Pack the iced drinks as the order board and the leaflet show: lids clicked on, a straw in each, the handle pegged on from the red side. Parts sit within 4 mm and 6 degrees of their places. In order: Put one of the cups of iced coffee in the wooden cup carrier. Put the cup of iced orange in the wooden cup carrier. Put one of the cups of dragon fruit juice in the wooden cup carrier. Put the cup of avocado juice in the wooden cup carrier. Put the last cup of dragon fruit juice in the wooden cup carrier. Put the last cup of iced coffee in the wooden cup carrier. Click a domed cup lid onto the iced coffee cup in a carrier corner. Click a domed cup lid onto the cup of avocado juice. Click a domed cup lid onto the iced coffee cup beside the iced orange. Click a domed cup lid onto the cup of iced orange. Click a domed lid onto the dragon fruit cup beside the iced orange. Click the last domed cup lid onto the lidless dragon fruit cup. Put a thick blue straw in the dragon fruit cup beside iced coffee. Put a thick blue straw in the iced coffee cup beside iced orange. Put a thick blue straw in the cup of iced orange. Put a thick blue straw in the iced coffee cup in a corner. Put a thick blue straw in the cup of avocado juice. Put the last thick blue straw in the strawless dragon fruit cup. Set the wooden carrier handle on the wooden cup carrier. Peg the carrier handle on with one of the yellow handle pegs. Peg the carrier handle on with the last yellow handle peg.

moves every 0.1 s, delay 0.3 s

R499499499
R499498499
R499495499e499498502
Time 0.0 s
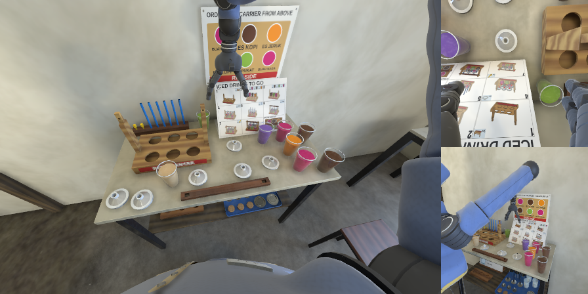C547 R506585415500600501400500493152t500408677i515590678m485590678e590473347

R499490498e499494502
R499486498e500491502
R499484498e500488502
R499481499e499484502
R499477499e499482502
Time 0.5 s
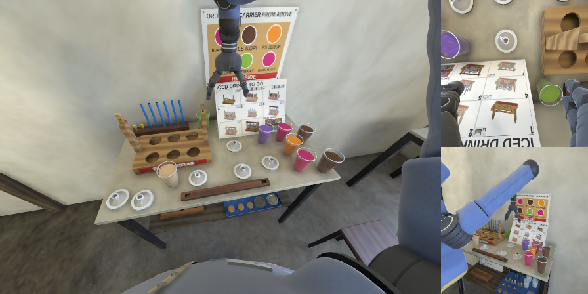C547 R506584415500600501400500493152t500408677i515590678m485590678e590473347

R499474499e499480501
R499474499e499480501
R499475499e499481501
R499479499e499483502
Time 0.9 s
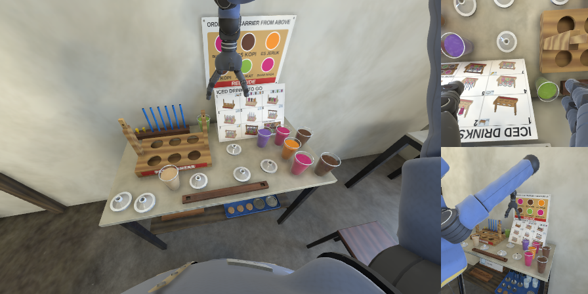C547 R506583415500600501400500493152t500408677i515590678m485590678e590472346

R499480499e499483503
R499479498e499482503
R499478498e499481502
R499477498e499482502
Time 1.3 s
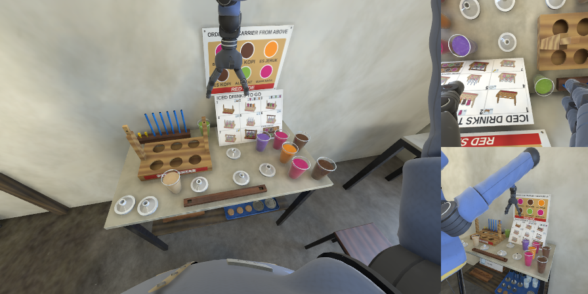C547 R506583415500600501400500493152t500408677i515590678m485590678e590472346

R499478499e499482502
R499479499e499483503
R499478499e499482502
R499478499e499482502
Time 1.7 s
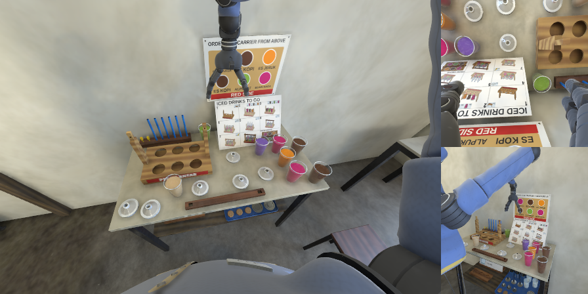C547 R506582415500600501400500493152t500408677i515590678m485590678e590471346

R499479498e499482502
R499479498e499483503
R499479499e499483503
R498477499e499481502
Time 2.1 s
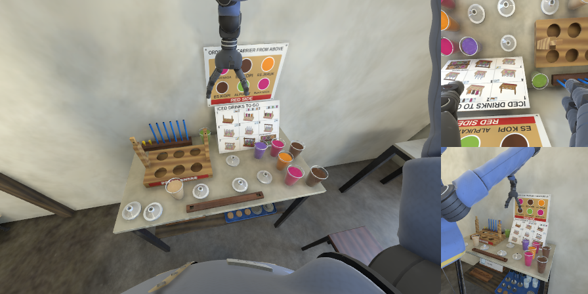C547 R506583415500600501400500493152t500408677i515590678m485590678e590472346

R498478498e499481502
R499477498e499481502
R499478499e499482502
R499479499e499483503
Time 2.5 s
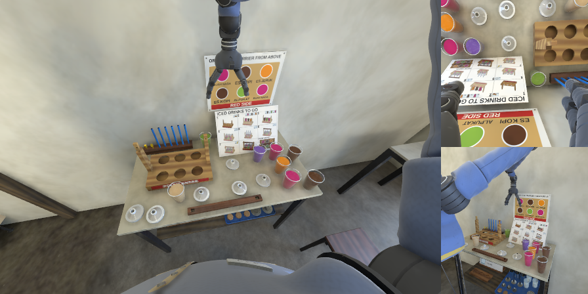C547 R506583415500600501400500493152t500408677i515590678m485590678e590471346

R499479498e499483503
R499477498e499481502
R499477499e499481502
R499478499e499482503
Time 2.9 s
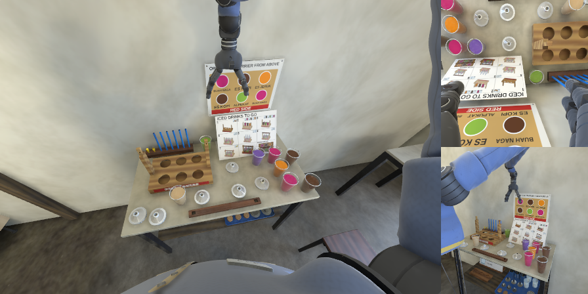C547 R506583415500600500400500493152t500408677i515590678m485590678e590472346

R498478498e499481502
R498477498e499481502
R499477498e499482502
R499479499e499483502
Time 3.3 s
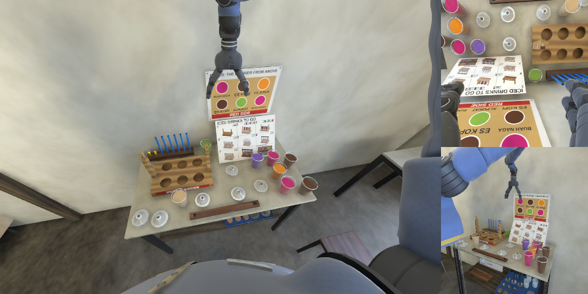C547 R506583415500600501400500493152t500408677i515590678m485590678e590471346

R499481499e499484503
R499479498e499483503
R499478498e499482502
R499481498e499483503
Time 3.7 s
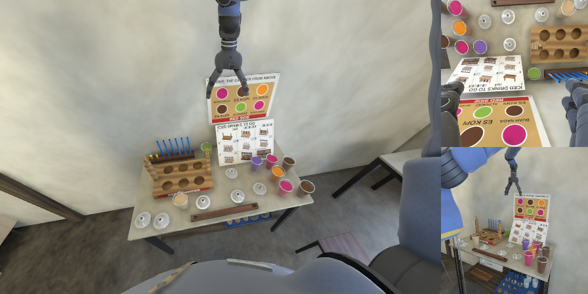C547 R506583415500600501400500493152t500408677i515590678m485590678e590471346

R498485498e499485504
R498488499e499490504
R499493499e499496503
R499496499e500501502
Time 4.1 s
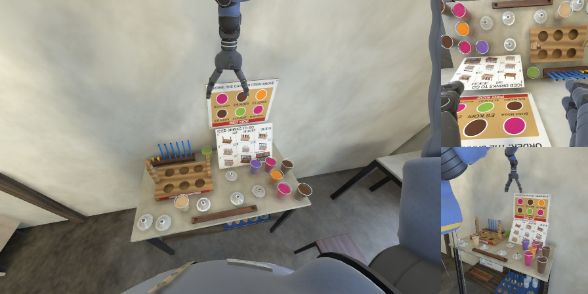C547 R506584415500600501400500493152t500408677i515590678m485590678e590471346

hold
hold
hold
hold
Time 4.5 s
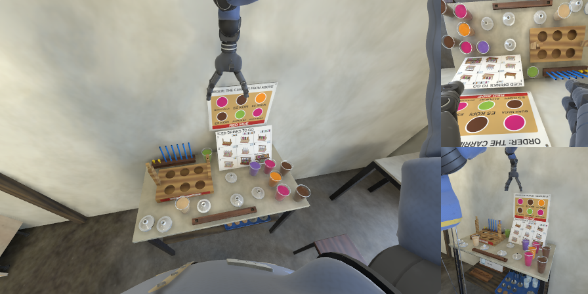C547 R506585415500600501400500493152t500408677i515590678m485590678e590473346

B500501500
B499506500
B497516500
B496527500
B495537500
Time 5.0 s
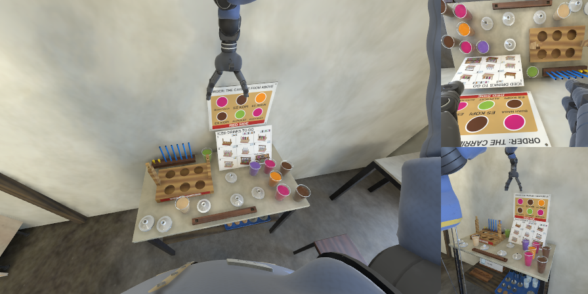C547 R505585415500600501400500493152t500408677i515590678m485590678e589473346

R494498497 B493547500
B492554500
B491560500
B490564501
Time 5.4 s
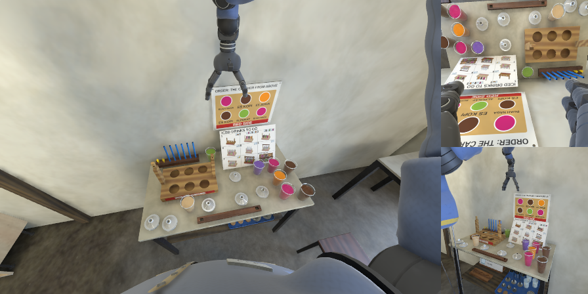C547 R504584415500600501400500493152t500408677i515590678m485590678e584472345

B490567501
B490566500
B490565500
B491562501
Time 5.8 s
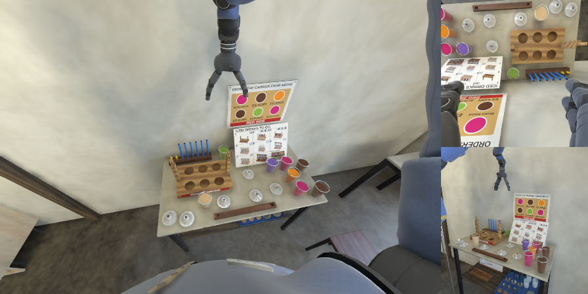C547 R505584415500600501400500493152t500408677i515590678m485590678e586473346

B492555500
B492548500
B494539500
B496529500
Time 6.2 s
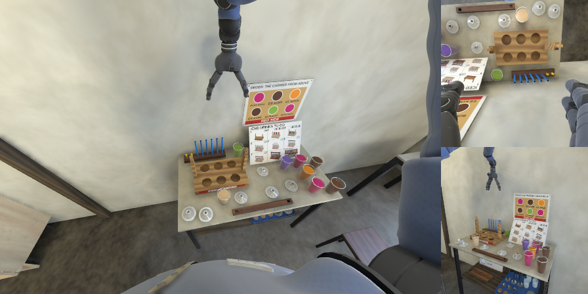C547 R506584415500600501400500493152t500408677i515590678m485590678e589473346

B497518501
hold
hold
hold
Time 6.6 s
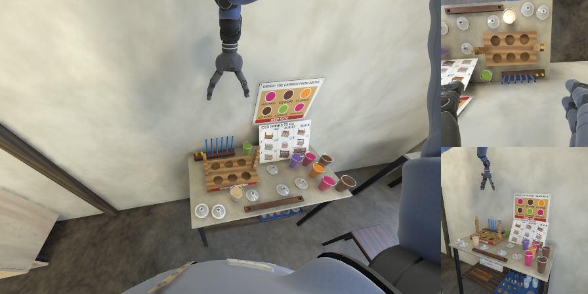C547 R507584415500600501400501493152t500408677i515590678m485590678e591473347

hold
hold
hold
hold
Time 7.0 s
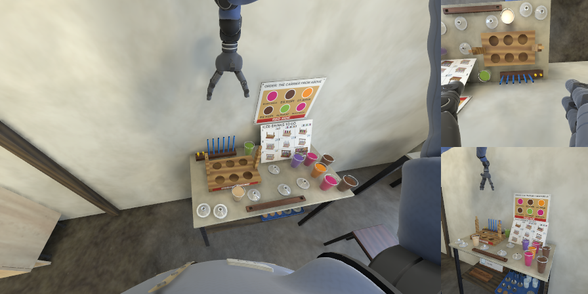C547 R506585415500600500400500493152t500408677i515590678m485590678e590473346

hold
hold
R509504499500498500500t500505500i500495500m500495500
R519511499500496500500t500512500i500488500m500488500
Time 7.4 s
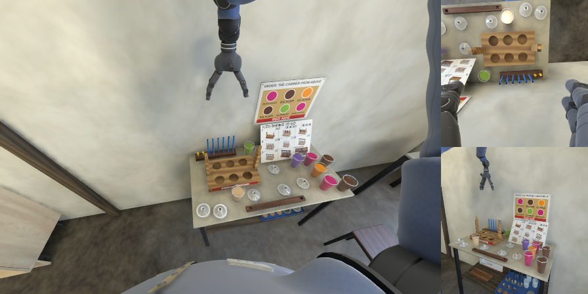C547 R506584415500600501400500493152t500408677i515590678m485590678e590473346

R532519499500494500500
R542524499500491500500t500510499i500490499m500490499e531512497
R548527499500490500500t500508499i500489499m500489499e534512495
R548527499500489500500t500507500i500489500m500489500e535516495
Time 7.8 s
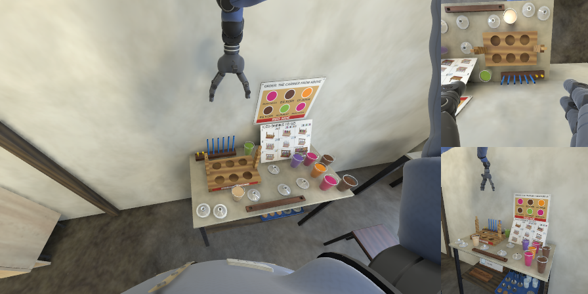C547 R512588415500600500401500489143t500416677i515582679m485582679e597475346

R547528499501489500500t500506500i500488500m500488500e540529499
R548528499501489500500t500506500i500487500m500487500e540530498
R548528499500488500500t500507500i500489500m500489500e536526496
R548527500500487499500t500508500i500495500m500495500e537531496
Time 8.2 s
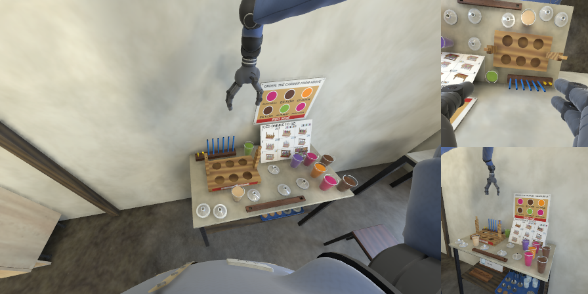C547 R532600416500600500404500473120t500426677i515569678m485569678e612482344

R547527500500487499500t500508500i500497500m500497500e536531495
R548528499500487500500t500509500i500498500m500498500e531524492
R547527499501487500500t500500501i500496500m500496500e531526491
R548527499501487499500t500510501i500488500m500488500e533532490
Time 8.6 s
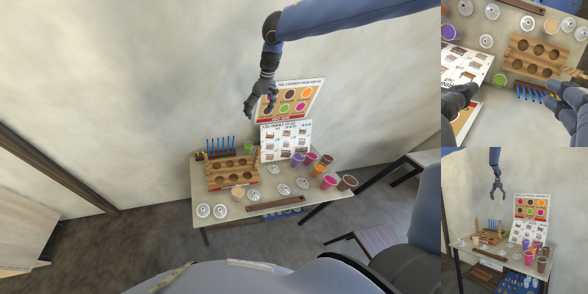C547 R553613417500600500410500456101t500435677i515558678m485558678e629494341

R548527499501486499500t500500499i500499500m500499500
R548528500500486500500t500513499i500493500m500493500e528529489
R548527500500486500500t500499499i500506500m500506500e528532489
R548528499501486499500
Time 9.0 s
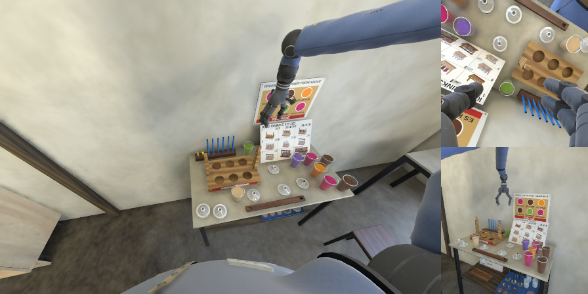C547 R574625417500600500421500439087t500442678i515551678m485551678e642505336

R548528499501486499500e523528488
R548527500501486499500e522530488
R548528499500486500500e520527488
R548527500500486500500e519531489
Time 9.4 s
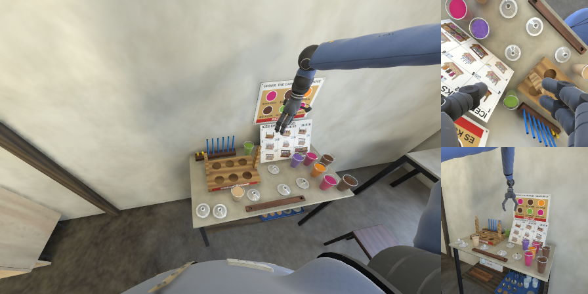C547 R595638418500600500436500423088t500444676i515555678m485555678e653516330

R549527500501486499500
R548528499501486499500
R548527499501486499500e513525490
R547526500501486499500e511527492
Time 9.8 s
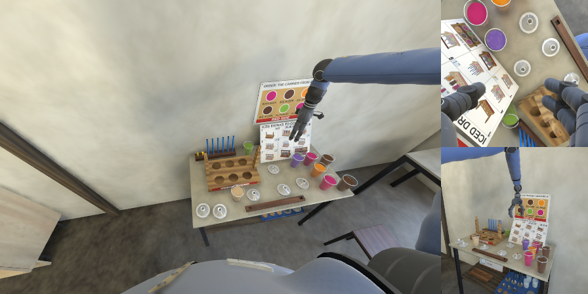C547 R616651419499600499454499411090t500443676i515556678m485556678e662528325

R548527500501487500500e509528494
R548527500501487500500e508526494
R548527500501487499500e504522498
R548527500501488499500e503525499
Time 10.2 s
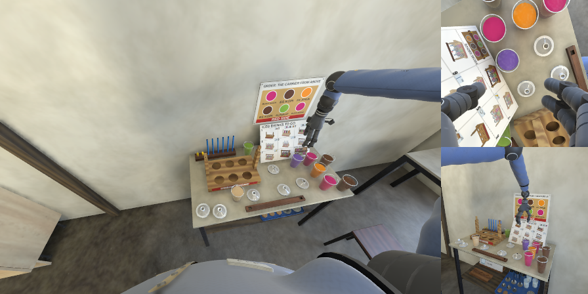C547 R638663419500600499474499403091t500443676i515556678m485556678e667538321

R547526500501488499500e501525501
R548527499501488499500
R548526500501488499500e497525507
R548526500501489500500
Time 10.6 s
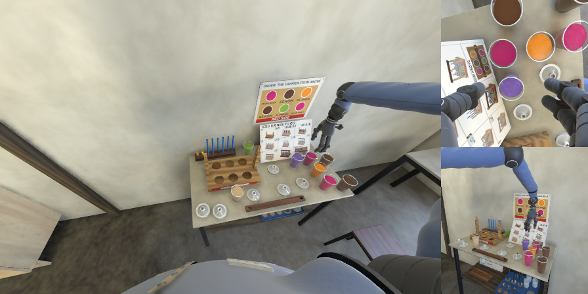C547 R659676420499600499493499400091t500443676i515556678m485556678e668547319

R547527499501490500500
R544525500501491499500
R535519500501493499500
R523512500501496499500
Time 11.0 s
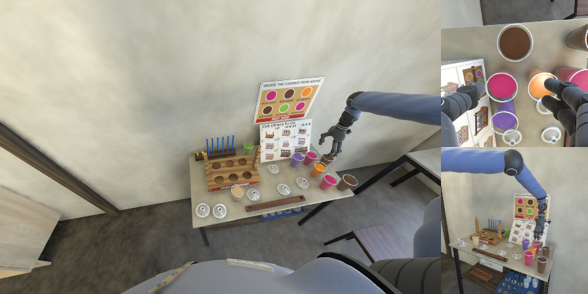C547 R683690421499600499512499401091t500443676i515556678m485556678e666556322

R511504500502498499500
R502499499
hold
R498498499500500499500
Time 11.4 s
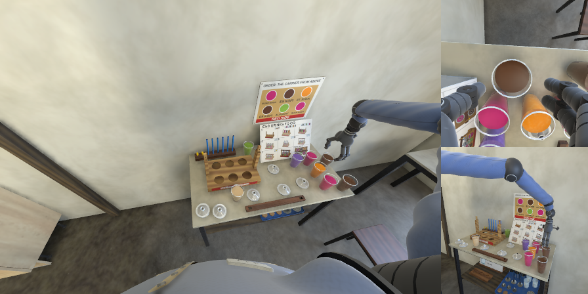C547 R694697421499600500520500402091t500443676i515556678m485556678e664561325

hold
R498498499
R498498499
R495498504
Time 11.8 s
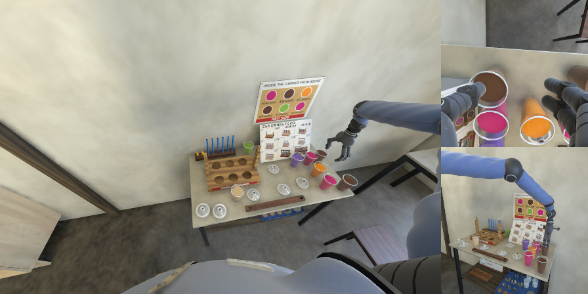C547 R694696421500600500520500402091t500443676i515556678m485556678e664561325

R491498511
R486497520
R483498525
R484498522
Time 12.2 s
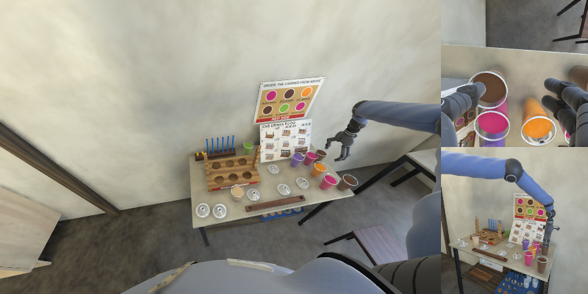C547 R693697423500600500520500402091t500443676i515556678m485556678e662561327

R489498514
R495497505
hold
hold
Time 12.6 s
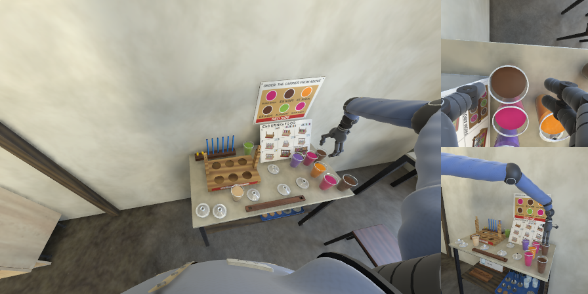C547 R688697432500600500520500402091t500443676i515556678m485556678e654564335

hold
R498504499
R498512499
R498519498
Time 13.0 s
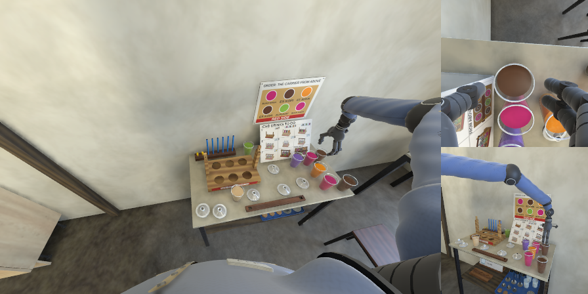C547 R687696434500600500520500402091t500443676i515556678m485556678e653564336

R499521497t500505500i500496500m500496500
R499519497i500495500m500495500
R498514497t500505500i500495500m500495500
R498506497t500505500i500495500m500495500
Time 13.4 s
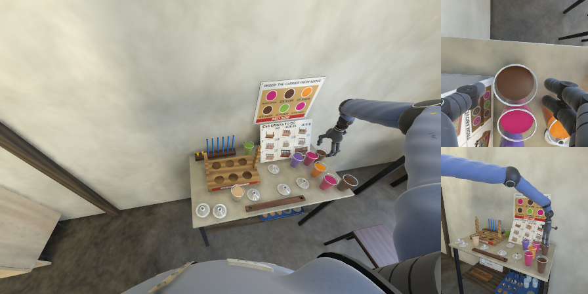C547 R687703434500600500520500402091t500443676i515556678m485556678e651569338

Rt500505500i500495500m500495500
R499497498t500505500i500495500m500495500
Rt500505500i500495500m500495500
Rt500505500i500495500m500495500
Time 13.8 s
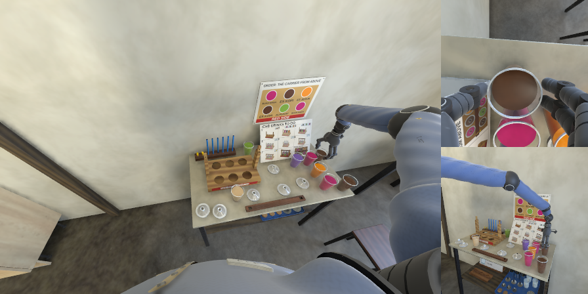C547 R687709433500600500520500402079t500449676i515550678m485550678e649572339

Rt500499500i500495500m500495500
Rt500499500i500499500m500495500
Rt500505500i500497500m500497500
Rt500512498i500494499m500495499
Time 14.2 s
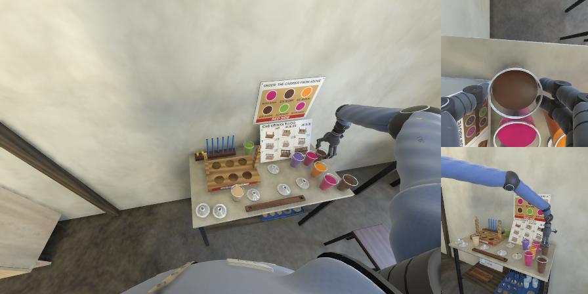C547 R687709434500600500520500402070t500452677i515545678m485545678e649572339

Rt500516498i500491499m500492499
Ri500490499m500491499
Rt500514498i500489499m500489499
R499496497
R499488497
R499477498m500489498
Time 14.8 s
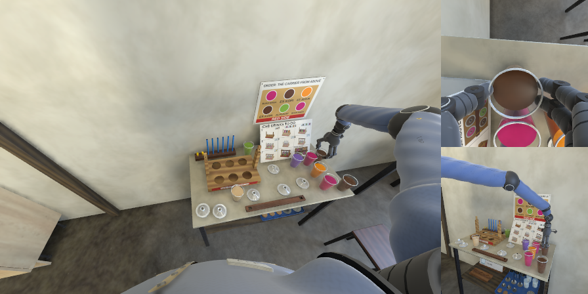C547 R687709434500600500520500402067t500455676i515545678m485544678e649572339

R498462499
R497449498
R498441497
R498440498e503480500
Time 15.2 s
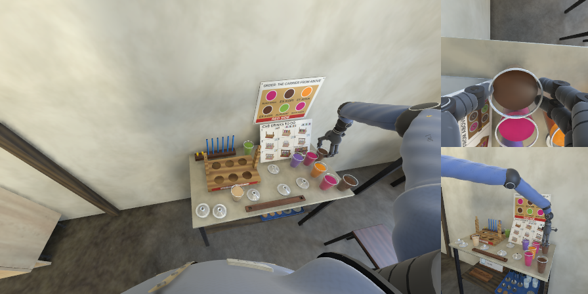C547 R686701433500600500520500402066t500455676i515544678m485544678e653566336

R496441499e500480501
R490443499
R481446500
R470452502
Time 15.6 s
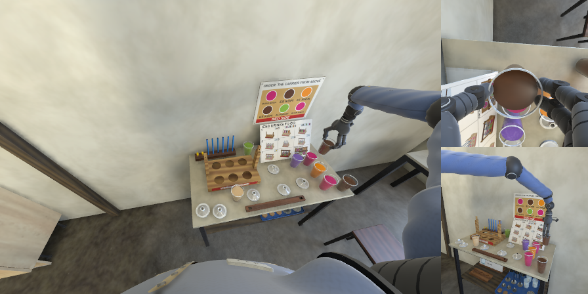C547 R686677434500600501520501402066t500455676i515544678m485544678e659553331

R458464502e493481506
R450476502
R444487503
R443496503
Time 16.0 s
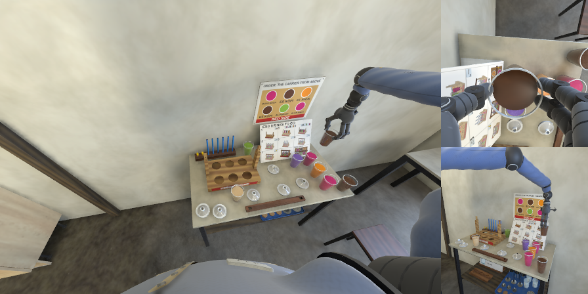C547 R675658434501600501520501402066t500455676i515544678m485544678e661542327

R442501504
R442502504
R442502504e484503518
R442502503e483501518
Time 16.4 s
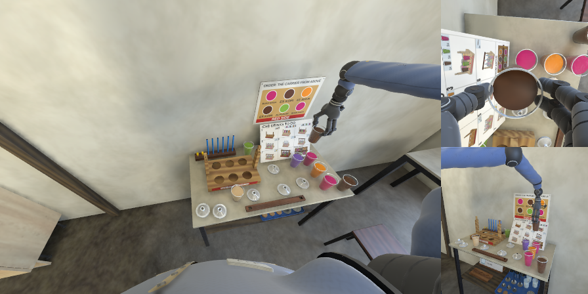C547 R651655436501600500520500402066t500455676i515544678m485544678e659540330

R442501503
R442502503
R443502503
R443503503
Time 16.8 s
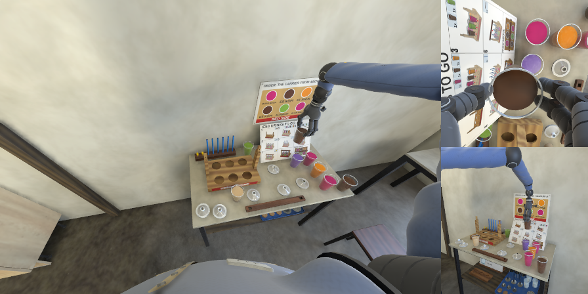C547 R624658438501600500520500402066t500455676i515544678m485544678e653540336

R442502504e475503522
R442502503
R443501503
R444501502
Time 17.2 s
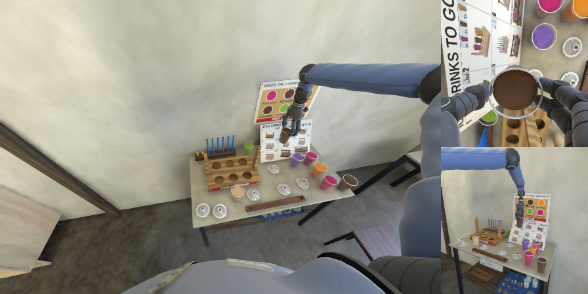C547 R599660440501600500520500402066t500455676i515544678m485544678e645541344

R442502502
R442503502e468505522
R444505499
R444507494
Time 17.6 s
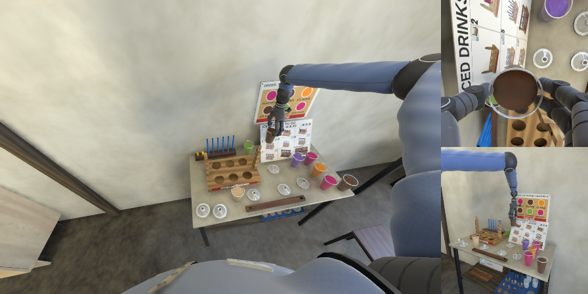C547 R578661441501600500520500402066t500455676i515544678m485544678e633542353

R445510488
R447511483
R451514477e480511511
R452516473
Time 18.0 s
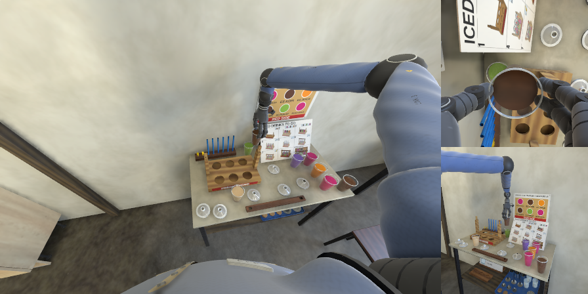C547 R554666439500600500520500402066t500455676i515544678m485544678e621545360

R453517471
R456519469
R456519468
R458519469
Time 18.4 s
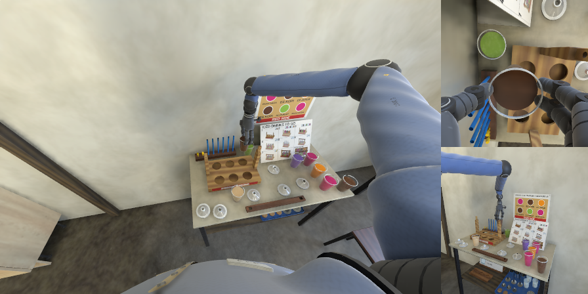C547 R532675427500600500520500402066t500455676i515544678m485544678e614551364

R465521474e480517508
R474522480e482516507
R484522488e488517504
R493518494e493515502
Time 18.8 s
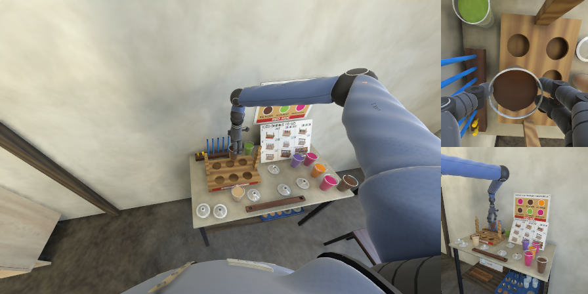C547 R517684416500600500520500402066t500455676i515544678m485544678e605558368

R499510497e498508500
R499502498500500501500
hold
hold
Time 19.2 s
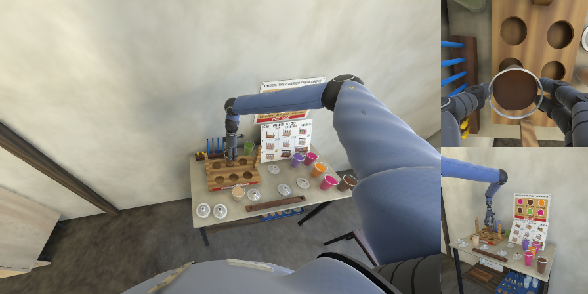C547 R513692413500600500520500402066t500455676i515544678m485544678e602563368

hold
hold
R499497499
R498496498
hold
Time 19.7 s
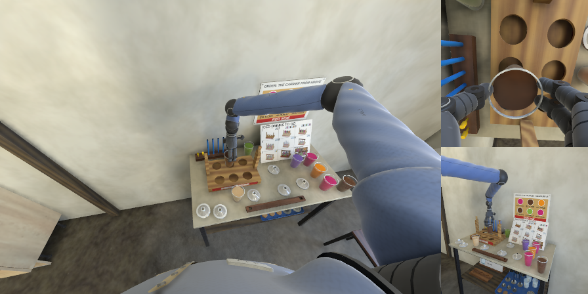C547 R513693413500600500520500402066t500455676i515544678m485544678e602563368

hold
R499497499
hold
R500499501
R503504505
R505510507
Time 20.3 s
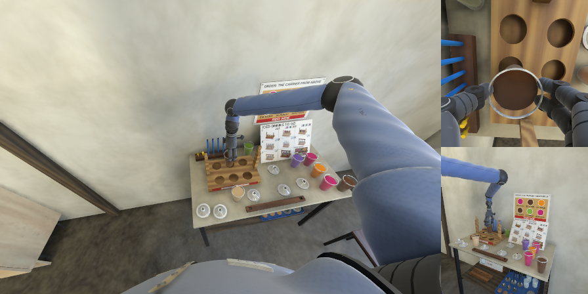C547 R513692413500600500520500402066t500455676i515544678m485544678e602563369

R504515506
R502519504
R500521501
R500519499
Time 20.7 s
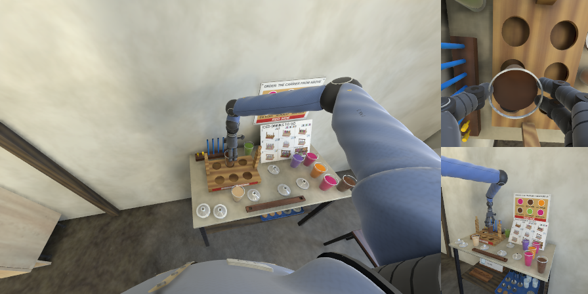C547 R515696416500600500520500402066t500455676i515544678m485544678e602565369

R500514498
R500509498t500508499i500493499m500494499
R499504499t500501500i500499500m500499500
Rt500499500i500501500m500501500
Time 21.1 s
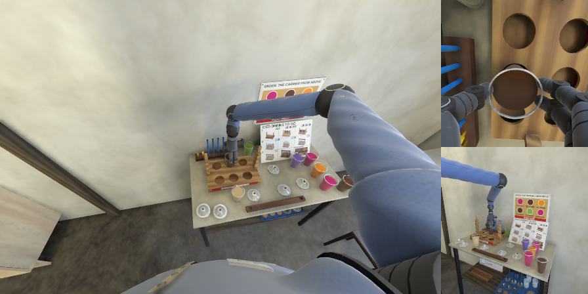C547 R515705416500600500520500402066t500455676i515544678m485544678e600571368

Rt500498500i500503500m500502500
Rt500497500i500504500m500503500
Rt500494500i500506500m500506500
Rt500491500i500508500m500509500
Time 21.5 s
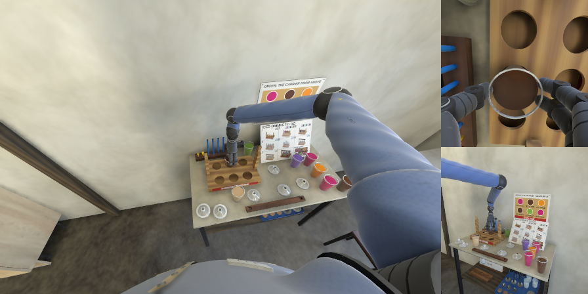C547 R515707417500600500520500402071t500453676i515547678m485546678e600572369

Rt500493500i500506500
hold
hold
R499488499
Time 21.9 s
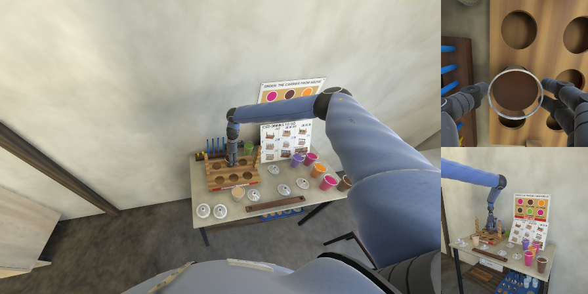C547 R515707416499600500520500402087t500445677i515554678m485554678e600572368

R500478499
R501472497500502499500
R504474491500503499500t500498500i500502500m500501500
R511480481500504500500e519490494
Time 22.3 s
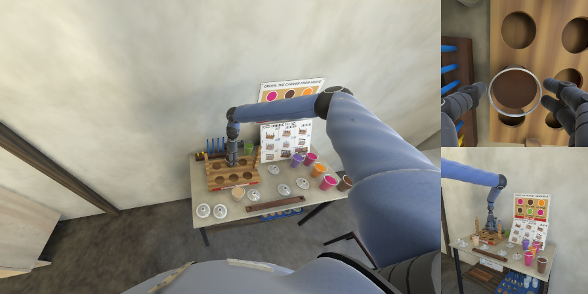C547 R515703416499600500520500402088t500444677i515554678m485555678e601570368

R520486469499506500500e530491489
R528487461499507500500m500501500
R531487456499508500500
R531486455500509500500
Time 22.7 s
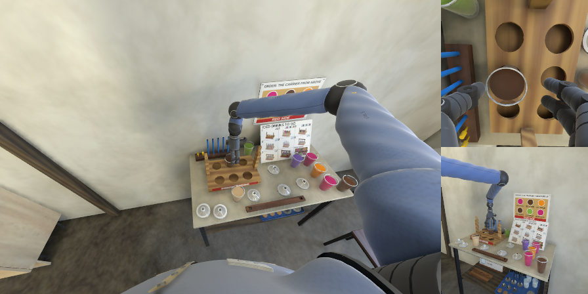C547 R521694409500600500513500401090t500443677i515556678m485555678e610564366

R531487454499509499500
R533487457499509499500e541495475
R537488462499510500500e541495472
R543491468499511500500e545496467
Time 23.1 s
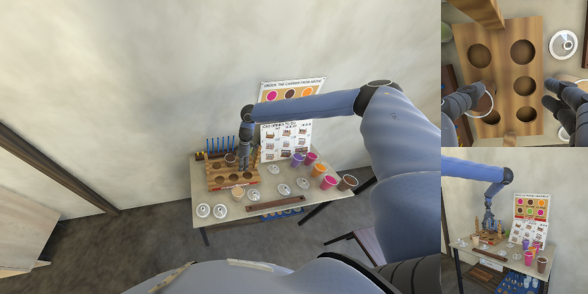C547 R534689391500600501500501400091t500442677i515556678m485556678e628561357

R549495476499512500500e543496465
R553498486499512500500
R554500495499512500500
R554502503499511499500
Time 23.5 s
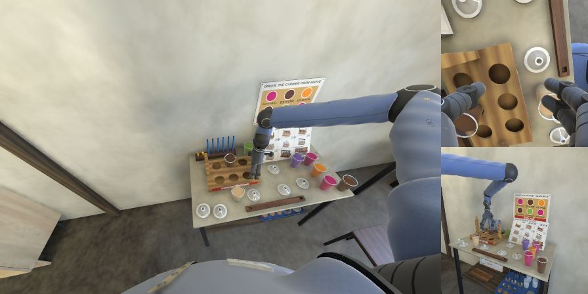C547 R553686378500600501484501401091t500442677i515556678m485556678e647559343

R553504508499511499500
R554504510500511499500e526499469
R554504510500511499500e524498470
R553504509500510500500e521501471
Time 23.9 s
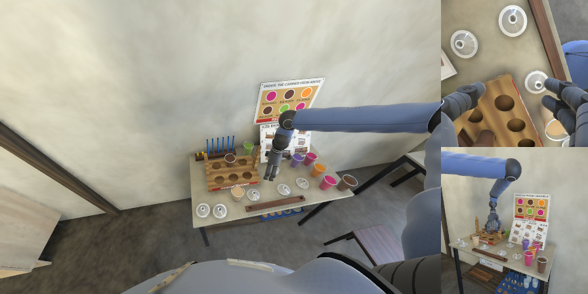C547 R576687379500600500467500405091t500442677i515556678m485556678e662560328

R553504510500510500500e519500473
R554505510501510499500
R554504510501510499500
R554503510501510499500
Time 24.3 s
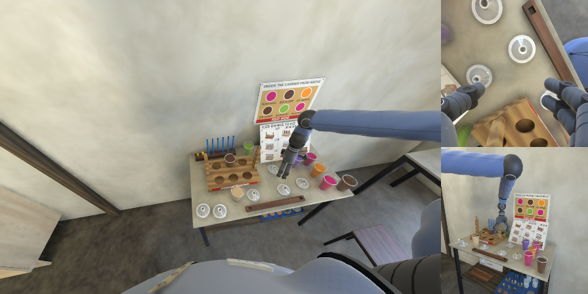C547 R600691384499600499453499412091t500442677i515556678m485556678e671559316

R554504509500510499500e510499483
R553504509500510499500
R553504511501509499500
R553504510501509499500
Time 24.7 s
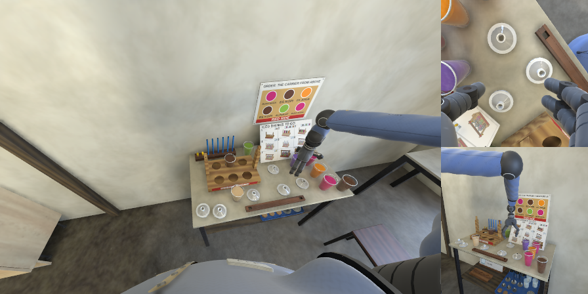C547 R623692389499600499440499420091t500442677i515556678m485556678e677559307

R554504509501509499500
R552503509501508499500e502501496
R550503509501507499500e500502501
R540502508500505499500e498503502
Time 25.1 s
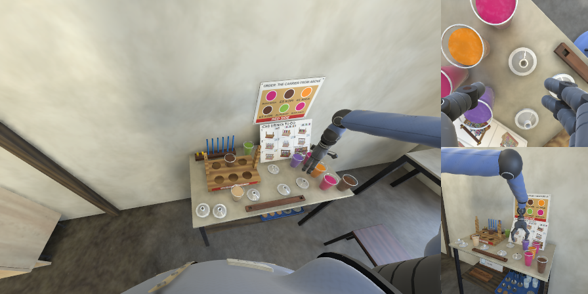C547 R647694394499600500430499429091t500442677i515556678m485556678e680560301

R527501505500503499500e497503505
R512499502501502499500
hold
hold
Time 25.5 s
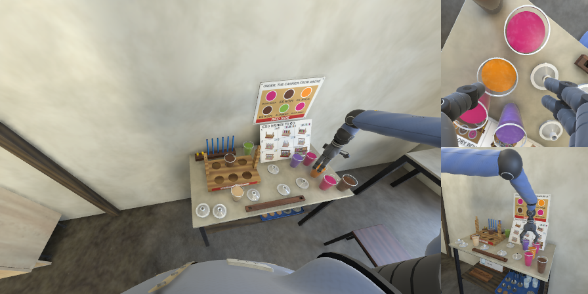C547 R664697397499600499425499434091t500442677i515556678m485556678e680560301

R499497499
hold
hold
R504499503
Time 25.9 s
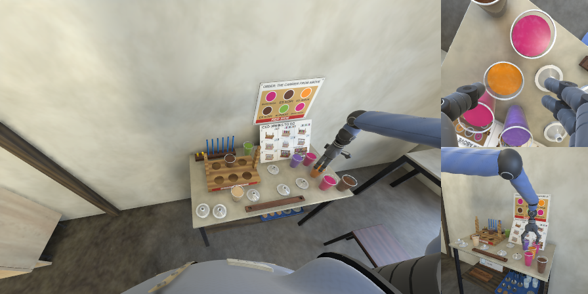C547 R665697398500600500424500435091t500442677i515556678m485556678e680561301

R509500507
R509504507
R506510505
R502518501
R500523499t500504500i500496500m500496500
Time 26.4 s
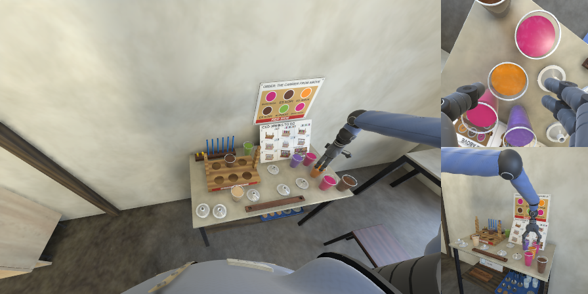C547 R668698400500600500424500435091t500442677i515556678m485556678e679562303

R499521498t500505500i500495500m500495500
R499515499t500505500
R499507499t500505500i500495500m500495500
Rt500505500i500495500m500495500
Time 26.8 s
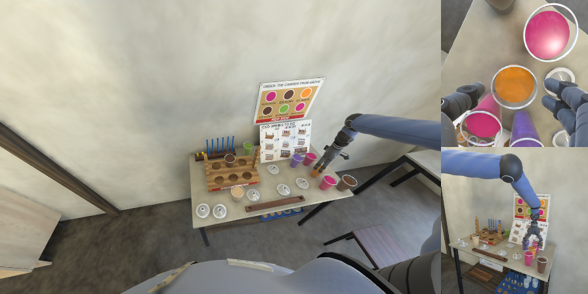C547 R669707401500600500424500435088t500444677i515555678m485554678e677566306

Rt500505500i500495500m500495500
Rt500505500i500495500m500495500
Rt500505500i500495500m500495500
Rt500505500i500495500m500495500
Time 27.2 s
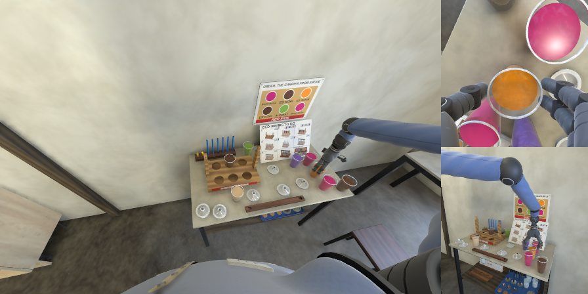C547 R669710401500600500424500435075t500451677i515548678m485548678e676567306

Rt500499500i500495500m500495500
Rt500503500i500498500m500498500
Rt500508499i500494499m500495499
Rt500515498i500492499m500492499
Ri500491498m500491498
Rt500515497i500489498m500489498
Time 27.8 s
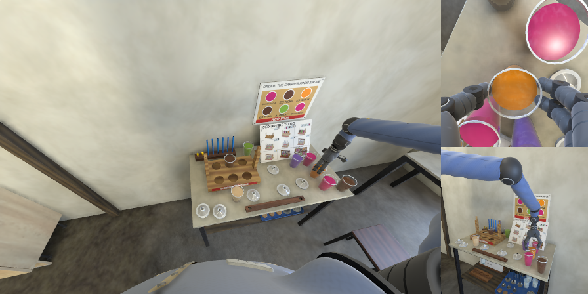C547 R669710401500600500424500435067t500454677i515544678m485544678e676567306

R499496499
R499488499500499500500
R499477499500498500500t500514498
R498462498500497500500e504486497
R498449499500496500500
R498442499500495500500
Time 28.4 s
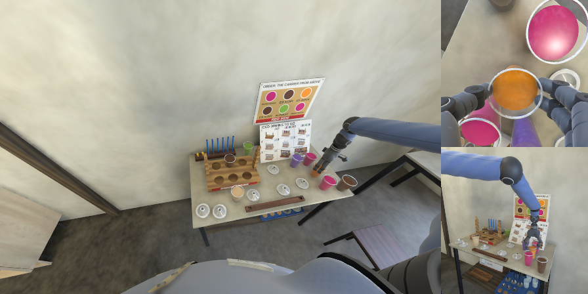C547 R669706400500600500425500434066t500455676i515544678m485543678e677565305

R499441499499495500500
R497441502499494500500
R493443505499493500500e498482502
R486446511499492500500
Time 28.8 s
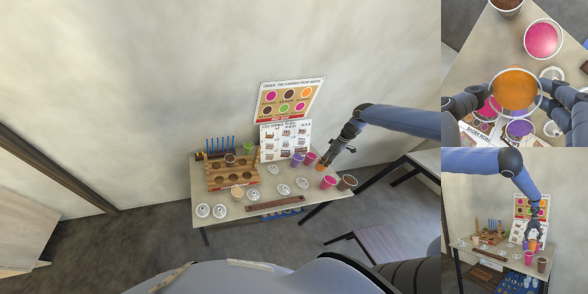C547 R669683401500600501430501429066t500455677i515544678m485543678e681556299

R478450518499491500500
R468461525499491500500e483479531
R461471531499491500500e477473539
R458482534499491500500e472476544
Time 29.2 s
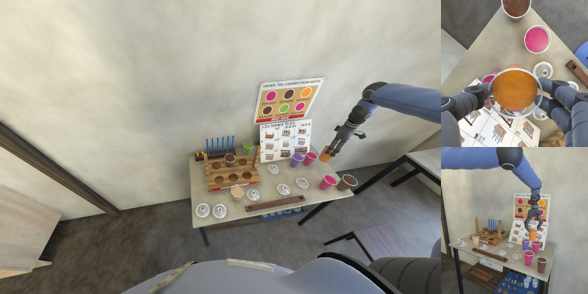C547 R664661405500600501438501421066t500455677i515544678m485543678e680549300

R457491535500492500500e470487545
R457495535500492500500e469495544
R457497534500492500500e468497542
R456498534501492500500
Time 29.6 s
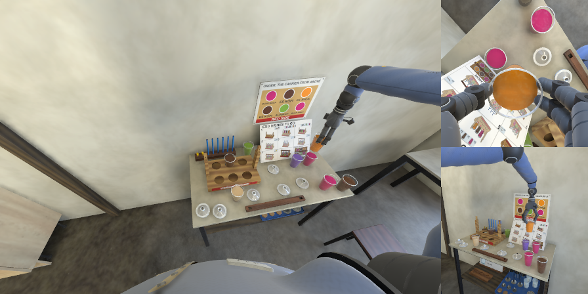C547 R645654421500600500450500413066t500455677i515544678m485543678e670539316

R455498534501492500500
R454497532500492500500
R451497529500492500500
R448498521501492500500
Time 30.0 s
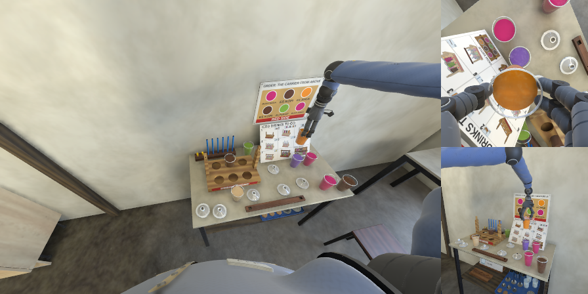C547 R626654436500600499461499408066t500455677i515544678m485543678e656538333

R445498512501491500500e472501524
R444498501501491500500e476497519
R444497493501491500500
R445497485500492500500
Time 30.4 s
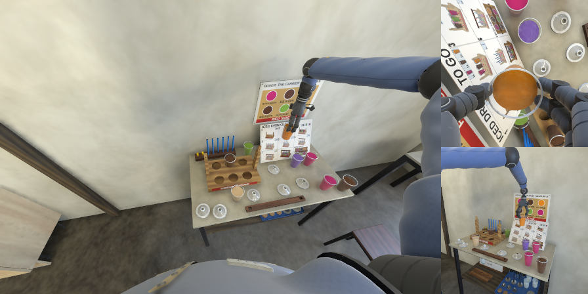C547 R607654444500600499472499404066t500455677i515544678m485543678e643537345

R445497480500492501500
R447498479500492501500
R447498478500493501500e486500510
R446498478500493500500e484499511
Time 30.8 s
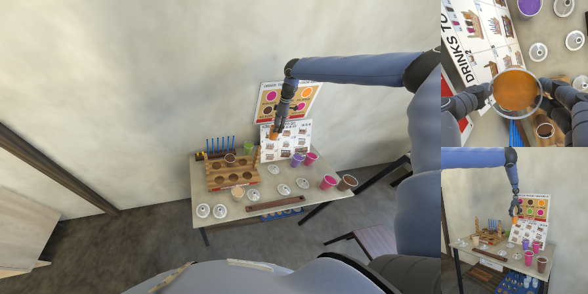C547 R581654438500600500486500401066t500455677i515544678m485543678e637536349

R447499478500493500500e482500512
R447502478499492501500e479503514
R449508479499492501500e479506514
R456519482500492501500
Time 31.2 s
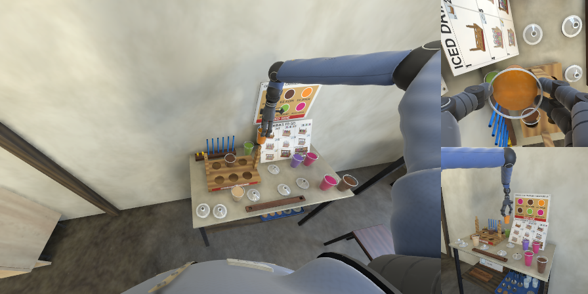C547 R561655430501600501495501400066t500455677i515544678m485543678e631535353

R465530485500492500500
R476541489499492500500
R485549493500493501500
R493551496500494501500e491530507
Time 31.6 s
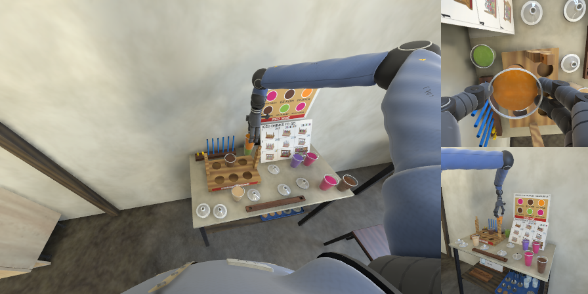C547 R541665422501600500509500400066t500455677i515544678m485543678e623539359

R498547497501495500500
R499535498501497500500
R500523498501498501500e501524500
R500510499e502517500
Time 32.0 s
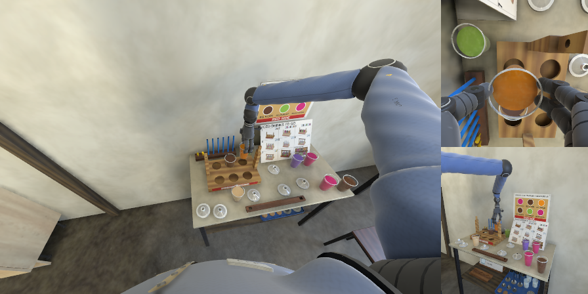C547 R539685421500600499517499401066t500455677i515544678m485543678e617551363

hold
hold
hold
R500507500
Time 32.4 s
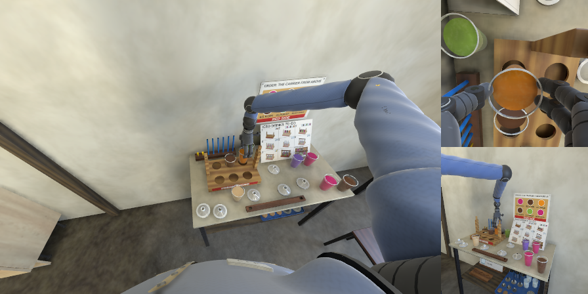C547 R539692421500600500519500402066t500455677i515544678m485543678e617557363

R502517500
R502525499
R500526499
R499522499
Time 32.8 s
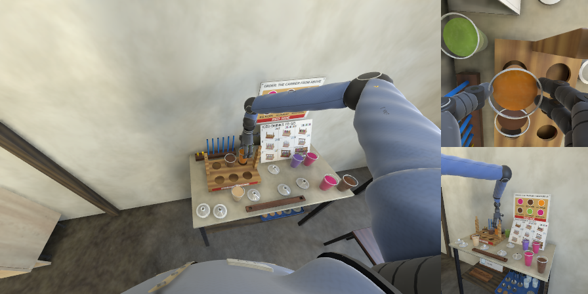C547 R539696421500600500518500402066t500455677i515544678m485543678e617559363

R499514499t500511498i500492499m500492499
R498506498t500504500i500497500m500497500
R498501498t500499500i500501500m500501500
R499500499t500498500i500502500m500502500
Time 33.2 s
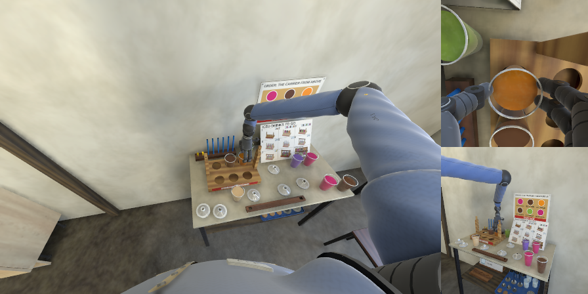C547 R540706421500600500518500402066t500455677i515544678m485543678e615566363

Rt500497500i500503500m500503500
Rt500496500i500504500m500504500
Rt500491500i500509500m500509500
hold
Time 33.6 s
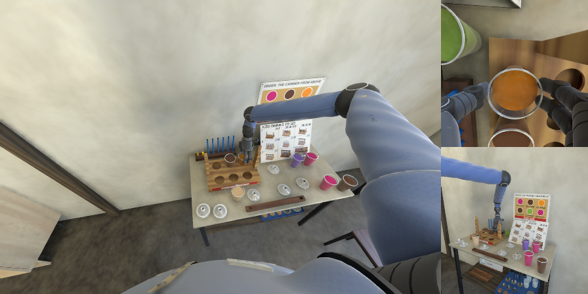C547 R539707421500600500518500402071t500452677i515546678m485546678e615566364

Rt500495500
hold
R499496499
R499487499
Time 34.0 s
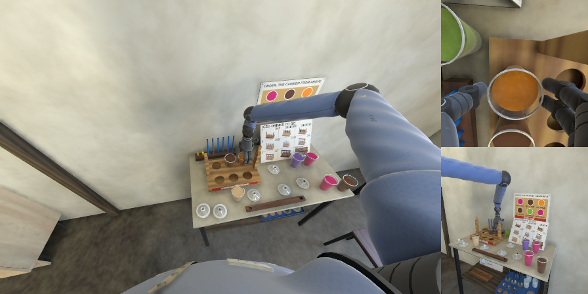C547 R539707421499600500518500402087t500444677i515554678m485554678e615566363

R499475499
R499460499e505476499
R500448498
R500441499
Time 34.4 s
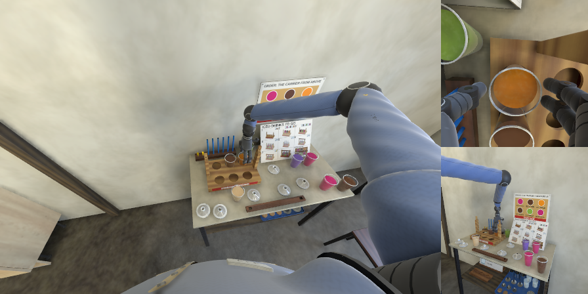C547 R539700421499600500518500402088t500444677i515554678m485554678e616563363

R502442500499500499500
R507443507
R515448513t500498500i500502500m500502500
R526458521e508478494
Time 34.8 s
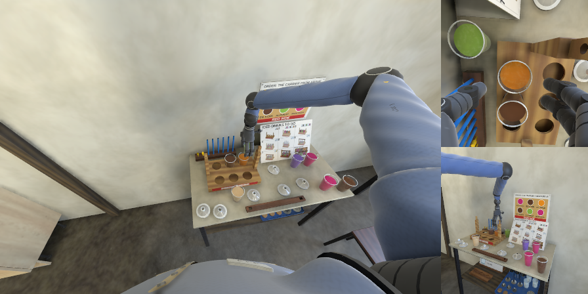C547 R540680422500600501518501402088t500444677i515554678m485554678e620550361

R532470526e506484495
R532483525e503491497
R529492522
R534497521
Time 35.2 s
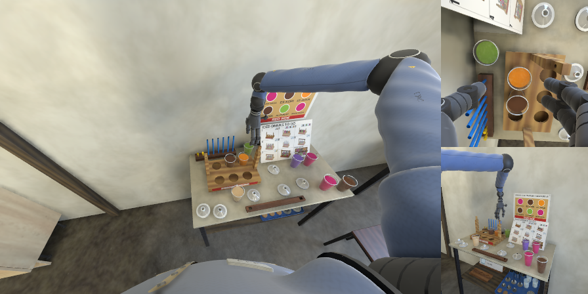C547 R550662430500600500519500402091t500443677i515556678m485556678e624540358

R543499521
R550504516
R553509508
R554514499e523508486
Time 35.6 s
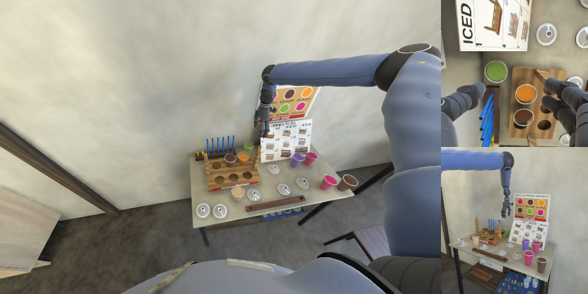C547 R566660440500600499519499402091t500442677i515556678m485556678e627539356

R553517491e525509484
R552518487e525510483
R550519485e525512482
R550519485e525512481
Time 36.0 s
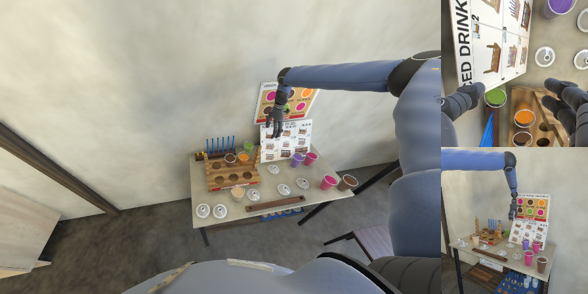C547 R589666441500600499519500402091t500442677i515556678m485556678e637542350

R550520485e523513482
R550520485e519513484
R550520484e518513484
R550520484e518513484
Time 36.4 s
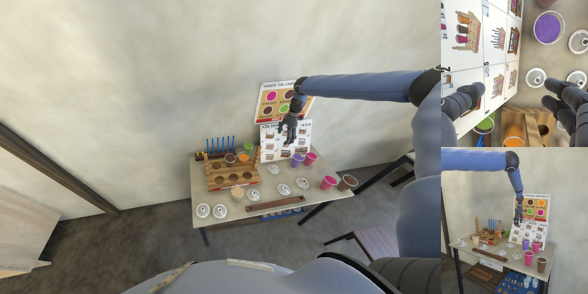C547 R611675436500600500518500402091t500442677i515556678m485556678e648546342

R551518485e517511485
R550519485
R551520484
R550519485
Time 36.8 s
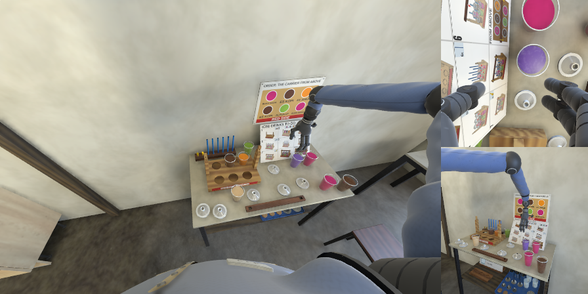C547 R633685430500600500519500402091t500442677i515556678m485556678e656550334

R548517486
R537514488e507520491
R525509491
R512504495
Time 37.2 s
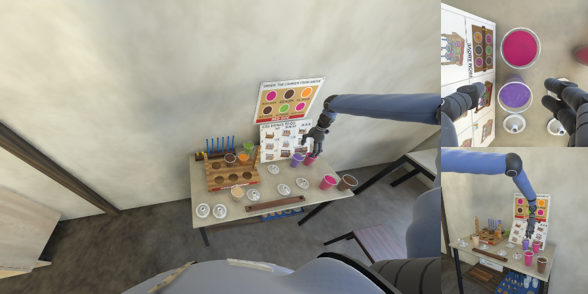C547 R655694425500600499519499402091t500442677i515556678m485556678e662555328

R503499498
hold
hold
R504498504
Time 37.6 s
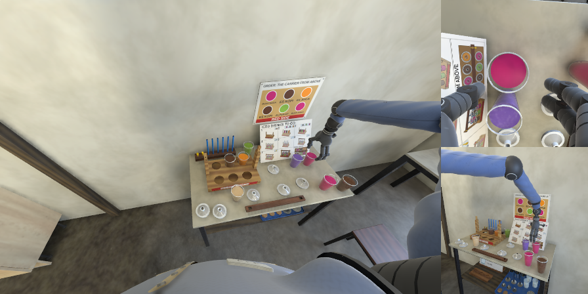C547 R662697423500600500519500402091t500442677i515556678m485556678e664558325

R509499508
R508503509
R505509507
R502517503
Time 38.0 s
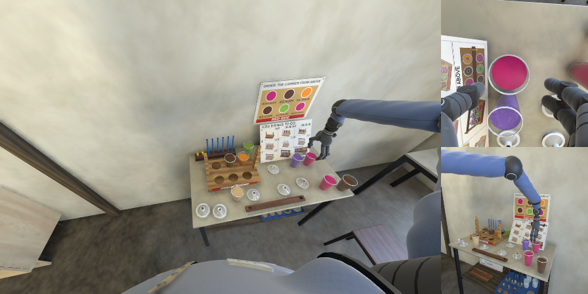C547 R664697425500600500518500402091t500442677i515556678m485556678e663559327

R501522499t500504500i500496500m500496500
R499521498t500505500i500495500m500495500
R499515499m500495500
R499507498t500505500i500495500m500495500
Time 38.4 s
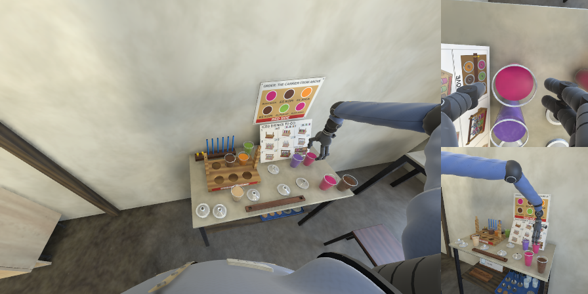C547 R666706427500600499519499402088t500444677i515555678m485555678e659563330

Rt500505500i500495500m500495500
Ri500495500m500495500
Rt500505500i500495500m500495500
Rt500505500i500495500m500495500
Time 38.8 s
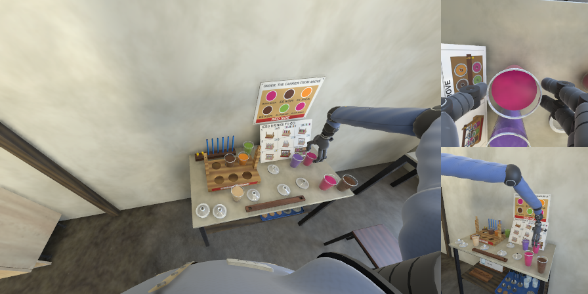C547 R666709427500600499518499402078t500449677i515550678m485549678e658566331

Rt500501500i500495500m500495500
Rt500499500i500495500m500495500
Ri500495500m500501500
Rt500503500i500499500m500499500
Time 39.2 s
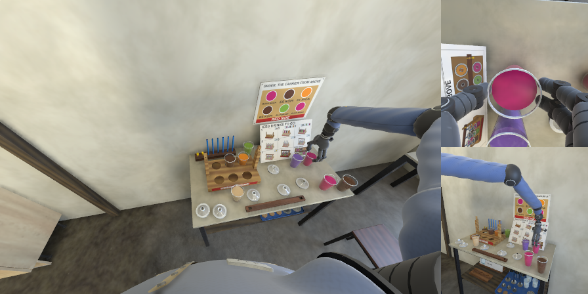C547 R666709427500600500518500402069t500452677i515544678m485545678e658566331

Rt500509499i500496499m500495499
Rt500514498i500493499m500491499
Rt500515498i500491499m500490499
R499496498i500490499m500489499
R499489498t500514498
R499478499i500489498m500488498
R498463499
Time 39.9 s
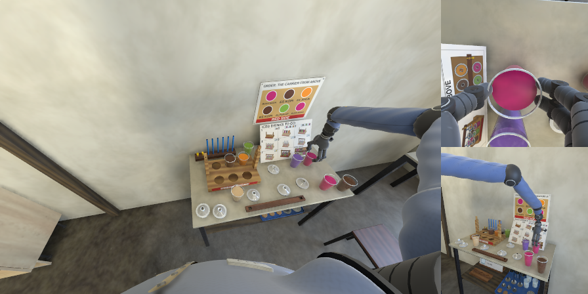C547 R666709427500600500518500402066t500454677i515543678m485544678e658566331

R498450499
R497444499
R495443499
R487446500e500475500
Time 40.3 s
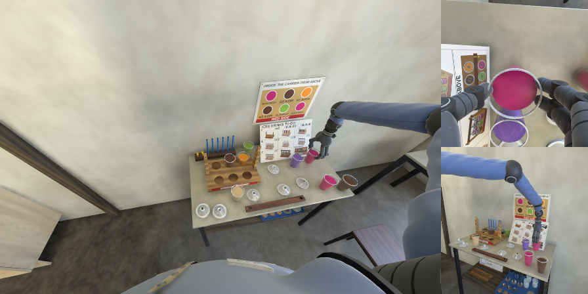C547 R666696427500600500518500402066t500454677i515542678m485544678e662559327

R479450501
R466458503
R455468503
R448479502
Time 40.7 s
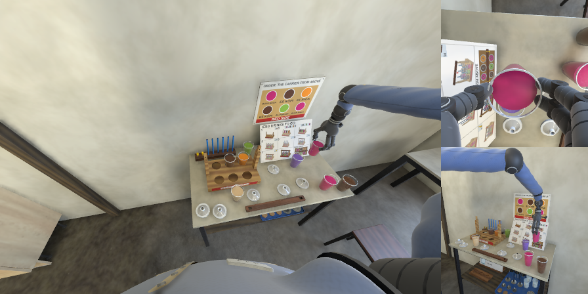C547 R661673427500600501518501402066t500454677i515542678m485543678e665547323

R445485502
R444488502e485498518
R445490503e484495518
R444490503
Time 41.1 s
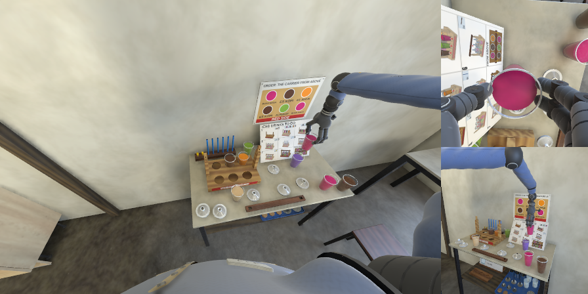C547 R641664428501600500518500402066t500454677i515542678m485543678e663543326

R444490502
R444489502
R445490502
R445490502e478497521
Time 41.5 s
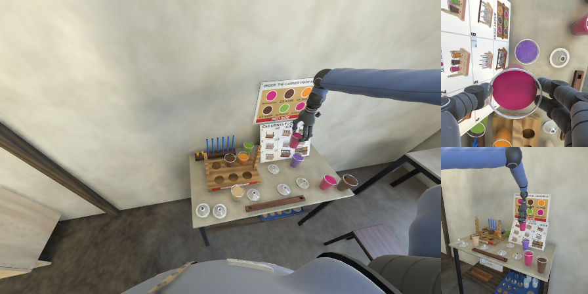C547 R614660430501600500518500402066t500454677i515542678m485543678e656541333

R444490502e476497522
R443491500e474492522
R444494498e471486522
R444495496e472492521
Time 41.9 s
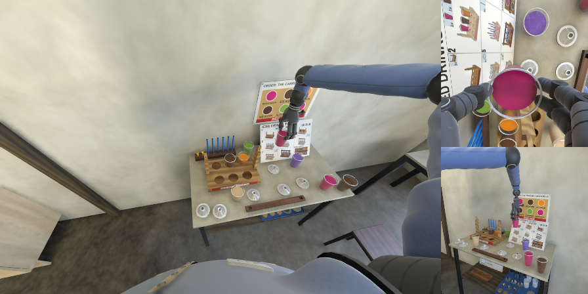C547 R594658431501600500518500402066t500454677i515542678m485543678e648539341

R444497494e473499520
R444500491e474503519
R445502490e474504518
R445504488
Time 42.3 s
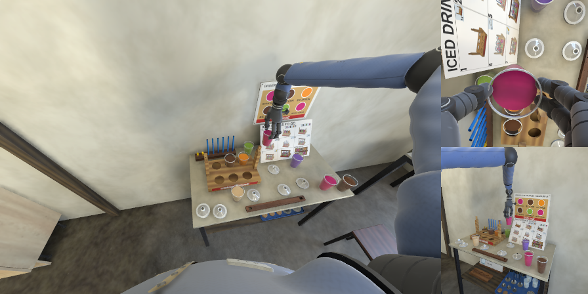C547 R570657429501600500518500402066t500454677i515542678m485543678e636535350

R446505488
R446505487
R445504487e470507517
R446505487e467505517
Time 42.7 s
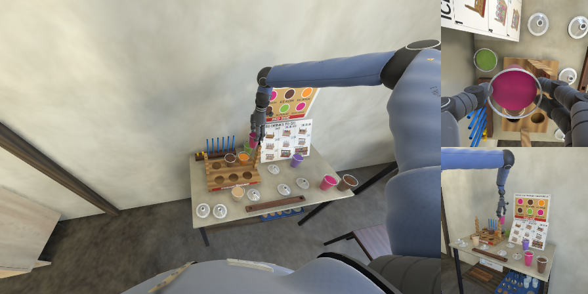C547 R547659425501600500518500402066t500454677i515542678m485543678e624537358

R446505486
R446505486
R446505487
R447510488
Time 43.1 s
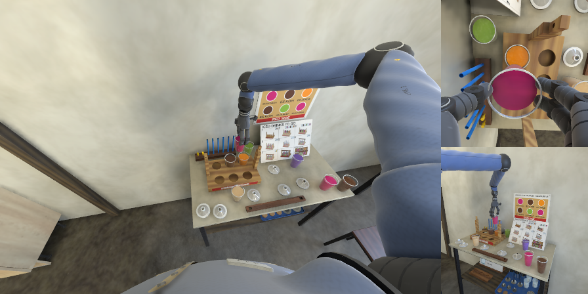C547 R524663419500600500518500402066t500454677i515542678m485543678e610539365

R449516488e460515514
R455525489e463520511
R464534491e469526509
R477543493e477532506
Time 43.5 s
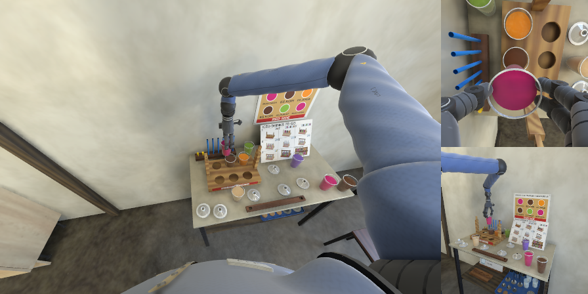C547 R502668414500600500518499402066t500454677i515542678m485543678e594545371

R486541497e483529504
R495536496e490526502
R498522498
R499509498
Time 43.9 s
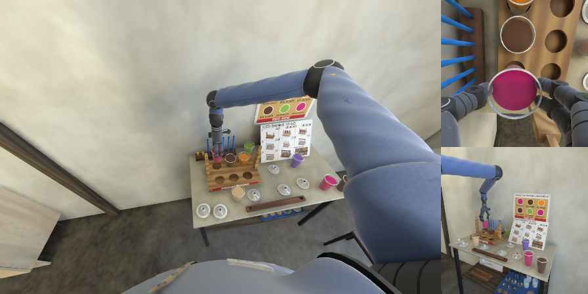C547 R491685412501600499518499402066t500454677i515542678m485543678e582555374

hold
hold
R499506499
R500517499
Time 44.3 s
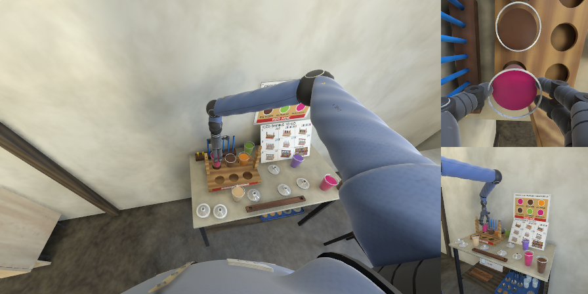C547 R490692411500600500518500402066t500454677i515542678m485543678e581560374

R500525499
R500526499
R499520499
R499514498t500510499i500492499m500492499
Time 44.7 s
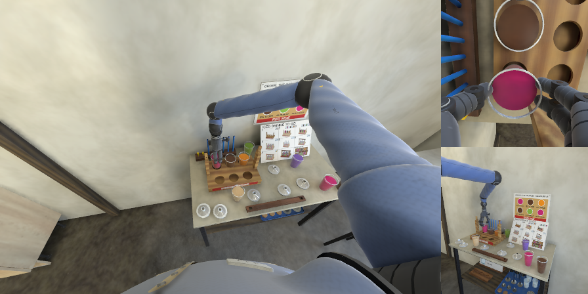C547 R490699412500600500519500402066t500454677i515542678m485543678e580565374

R499506498t500503500i500497500m500497500
R500502498t500499500i500501500m500501500
Rt500498500i500502500m500502500
R499499499t500497500i500504500m500503500
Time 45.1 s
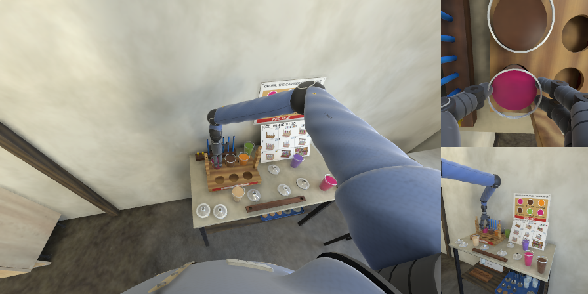C547 R490707411500600500518500402067t500454677i515542678m485544678e579569374

Rt500496500i500505500m500504500
R499499499t500491500i500511500m500509500
Rt500493500i500509500
Rt500496500
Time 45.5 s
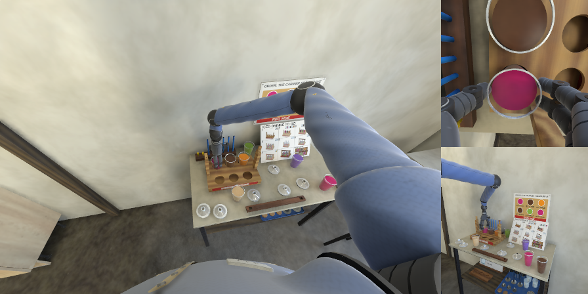C547 R490707412500600500518500402073t500450677i515546678m485546678e579570374

R499497499
R499489499
R499479499
R499464499500497500500e505477501
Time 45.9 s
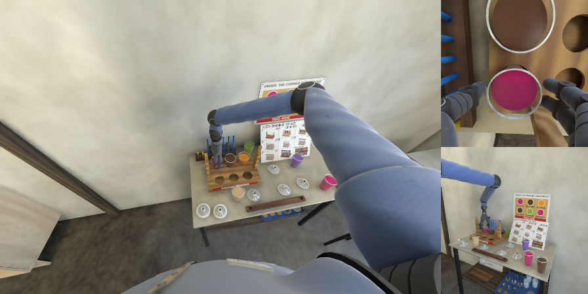C547 R490707412500600500518500402087t500444677i515554678m485554678e579569374

R499453499500494500500e505467501
R501448500500491500500
R505450500500489500500t500498500i500502500m500502500
R516459502499489499500
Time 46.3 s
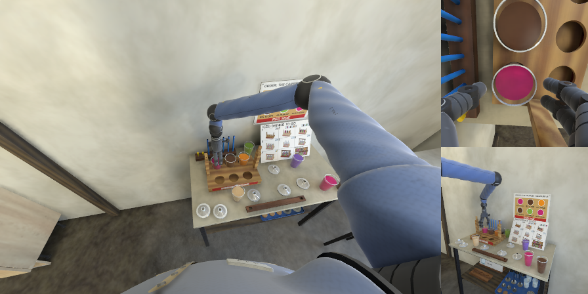C547 R490693411500600500523501403088t500444677i515554678m485554678e582560374

R526468505499488499500
R538480507499488500500
R546490508500488500500
R549498510500487500500e533490489
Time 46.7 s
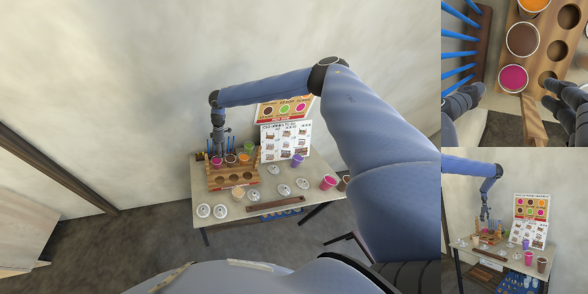C547 R497676413500600500539500408091t500442677i515556678m485556678e589548373

R549502513500487500500
R546506518500487500500
R543510522500487500500
R539517525500487499500
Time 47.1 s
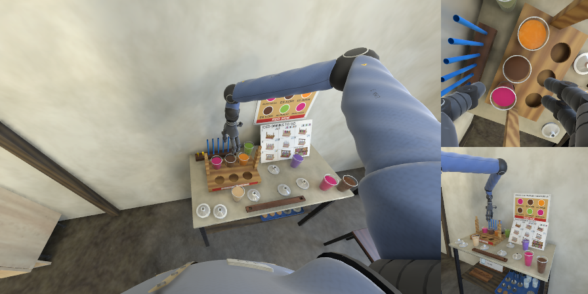C547 R518674418500600500556501417091t500442677i515556678m485556678e603542368

R535522528500488499500
R532525531500489500500
R529525532501490500500
R527525531501491500500e488514506
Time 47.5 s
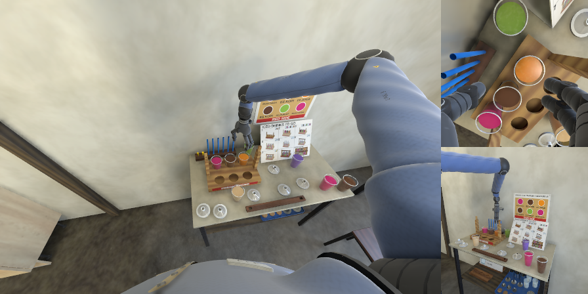C547 R537683431500600499572499431091t500442677i515556678m485556678e608545366

R525524529502491500500e487516505
R519518523502493500500
R513513514501496499500
R506504507
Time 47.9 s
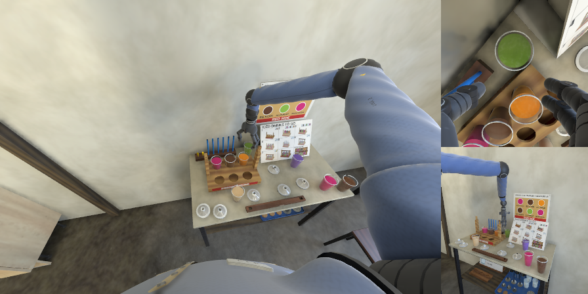C547 R547694444499600499580500441091t500442677i515556678m485556678e604551368

R501500501
hold
hold
hold
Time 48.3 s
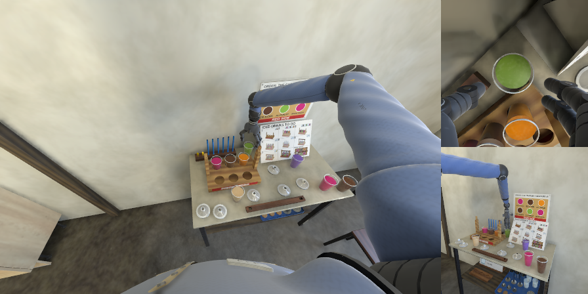C547 R551697448500600499583500444091t500442677i515556678m485556678e603554368

R501500506e495514501
R504503512e493521502
R504514509
R501523504t500504500i500496500m500496500
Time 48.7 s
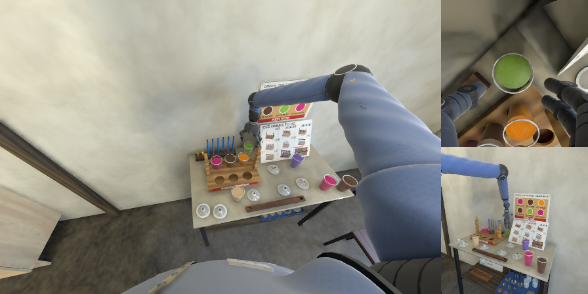C547 R551698449500600500583500444091t500442677i515556678m485556678e603556369

R500524500t500505500i500495500m500495500
R500521498m500495500
R500511498t500504500i500495500m500495500
R499502499t500504500i500495500m500495500
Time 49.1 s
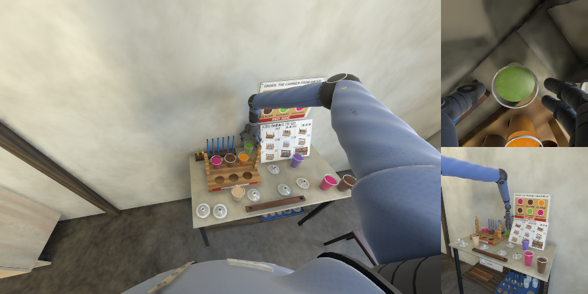C547 R553705452500600499582499443086t500445677i515553678m485553678e599563369

Rt500504500i500495500m500495500
Rt500505500i500495500m500495500
Rt500505500i500495500m500495500
Rt500505500i500495500m500495500
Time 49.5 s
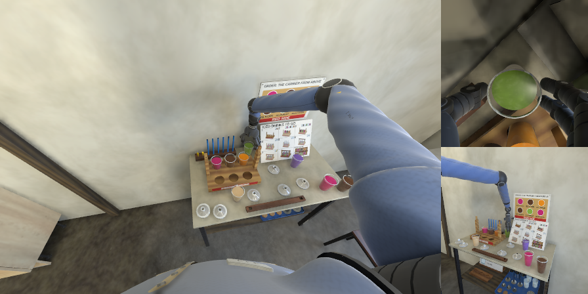C547 R553709452500600500582500443076t500450677i515548678m485548678e599565369

Rt500499500i500495500m500495500
Rt500502500i500498500m500498500
Rt500508499i500495499m500495499
Rt500514498i500493499m500492499
Rt500515497i500491498m500490498
Rt500515497i500490498m500489498
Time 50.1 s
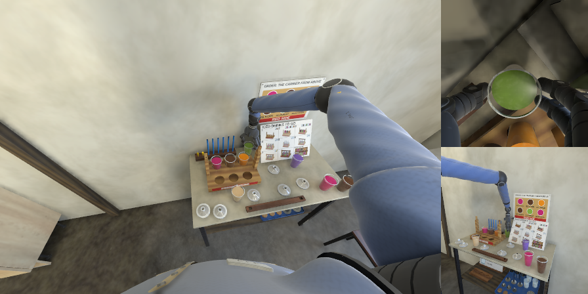C547 R553709452500600500582500443068t500453677i515543678m485544678e599565369

R499497498
R499489498500501500500t500514498i500489499
R499478499500502500500
R499462500501505500500
R499451498500507500500
R497446493500509500500
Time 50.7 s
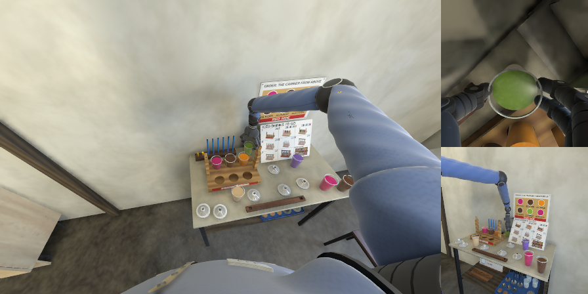C547 R553707452500600500582500443067t500454676i515543678m485544678e600563369

R492448486499510500500
R487455476499511500500
R481463466499512500500
R478472458499512500500
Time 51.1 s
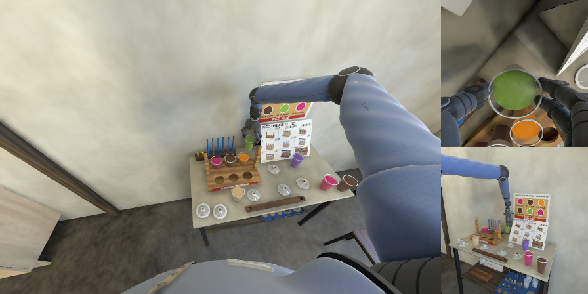C547 R552687450500600501575501434067t500454676i515543678m485544678e608551366

R475476454499512500500e514492493
R474483451499512500500e509493495
R474488449499513500500
R473495449498513500500
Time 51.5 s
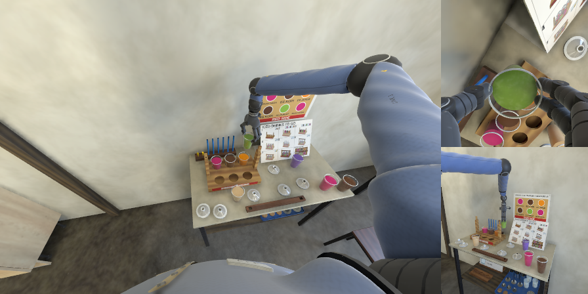C547 R543672433500600501560501420067t500454676i515543678m485544678e617544362

R473500449498512500500
R473506449498512500500
R474511451499511500500e498514502
R476518453499511500500e495517503
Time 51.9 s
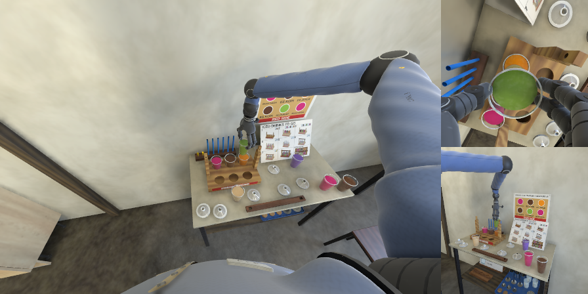C547 R533670412500600501544501410067t500454676i515543678m485544678e620544361

R478524458499511500500e493521505
R483531467499510500500e491526506
R488535478500509500500e491527504
R494533487499506500500e497527501
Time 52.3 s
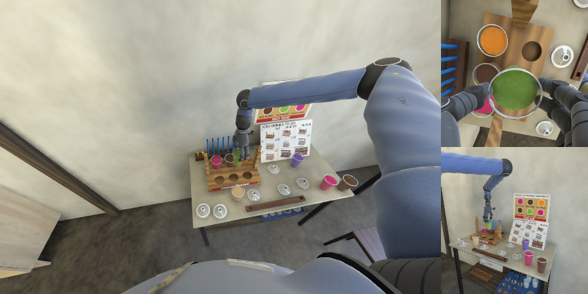C547 R524674395500600501530501405067t500454676i515543678m485544678e618549362

R497520496500504501500e498517500
R499510498e501510499
Re502501499
R499498498
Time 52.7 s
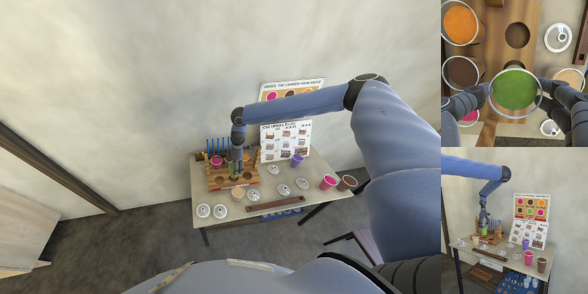C547 R520690387500600500519500402067t500454676i515543678m485544678e615561364

hold
hold
hold
R501507500
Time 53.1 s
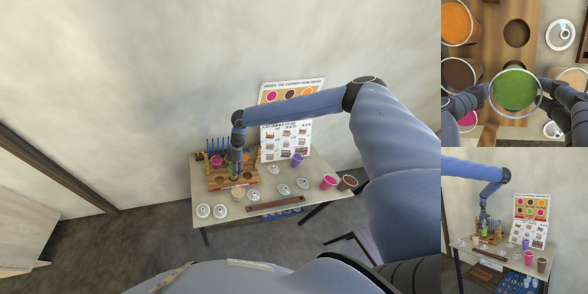C547 R520692387500600500518500402067t500454676i515543678m485544678e615561364

R503517500
R502524499
R500526499
R499522499
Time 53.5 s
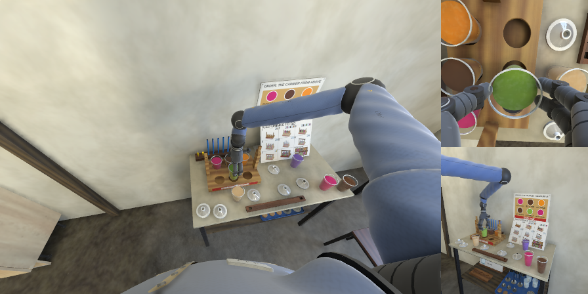C547 R521696387500600500518500402067t500454676i515543678m485544678e615563364

R499514499t500510499i500492499m500492499
R499506499t500503500i500497500m500497500
R499501498t500499500i500501500m500501500
Rt500498500i500502500m500502500
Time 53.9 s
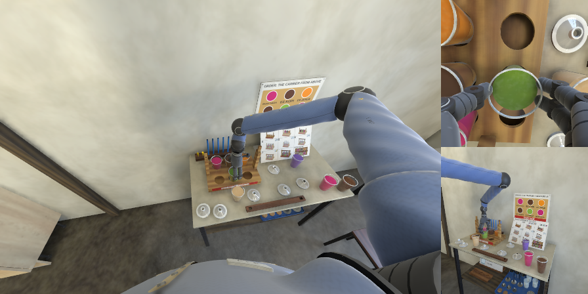C547 R521706387500600500518500402067t500454676i515543678m485544678e614570363

R499500499t500497500i500504500m500504500
Rt500496500i500505500m500505500
Rt500492500i500510500m500509500
Rt500494500i500508500
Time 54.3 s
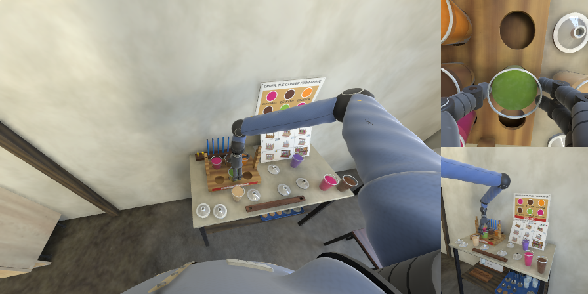C547 R521707387500600500518500402072t500451677i515545678m485546678e614571364

hold
R499496499
R499488499
R500479499e503487500
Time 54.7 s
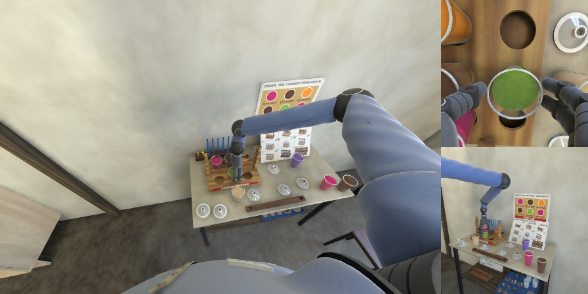C547 R521707387500600500518500402087t500444677i515554678m485554678e614571363

R502474498
R506474495t500498500i500502500m500502500
R517479491
R530483485
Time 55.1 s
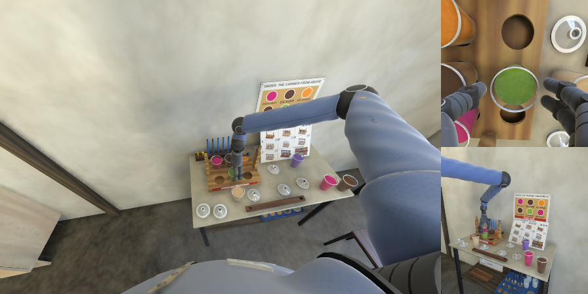C547 R521700387500600500518500402087t500444677i515554678m485554678e615566363

R540485481
R545484479e543487474
R547484479e543487471
R548485481
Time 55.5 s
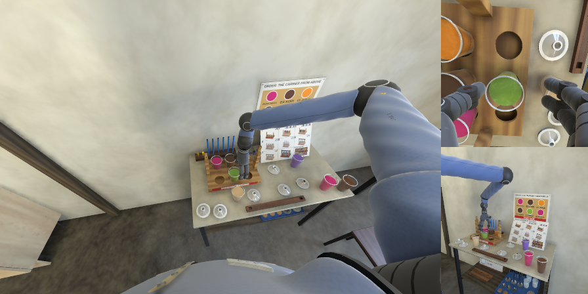C547 R533692382500600501518501402091t500443677i515556678m485556678e629561357

R549489484
R551492486
R552495490e540493462
R553498493
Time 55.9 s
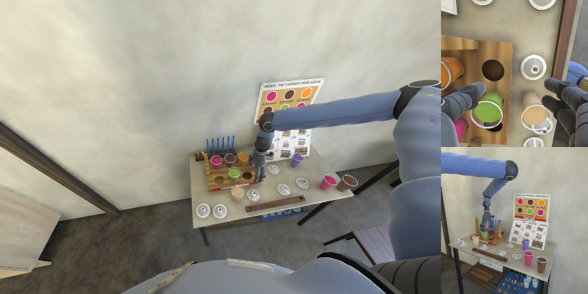C547 R557687374499600501518501402091t500443677i515556678m485556678e648556343

R552501496
R553503498
R553505499e528500463
R553505499e524499464
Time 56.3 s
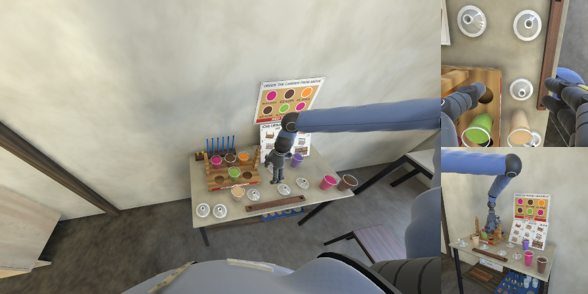C547 R577686372499600500518500402091t500443677i515556678m485556678e664554326

R552504500e522501465
R553504499e521502465
R553505499e519502466
R552504499e517503467
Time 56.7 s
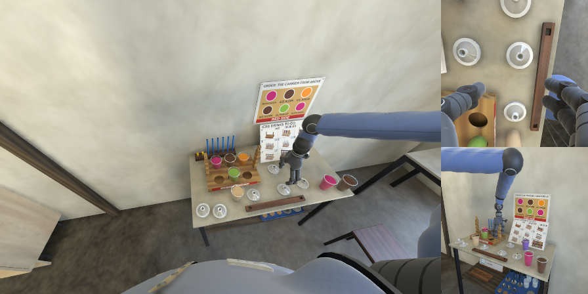C547 R603689372499600500518500402091t500443677i515556678m485556678e675554310

R553504500e515503469
R553504499e512502474
R553504499
R552504499
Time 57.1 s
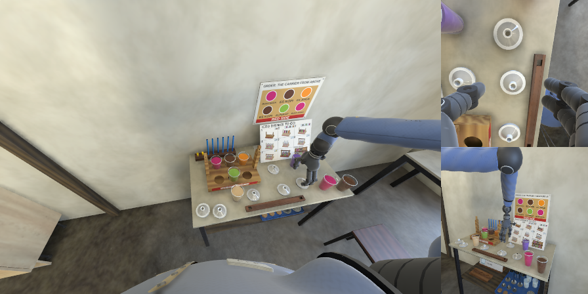C547 R624692373499600500518500402091t500443677i515556678m485556678e682555296

R552504499
R553504499
R552504499
R549504500e503500492
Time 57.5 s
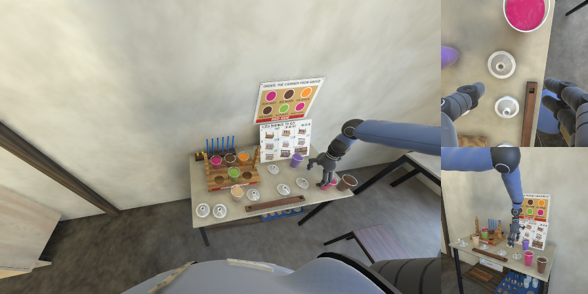C547 R650695373499600500518500402091t500443677i515556678m485556678e687556286

R539502500
R525500500
R512500498
hold
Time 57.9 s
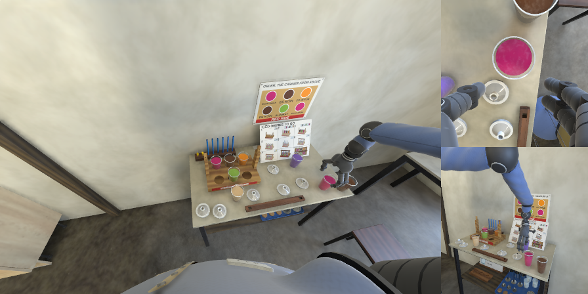C547 R669697374499600500518500402091t500443677i515556678m485556678e688557281

R499498499
hold
R500498500
R505498502
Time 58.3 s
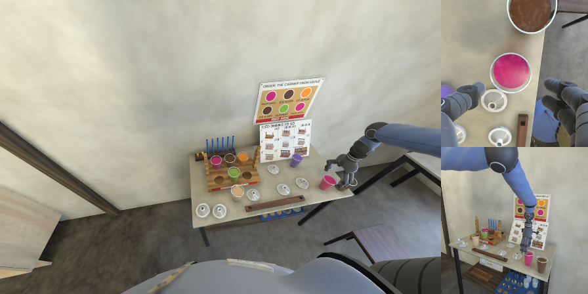C547 R671697374500600500518500402091t500443677i515556678m485556678e689557280

R509500505
R508505505
R505510503
R502517501
R500522499t500504500i500496500m500496500
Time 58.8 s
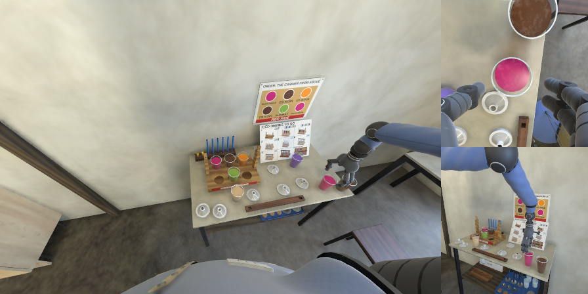C547 R674698376500600500518500402091t500443677i515556678m485556678e688557282

R499520499t500505500m500495500
R499515499i500496500m500495500
R499507499t500505500i500495500m500495500
Rt500505500i500495500m500495500
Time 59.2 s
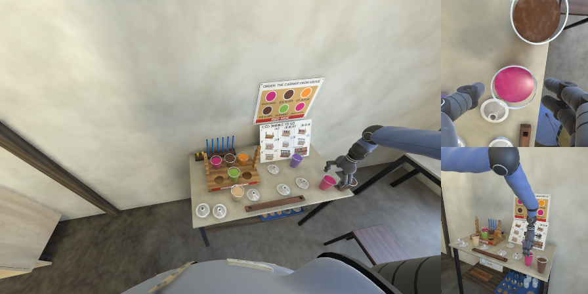C547 R675708376500600499518499402086t500445677i515554678m485553678e686560286

Ri500495500m500495500
Rt500505500i500495500m500495500
Rt500505500i500495500m500495500
Rt500499500i500495500m500495500
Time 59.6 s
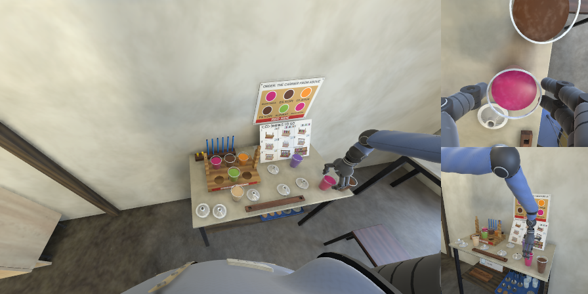C547 R675710376500600500518500402076t500450677i515549678m485549678e686560287

Rt500498500i500495500m500495500
Ri500495500m500501500
Rt500504500i500498500m500498500
Rt500509499i500496499m500495499
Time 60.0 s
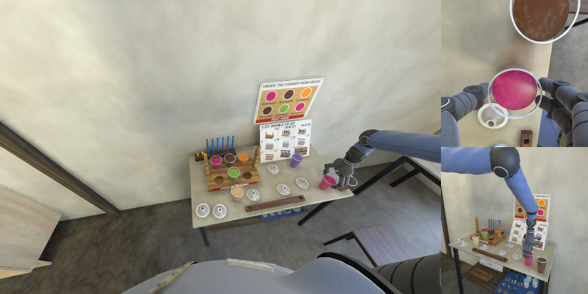C547 R675710376500600500518500402070t500451677i515544679m485544678e686560287

Rt500514498i500492498m500491499
Rt500514498i500490498m500490499
R499497499t500514498i500489498m500489499
R499489499t500514498
R498480499i500489498
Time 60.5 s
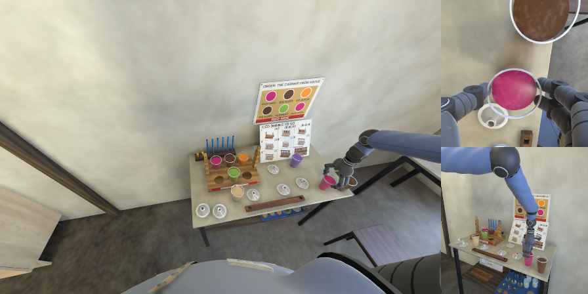C547 R675710376500600500518500402067t500453677i515542678m485543678e686560287

R495473498m500489498e502491496
R490471497e502491494
R479475497
R467484495
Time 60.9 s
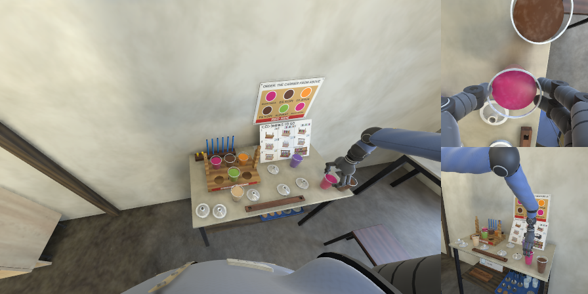C547 R673702376500600500518500402066t500453677i515542678m485542678e687558284

R456488495
R449489494
R445489493
R444489493e495497515
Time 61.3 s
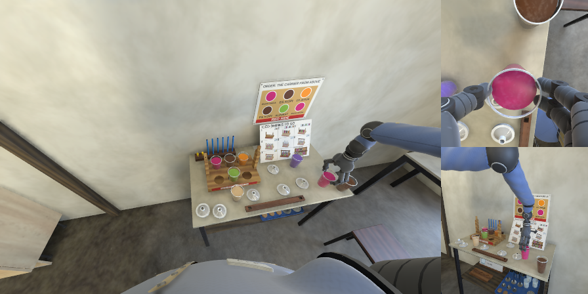C547 R662696375500600500518500402066t500453677i515542678m485542678e688557282

R445489492e494496518
R445488493e493496519
R446489492
R446489493
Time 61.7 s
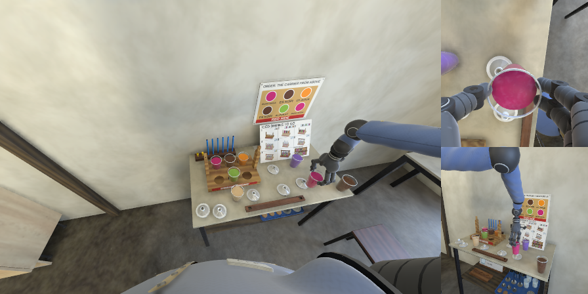C547 R638692372500600500518500402066t500453677i515542678m485542678e686555288

R445489492
R445488493e487498528
R445489493e485496531
R445489493e482497531
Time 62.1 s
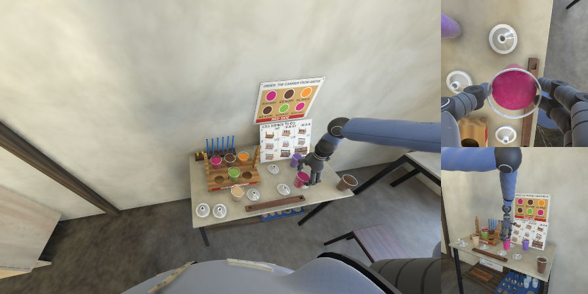C547 R613688368500600500518500402066t500453677i515542678m485542678e682554297

R445490495e480499534
R446492498e476499538
R446495504
R446497510
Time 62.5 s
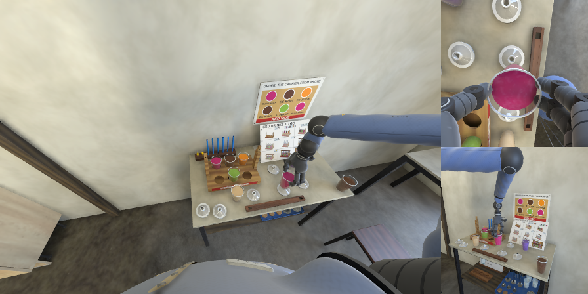C547 R589684366500600500518500402066t500453677i515542678m485542678e674553312

R448501517
R452505523e463504541
R456508530
R459510533
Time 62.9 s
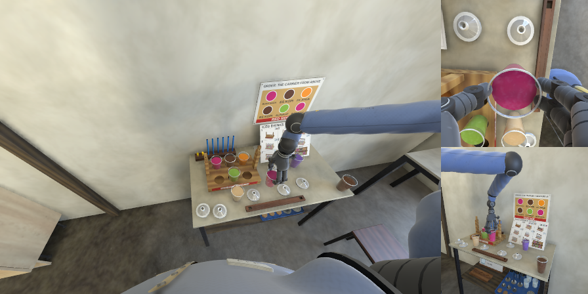C547 R567685371500600500518500402066t500453677i515542678m485542678e659554331

R463510533
R467509530
R474507524e474506519
R482504515e483503512
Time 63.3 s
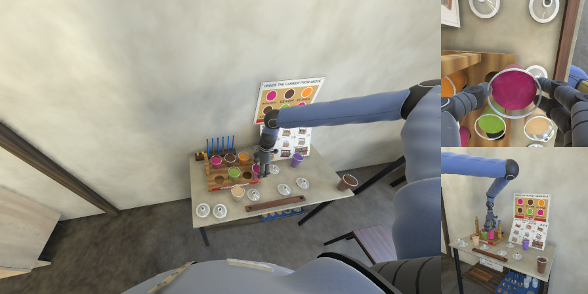C547 R552689384500600499518499402066t500453677i515542678m485542678e642556347

R491500507
hold
hold
hold
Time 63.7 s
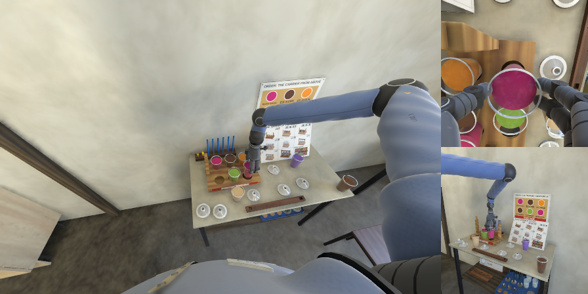C547 R544693391500600499518499402066t500453677i515542678m485542678e634558353

R499507498
R499517499
R499525499
R499526499
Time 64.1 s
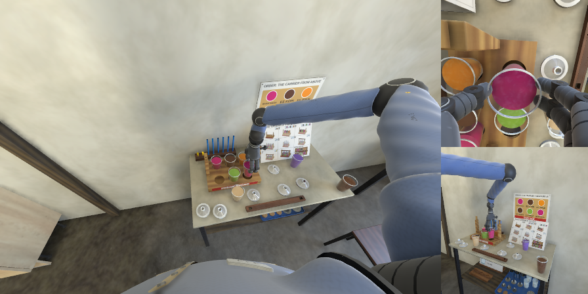C547 R544695391500600500518500402066t500453677i515542678m485542678e633559354

R500521498
R500514498t500511499i500492499m500492499
R499507499t500504500i500497500m500497500
Rt500499500i500501500m500501500
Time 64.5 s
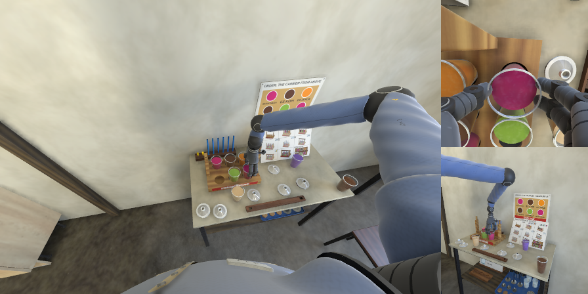C547 R544706391500600500518500402066t500453677i515542678m485542678e632566354

R499500498t500498500i500502500m500502500
Rt500497500i500503500m500503500
Rt500496500i500504500m500504500
Rt500491500i500512500m500510500
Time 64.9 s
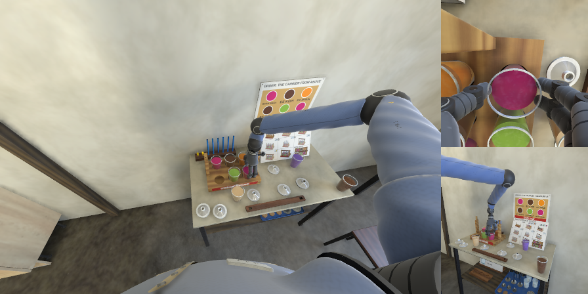C547 R544707392500600500518500402070t500451677i515544678m485544678e631567354

Rt500494500i500510500
Ri500507500m500507500
R499496499
R499487499e499493501
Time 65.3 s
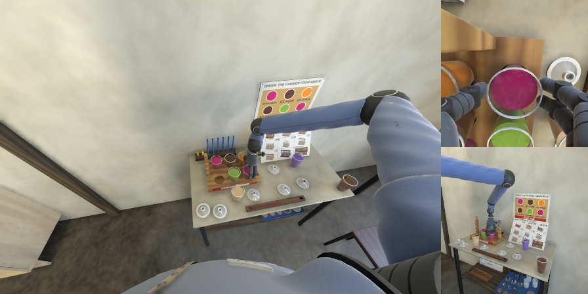C547 R544707391500600500518500402087t500444677i515554678m485553678e631568354

R499478499e502486500
R501474497
R505475491t500498500i500501500m500502500
R514480480
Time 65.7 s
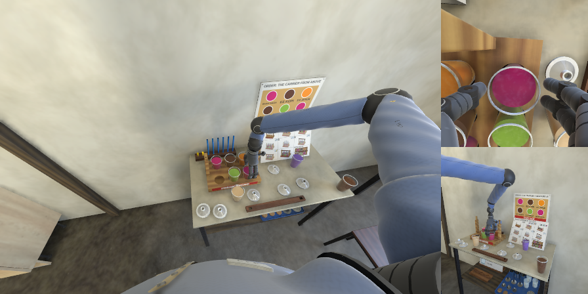C547 R544703391500600500518500402088t500444677i515555678m485554678e632564354

R522485468t500499500
R528488459i500501500
R531487456e537493469
R532486454e536490467
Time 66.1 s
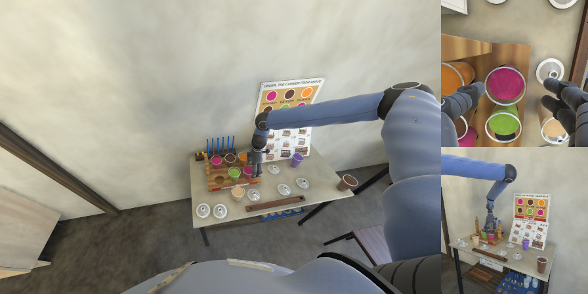C547 R552694381500600501518501402090t500443677i515555678m485556678e641560348

R532486455
R535488456
R539488462
R545491469
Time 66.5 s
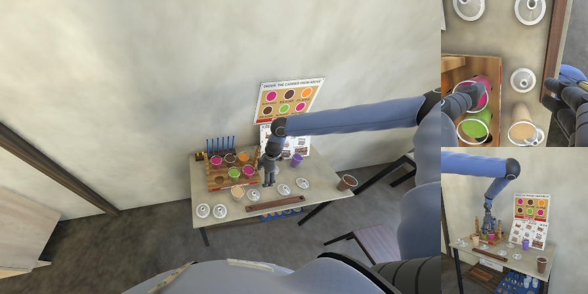C547 R567688363499600501518501402090t500443677i515556678m485556678e657556334

R550494477e539496445
R554498487e534497445
R555501497e527500449
R555503504e524502453
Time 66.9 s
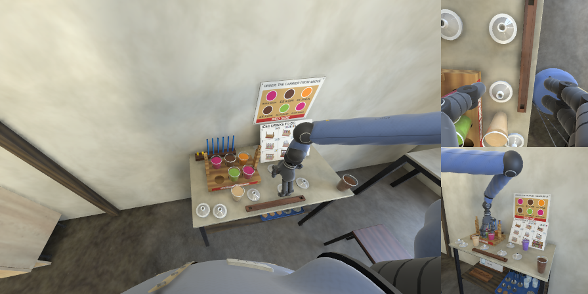C547 R584686352499600501518501402090t500443677i515556678m485556678e674555312

R555504508e518502459
R555504510e515501464
R555504510
R554504510
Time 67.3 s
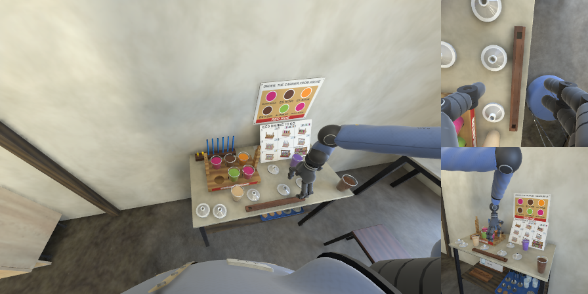C547 R608688354499600500518500402090t500443677i515556678m485556678e684555292

R554504509
R555504509
R555504510
R554503510
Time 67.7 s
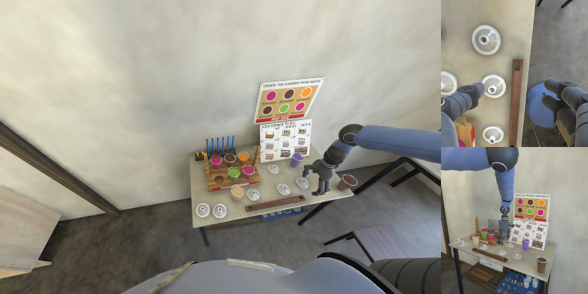C547 R632690359499600499518500402090t500443677i515556678m485556678e689556279

R555504510e503499491
R555504510e501498496
R554503510
R554504509
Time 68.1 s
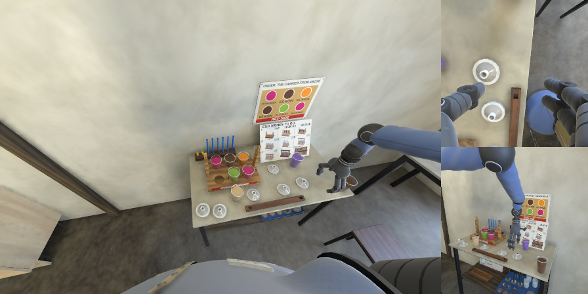C547 R656692363499600499518500402090t500443677i515556678m485556678e691556273

R555504509
R554504509
R551503509
R541502508
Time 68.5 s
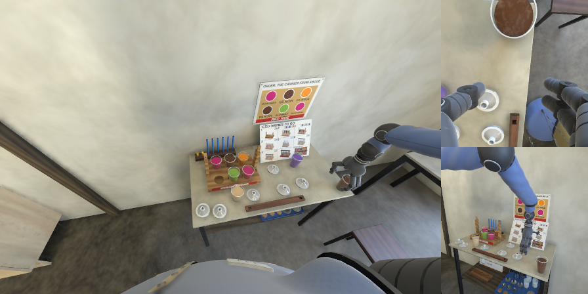C547 R681695368499600499518500402090t500443677i515556678m485556678e691557272

R527500505e497499513
R513499502
hold
hold
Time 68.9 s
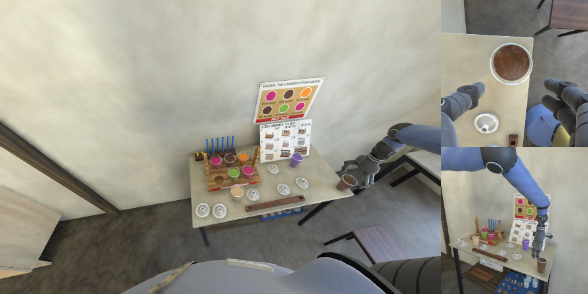C547 R698697372499600499518500402090t500443677i515556678m485556678e689557276

hold
R504499502
R510500505
R510504505
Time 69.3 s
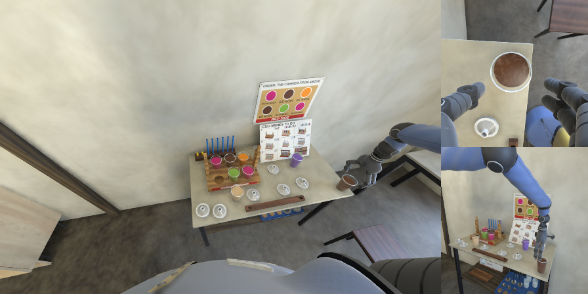C547 R700697372500600500518500402090t500443677i515556678m485556678e690557276

R507510503
R503517501
R500522499t500504500i500496500m500496500
R498520499t500505500i500495500m500495500
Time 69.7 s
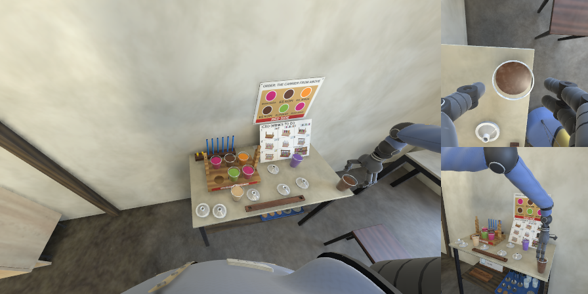C547 R704699374500600500518500402090t500443677i515556678m485556678e688557280

R499515499
R499507498t500505500i500495500m500495500
Rt500505500i500495500m500495500
Ri500495500m500495500
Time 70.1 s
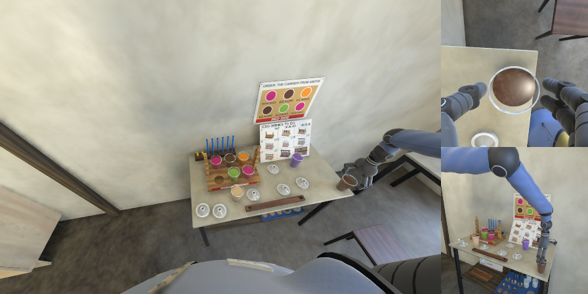C547 R704709375500600499518499402082t500447677i515552678m485552678e687560284

Rt500505500i500495500m500495500
Rt500499500i500495500m500495500
Rt500499500i500495500m500495500
Ri500495500m500495500
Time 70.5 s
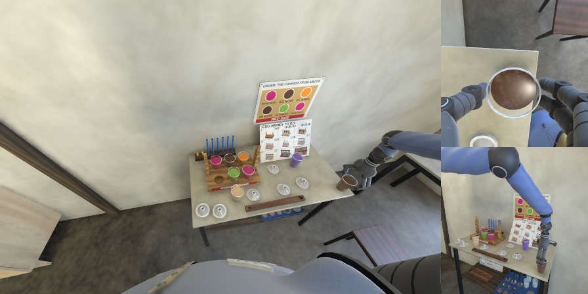C547 R704709375500600500518500402073t500451677i515546678m485547678e687560284

Ri500495500m500495500
Ri500499500m500499500
Rt500506499i500497499m500497499
Rt500512499i500494499m500494499
Rt500515498i500490498m500491498
R499496499m500491498
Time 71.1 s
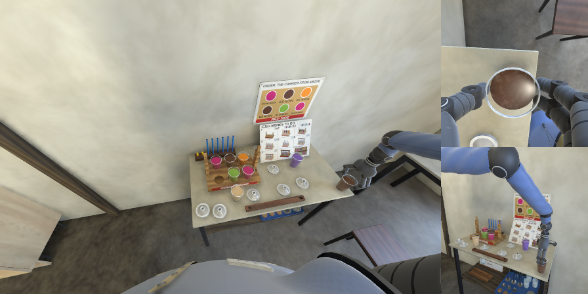C547 R704709375500600500518500402068t500451677i515542678m485542678e687560284

R499489499t500514498i500489498m500489498
R497481499
R490479499
R481480499
R466482501
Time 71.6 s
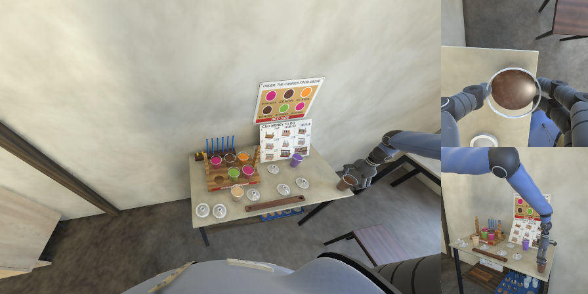C547 R703706375500600500518500402066t500452677i515541678m485541678e687559282

R454483502e499494502
R446482502
R444481502
R444482501
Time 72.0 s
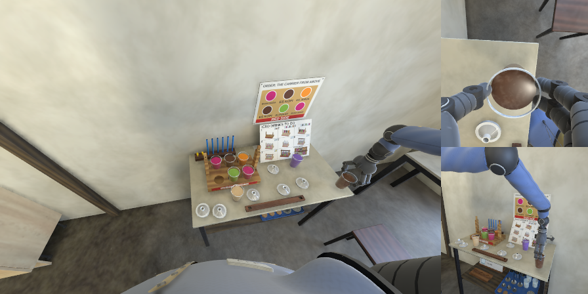C547 R693700375500600500518500402066t500452677i515541678m485541678e688557279

R444482502
R444482502e496495515
R443482502
R443481502
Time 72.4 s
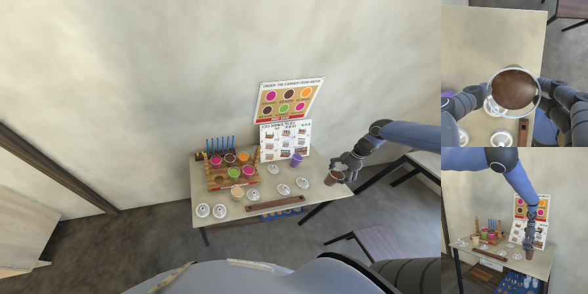C547 R667692376501600500518500402066t500452677i515541678m485541678e688556281

R444482501
R443481502
R443482502e489493526
R444482502
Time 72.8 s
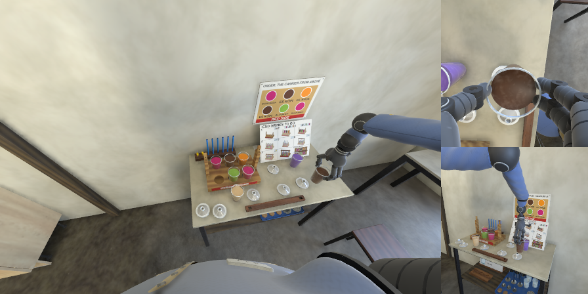C547 R646686377501600500518500402066t500452677i515541678m485541678e686554287

R443482502
R443483502
R443484502e482493533
R443486501e480492535
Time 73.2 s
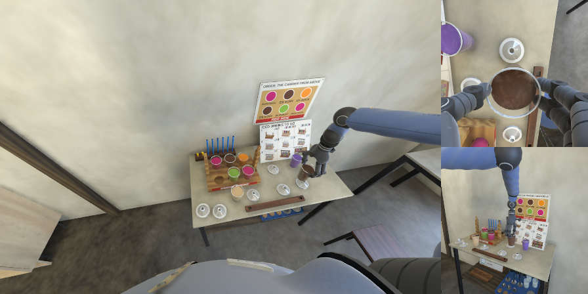C547 R622680378500600500518500402066t500452677i515541678m485541678e681552299

R442487502e478495536
R442489502e476496537
R442492502e473497538
R442494501e470500538
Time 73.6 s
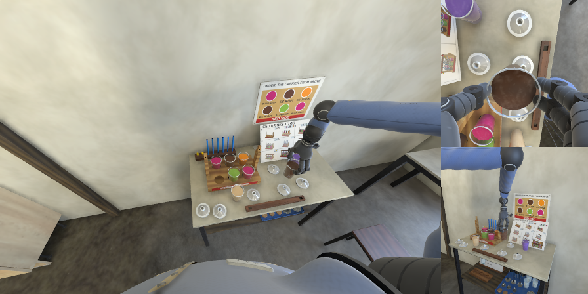C547 R598673379500600500518500402066t500452677i515541678m485541678e672548314

R442494502e469500537
R442494502e466499537
R441494502e463500537
R441495501e461501536
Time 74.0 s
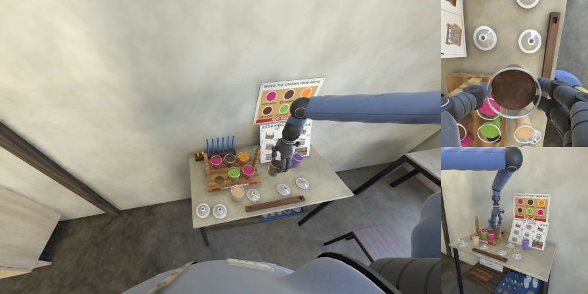C547 R574671379500600500518500402066t500452677i515541678m485541678e659547332

R442494502e459502534
R441494502e456502533
R441496501e456501531
R442494502e451489530
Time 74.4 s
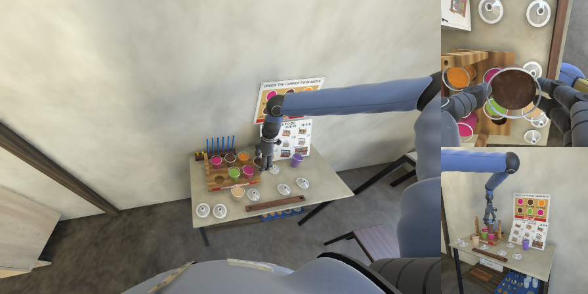C547 R549670380500600500518500402066t500452677i515541678m485541678e641547348

R442495501e446484529
R442499501e447492526
R444504502e451504522
R451514502
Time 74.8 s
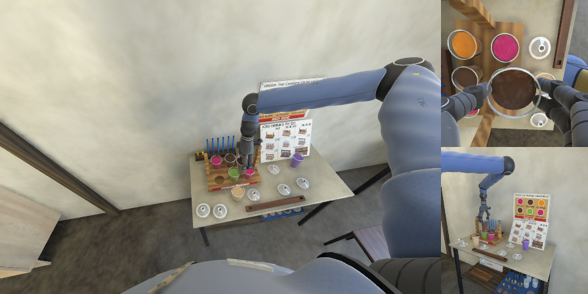C547 R524669381500600500518500402066t500452677i515541678m485541678e618543362

R461525501
R473537499
R483543499
R492536499e489527503
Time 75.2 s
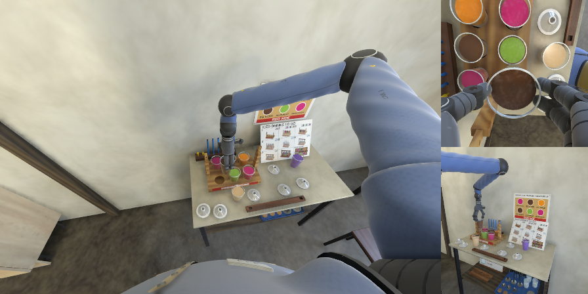C547 R503674382500600500518500402066t500452677i515541678m485541678e599547370

R498524499e495516501
R501511498
R500503498
hold
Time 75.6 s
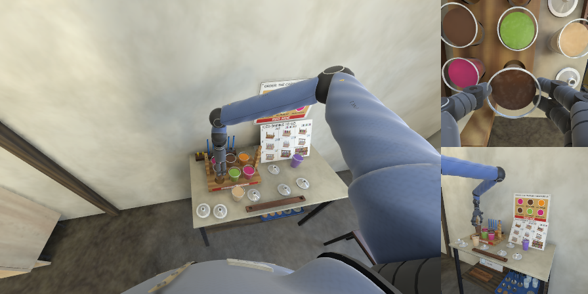C547 R496691382500600500518500402066t500452677i515541678m485541678e592558372

hold
R499507498
R499517498
R500525498
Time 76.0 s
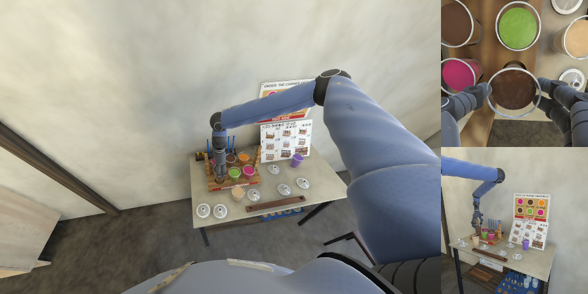C547 R496692382500600500518500402066t500452677i515541678m485541678e593559372

R500527498
R499523498
R499515498t500510499i500492499m500492499
R499507498t500504500i500497500m500497500
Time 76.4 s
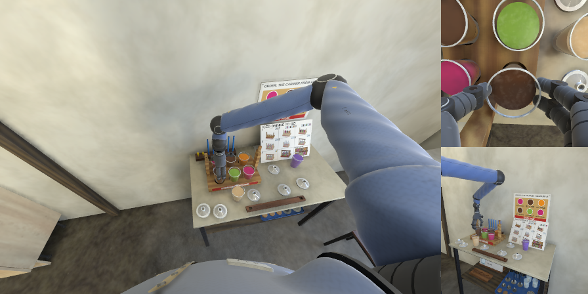C547 R496703382500600500518500402066t500452677i515541678m485541678e591566372

R499501499t500499500i500501500m500501500
R499500499t500498500i500502500m500502500
Rt500497500i500503500m500503500
Rt500496500i500504500m500504500
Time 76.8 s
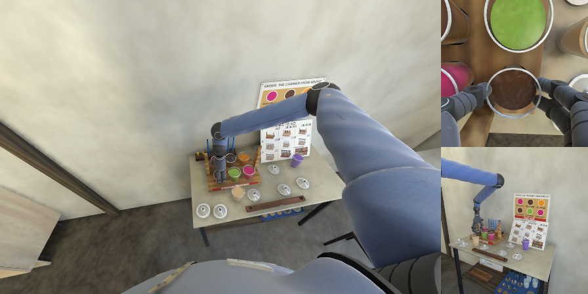C547 R496707382500600500518500402068t500452677i515542678m485542678e591569372

Rt500491500i500511500m500511500
Rt500494500
Rt500497500
R499497499
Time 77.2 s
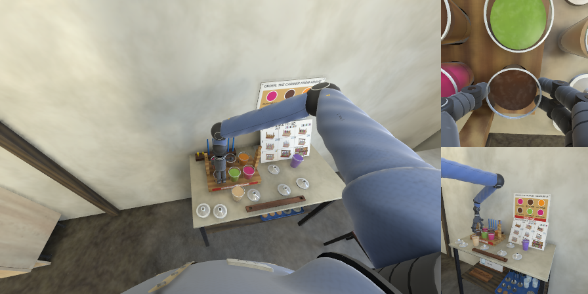C547 R496707382500600500518500402074t500448677i515545678m485545678e591569372

R499489499e500491501
R499480499e501487501
R500474497e504486500
R501473492499500499500t500504500i500496500m500496500e505485500
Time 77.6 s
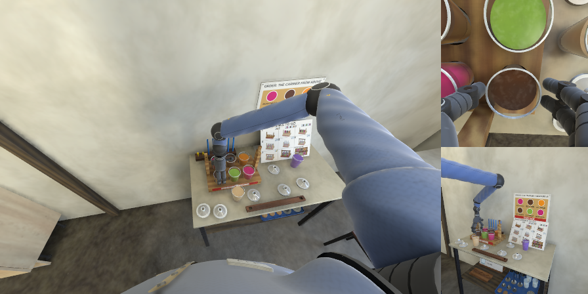C547 R496707382500600500518500402088t500443677i515554678m485554678e591568372

R504476482498500499500t500512500i500488500m500488500e507486499
R505481470t500512500i500488500m500488500
R504486461498500500500t500512500i500488500m500488500
R500492457497500499500t500512500i500488500m500488500
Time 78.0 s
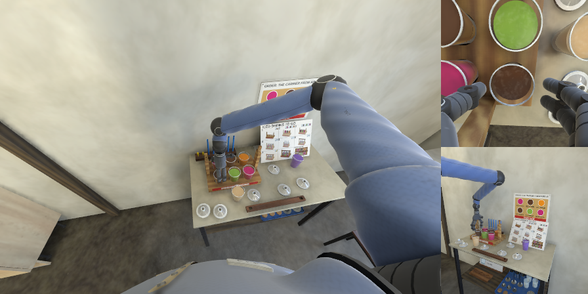C547 R496696380500600500518500402085t500445677i515552678m485552678e593560372

R489501460497500499500t500512500i500488500m500488500
R478512464497500499500t500512500i500488500m500488500
R471521465497500499500t500503500i500498500m500498500e468523506
R468525468497500499500t500507498i500495499m500495499e465523506
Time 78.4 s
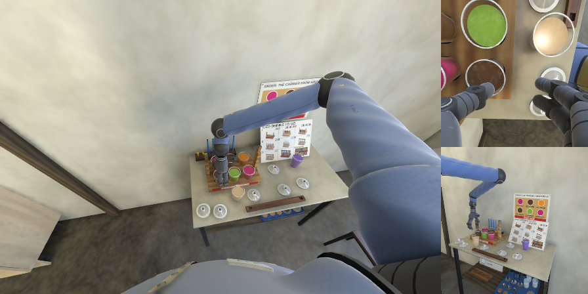C547 R498692364500600497518497402054t500461677i515538678m485538678e593561372

R467526468497500500500t500502500i500499500m500499500
R468526467498500500500t500507499i500494499m500494499
R469525468498500500500t500501501i500498501m500498501
R470524469498500500500t500503499i500497499m500497499
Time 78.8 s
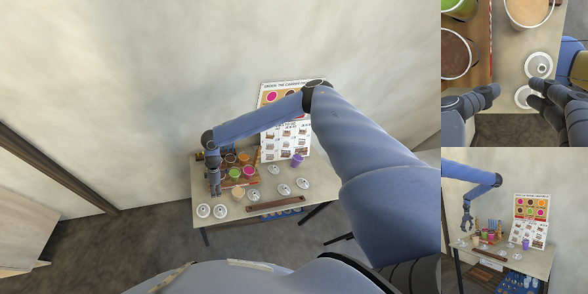C547 R486702349502600493518493402038t500469676i515530678m485530678e578572374

R476519476t500499500i500500501m500500501
R483512483t500499500
R492505491
R497501496500500500500
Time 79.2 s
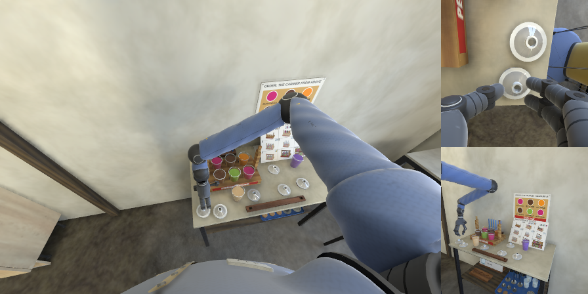C547 R473712336502599490518489402031t500473676i515527678m485526678e564583374

hold
hold
R501503503
R502509506
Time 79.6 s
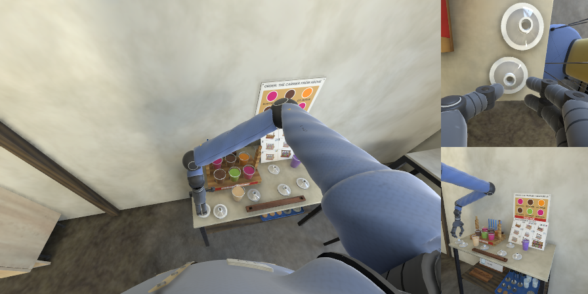C547 R471715333502599490518489402033t500472676i515527679m485527679e562585373

R501517505
R500521502t500503500i500495499m500495499e499512497
R500520499t500504500i500494499m500494499
R499515499i500494500m500494500
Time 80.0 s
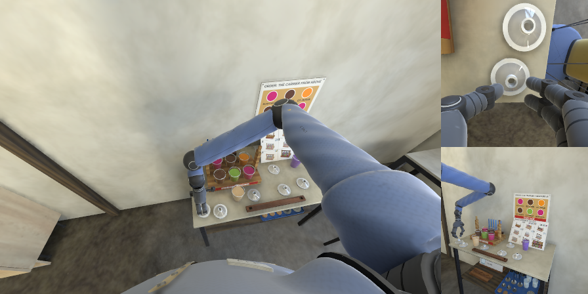C547 R471718335502599490518489402033t500472676i515527679m485527679e562587373

R499508499t500504500i500495500m500495500
Rt500504500i500495500m500495500
Ri500495500m500495500
Rt500504500i500495500m500495500
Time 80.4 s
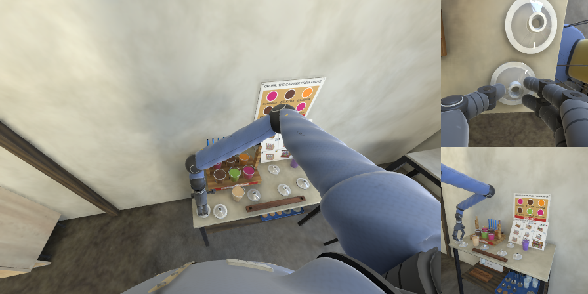C547 R471726335502599489518489402023t500476676i515522678m485522678e561591372

Rt500499500i500495500m500495500
Rt500503499i500498499m500498499
Rt500506498i500496498m500496498
Rt500511496i500495497m500495497
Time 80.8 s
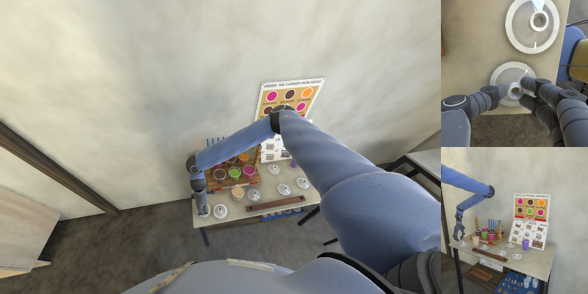C547 R471726336502599490518489402016t500478677i515517679m485517679e562591372

hold
Ri500493498m500493498
Rt500509497
Rm500493498
hold
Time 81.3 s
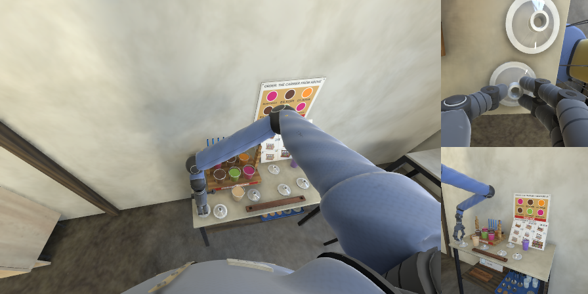C547 R471726336502599490518490402015t500480676i515517678m485517678e562591372

R499500499
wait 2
R499489499
R500477499
R501463501
R504455503e511467507
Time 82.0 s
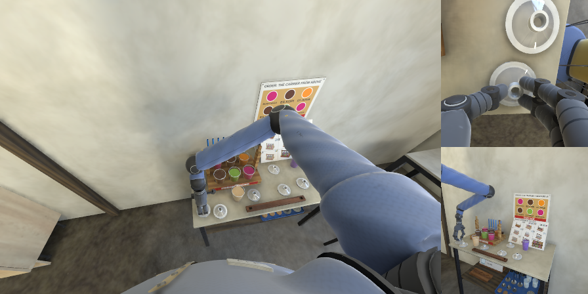C547 R471723336502599490518489402014t500480676i515517678m485516678e562591372

R511455512
R519459521
R527466528
R530469532
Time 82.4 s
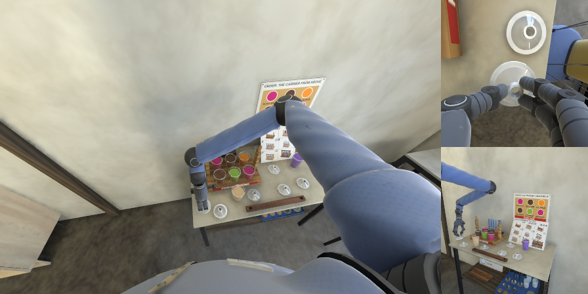C547 R475706340501600490518490402014t500480676i515517678m485516678e567578375

R531471533
R530471535
R526476539e530473495
R520483544
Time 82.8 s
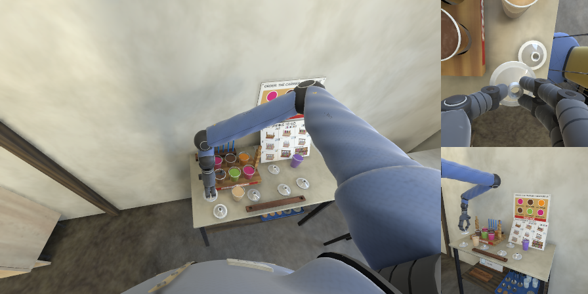C547 R486694352501599490518490402014t500480676i515517678m485516678e583566374

R510494548
R501503548
R496508537
R495507524
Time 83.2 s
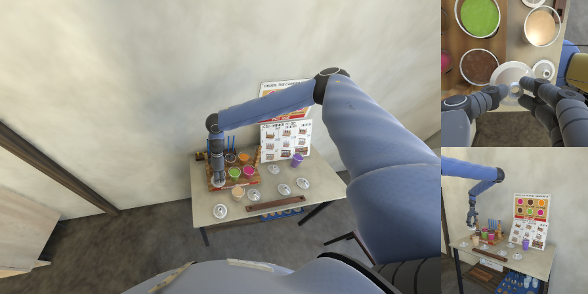C547 R495687371502599489518489402014t500480676i515517678m485516678e591557373

R496504511
hold
hold
hold
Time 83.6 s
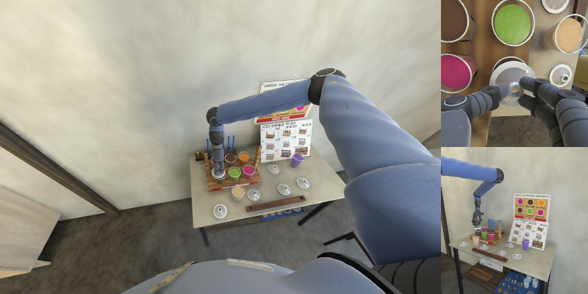C547 R494690382502599489518489402014t500480676i515517678m485516678e588558373

R503504499
R507508500
R506510500
R501510499e499506500
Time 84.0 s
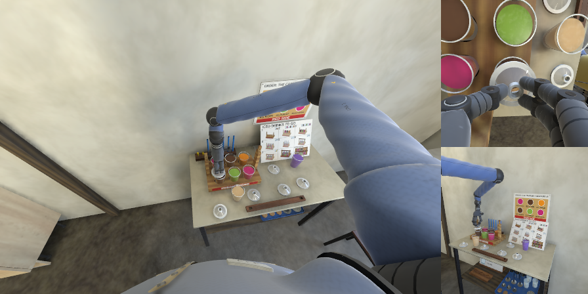C547 R494690383502599490518489402014t500480676i515517678m485516678e589559373

R499509498e498505500
R499508498e498507500
R499507499e498508500
R499508499e498508500
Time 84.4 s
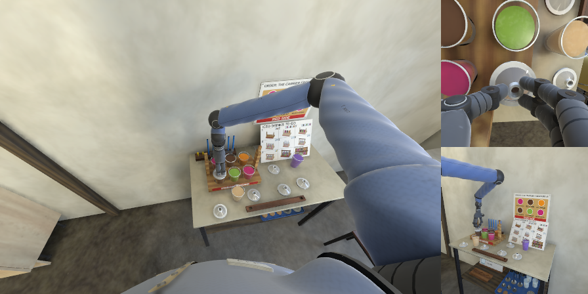C547 R496696383502599490518489402014t500480676i515517678m485516678e589562373

R499509499e498508500
R499512499t500505499i500495499m500496499e498509500
R500512499t500504499i500496499
R500510498
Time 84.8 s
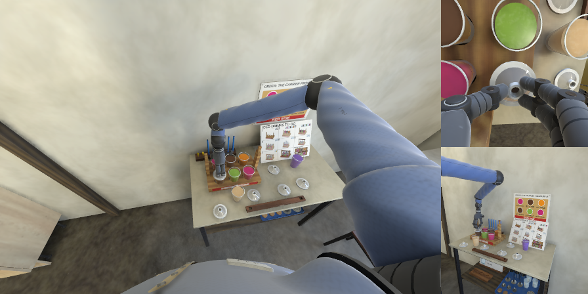C547 R496698384502599490518489402015t500480676i515517678m485517678e588563374

R500504498
R500498498i500496499m500496499
R499497498t500501499i500499499m500499499
R499496498t500497500i500504500m500504500
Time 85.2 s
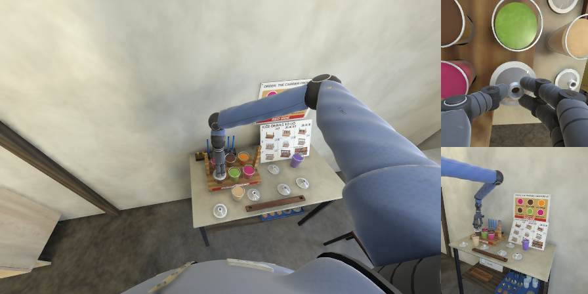C547 R496697384502599489518489402015t500480676i515517678m485517678e588563374

Rt500494500i500508500m500508500
Rt500494500i500508500m500508500
hold
Ri500502500
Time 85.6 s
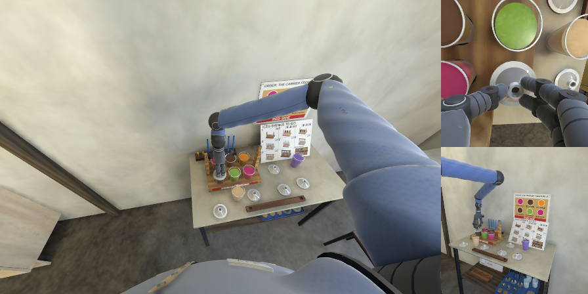C547 R496697383502599490518489402024t500476676i515522678m485522678e589562373

R499497499
R499489499
R499480498t500499500i500501500m500501500
R499477494
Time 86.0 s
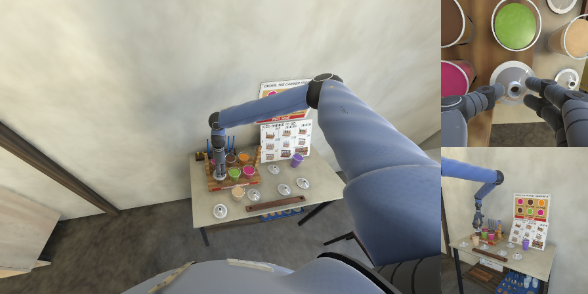C547 R496696383502599490518489402030t500473676i515526678m485526678e589562373

R499477487
R500481475i500501500
R500487465e506495499
R500501461e504505499
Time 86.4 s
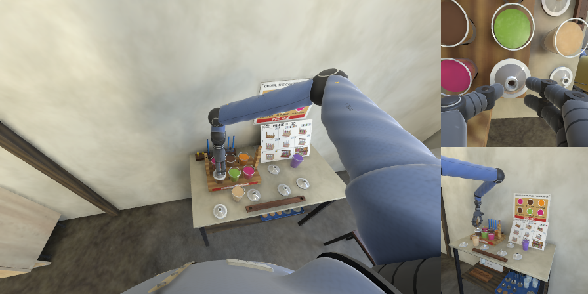C547 R496688380502599490518490402032t500472676i515526678m485527678e591557372

R499515461t500500501e502515499
R500527460e499525499
R500533459e497527499
R500536458
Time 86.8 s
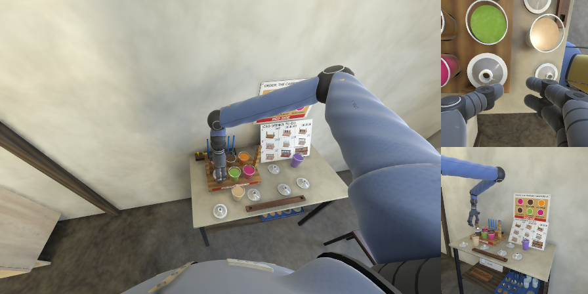C547 R496689363502599490518490402033t500472676i515527678m485527678e593559372

R499534459
R500534459
R500533461
R499525469
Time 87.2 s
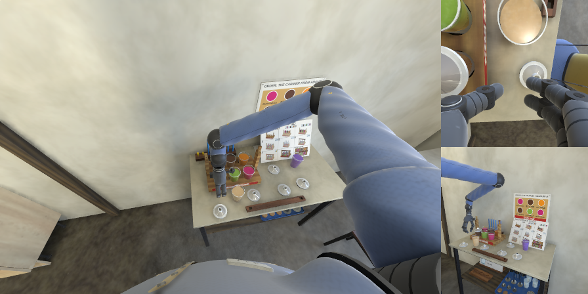C547 R497705346502599490518489402032t500472677i515527678m485527678e591571372

R500517479e498514498
R500508490e500505499
Re503502499
R499499499
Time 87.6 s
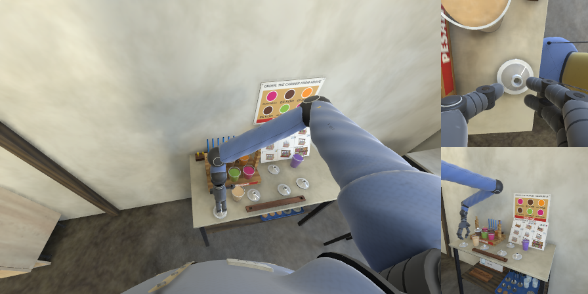C547 R497715335502599490518490402032t500472677i515527678m485527678e588582371

hold
hold
R499504499
R499511499
R499517499
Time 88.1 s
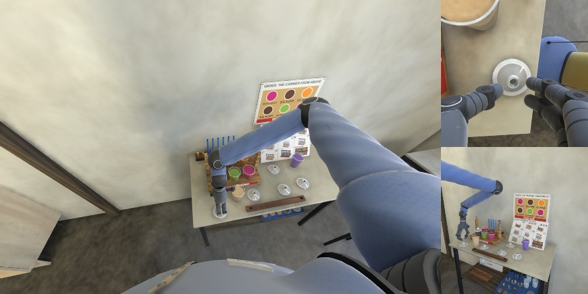C547 R497716334502599490518490402032t500472677i515527678m485527678e588582370

R500520499t500505500i500496500m500496500
R500518499t500506500i500495500
R499513499t500506500m500495500
R498506499t500506500i500495500m500495500
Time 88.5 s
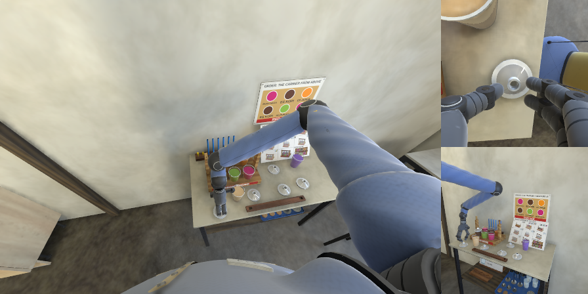C547 R497723334502599489518489402031t500472677i515527678m485526678e587587370

R499501499t500506500i500495500m500495500
Rt500505500i500495500m500495500
Rt500506500i500495500m500501500
Rt500507499i500500499
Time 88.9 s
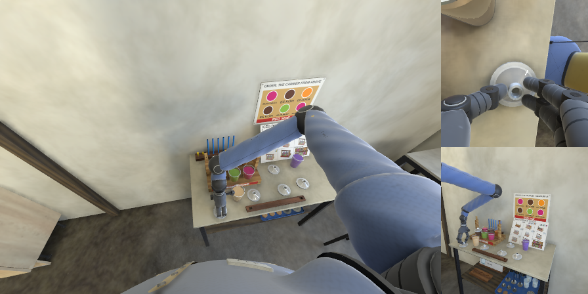C547 R497726334502599490518489402019t500479677i515521678m485521678e587590369

Rt500508499
Rt500508498i500500499m500499499
Rt500504498i500493499m500495499
R499498499t500506496i500489497m500490497
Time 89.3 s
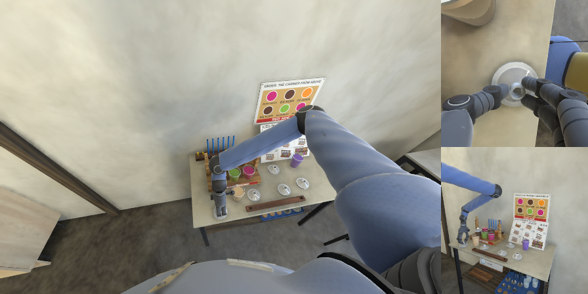C547 R497726335502599490518490402017t500482678i515521679m485523679e587590369

R499490499t500509495i500486496m500488496
R499478500i500489497m500490497
R499462501t500511496i500491497m500492497e506473505
R501452503m500492498e508464506
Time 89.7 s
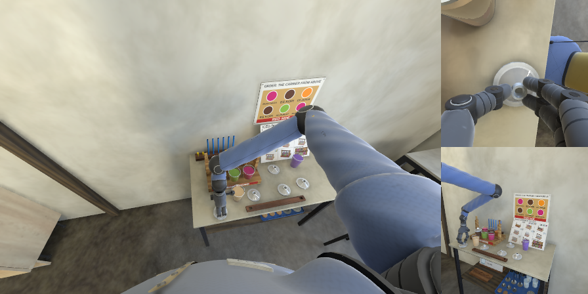C547 R497726334502599490518490402015t500483677i515520678m485521678e587589369

R504448511e513461504
R507451519e518460502
R511455528
R514461535
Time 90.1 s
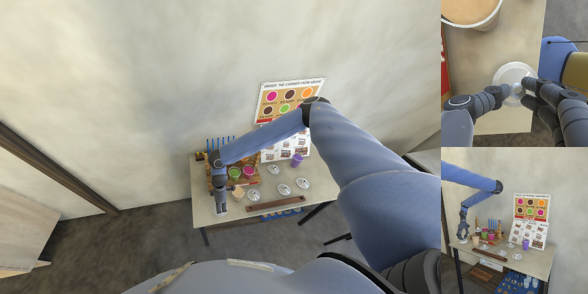C547 R498709336501600490518490402014t500483677i515520678m485521678e591575371

R516469541
R517478545
R518485548e519483494
R519489550e516484494
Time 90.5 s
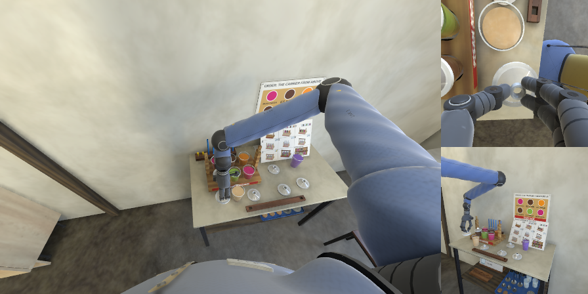C547 R503691349502599490518490402014t500484677i515520678m485521678e600560370

R519491549e514489495
R519491548e512490496
R516498539e508496498
R512505529e504503499
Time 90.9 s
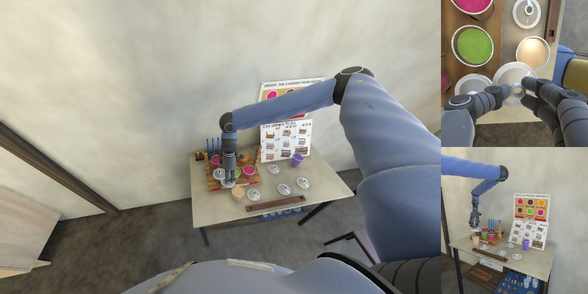C547 R511685370502599489518489402014t500484677i515520678m485521678e607553367

R506513516e499509501
R502516507e497511502
R500511501e498508501
hold
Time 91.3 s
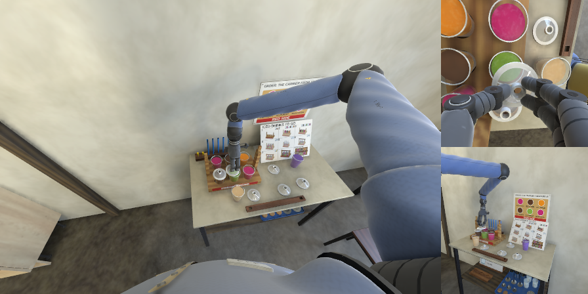C547 R517687387502599489518489402014t500484677i515520678m485521678e608554367

hold
hold
R504504501
R509509503
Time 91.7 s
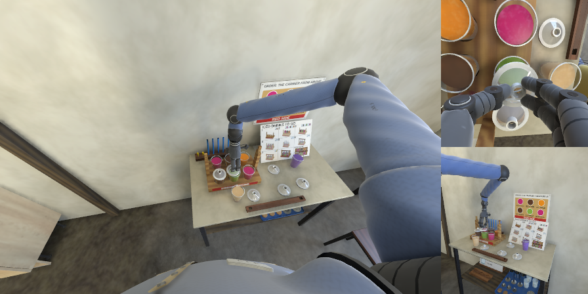C547 R518690387502599489518489402014t500484677i515520678m485521678e608556367

R507511502
R502510500
R499509499
R498507499
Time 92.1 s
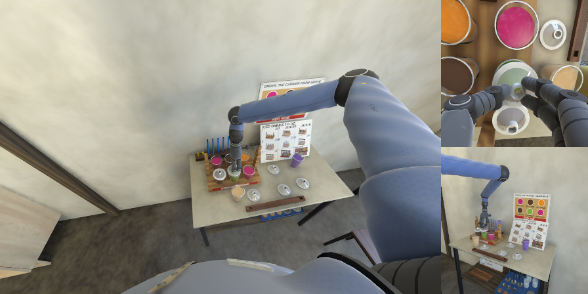C547 R521694388502599489518489402014t500484677i515520678m485521678e609558366

R498506499
R499507498
R500510498
R500513498
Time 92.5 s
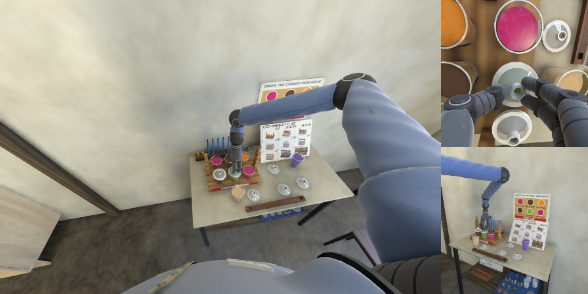C547 R520697389502599490518489402014t500484677i515520678m485521678e609560367

Rt500507498i500494499m500495499
R500511497
R500505497
R500499497t500505499i500494499m500495499
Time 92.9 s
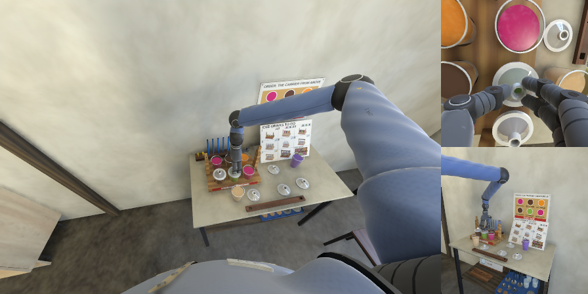C547 R520698390502599490518490402014t500484676i515521678m485522678e608561368

R500498497t500501499i500497499m500497499
R499497497t500494499i500502499m500501499
R499497497t500490500i500505500m500503500
R499497498t500490500i500506500m500504500
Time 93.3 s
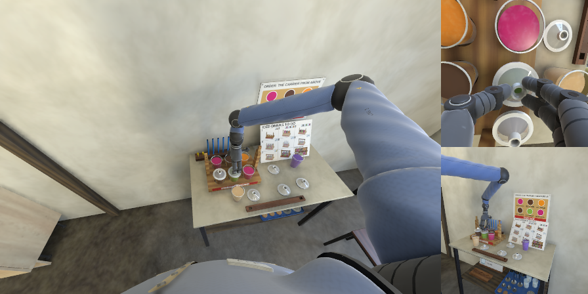C547 R521697389502599490518489402014t500484677i515520678m485522679e609560367

Rm500504500
Rt500497500i500502500m500502500
R499497499
R499490499
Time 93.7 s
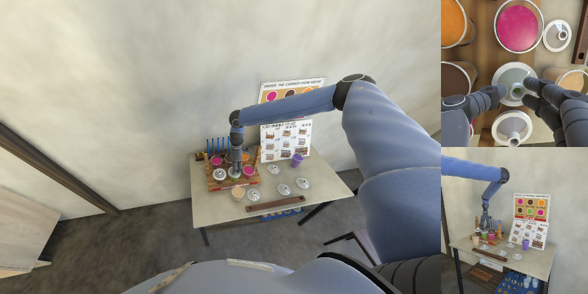C547 R521697388502599490518489402028t500474677i515525678m485524678e609560366

R499480499500501500500e502488500
R500472498500505500500e507484498
R503471496500508500500t500499500i500501500m500501500e512485496
R509482489499509500500
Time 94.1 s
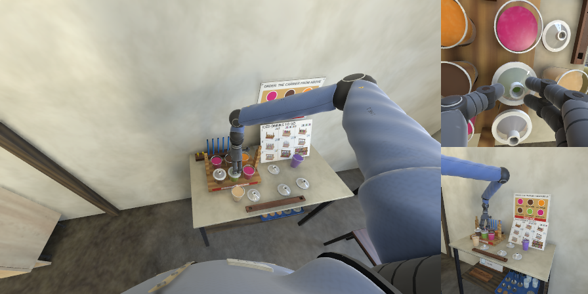C547 R521693388502599490517489402031t500473677i515526678m485526678e610558366

R516494483499510500500
R525509474500513500500
R532514469500516500500
R534519466499517500500
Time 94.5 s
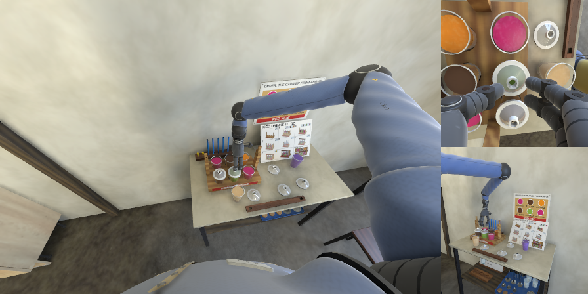C547 R524686386500599489506489401032t500472677i515526678m485526678e617554363

R533522467499518499500
R530528469500518499500e532520477
R527533472500518500500e531521476
R523536476500516500500
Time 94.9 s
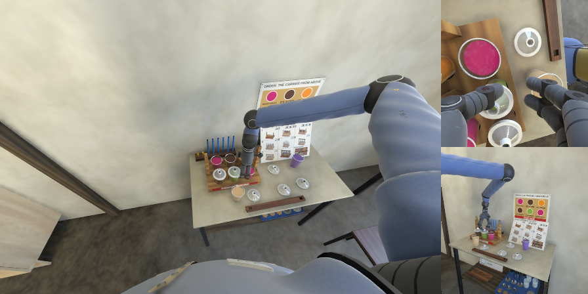C547 R537693373498599489483489402032t500472677i515527678m485527678e633561353

R520537480500514500500
R514531485500510500500
R509521490500507500500
R503509495
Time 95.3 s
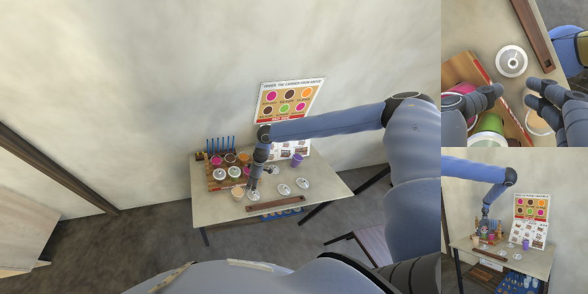C547 R549709362495599490457489411032t500472677i515527678m485527678e644570345

hold
hold
hold
hold
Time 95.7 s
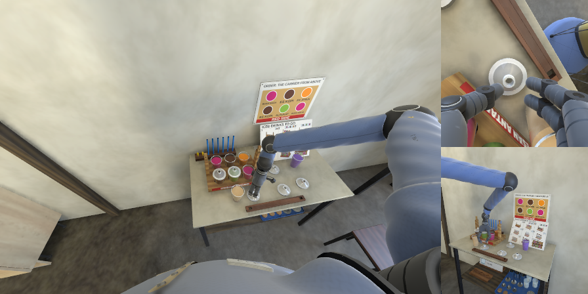C547 R552716359495599490451489413032t500472677i515527678m485527678e646574343

R501503502
R503509505
R502516504e497507501
R501520502t500504500i500495500m500495500e495510502
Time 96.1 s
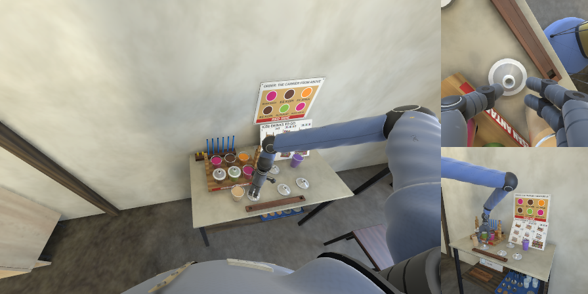C547 R552716360495599490451489413032t500472677i515527678m485527678e646574343

R500519500t500505500e496511501
R499515499t500505500i500495500m500495500
R499507499t500505500i500495500m500494500
Rt500505500i500495500m500495500
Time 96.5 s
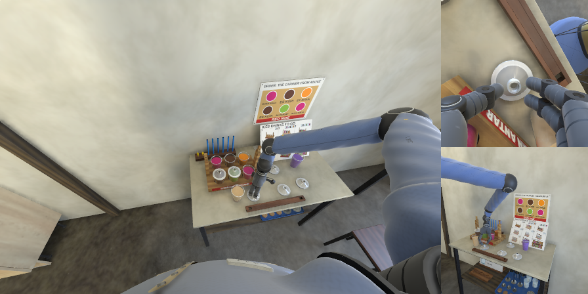C547 R553723361495599490451489413029t500473677i515525678m485525678e644578343

Rt500505500i500495500m500494500
Rt500505500i500495500m500499500
Rt500506499i500499499m500500499
Rt500507499i500500499
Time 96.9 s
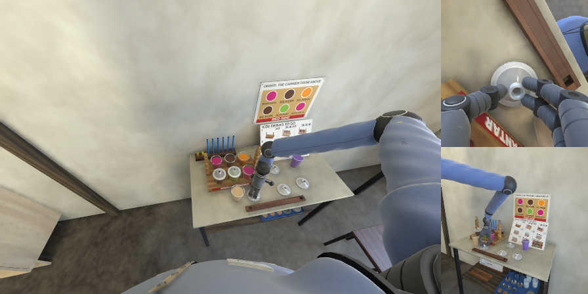C547 R553726362495599490451489413019t500478677i515519678m485520679e643579343

Rt500507499
R499500498
R499498498t500506499
R499490498500499500500t500507499i500498499
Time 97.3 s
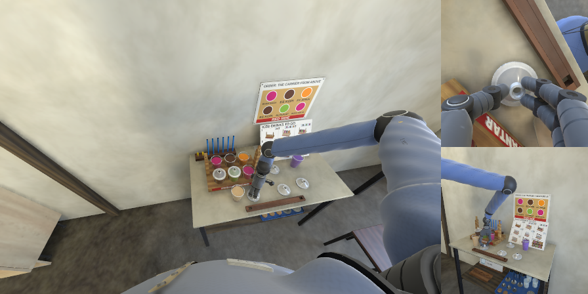C547 R553726362495599490451489413016t500482677i515520679m485521678e643579343

R499478499500498500500t500504499
R499462499500495500500t500504498i500495499m500496499
R498450500500493500500t500507497i500492498m500492498e506470500
R495446503500491500500t500510495i500490497m500490497
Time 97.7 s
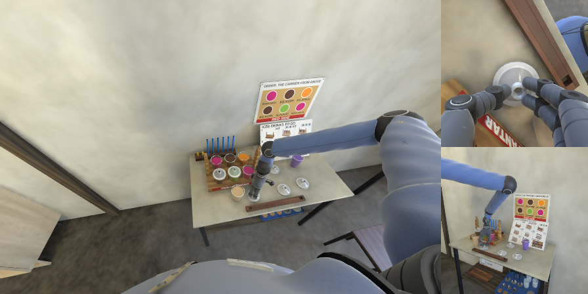C547 R553724361495599491452489413014t500485677i515521679m485522679e645577343

R492446508499490500500
R488452514499490499500t500511495i500491497
R485460519499490499500t500510496e487474513
R482468522499491499500
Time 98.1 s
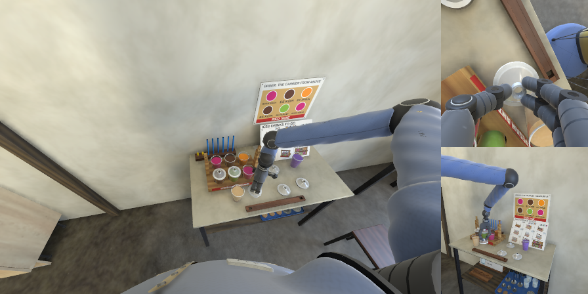C547 R552703362495599491462490408012t500485677i515520678m485521678e647564343

R481474524500492499500
R476479530500490500500
R471483537500488500500
R467489542500488500500e460491527
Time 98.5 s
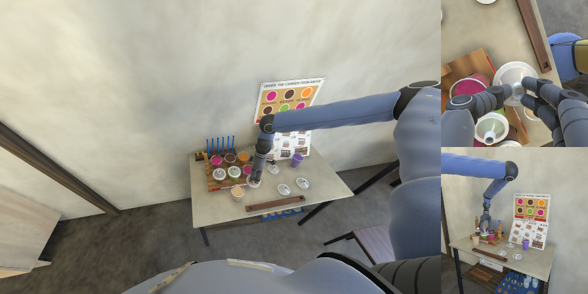C547 R545686372497599490476489403012t500486677i515520678m485521678e640555349

R466496543500489500500
R467499544500489500500
R467501543501489500500
R467500543502490500500
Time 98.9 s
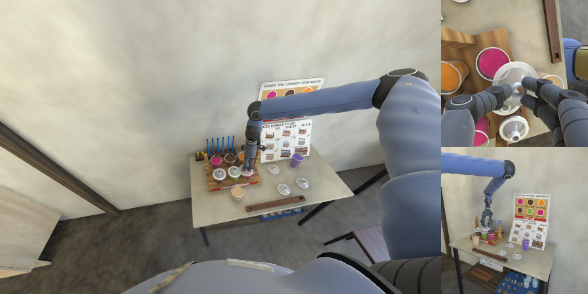C547 R534683387499599489491489401012t500486677i515520678m485521678e623552360

R468501541501491500500e452499519
R473505535501491500500
R479510526502493500500
R488515515502495500500
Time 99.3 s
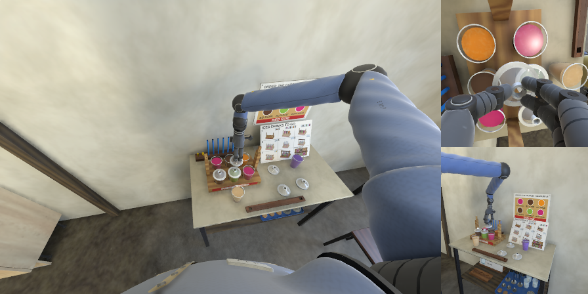C547 R520684406500599488507488401012t500486677i515520678m485521678e603552369

R495518506501496500500
R498512501
R499503499
hold
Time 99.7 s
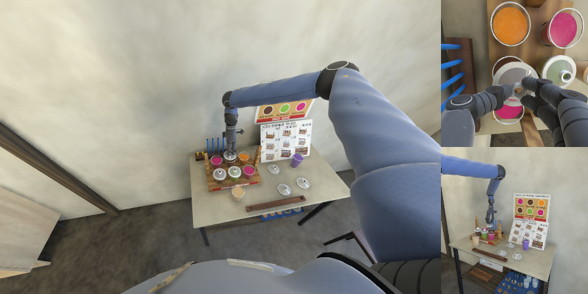C547 R513688416502599488517488402012t500486677i515520678m485521678e593554372

hold
hold
hold
R504503502
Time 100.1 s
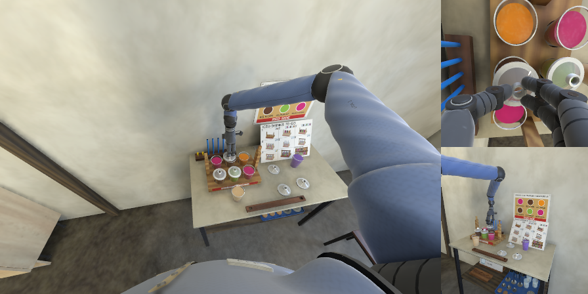C547 R512690416502599489518489402012t500486677i515520678m485521678e592555372

R508507504
R506509502
R502509500
R499509498
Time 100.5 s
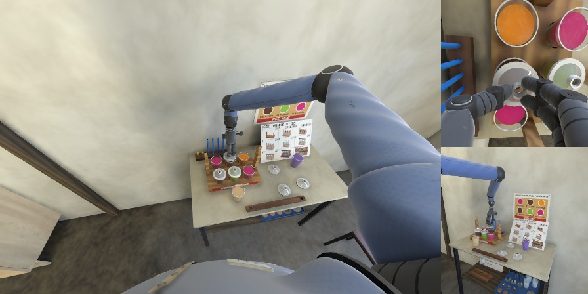C547 R514692418502599489518489402012t500486677i515520678m485521678e593556372

R498508498
R499507499
R500507499
R500509499
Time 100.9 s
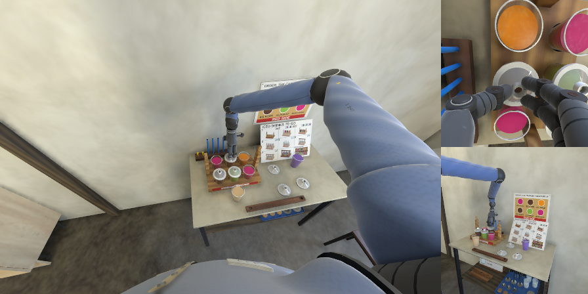C547 R515696418502599489518489402012t500486677i515520678m485521678e592559372

R500513499
hold
R500511498t500507498i500492498m500493498
R500505498t500505499i500494499m500494499
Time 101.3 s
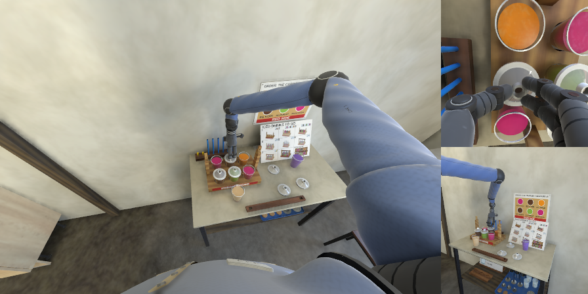C547 R515697419502599489518489402012t500486676i515521678m485521678e591560373

R500499497t500504499
R500497497t500500499i500496499m500497499
Rt500492500i500501499m500501499
R500497498t500488500i500504499m500504499
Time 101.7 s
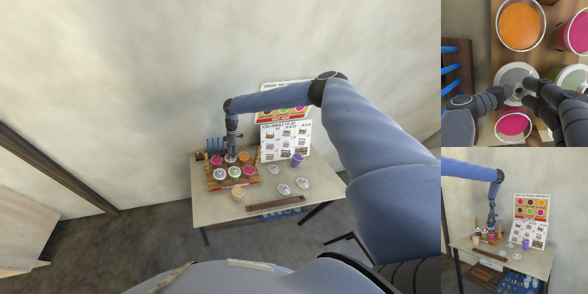C547 R515697419502599489518489402012t500486676i515521678m485522679e592560373

Rt500488500i500506500
Rt500492500m500504500
Rt500497500i500502500
R499497499m500501500
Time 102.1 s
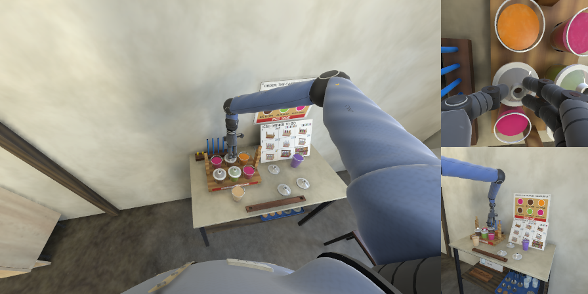C547 R515696418502599489518489402028t500474676i515524678m485525678e592559372

R499488499
R500479499t500499500i500502500m500501500
R504477501e503486500
R510480504
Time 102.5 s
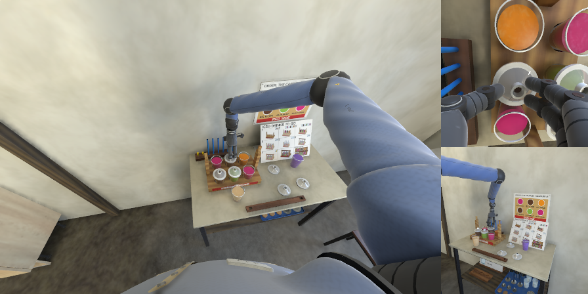C547 R515695418502599489518489402031t500473676i515525678m485526678e593558372

R524483512
R537487517
R545488521
R548487522
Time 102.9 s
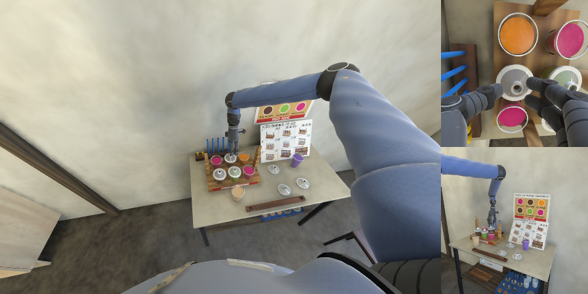C547 R523686422502599489518489402033t500472676i515527678m485527678e597552371

R549487521e519492493
R549488517e517492493
R551491511e522493491
R553495503
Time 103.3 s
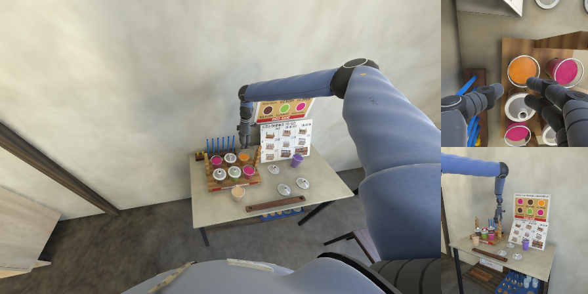C547 R541681431501599489518489402033t500472676i515527678m485527678e607548367

R553502492
R552505484
R549509476
R545512471
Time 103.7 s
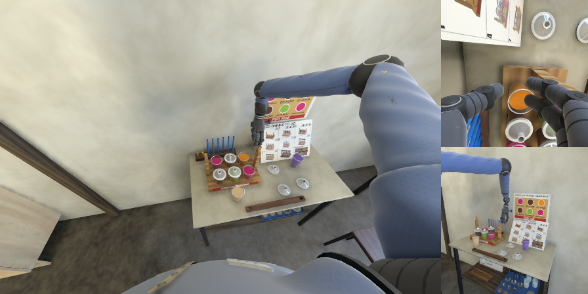C547 R567681432502599489518489402033t500472676i515527678m485527678e619546361

R542517469
R540521470e531510479
R535530473e523514484
R529538477e515519490
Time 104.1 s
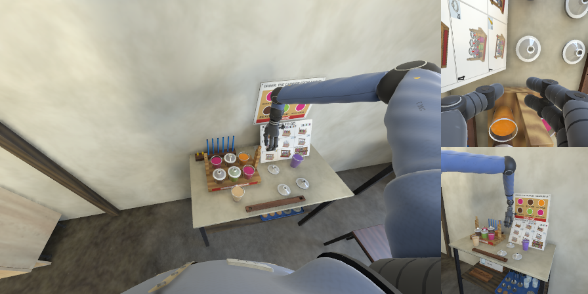C547 R586688421502599489518489402033t500472676i515527678m485527678e636548351

R520545484
R512547489
R505538494
R501526497
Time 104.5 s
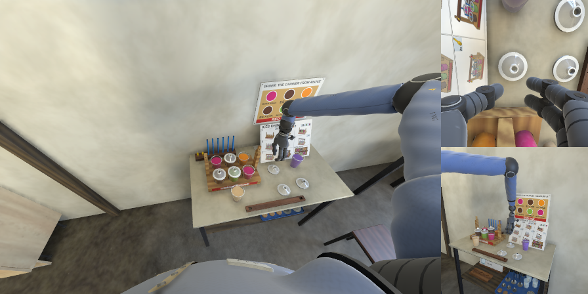C547 R597703414502599489518489402033t500472676i515527678m485527678e643555346

R499512499
hold
hold
R499498498
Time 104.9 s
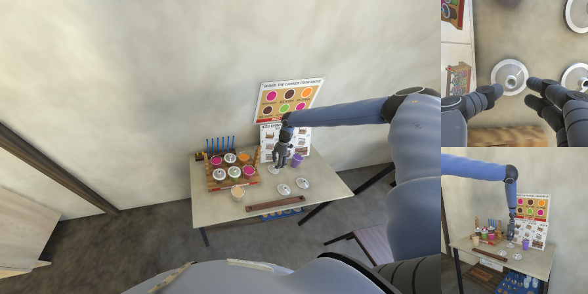C547 R598716412502599489518489402033t500472676i515527678m485527678e642563347

hold
hold
R499498500
hold
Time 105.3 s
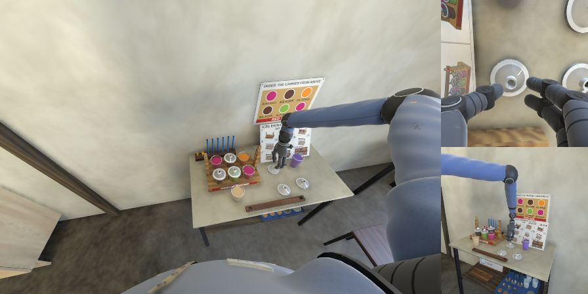C547 R598716412502599489518489402033t500472676i515527678m485527678e642563347

hold
hold
R498503500
R497510501
R497517501
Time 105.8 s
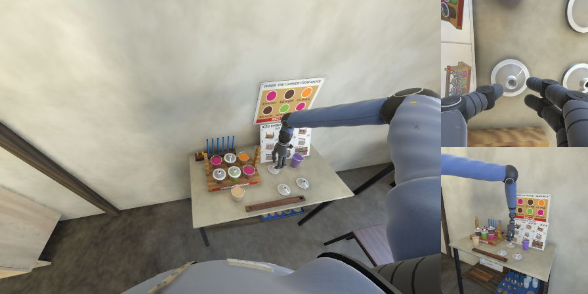C547 R598715412502599489518489402033t500472676i515527678m485527678e642563347

R498520501t500504500i500496500m500496500
R499517499t500505500m500495500
R499511498i500496500
R500505498t500505500i500496500m500495500
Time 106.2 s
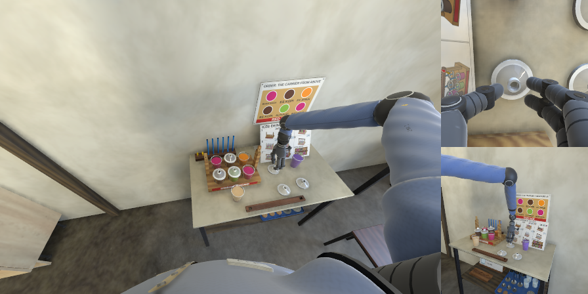C547 R598723413502599489518488402032t500472676i515527678m485527678e639567349

Rt500505500i500496500m500495500
Ri500496500m500495500
Rt500505500i500496500m500501500
Rt500505500i500496500m500501500
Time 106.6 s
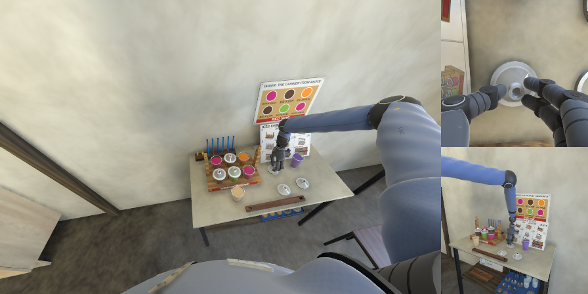C547 R598726413502599489518489402021t500478677i515522678m485521678e638570349

Rt500505500i500495500
Rt500506500i500499500
R499500499t500507499i500500499
R499499499t500508499
R499491498t500508499
R499479498t500507499e502488500
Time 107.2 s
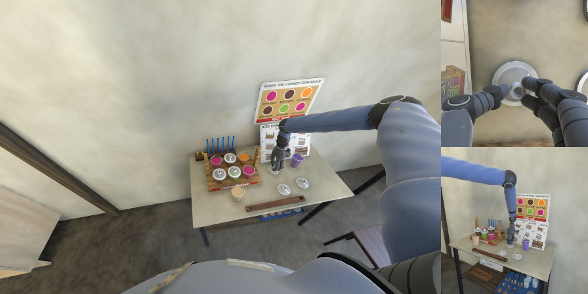C547 R598726413502599489518489402017t500482678i515521679m485521678e638570349

R498465500t500503498i500496499m500496499
R495455502t500506497i500493498m500493498
R487456508t500509495i500490497m500490497
R477463515t500511495
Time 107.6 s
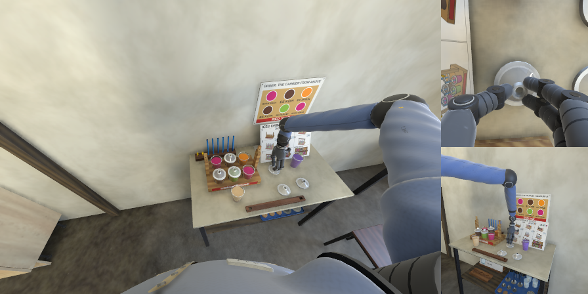C547 R597718413502599490518489402014t500487678i515523679m485523679e640564348

R467470522i500491497m500491497
R462474526e467491524
R461475528
R461476528
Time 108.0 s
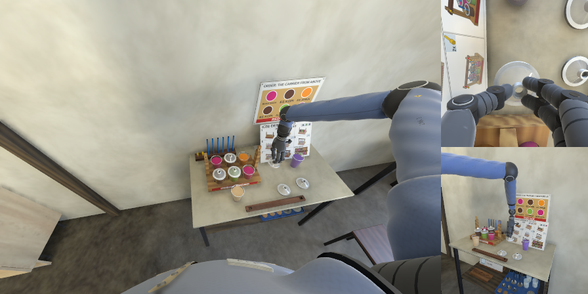C547 R591703418502599490518490402012t500487677i515522678m485522678e637556351

R461476526
R459476523
R456479517
R453484509
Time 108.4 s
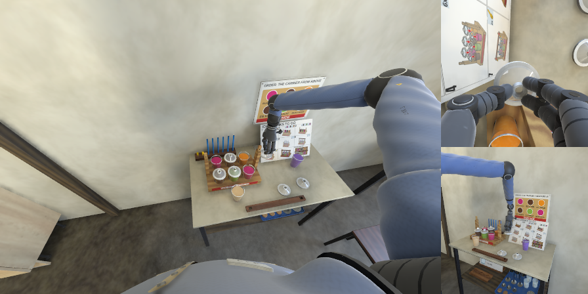C547 R572692431502599489518489402012t500487677i515522678m485522678e623552360

R452491496e473500513
R454498483e481502509
R458504472e490506506
R465508467e495509503
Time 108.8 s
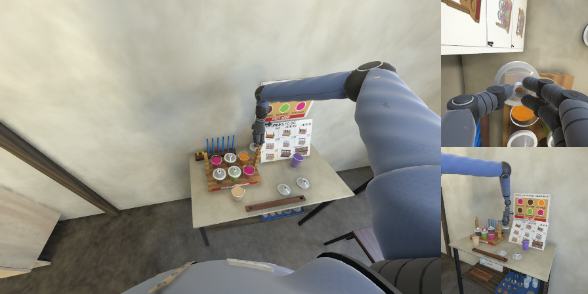C547 R556685436502599489518489402012t500487677i515522678m485522678e610550366

R475506472
R484505480
R491503490
hold
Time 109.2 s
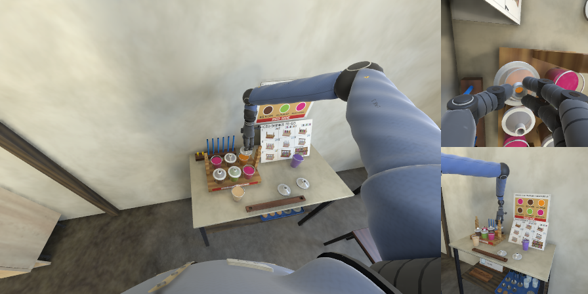C547 R539689425502599489518489402012t500487677i515522678m485522678e608552367

hold
hold
hold
hold
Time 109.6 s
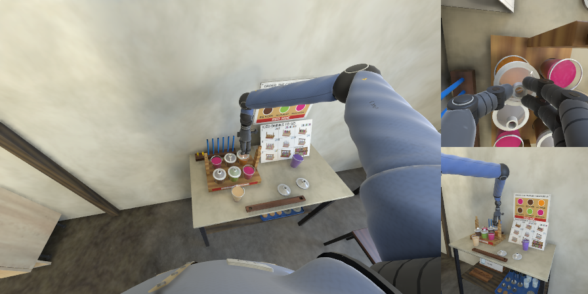C547 R536690421502599489518489402012t500487677i515522678m485522678e608553367

R500498498
hold
hold
hold
R503503502
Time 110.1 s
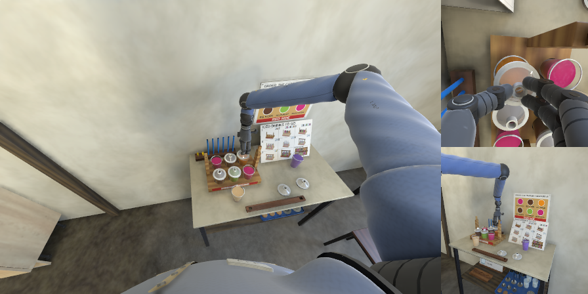C547 R537690421502599489518489402012t500487677i515522678m485522678e608553367

R507508505
R506510504
R502510501
R500508499
R499507499
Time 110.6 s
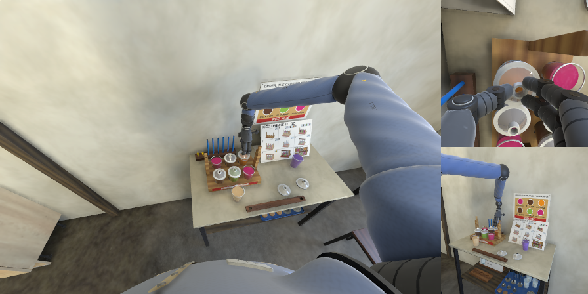C547 R539693423502599489518489402012t500487677i515522678m485522678e608555367

R499506499
R499507498
R499510498
R499513498
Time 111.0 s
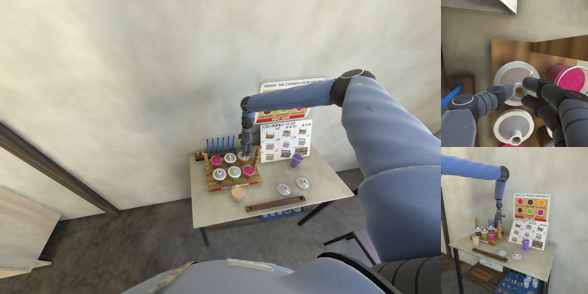C547 R539697423502599489518489402012t500487677i515522678m485522678e607557367

hold
Rt500507497i500492498m500492498
R500505497t500505499i500494499m500494499
R500499497t500504499
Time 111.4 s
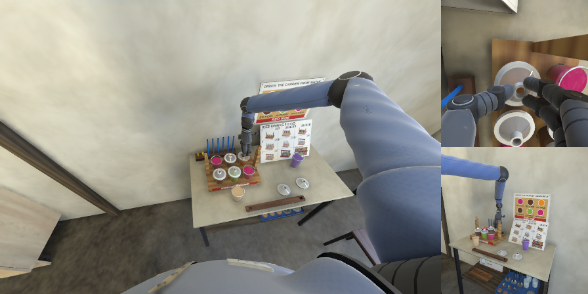C547 R539698425502599489518489402012t500488676i515523678m485523678e606558369

R500497497t500500499i500496499m500496499
R499497497t500491500i500500499m500499499
Rt500486500i500503500m500502500
Rt500487500m500504500
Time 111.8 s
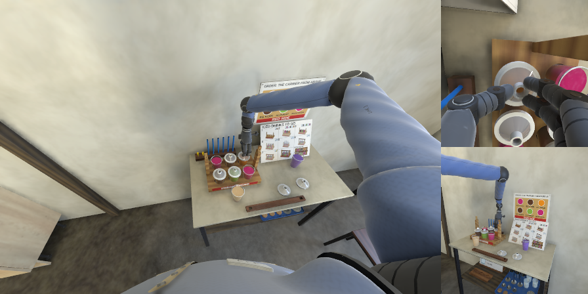C547 R539697424502599489518489402013t500487676i515523678m485523679e607558367

R499497498i500504500m500504500
Rt500497500i500502500
R499497499i500501500m500501500
R499489499
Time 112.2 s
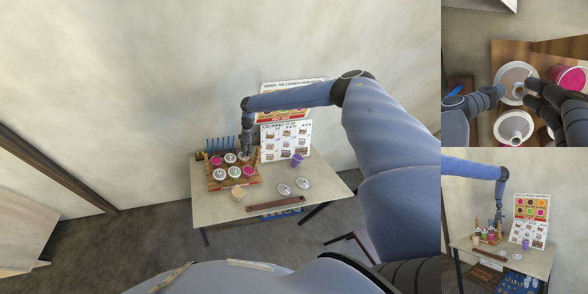C547 R539697423502599489518489402029t500473676i515525678m485525678e607557367

R499479498t500499500i500501500m500501500
R501477494500499500500
R502480486500498500500
R505487471500498500500
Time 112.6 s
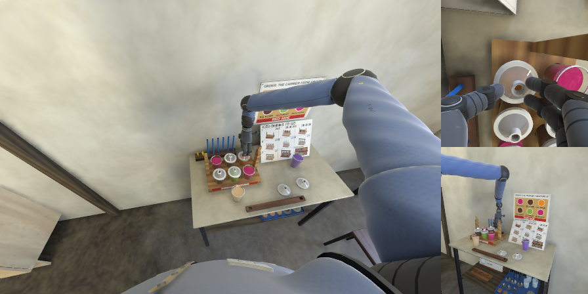C547 R539691423502599489518489402031t500472676i515526678m485527678e608555366

R508491458500498500500e525491488
R512492450500497500500
R512491446499496500500
R515493445499496500500
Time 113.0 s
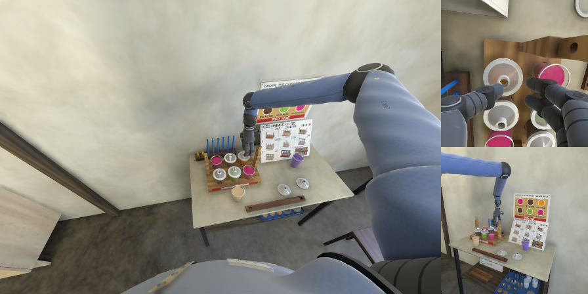C547 R542687412502599490521490403033t500472676i515527678m485527678e617550362

R519496448499496500500
R528500453499495500500e532499478
R536505461499495500500
R544510473499495500500
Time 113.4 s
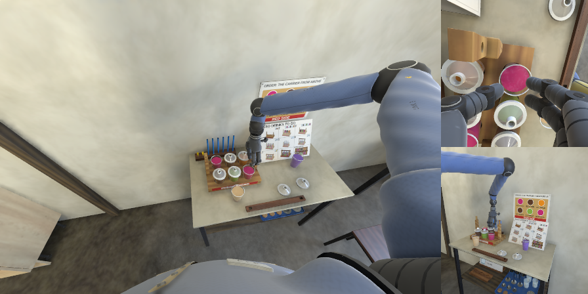C547 R550684387503600491528490404033t500472676i515527678m485527678e632548354

R549514484499495500500
R551516495499495500500e531504474
R551517500499496500500e526506476
R551517503500496499500e528519473
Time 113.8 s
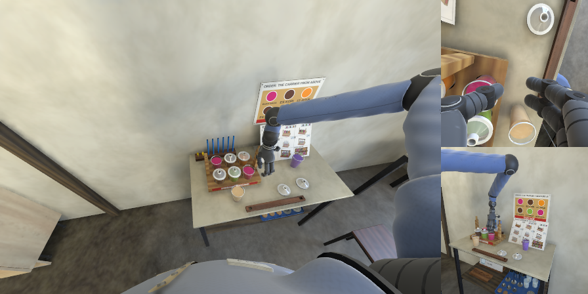C547 R567689378503599490534490407033t500472676i515527678m485527678e648549343

R551518502500496499500
R553517502501496499500
R552516503501496500500
R552517503501496500500e520514475
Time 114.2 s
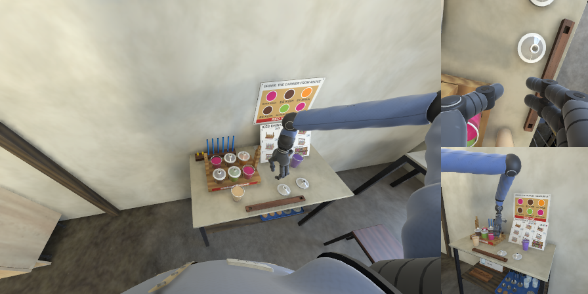C547 R590697379504599489540489409033t500472676i515527678m485527678e659554332

R551517503501496499500e517518477
R551517502501497499500
R551517503501497500500
R551518502500497500500
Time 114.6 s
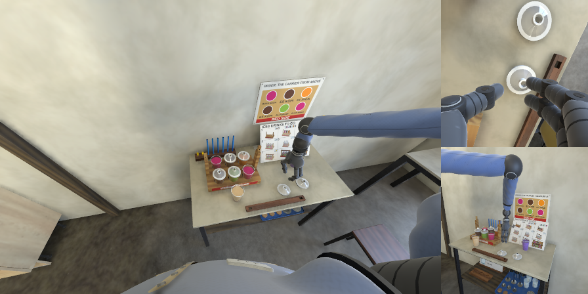C547 R613705382505599490545489412033t500472676i515527678m485527678e668559321

R549516502501497499500
R537512502501498499500
R525507501501499499500e501503499
R512502501
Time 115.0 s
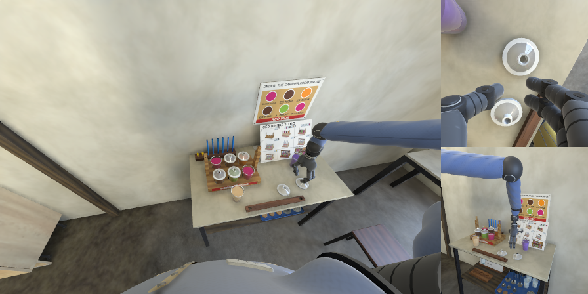C547 R637715383505599490550489414033t500472676i515527678m485527678e672563314

R503499499
hold
hold
hold
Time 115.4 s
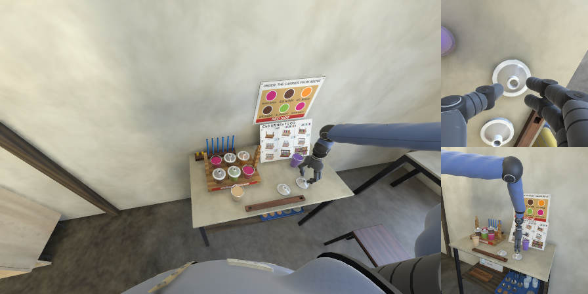C547 R642715384505599491550489414033t500472676i515527678m485527678e673562313

hold
hold
R498498500
hold
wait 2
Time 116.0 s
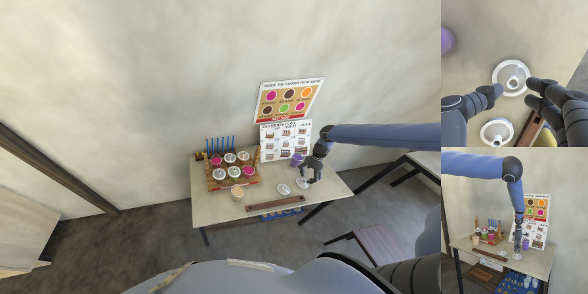C547 R642715384506599491550489414033t500472676i515527678m485527678e673563313

R499509498
R499519498t500504500i500496500m500496500
R499523499i500495500m500495500
R499520499t500504500m500495500
R498512498t500504500i500495500m500495500
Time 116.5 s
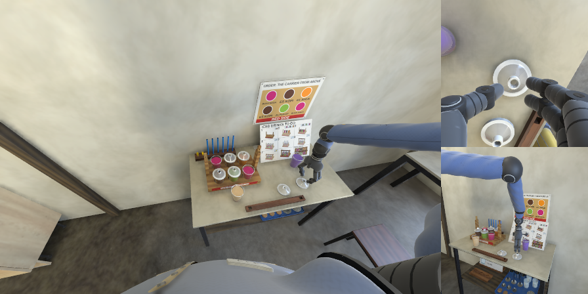C547 R641720384506599490550489414032t500472676i515527678m485527678e672565315

Rt500504500i500495500m500495500
Rt500504500i500495500m500495500
Rt500504500i500495500m500495500
Rt500504500i500495500m500495500
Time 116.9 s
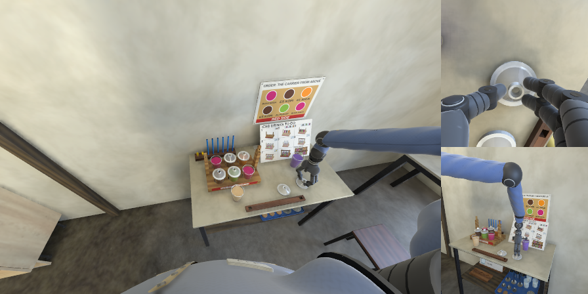C547 R641726384506599490550489414022t500477676i515521678m485521678e670568316

Rt500505500i500500499m500499500
Rt500501499i500498499m500498499
Rt500504498i500496498m500496498
R500498499t500505497i500494498m500493497
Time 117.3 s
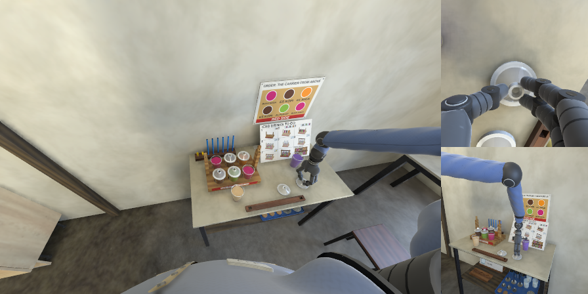C547 R641726384506599491550489414016t500480677i515518678m485519679e670568316

R499489499t500505498i500495499m500494498
R498478499
R493470498500502500500t500506498i500496499e504487496
R485468496500503500500t500507498i500495499m500494499
R471471492499503500500
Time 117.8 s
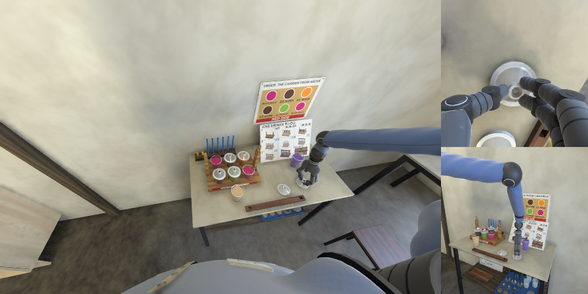C547 R641723384506599491550489414014t500480676i515517678m485517678e671566314

R459477490499503500500t500508497i500494498m500493498
R451479489499504500500t500510497i500493497m500492497
R449479488499504500500e493495511
R448478488500504500500e491493514
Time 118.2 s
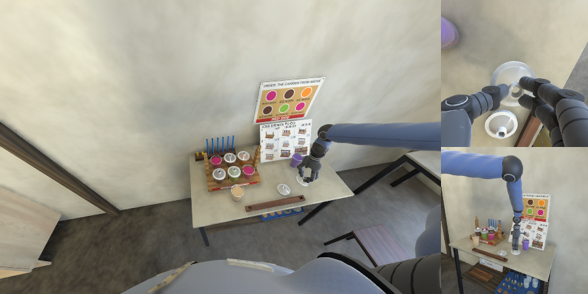C547 R632711382505599491547490412013t500481676i515516678m485517679e673561314

R448478487500505500500
R448478487499505500500
R449479487499505500500
R448478488499505501500
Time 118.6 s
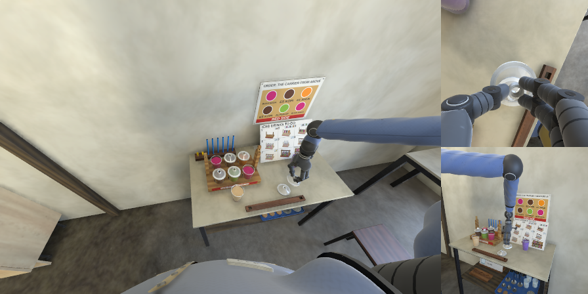C547 R608702376505599491540490409012t500481677i515516678m485516678e670559318

R447478489499505501500e483495522
R448479491499505500500e478494527
R447481495499505500500e475497529
R446485503499505500500e470500532
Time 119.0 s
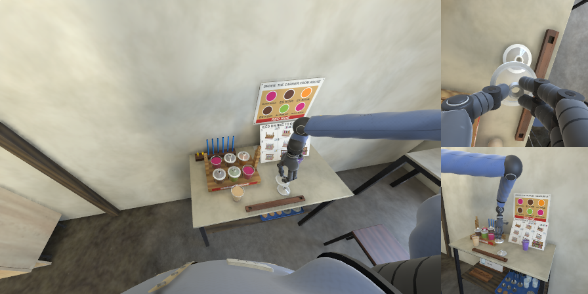C547 R587693371504599490533490406012t500481677i515516678m485516678e663558326

R447490511500505500500e466502534
R449496522500505500500e462503534
R454501530500505501500e461505533
R459504536500504501500
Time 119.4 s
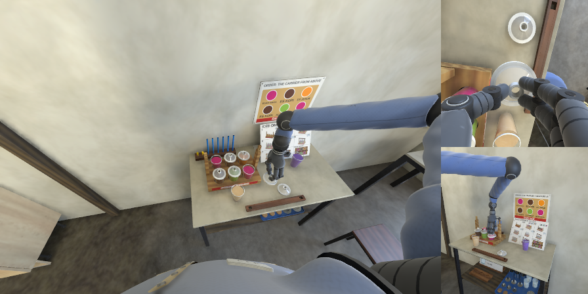C547 R564686372503599490526489404012t500481677i515516678m485516678e650555341

R465508535500503500500
R473504530500503500500
R482503520
R491501509
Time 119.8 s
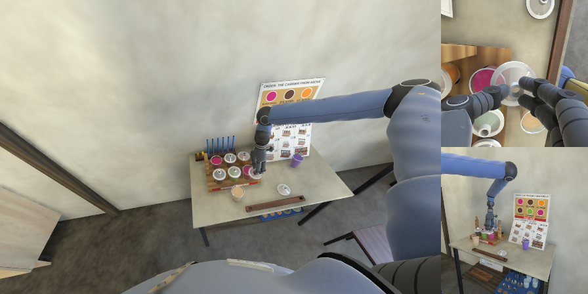C547 R548688384503599489520489403012t500481677i515516678m485516678e633558354

hold
hold
hold
R499499499501500500500
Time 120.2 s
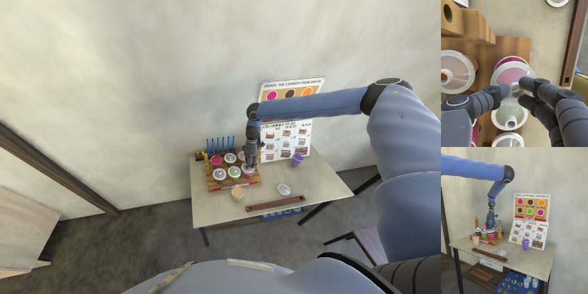C547 R542690392502599488518488402012t500481677i515516678m485516678e628560357

hold
R502501499
R507505500
R508508500
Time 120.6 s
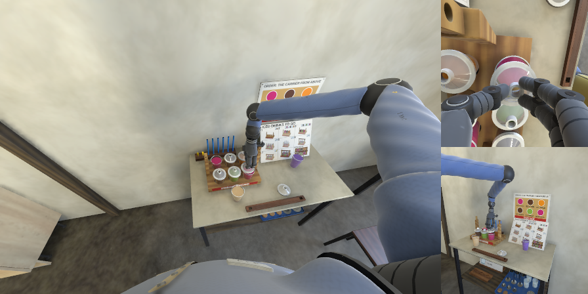C547 R542690392502599489518489402012t500481677i515516678m485516678e628560357

R505509500
R500509499
R498508499
R498507499
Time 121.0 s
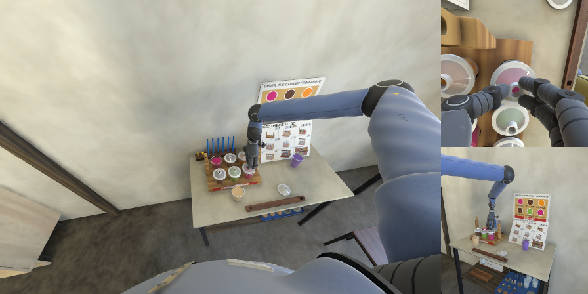C547 R545694392502599489518489402012t500481677i515516678m485516678e629562356

R499507499
R499507499
R499511499t500507497i500494498m500493497
R500512498t500504498i500496499m500495498
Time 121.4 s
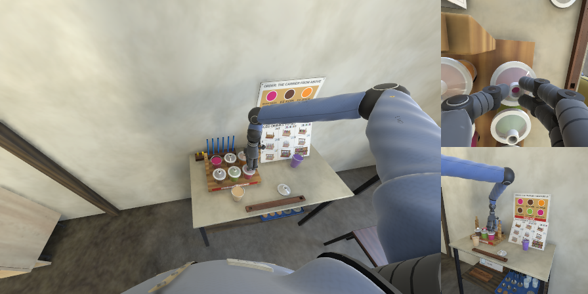C547 R545697392502599489518489402012t500482677i515516678m485517678e629564356

hold
R500507499e500501500
R500500499
R499497498t500503500i500497500m500496500
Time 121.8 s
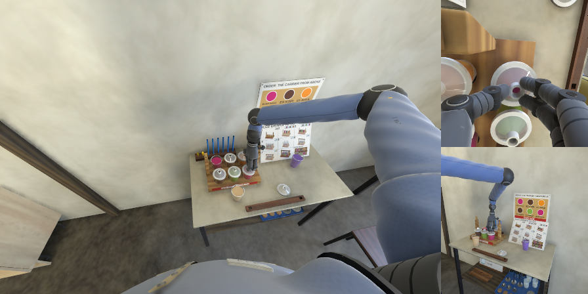C547 R545698394502599490518489402013t500482676i515517677m485518678e628565358

R499496498t500498500i500502500m500501500
R500496498t500494500i500507500m500506500
R500496498t500492500i500509500m500508500
Ri500508501m500508500
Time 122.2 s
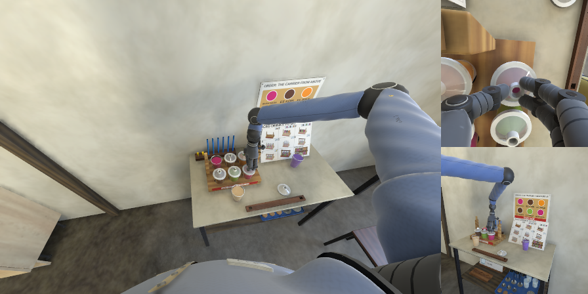C547 R544697393502599489518489402013t500481676i515517678m485517678e628563357

Ri500504500m500505500
Ri500501500m500502500
R499493499
R499482499
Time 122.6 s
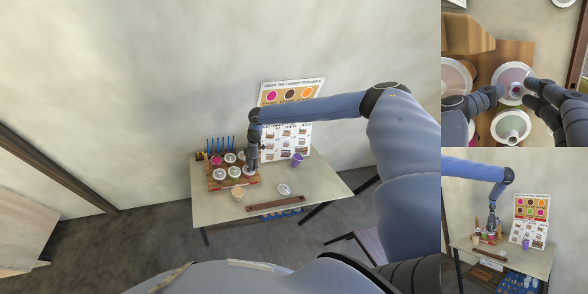C547 R545696392502599490518489402029t500474676i515525678m485525678e629562356

R499474498
R500471495
R505478488t500499500i500502500m500501500
R512493479
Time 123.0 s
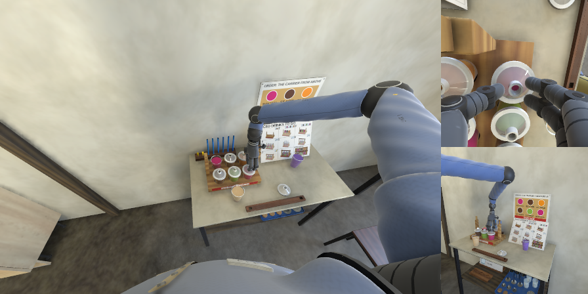C547 R545692392502599490518489402030t500473676i515525678m485526678e630559355

R521509469t500499500
R529518464e529510478
R537522468e534509473
R543523478e533509472
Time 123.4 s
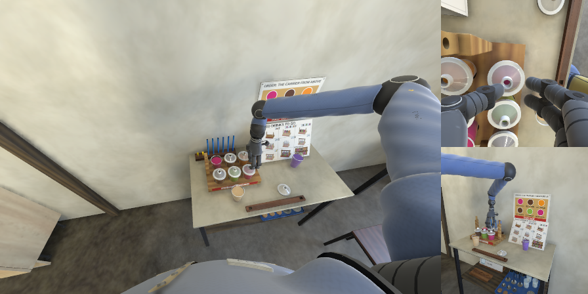C547 R549686386502599490518490402032t500472676i515527678m485527678e638558351

R548525485e533511470
R550523491e531508470
R551524493e529508470
R550523494e525509472
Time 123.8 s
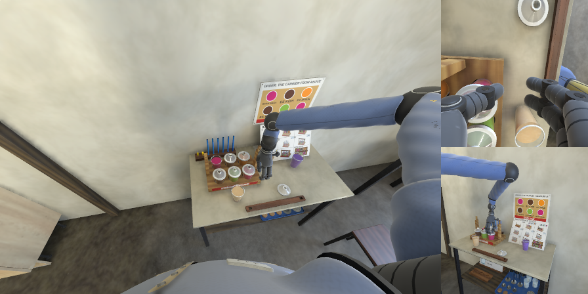C547 R565696375502599490518490402033t500472677i515527678m485527678e651561339

R550524494e523507473
R549523494e521507474
R542519496e517506478
R531514495e512504484
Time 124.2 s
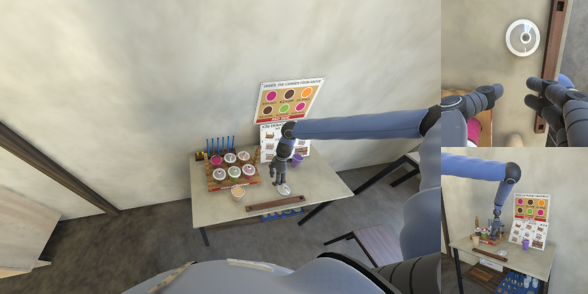C547 R590709373502599489519489402033t500472677i515527678m485527678e662565328

R518508497
R507502499
hold
hold
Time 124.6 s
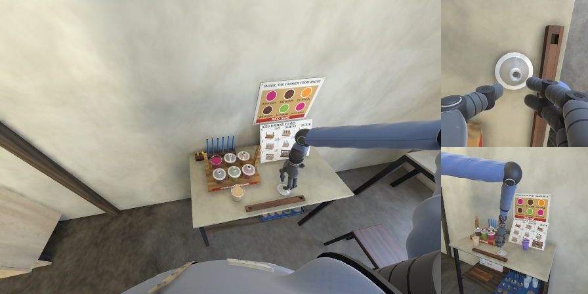C547 R604715372502599489519489402033t500472677i515527678m485527678e667566321

hold
R499509499
R499519498t500504500i500496500m500496500
R499523498t500505500m500495500
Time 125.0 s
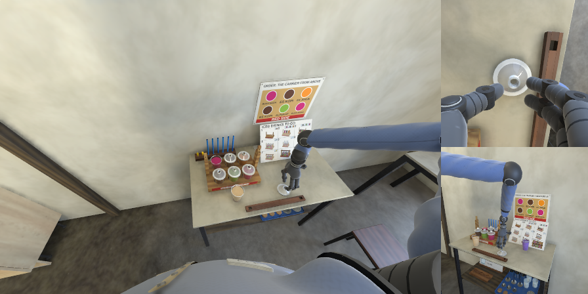C547 R605716372502599489518489402033t500472677i515527678m485527678e668566320

R499520498i500496500m500495500
R499512499t500505500i500496500m500495500
Rt500505500i500496500m500495500
Rt500505500i500496500m500495500
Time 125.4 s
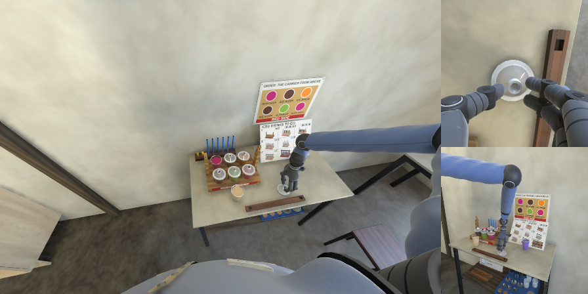C547 R605725372502599489518489402025t500476676i515524678m485523678e665571323

Rt500505500i500496500m500494500
Rt500505500i500495500m500494500
R499499499t500506500i500501500m500498499
Rt500507500i500501500
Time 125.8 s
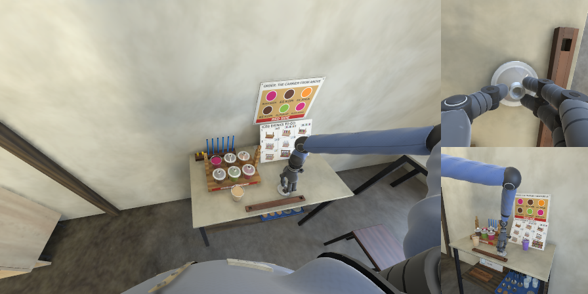C547 R605726371502599489518489402018t500480677i515521678m485520679e665572323

Rt500503499i500498500m500496499
R499498498t500505497i500494498m500493498
R499490498t500508496i500490497m500489497
R499478499t500512495i500490497m500489496
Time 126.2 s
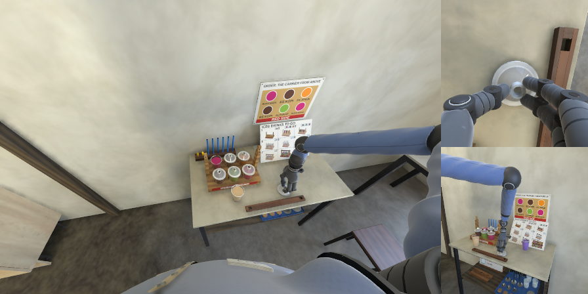C547 R605726372502599490518490402017t500482678i515522679m485521679e665572322

R499462500t500510496i500493498m500491497e508481493
R497451499t500509496i500495498m500492497
R490446500t500509496i500494498
R482450501t500510496i500493498m500491497
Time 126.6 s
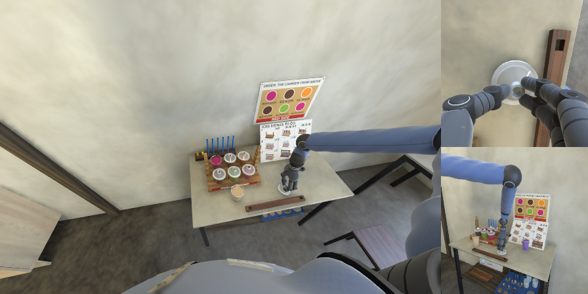C547 R605717371502599490518490402013t500482677i515519678m485518679e667567320

R469459504t500511496m500490497e491485514
R457468506499500500500e482489525
R450476507e476494531
R447480508t500509497i500494498m500491497e473496533
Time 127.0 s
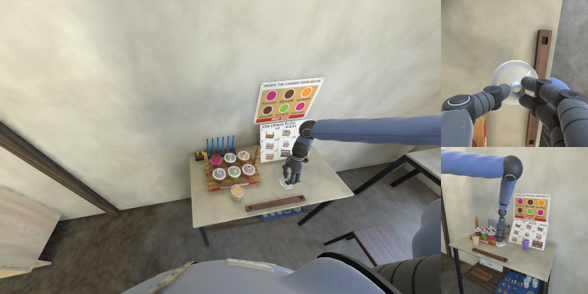C547 R598696373502600491518490402013t500483677i515519678m485518679e668558320

R447483506t500508497m500492497e471498533
R447482506i500495498e470498532
R447482507e468496532
R446483507e466497532
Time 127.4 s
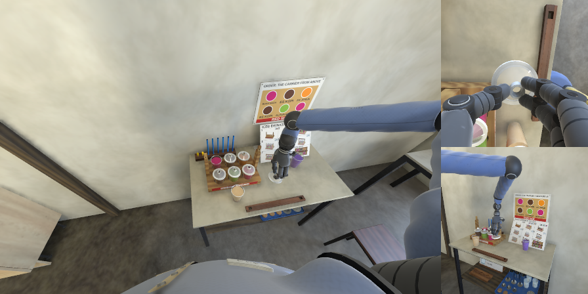C547 R574688376502599490518490402013t500483677i515519678m485518679e658557333

R447484510e465498530
R447487512e460489532
R447491515e454484533
R448492518e454488530
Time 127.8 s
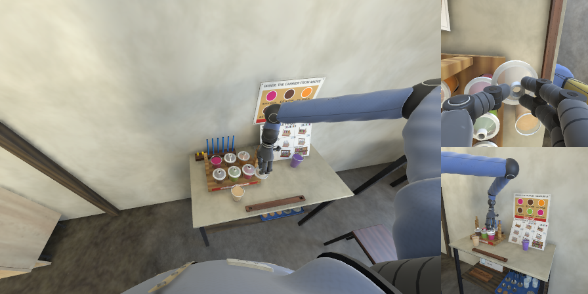C547 R554682379502599490518490402013t500483677i515519678m485518679e643554347

R450496521e456499526
R450498523e456505524
R452501525e455507522
R452502526e453505521
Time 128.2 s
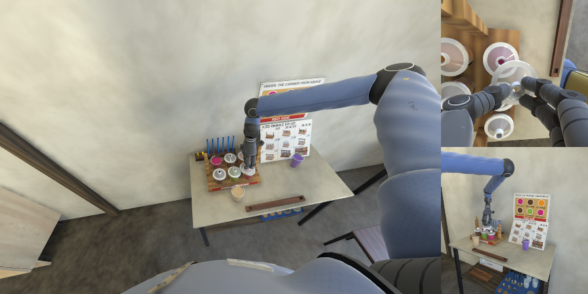C547 R532679387502599489518489402013t500483677i515519678m485518679e622549360

R452504527
R452502528t500509496i500494498m500491496
R452504526t500510496i500493498m500490496
R454504526
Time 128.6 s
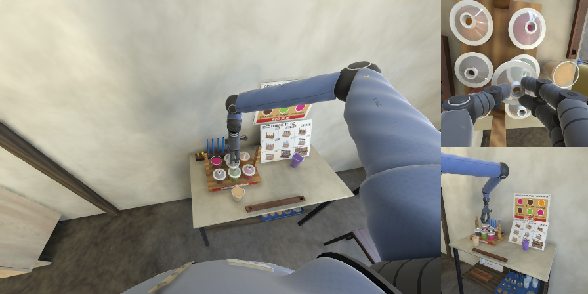C547 R511682398502599489518489402013t500483677i515519678m485518679e601553369

R461508522i500494498
R470512517i500493498
R482517509
R492518503e487513502
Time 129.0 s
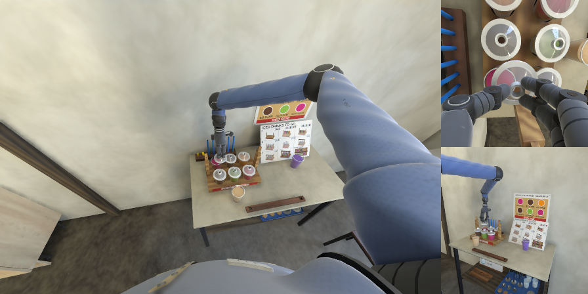C547 R491685410502599489518488402013t500483677i515519678m485518679e581556374

R498511500e494506501
Rt500507498i500495499m500492497
R499498499
hold
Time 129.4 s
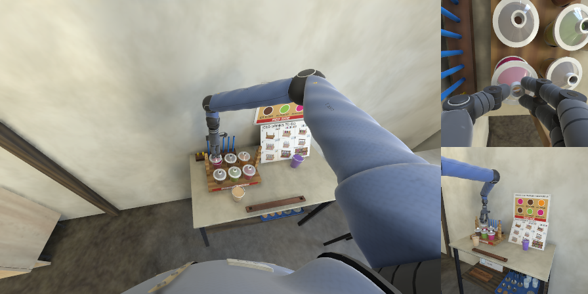C547 R488690412502599489518489402013t500483677i515519678m485518679e574559375

R499499499t500508497
hold
R502501500
R506505501
R507508501
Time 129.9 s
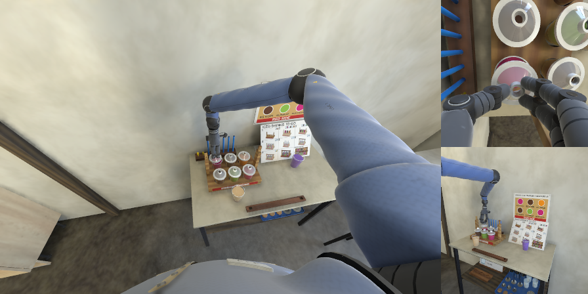C547 R488690412502599490518489402013t500482677i515519678m485518679e574559375

R503509500
R500509499
R498509498
R499508499
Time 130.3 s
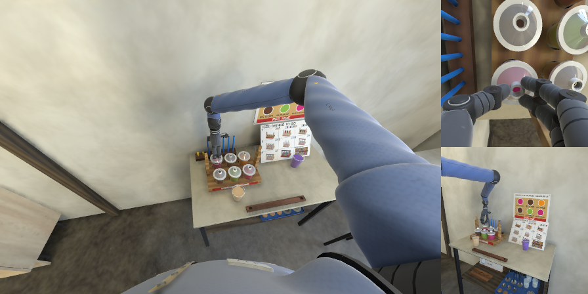C547 R490693413502599490518489402013t500482677i515519678m485518679e575561375

R499507499
R499507499
R500511499i500494498m500491497
R500512499t500509496i500492497
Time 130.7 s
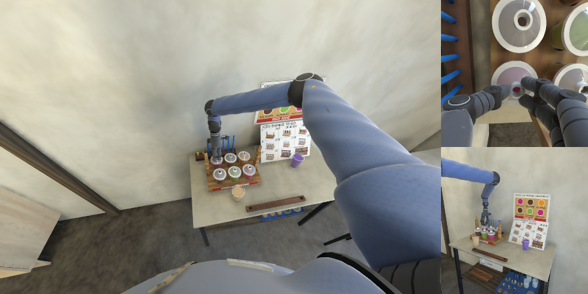C547 R490697413502599490518489402013t500483677i515519679m485518679e575563375

Rt500510496i500491497m500489497
R500508498
R500501498
R500497498t500505499i500495499m500494499
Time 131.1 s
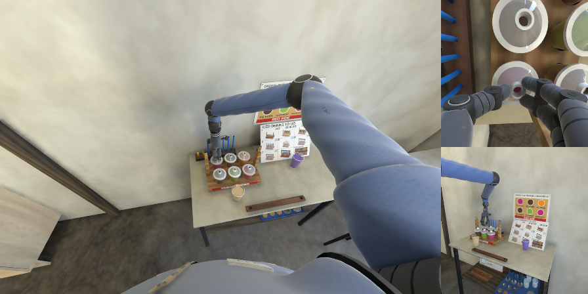C547 R490697414501599489518489402014t500483676i515520678m485519678e574564376

R499496498t500500499i500501500m500501500
R499496498t500499500i500502500m500502500
Rt500497500i500504500m500504500
Rt500496500i500504500m500504500
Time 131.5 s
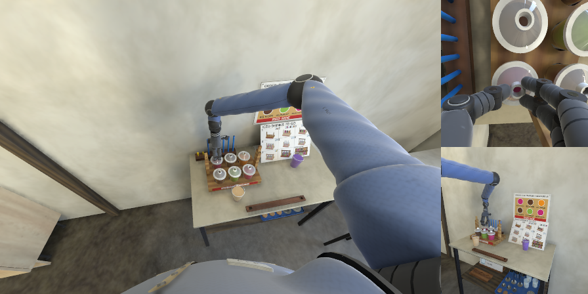C547 R490697413502599489518489402013t500483677i515519678m485518679e575563375

Rt500492500i500506500m500506500
Ri500503500m500504500
Rm500502499
Rt500498500
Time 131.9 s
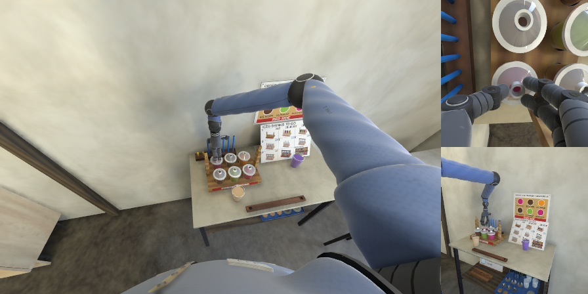C547 R490696413502599490518490402021t500479676i515524679m485522679e575563375

R500499498
R500499498
hold
hold
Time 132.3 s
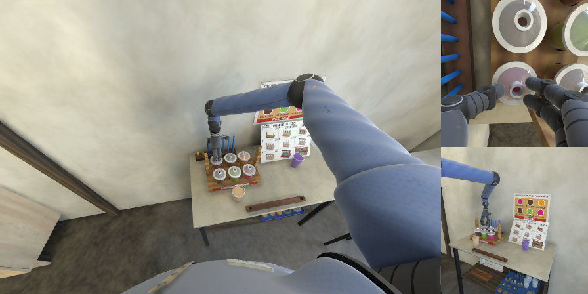C547 R490696413502599490518489402029t500474676i515526679m485525678e575563375

R499488499500502500500
R498477500500505500500t500504500i500496499m500496500
R496471505500511499500t500502500i500497499m500498500
R492470509500517499500t500503500i500496500m500497500e495488501
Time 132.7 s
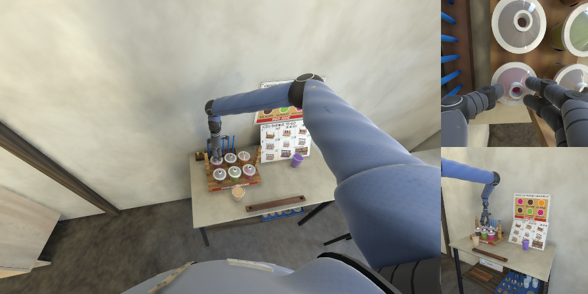C547 R490695413502599490517489402030t500473676i515526679m485525678e576562375

R487470516501522499500t500502500i500498500e487480503
R485471521501524499500t500506498i500495499m500496499
R485476522501525499500t500501500i500499500m500499500
R485481523501526500500e486498502
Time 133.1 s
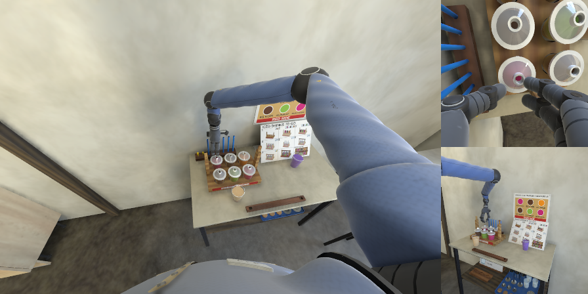C547 R487682417500600490494490401023t500477676i515522678m485522678e575555375

R484487523502526500500t500497501
R484493524502526499500
R482501526501525499500e468503503
R480506528501524499500e461504503
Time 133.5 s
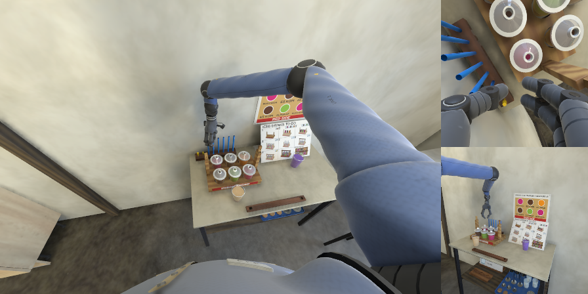C547 R481674428497600492457492410020t500478676i515521678m485521678e569552376

R481508526502520499500
R486509518502514499500
R493504509502507500500
R499500500500500500500
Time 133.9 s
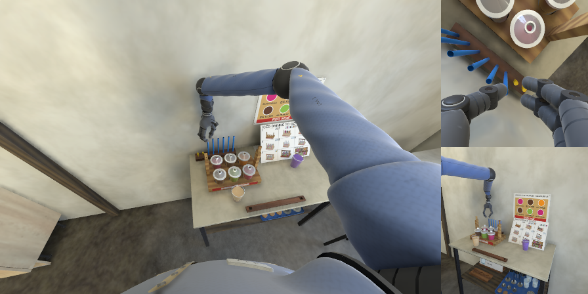C547 R473677439496600494428493431022t500477676i515521678m485521678e556556376

hold
R498499499
hold
hold
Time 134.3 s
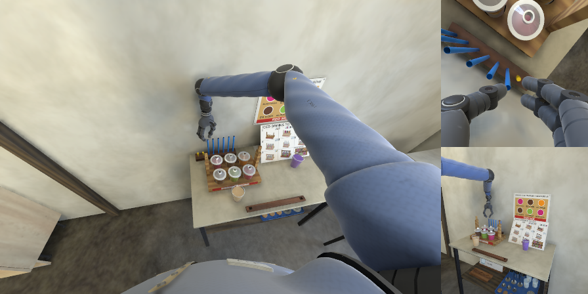C547 R472677440496600494427493432022t500477676i515521678m485521678e554557377

R499499502502502504500
R500500504504505508500
R503501505506507511500
R502499505507508513500
R502498505507508512500
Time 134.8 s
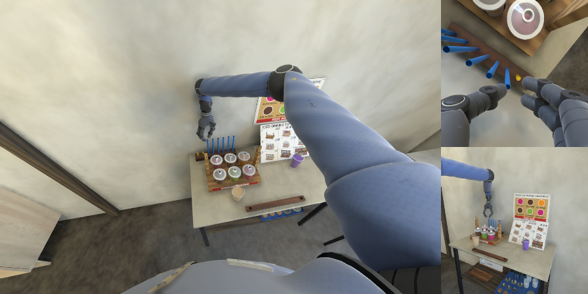C547 R473677441492600496426492433022t500477676i515521678m485521678e561558377

R501498503505506510500
R499498502503503506500
R498499500
hold
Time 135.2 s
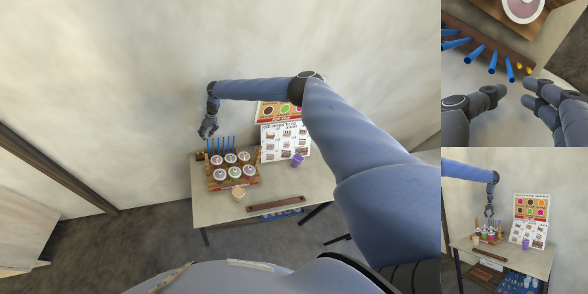C547 R473678444476597507421485441022t500477676i515521678m485521678e578563374

hold
hold
hold
R501499498
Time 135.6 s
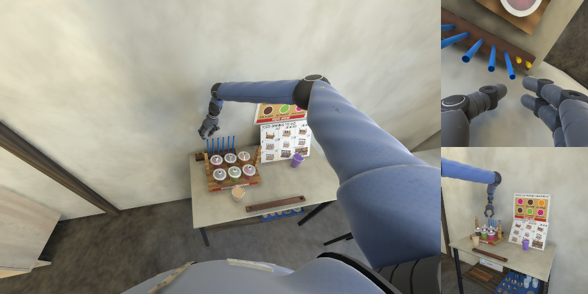C547 R472678445473596509421483442022t500477676i515521678m485521678e580564374

R501499498
hold
hold
R497506499
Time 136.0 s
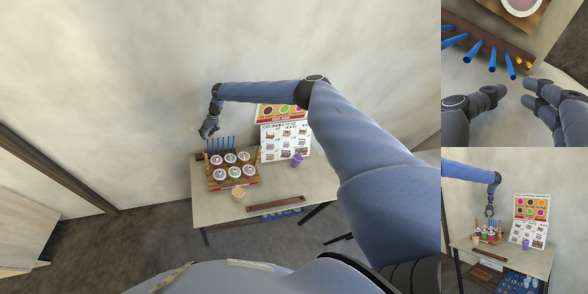C547 R473678445473596509421483442022t500477676i515521678m485521678e581564374

R497514498
R498522498
R499525499t500504500i500496500m500497500
R499523499i500495500m500496500e493514499
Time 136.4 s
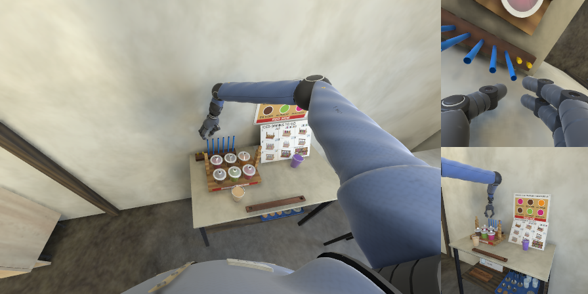C547 R473680445473596508421483442022t500477676i515521678m485521678e580566374

R499518498t500504500m500496500
R499508499t500504500i500495500m500496500
Rt500504500i500495500m500496500
Rt500504500i500495500m500496500
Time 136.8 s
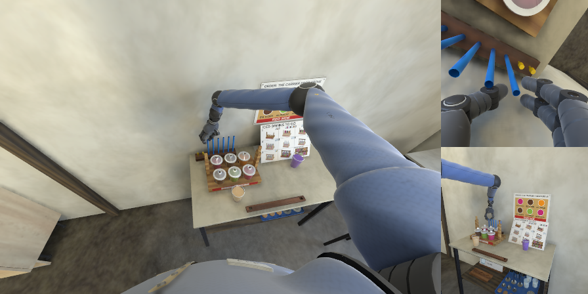C547 R473690444473596508421483442016t500480676i515518678m485519678e578571374

Rt500504500i500495500m500496500
Rt500504500i500495500m500496500
Rt500499500i500499500m500496500
Rt500499500i500500499m500496500
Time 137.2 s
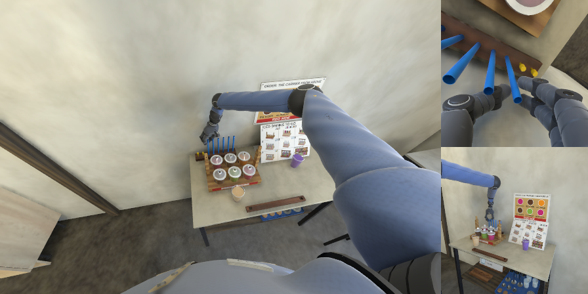C547 R472692445473596509421483442007t500484676i515513678m485514678e578572374

Rm500495500
Rt500503499i500497499m500500499
Rt500506498i500494499m500499499
Rt500509497i500492498m500498498
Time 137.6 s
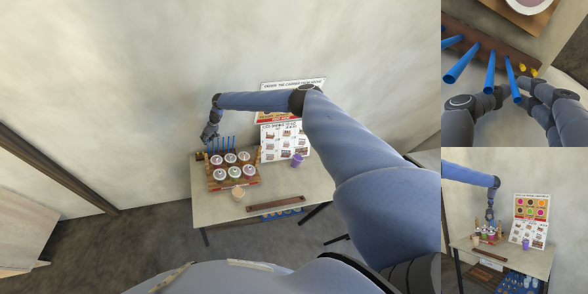C547 R472692445473596509421483442005t500484677i515512678m485510678e578572374

Rm500497499
Ri500492497m500497499
hold
Ri500491497
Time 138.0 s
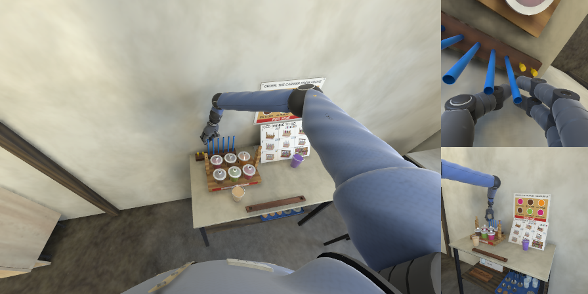C547 R472692444473596509421483442001t500486676i515511679m485508677e578572374

hold
R498493499
R498483499
R499472498500497500500
R501465496500491500500
R505463490500485500500
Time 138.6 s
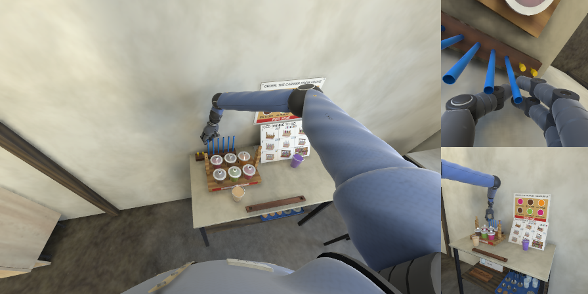C547 R472690444473596509421483442000t500487676i515511679m485506676e578570374

R508463481500479500500e511470499
R510464476500476500500
R511466475499475500500
R510468475499474500500
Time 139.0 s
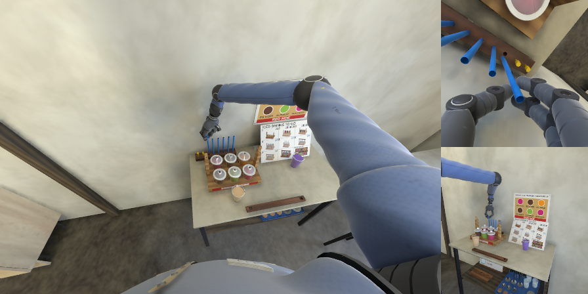C547 R474676442472596505431483430000t500487676i515512679m485506676e583559374

R509468477499474500500
R510469476499474500500
R510470475499474500500
R511476473499474499500e497472498
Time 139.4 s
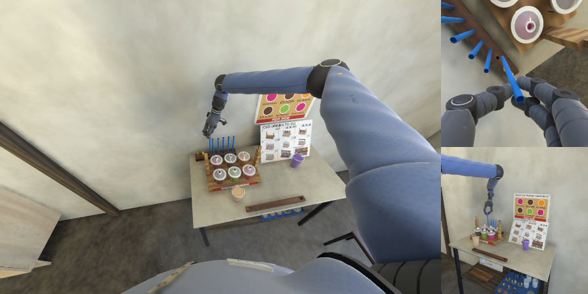C547 R479661430472596493466484407000t500487676i515512679m485506676e588547373

R512485470499474499500
R511494471499477500500
R510503475499482500500
R507506483499489499500
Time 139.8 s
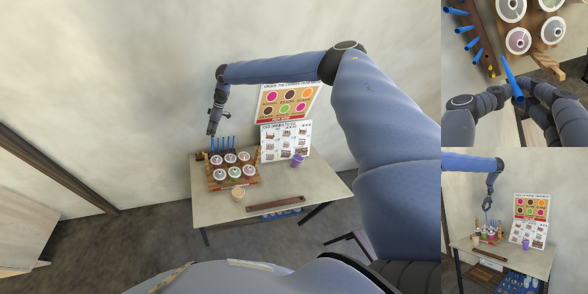C547 R484652421476596485498484401000t500487676i515512679m485506676e590535371

R502503492
hold
R499499498
hold
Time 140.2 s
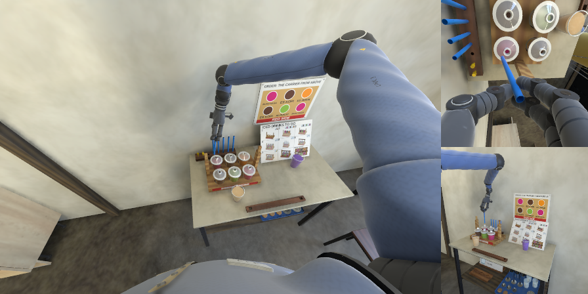C547 R488653412480596479520483403000t500487676i515512679m485506676e591533371

hold
R500504499497499496500
R500510500494499493500
R497512500495500495500
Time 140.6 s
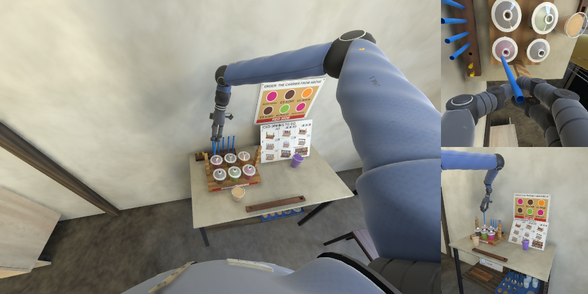C547 R488653412481596479520483404000t500487676i515512679m485506676e591533371

R498511499
R500506498
R501501498
hold
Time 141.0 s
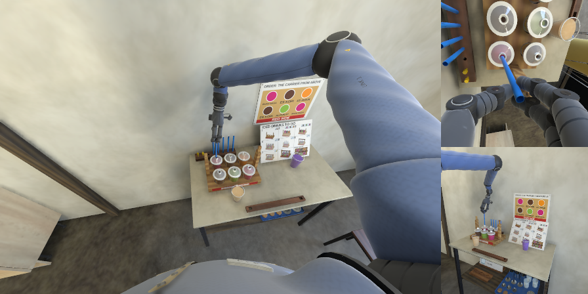C547 R488657412487595473519475405000t500487676i515512679m485506676e583535373

hold
hold
hold
R498499499i500490496
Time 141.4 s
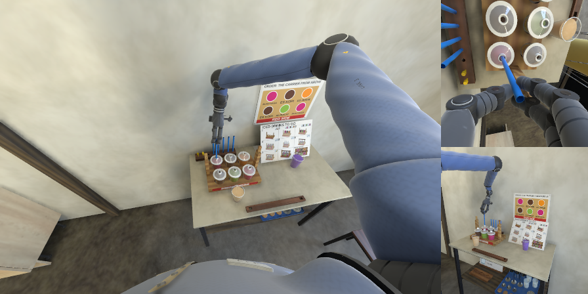C547 R489658412487595473519476405000t500487676i515512679m485506676e583536373

hold
hold
hold
R499508498
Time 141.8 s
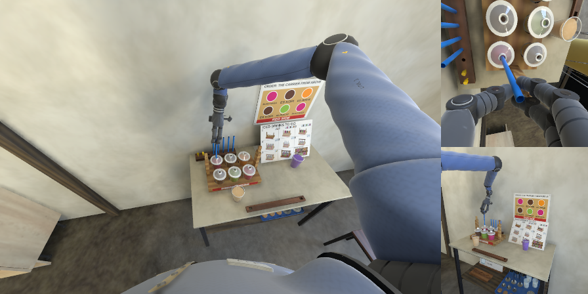C547 R488658412487595473519476405000t500487676i515512679m485506676e583536373

R499518498
R499530498
R499537499501500500500e494522504
R499539498
R499537499
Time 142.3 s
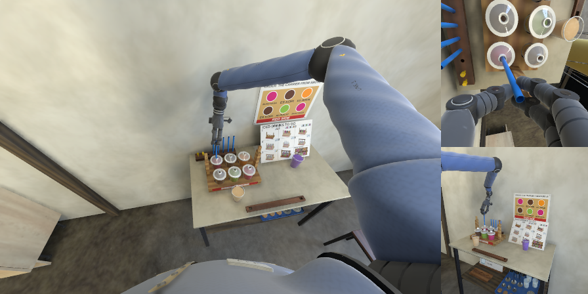C547 R488664412487595473519475405000t500487676i515512679m485506676e582541374

R500536498
R500531499
R499523498
R499515498t500504499i500492497
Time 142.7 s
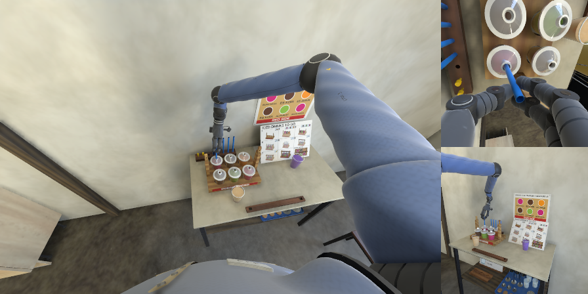C547 R489684412487595473519475405000t500487676i515512679m485506676e579552375

R499507499t500501500i500497499
R499502499t500499500i500501500m500501500
Rt500498500i500502500m500503500
Rt500496500i500503500m500504500
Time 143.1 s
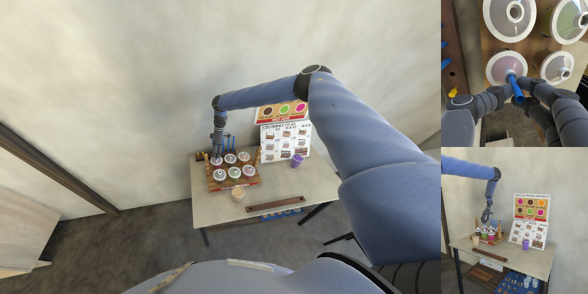C547 R489692412487595473519476405000t500487676i515512679m485506676e578557375

Rt500495500i500504500m500505501
Rt500491500i500509499m500511501
Rt500494500i500507499m500511502
Rm500510501
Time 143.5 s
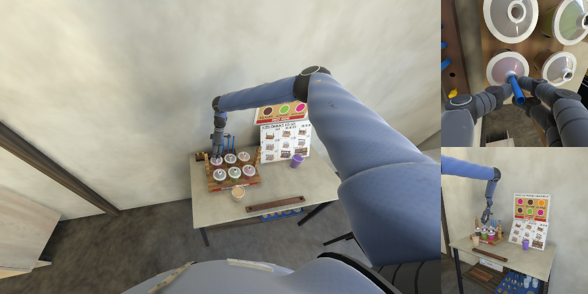C547 R489692412487596473519476405005t500484676i515514679m485508676e578557375

R499498498
R500498498
hold
hold
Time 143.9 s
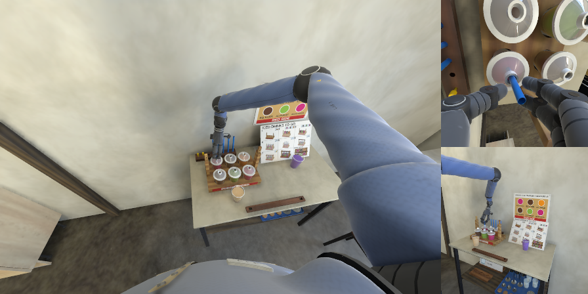C547 R489692412487596473519476405020t500477676i515522678m485519678e578557375

hold
R499487499
R499475499500501500500
R499461499501506500500
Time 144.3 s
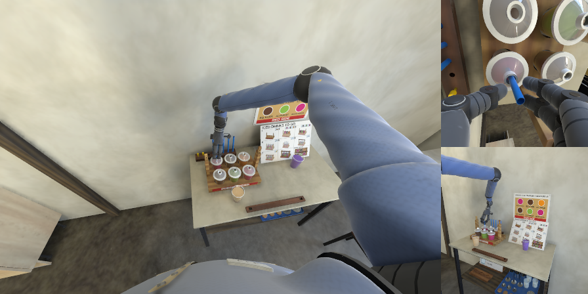C547 R489692411487595473519476405021t500477676i515522678m485521678e578557375

R500456499501512500500
R500463502501516500500
R498477508501518500500
R496491516501521500500
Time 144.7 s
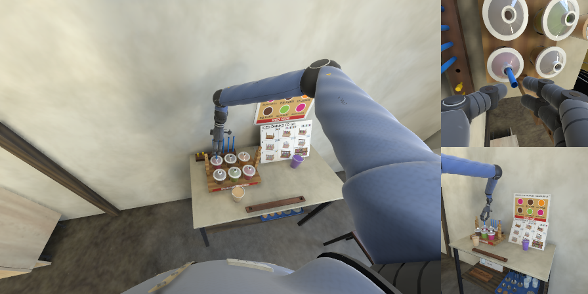C547 R489678411484596476510477403021t500477676i515522678m485521678e585550373

R494500524501524501500e507512499
R494505528502526501500e505516500
R494506529502526500500
R495507528502527500500
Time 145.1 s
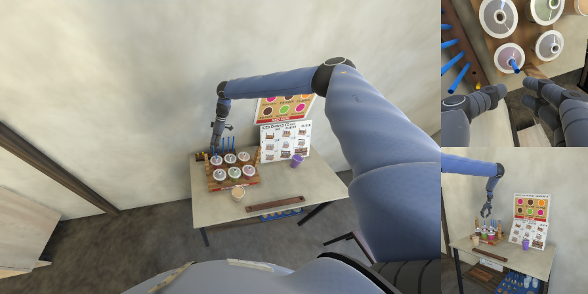C547 R487673421476596485475479405022t500477676i515522678m485521678e591552372

R494507529503527501500
R493506532504527501500
R493508532503525500500
R493506530503521500500
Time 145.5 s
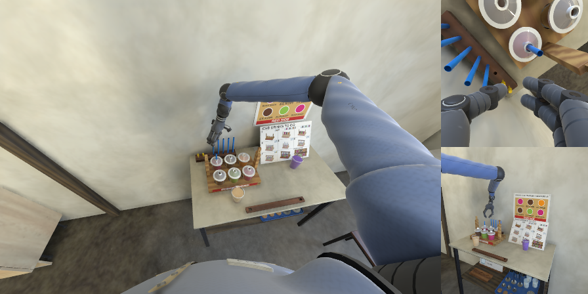C547 R485678432473596496445481419022t500477676i515522678m485521678e591561372

R494505524502516500500
R496502512502509500500
R499499503
R500498499
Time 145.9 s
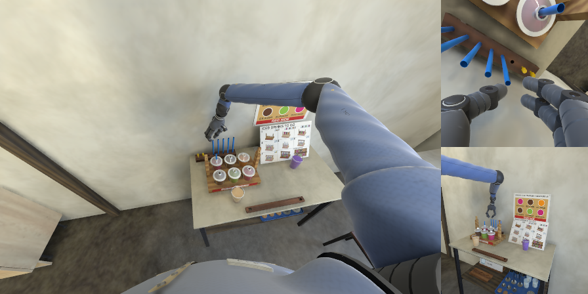C547 R482681445473596507422482440022t500477676i515522678m485521678e587567372

hold
hold
hold
R499500499
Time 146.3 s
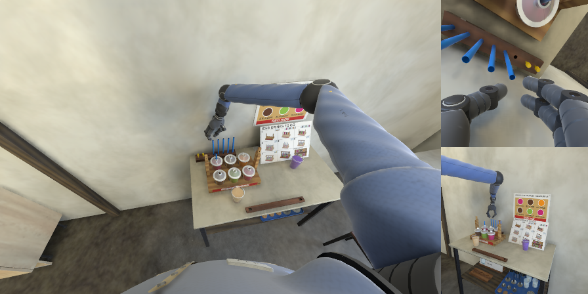C547 R482681446473596509421483442022t500477676i515522678m485521678e587567373

R499500499
hold
hold
R499506498
R499514498
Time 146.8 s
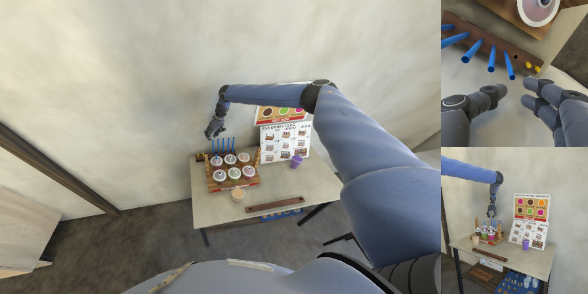C547 R482681446473596509421483442022t500477676i515522678m485521678e587567372

R500522498
R500525499t500504500i500496500m500497501
R499523499t500505500i500495500m500496501
R499517498i500495500
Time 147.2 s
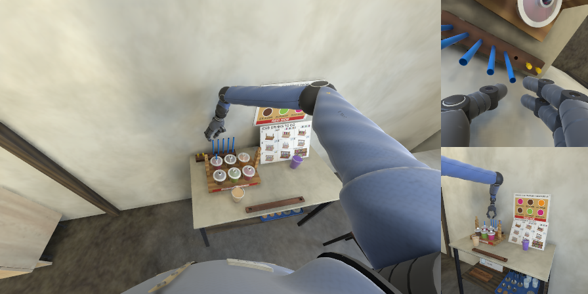C547 R482686446473596509421483442022t500477676i515522678m485521678e586571372

R499508498t500505500i500495500m500494500
Rt500505500i500495500m500494500
Ri500495500m500494500
Rt500505500i500495500m500494500
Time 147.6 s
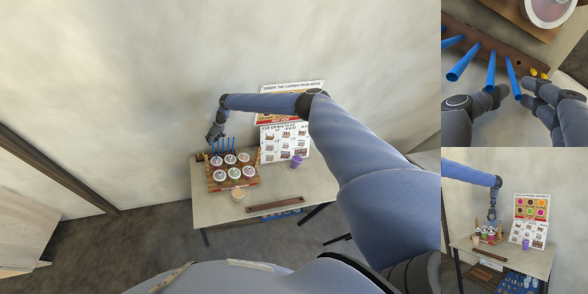C547 R482695446473596508421483442013t500482676i515517678m485518679e585576372

Rt500502500i500498499m500494499
Rt500502499i500498499m500498499
Rt500504498i500495498m500498498
Rt500507497i500493497m500497498
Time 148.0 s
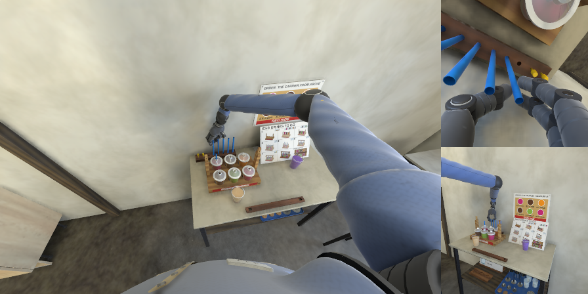C547 R482695446473596509421483442002t500487677i515513679m485510678e585576372

R499497498
R499487498i500492497m500497499
R500476499500499500500
R502468498500495500500
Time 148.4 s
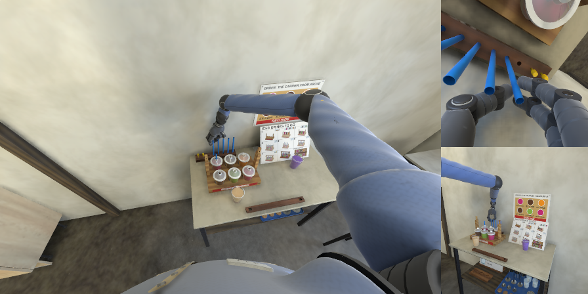C547 R482695446473596509421483442000t500488676i515513678m485507677e585576372

R505465494499489500500
R512464487498482500500m500499500
R519464481498478499500
R522465477497475499500e511468498
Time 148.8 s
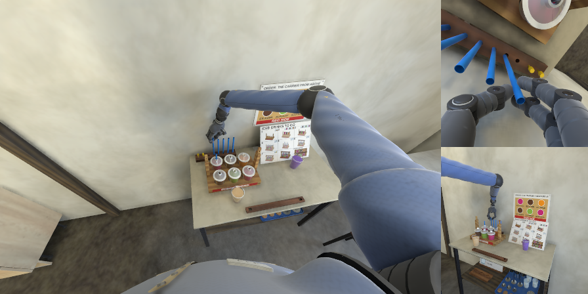C547 R483685446472596507424483437000t500488676i515513678m485505676e588569372

R522466477497474499500
R521466478497473499500
R521466478497473499500
R521470477496474499500
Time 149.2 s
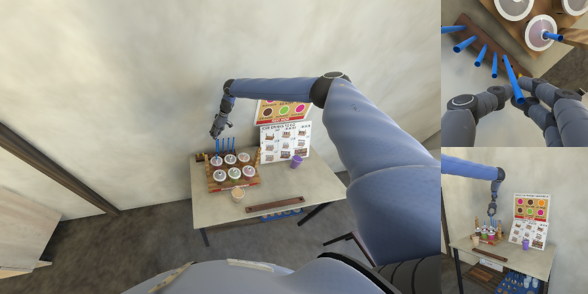C547 R491669438473596496448482417000t500488676i515513678m485505676e595554371

R522472475496473499500
R524481474497473499500
R526491473497475499500
R523501475497480499500e502489499
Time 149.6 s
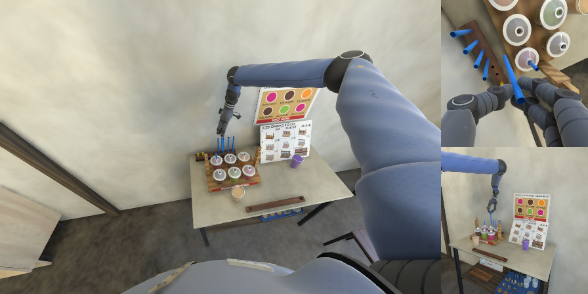C547 R501656428478596483483479404000t500488676i515513678m485505676e598541370

R517505481498486499500e501495500
R509505489e498499501
R502503495499498499500
hold
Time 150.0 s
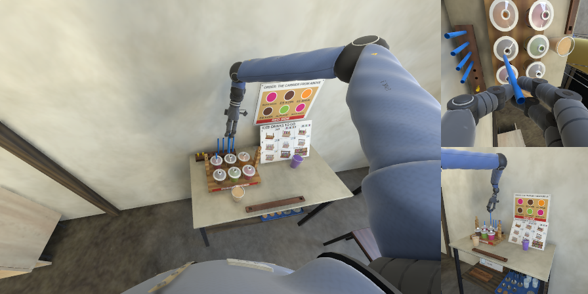C547 R511655418485596475515477404000t500488676i515513678m485505676e601536368

hold
hold
hold
R500498498
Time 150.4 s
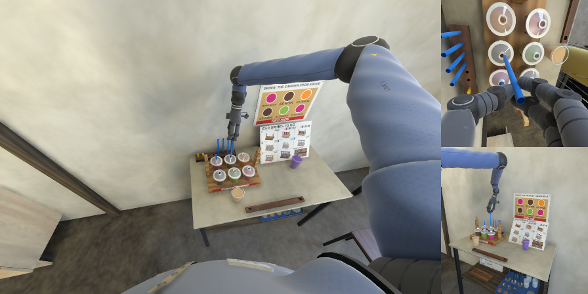C547 R513656416487595473518476405000t500488676i515513678m485505676e600536368

R500498498
hold
hold
R499503499501500502500
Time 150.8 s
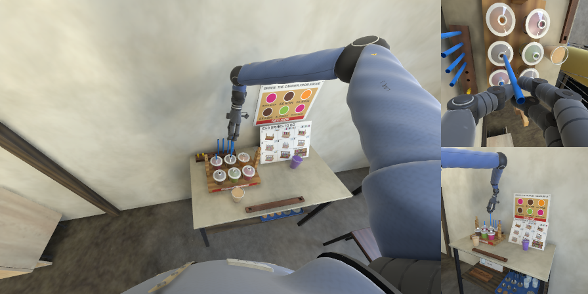C547 R513656416487595473518476405000t500488676i515513678m485505676e601536368

R500508499502500504500
R501511499502500503500
R500510499
R498506499
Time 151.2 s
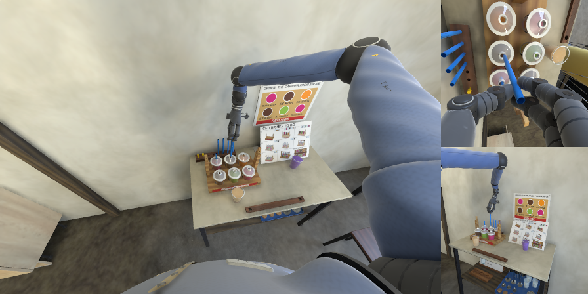C547 R514659417484595475519478404000t500488676i515513678m485505676e604538368

hold
hold
hold
R500507498
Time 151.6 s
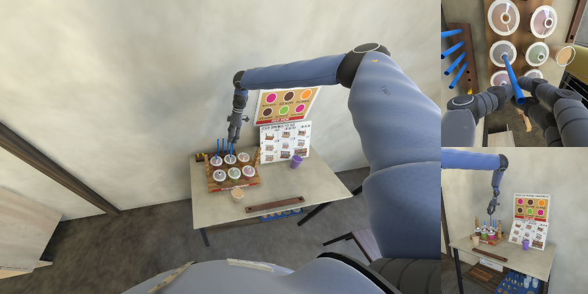C547 R513661417484595475519478404000t500488676i515513678m485505676e604540368

R500517498501500500500
R500530498
R500537498501500501500
R499539498
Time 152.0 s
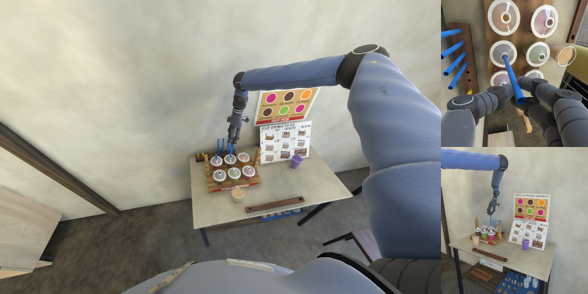C547 R514667417484596476519479404000t500488676i515513678m485505676e604542368

R500537499
R499535498501500500500
R499531498
R499523498
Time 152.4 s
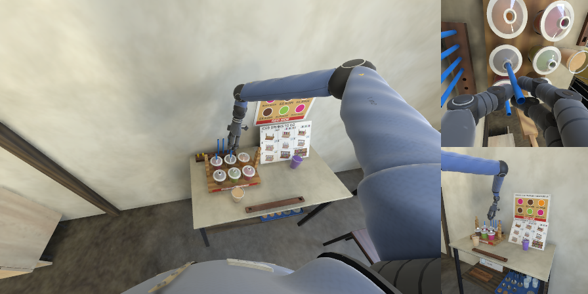C547 R514682416483595475520479404000t500488676i515513678m485505676e602553369

R499515499t500504498i500494498
R499507499t500501499i500498499
R500502499t500499500i500501500m500501500
Rt500498500i500502500m500503500
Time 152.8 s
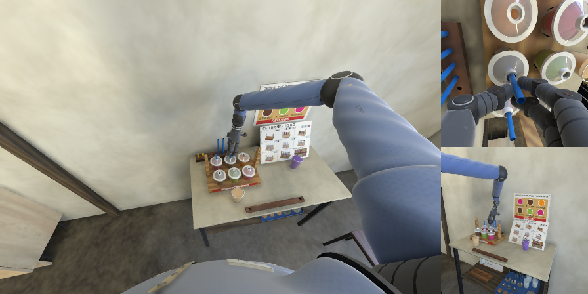C547 R514693416483596476520479404000t500488676i515513678m485505676e600560369

Rt500496500i500503500m500504500
Rt500495500i500504500m500505500
R499499499t500491500i500508499m500513501
Ri500505500m500512502
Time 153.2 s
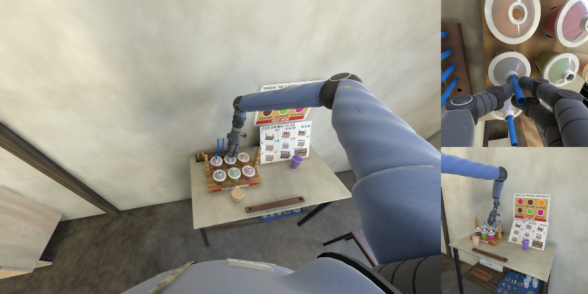C547 R514694417483596476520480404002t500486676i515515678m485507676e600561369

Rm500510502
Rm500505501
R499494498t500499501m500503501
R499485499
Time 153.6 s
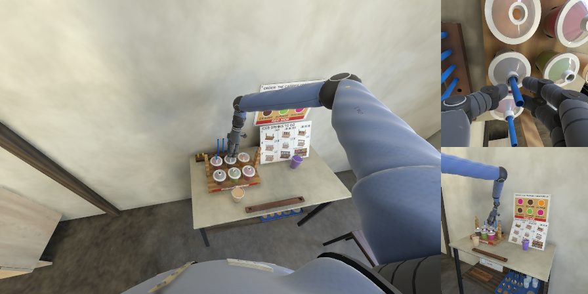C547 R514694417483596476520480404020t500478676i515521678m485518677e600561369

R499473499500501500500m500501500
R499464499500504500500
R497463501500508500500
R494470507500513500500
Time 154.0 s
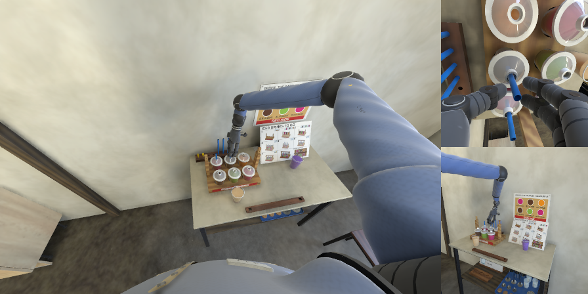C547 R514688416482596477519480404022t500477677i515522678m485521678e602557369

R489478514500517500500
R484482521500521500500
R482484523501523500500
R483486522501524500500e495504502
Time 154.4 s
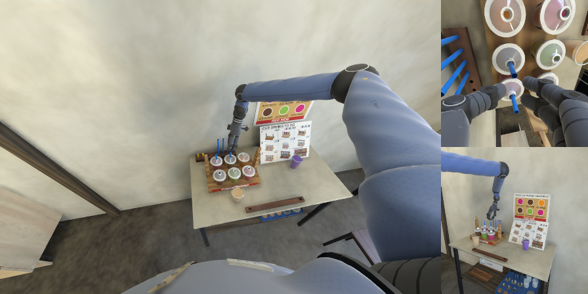C547 R511675421478596482498481402022t500477677i515522678m485521678e606553368

R484491521501524500500
R484496521501523500500
R485504519501523500500
R484508521502524500500
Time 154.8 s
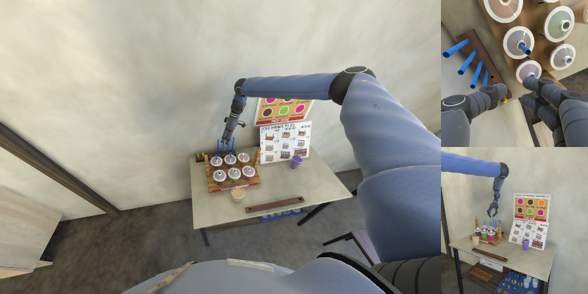C547 R503672432473596491463481409022t500477677i515522678m485521678e605556368

R483515521502524500500
R482519522501524500500
R484519520501521500500
R487515517502515500500
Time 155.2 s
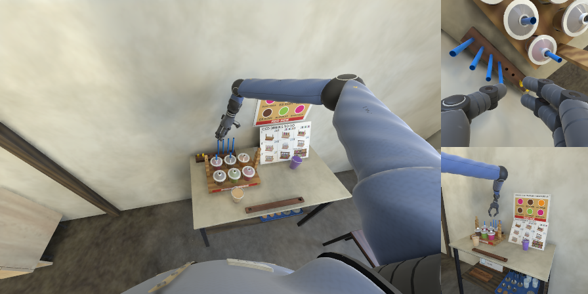C547 R497677442472596502434482427022t500477677i515522678m485521678e601563369

R491509510502509500500
R496503503
hold
hold
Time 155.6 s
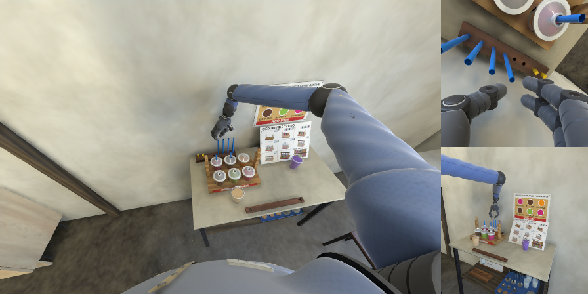C547 R492682448472596508421482441022t500477677i515522678m485521678e595570370

hold
R499506499
R498515499
R498522499
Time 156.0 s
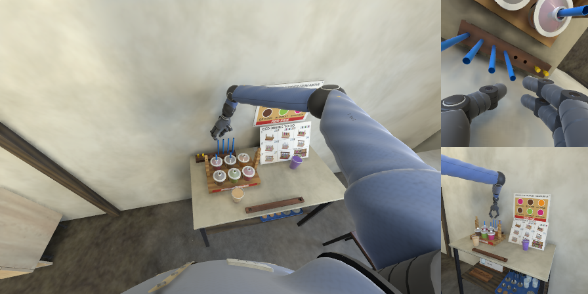C547 R492683448472596509421482441022t500477677i515522678m485521678e595571370

R498525499t500505500i500495500m500496500
R499522499t500506500m500495500
R500517498t500506500i500494500
R500508498t500506500i500494500m500495500
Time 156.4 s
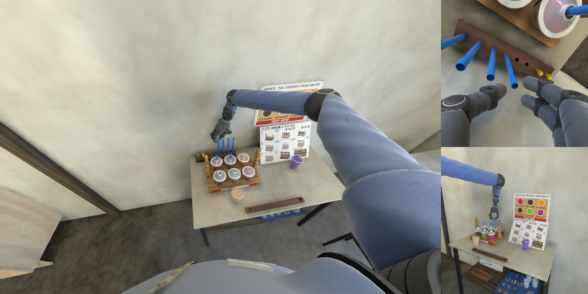C547 R492691448472596508421482441021t500477677i515521678m485521678e593576370

Rt500506500i500494500m500495500
R499498499t500506500i500494500m500495500
Rt500506500i500494500m500495500
Rt500500499i500499499m500495500
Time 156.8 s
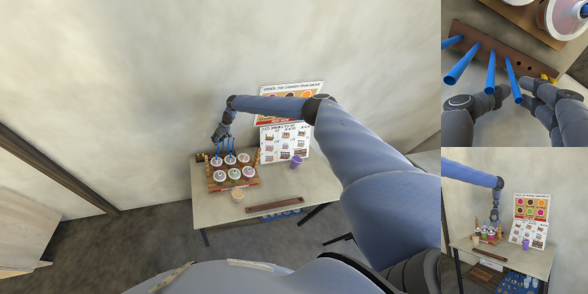C547 R492697448472596509421482441005t500486677i515514679m485514678e592579370

Rm500495500
Rt500505498i500495498m500499499
Rt500509497i500493498m500499498
Rt500511497i500491498m500497498
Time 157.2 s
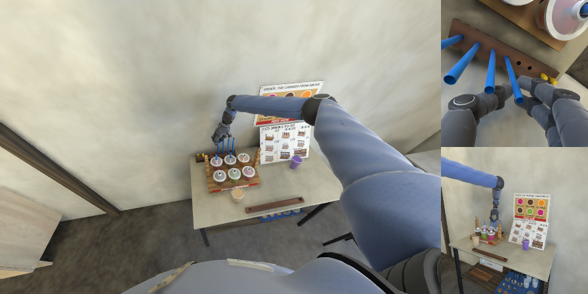C547 R492696448472596509421482441003t500486677i515513679m485509678e592579370

Ri500490497
R499494499i500489496
R499485499
R499476498
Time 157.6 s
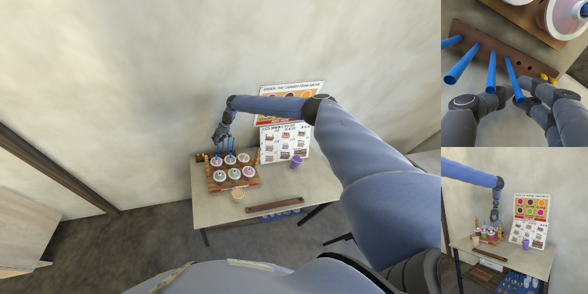C547 R492696448472596509421482441000t500489677i515514679m485506676e592579370

R500468496500496500500
R501462492499491499500
R504459481499486499500
R507458471498482500500
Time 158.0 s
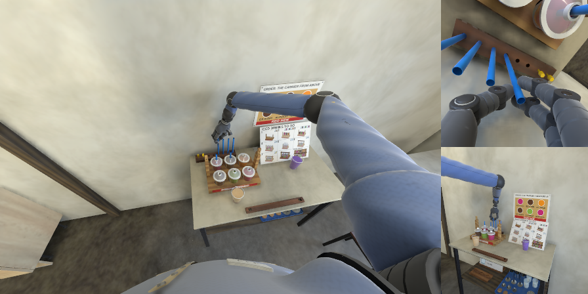C547 R492688448472596508422483440000t500489677i515514679m485506676e594574370

R514459467498478500500e519470496
R519460467498476500500e517467496
R528464472497474499500
R537470477497473499500
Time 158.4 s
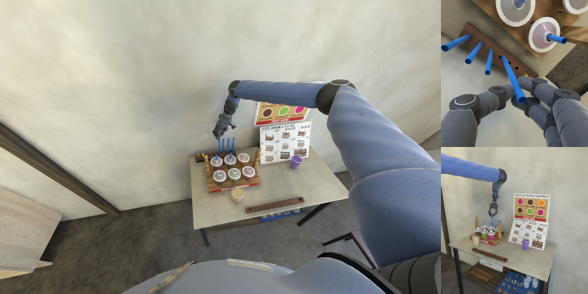C547 R496671438472596500440482422000t500489677i515514679m485506676e602562368

R544476482497474500500
R550480485497475500500e516475492
R552481485497475499500e511464493
R550482486497476499500e507464493
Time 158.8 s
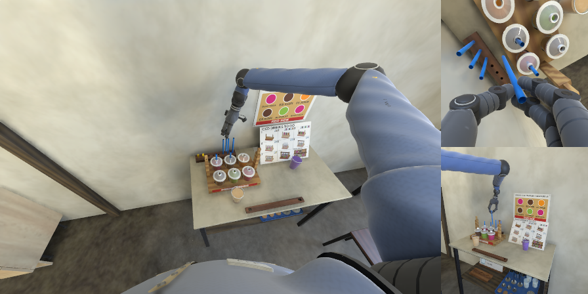C547 R511658428475596488472481406000t500490677i515514679m485506676e612550365

R541489488498480499500e504477496
R531498490498483499500e500489499
R518508494498487499500
R509516497499490499500
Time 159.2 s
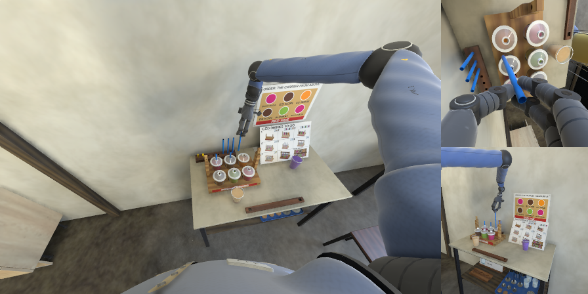C547 R532651422481596478505479402000t500490677i515514679m485506676e618536361

R502512499
R500503499
hold
hold
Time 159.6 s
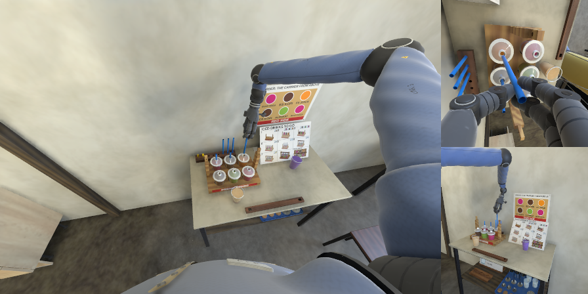C547 R538657421485595474519477405000t500490677i515514679m485506676e616537362

hold
hold
R498500499
R498501499
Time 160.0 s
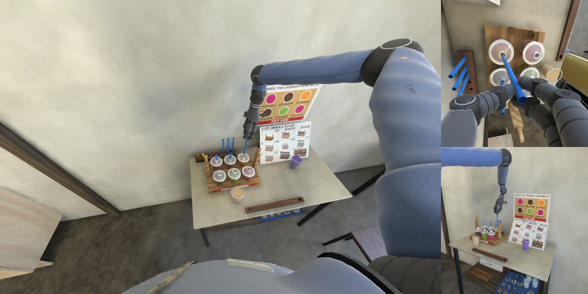C547 R538657421485595474519477404000t500490677i515514679m485506676e617536362

hold
R499499499
hold
hold
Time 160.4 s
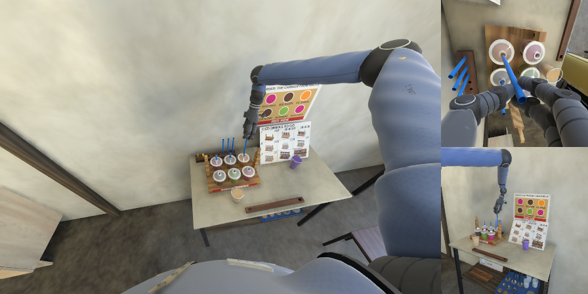C547 R538657421485595474519477404000t500490677i515514679m485506676e616537362

R499506498
R500511499
R500513499
R499511498
R499506498
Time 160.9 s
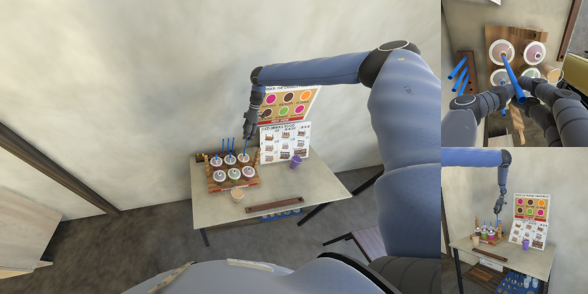C547 R538660421485595474519477404000t500490677i515514679m485506676e616539362

hold
Rt500507497i500488495
hold
hold
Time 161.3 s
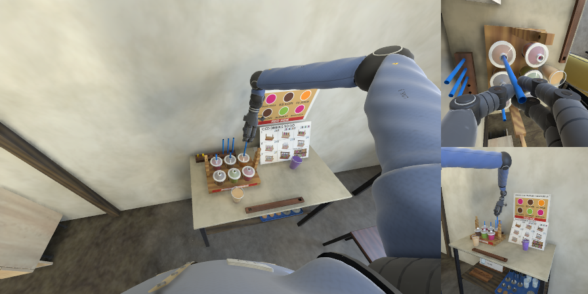C547 R538664421485595474519477404000t500490677i515514679m485506676e616541362

hold
R499497499
R499496498
hold
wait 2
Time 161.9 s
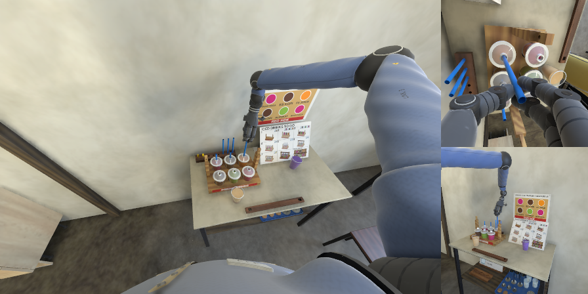C547 R538663421485595474519477404000t500489677i515513679m485506676e616540362

R499507499
R500517499
R500530500499500501500
R500538500
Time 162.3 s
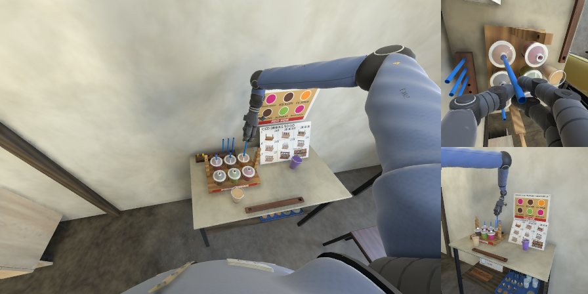C547 R538664421485595474519477404000t500489677i515513679m485506676e616541363

R500539499500500501500
R500536499
R499534499
R499531498
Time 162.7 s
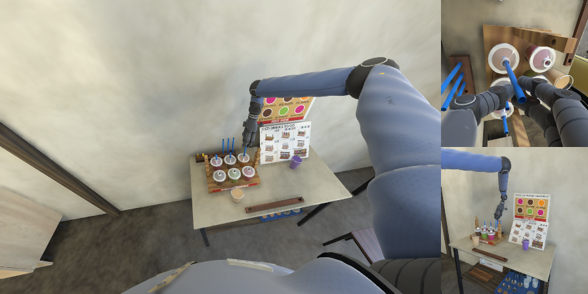C547 R539681422483595473519476405000t500489677i515513679m485506676e613550364

R499524498
R499516499t500505498i500491497
R499507499t500502499i500497499
R499501499t500499500i500501500m500501500
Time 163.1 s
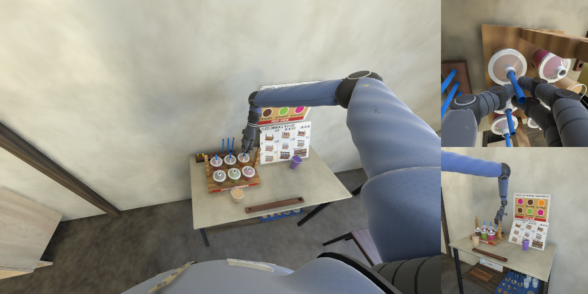C547 R539693422483595473519476405000t500489677i515513679m485506676e611559365

Rt500498500i500502500m500503500
Rt500496500i500503500m500504500
Rt500495500i500504499m500505500
Rt500488500i500509499m500512502
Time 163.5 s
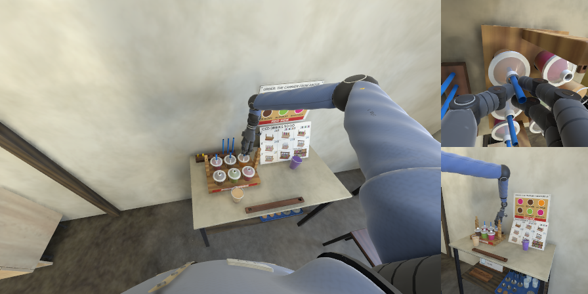C547 R539695422483595473519477405000t500488677i515515680m485506676e611560365

Rt500491500i500506499m500511502
Ri500503500m500510502
hold
R499495498i500499499
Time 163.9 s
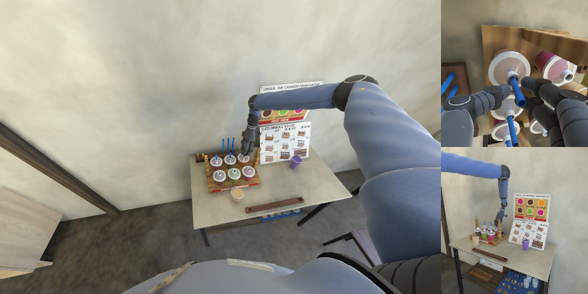C547 R538695422483595473519477405018t500478677i515522679m485516677e611561365

R499487498i500499499
R499478499
R499467499500502500500
R498462500500505500500
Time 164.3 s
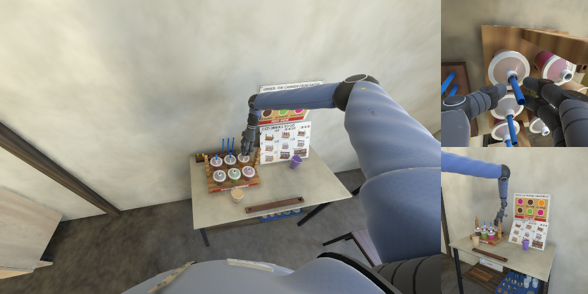C547 R538693422483595474519477405022t500477677i515522678m485521678e611559365

R493467504500510500500
R486475509500514499500
R479481515500518499500
R472482520501522500500
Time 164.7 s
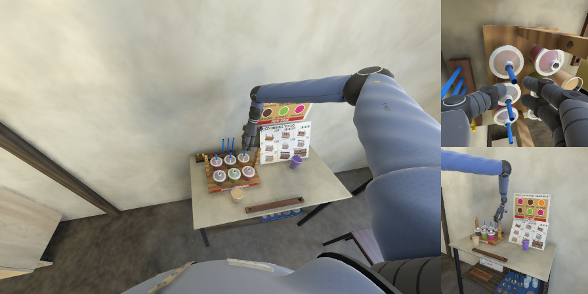C547 R537679423481595476512478403022t500477677i515521678m485521678e616553363

R470485520502524500500
R472489519502525500500e494508503
R473494519502525500500
R473499519502525500500
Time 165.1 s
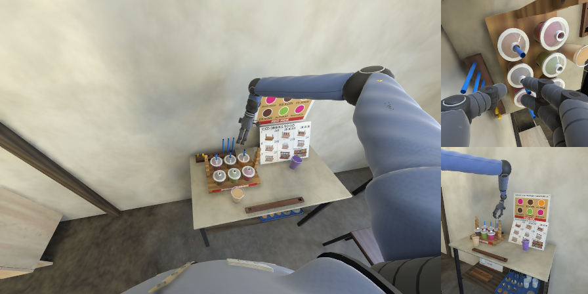C547 R525672432475596485477479405022t500477677i515521678m485521678e614554364

R473506519502525500500
R472511519502524500500
R471517520502524500500
R470520520503523500500
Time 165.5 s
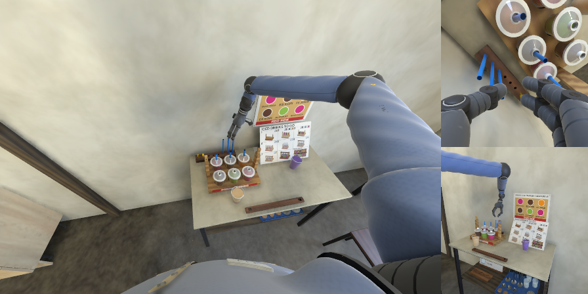C547 R515672440472596495447480417022t500477677i515521678m485521678e611559366

R475518516503518500500
R482512511502512500500
R491506505501506500500
R497500501501502500500
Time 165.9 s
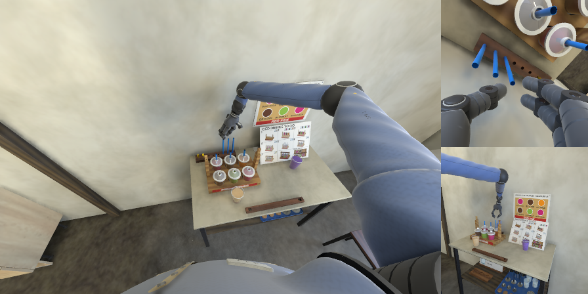C547 R504680448472596506424482438022t500477677i515521678m485521678e602568368

hold
hold
hold
hold
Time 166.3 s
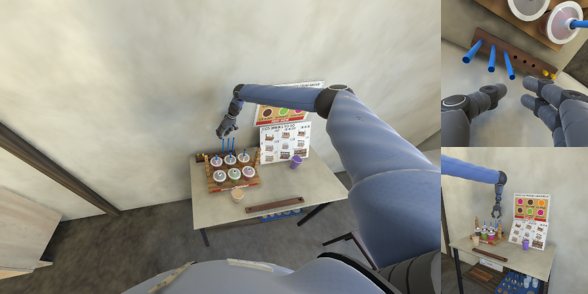C547 R502682450473596508421482442022t500477677i515521678m485521678e600570368

R498500499
R499501499
R499501499
hold
hold
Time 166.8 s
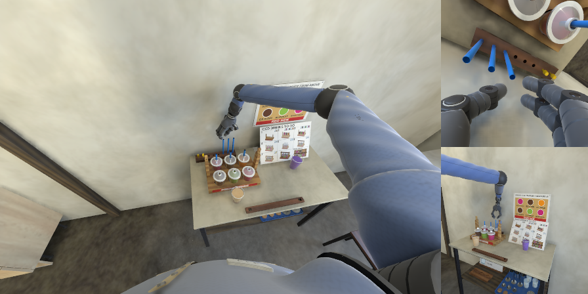C547 R502682450473596509421482442022t500477677i515521678m485521678e600570368

hold
R499508498
R499517498
R500524498
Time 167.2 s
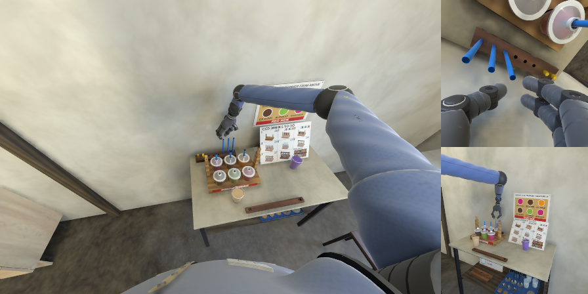C547 R502683451472596509421482442022t500477677i515521678m485521678e600570368

R499524499t500505499i500497500m500496500
R499522499t500506499i500496500m500495500
R499517498t500506500i500496500m500495500
R499508498t500505500i500496500m500495500
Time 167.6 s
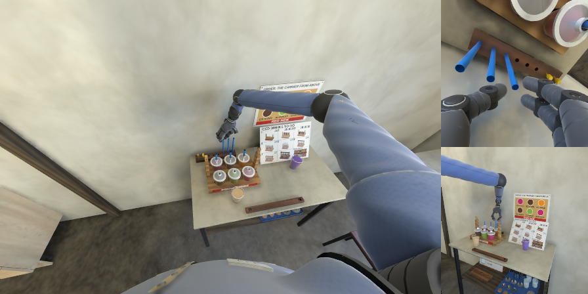C547 R502692451473596508421482442021t500477677i515521678m485521678e598576368

Rt500504500i500496500m500495500
Rt500505500i500496500m500495500
Rt500505500i500496500m500495500
Rt500505500i500496500m500495500
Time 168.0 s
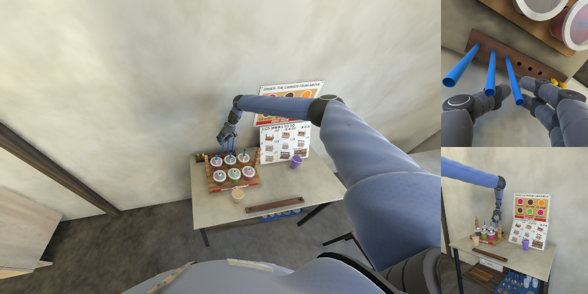C547 R502697450473596508421482442009t500484677i515516678m485515678e597579368

Rt500501500i500499500m500499500
Rt500502499i500497499m500498499
Rt500505497i500495498m500497498
Rt500507496i500494497m500496497
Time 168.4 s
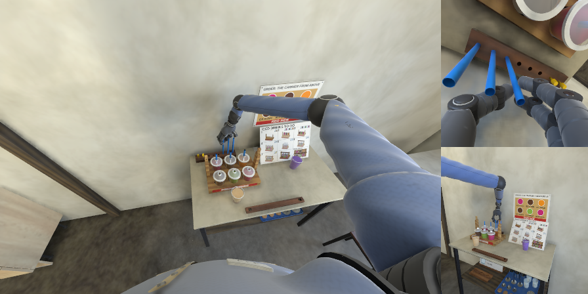C547 R502697450473596509421482442002t500488677i515515679m485509678e597579368

Ri500494497
R499497499t500506497i500492497m500497499
R499496498t500506498
R500496498
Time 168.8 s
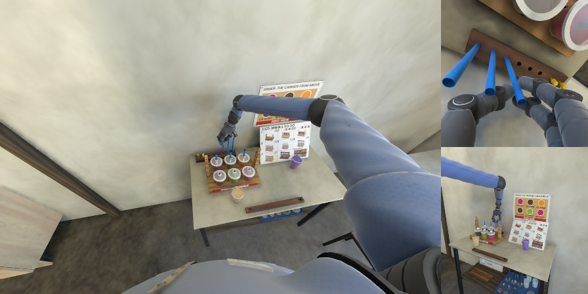C547 R502697450473596509421482442000t500489675i515514678m485506675e597579368

hold
R499498499
hold
R499493499
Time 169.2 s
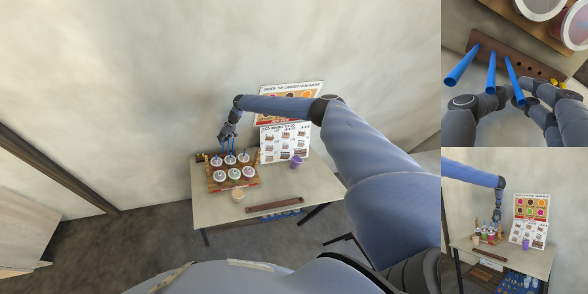C547 R502697450472596509421482442000t500489676i515514678m485505676e598579368

R499484499
R499472499500499500500
R499458499500493500500
R499448497499487500500
R498449488498484499500
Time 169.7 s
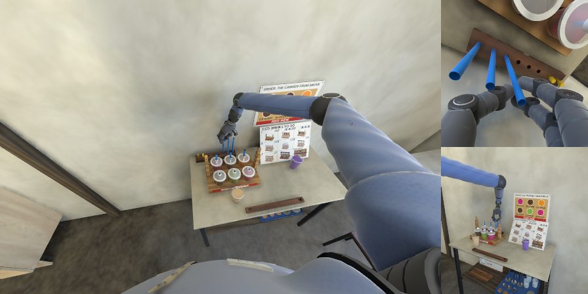C547 R502691450472596509421482441000t500489676i515514678m485505676e599576368

R496457477498481499500e501470502
R495465463498479500500e506474500
R494471452497478500500e509479498
R493472448497477500500
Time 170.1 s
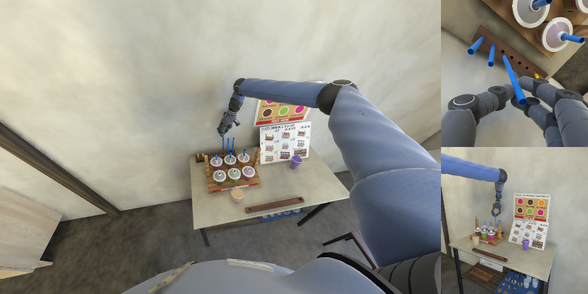C547 R501669446472596502436482425000t500490676i515514678m485505676e602561369

R493477446497476499500
R492473447497476500500
R492478445497476500500
R492483445497476500500e498481501
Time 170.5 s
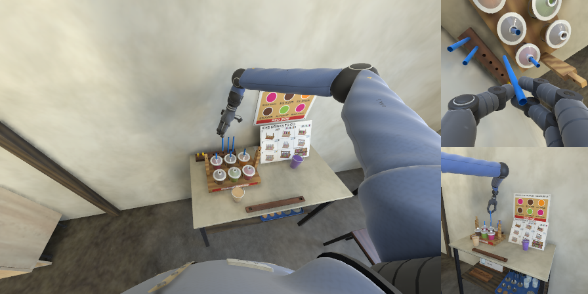C547 R499655422474596489467481407000t500490676i515514678m485505676e607551367

R491490444497476500500e492472502
R491500443497477500500e491479503
R493509445497480499500
R494510458498486500500
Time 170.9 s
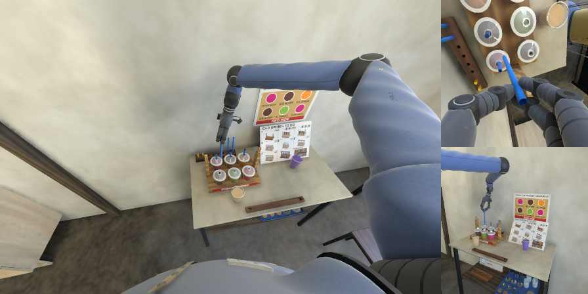C547 R496652402479596480497479402000t500490676i515514678m485505676e607544367

R496509472498491500500
R498505486
R498501495499498500500
R499499498
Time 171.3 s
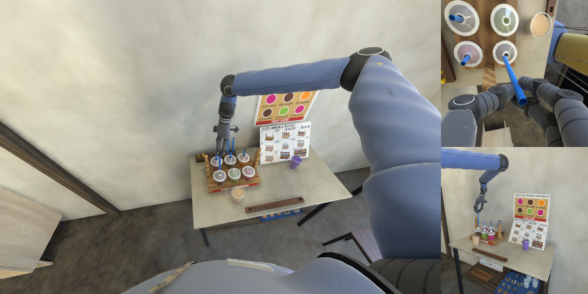C547 R495657383485595473518476405000t500490676i515514678m485505676e606543367

R499499498
hold
hold
R499500499
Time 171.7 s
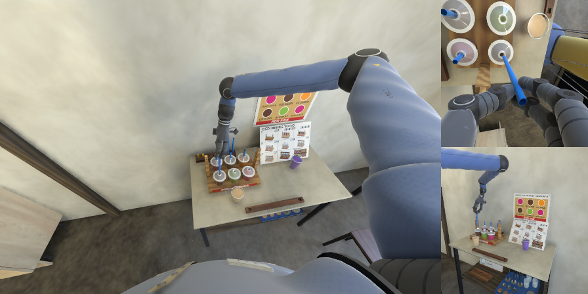C547 R495657383485595473519476405000t500490676i515514678m485505676e605543367

R498502499
hold
hold
hold
R499504500t500505498i500491497
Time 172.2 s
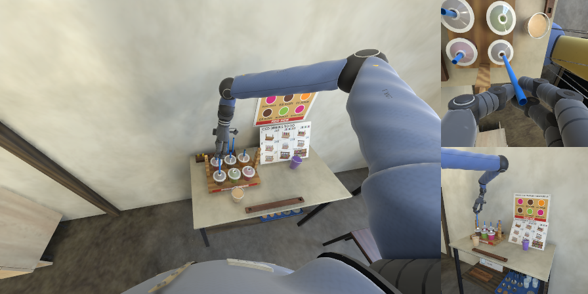C547 R494658383485595473519476405000t500490676i515514678m485505676e605544368

R499506503
R499507502
R499505500
R499507499
R499508499
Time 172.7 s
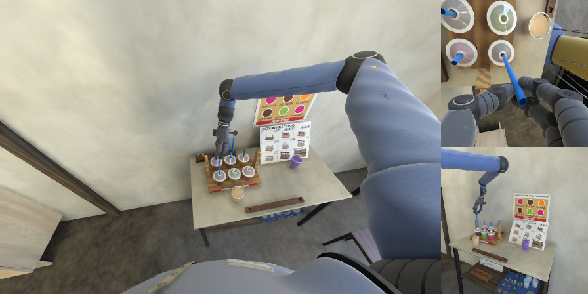C547 R494660384485595472519476405000t500489676i515514678m485505676e604545368

R499506499
hold
hold
hold
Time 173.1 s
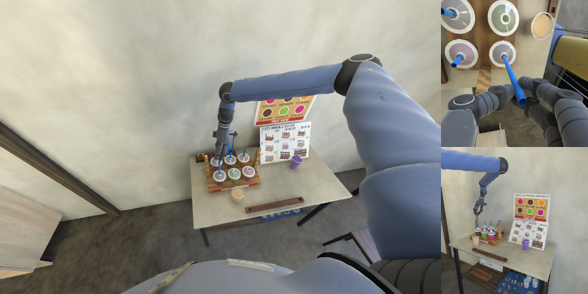C547 R495664384485595473519476405000t500489676i515514678m485505676e604547368

hold
R499498498
R499497498
R499496499
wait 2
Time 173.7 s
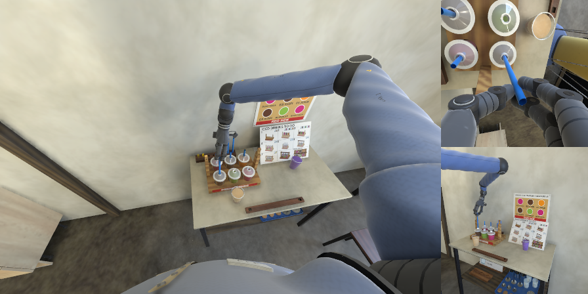C547 R495663384485595473519476405000t500489676i515514678m485505676e604547368

R499500499
R500508498
R500518498
R501530498501500501500
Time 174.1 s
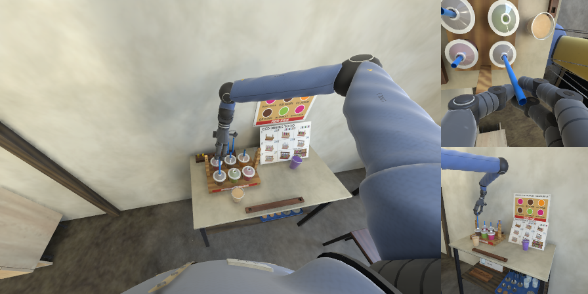C547 R495663384485595473519476405000t500489676i515514678m485505676e604547368

R501538498
R501539497501500501500
R500536498
R500533498
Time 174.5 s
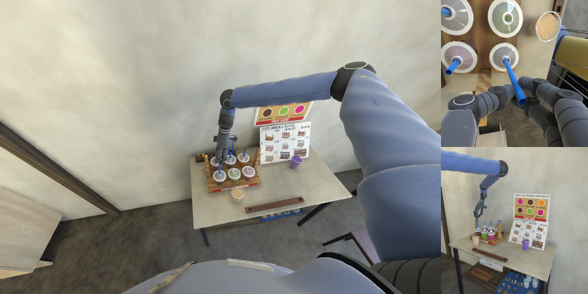C547 R495675384484595473520476405000t500489676i515514678m485505676e604555369

R499532499
R499525499
R499517498t500503499i500493497
R499507499t500501500i500497499
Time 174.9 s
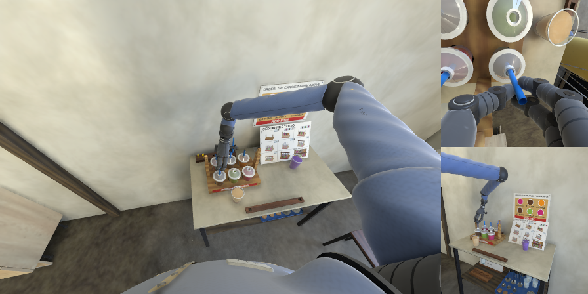C547 R495690384483595473520477405000t500489676i515514678m485505676e602565369

R499502499t500499500i500501500m500501500
Rt500498500i500502500m500503500
Rt500497500i500503500m500504500
Rt500496500i500504500m500505501
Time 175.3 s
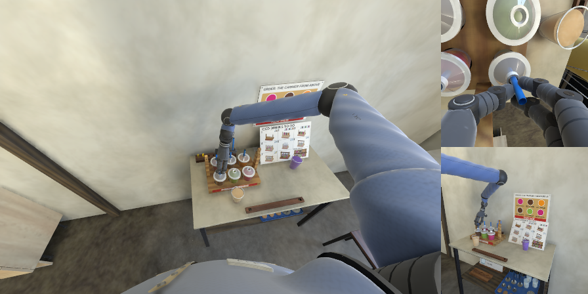C547 R495696384483595473520477405000t500488676i515516678m485505676e601568368

Rt500490500i500508500m500512502
Ri500505500m500512502
Ri500502500m500510501
Rm500506501
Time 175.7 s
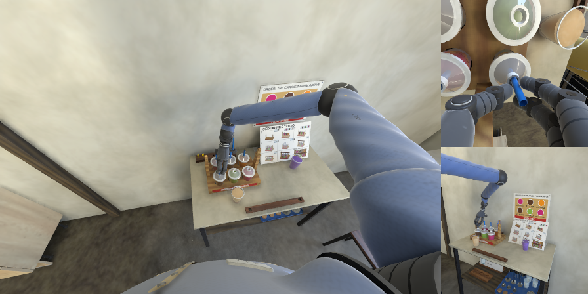C547 R495696384483595474520477405013t500482676i515521678m485513677e602568368

R499495499
R499487499
R499478499500501500500
R499468499500502500500
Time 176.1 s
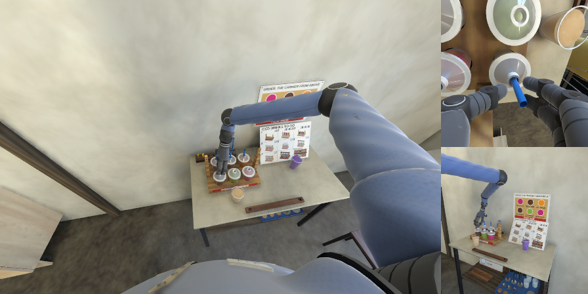C547 R495695384483595474520477405021t500477676i515522678m485521678e602568368

R500463500500503500500
R501469506500506500500
R503478514500509500500
R506484527500513499500e508493497
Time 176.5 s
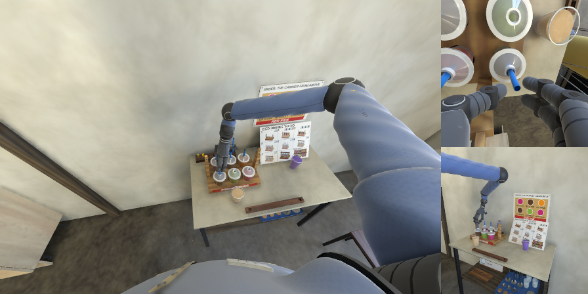C547 R495683384482595475517478404022t500477676i515522678m485521678e605562368

R509485538501517499500e508495497
R511485545501521500500e510497496
R512485547502523500500
R511492545502524499500
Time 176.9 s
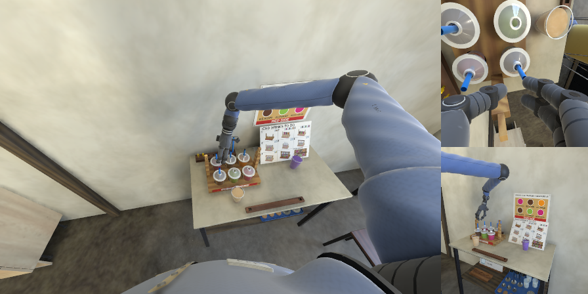C547 R498674395478595479499478402022t500477676i515522678m485521678e609557367

R511494546502524500500
R511499546502524500500
R511505546502524499500
R510512546502524499500e494513502
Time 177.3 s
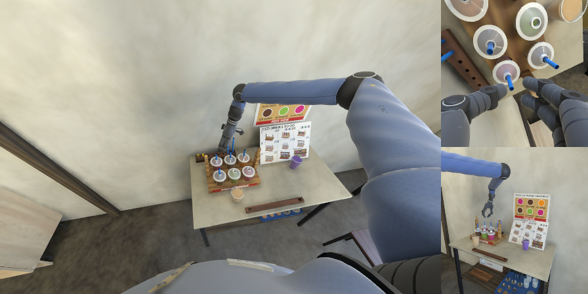C547 R504671419472596490461479410022t500477676i515522678m485521678e612559365

R510515545502523500500e492514502
R511516545503521500500
R510515542503519499500
R507515531502514499500
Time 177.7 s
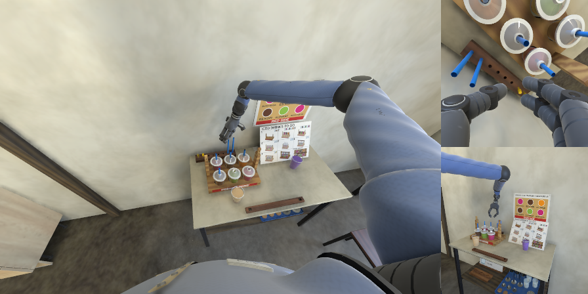C547 R508675437471596500436480426022t500477676i515522678m485521678e611563365

R504509521502509499500
R502505510
hold
R499498498501500500500
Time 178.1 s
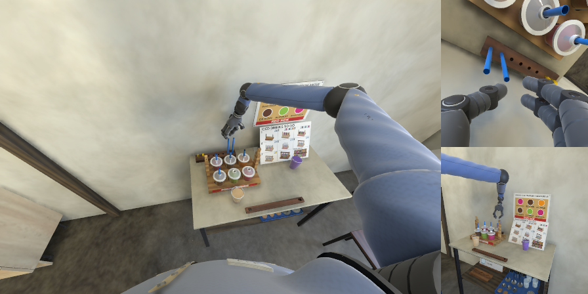C547 R512682452473596508421482441022t500477676i515522678m485521678e606568366

hold
hold
hold
R498500499
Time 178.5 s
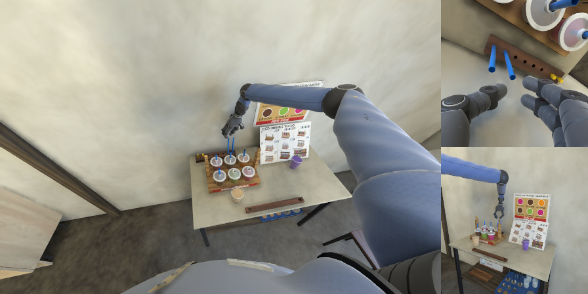C547 R512682452472596508421482441022t500477676i515522678m485521678e606569367

R498501499
hold
R499499499
hold
hold
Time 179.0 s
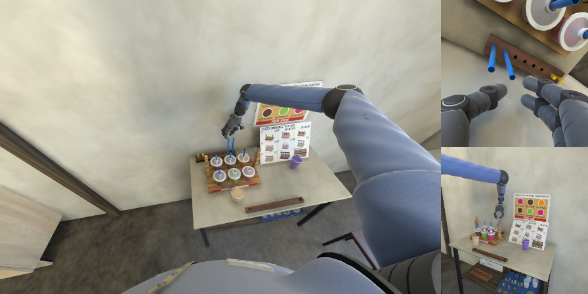C547 R511683452473596509421483441022t500477676i515522678m485521678e606569367

R499509499
R499517499
R499523498
R499525499t500504500i500495500m500495500
R500524498
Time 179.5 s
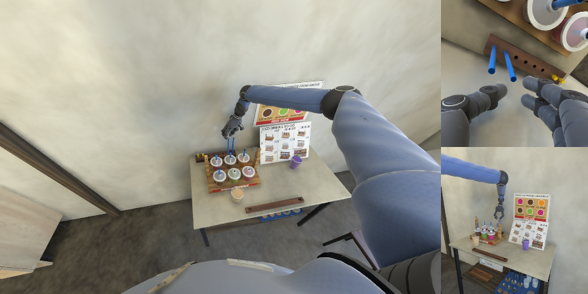C547 R511687453473596508421482441022t500477676i515522678m485521678e604571367

R499517498t500504500i500494500m500494500
R499508498t500504500i500494500m500494500
R499501499t500504500i500494500m500494500
Rt500504501i500494500m500494500
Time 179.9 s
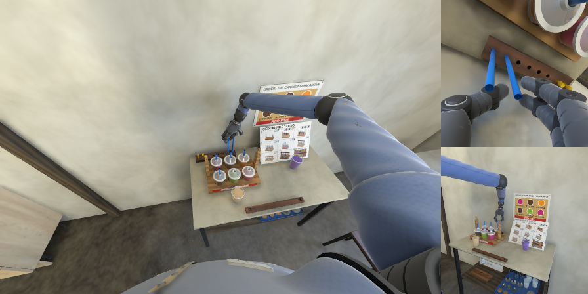C547 R511697452473596508421482441014t500481676i515517678m485517678e603577366

Rt500504500i500494499m500494499
Rt500501500i500499500m500498500
Rt500503498i500497498m500498499
Rt500505497i500495497m500497498
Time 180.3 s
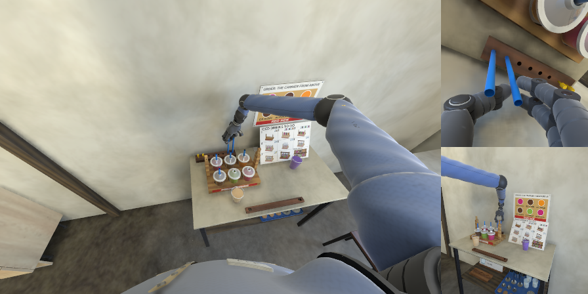C547 R511697453472596509421482441004t500485677i515512679m485510678e602578366

Rt500507497i500493497m500496498
hold
hold
R499497498
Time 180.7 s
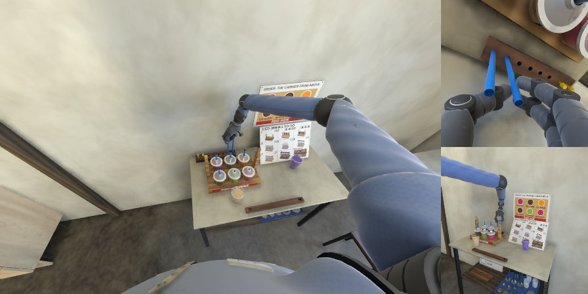C547 R511698453472596509421482441000t500486676i515512678m485506676e602578366

R500496498i500492498
R500496499m500499500
hold
R499498499
hold
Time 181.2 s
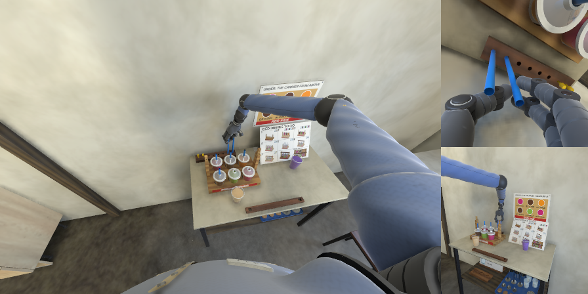C547 R512697452472596509421482441000t500486676i515511679m485505676e603577366

R499495499
R499487499
R499478499
R499466499500496500500
R500456498499492500500
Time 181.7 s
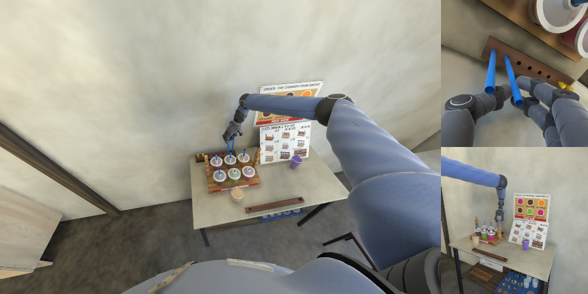C547 R511695452472596509421482441000t500486676i515511679m485505676e603576366

R501452494499488500500
R503454488499485500500
R507461476498482500500t500506498i500491497m500499500e509473499
R511469466498481500500e515475495
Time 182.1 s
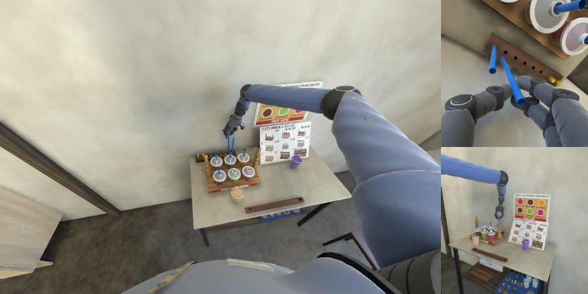C547 R512678452472596506427482434000t500486676i515511679m485505676e606567367

R514474459498481500500
R515475456498480500500
R515478454497479500500
R514478454497479500500
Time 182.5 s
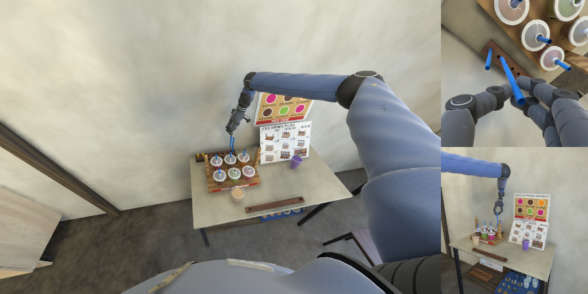C547 R517664439471596497447482417000t500487676i515511679m485504676e615556364

R513479453497478499500
R509482451497478499500e511483493
R503488450497477500500e506478496
R497494448497477500500e499476499
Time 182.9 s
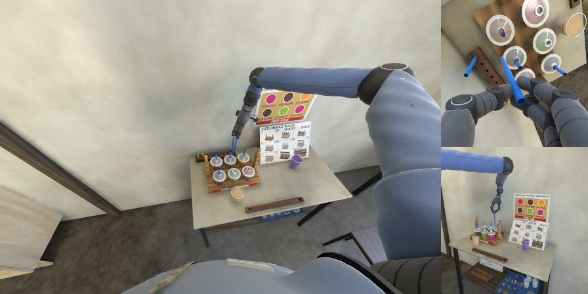C547 R523655420475596487475480405000t500487676i515511679m485504676e624549359

R490501450497479500500e494484502
R484509453497482500500e491497506
R484509464498487500500
R488507476499492500500t500506498i500490496
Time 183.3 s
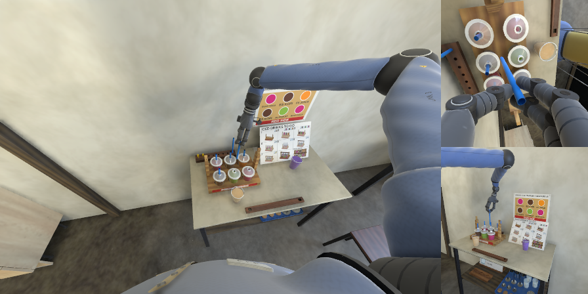C547 R524653399481595477506478403000t500487676i515511679m485504676e626539357

R493505486499496500500
hold
hold
hold
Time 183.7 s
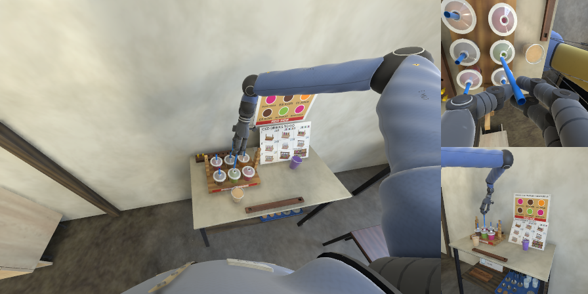C547 R519657387484595473519476405000t500487676i515511679m485504676e624541359

hold
hold
R499500499
R498502499
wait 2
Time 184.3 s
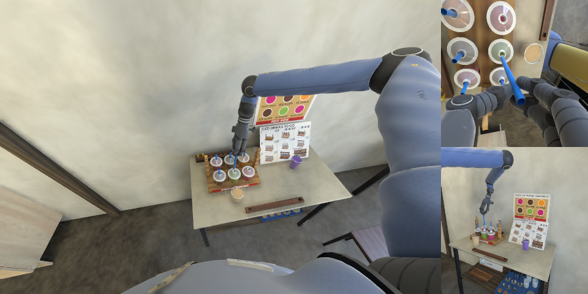C547 R519657387484595473519476405000t500487676i515511679m485504676e623541359

hold
R503502498
R506504498
R504504498
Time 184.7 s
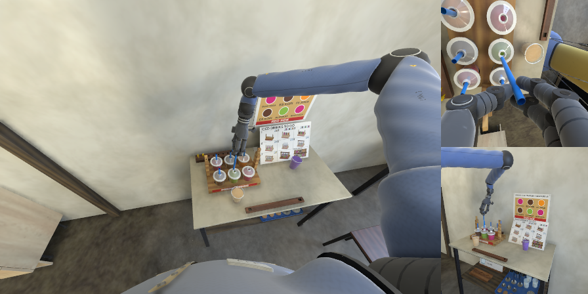C547 R519658387484595473519476405000t500487676i515511679m485504676e623541359

R501504498
R499505499
R498505499
R498506499
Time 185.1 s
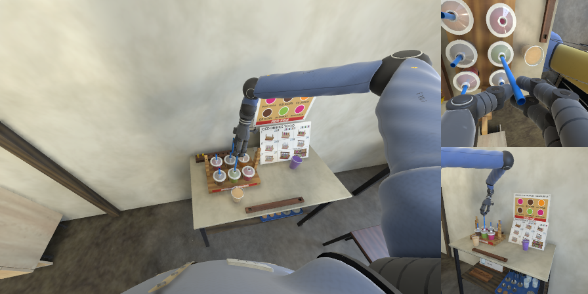C547 R521660387484595473519476405000t500487676i515511679m485504676e624542359

R499507498
hold
R499500499
hold
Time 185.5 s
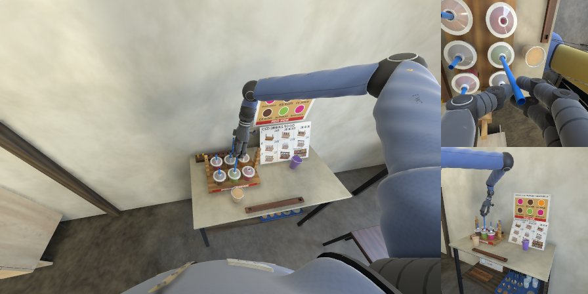C547 R521663387484595473519476405000t500487676i515511679m485504676e624544359

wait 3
R499498499
R499496499
hold
hold
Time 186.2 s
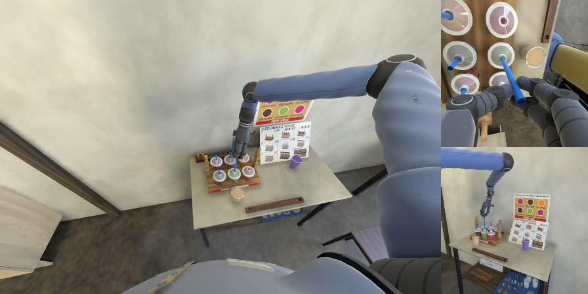C547 R521664387484595473519476405000t500487676i515511679m485504676e624545359

Rt500505498i500489495
hold
R499501498
R499509498
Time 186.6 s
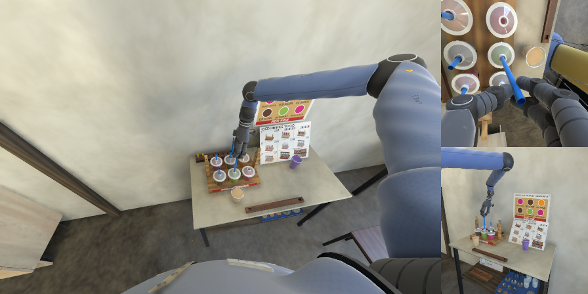C547 R521663387484595473519476405000t500487676i515511679m485504676e624544359

R499520499500500499500
R498531500
R497538500
R498539499
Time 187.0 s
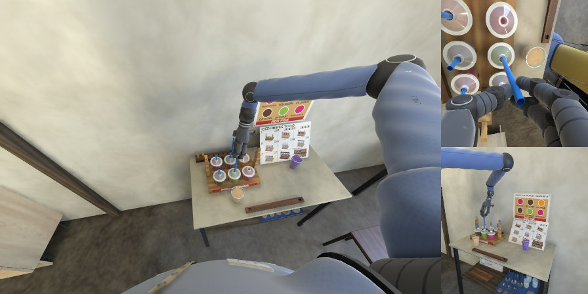C547 R521667388484595473519476405000t500487676i515511679m485504676e623547360

R498536498
R499534498
R499531498
R499522499
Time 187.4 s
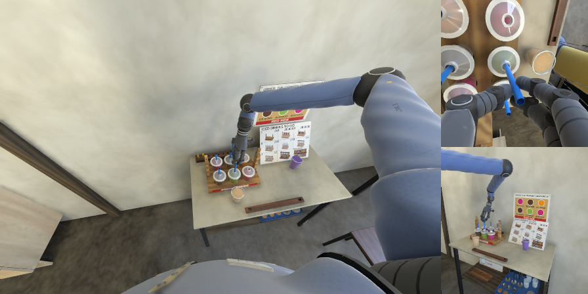C547 R520682388485595472519475405000t500486676i515511679m485504676e620557361

R499514499t500504499i500493497
R499506500t500501500i500498500
R499502499500500499500t500499500i500501500m500501500
Rt500498500i500502500m500503500
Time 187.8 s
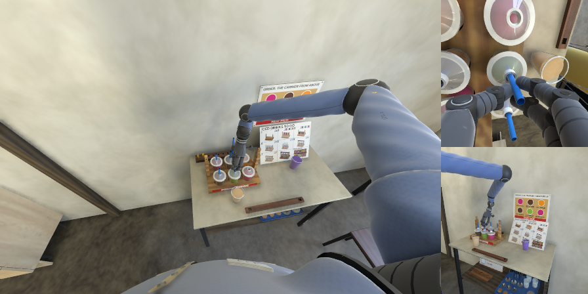C547 R520695388485595472519475405000t500486676i515511679m485504676e618564362

Rt500496499i500503499m500504500
Rt500494499i500506499m500508500
Rt500490500i500509499m500514501
Rt500495501m500513502
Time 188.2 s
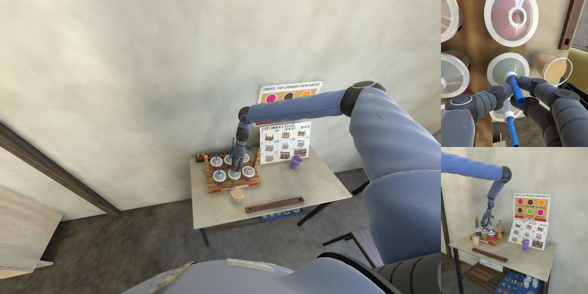C547 R520696388485595472519475405002t500485677i515513679m485505676e617564362

Ri500504500m500510502
R499493499
R499484499
R499475499
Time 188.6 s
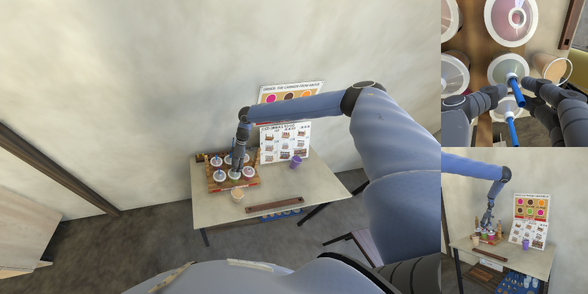C547 R520696388485595472519475405020t500477677i515521678m485518677e617564362

R499466499500502500500m500501500
R499463501500505500500
R500472507500508500500
R499482518501511500500
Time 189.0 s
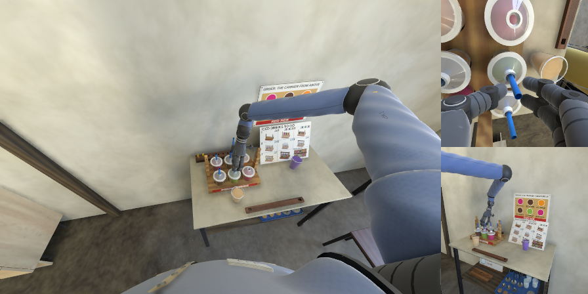C547 R520688388485595473518476405021t500477677i515522678m485521678e620559361

R500489532501516500500e501498500
R500490543501520500500
R500489546502523500500
R501489546502524500500
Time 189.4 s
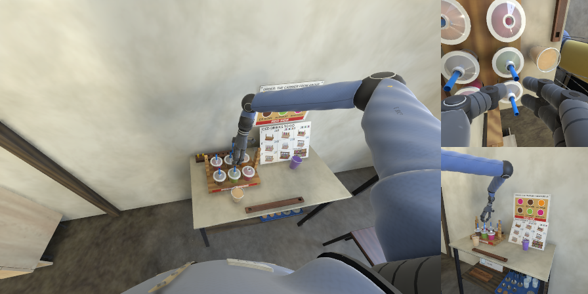C547 R520678394481595476505477403022t500477677i515522678m485521678e622556360

R502490544502525500500
R501491543503525499500e497504502
R500494542503524499500e493505503
R500498542503524500500e493509503
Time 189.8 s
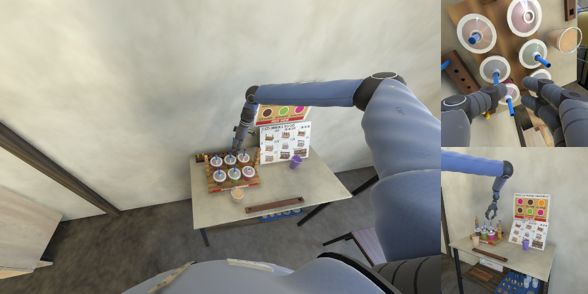C547 R520674414474596485472478407022t500477677i515522678m485521678e623557360

R500504543503525500500e491512504
R500511542503525500500
R500516542503524500500
R501519538503521499500
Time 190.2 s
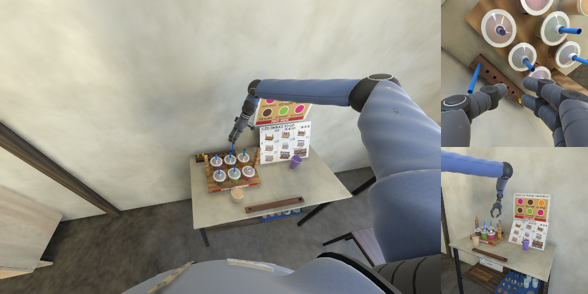C547 R521673436472596499437480425022t500477677i515522678m485522678e619560362

R500517529502516499500
R499512518502510500500
R499506507
hold
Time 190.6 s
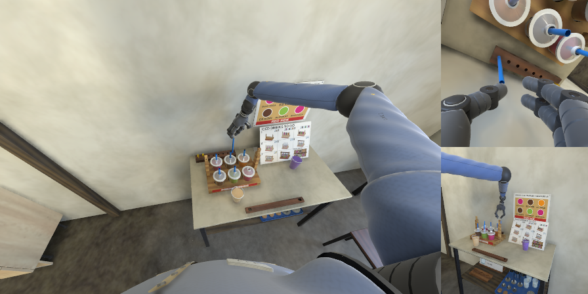C547 R521680451473596508418482446022t500477677i515522678m485522678e612567364

hold
hold
hold
hold
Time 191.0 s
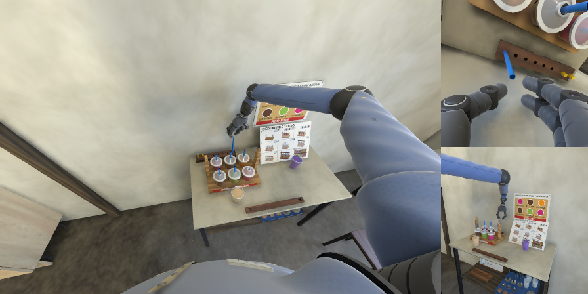C547 R521682455473596511415482450022t500477677i515522678m485522678e612569364

R499500499
R499501499
hold
hold
hold
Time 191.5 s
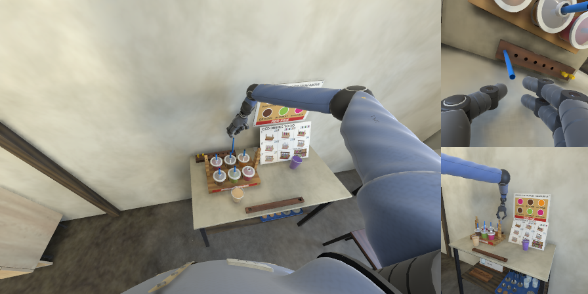C547 R521683455473596511415482450022t500477677i515522678m485522678e612569364

R499508498
R499517498
R499524498
R499525499t500505500i500495500m500496500
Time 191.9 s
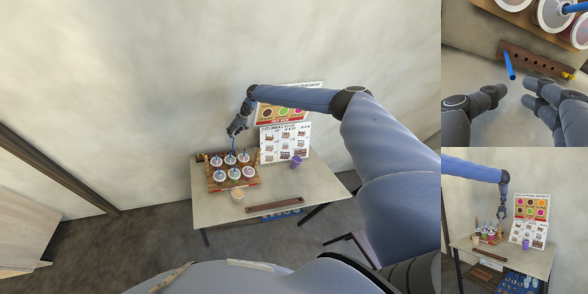C547 R521684455473596511415482450022t500477677i515522678m485522678e612570364

R499523498t500506500m500495500
R499517498t500506500i500495500
R499508498t500506500i500494500m500495500
Rt500506500i500495500m500495500
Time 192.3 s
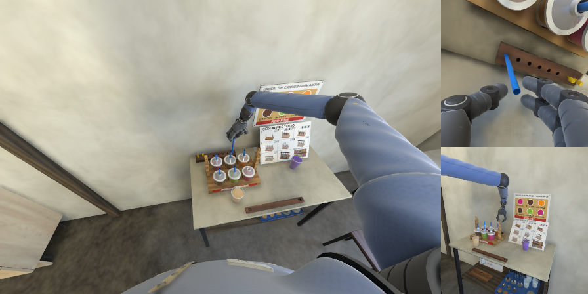C547 R521695455473596511415482450015t500481677i515519678m485519678e609576364

Rt500506500i500494500m500495500
Rt500501500i500499500m500495500
Rt500500499m500495500
Ri500499499m500495500
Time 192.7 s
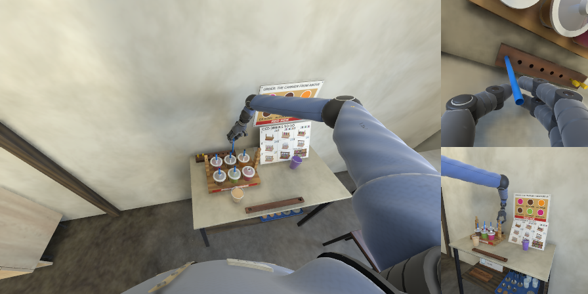C547 R521698455473596511415482450004t500487677i515514679m485514678e609578364

Rt500504499i500496499m500500499
Rt500507498i500494498m500499499
Rt500510497i500492498m500497498
Rt500509496i500492497
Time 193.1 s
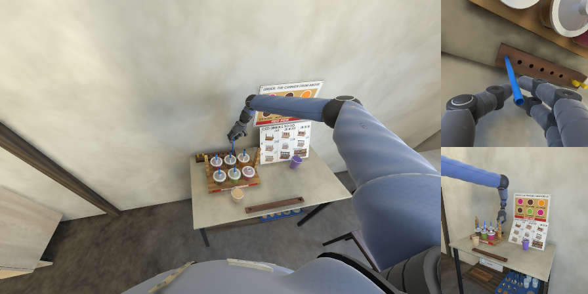C547 R521698455473596511415482450002t500487677i515514679m485509678e609578364

R500497498i500491497
R500496498i500490496m500498499
Rt500507497
R499497499
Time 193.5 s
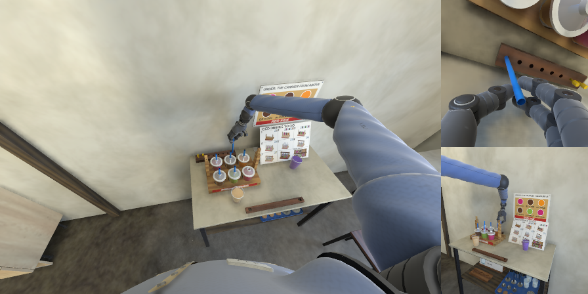C547 R521697455473596511415482450000t500490676i515514679m485506676e609578364

hold
hold
R499487498
R499475499
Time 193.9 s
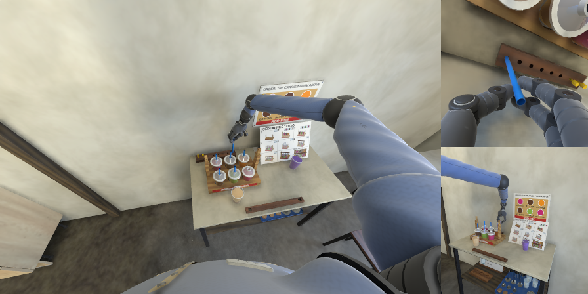C547 R521697455473596511415482450000t500489676i515514679m485506676e609577364

R499461499500495499500
R499454498499490500500
R499452494499486500500
R500456486498483500500e501471502
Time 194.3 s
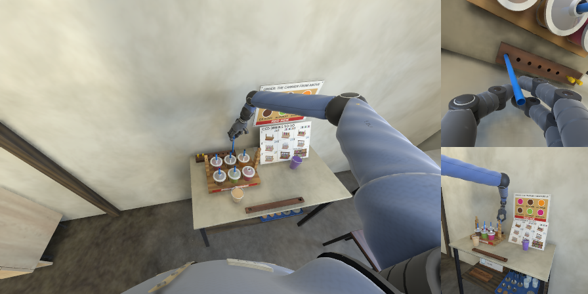C547 R521688454473596511417483448000t500489676i515514679m485506676e611572364

R501463473498481500500
R503469462498480500500
R503473455498479500500
R503476452498478500500
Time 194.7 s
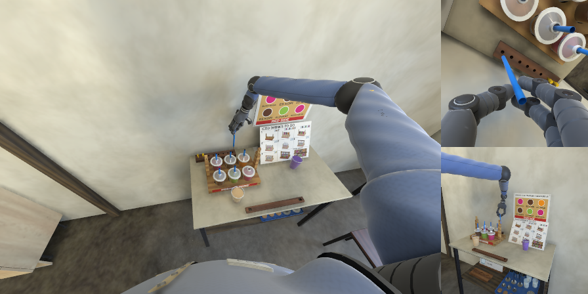C547 R522668448472596503431482430000t500489676i515514679m485506676e615558363

R503477451497477500500
R503477452497476500500e509480495
R505480451497476500500e509480495
R508482451497476500500
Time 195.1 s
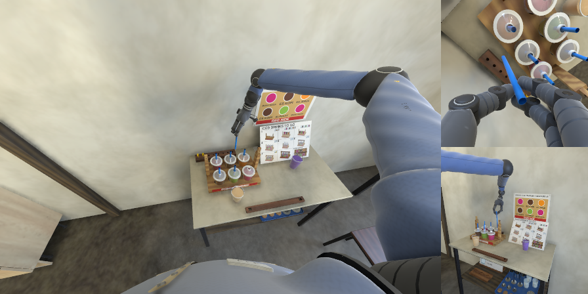C547 R524658429472596493456481412000t500489676i515514679m485506676e623551359

R515489451497475499500e510480493
R522495454497476500500e509474492
R528502458497478500500e512483490
R531508464497481500500e514494490
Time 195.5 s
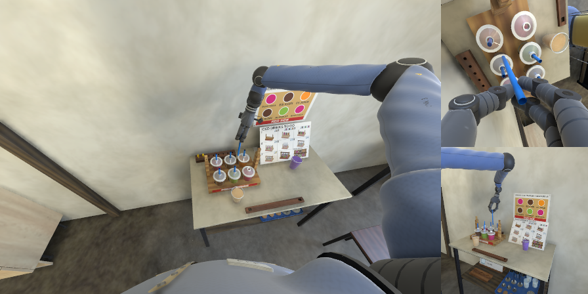C547 R530653406479596481493479402000t500489676i515514679m485506676e629543356

R525509474498486500500
R518507483499491500500
R509504491499496499500
hold
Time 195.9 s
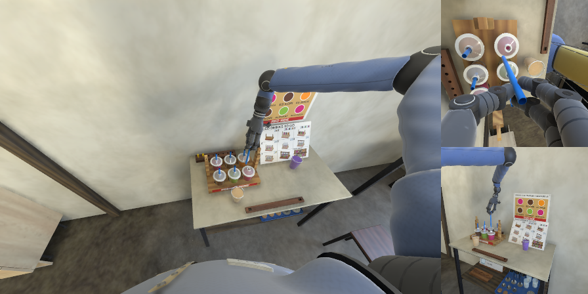C547 R541656393484595474517477404000t500489676i515514679m485506676e636538351

hold
hold
hold
hold
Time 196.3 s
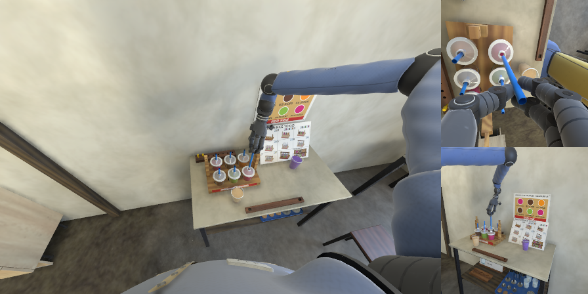C547 R543657392485595473519476405000t500489676i515514679m485506676e637538350

R499500499
R499501499
hold
hold
Rt500506498i500489496
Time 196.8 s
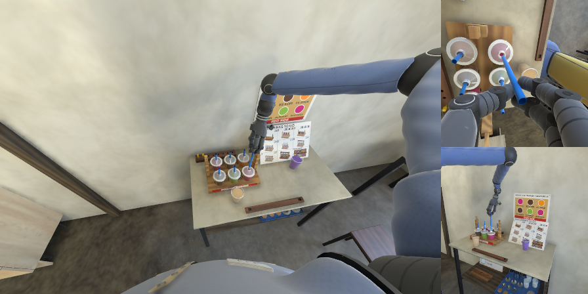C547 R543657392485595473519476405000t500489676i515514679m485506676e636539350

hold
R499502499
R499507500
R500510500
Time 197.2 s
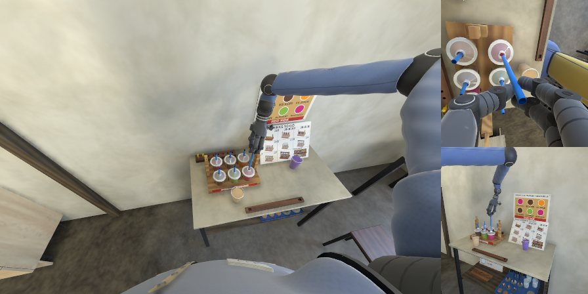C547 R543657392485595473519476405000t500489677i515514679m485506676e637539350

R500511499
R499511499
R499506499
hold
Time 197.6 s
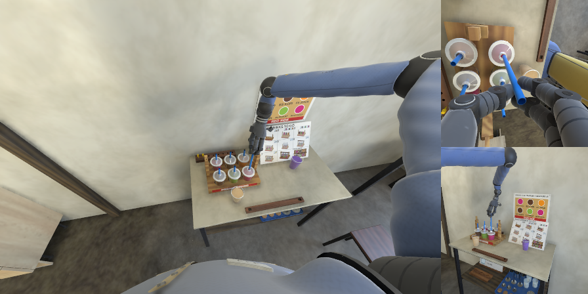C547 R544662392485595472519475405000t500489677i515514679m485506676e636541351

R499498498
hold
hold
hold
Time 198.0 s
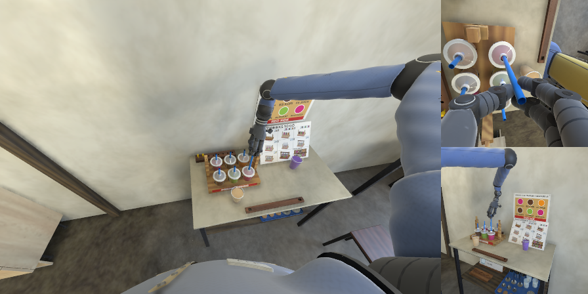C547 R544664392485595473519476405000t500489677i515514679m485506676e636542351

R498498499
R498496499
hold
hold
hold
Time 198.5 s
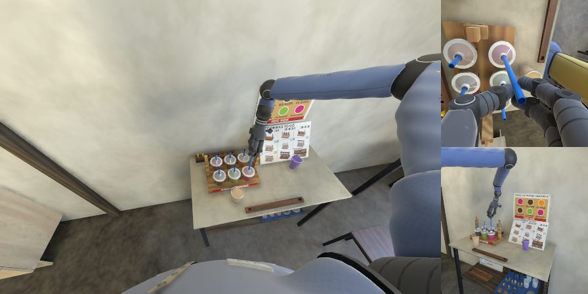C547 R543663392485595473519476405000t500489677i515514679m485506676e636542351

R499508499
R500518499
R500530498501500501500
R500537498
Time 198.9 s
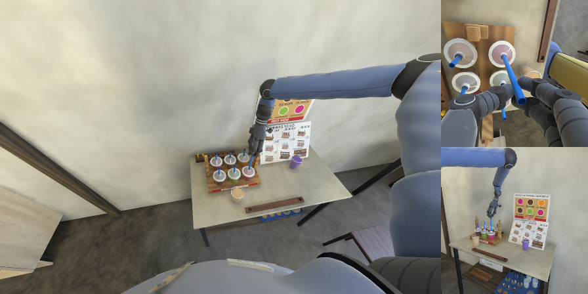C547 R543665393485595473519476405000t500489677i515514679m485505676e636543352

R501538498
R500536499
R499534499
R498532499
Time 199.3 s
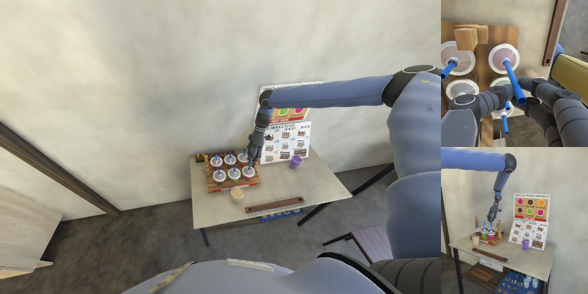C547 R544681392484595473519476405000t500489677i515514679m485505676e635552353

R499524499
R500516499t500505498i500491497
R499507499t500502499i500497499
R499502498t500499500i500501500m500501500
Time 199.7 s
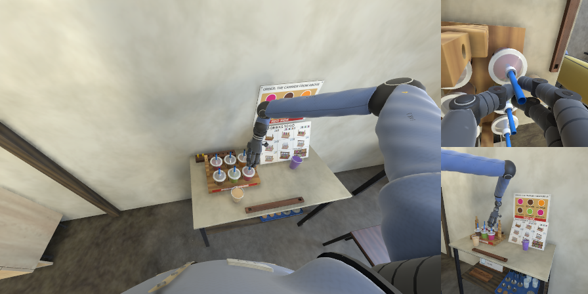C547 R544693393484595473519476405000t500489677i515514679m485505676e632560354

Rt500498500i500502500m500503500
Rt500496500i500503500m500504500
Rt500496499i500504499m500505500
Rt500489499i500508499m500511501
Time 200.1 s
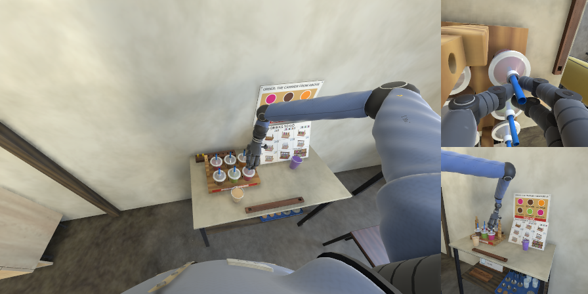C547 R544695393484595473519477405001t500488677i515516679m485506676e632561354

Rt500491500i500505499m500511502
Rm500510502
R499497499e502505499
R499489499e503501498
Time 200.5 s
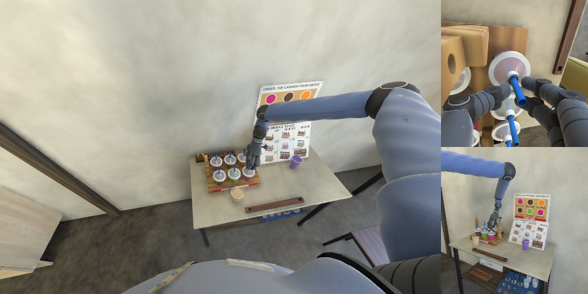C547 R544695393484595474519477405017t500479676i515522678m485516676e632561354

R499479498i500499500e504493497
R498466500e505482497
R499464497501500500500t500496500i500504500m500505500e506482496
R503469492501500499500t500488500i500512500m500513500
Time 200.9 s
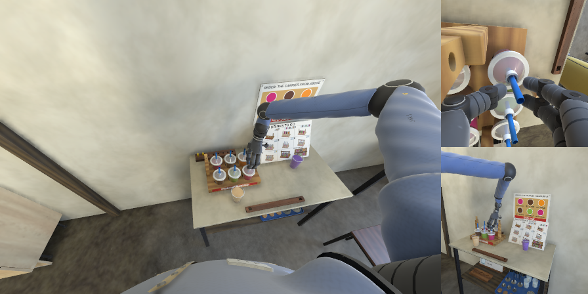C547 R544689393484595474519477405022t500477677i515522678m485521678e634558353

R508479486502499499500t500489500
R517493473502499498500
R523498464504500497500
R525511460505500497500
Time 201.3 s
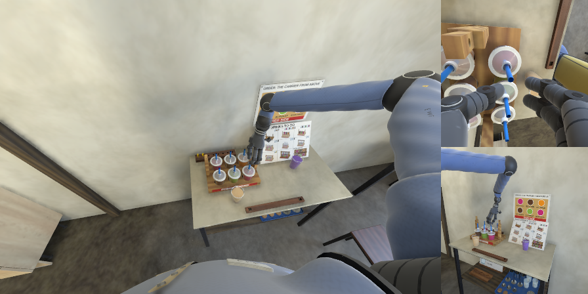C547 R546678390485596476519479404040t500468677i515530678m485530678e639552350

R523522461505499497500e525510478
R522531464505499496500e519513483
R520534466505500496500e518517482
R520535466505500496500e517519482
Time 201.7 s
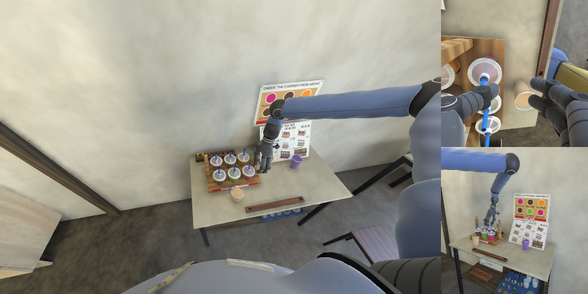C547 R556682375489598483519485403046t500465677i515534678m485534678e651553340

R521536465506500497500e517520480
R521535465506500497500e518518479
R521535464506499497500
R521534466505499497500
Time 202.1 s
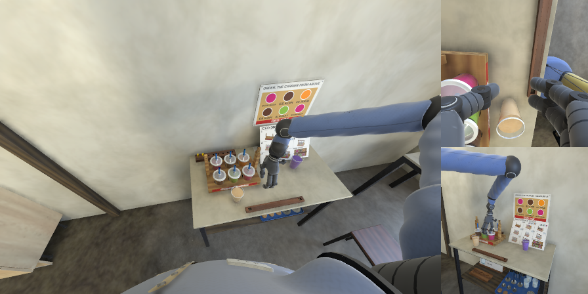C547 R566698361494599491519492402046t500465677i515534678m485534678e658560332

R520533468504500497500
R514525475504500498500
R509516483
R505507491501500499500
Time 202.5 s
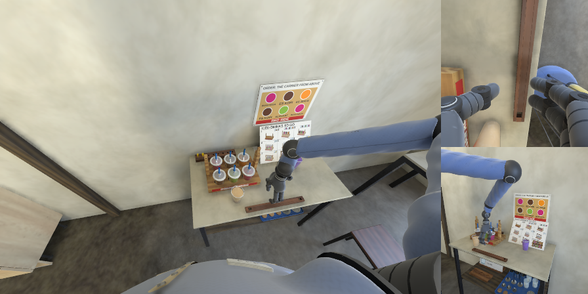C547 R576715346499600498519498402046t500465677i515534678m485534678e664568325

hold
R499499499
hold
R499500499e503506496
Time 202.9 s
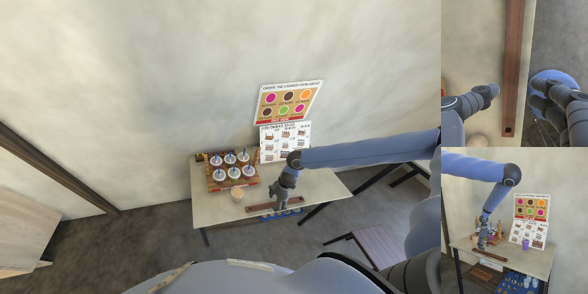C547 R578718343500600500519500402046t500465677i515534678m485534678e666571322

R497505500e501508499
R495512501e498509503
R494516503e493509507
R494521502500501500500e493513506
R496520501e494512504
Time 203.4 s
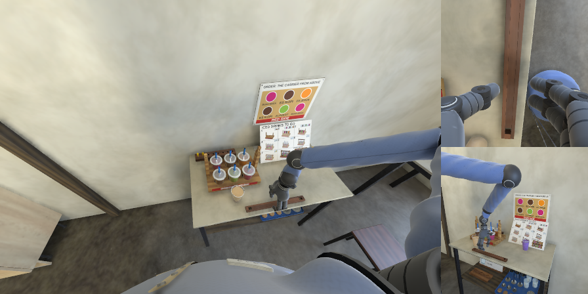C547 R578718344500600500519500402046t500465677i515534678m485534678e665572323

R498518500t500504500i500496500m500497500
R499515499t500505500i500495500m500496500
R500513498t500505500i500495500m500496500
R499507498t500505500i500495500m500496500
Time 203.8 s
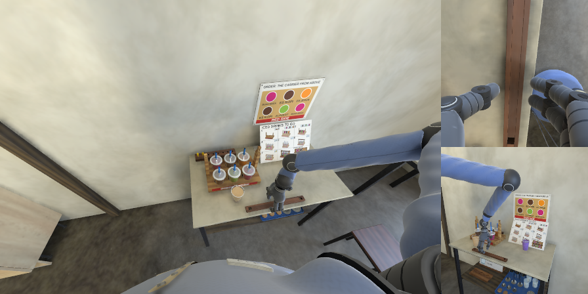C547 R576727344500600499519499402046t500465677i515534678m485534678e662577326

Rt500505500i500495500m500496500
Rt500505500i500495500m500496500
Rt500501500i500495500m500496500
Ri500500499m500496501
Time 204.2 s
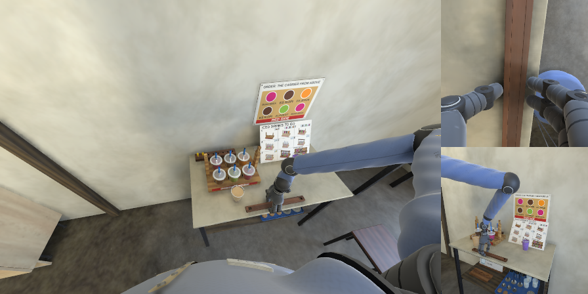C547 R576732345500600500519500402033t500472677i515527678m485528678e661579326

Rt500506498i500495498m500497499
Rt500518494i500488496m500490497
Rt500527489i500481493m500483493
R499497499t500528488i500479493m500481493
R499490499i500478493m500480493
R499480499t500526489
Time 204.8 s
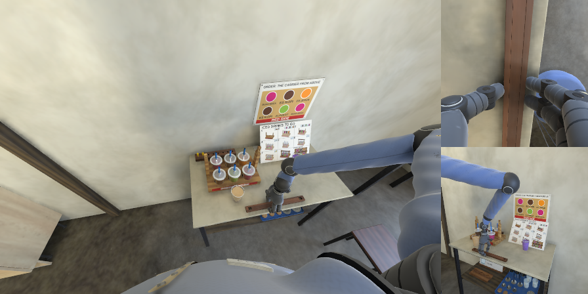C547 R576732344500600500519500402029t500474676i515525678m485526678e661579326

R499465499501500499500
R499453500i500478492e510476493
R498446499501500499500e510471493
R498445500e509470493
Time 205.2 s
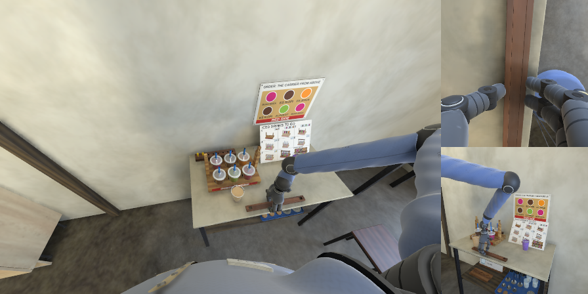C547 R576727344500600500519500402028t500475676i515525678m485526678e663575324

R493447504501500498500
R486452509
R476460516501500498500
R468466524501500498500
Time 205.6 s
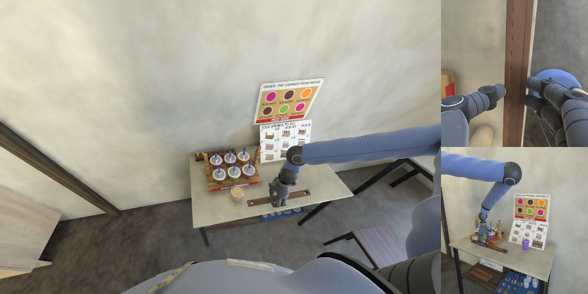C547 R576704345500600502518502402028t500475676i515525678m485526678e667563322

R462472528501500497500e465485540
R459474529e463483541
R458475530501500498500e461484538
R460475529502500498500e462486533
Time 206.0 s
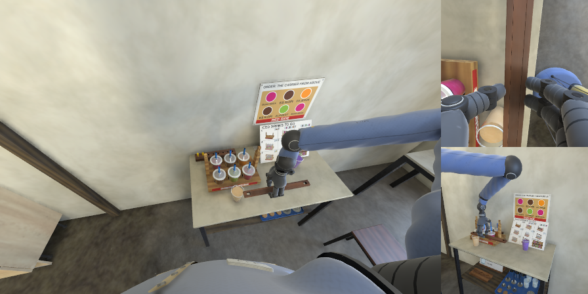C547 R565688353502600504518504402028t500475676i515525678m485526678e656556335

R460475529e462485530
R460475528502500499500
R459475529502500499500e457477527
R459476528502500498500e455469526
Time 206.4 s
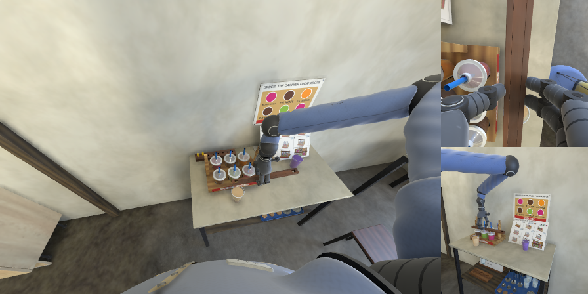C547 R546677367505600506518505402028t500475676i515525678m485526678e640549349

R458474530e457471522
R459475529501500499500e462481518
R462477527501500499500e462485516
R465478525502500499500e460472513
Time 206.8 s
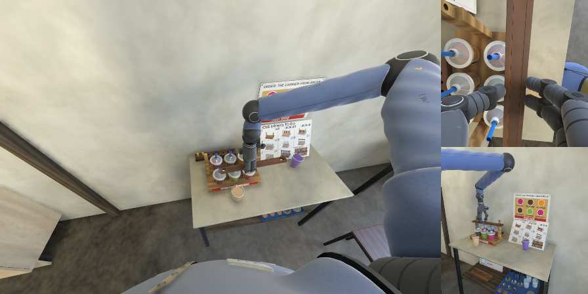C547 R529666380507599508518507402028t500475676i515525678m485526678e620537360

R473482519e468473508
R481487512e479487505
R491493505e493498502
hold
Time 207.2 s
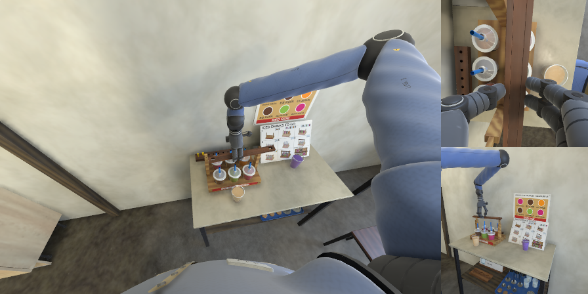C547 R515659390508599509518508402028t500475676i515525678m485526678e604527366

hold
hold
R496501507
R494504514500500499500
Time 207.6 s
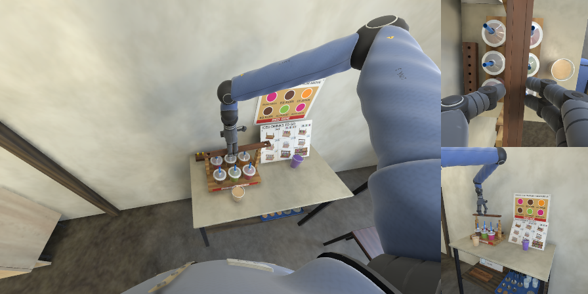C547 R513657392508599510518508402028t500475676i515525678m485526678e602526366

R494506515500500498500
R495507512
R497505508
R499503504
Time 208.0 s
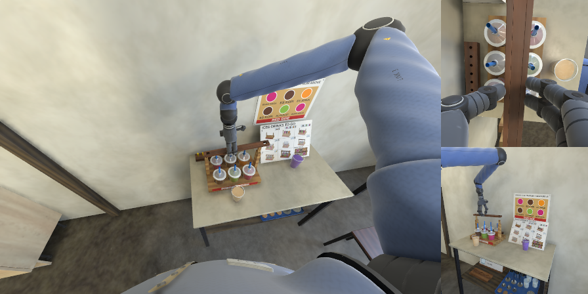C547 R511658397508599509518508402028t500475676i515525678m485526678e598527368

R500501502
R501500501
R502499500
R503500499
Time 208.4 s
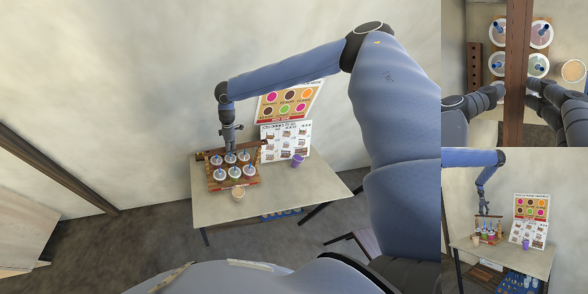C547 R511661400509599510519508402028t500475676i515525678m485526678e597529368

R501501497
R499501497
hold
hold
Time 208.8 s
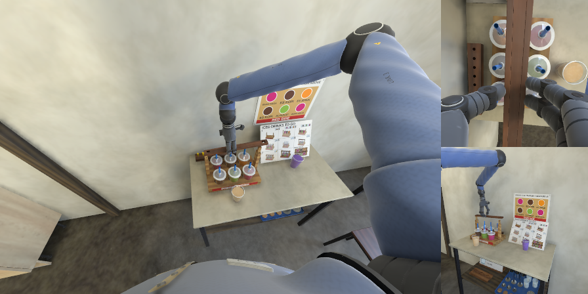C547 R512662401509599510519508402028t500475676i515525678m485525678e599530368

hold
R499495498
R499492498
R498491497
R497492496500500499500
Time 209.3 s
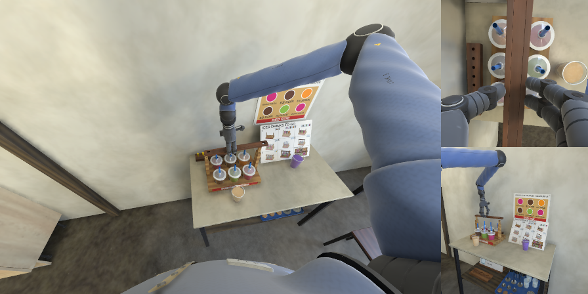C547 R512662400509599510519508402027t500475676i515525678m485525677e599530368

R496497496t500525490m500479493
R496502497
R497504499
R498502502e498501501
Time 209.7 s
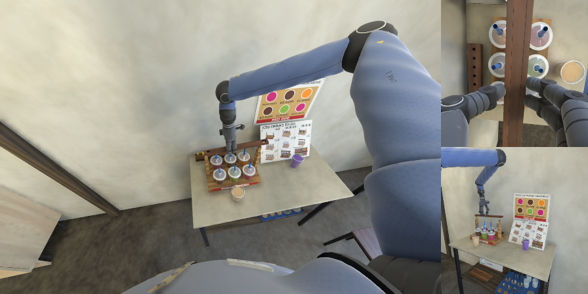C547 R511659399509599510519508402027t500475676i515525678m485525678e598528368

R500500503
R501499501
R503499499
R503499498
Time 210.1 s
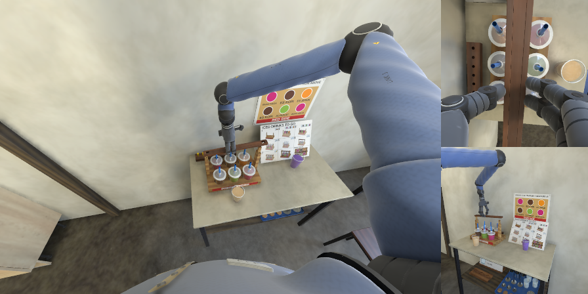C547 R511661400509599510519508402028t500475676i515525678m485525678e597528368

R501500498
R499501498
R498501498
hold
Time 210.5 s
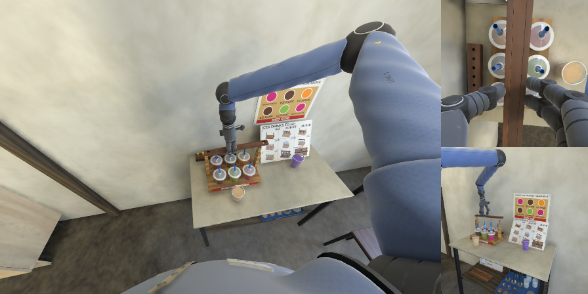C547 R512661400509599510519508402028t500475676i515525678m485525678e598529368

hold
hold
R499495499
R499491499
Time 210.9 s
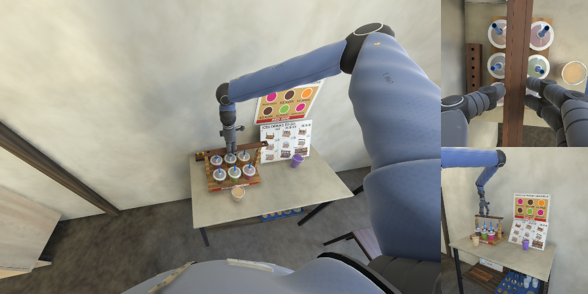C547 R512662400509599510519508402028t500475676i515525678m485525677e598529368

R498490498
R496492498
R494497497
R494502496
R496504499
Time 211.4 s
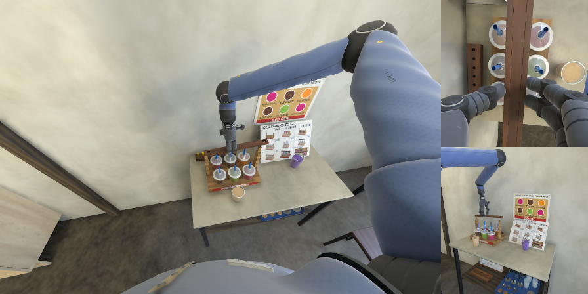C547 R511660400509599510519508402028t500475676i515525678m485525678e598528368

R498502502
R500500502
R501500501
R502500499
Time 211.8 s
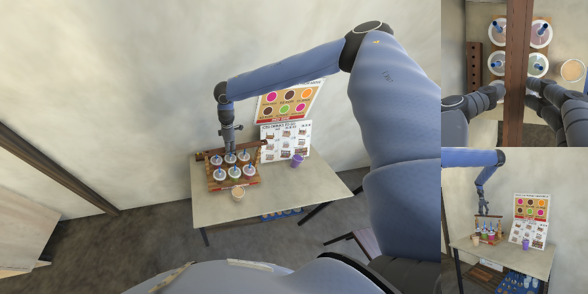C547 R510661400509599510519508402028t500475676i515525678m485525678e596529369

R503500498
R501500498
R499500498
R498500498
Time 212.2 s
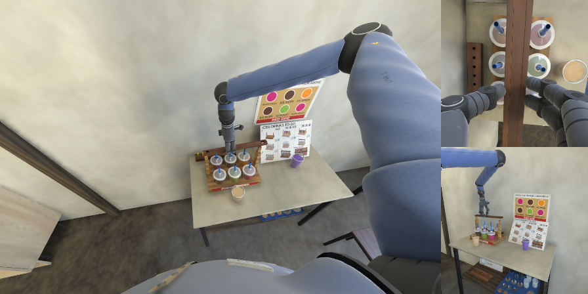C547 R511661400509599510519508402028t500475676i515525678m485525678e598529368

hold
hold
hold
R500495498
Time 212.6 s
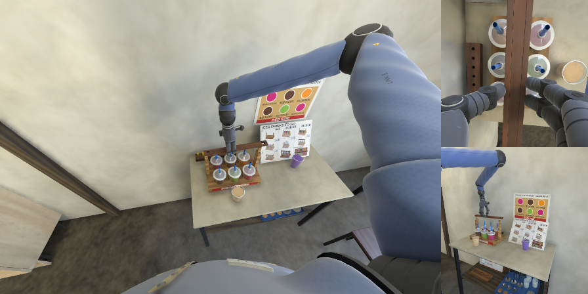C547 R511662400509599510519508402028t500475676i515525678m485525677e598530368

R500492498
R500491498
R499492497
R499497496
R498502497
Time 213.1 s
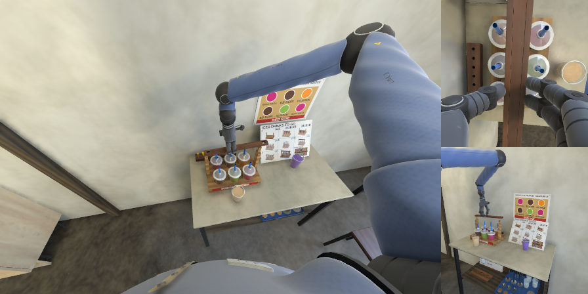C547 R511660400509599510519508402028t500475676i515525678m485525678e598528368

R498504500
R498502502
R500500502
R501499501e500500500
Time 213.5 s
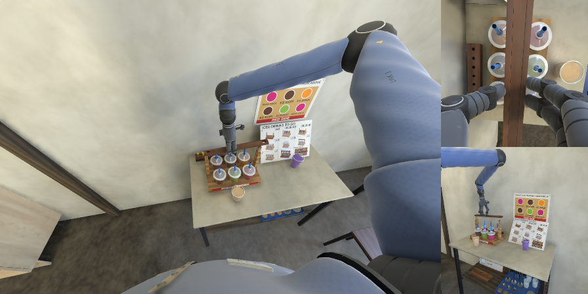C547 R511660399509599510519508402028t500475676i515525678m485525678e598529368

R502499500e503498499
R502499499
R501500497
R499501497
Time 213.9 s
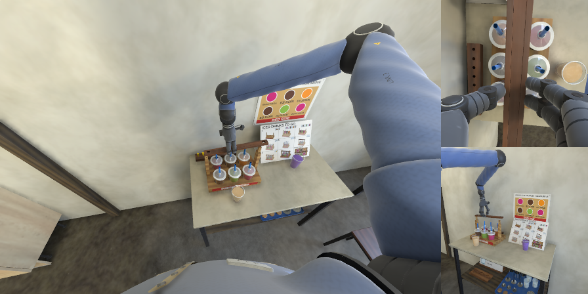C547 R512661400509599510519508402028t500475676i515525678m485525678e598529368

hold
hold
hold
R499493498
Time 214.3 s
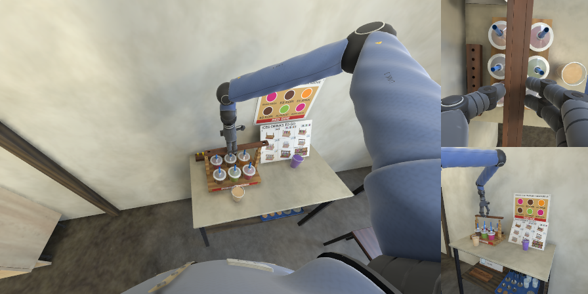C547 R512662400509599510519508402028t500475676i515525678m485525677e598529368

R497489498
R491490497500501499500
R486494496
R484497495500500498500
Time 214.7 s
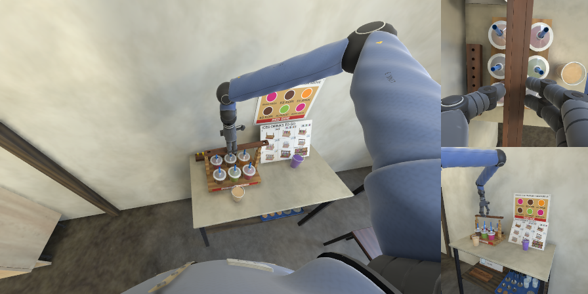C547 R512660400509599510519508402028t500475676i515525678m485525678e599528368

R486498495m500479492
hold
R498498498500500500500
hold
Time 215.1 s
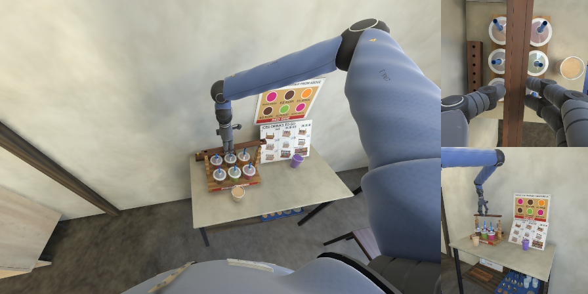C547 R506659398511599509518507402028t500475676i515525678m485525678e592527370

hold
R498503499
R497506500500500499500
R498505501
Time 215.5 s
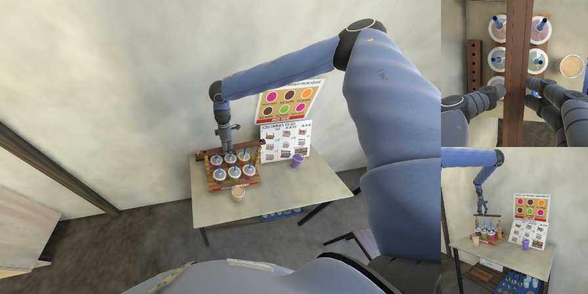C547 R506659398510599509518507402028t500475676i515525678m485525677e592527370

R499501503500500499500
R500500502
R502499500
R503499499
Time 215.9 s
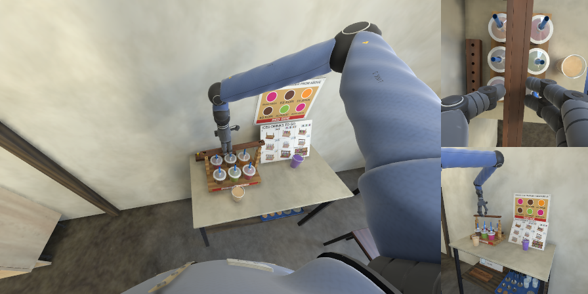C547 R506661399511599509518507402027t500475676i515525678m485525677e591529370

R503499499
R501501499
R499501498
R498500498
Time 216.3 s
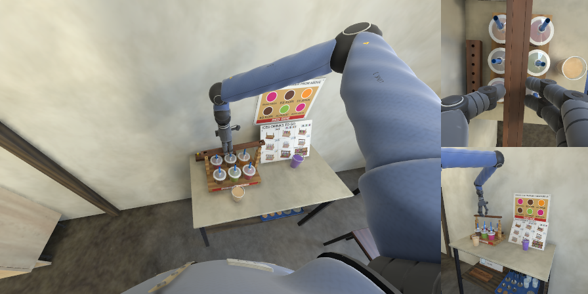C547 R507662400511599509519507402027t500475676i515525678m485525677e592529370

hold
hold
hold
R499502498500501502500
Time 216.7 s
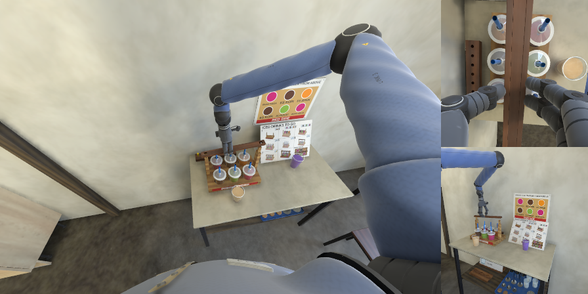C547 R507663399511599509518507402027t500475676i515525678m485525677e592530370

R499506497500501504500
R500508497499501504500
R500507498499500504500e511509498
R499504498e509504498
hold
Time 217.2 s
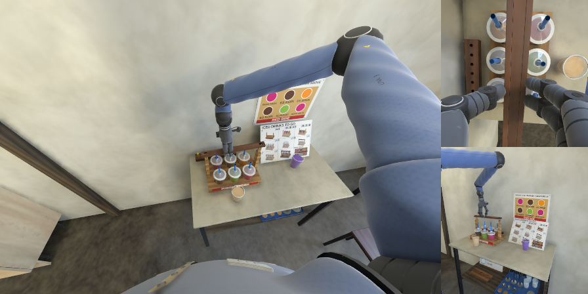C547 R507665399508599509517507402027t500475676i515525678m485525677e596533370

hold
hold
R498499499
R498499499500499501500
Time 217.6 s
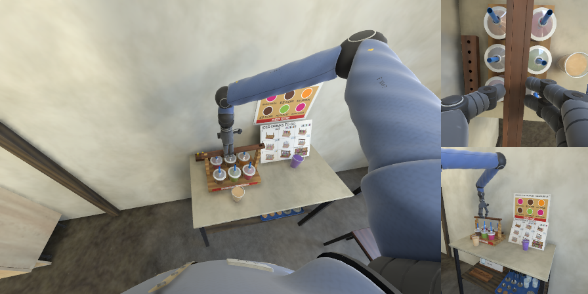C547 R507666399505600508517507402027t500475676i515525678m485525677e597533369

R498499500
hold
R498499500500499500500
hold
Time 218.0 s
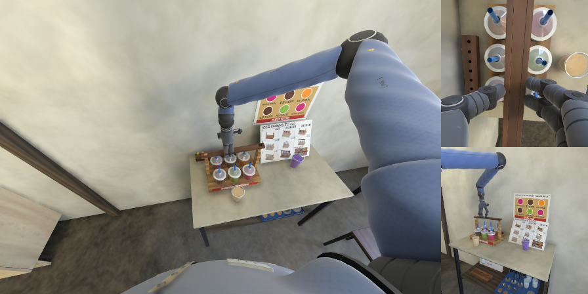C547 R507666399504600508518507402027t500475676i515525678m485525677e598533369

R498498500500499500500
hold
hold
R498502500497500500500
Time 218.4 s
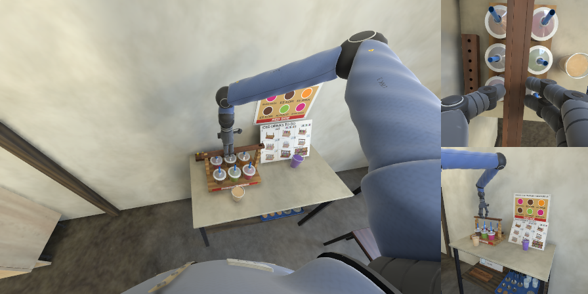C547 R507667399504600507519506402027t500475676i515525678m485525677e598533369

R499507499495501501500
R499511499494501501500
R499513499495500501500
R499513499
R499512498499500500500t500519493i500483494m500484494
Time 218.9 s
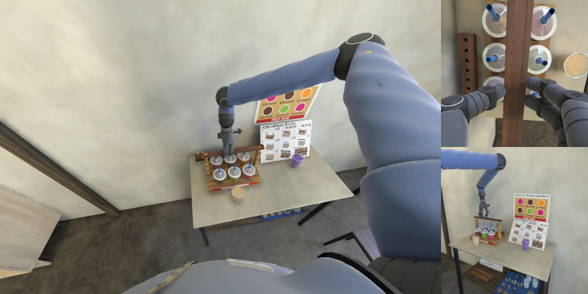C547 R507669399504600502518502402027t500475676i515525678m485525677e597537370

R499506498t500506498i500494498m500494498
Rt500499500i500501500m500501500
Rt500498500i500502500m500502500
R499499499t500497500i500503500m500503500
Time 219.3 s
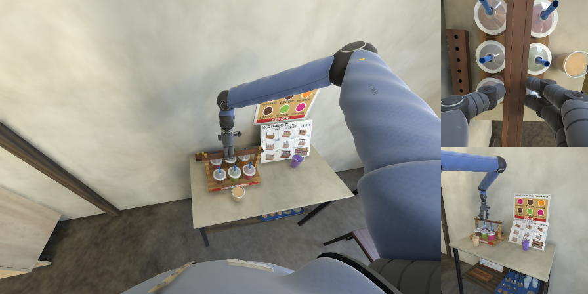C547 R507675399503600498518498402028t500475676i515525678m485525677e597540370

Rt500497500i500504500m500504500
Rt500493500i500506500m500507500
Rm500505500
hold
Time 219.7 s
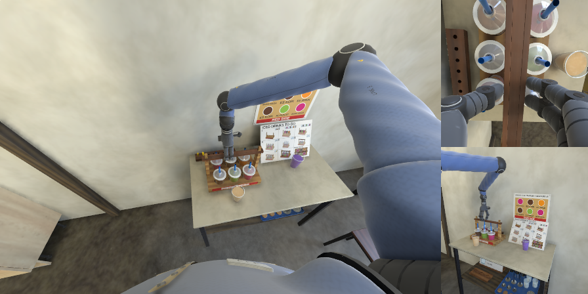C547 R507675399503600498518498402034t500471676i515528678m485528677e597540370

hold
Ri500501500
hold
hold
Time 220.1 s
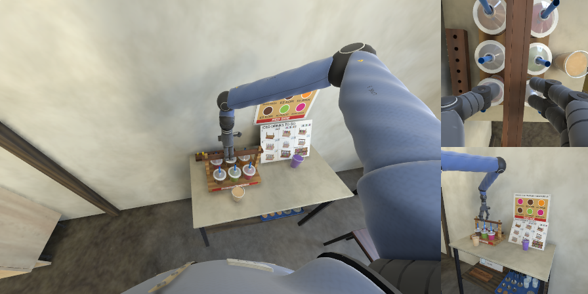C547 R507675399503600498518498402046t500465677i515533678m485533678e597540370

R499488499
R499477499500501500500e502487498
R498468500500507501500e506481496
R495465502500513501500t500504500i500496500m500497501e507485496
R489473508500516501500t500512500i500488500m500489501
R480484517499518501500t500512500i500488500
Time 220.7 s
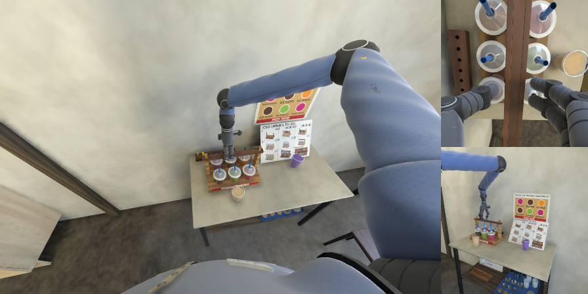C547 R507669399503600498516498401046t500465677i515533678m485533678e598535369

R473498524499521501500t500501500i500499500m500499500
R470508527499524501500t500507498i500494498m500493498
R472518526500525501500t500503500i500497500m500495500
R475525522501525502500t500510497i500492498m500491498
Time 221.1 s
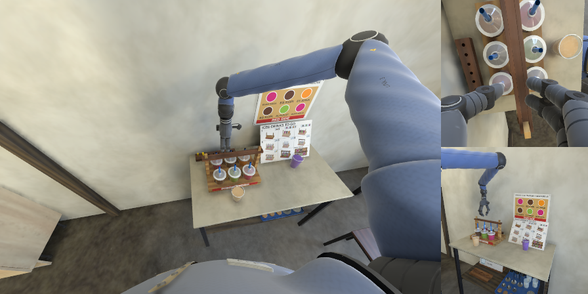C547 R501660405500600497491497400026t500475677i515524678m485525679e593535371

R478529519501525502500t500516494i500487496m500487496e482530506
R479530518501525502500t500500501i500499501m500500501e481531506
R478530518501525502500t500502500i500498500m500497500e479532506
R478530519501525502500t500491504i500506503m500506502
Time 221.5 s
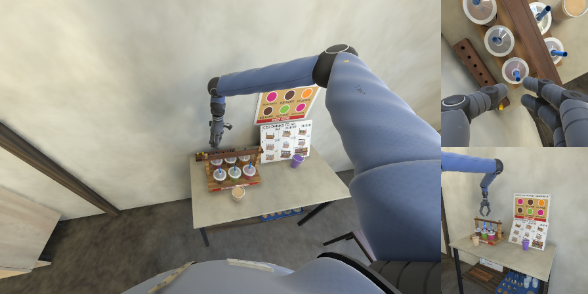C547 R490669415497600497455496411016t500481675i515519677m485519677e584546374

R478534519501525502500
R478532520501525502500m500504501
R477533521501525502500
R476535521501525502500
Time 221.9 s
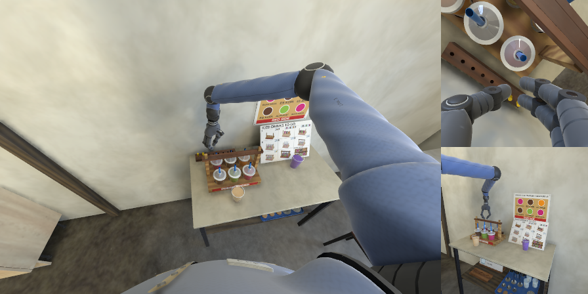C547 R480684425493600498423493437015t500481676i515518678m485518677e574560375

R475537522501525502500
R475536521501523502500
R480528517502517501500
R486519511502511501500
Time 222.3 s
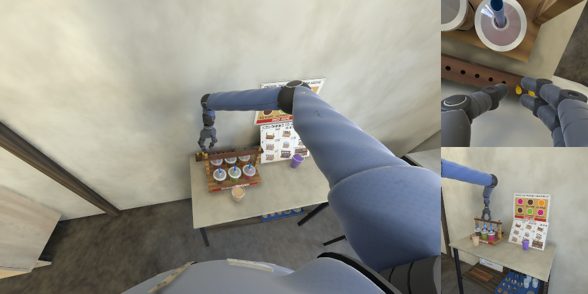C547 R471698434490600500407491465018t500479676i515520678m485520678e561575375

R493508505502506501500
R498503501
R500499500501500500500
hold
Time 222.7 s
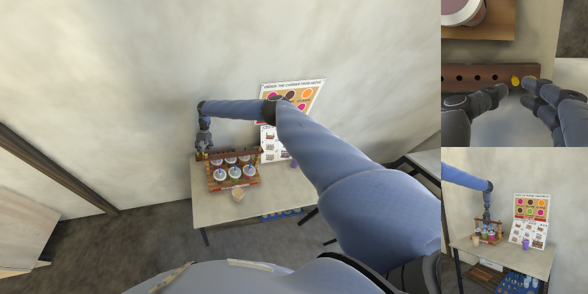C547 R464709440489599503401489487018t500479676i515520678m485520678e553584373

hold
R499504499
R500510498
R500516498
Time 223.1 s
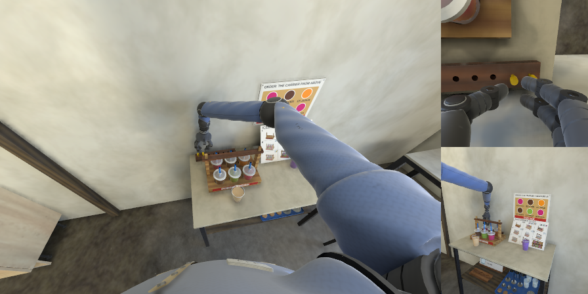C547 R463709441489599504401489488018t500479676i515520678m485520678e552584373

R500517498t500504500i500496500m500496500e490511497
R499516498i500495500m500495500e489510497
R499511498t500504500i500495500m500495500e492508497
R499506498t500504500i500494500m500495500
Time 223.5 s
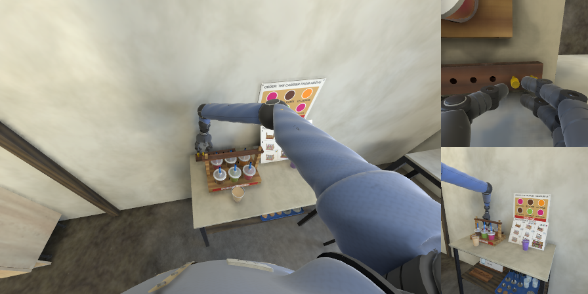C547 R464715441489599503401489488018t500479676i515520678m485520678e551588372

Rt500504500i500495500m500495500
Rt500504500i500494500m500495500
Rt500499500i500498500m500495500
Rt500499500m500494500
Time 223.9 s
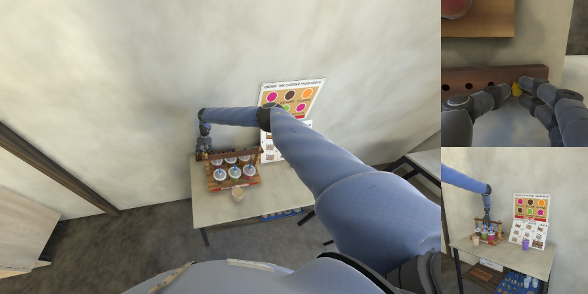C547 R464719441489599504401489488007t500484676i515514678m485514678e549589372

Rt500503499i500497499m500498499
Rt500508497i500495498m500498498
hold
R499497498i500495498m500497499
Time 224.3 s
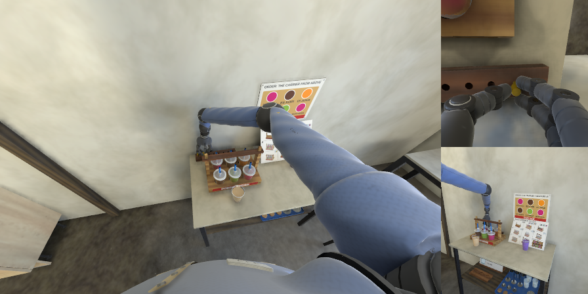C547 R464719441489599504401489488004t500483677i515511679m485510679e550589372

R499489498m500497499
R500478499500501501500
R503470500502503507500
R507467500503506514500t500506498i500494497m500496498
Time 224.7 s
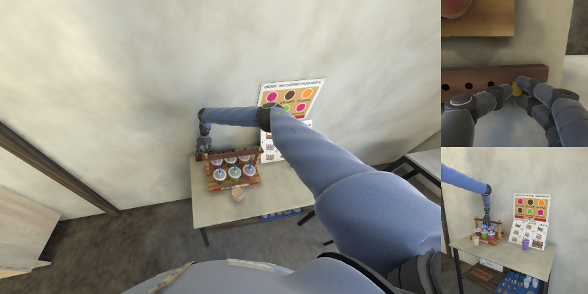C547 R464718440489599504401489488002t500486676i515511679m485510678e550588372

R510469500504508519500e573499494
R509472499504509522500t500508497i500493497m500495498e573506489
R508472498504510524500e574515482
R509470497504510524500
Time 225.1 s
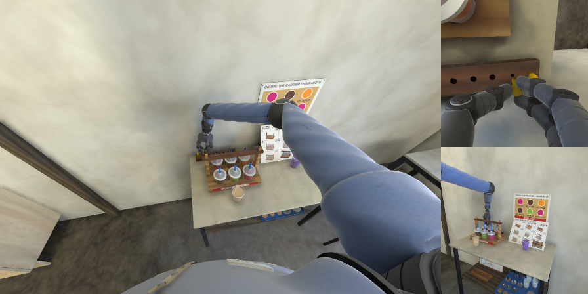C547 R465706441476597508403476493002t500486676i515511678m485510678e573585372

R509468496504510525500
R510470494504510525500
R511471491503510525500
R511469489503509525500
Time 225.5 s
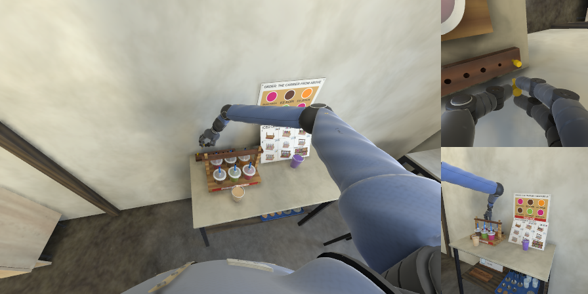C547 R468693441448583519416447504001t500487676i515511678m485510678e603591363

R511470487503509526500e547531460
R511471485503510526500
R512470480502510525500
R513470476501509525500
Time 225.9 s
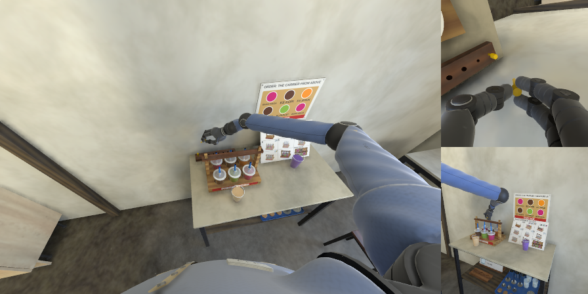C547 R472678437424557532444418513001t500487676i515510678m485510678e625603348

R514469471501509525500
R513471466500510525500e527530455
R513473460498510524500
R512476455497510524500
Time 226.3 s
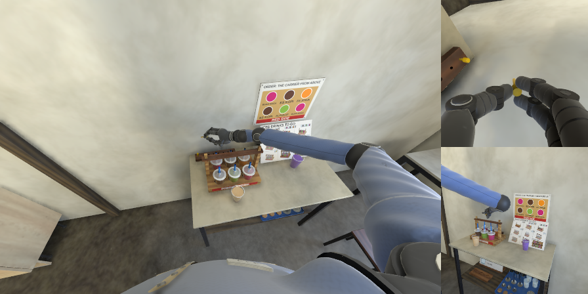C547 R477667430416532543473405518001t500487676i515510678m485510678e640615330

R512480450496511523500
R511486446495513521500e512533452
R507492443494514520500e504535454
R504499443493515519500e496541454
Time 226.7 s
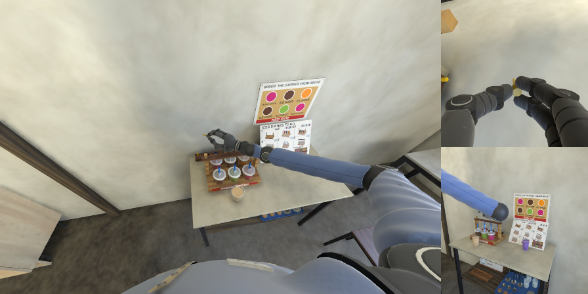C547 R483655413416507555508403524001t500487676i515510678m485510678e650627312

R501507448492516517500
R498513454491517516500
R494517462492518515500
R491520469492518514500
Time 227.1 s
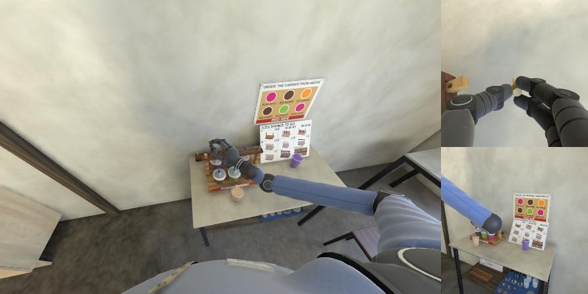C547 R487652391429493570538413530001t500487676i515510678m485510678e649642293

R489524476493519514500e444558460
R487526481493520513500e435556460
R485527486493520513500e427552460
R484528491494520513500e425544467
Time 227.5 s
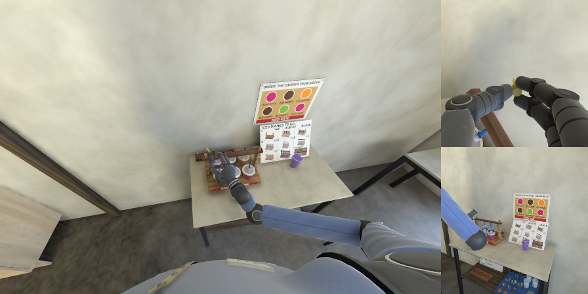C547 R486659377450490586562427528001t500487676i515510678m485510678e632666277

R485526494495519512500
R486522495495517510500e430531463
R490516496496512507500e448521466
R495508497e474510481
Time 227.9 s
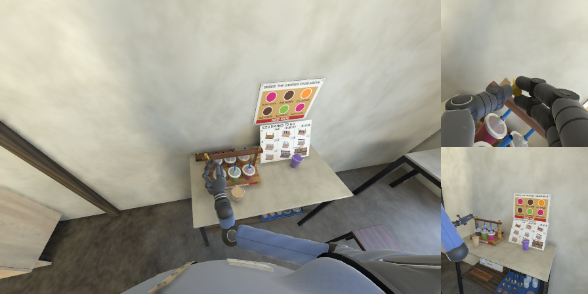C547 R481672373480492598582445513001t500487676i515510678m485510678e603684263

R499502498499502501500e492503494
R499500499
hold
hold
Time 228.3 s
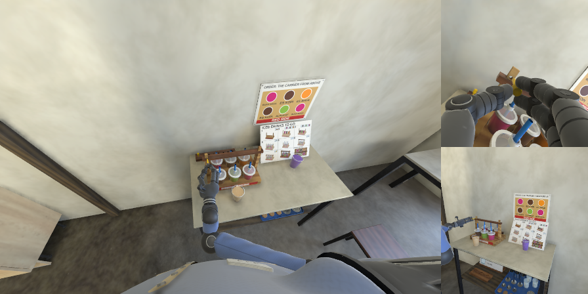C547 R480676373490495599587450506001t500487676i515510678m485510678e591689254

hold
R497500498
hold
hold
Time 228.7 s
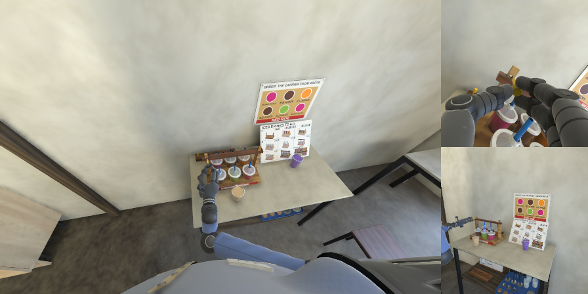C547 R479676373491495599587451506001t500487676i515510678m485510678e589690254

R499499500
R497498503499500500500
R494497506499501500500
R495498507499501499500
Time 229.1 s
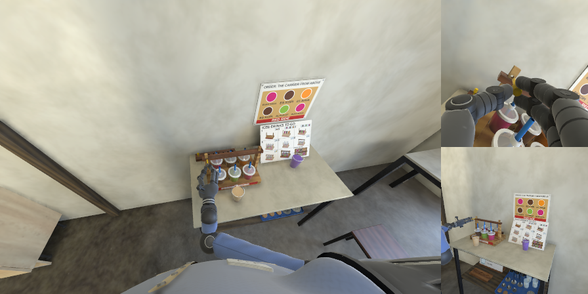C547 R479676373491495599587451506001t500487676i515510678m485510678e589690254

R497499506
R498499506
R498499505
hold
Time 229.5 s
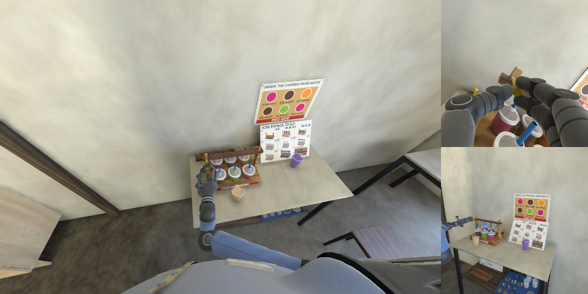C547 R477676375492497600586450506001t500487676i515510678m485510678e586690255

hold
hold
hold
hold
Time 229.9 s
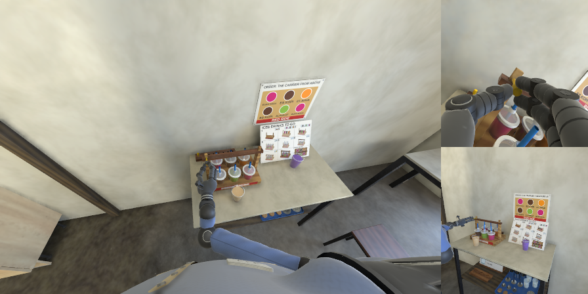C547 R477676377492497600586450506001t500487676i515510678m485510678e586690256

R500499499
hold
R500498499
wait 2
R498499504
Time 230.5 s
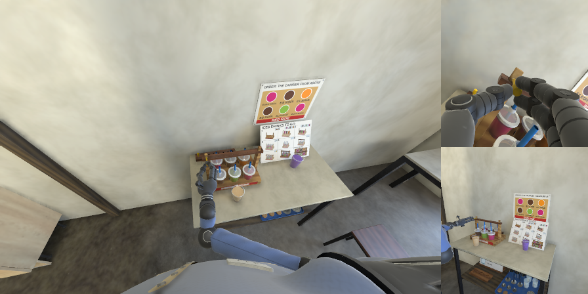C547 R477676377492497600586450506001t500487676i515510678m485510678e586690256

R497499510
R497500512t500506498i500494498m500498499e498498511
R497500510t500505498i500495498e499498511
R497499508m500498500
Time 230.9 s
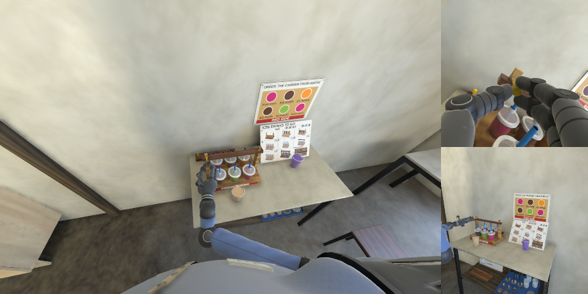C547 R477676379492497600586450506001t500487676i515511678m485510678e585690258

R498499506
hold
R499499500
hold
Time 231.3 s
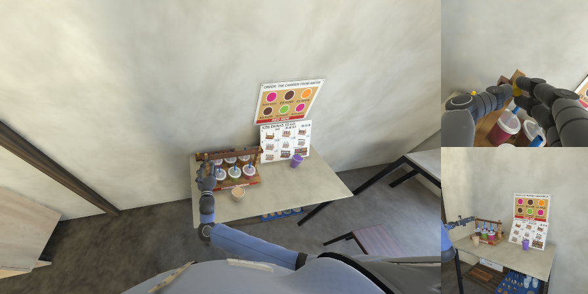C547 R476676383492497600586450506001t500487676i515511678m485510678e585690261

hold
R499499500t500506498i500494498m500497499
R499499501
R499499501
Ri500493497m500496498
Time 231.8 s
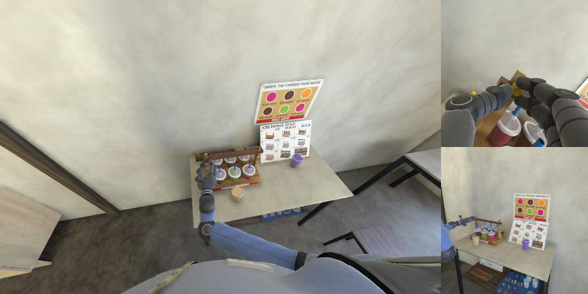C547 R476676384492497600586450506001t500487676i515511678m485510678e585690261

hold
Rt500507497
hold
R498499501
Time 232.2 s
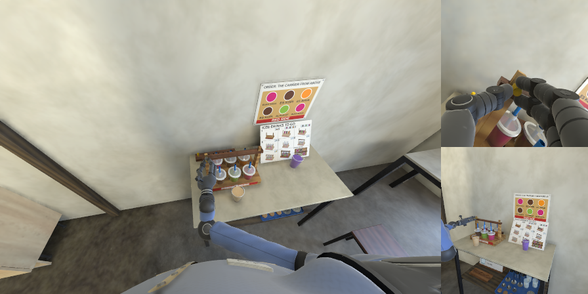C547 R476676384492497600586450506001t500487676i515511678m485510678e584690261

R498499502
hold
Rm500495498
hold
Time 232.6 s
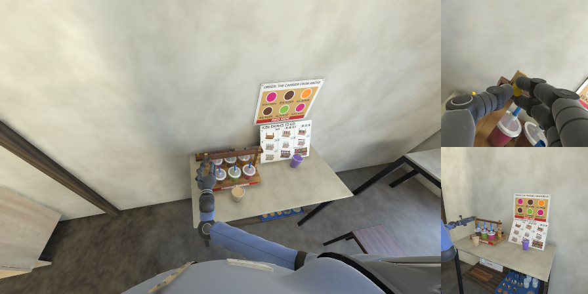C547 R476677385491497600586450506001t500487676i515511678m485510678e584690262

hold
R500499499
R501500497
R501501497
R500501498
hold
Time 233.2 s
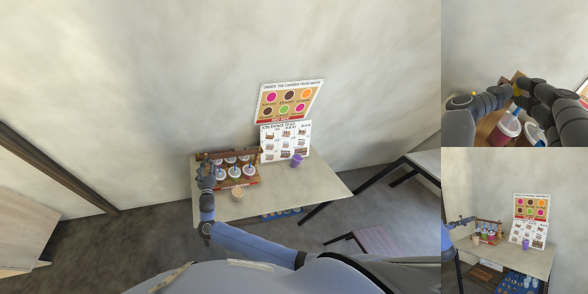C547 R476677384491497600586450506001t500487676i515511678m485510678e585690261

R499500498
Rt500502499i500498499m500500499
Rt500495500i500506500m500507500
Rt500490500i500511500m500512500
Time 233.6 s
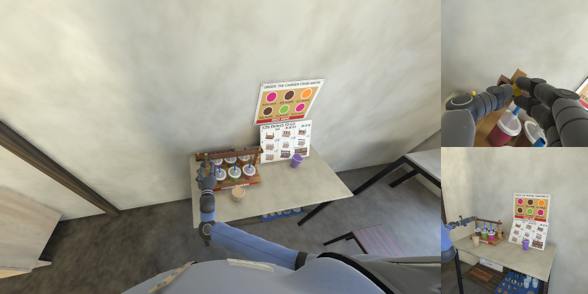C547 R476677384491497600586450506001t500487676i515511678m485510678e585690261

Rt500489500i500512500m500513500
Ri500510500m500510500
Rt500497500i500504500m500504500
hold
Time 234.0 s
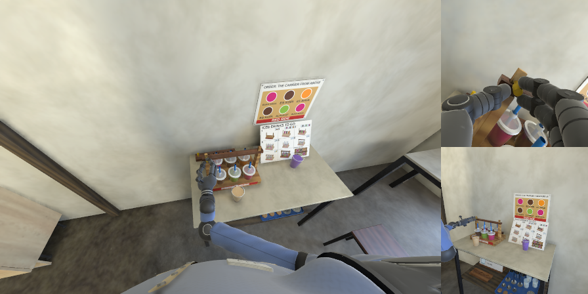C547 R476677384492497600586450506018t500479676i515519678m485519678e585690261

Ri500499500
R498497499
R497496499
R497496499
R497496498
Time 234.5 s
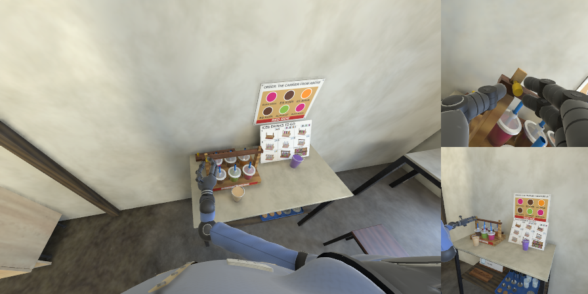C547 R476677384492497600586450506025t500476676i515523678m485523678e585690261

hold
hold
hold
R500499498
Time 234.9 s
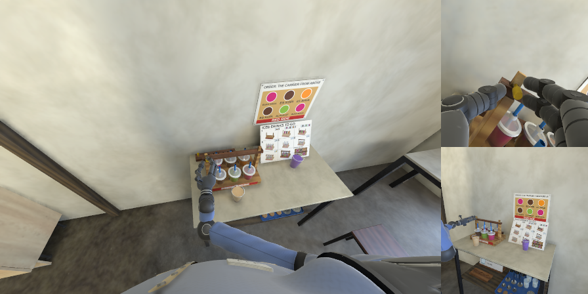C547 R475676384492497600586450506025t500476676i515523678m485523678e584690261

R502499496
R503499489
R502499483e506500492
R498493482499501500500e500501492
R493486487497502500500e489503494
R486477494495503501500e472507490
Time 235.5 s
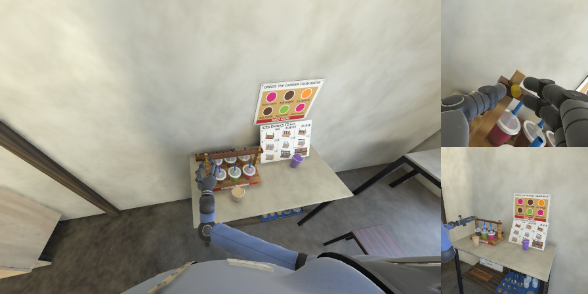C547 R477676381492497600586450506025t500476676i515523678m485523678e586690258

R482470502494503501500e454510482
R482471514492504500500e446508491
R485477526491505500500e448503510
R488482536491505500500e450498524
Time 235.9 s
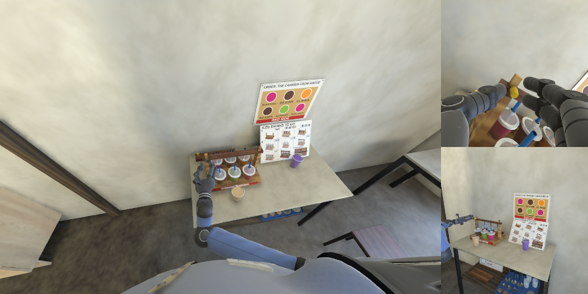C547 R472668378495504600587451506025t500476676i515523678m485523678e574692253

R489485540491505500500
R492488532493503500500e457497513
R494490521496502501500e464498498
R497495508e479499494
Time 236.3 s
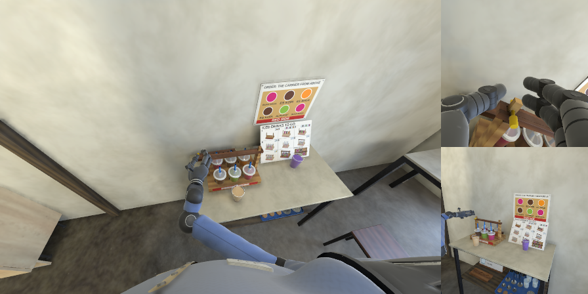C547 R467660392502517599587452507025t500476676i515523678m485523678e552692260

R498498500e493500497
R499499498
hold
hold
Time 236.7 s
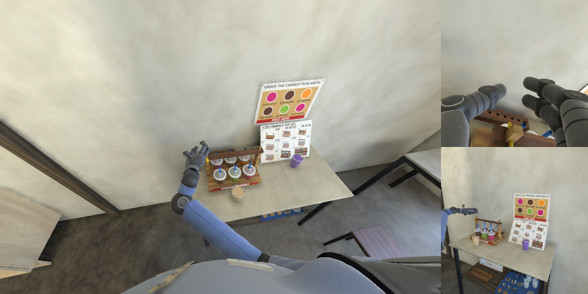C547 R466658398504520598588453507025t500476676i515523678m485523678e543692259

hold
R500501490501499499500
R503504480503498499500t500503499i500498499m500498499
R507508468506497500500t500499500i500500501m500501500
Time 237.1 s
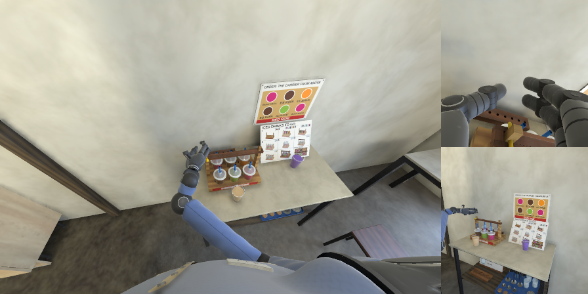C547 R466658398503520598588453507025t500476676i515523678m485523678e543692259

R510512461508497500500t500502500i500498500m500498500e545504473
R510515460509496500500t500504499i500496499m500497500e551502475
R511518466510495499500t500507498i500495498m500495499e552500480
R513524479509495499500t500501501i500499501m500499501e551498487
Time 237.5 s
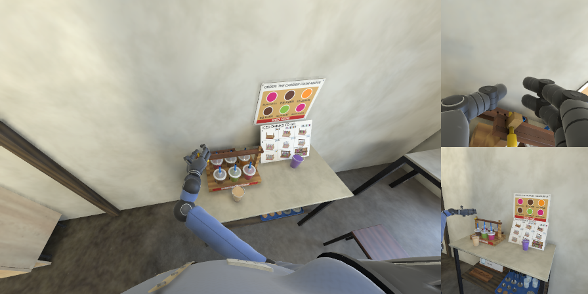C547 R469661386500513599587452507024t500476676i515522678m485523677e555694250

R514529490508496500500t500499501i500501501m500501501e547495495
R512526500507497500500t500501500i500498500m500499500
R508520505505498499500t500499501i500501500m500499500
R502510511i500501500
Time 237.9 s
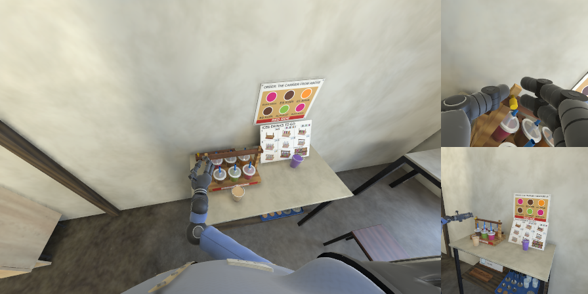C547 R474669377494503600587451506016t500481675i515519677m485520677e575693244

R498503514m500500501
R497500513
R497499509
R498498505
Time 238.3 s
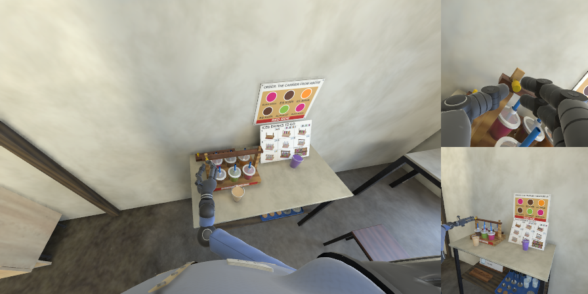C547 R476677381492497600586450505018t500479677i515520678m485520678e579692247

hold
hold
Rt500505500i500497501m500495500
Ri500496501m500494500
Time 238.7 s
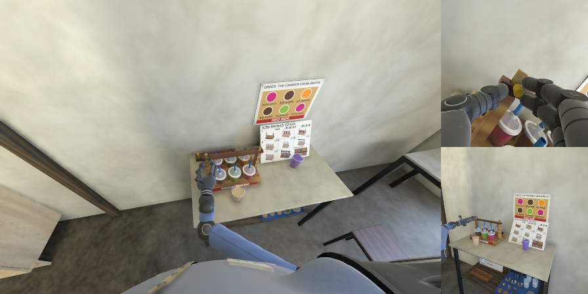C547 R476677384492497600586450505019t500479677i515520678m485520678e579692248

Rt500506500i500495500m500494500
Rt500506500i500494500m500494500
Rt500505500i500494500m500494500
Rt500506500i500494500m500494500
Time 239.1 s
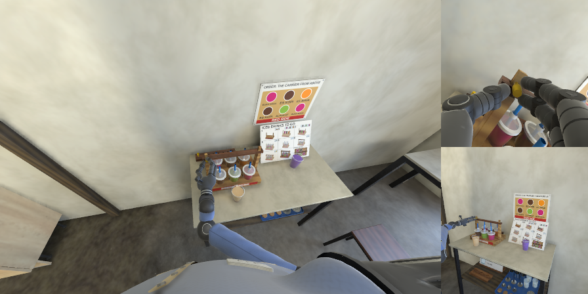C547 R476677384492497600586450505010t500483677i515517679m485515679e579692249

Rt500500499i500494500m500499499
Rt500503499i500498499m500496498
Rt500506497i500496498m500494497
Rt500508497m500493498
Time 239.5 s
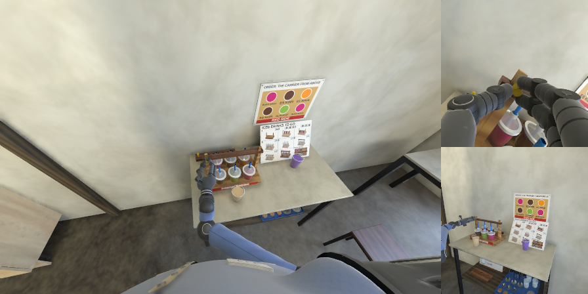C547 R476677384492497600586450506003t500487678i515512679m485512680e579692248

Ri500496498m500494498
Rm500494498
hold
hold
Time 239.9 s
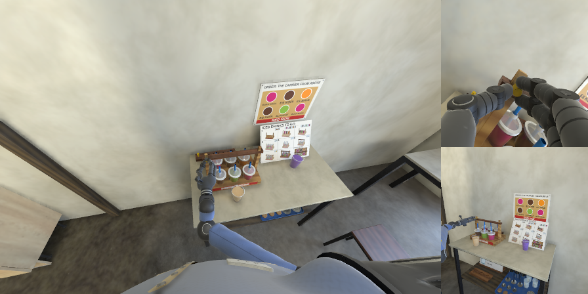C547 R476677384492497600586450505002t500487677i515511678m485511679e579692249

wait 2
R500498499
R501498499
R500500499
R498501498
hold
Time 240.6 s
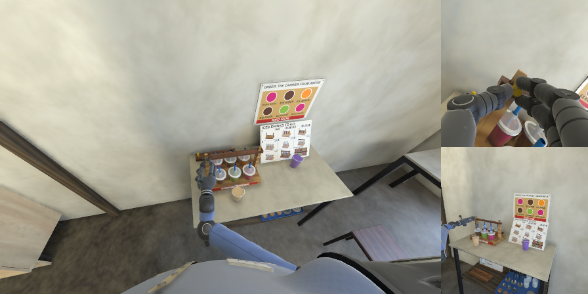C547 R476677384492497600586450506001t500487677i515511678m485511679e579692248

Rt500505498i500497499m500495498
Rt500502499i500499499m500498499
Rt500499500i500501500m500501500
Rt500498500i500502500m500502500
Rt500496500i500503500m500503500
Rt500495500i500505500m500504500
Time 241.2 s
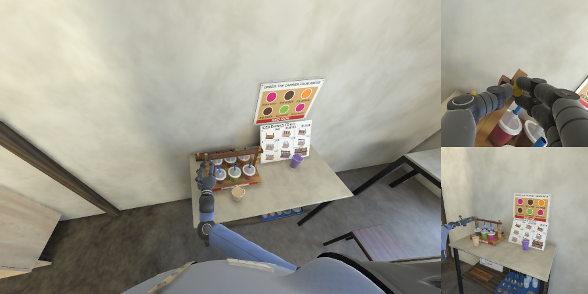C547 R476677384492497600586450505003t500487677i515512678m485512679e579692248

Rt500491500i500512500m500512499
Ri500512500m500512499
Ri500508500m500508499
Ri500501500m500502500
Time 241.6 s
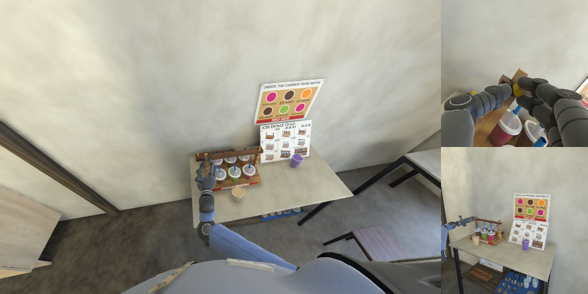C547 R476677384492497600586450506013t500481677i515517678m485517679e579692248

Rm500499500
R498498499m500498500
R497496499
R496495499
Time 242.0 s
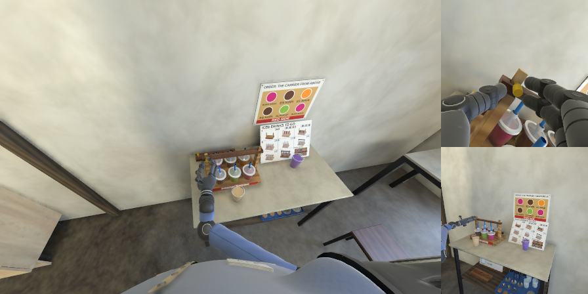C547 R476677384492497600586450506025t500476677i515524678m485524678e579692248

R497496499
hold
hold
hold
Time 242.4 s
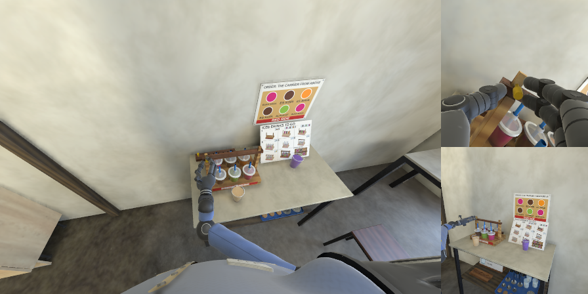C547 R475676384492497600586450506024t500476677i515523678m485523678e578692248

R500499497
R502499495e506499501
R503499489
R503498484
R500493482499500500500
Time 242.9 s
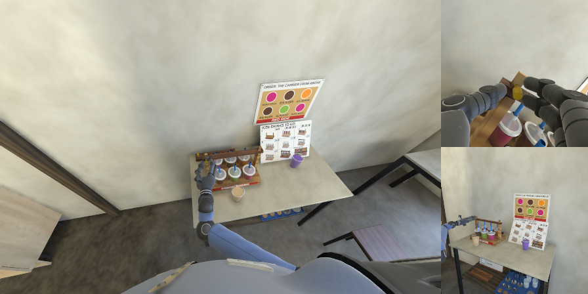C547 R476676383492497600586450506024t500476677i515523678m485523678e579692248

R495486486498501500500
R488477494496503500500
R482471502493504500500e459505504
R482472515492504501500
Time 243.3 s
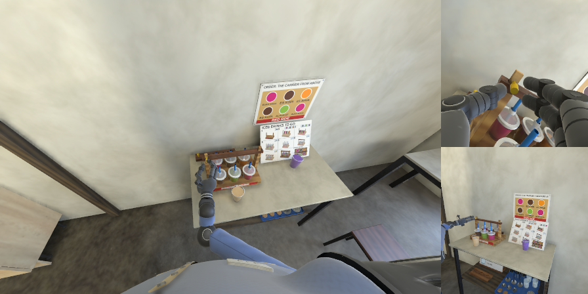C547 R476673377492499600587450506024t500476677i515523678m485523678e579693244

R485478527491505501500
R488481537491505500500
R488484539491505500500e450496531
R491488532493504500500
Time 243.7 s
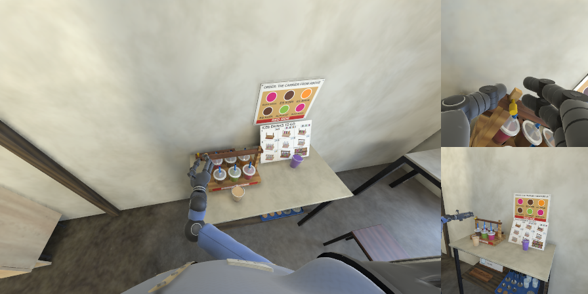C547 R469662385499512599587452506024t500476677i515523678m485523678e560694248

R494490521496502500500
R497495509498501500500
hold
hold
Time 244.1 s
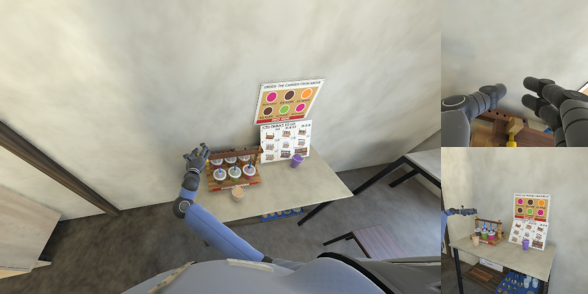C547 R466658397503520598588452507024t500476677i515523678m485523678e544692258

hold
R496494506504494498500t500502500i500497500m500497500
R494490512509488496500t500504499i500498500m500498500
R494488515513484494500t500502500i500498500m500498500
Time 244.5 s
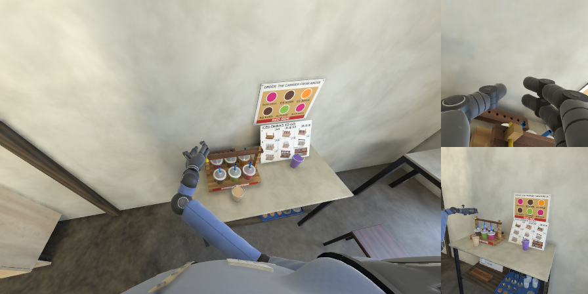C547 R466658398504520598588452507024t500476677i515523678m485523678e542692259

R494488516516482493500t500503499i500498500m500498500e577490535
R493487518516480492500t500499500i500499500m500499500
R492486520515479492500
R491487520515478492500t500499500
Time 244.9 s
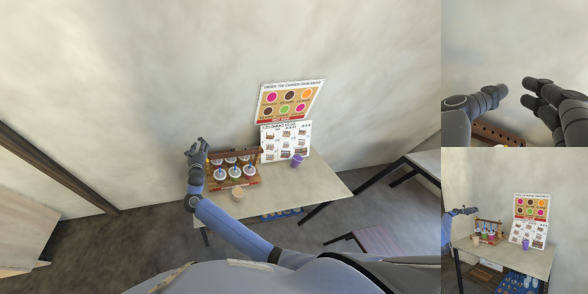C547 R463653404485504599581444514019t500479677i515521678m485520678e565691269

R492488519514477491500
R494490519513477490500e567460548
R496491519512477489500e561456549
R498495518509477489500e554454546
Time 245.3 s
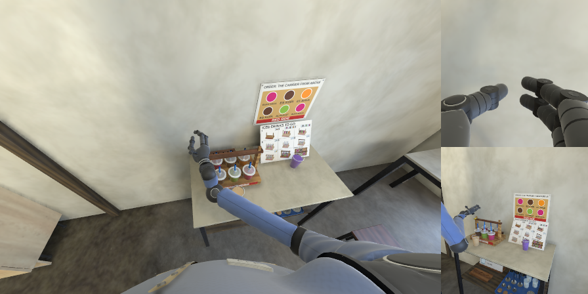C547 R459648412457487589568431523019t500478676i515520678m485520678e592680287

R499498517507477489500e547452544
R500501515505478489500
R501505513503479488500
R502511512501478486500
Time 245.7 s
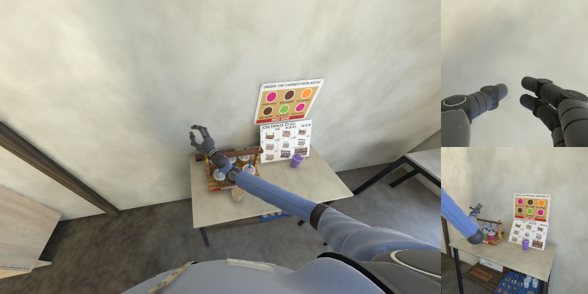C547 R456646421427484567546417530019t500478676i515520678m485520678e612663305

R504516512500477485500
R505522511498479483500
R505526510497481482500
R504530508497482481500e500453542
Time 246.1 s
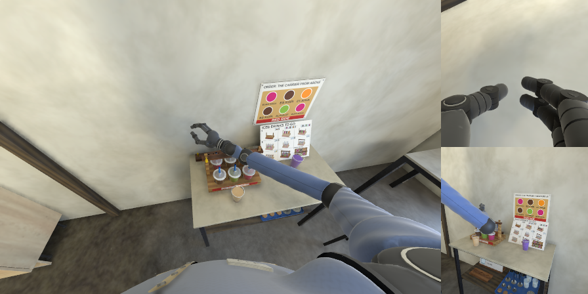C547 R457651425411496545523410538019t500478676i515520678m485520678e622645321

R503533507498483479500
R502533507498485477500
R500532506499487476500
R498531506500489475500
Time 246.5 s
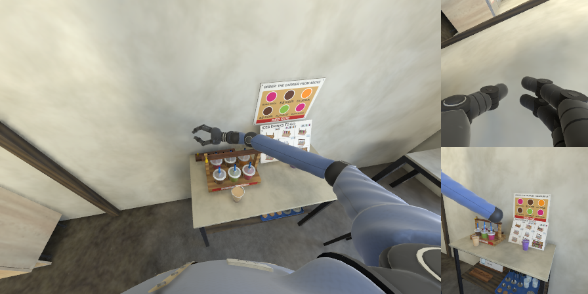C547 R458664428405521522489410541019t500478676i515520678m485520678e622627336

R497530506500491474500
R496529506501492474500
R495529506501493474500e454462537
R493527506501494473500
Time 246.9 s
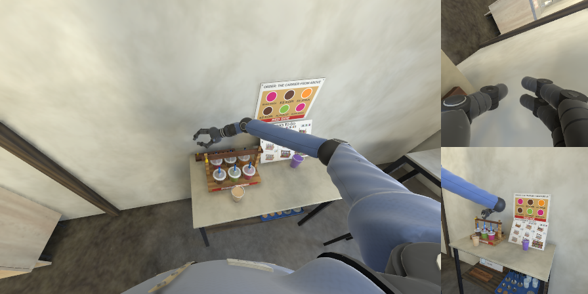C547 R458679431415552507453420537019t500478676i515520678m485520678e612612351

R493525506502494473500
R491525506503495473500
R491525506503496473500
R490523505502497473500
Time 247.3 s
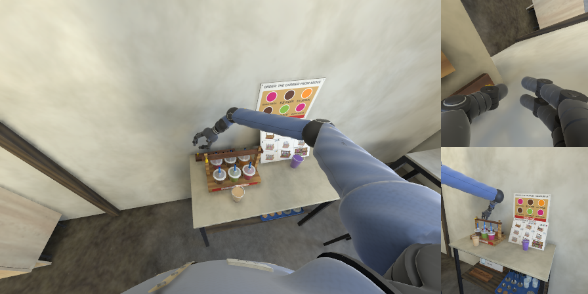C547 R457695434443582502422445528019t500478676i515520678m485520678e592598365

R491520506502497473500
R491518505503497476500e419495505
R492515503503498480500
R495510500502499488500
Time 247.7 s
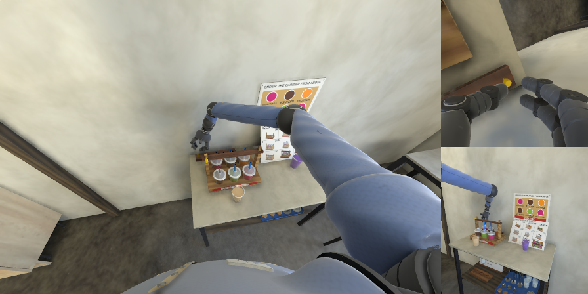C547 R455705437476597503405476522019t500478676i515520678m485520678e563589372

R498502499501500495500
hold
hold
hold
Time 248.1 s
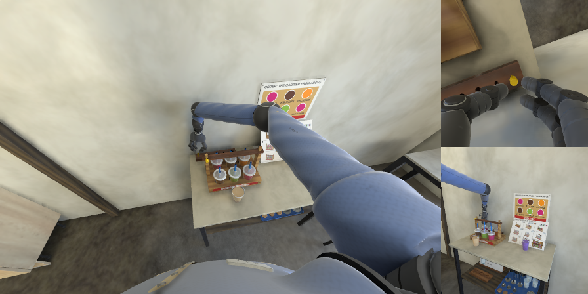C547 R455708438489599504403489520019t500478676i515520678m485520678e547588372

hold
R497505499
R498511499
R499516498
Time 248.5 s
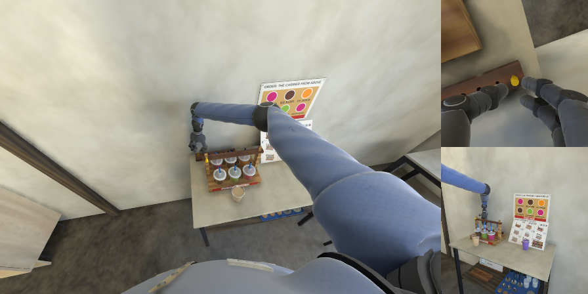C547 R454709438490599504403489520019t500478676i515520678m485520678e545588372

R500518499t500504500i500496500m500496500
R499517498i500495500
R499512498t500504500i500495500m500495500
R499506498t500504500i500495500m500495500
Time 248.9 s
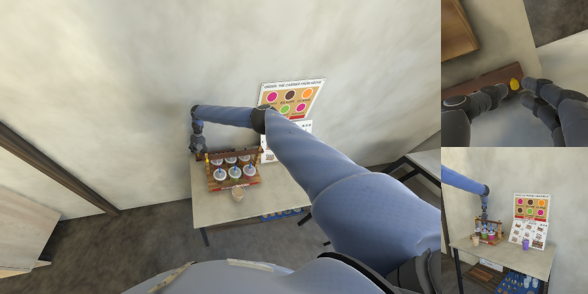C547 R454715438490599504403489520018t500479676i515519678m485519678e543592370

Rt500504500i500495500m500495500
R499499499t500504500i500495500m500495500
Rt500504500i500495500m500495500
Rt500499500i500495500m500501500
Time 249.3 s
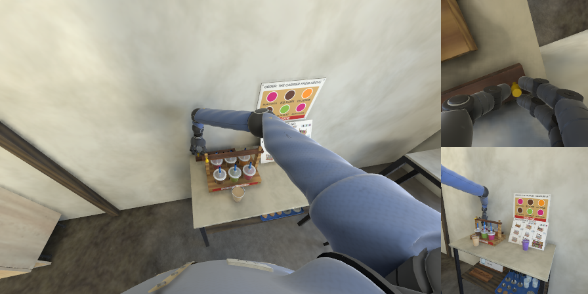C547 R454719438490599504403489521007t500484676i515513678m485513678e542595370

Rt500502499i500498499m500498499
Rt500505498i500497498m500496498
hold
R500497498t500506498
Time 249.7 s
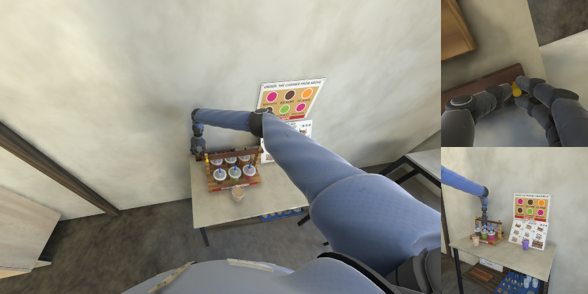C547 R454719438490599504403489521004t500485677i515510678m485512678e541595370

R500488498i500497499
R501478499500500501500m500496498
R507471500501502505500
R515470500503505510500e555493504
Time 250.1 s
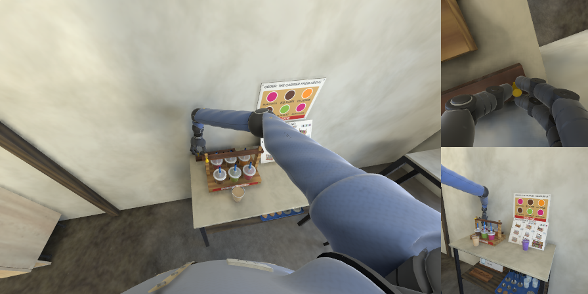C547 R454716438490599505403489520002t500486676i515510678m485511678e543594370

R520472501504506515500i500496498m500495498e571495500
R521475500504506518500t500506497i500495498e575502494
R522477500504507519500t500507497m500494498
R522475500505507520500i500495498
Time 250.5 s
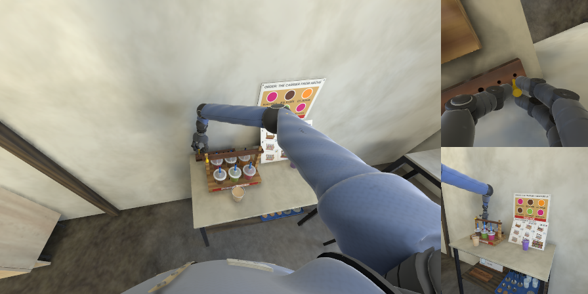C547 R459706439477597509406476525002t500486676i515510678m485511678e565590372

R524472500505508520500
R527471498505508522500
R529470497504509523500
R531471497504510524500e569523458
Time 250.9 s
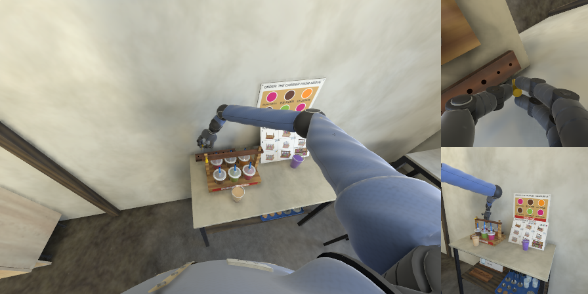C547 R467695439454587519420450532001t500487676i515510678m485511678e596595364

R530471496504510525500e563524455
R531471494504510526500e558526451
R533471492503510525500
R534471489503511525500
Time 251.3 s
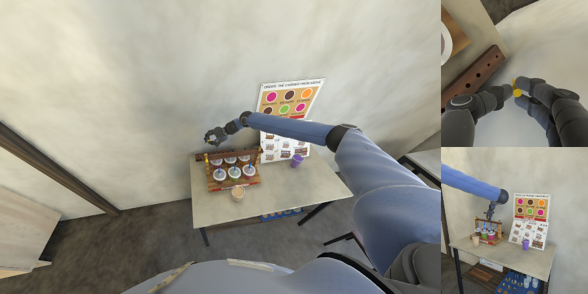C547 R479682439432566532445426538001t500487676i515510678m485511678e625603348

R533473487503511525500
R534475485502511525500
R534477484501512525500e530522451
R535479480499513524500
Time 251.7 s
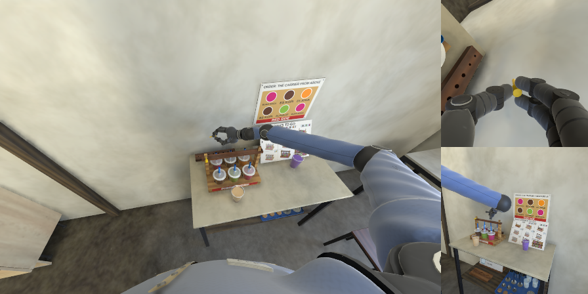C547 R493670435420539545481411542001t500487676i515510678m485511678e645612328

R536480476499513523500
R538482472498514523500
R538485469497515522500
R539490465496516520500e519511453
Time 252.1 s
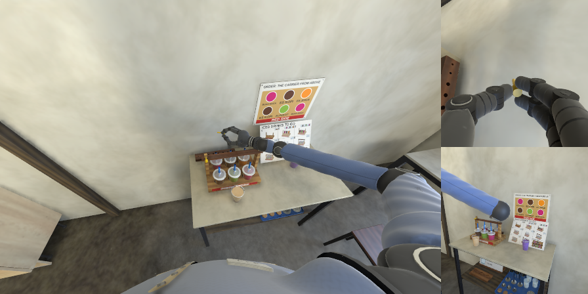C547 R510659427422510561523413544001t500487676i515510678m485511678e658619308

R539494462495517519500
R539500459494518517500
R539506458494519514500
R539512459494519512500
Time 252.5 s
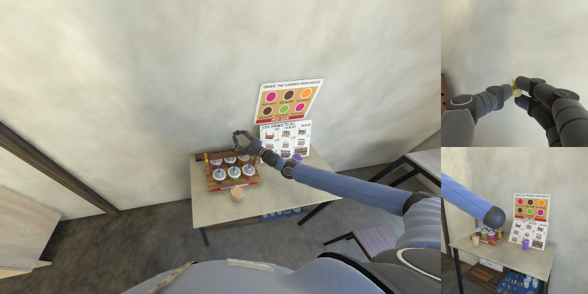C547 R528655413437497577555428542001t500487676i515510678m485511678e667623288

R537518460495520510500e502514464
R535523465496520507500
R531526471497519506500
R527527480499518505500
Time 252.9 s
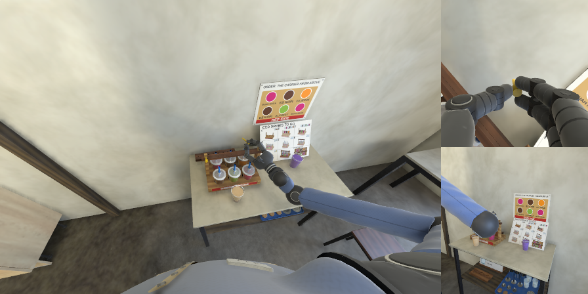C547 R545661397460497592575441531001t500487676i515510678m485511678e671627271

R524527487501516505500
R520524492501514505500
R516520495501512504500
R510513497501508502500
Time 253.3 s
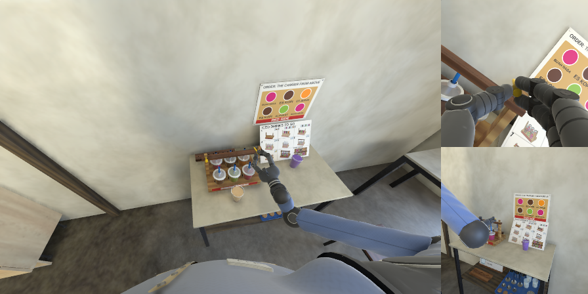C547 R557671390480497598583447516001t500487676i515510678m485511678e666637261

hold
hold
hold
R498499503500502500500
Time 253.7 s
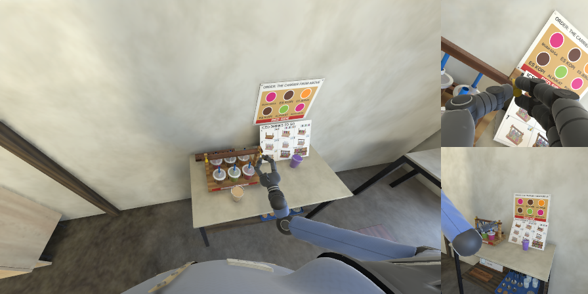C547 R562676389490495599587450506001t500487676i515510678m485511678e661644258

R496499507500503500500e495505507
R496499508e497503508
R498500507e499500505
R499500505e501499502
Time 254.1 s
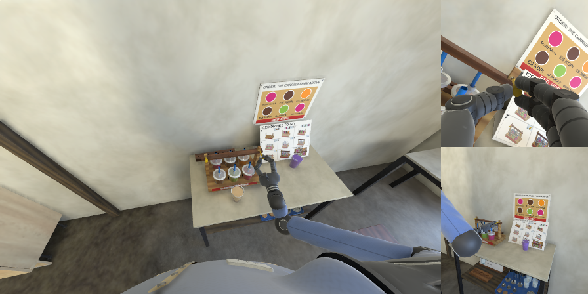C547 R561677391493495600587450504001t500487676i515510678m485511678e659646259

R498499504
hold
hold
R499498499
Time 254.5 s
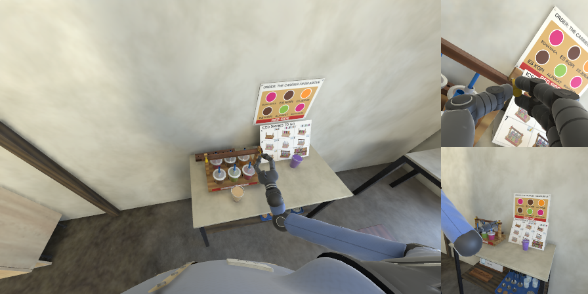C547 R561677394493495600587450503001t500487676i515510678m485511678e658647261

hold
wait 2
R498499504
R497499509
R497499511
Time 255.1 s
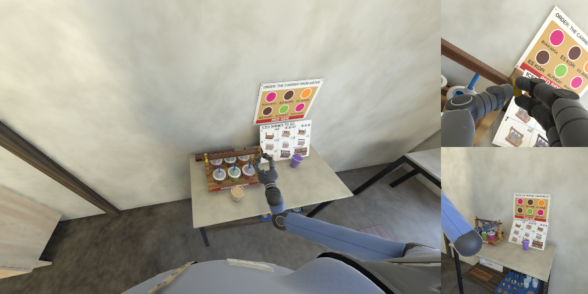C547 R561677394493495600587450503001t500487676i515510678m485511678e658647261

R497499510
R497499508
R497499506
hold
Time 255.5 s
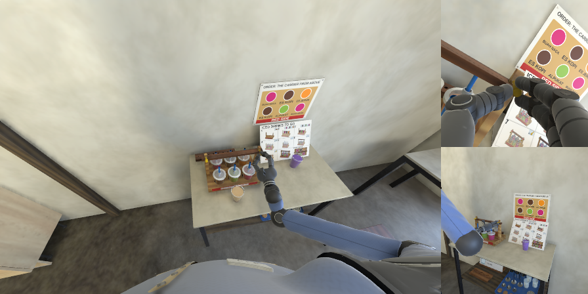C547 R560677399493495600587451503001t500487676i515510678m485511678e656648263

R499498500
hold
hold
R499499501
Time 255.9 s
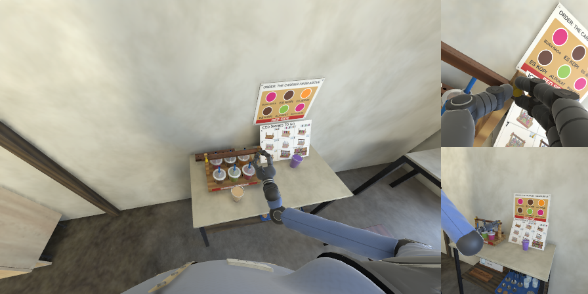C547 R560677401493495600587450503001t500487676i515510678m485511678e656649264

R499499502
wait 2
R499499500
R500499498
R500500497
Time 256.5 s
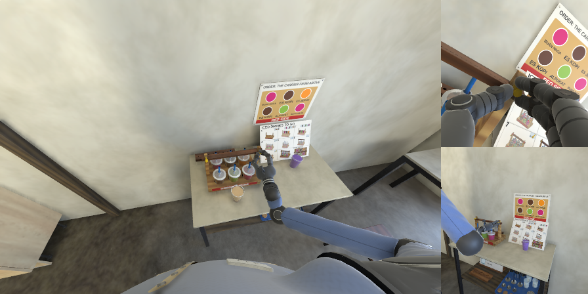C547 R560677401493495600587450504001t500487676i515510678m485511678e656649265

R500501498
R499500498t500504499i500497499m500496499
Rt500503499i500498499m500497499
Rt500501500i500499500m500499500
Rt500499500i500501500m500501500
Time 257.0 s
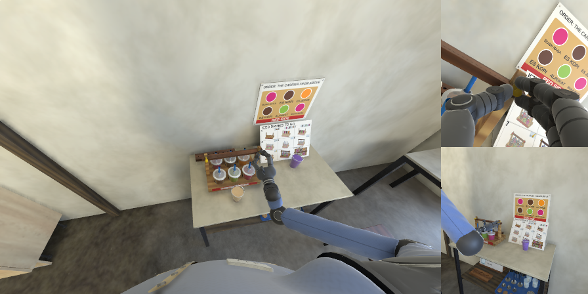C547 R560678400493495600587450503001t500487676i515510677m485511678e656649264

Rt500498500i500502500m500502500
Rt500497500i500503500m500503500
Rt500496500i500504500m500504500
Rt500492500i500512500m500510499
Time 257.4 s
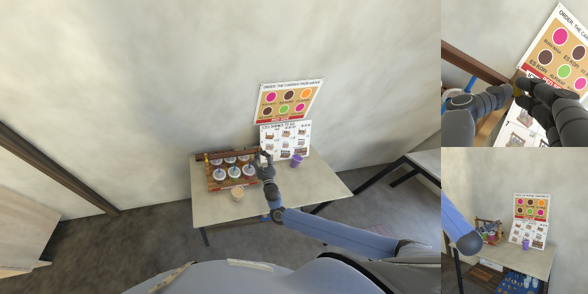C547 R560678400493495600587450503004t500485676i515511678m485513679e656649264

Ri500513500m500511499
Rt500495500i500511500m500508499
Ri500503500m500503500
Rt500499500m500499500
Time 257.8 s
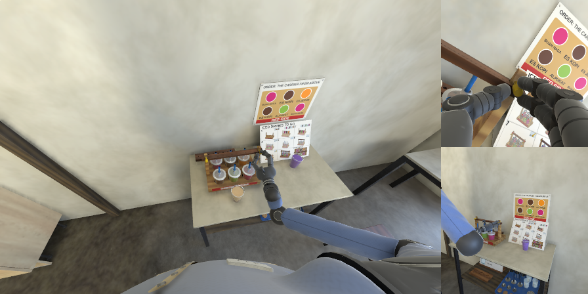C547 R560678400493495600587450503016t500480676i515518678m485519678e656649264

R498497499i500498500
R497496499
R496496499
R496496499t500499501
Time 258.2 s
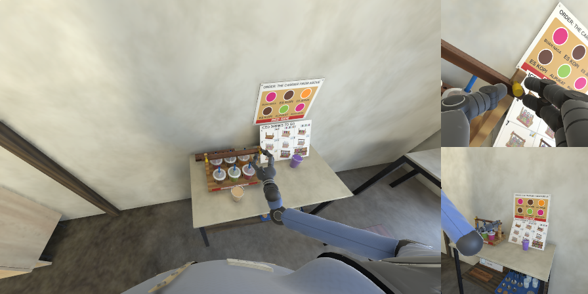C547 R560678400493495600587450504024t500477676i515524678m485523678e656649264

Rt500498501
R499498499
hold
hold
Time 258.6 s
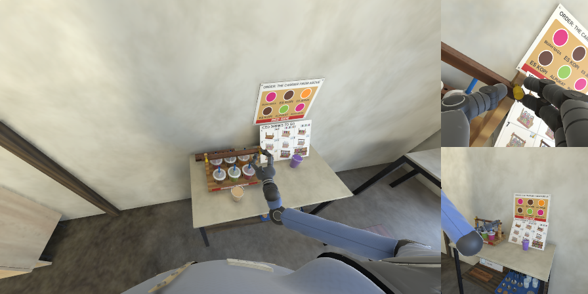C547 R559677400493495600587450504023t500477676i515523678m485523677e655649264

R500499498
R502499496t500498501
R503499490t500499500
R502498483e509492494
R498492482499500500500t500501499e508493495
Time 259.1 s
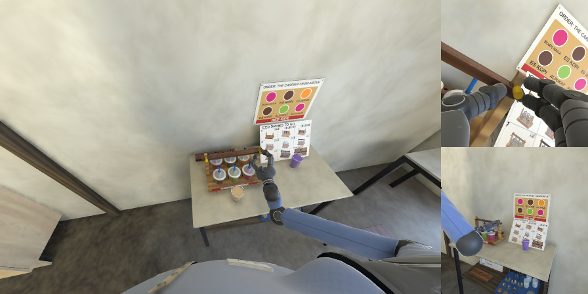C547 R559677399493495600587450504025t500475677i515523678m485523677e656649263

R494485486497501500500
R488476493495503500500
R483470501493504501500
R482472514492504501500
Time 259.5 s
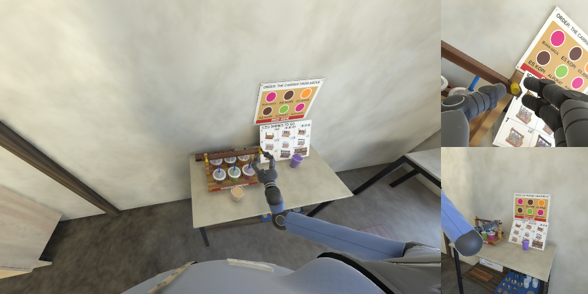C547 R559674393494498600587451504024t500476676i515523678m485523677e658647261

R485477526491504500500e485508526
R488480536491505500500e483507533
R489483539491505501500e482506534
R492487531493503501500e487502527
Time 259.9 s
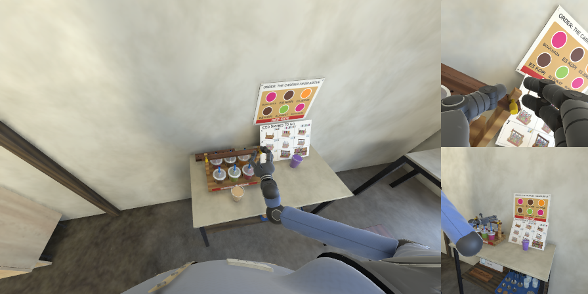C547 R553663401500511599587452505024t500476676i515523678m485523677e653651267

R494491520496502500500e494499518
R497493509498501500500
hold
hold
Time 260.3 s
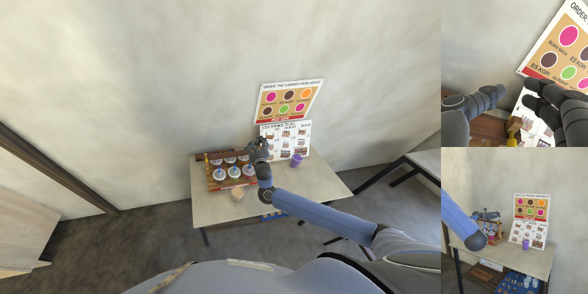C547 R550659413505519598588453505024t500476676i515523678m485523677e645654278

hold
R500502491501499500500t500502500i500497500m500497500
R502505481503498500500i500499500m500499500
R505508468506497499500i500498500m500498500
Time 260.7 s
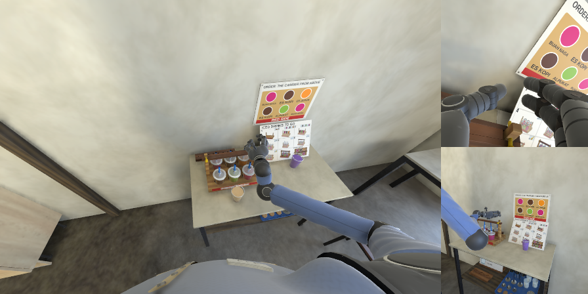C547 R550658413505520598588453505024t500476676i515523678m485523677e645654280

R508511460509496499500t500502500e522490469
R510515460510496499500t500504498i500497499m500497499e524487469
R510519468510496499500t500501500i500500501m500500501e520487474
R513525480509496499500t500503500i500498500m500498500e517488480
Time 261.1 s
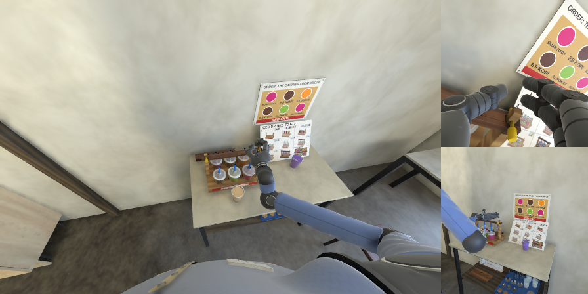C547 R553663399500511599588452505020t500479676i515521678m485521677e651652270

R514529491508496499500t500499501i500501501m500501501e513490487
R512526500507497500500t500498501i500499500
R508519505505498500500
R503509511
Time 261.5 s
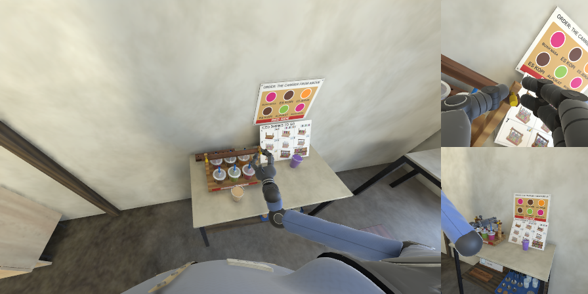C547 R559674393494499600587451504017t500481676i515520678m485520678e657648262

R499502515
R497498513
R497499509
hold
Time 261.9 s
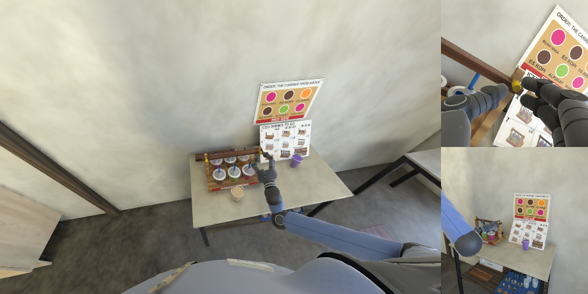C547 R560678398493495600587451503019t500478677i515520678m485520678e656648262

R499498500
Rt500504500i500496500m500496500
Rt500505500i500495500m500495500
Rt500505500m500495500
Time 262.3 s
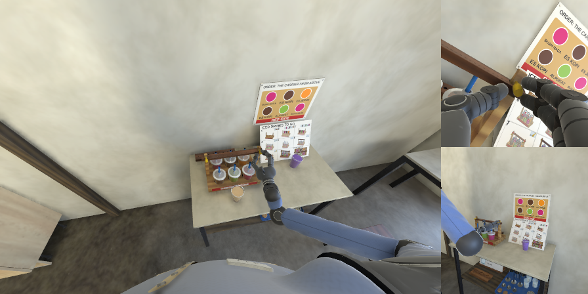C547 R560678400493496600587451504019t500478677i515520678m485520678e656649263

Rt500505500i500495500m500495500
Rt500505500i500495500m500495500
Rt500505500i500495500m500495500
Rt500501500i500495500m500495500
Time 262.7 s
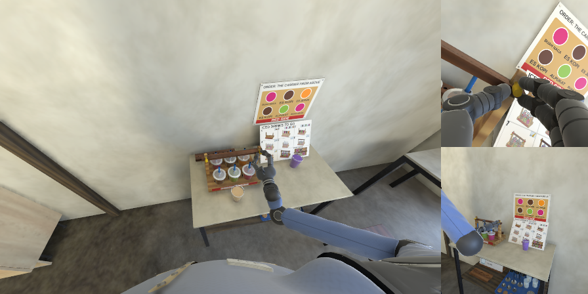C547 R560678400493496600587451504009t500484677i515515678m485515678e656649264

Ri500500499m500494500
Rt500503499i500498499m500498499
Rt500507497i500496498m500496497
Rt500509496i500494498m500496497
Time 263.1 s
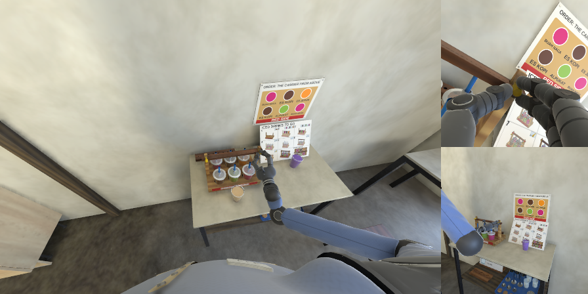C547 R560678400493496600587451504004t500485677i515511679m485512679e656649264

Rt500507498i500495499
Rt500506498
Rt500506498
Ri500496498
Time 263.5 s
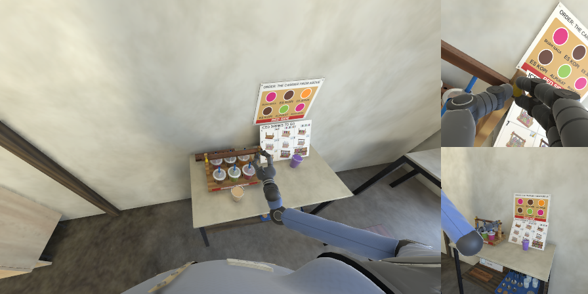C547 R560678400493496600587451504002t500487676i515511678m485511678e656649264

hold
Rt500507497i500495498
Rm500495498
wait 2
R499498499t500507497
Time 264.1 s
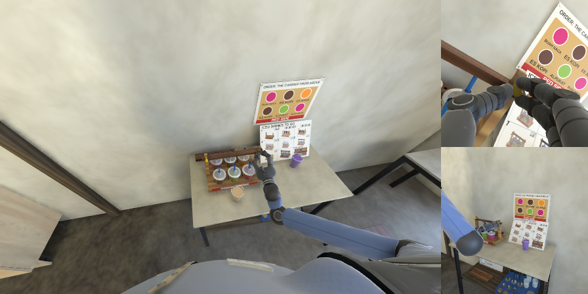C547 R560678400493496600587451504001t500487677i515511678m485511678e656649264

R500498499
Rm500494498
R498500499
R498500499t500508497i500494498
hold
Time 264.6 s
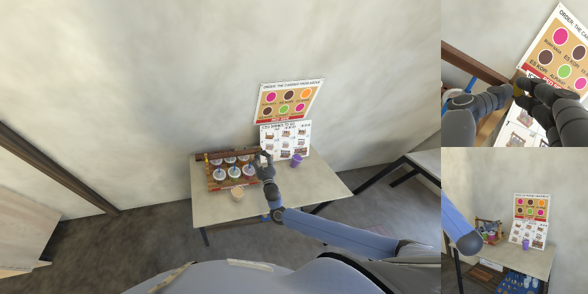C547 R560677400493496600587451504001t500487677i515511678m485511678e656649264

Rt500503498i500498499m500498499
Rt500495499i500506499m500506499
Rt500489500i500511500m500510500
Rt500489500i500511500m500511500
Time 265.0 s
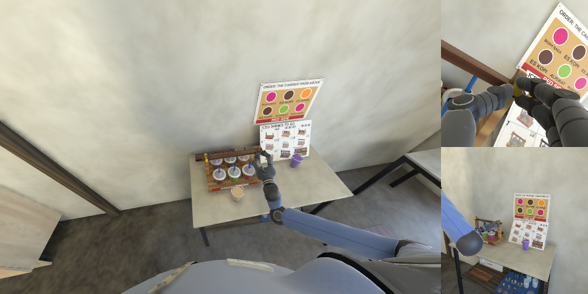C547 R560678400493496600587451504001t500488677i515511678m485511678e656649264

Rt500492501i500510501m500509501
Ri500504500m500504500
Rt500498501i500501500m500501500
Rt500498501i500499500
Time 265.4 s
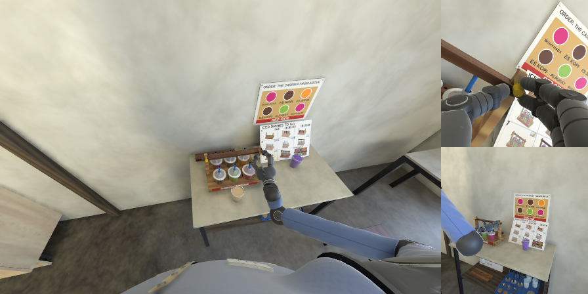C547 R560678400493496600587451504020t500478676i515521678m485521678e656649263

R498497499
R497496499t500497500
R496496499
R496496499t500498500
hold
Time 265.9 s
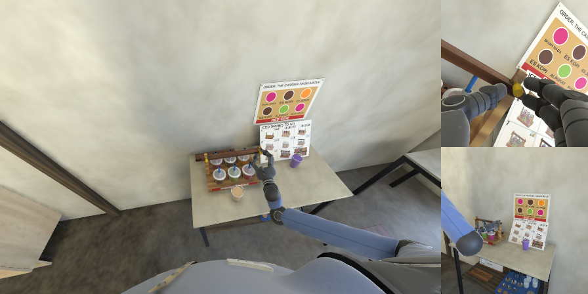C547 R559677400493496600587451504024t500476677i515523678m485523678e656649263

hold
hold
R501498499t500500501
R502498496
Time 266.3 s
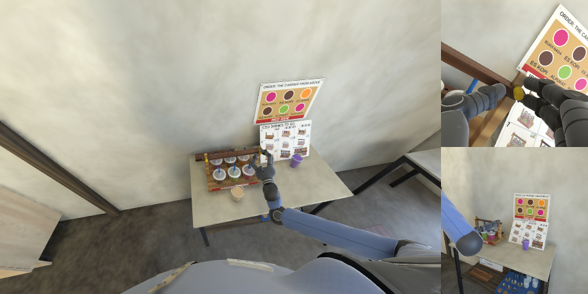C547 R559677400493496600587451504025t500475676i515523678m485523678e655649264

R503499490e507493497
R503499483t500501500e508493494
R499493483499500500500
R494485486498501500500
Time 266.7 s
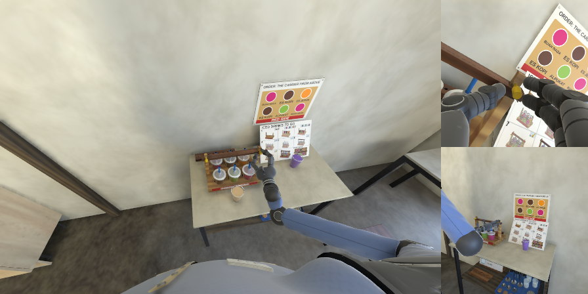C547 R560677398493496600587451504025t500475677i515523678m485523678e657648263

R488476493495503500500
R483471501493504500500
R482471514492504501500
R485477525491504501500e485508526
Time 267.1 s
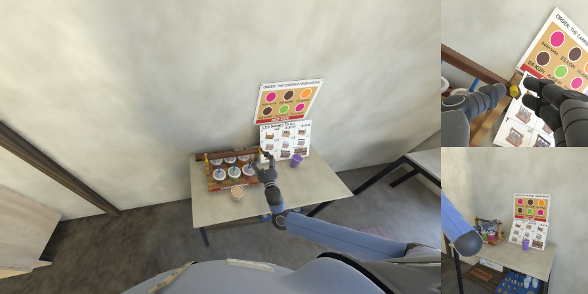C547 R558671393495500600587451504025t500475677i515523678m485523678e657648261

R488481535491505501500e484506533
R490483539491505501500
R492486532493503500500
R494490520496502500500
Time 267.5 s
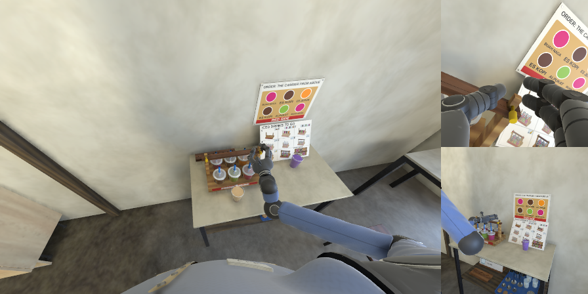C547 R552662403501513599588453505025t500475677i515523678m485523678e650652271

R497494508498501500500
R498496501
hold
hold
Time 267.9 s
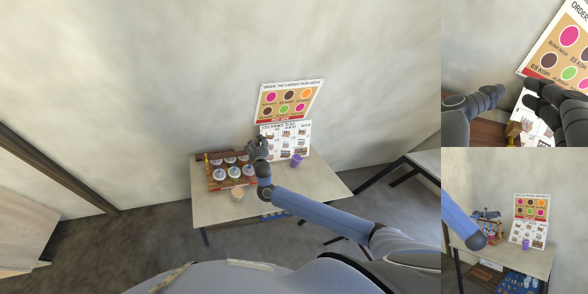C547 R550658413505520598588453505025t500475677i515523678m485523678e644655279

R498491500t500497499i500504500m500503500
R498481501t500495499i500506500m500505500
R498471502m500505500e506491510
R498464502t500497500e506489514
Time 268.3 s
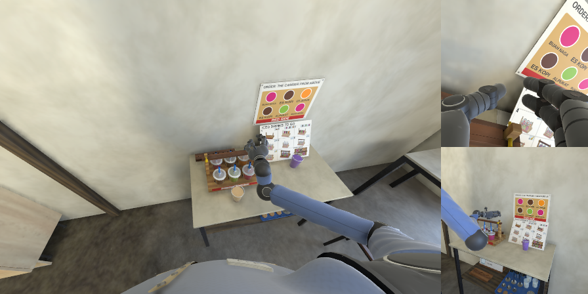C547 R550656413505520598588453505027t500474677i515524678m485524678e644654280

R498460503
R498461503
R498467502
R498477500
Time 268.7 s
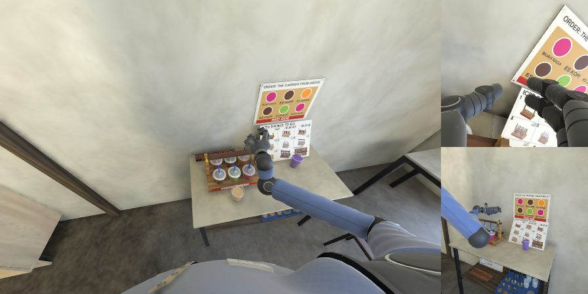C547 R550643415505520598588453505035t500471676i515528678m485528678e644652285

R498487499
hold
R499498499
hold
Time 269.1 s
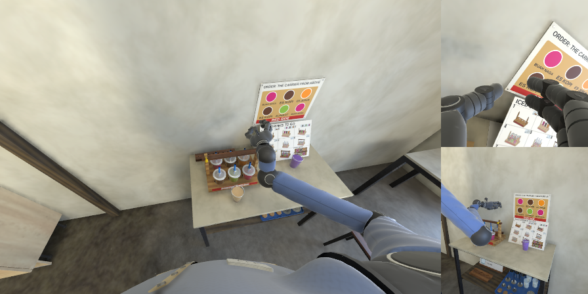C547 R549633415505520598588453506035t500471676i515529678m485528678e643651288

hold
hold
hold
hold
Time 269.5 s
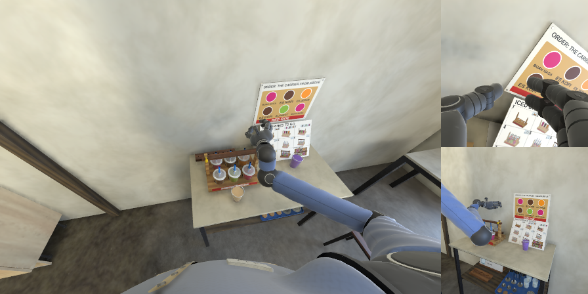C547 R550633416505520598588453505035t500471676i515529678m485528678e643651288

hold
hold
hold
hold
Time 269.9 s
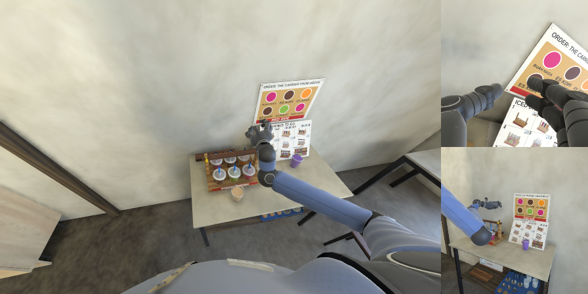C547 R550633416505520598588453505035t500471676i515529678m485528678e643651288

done
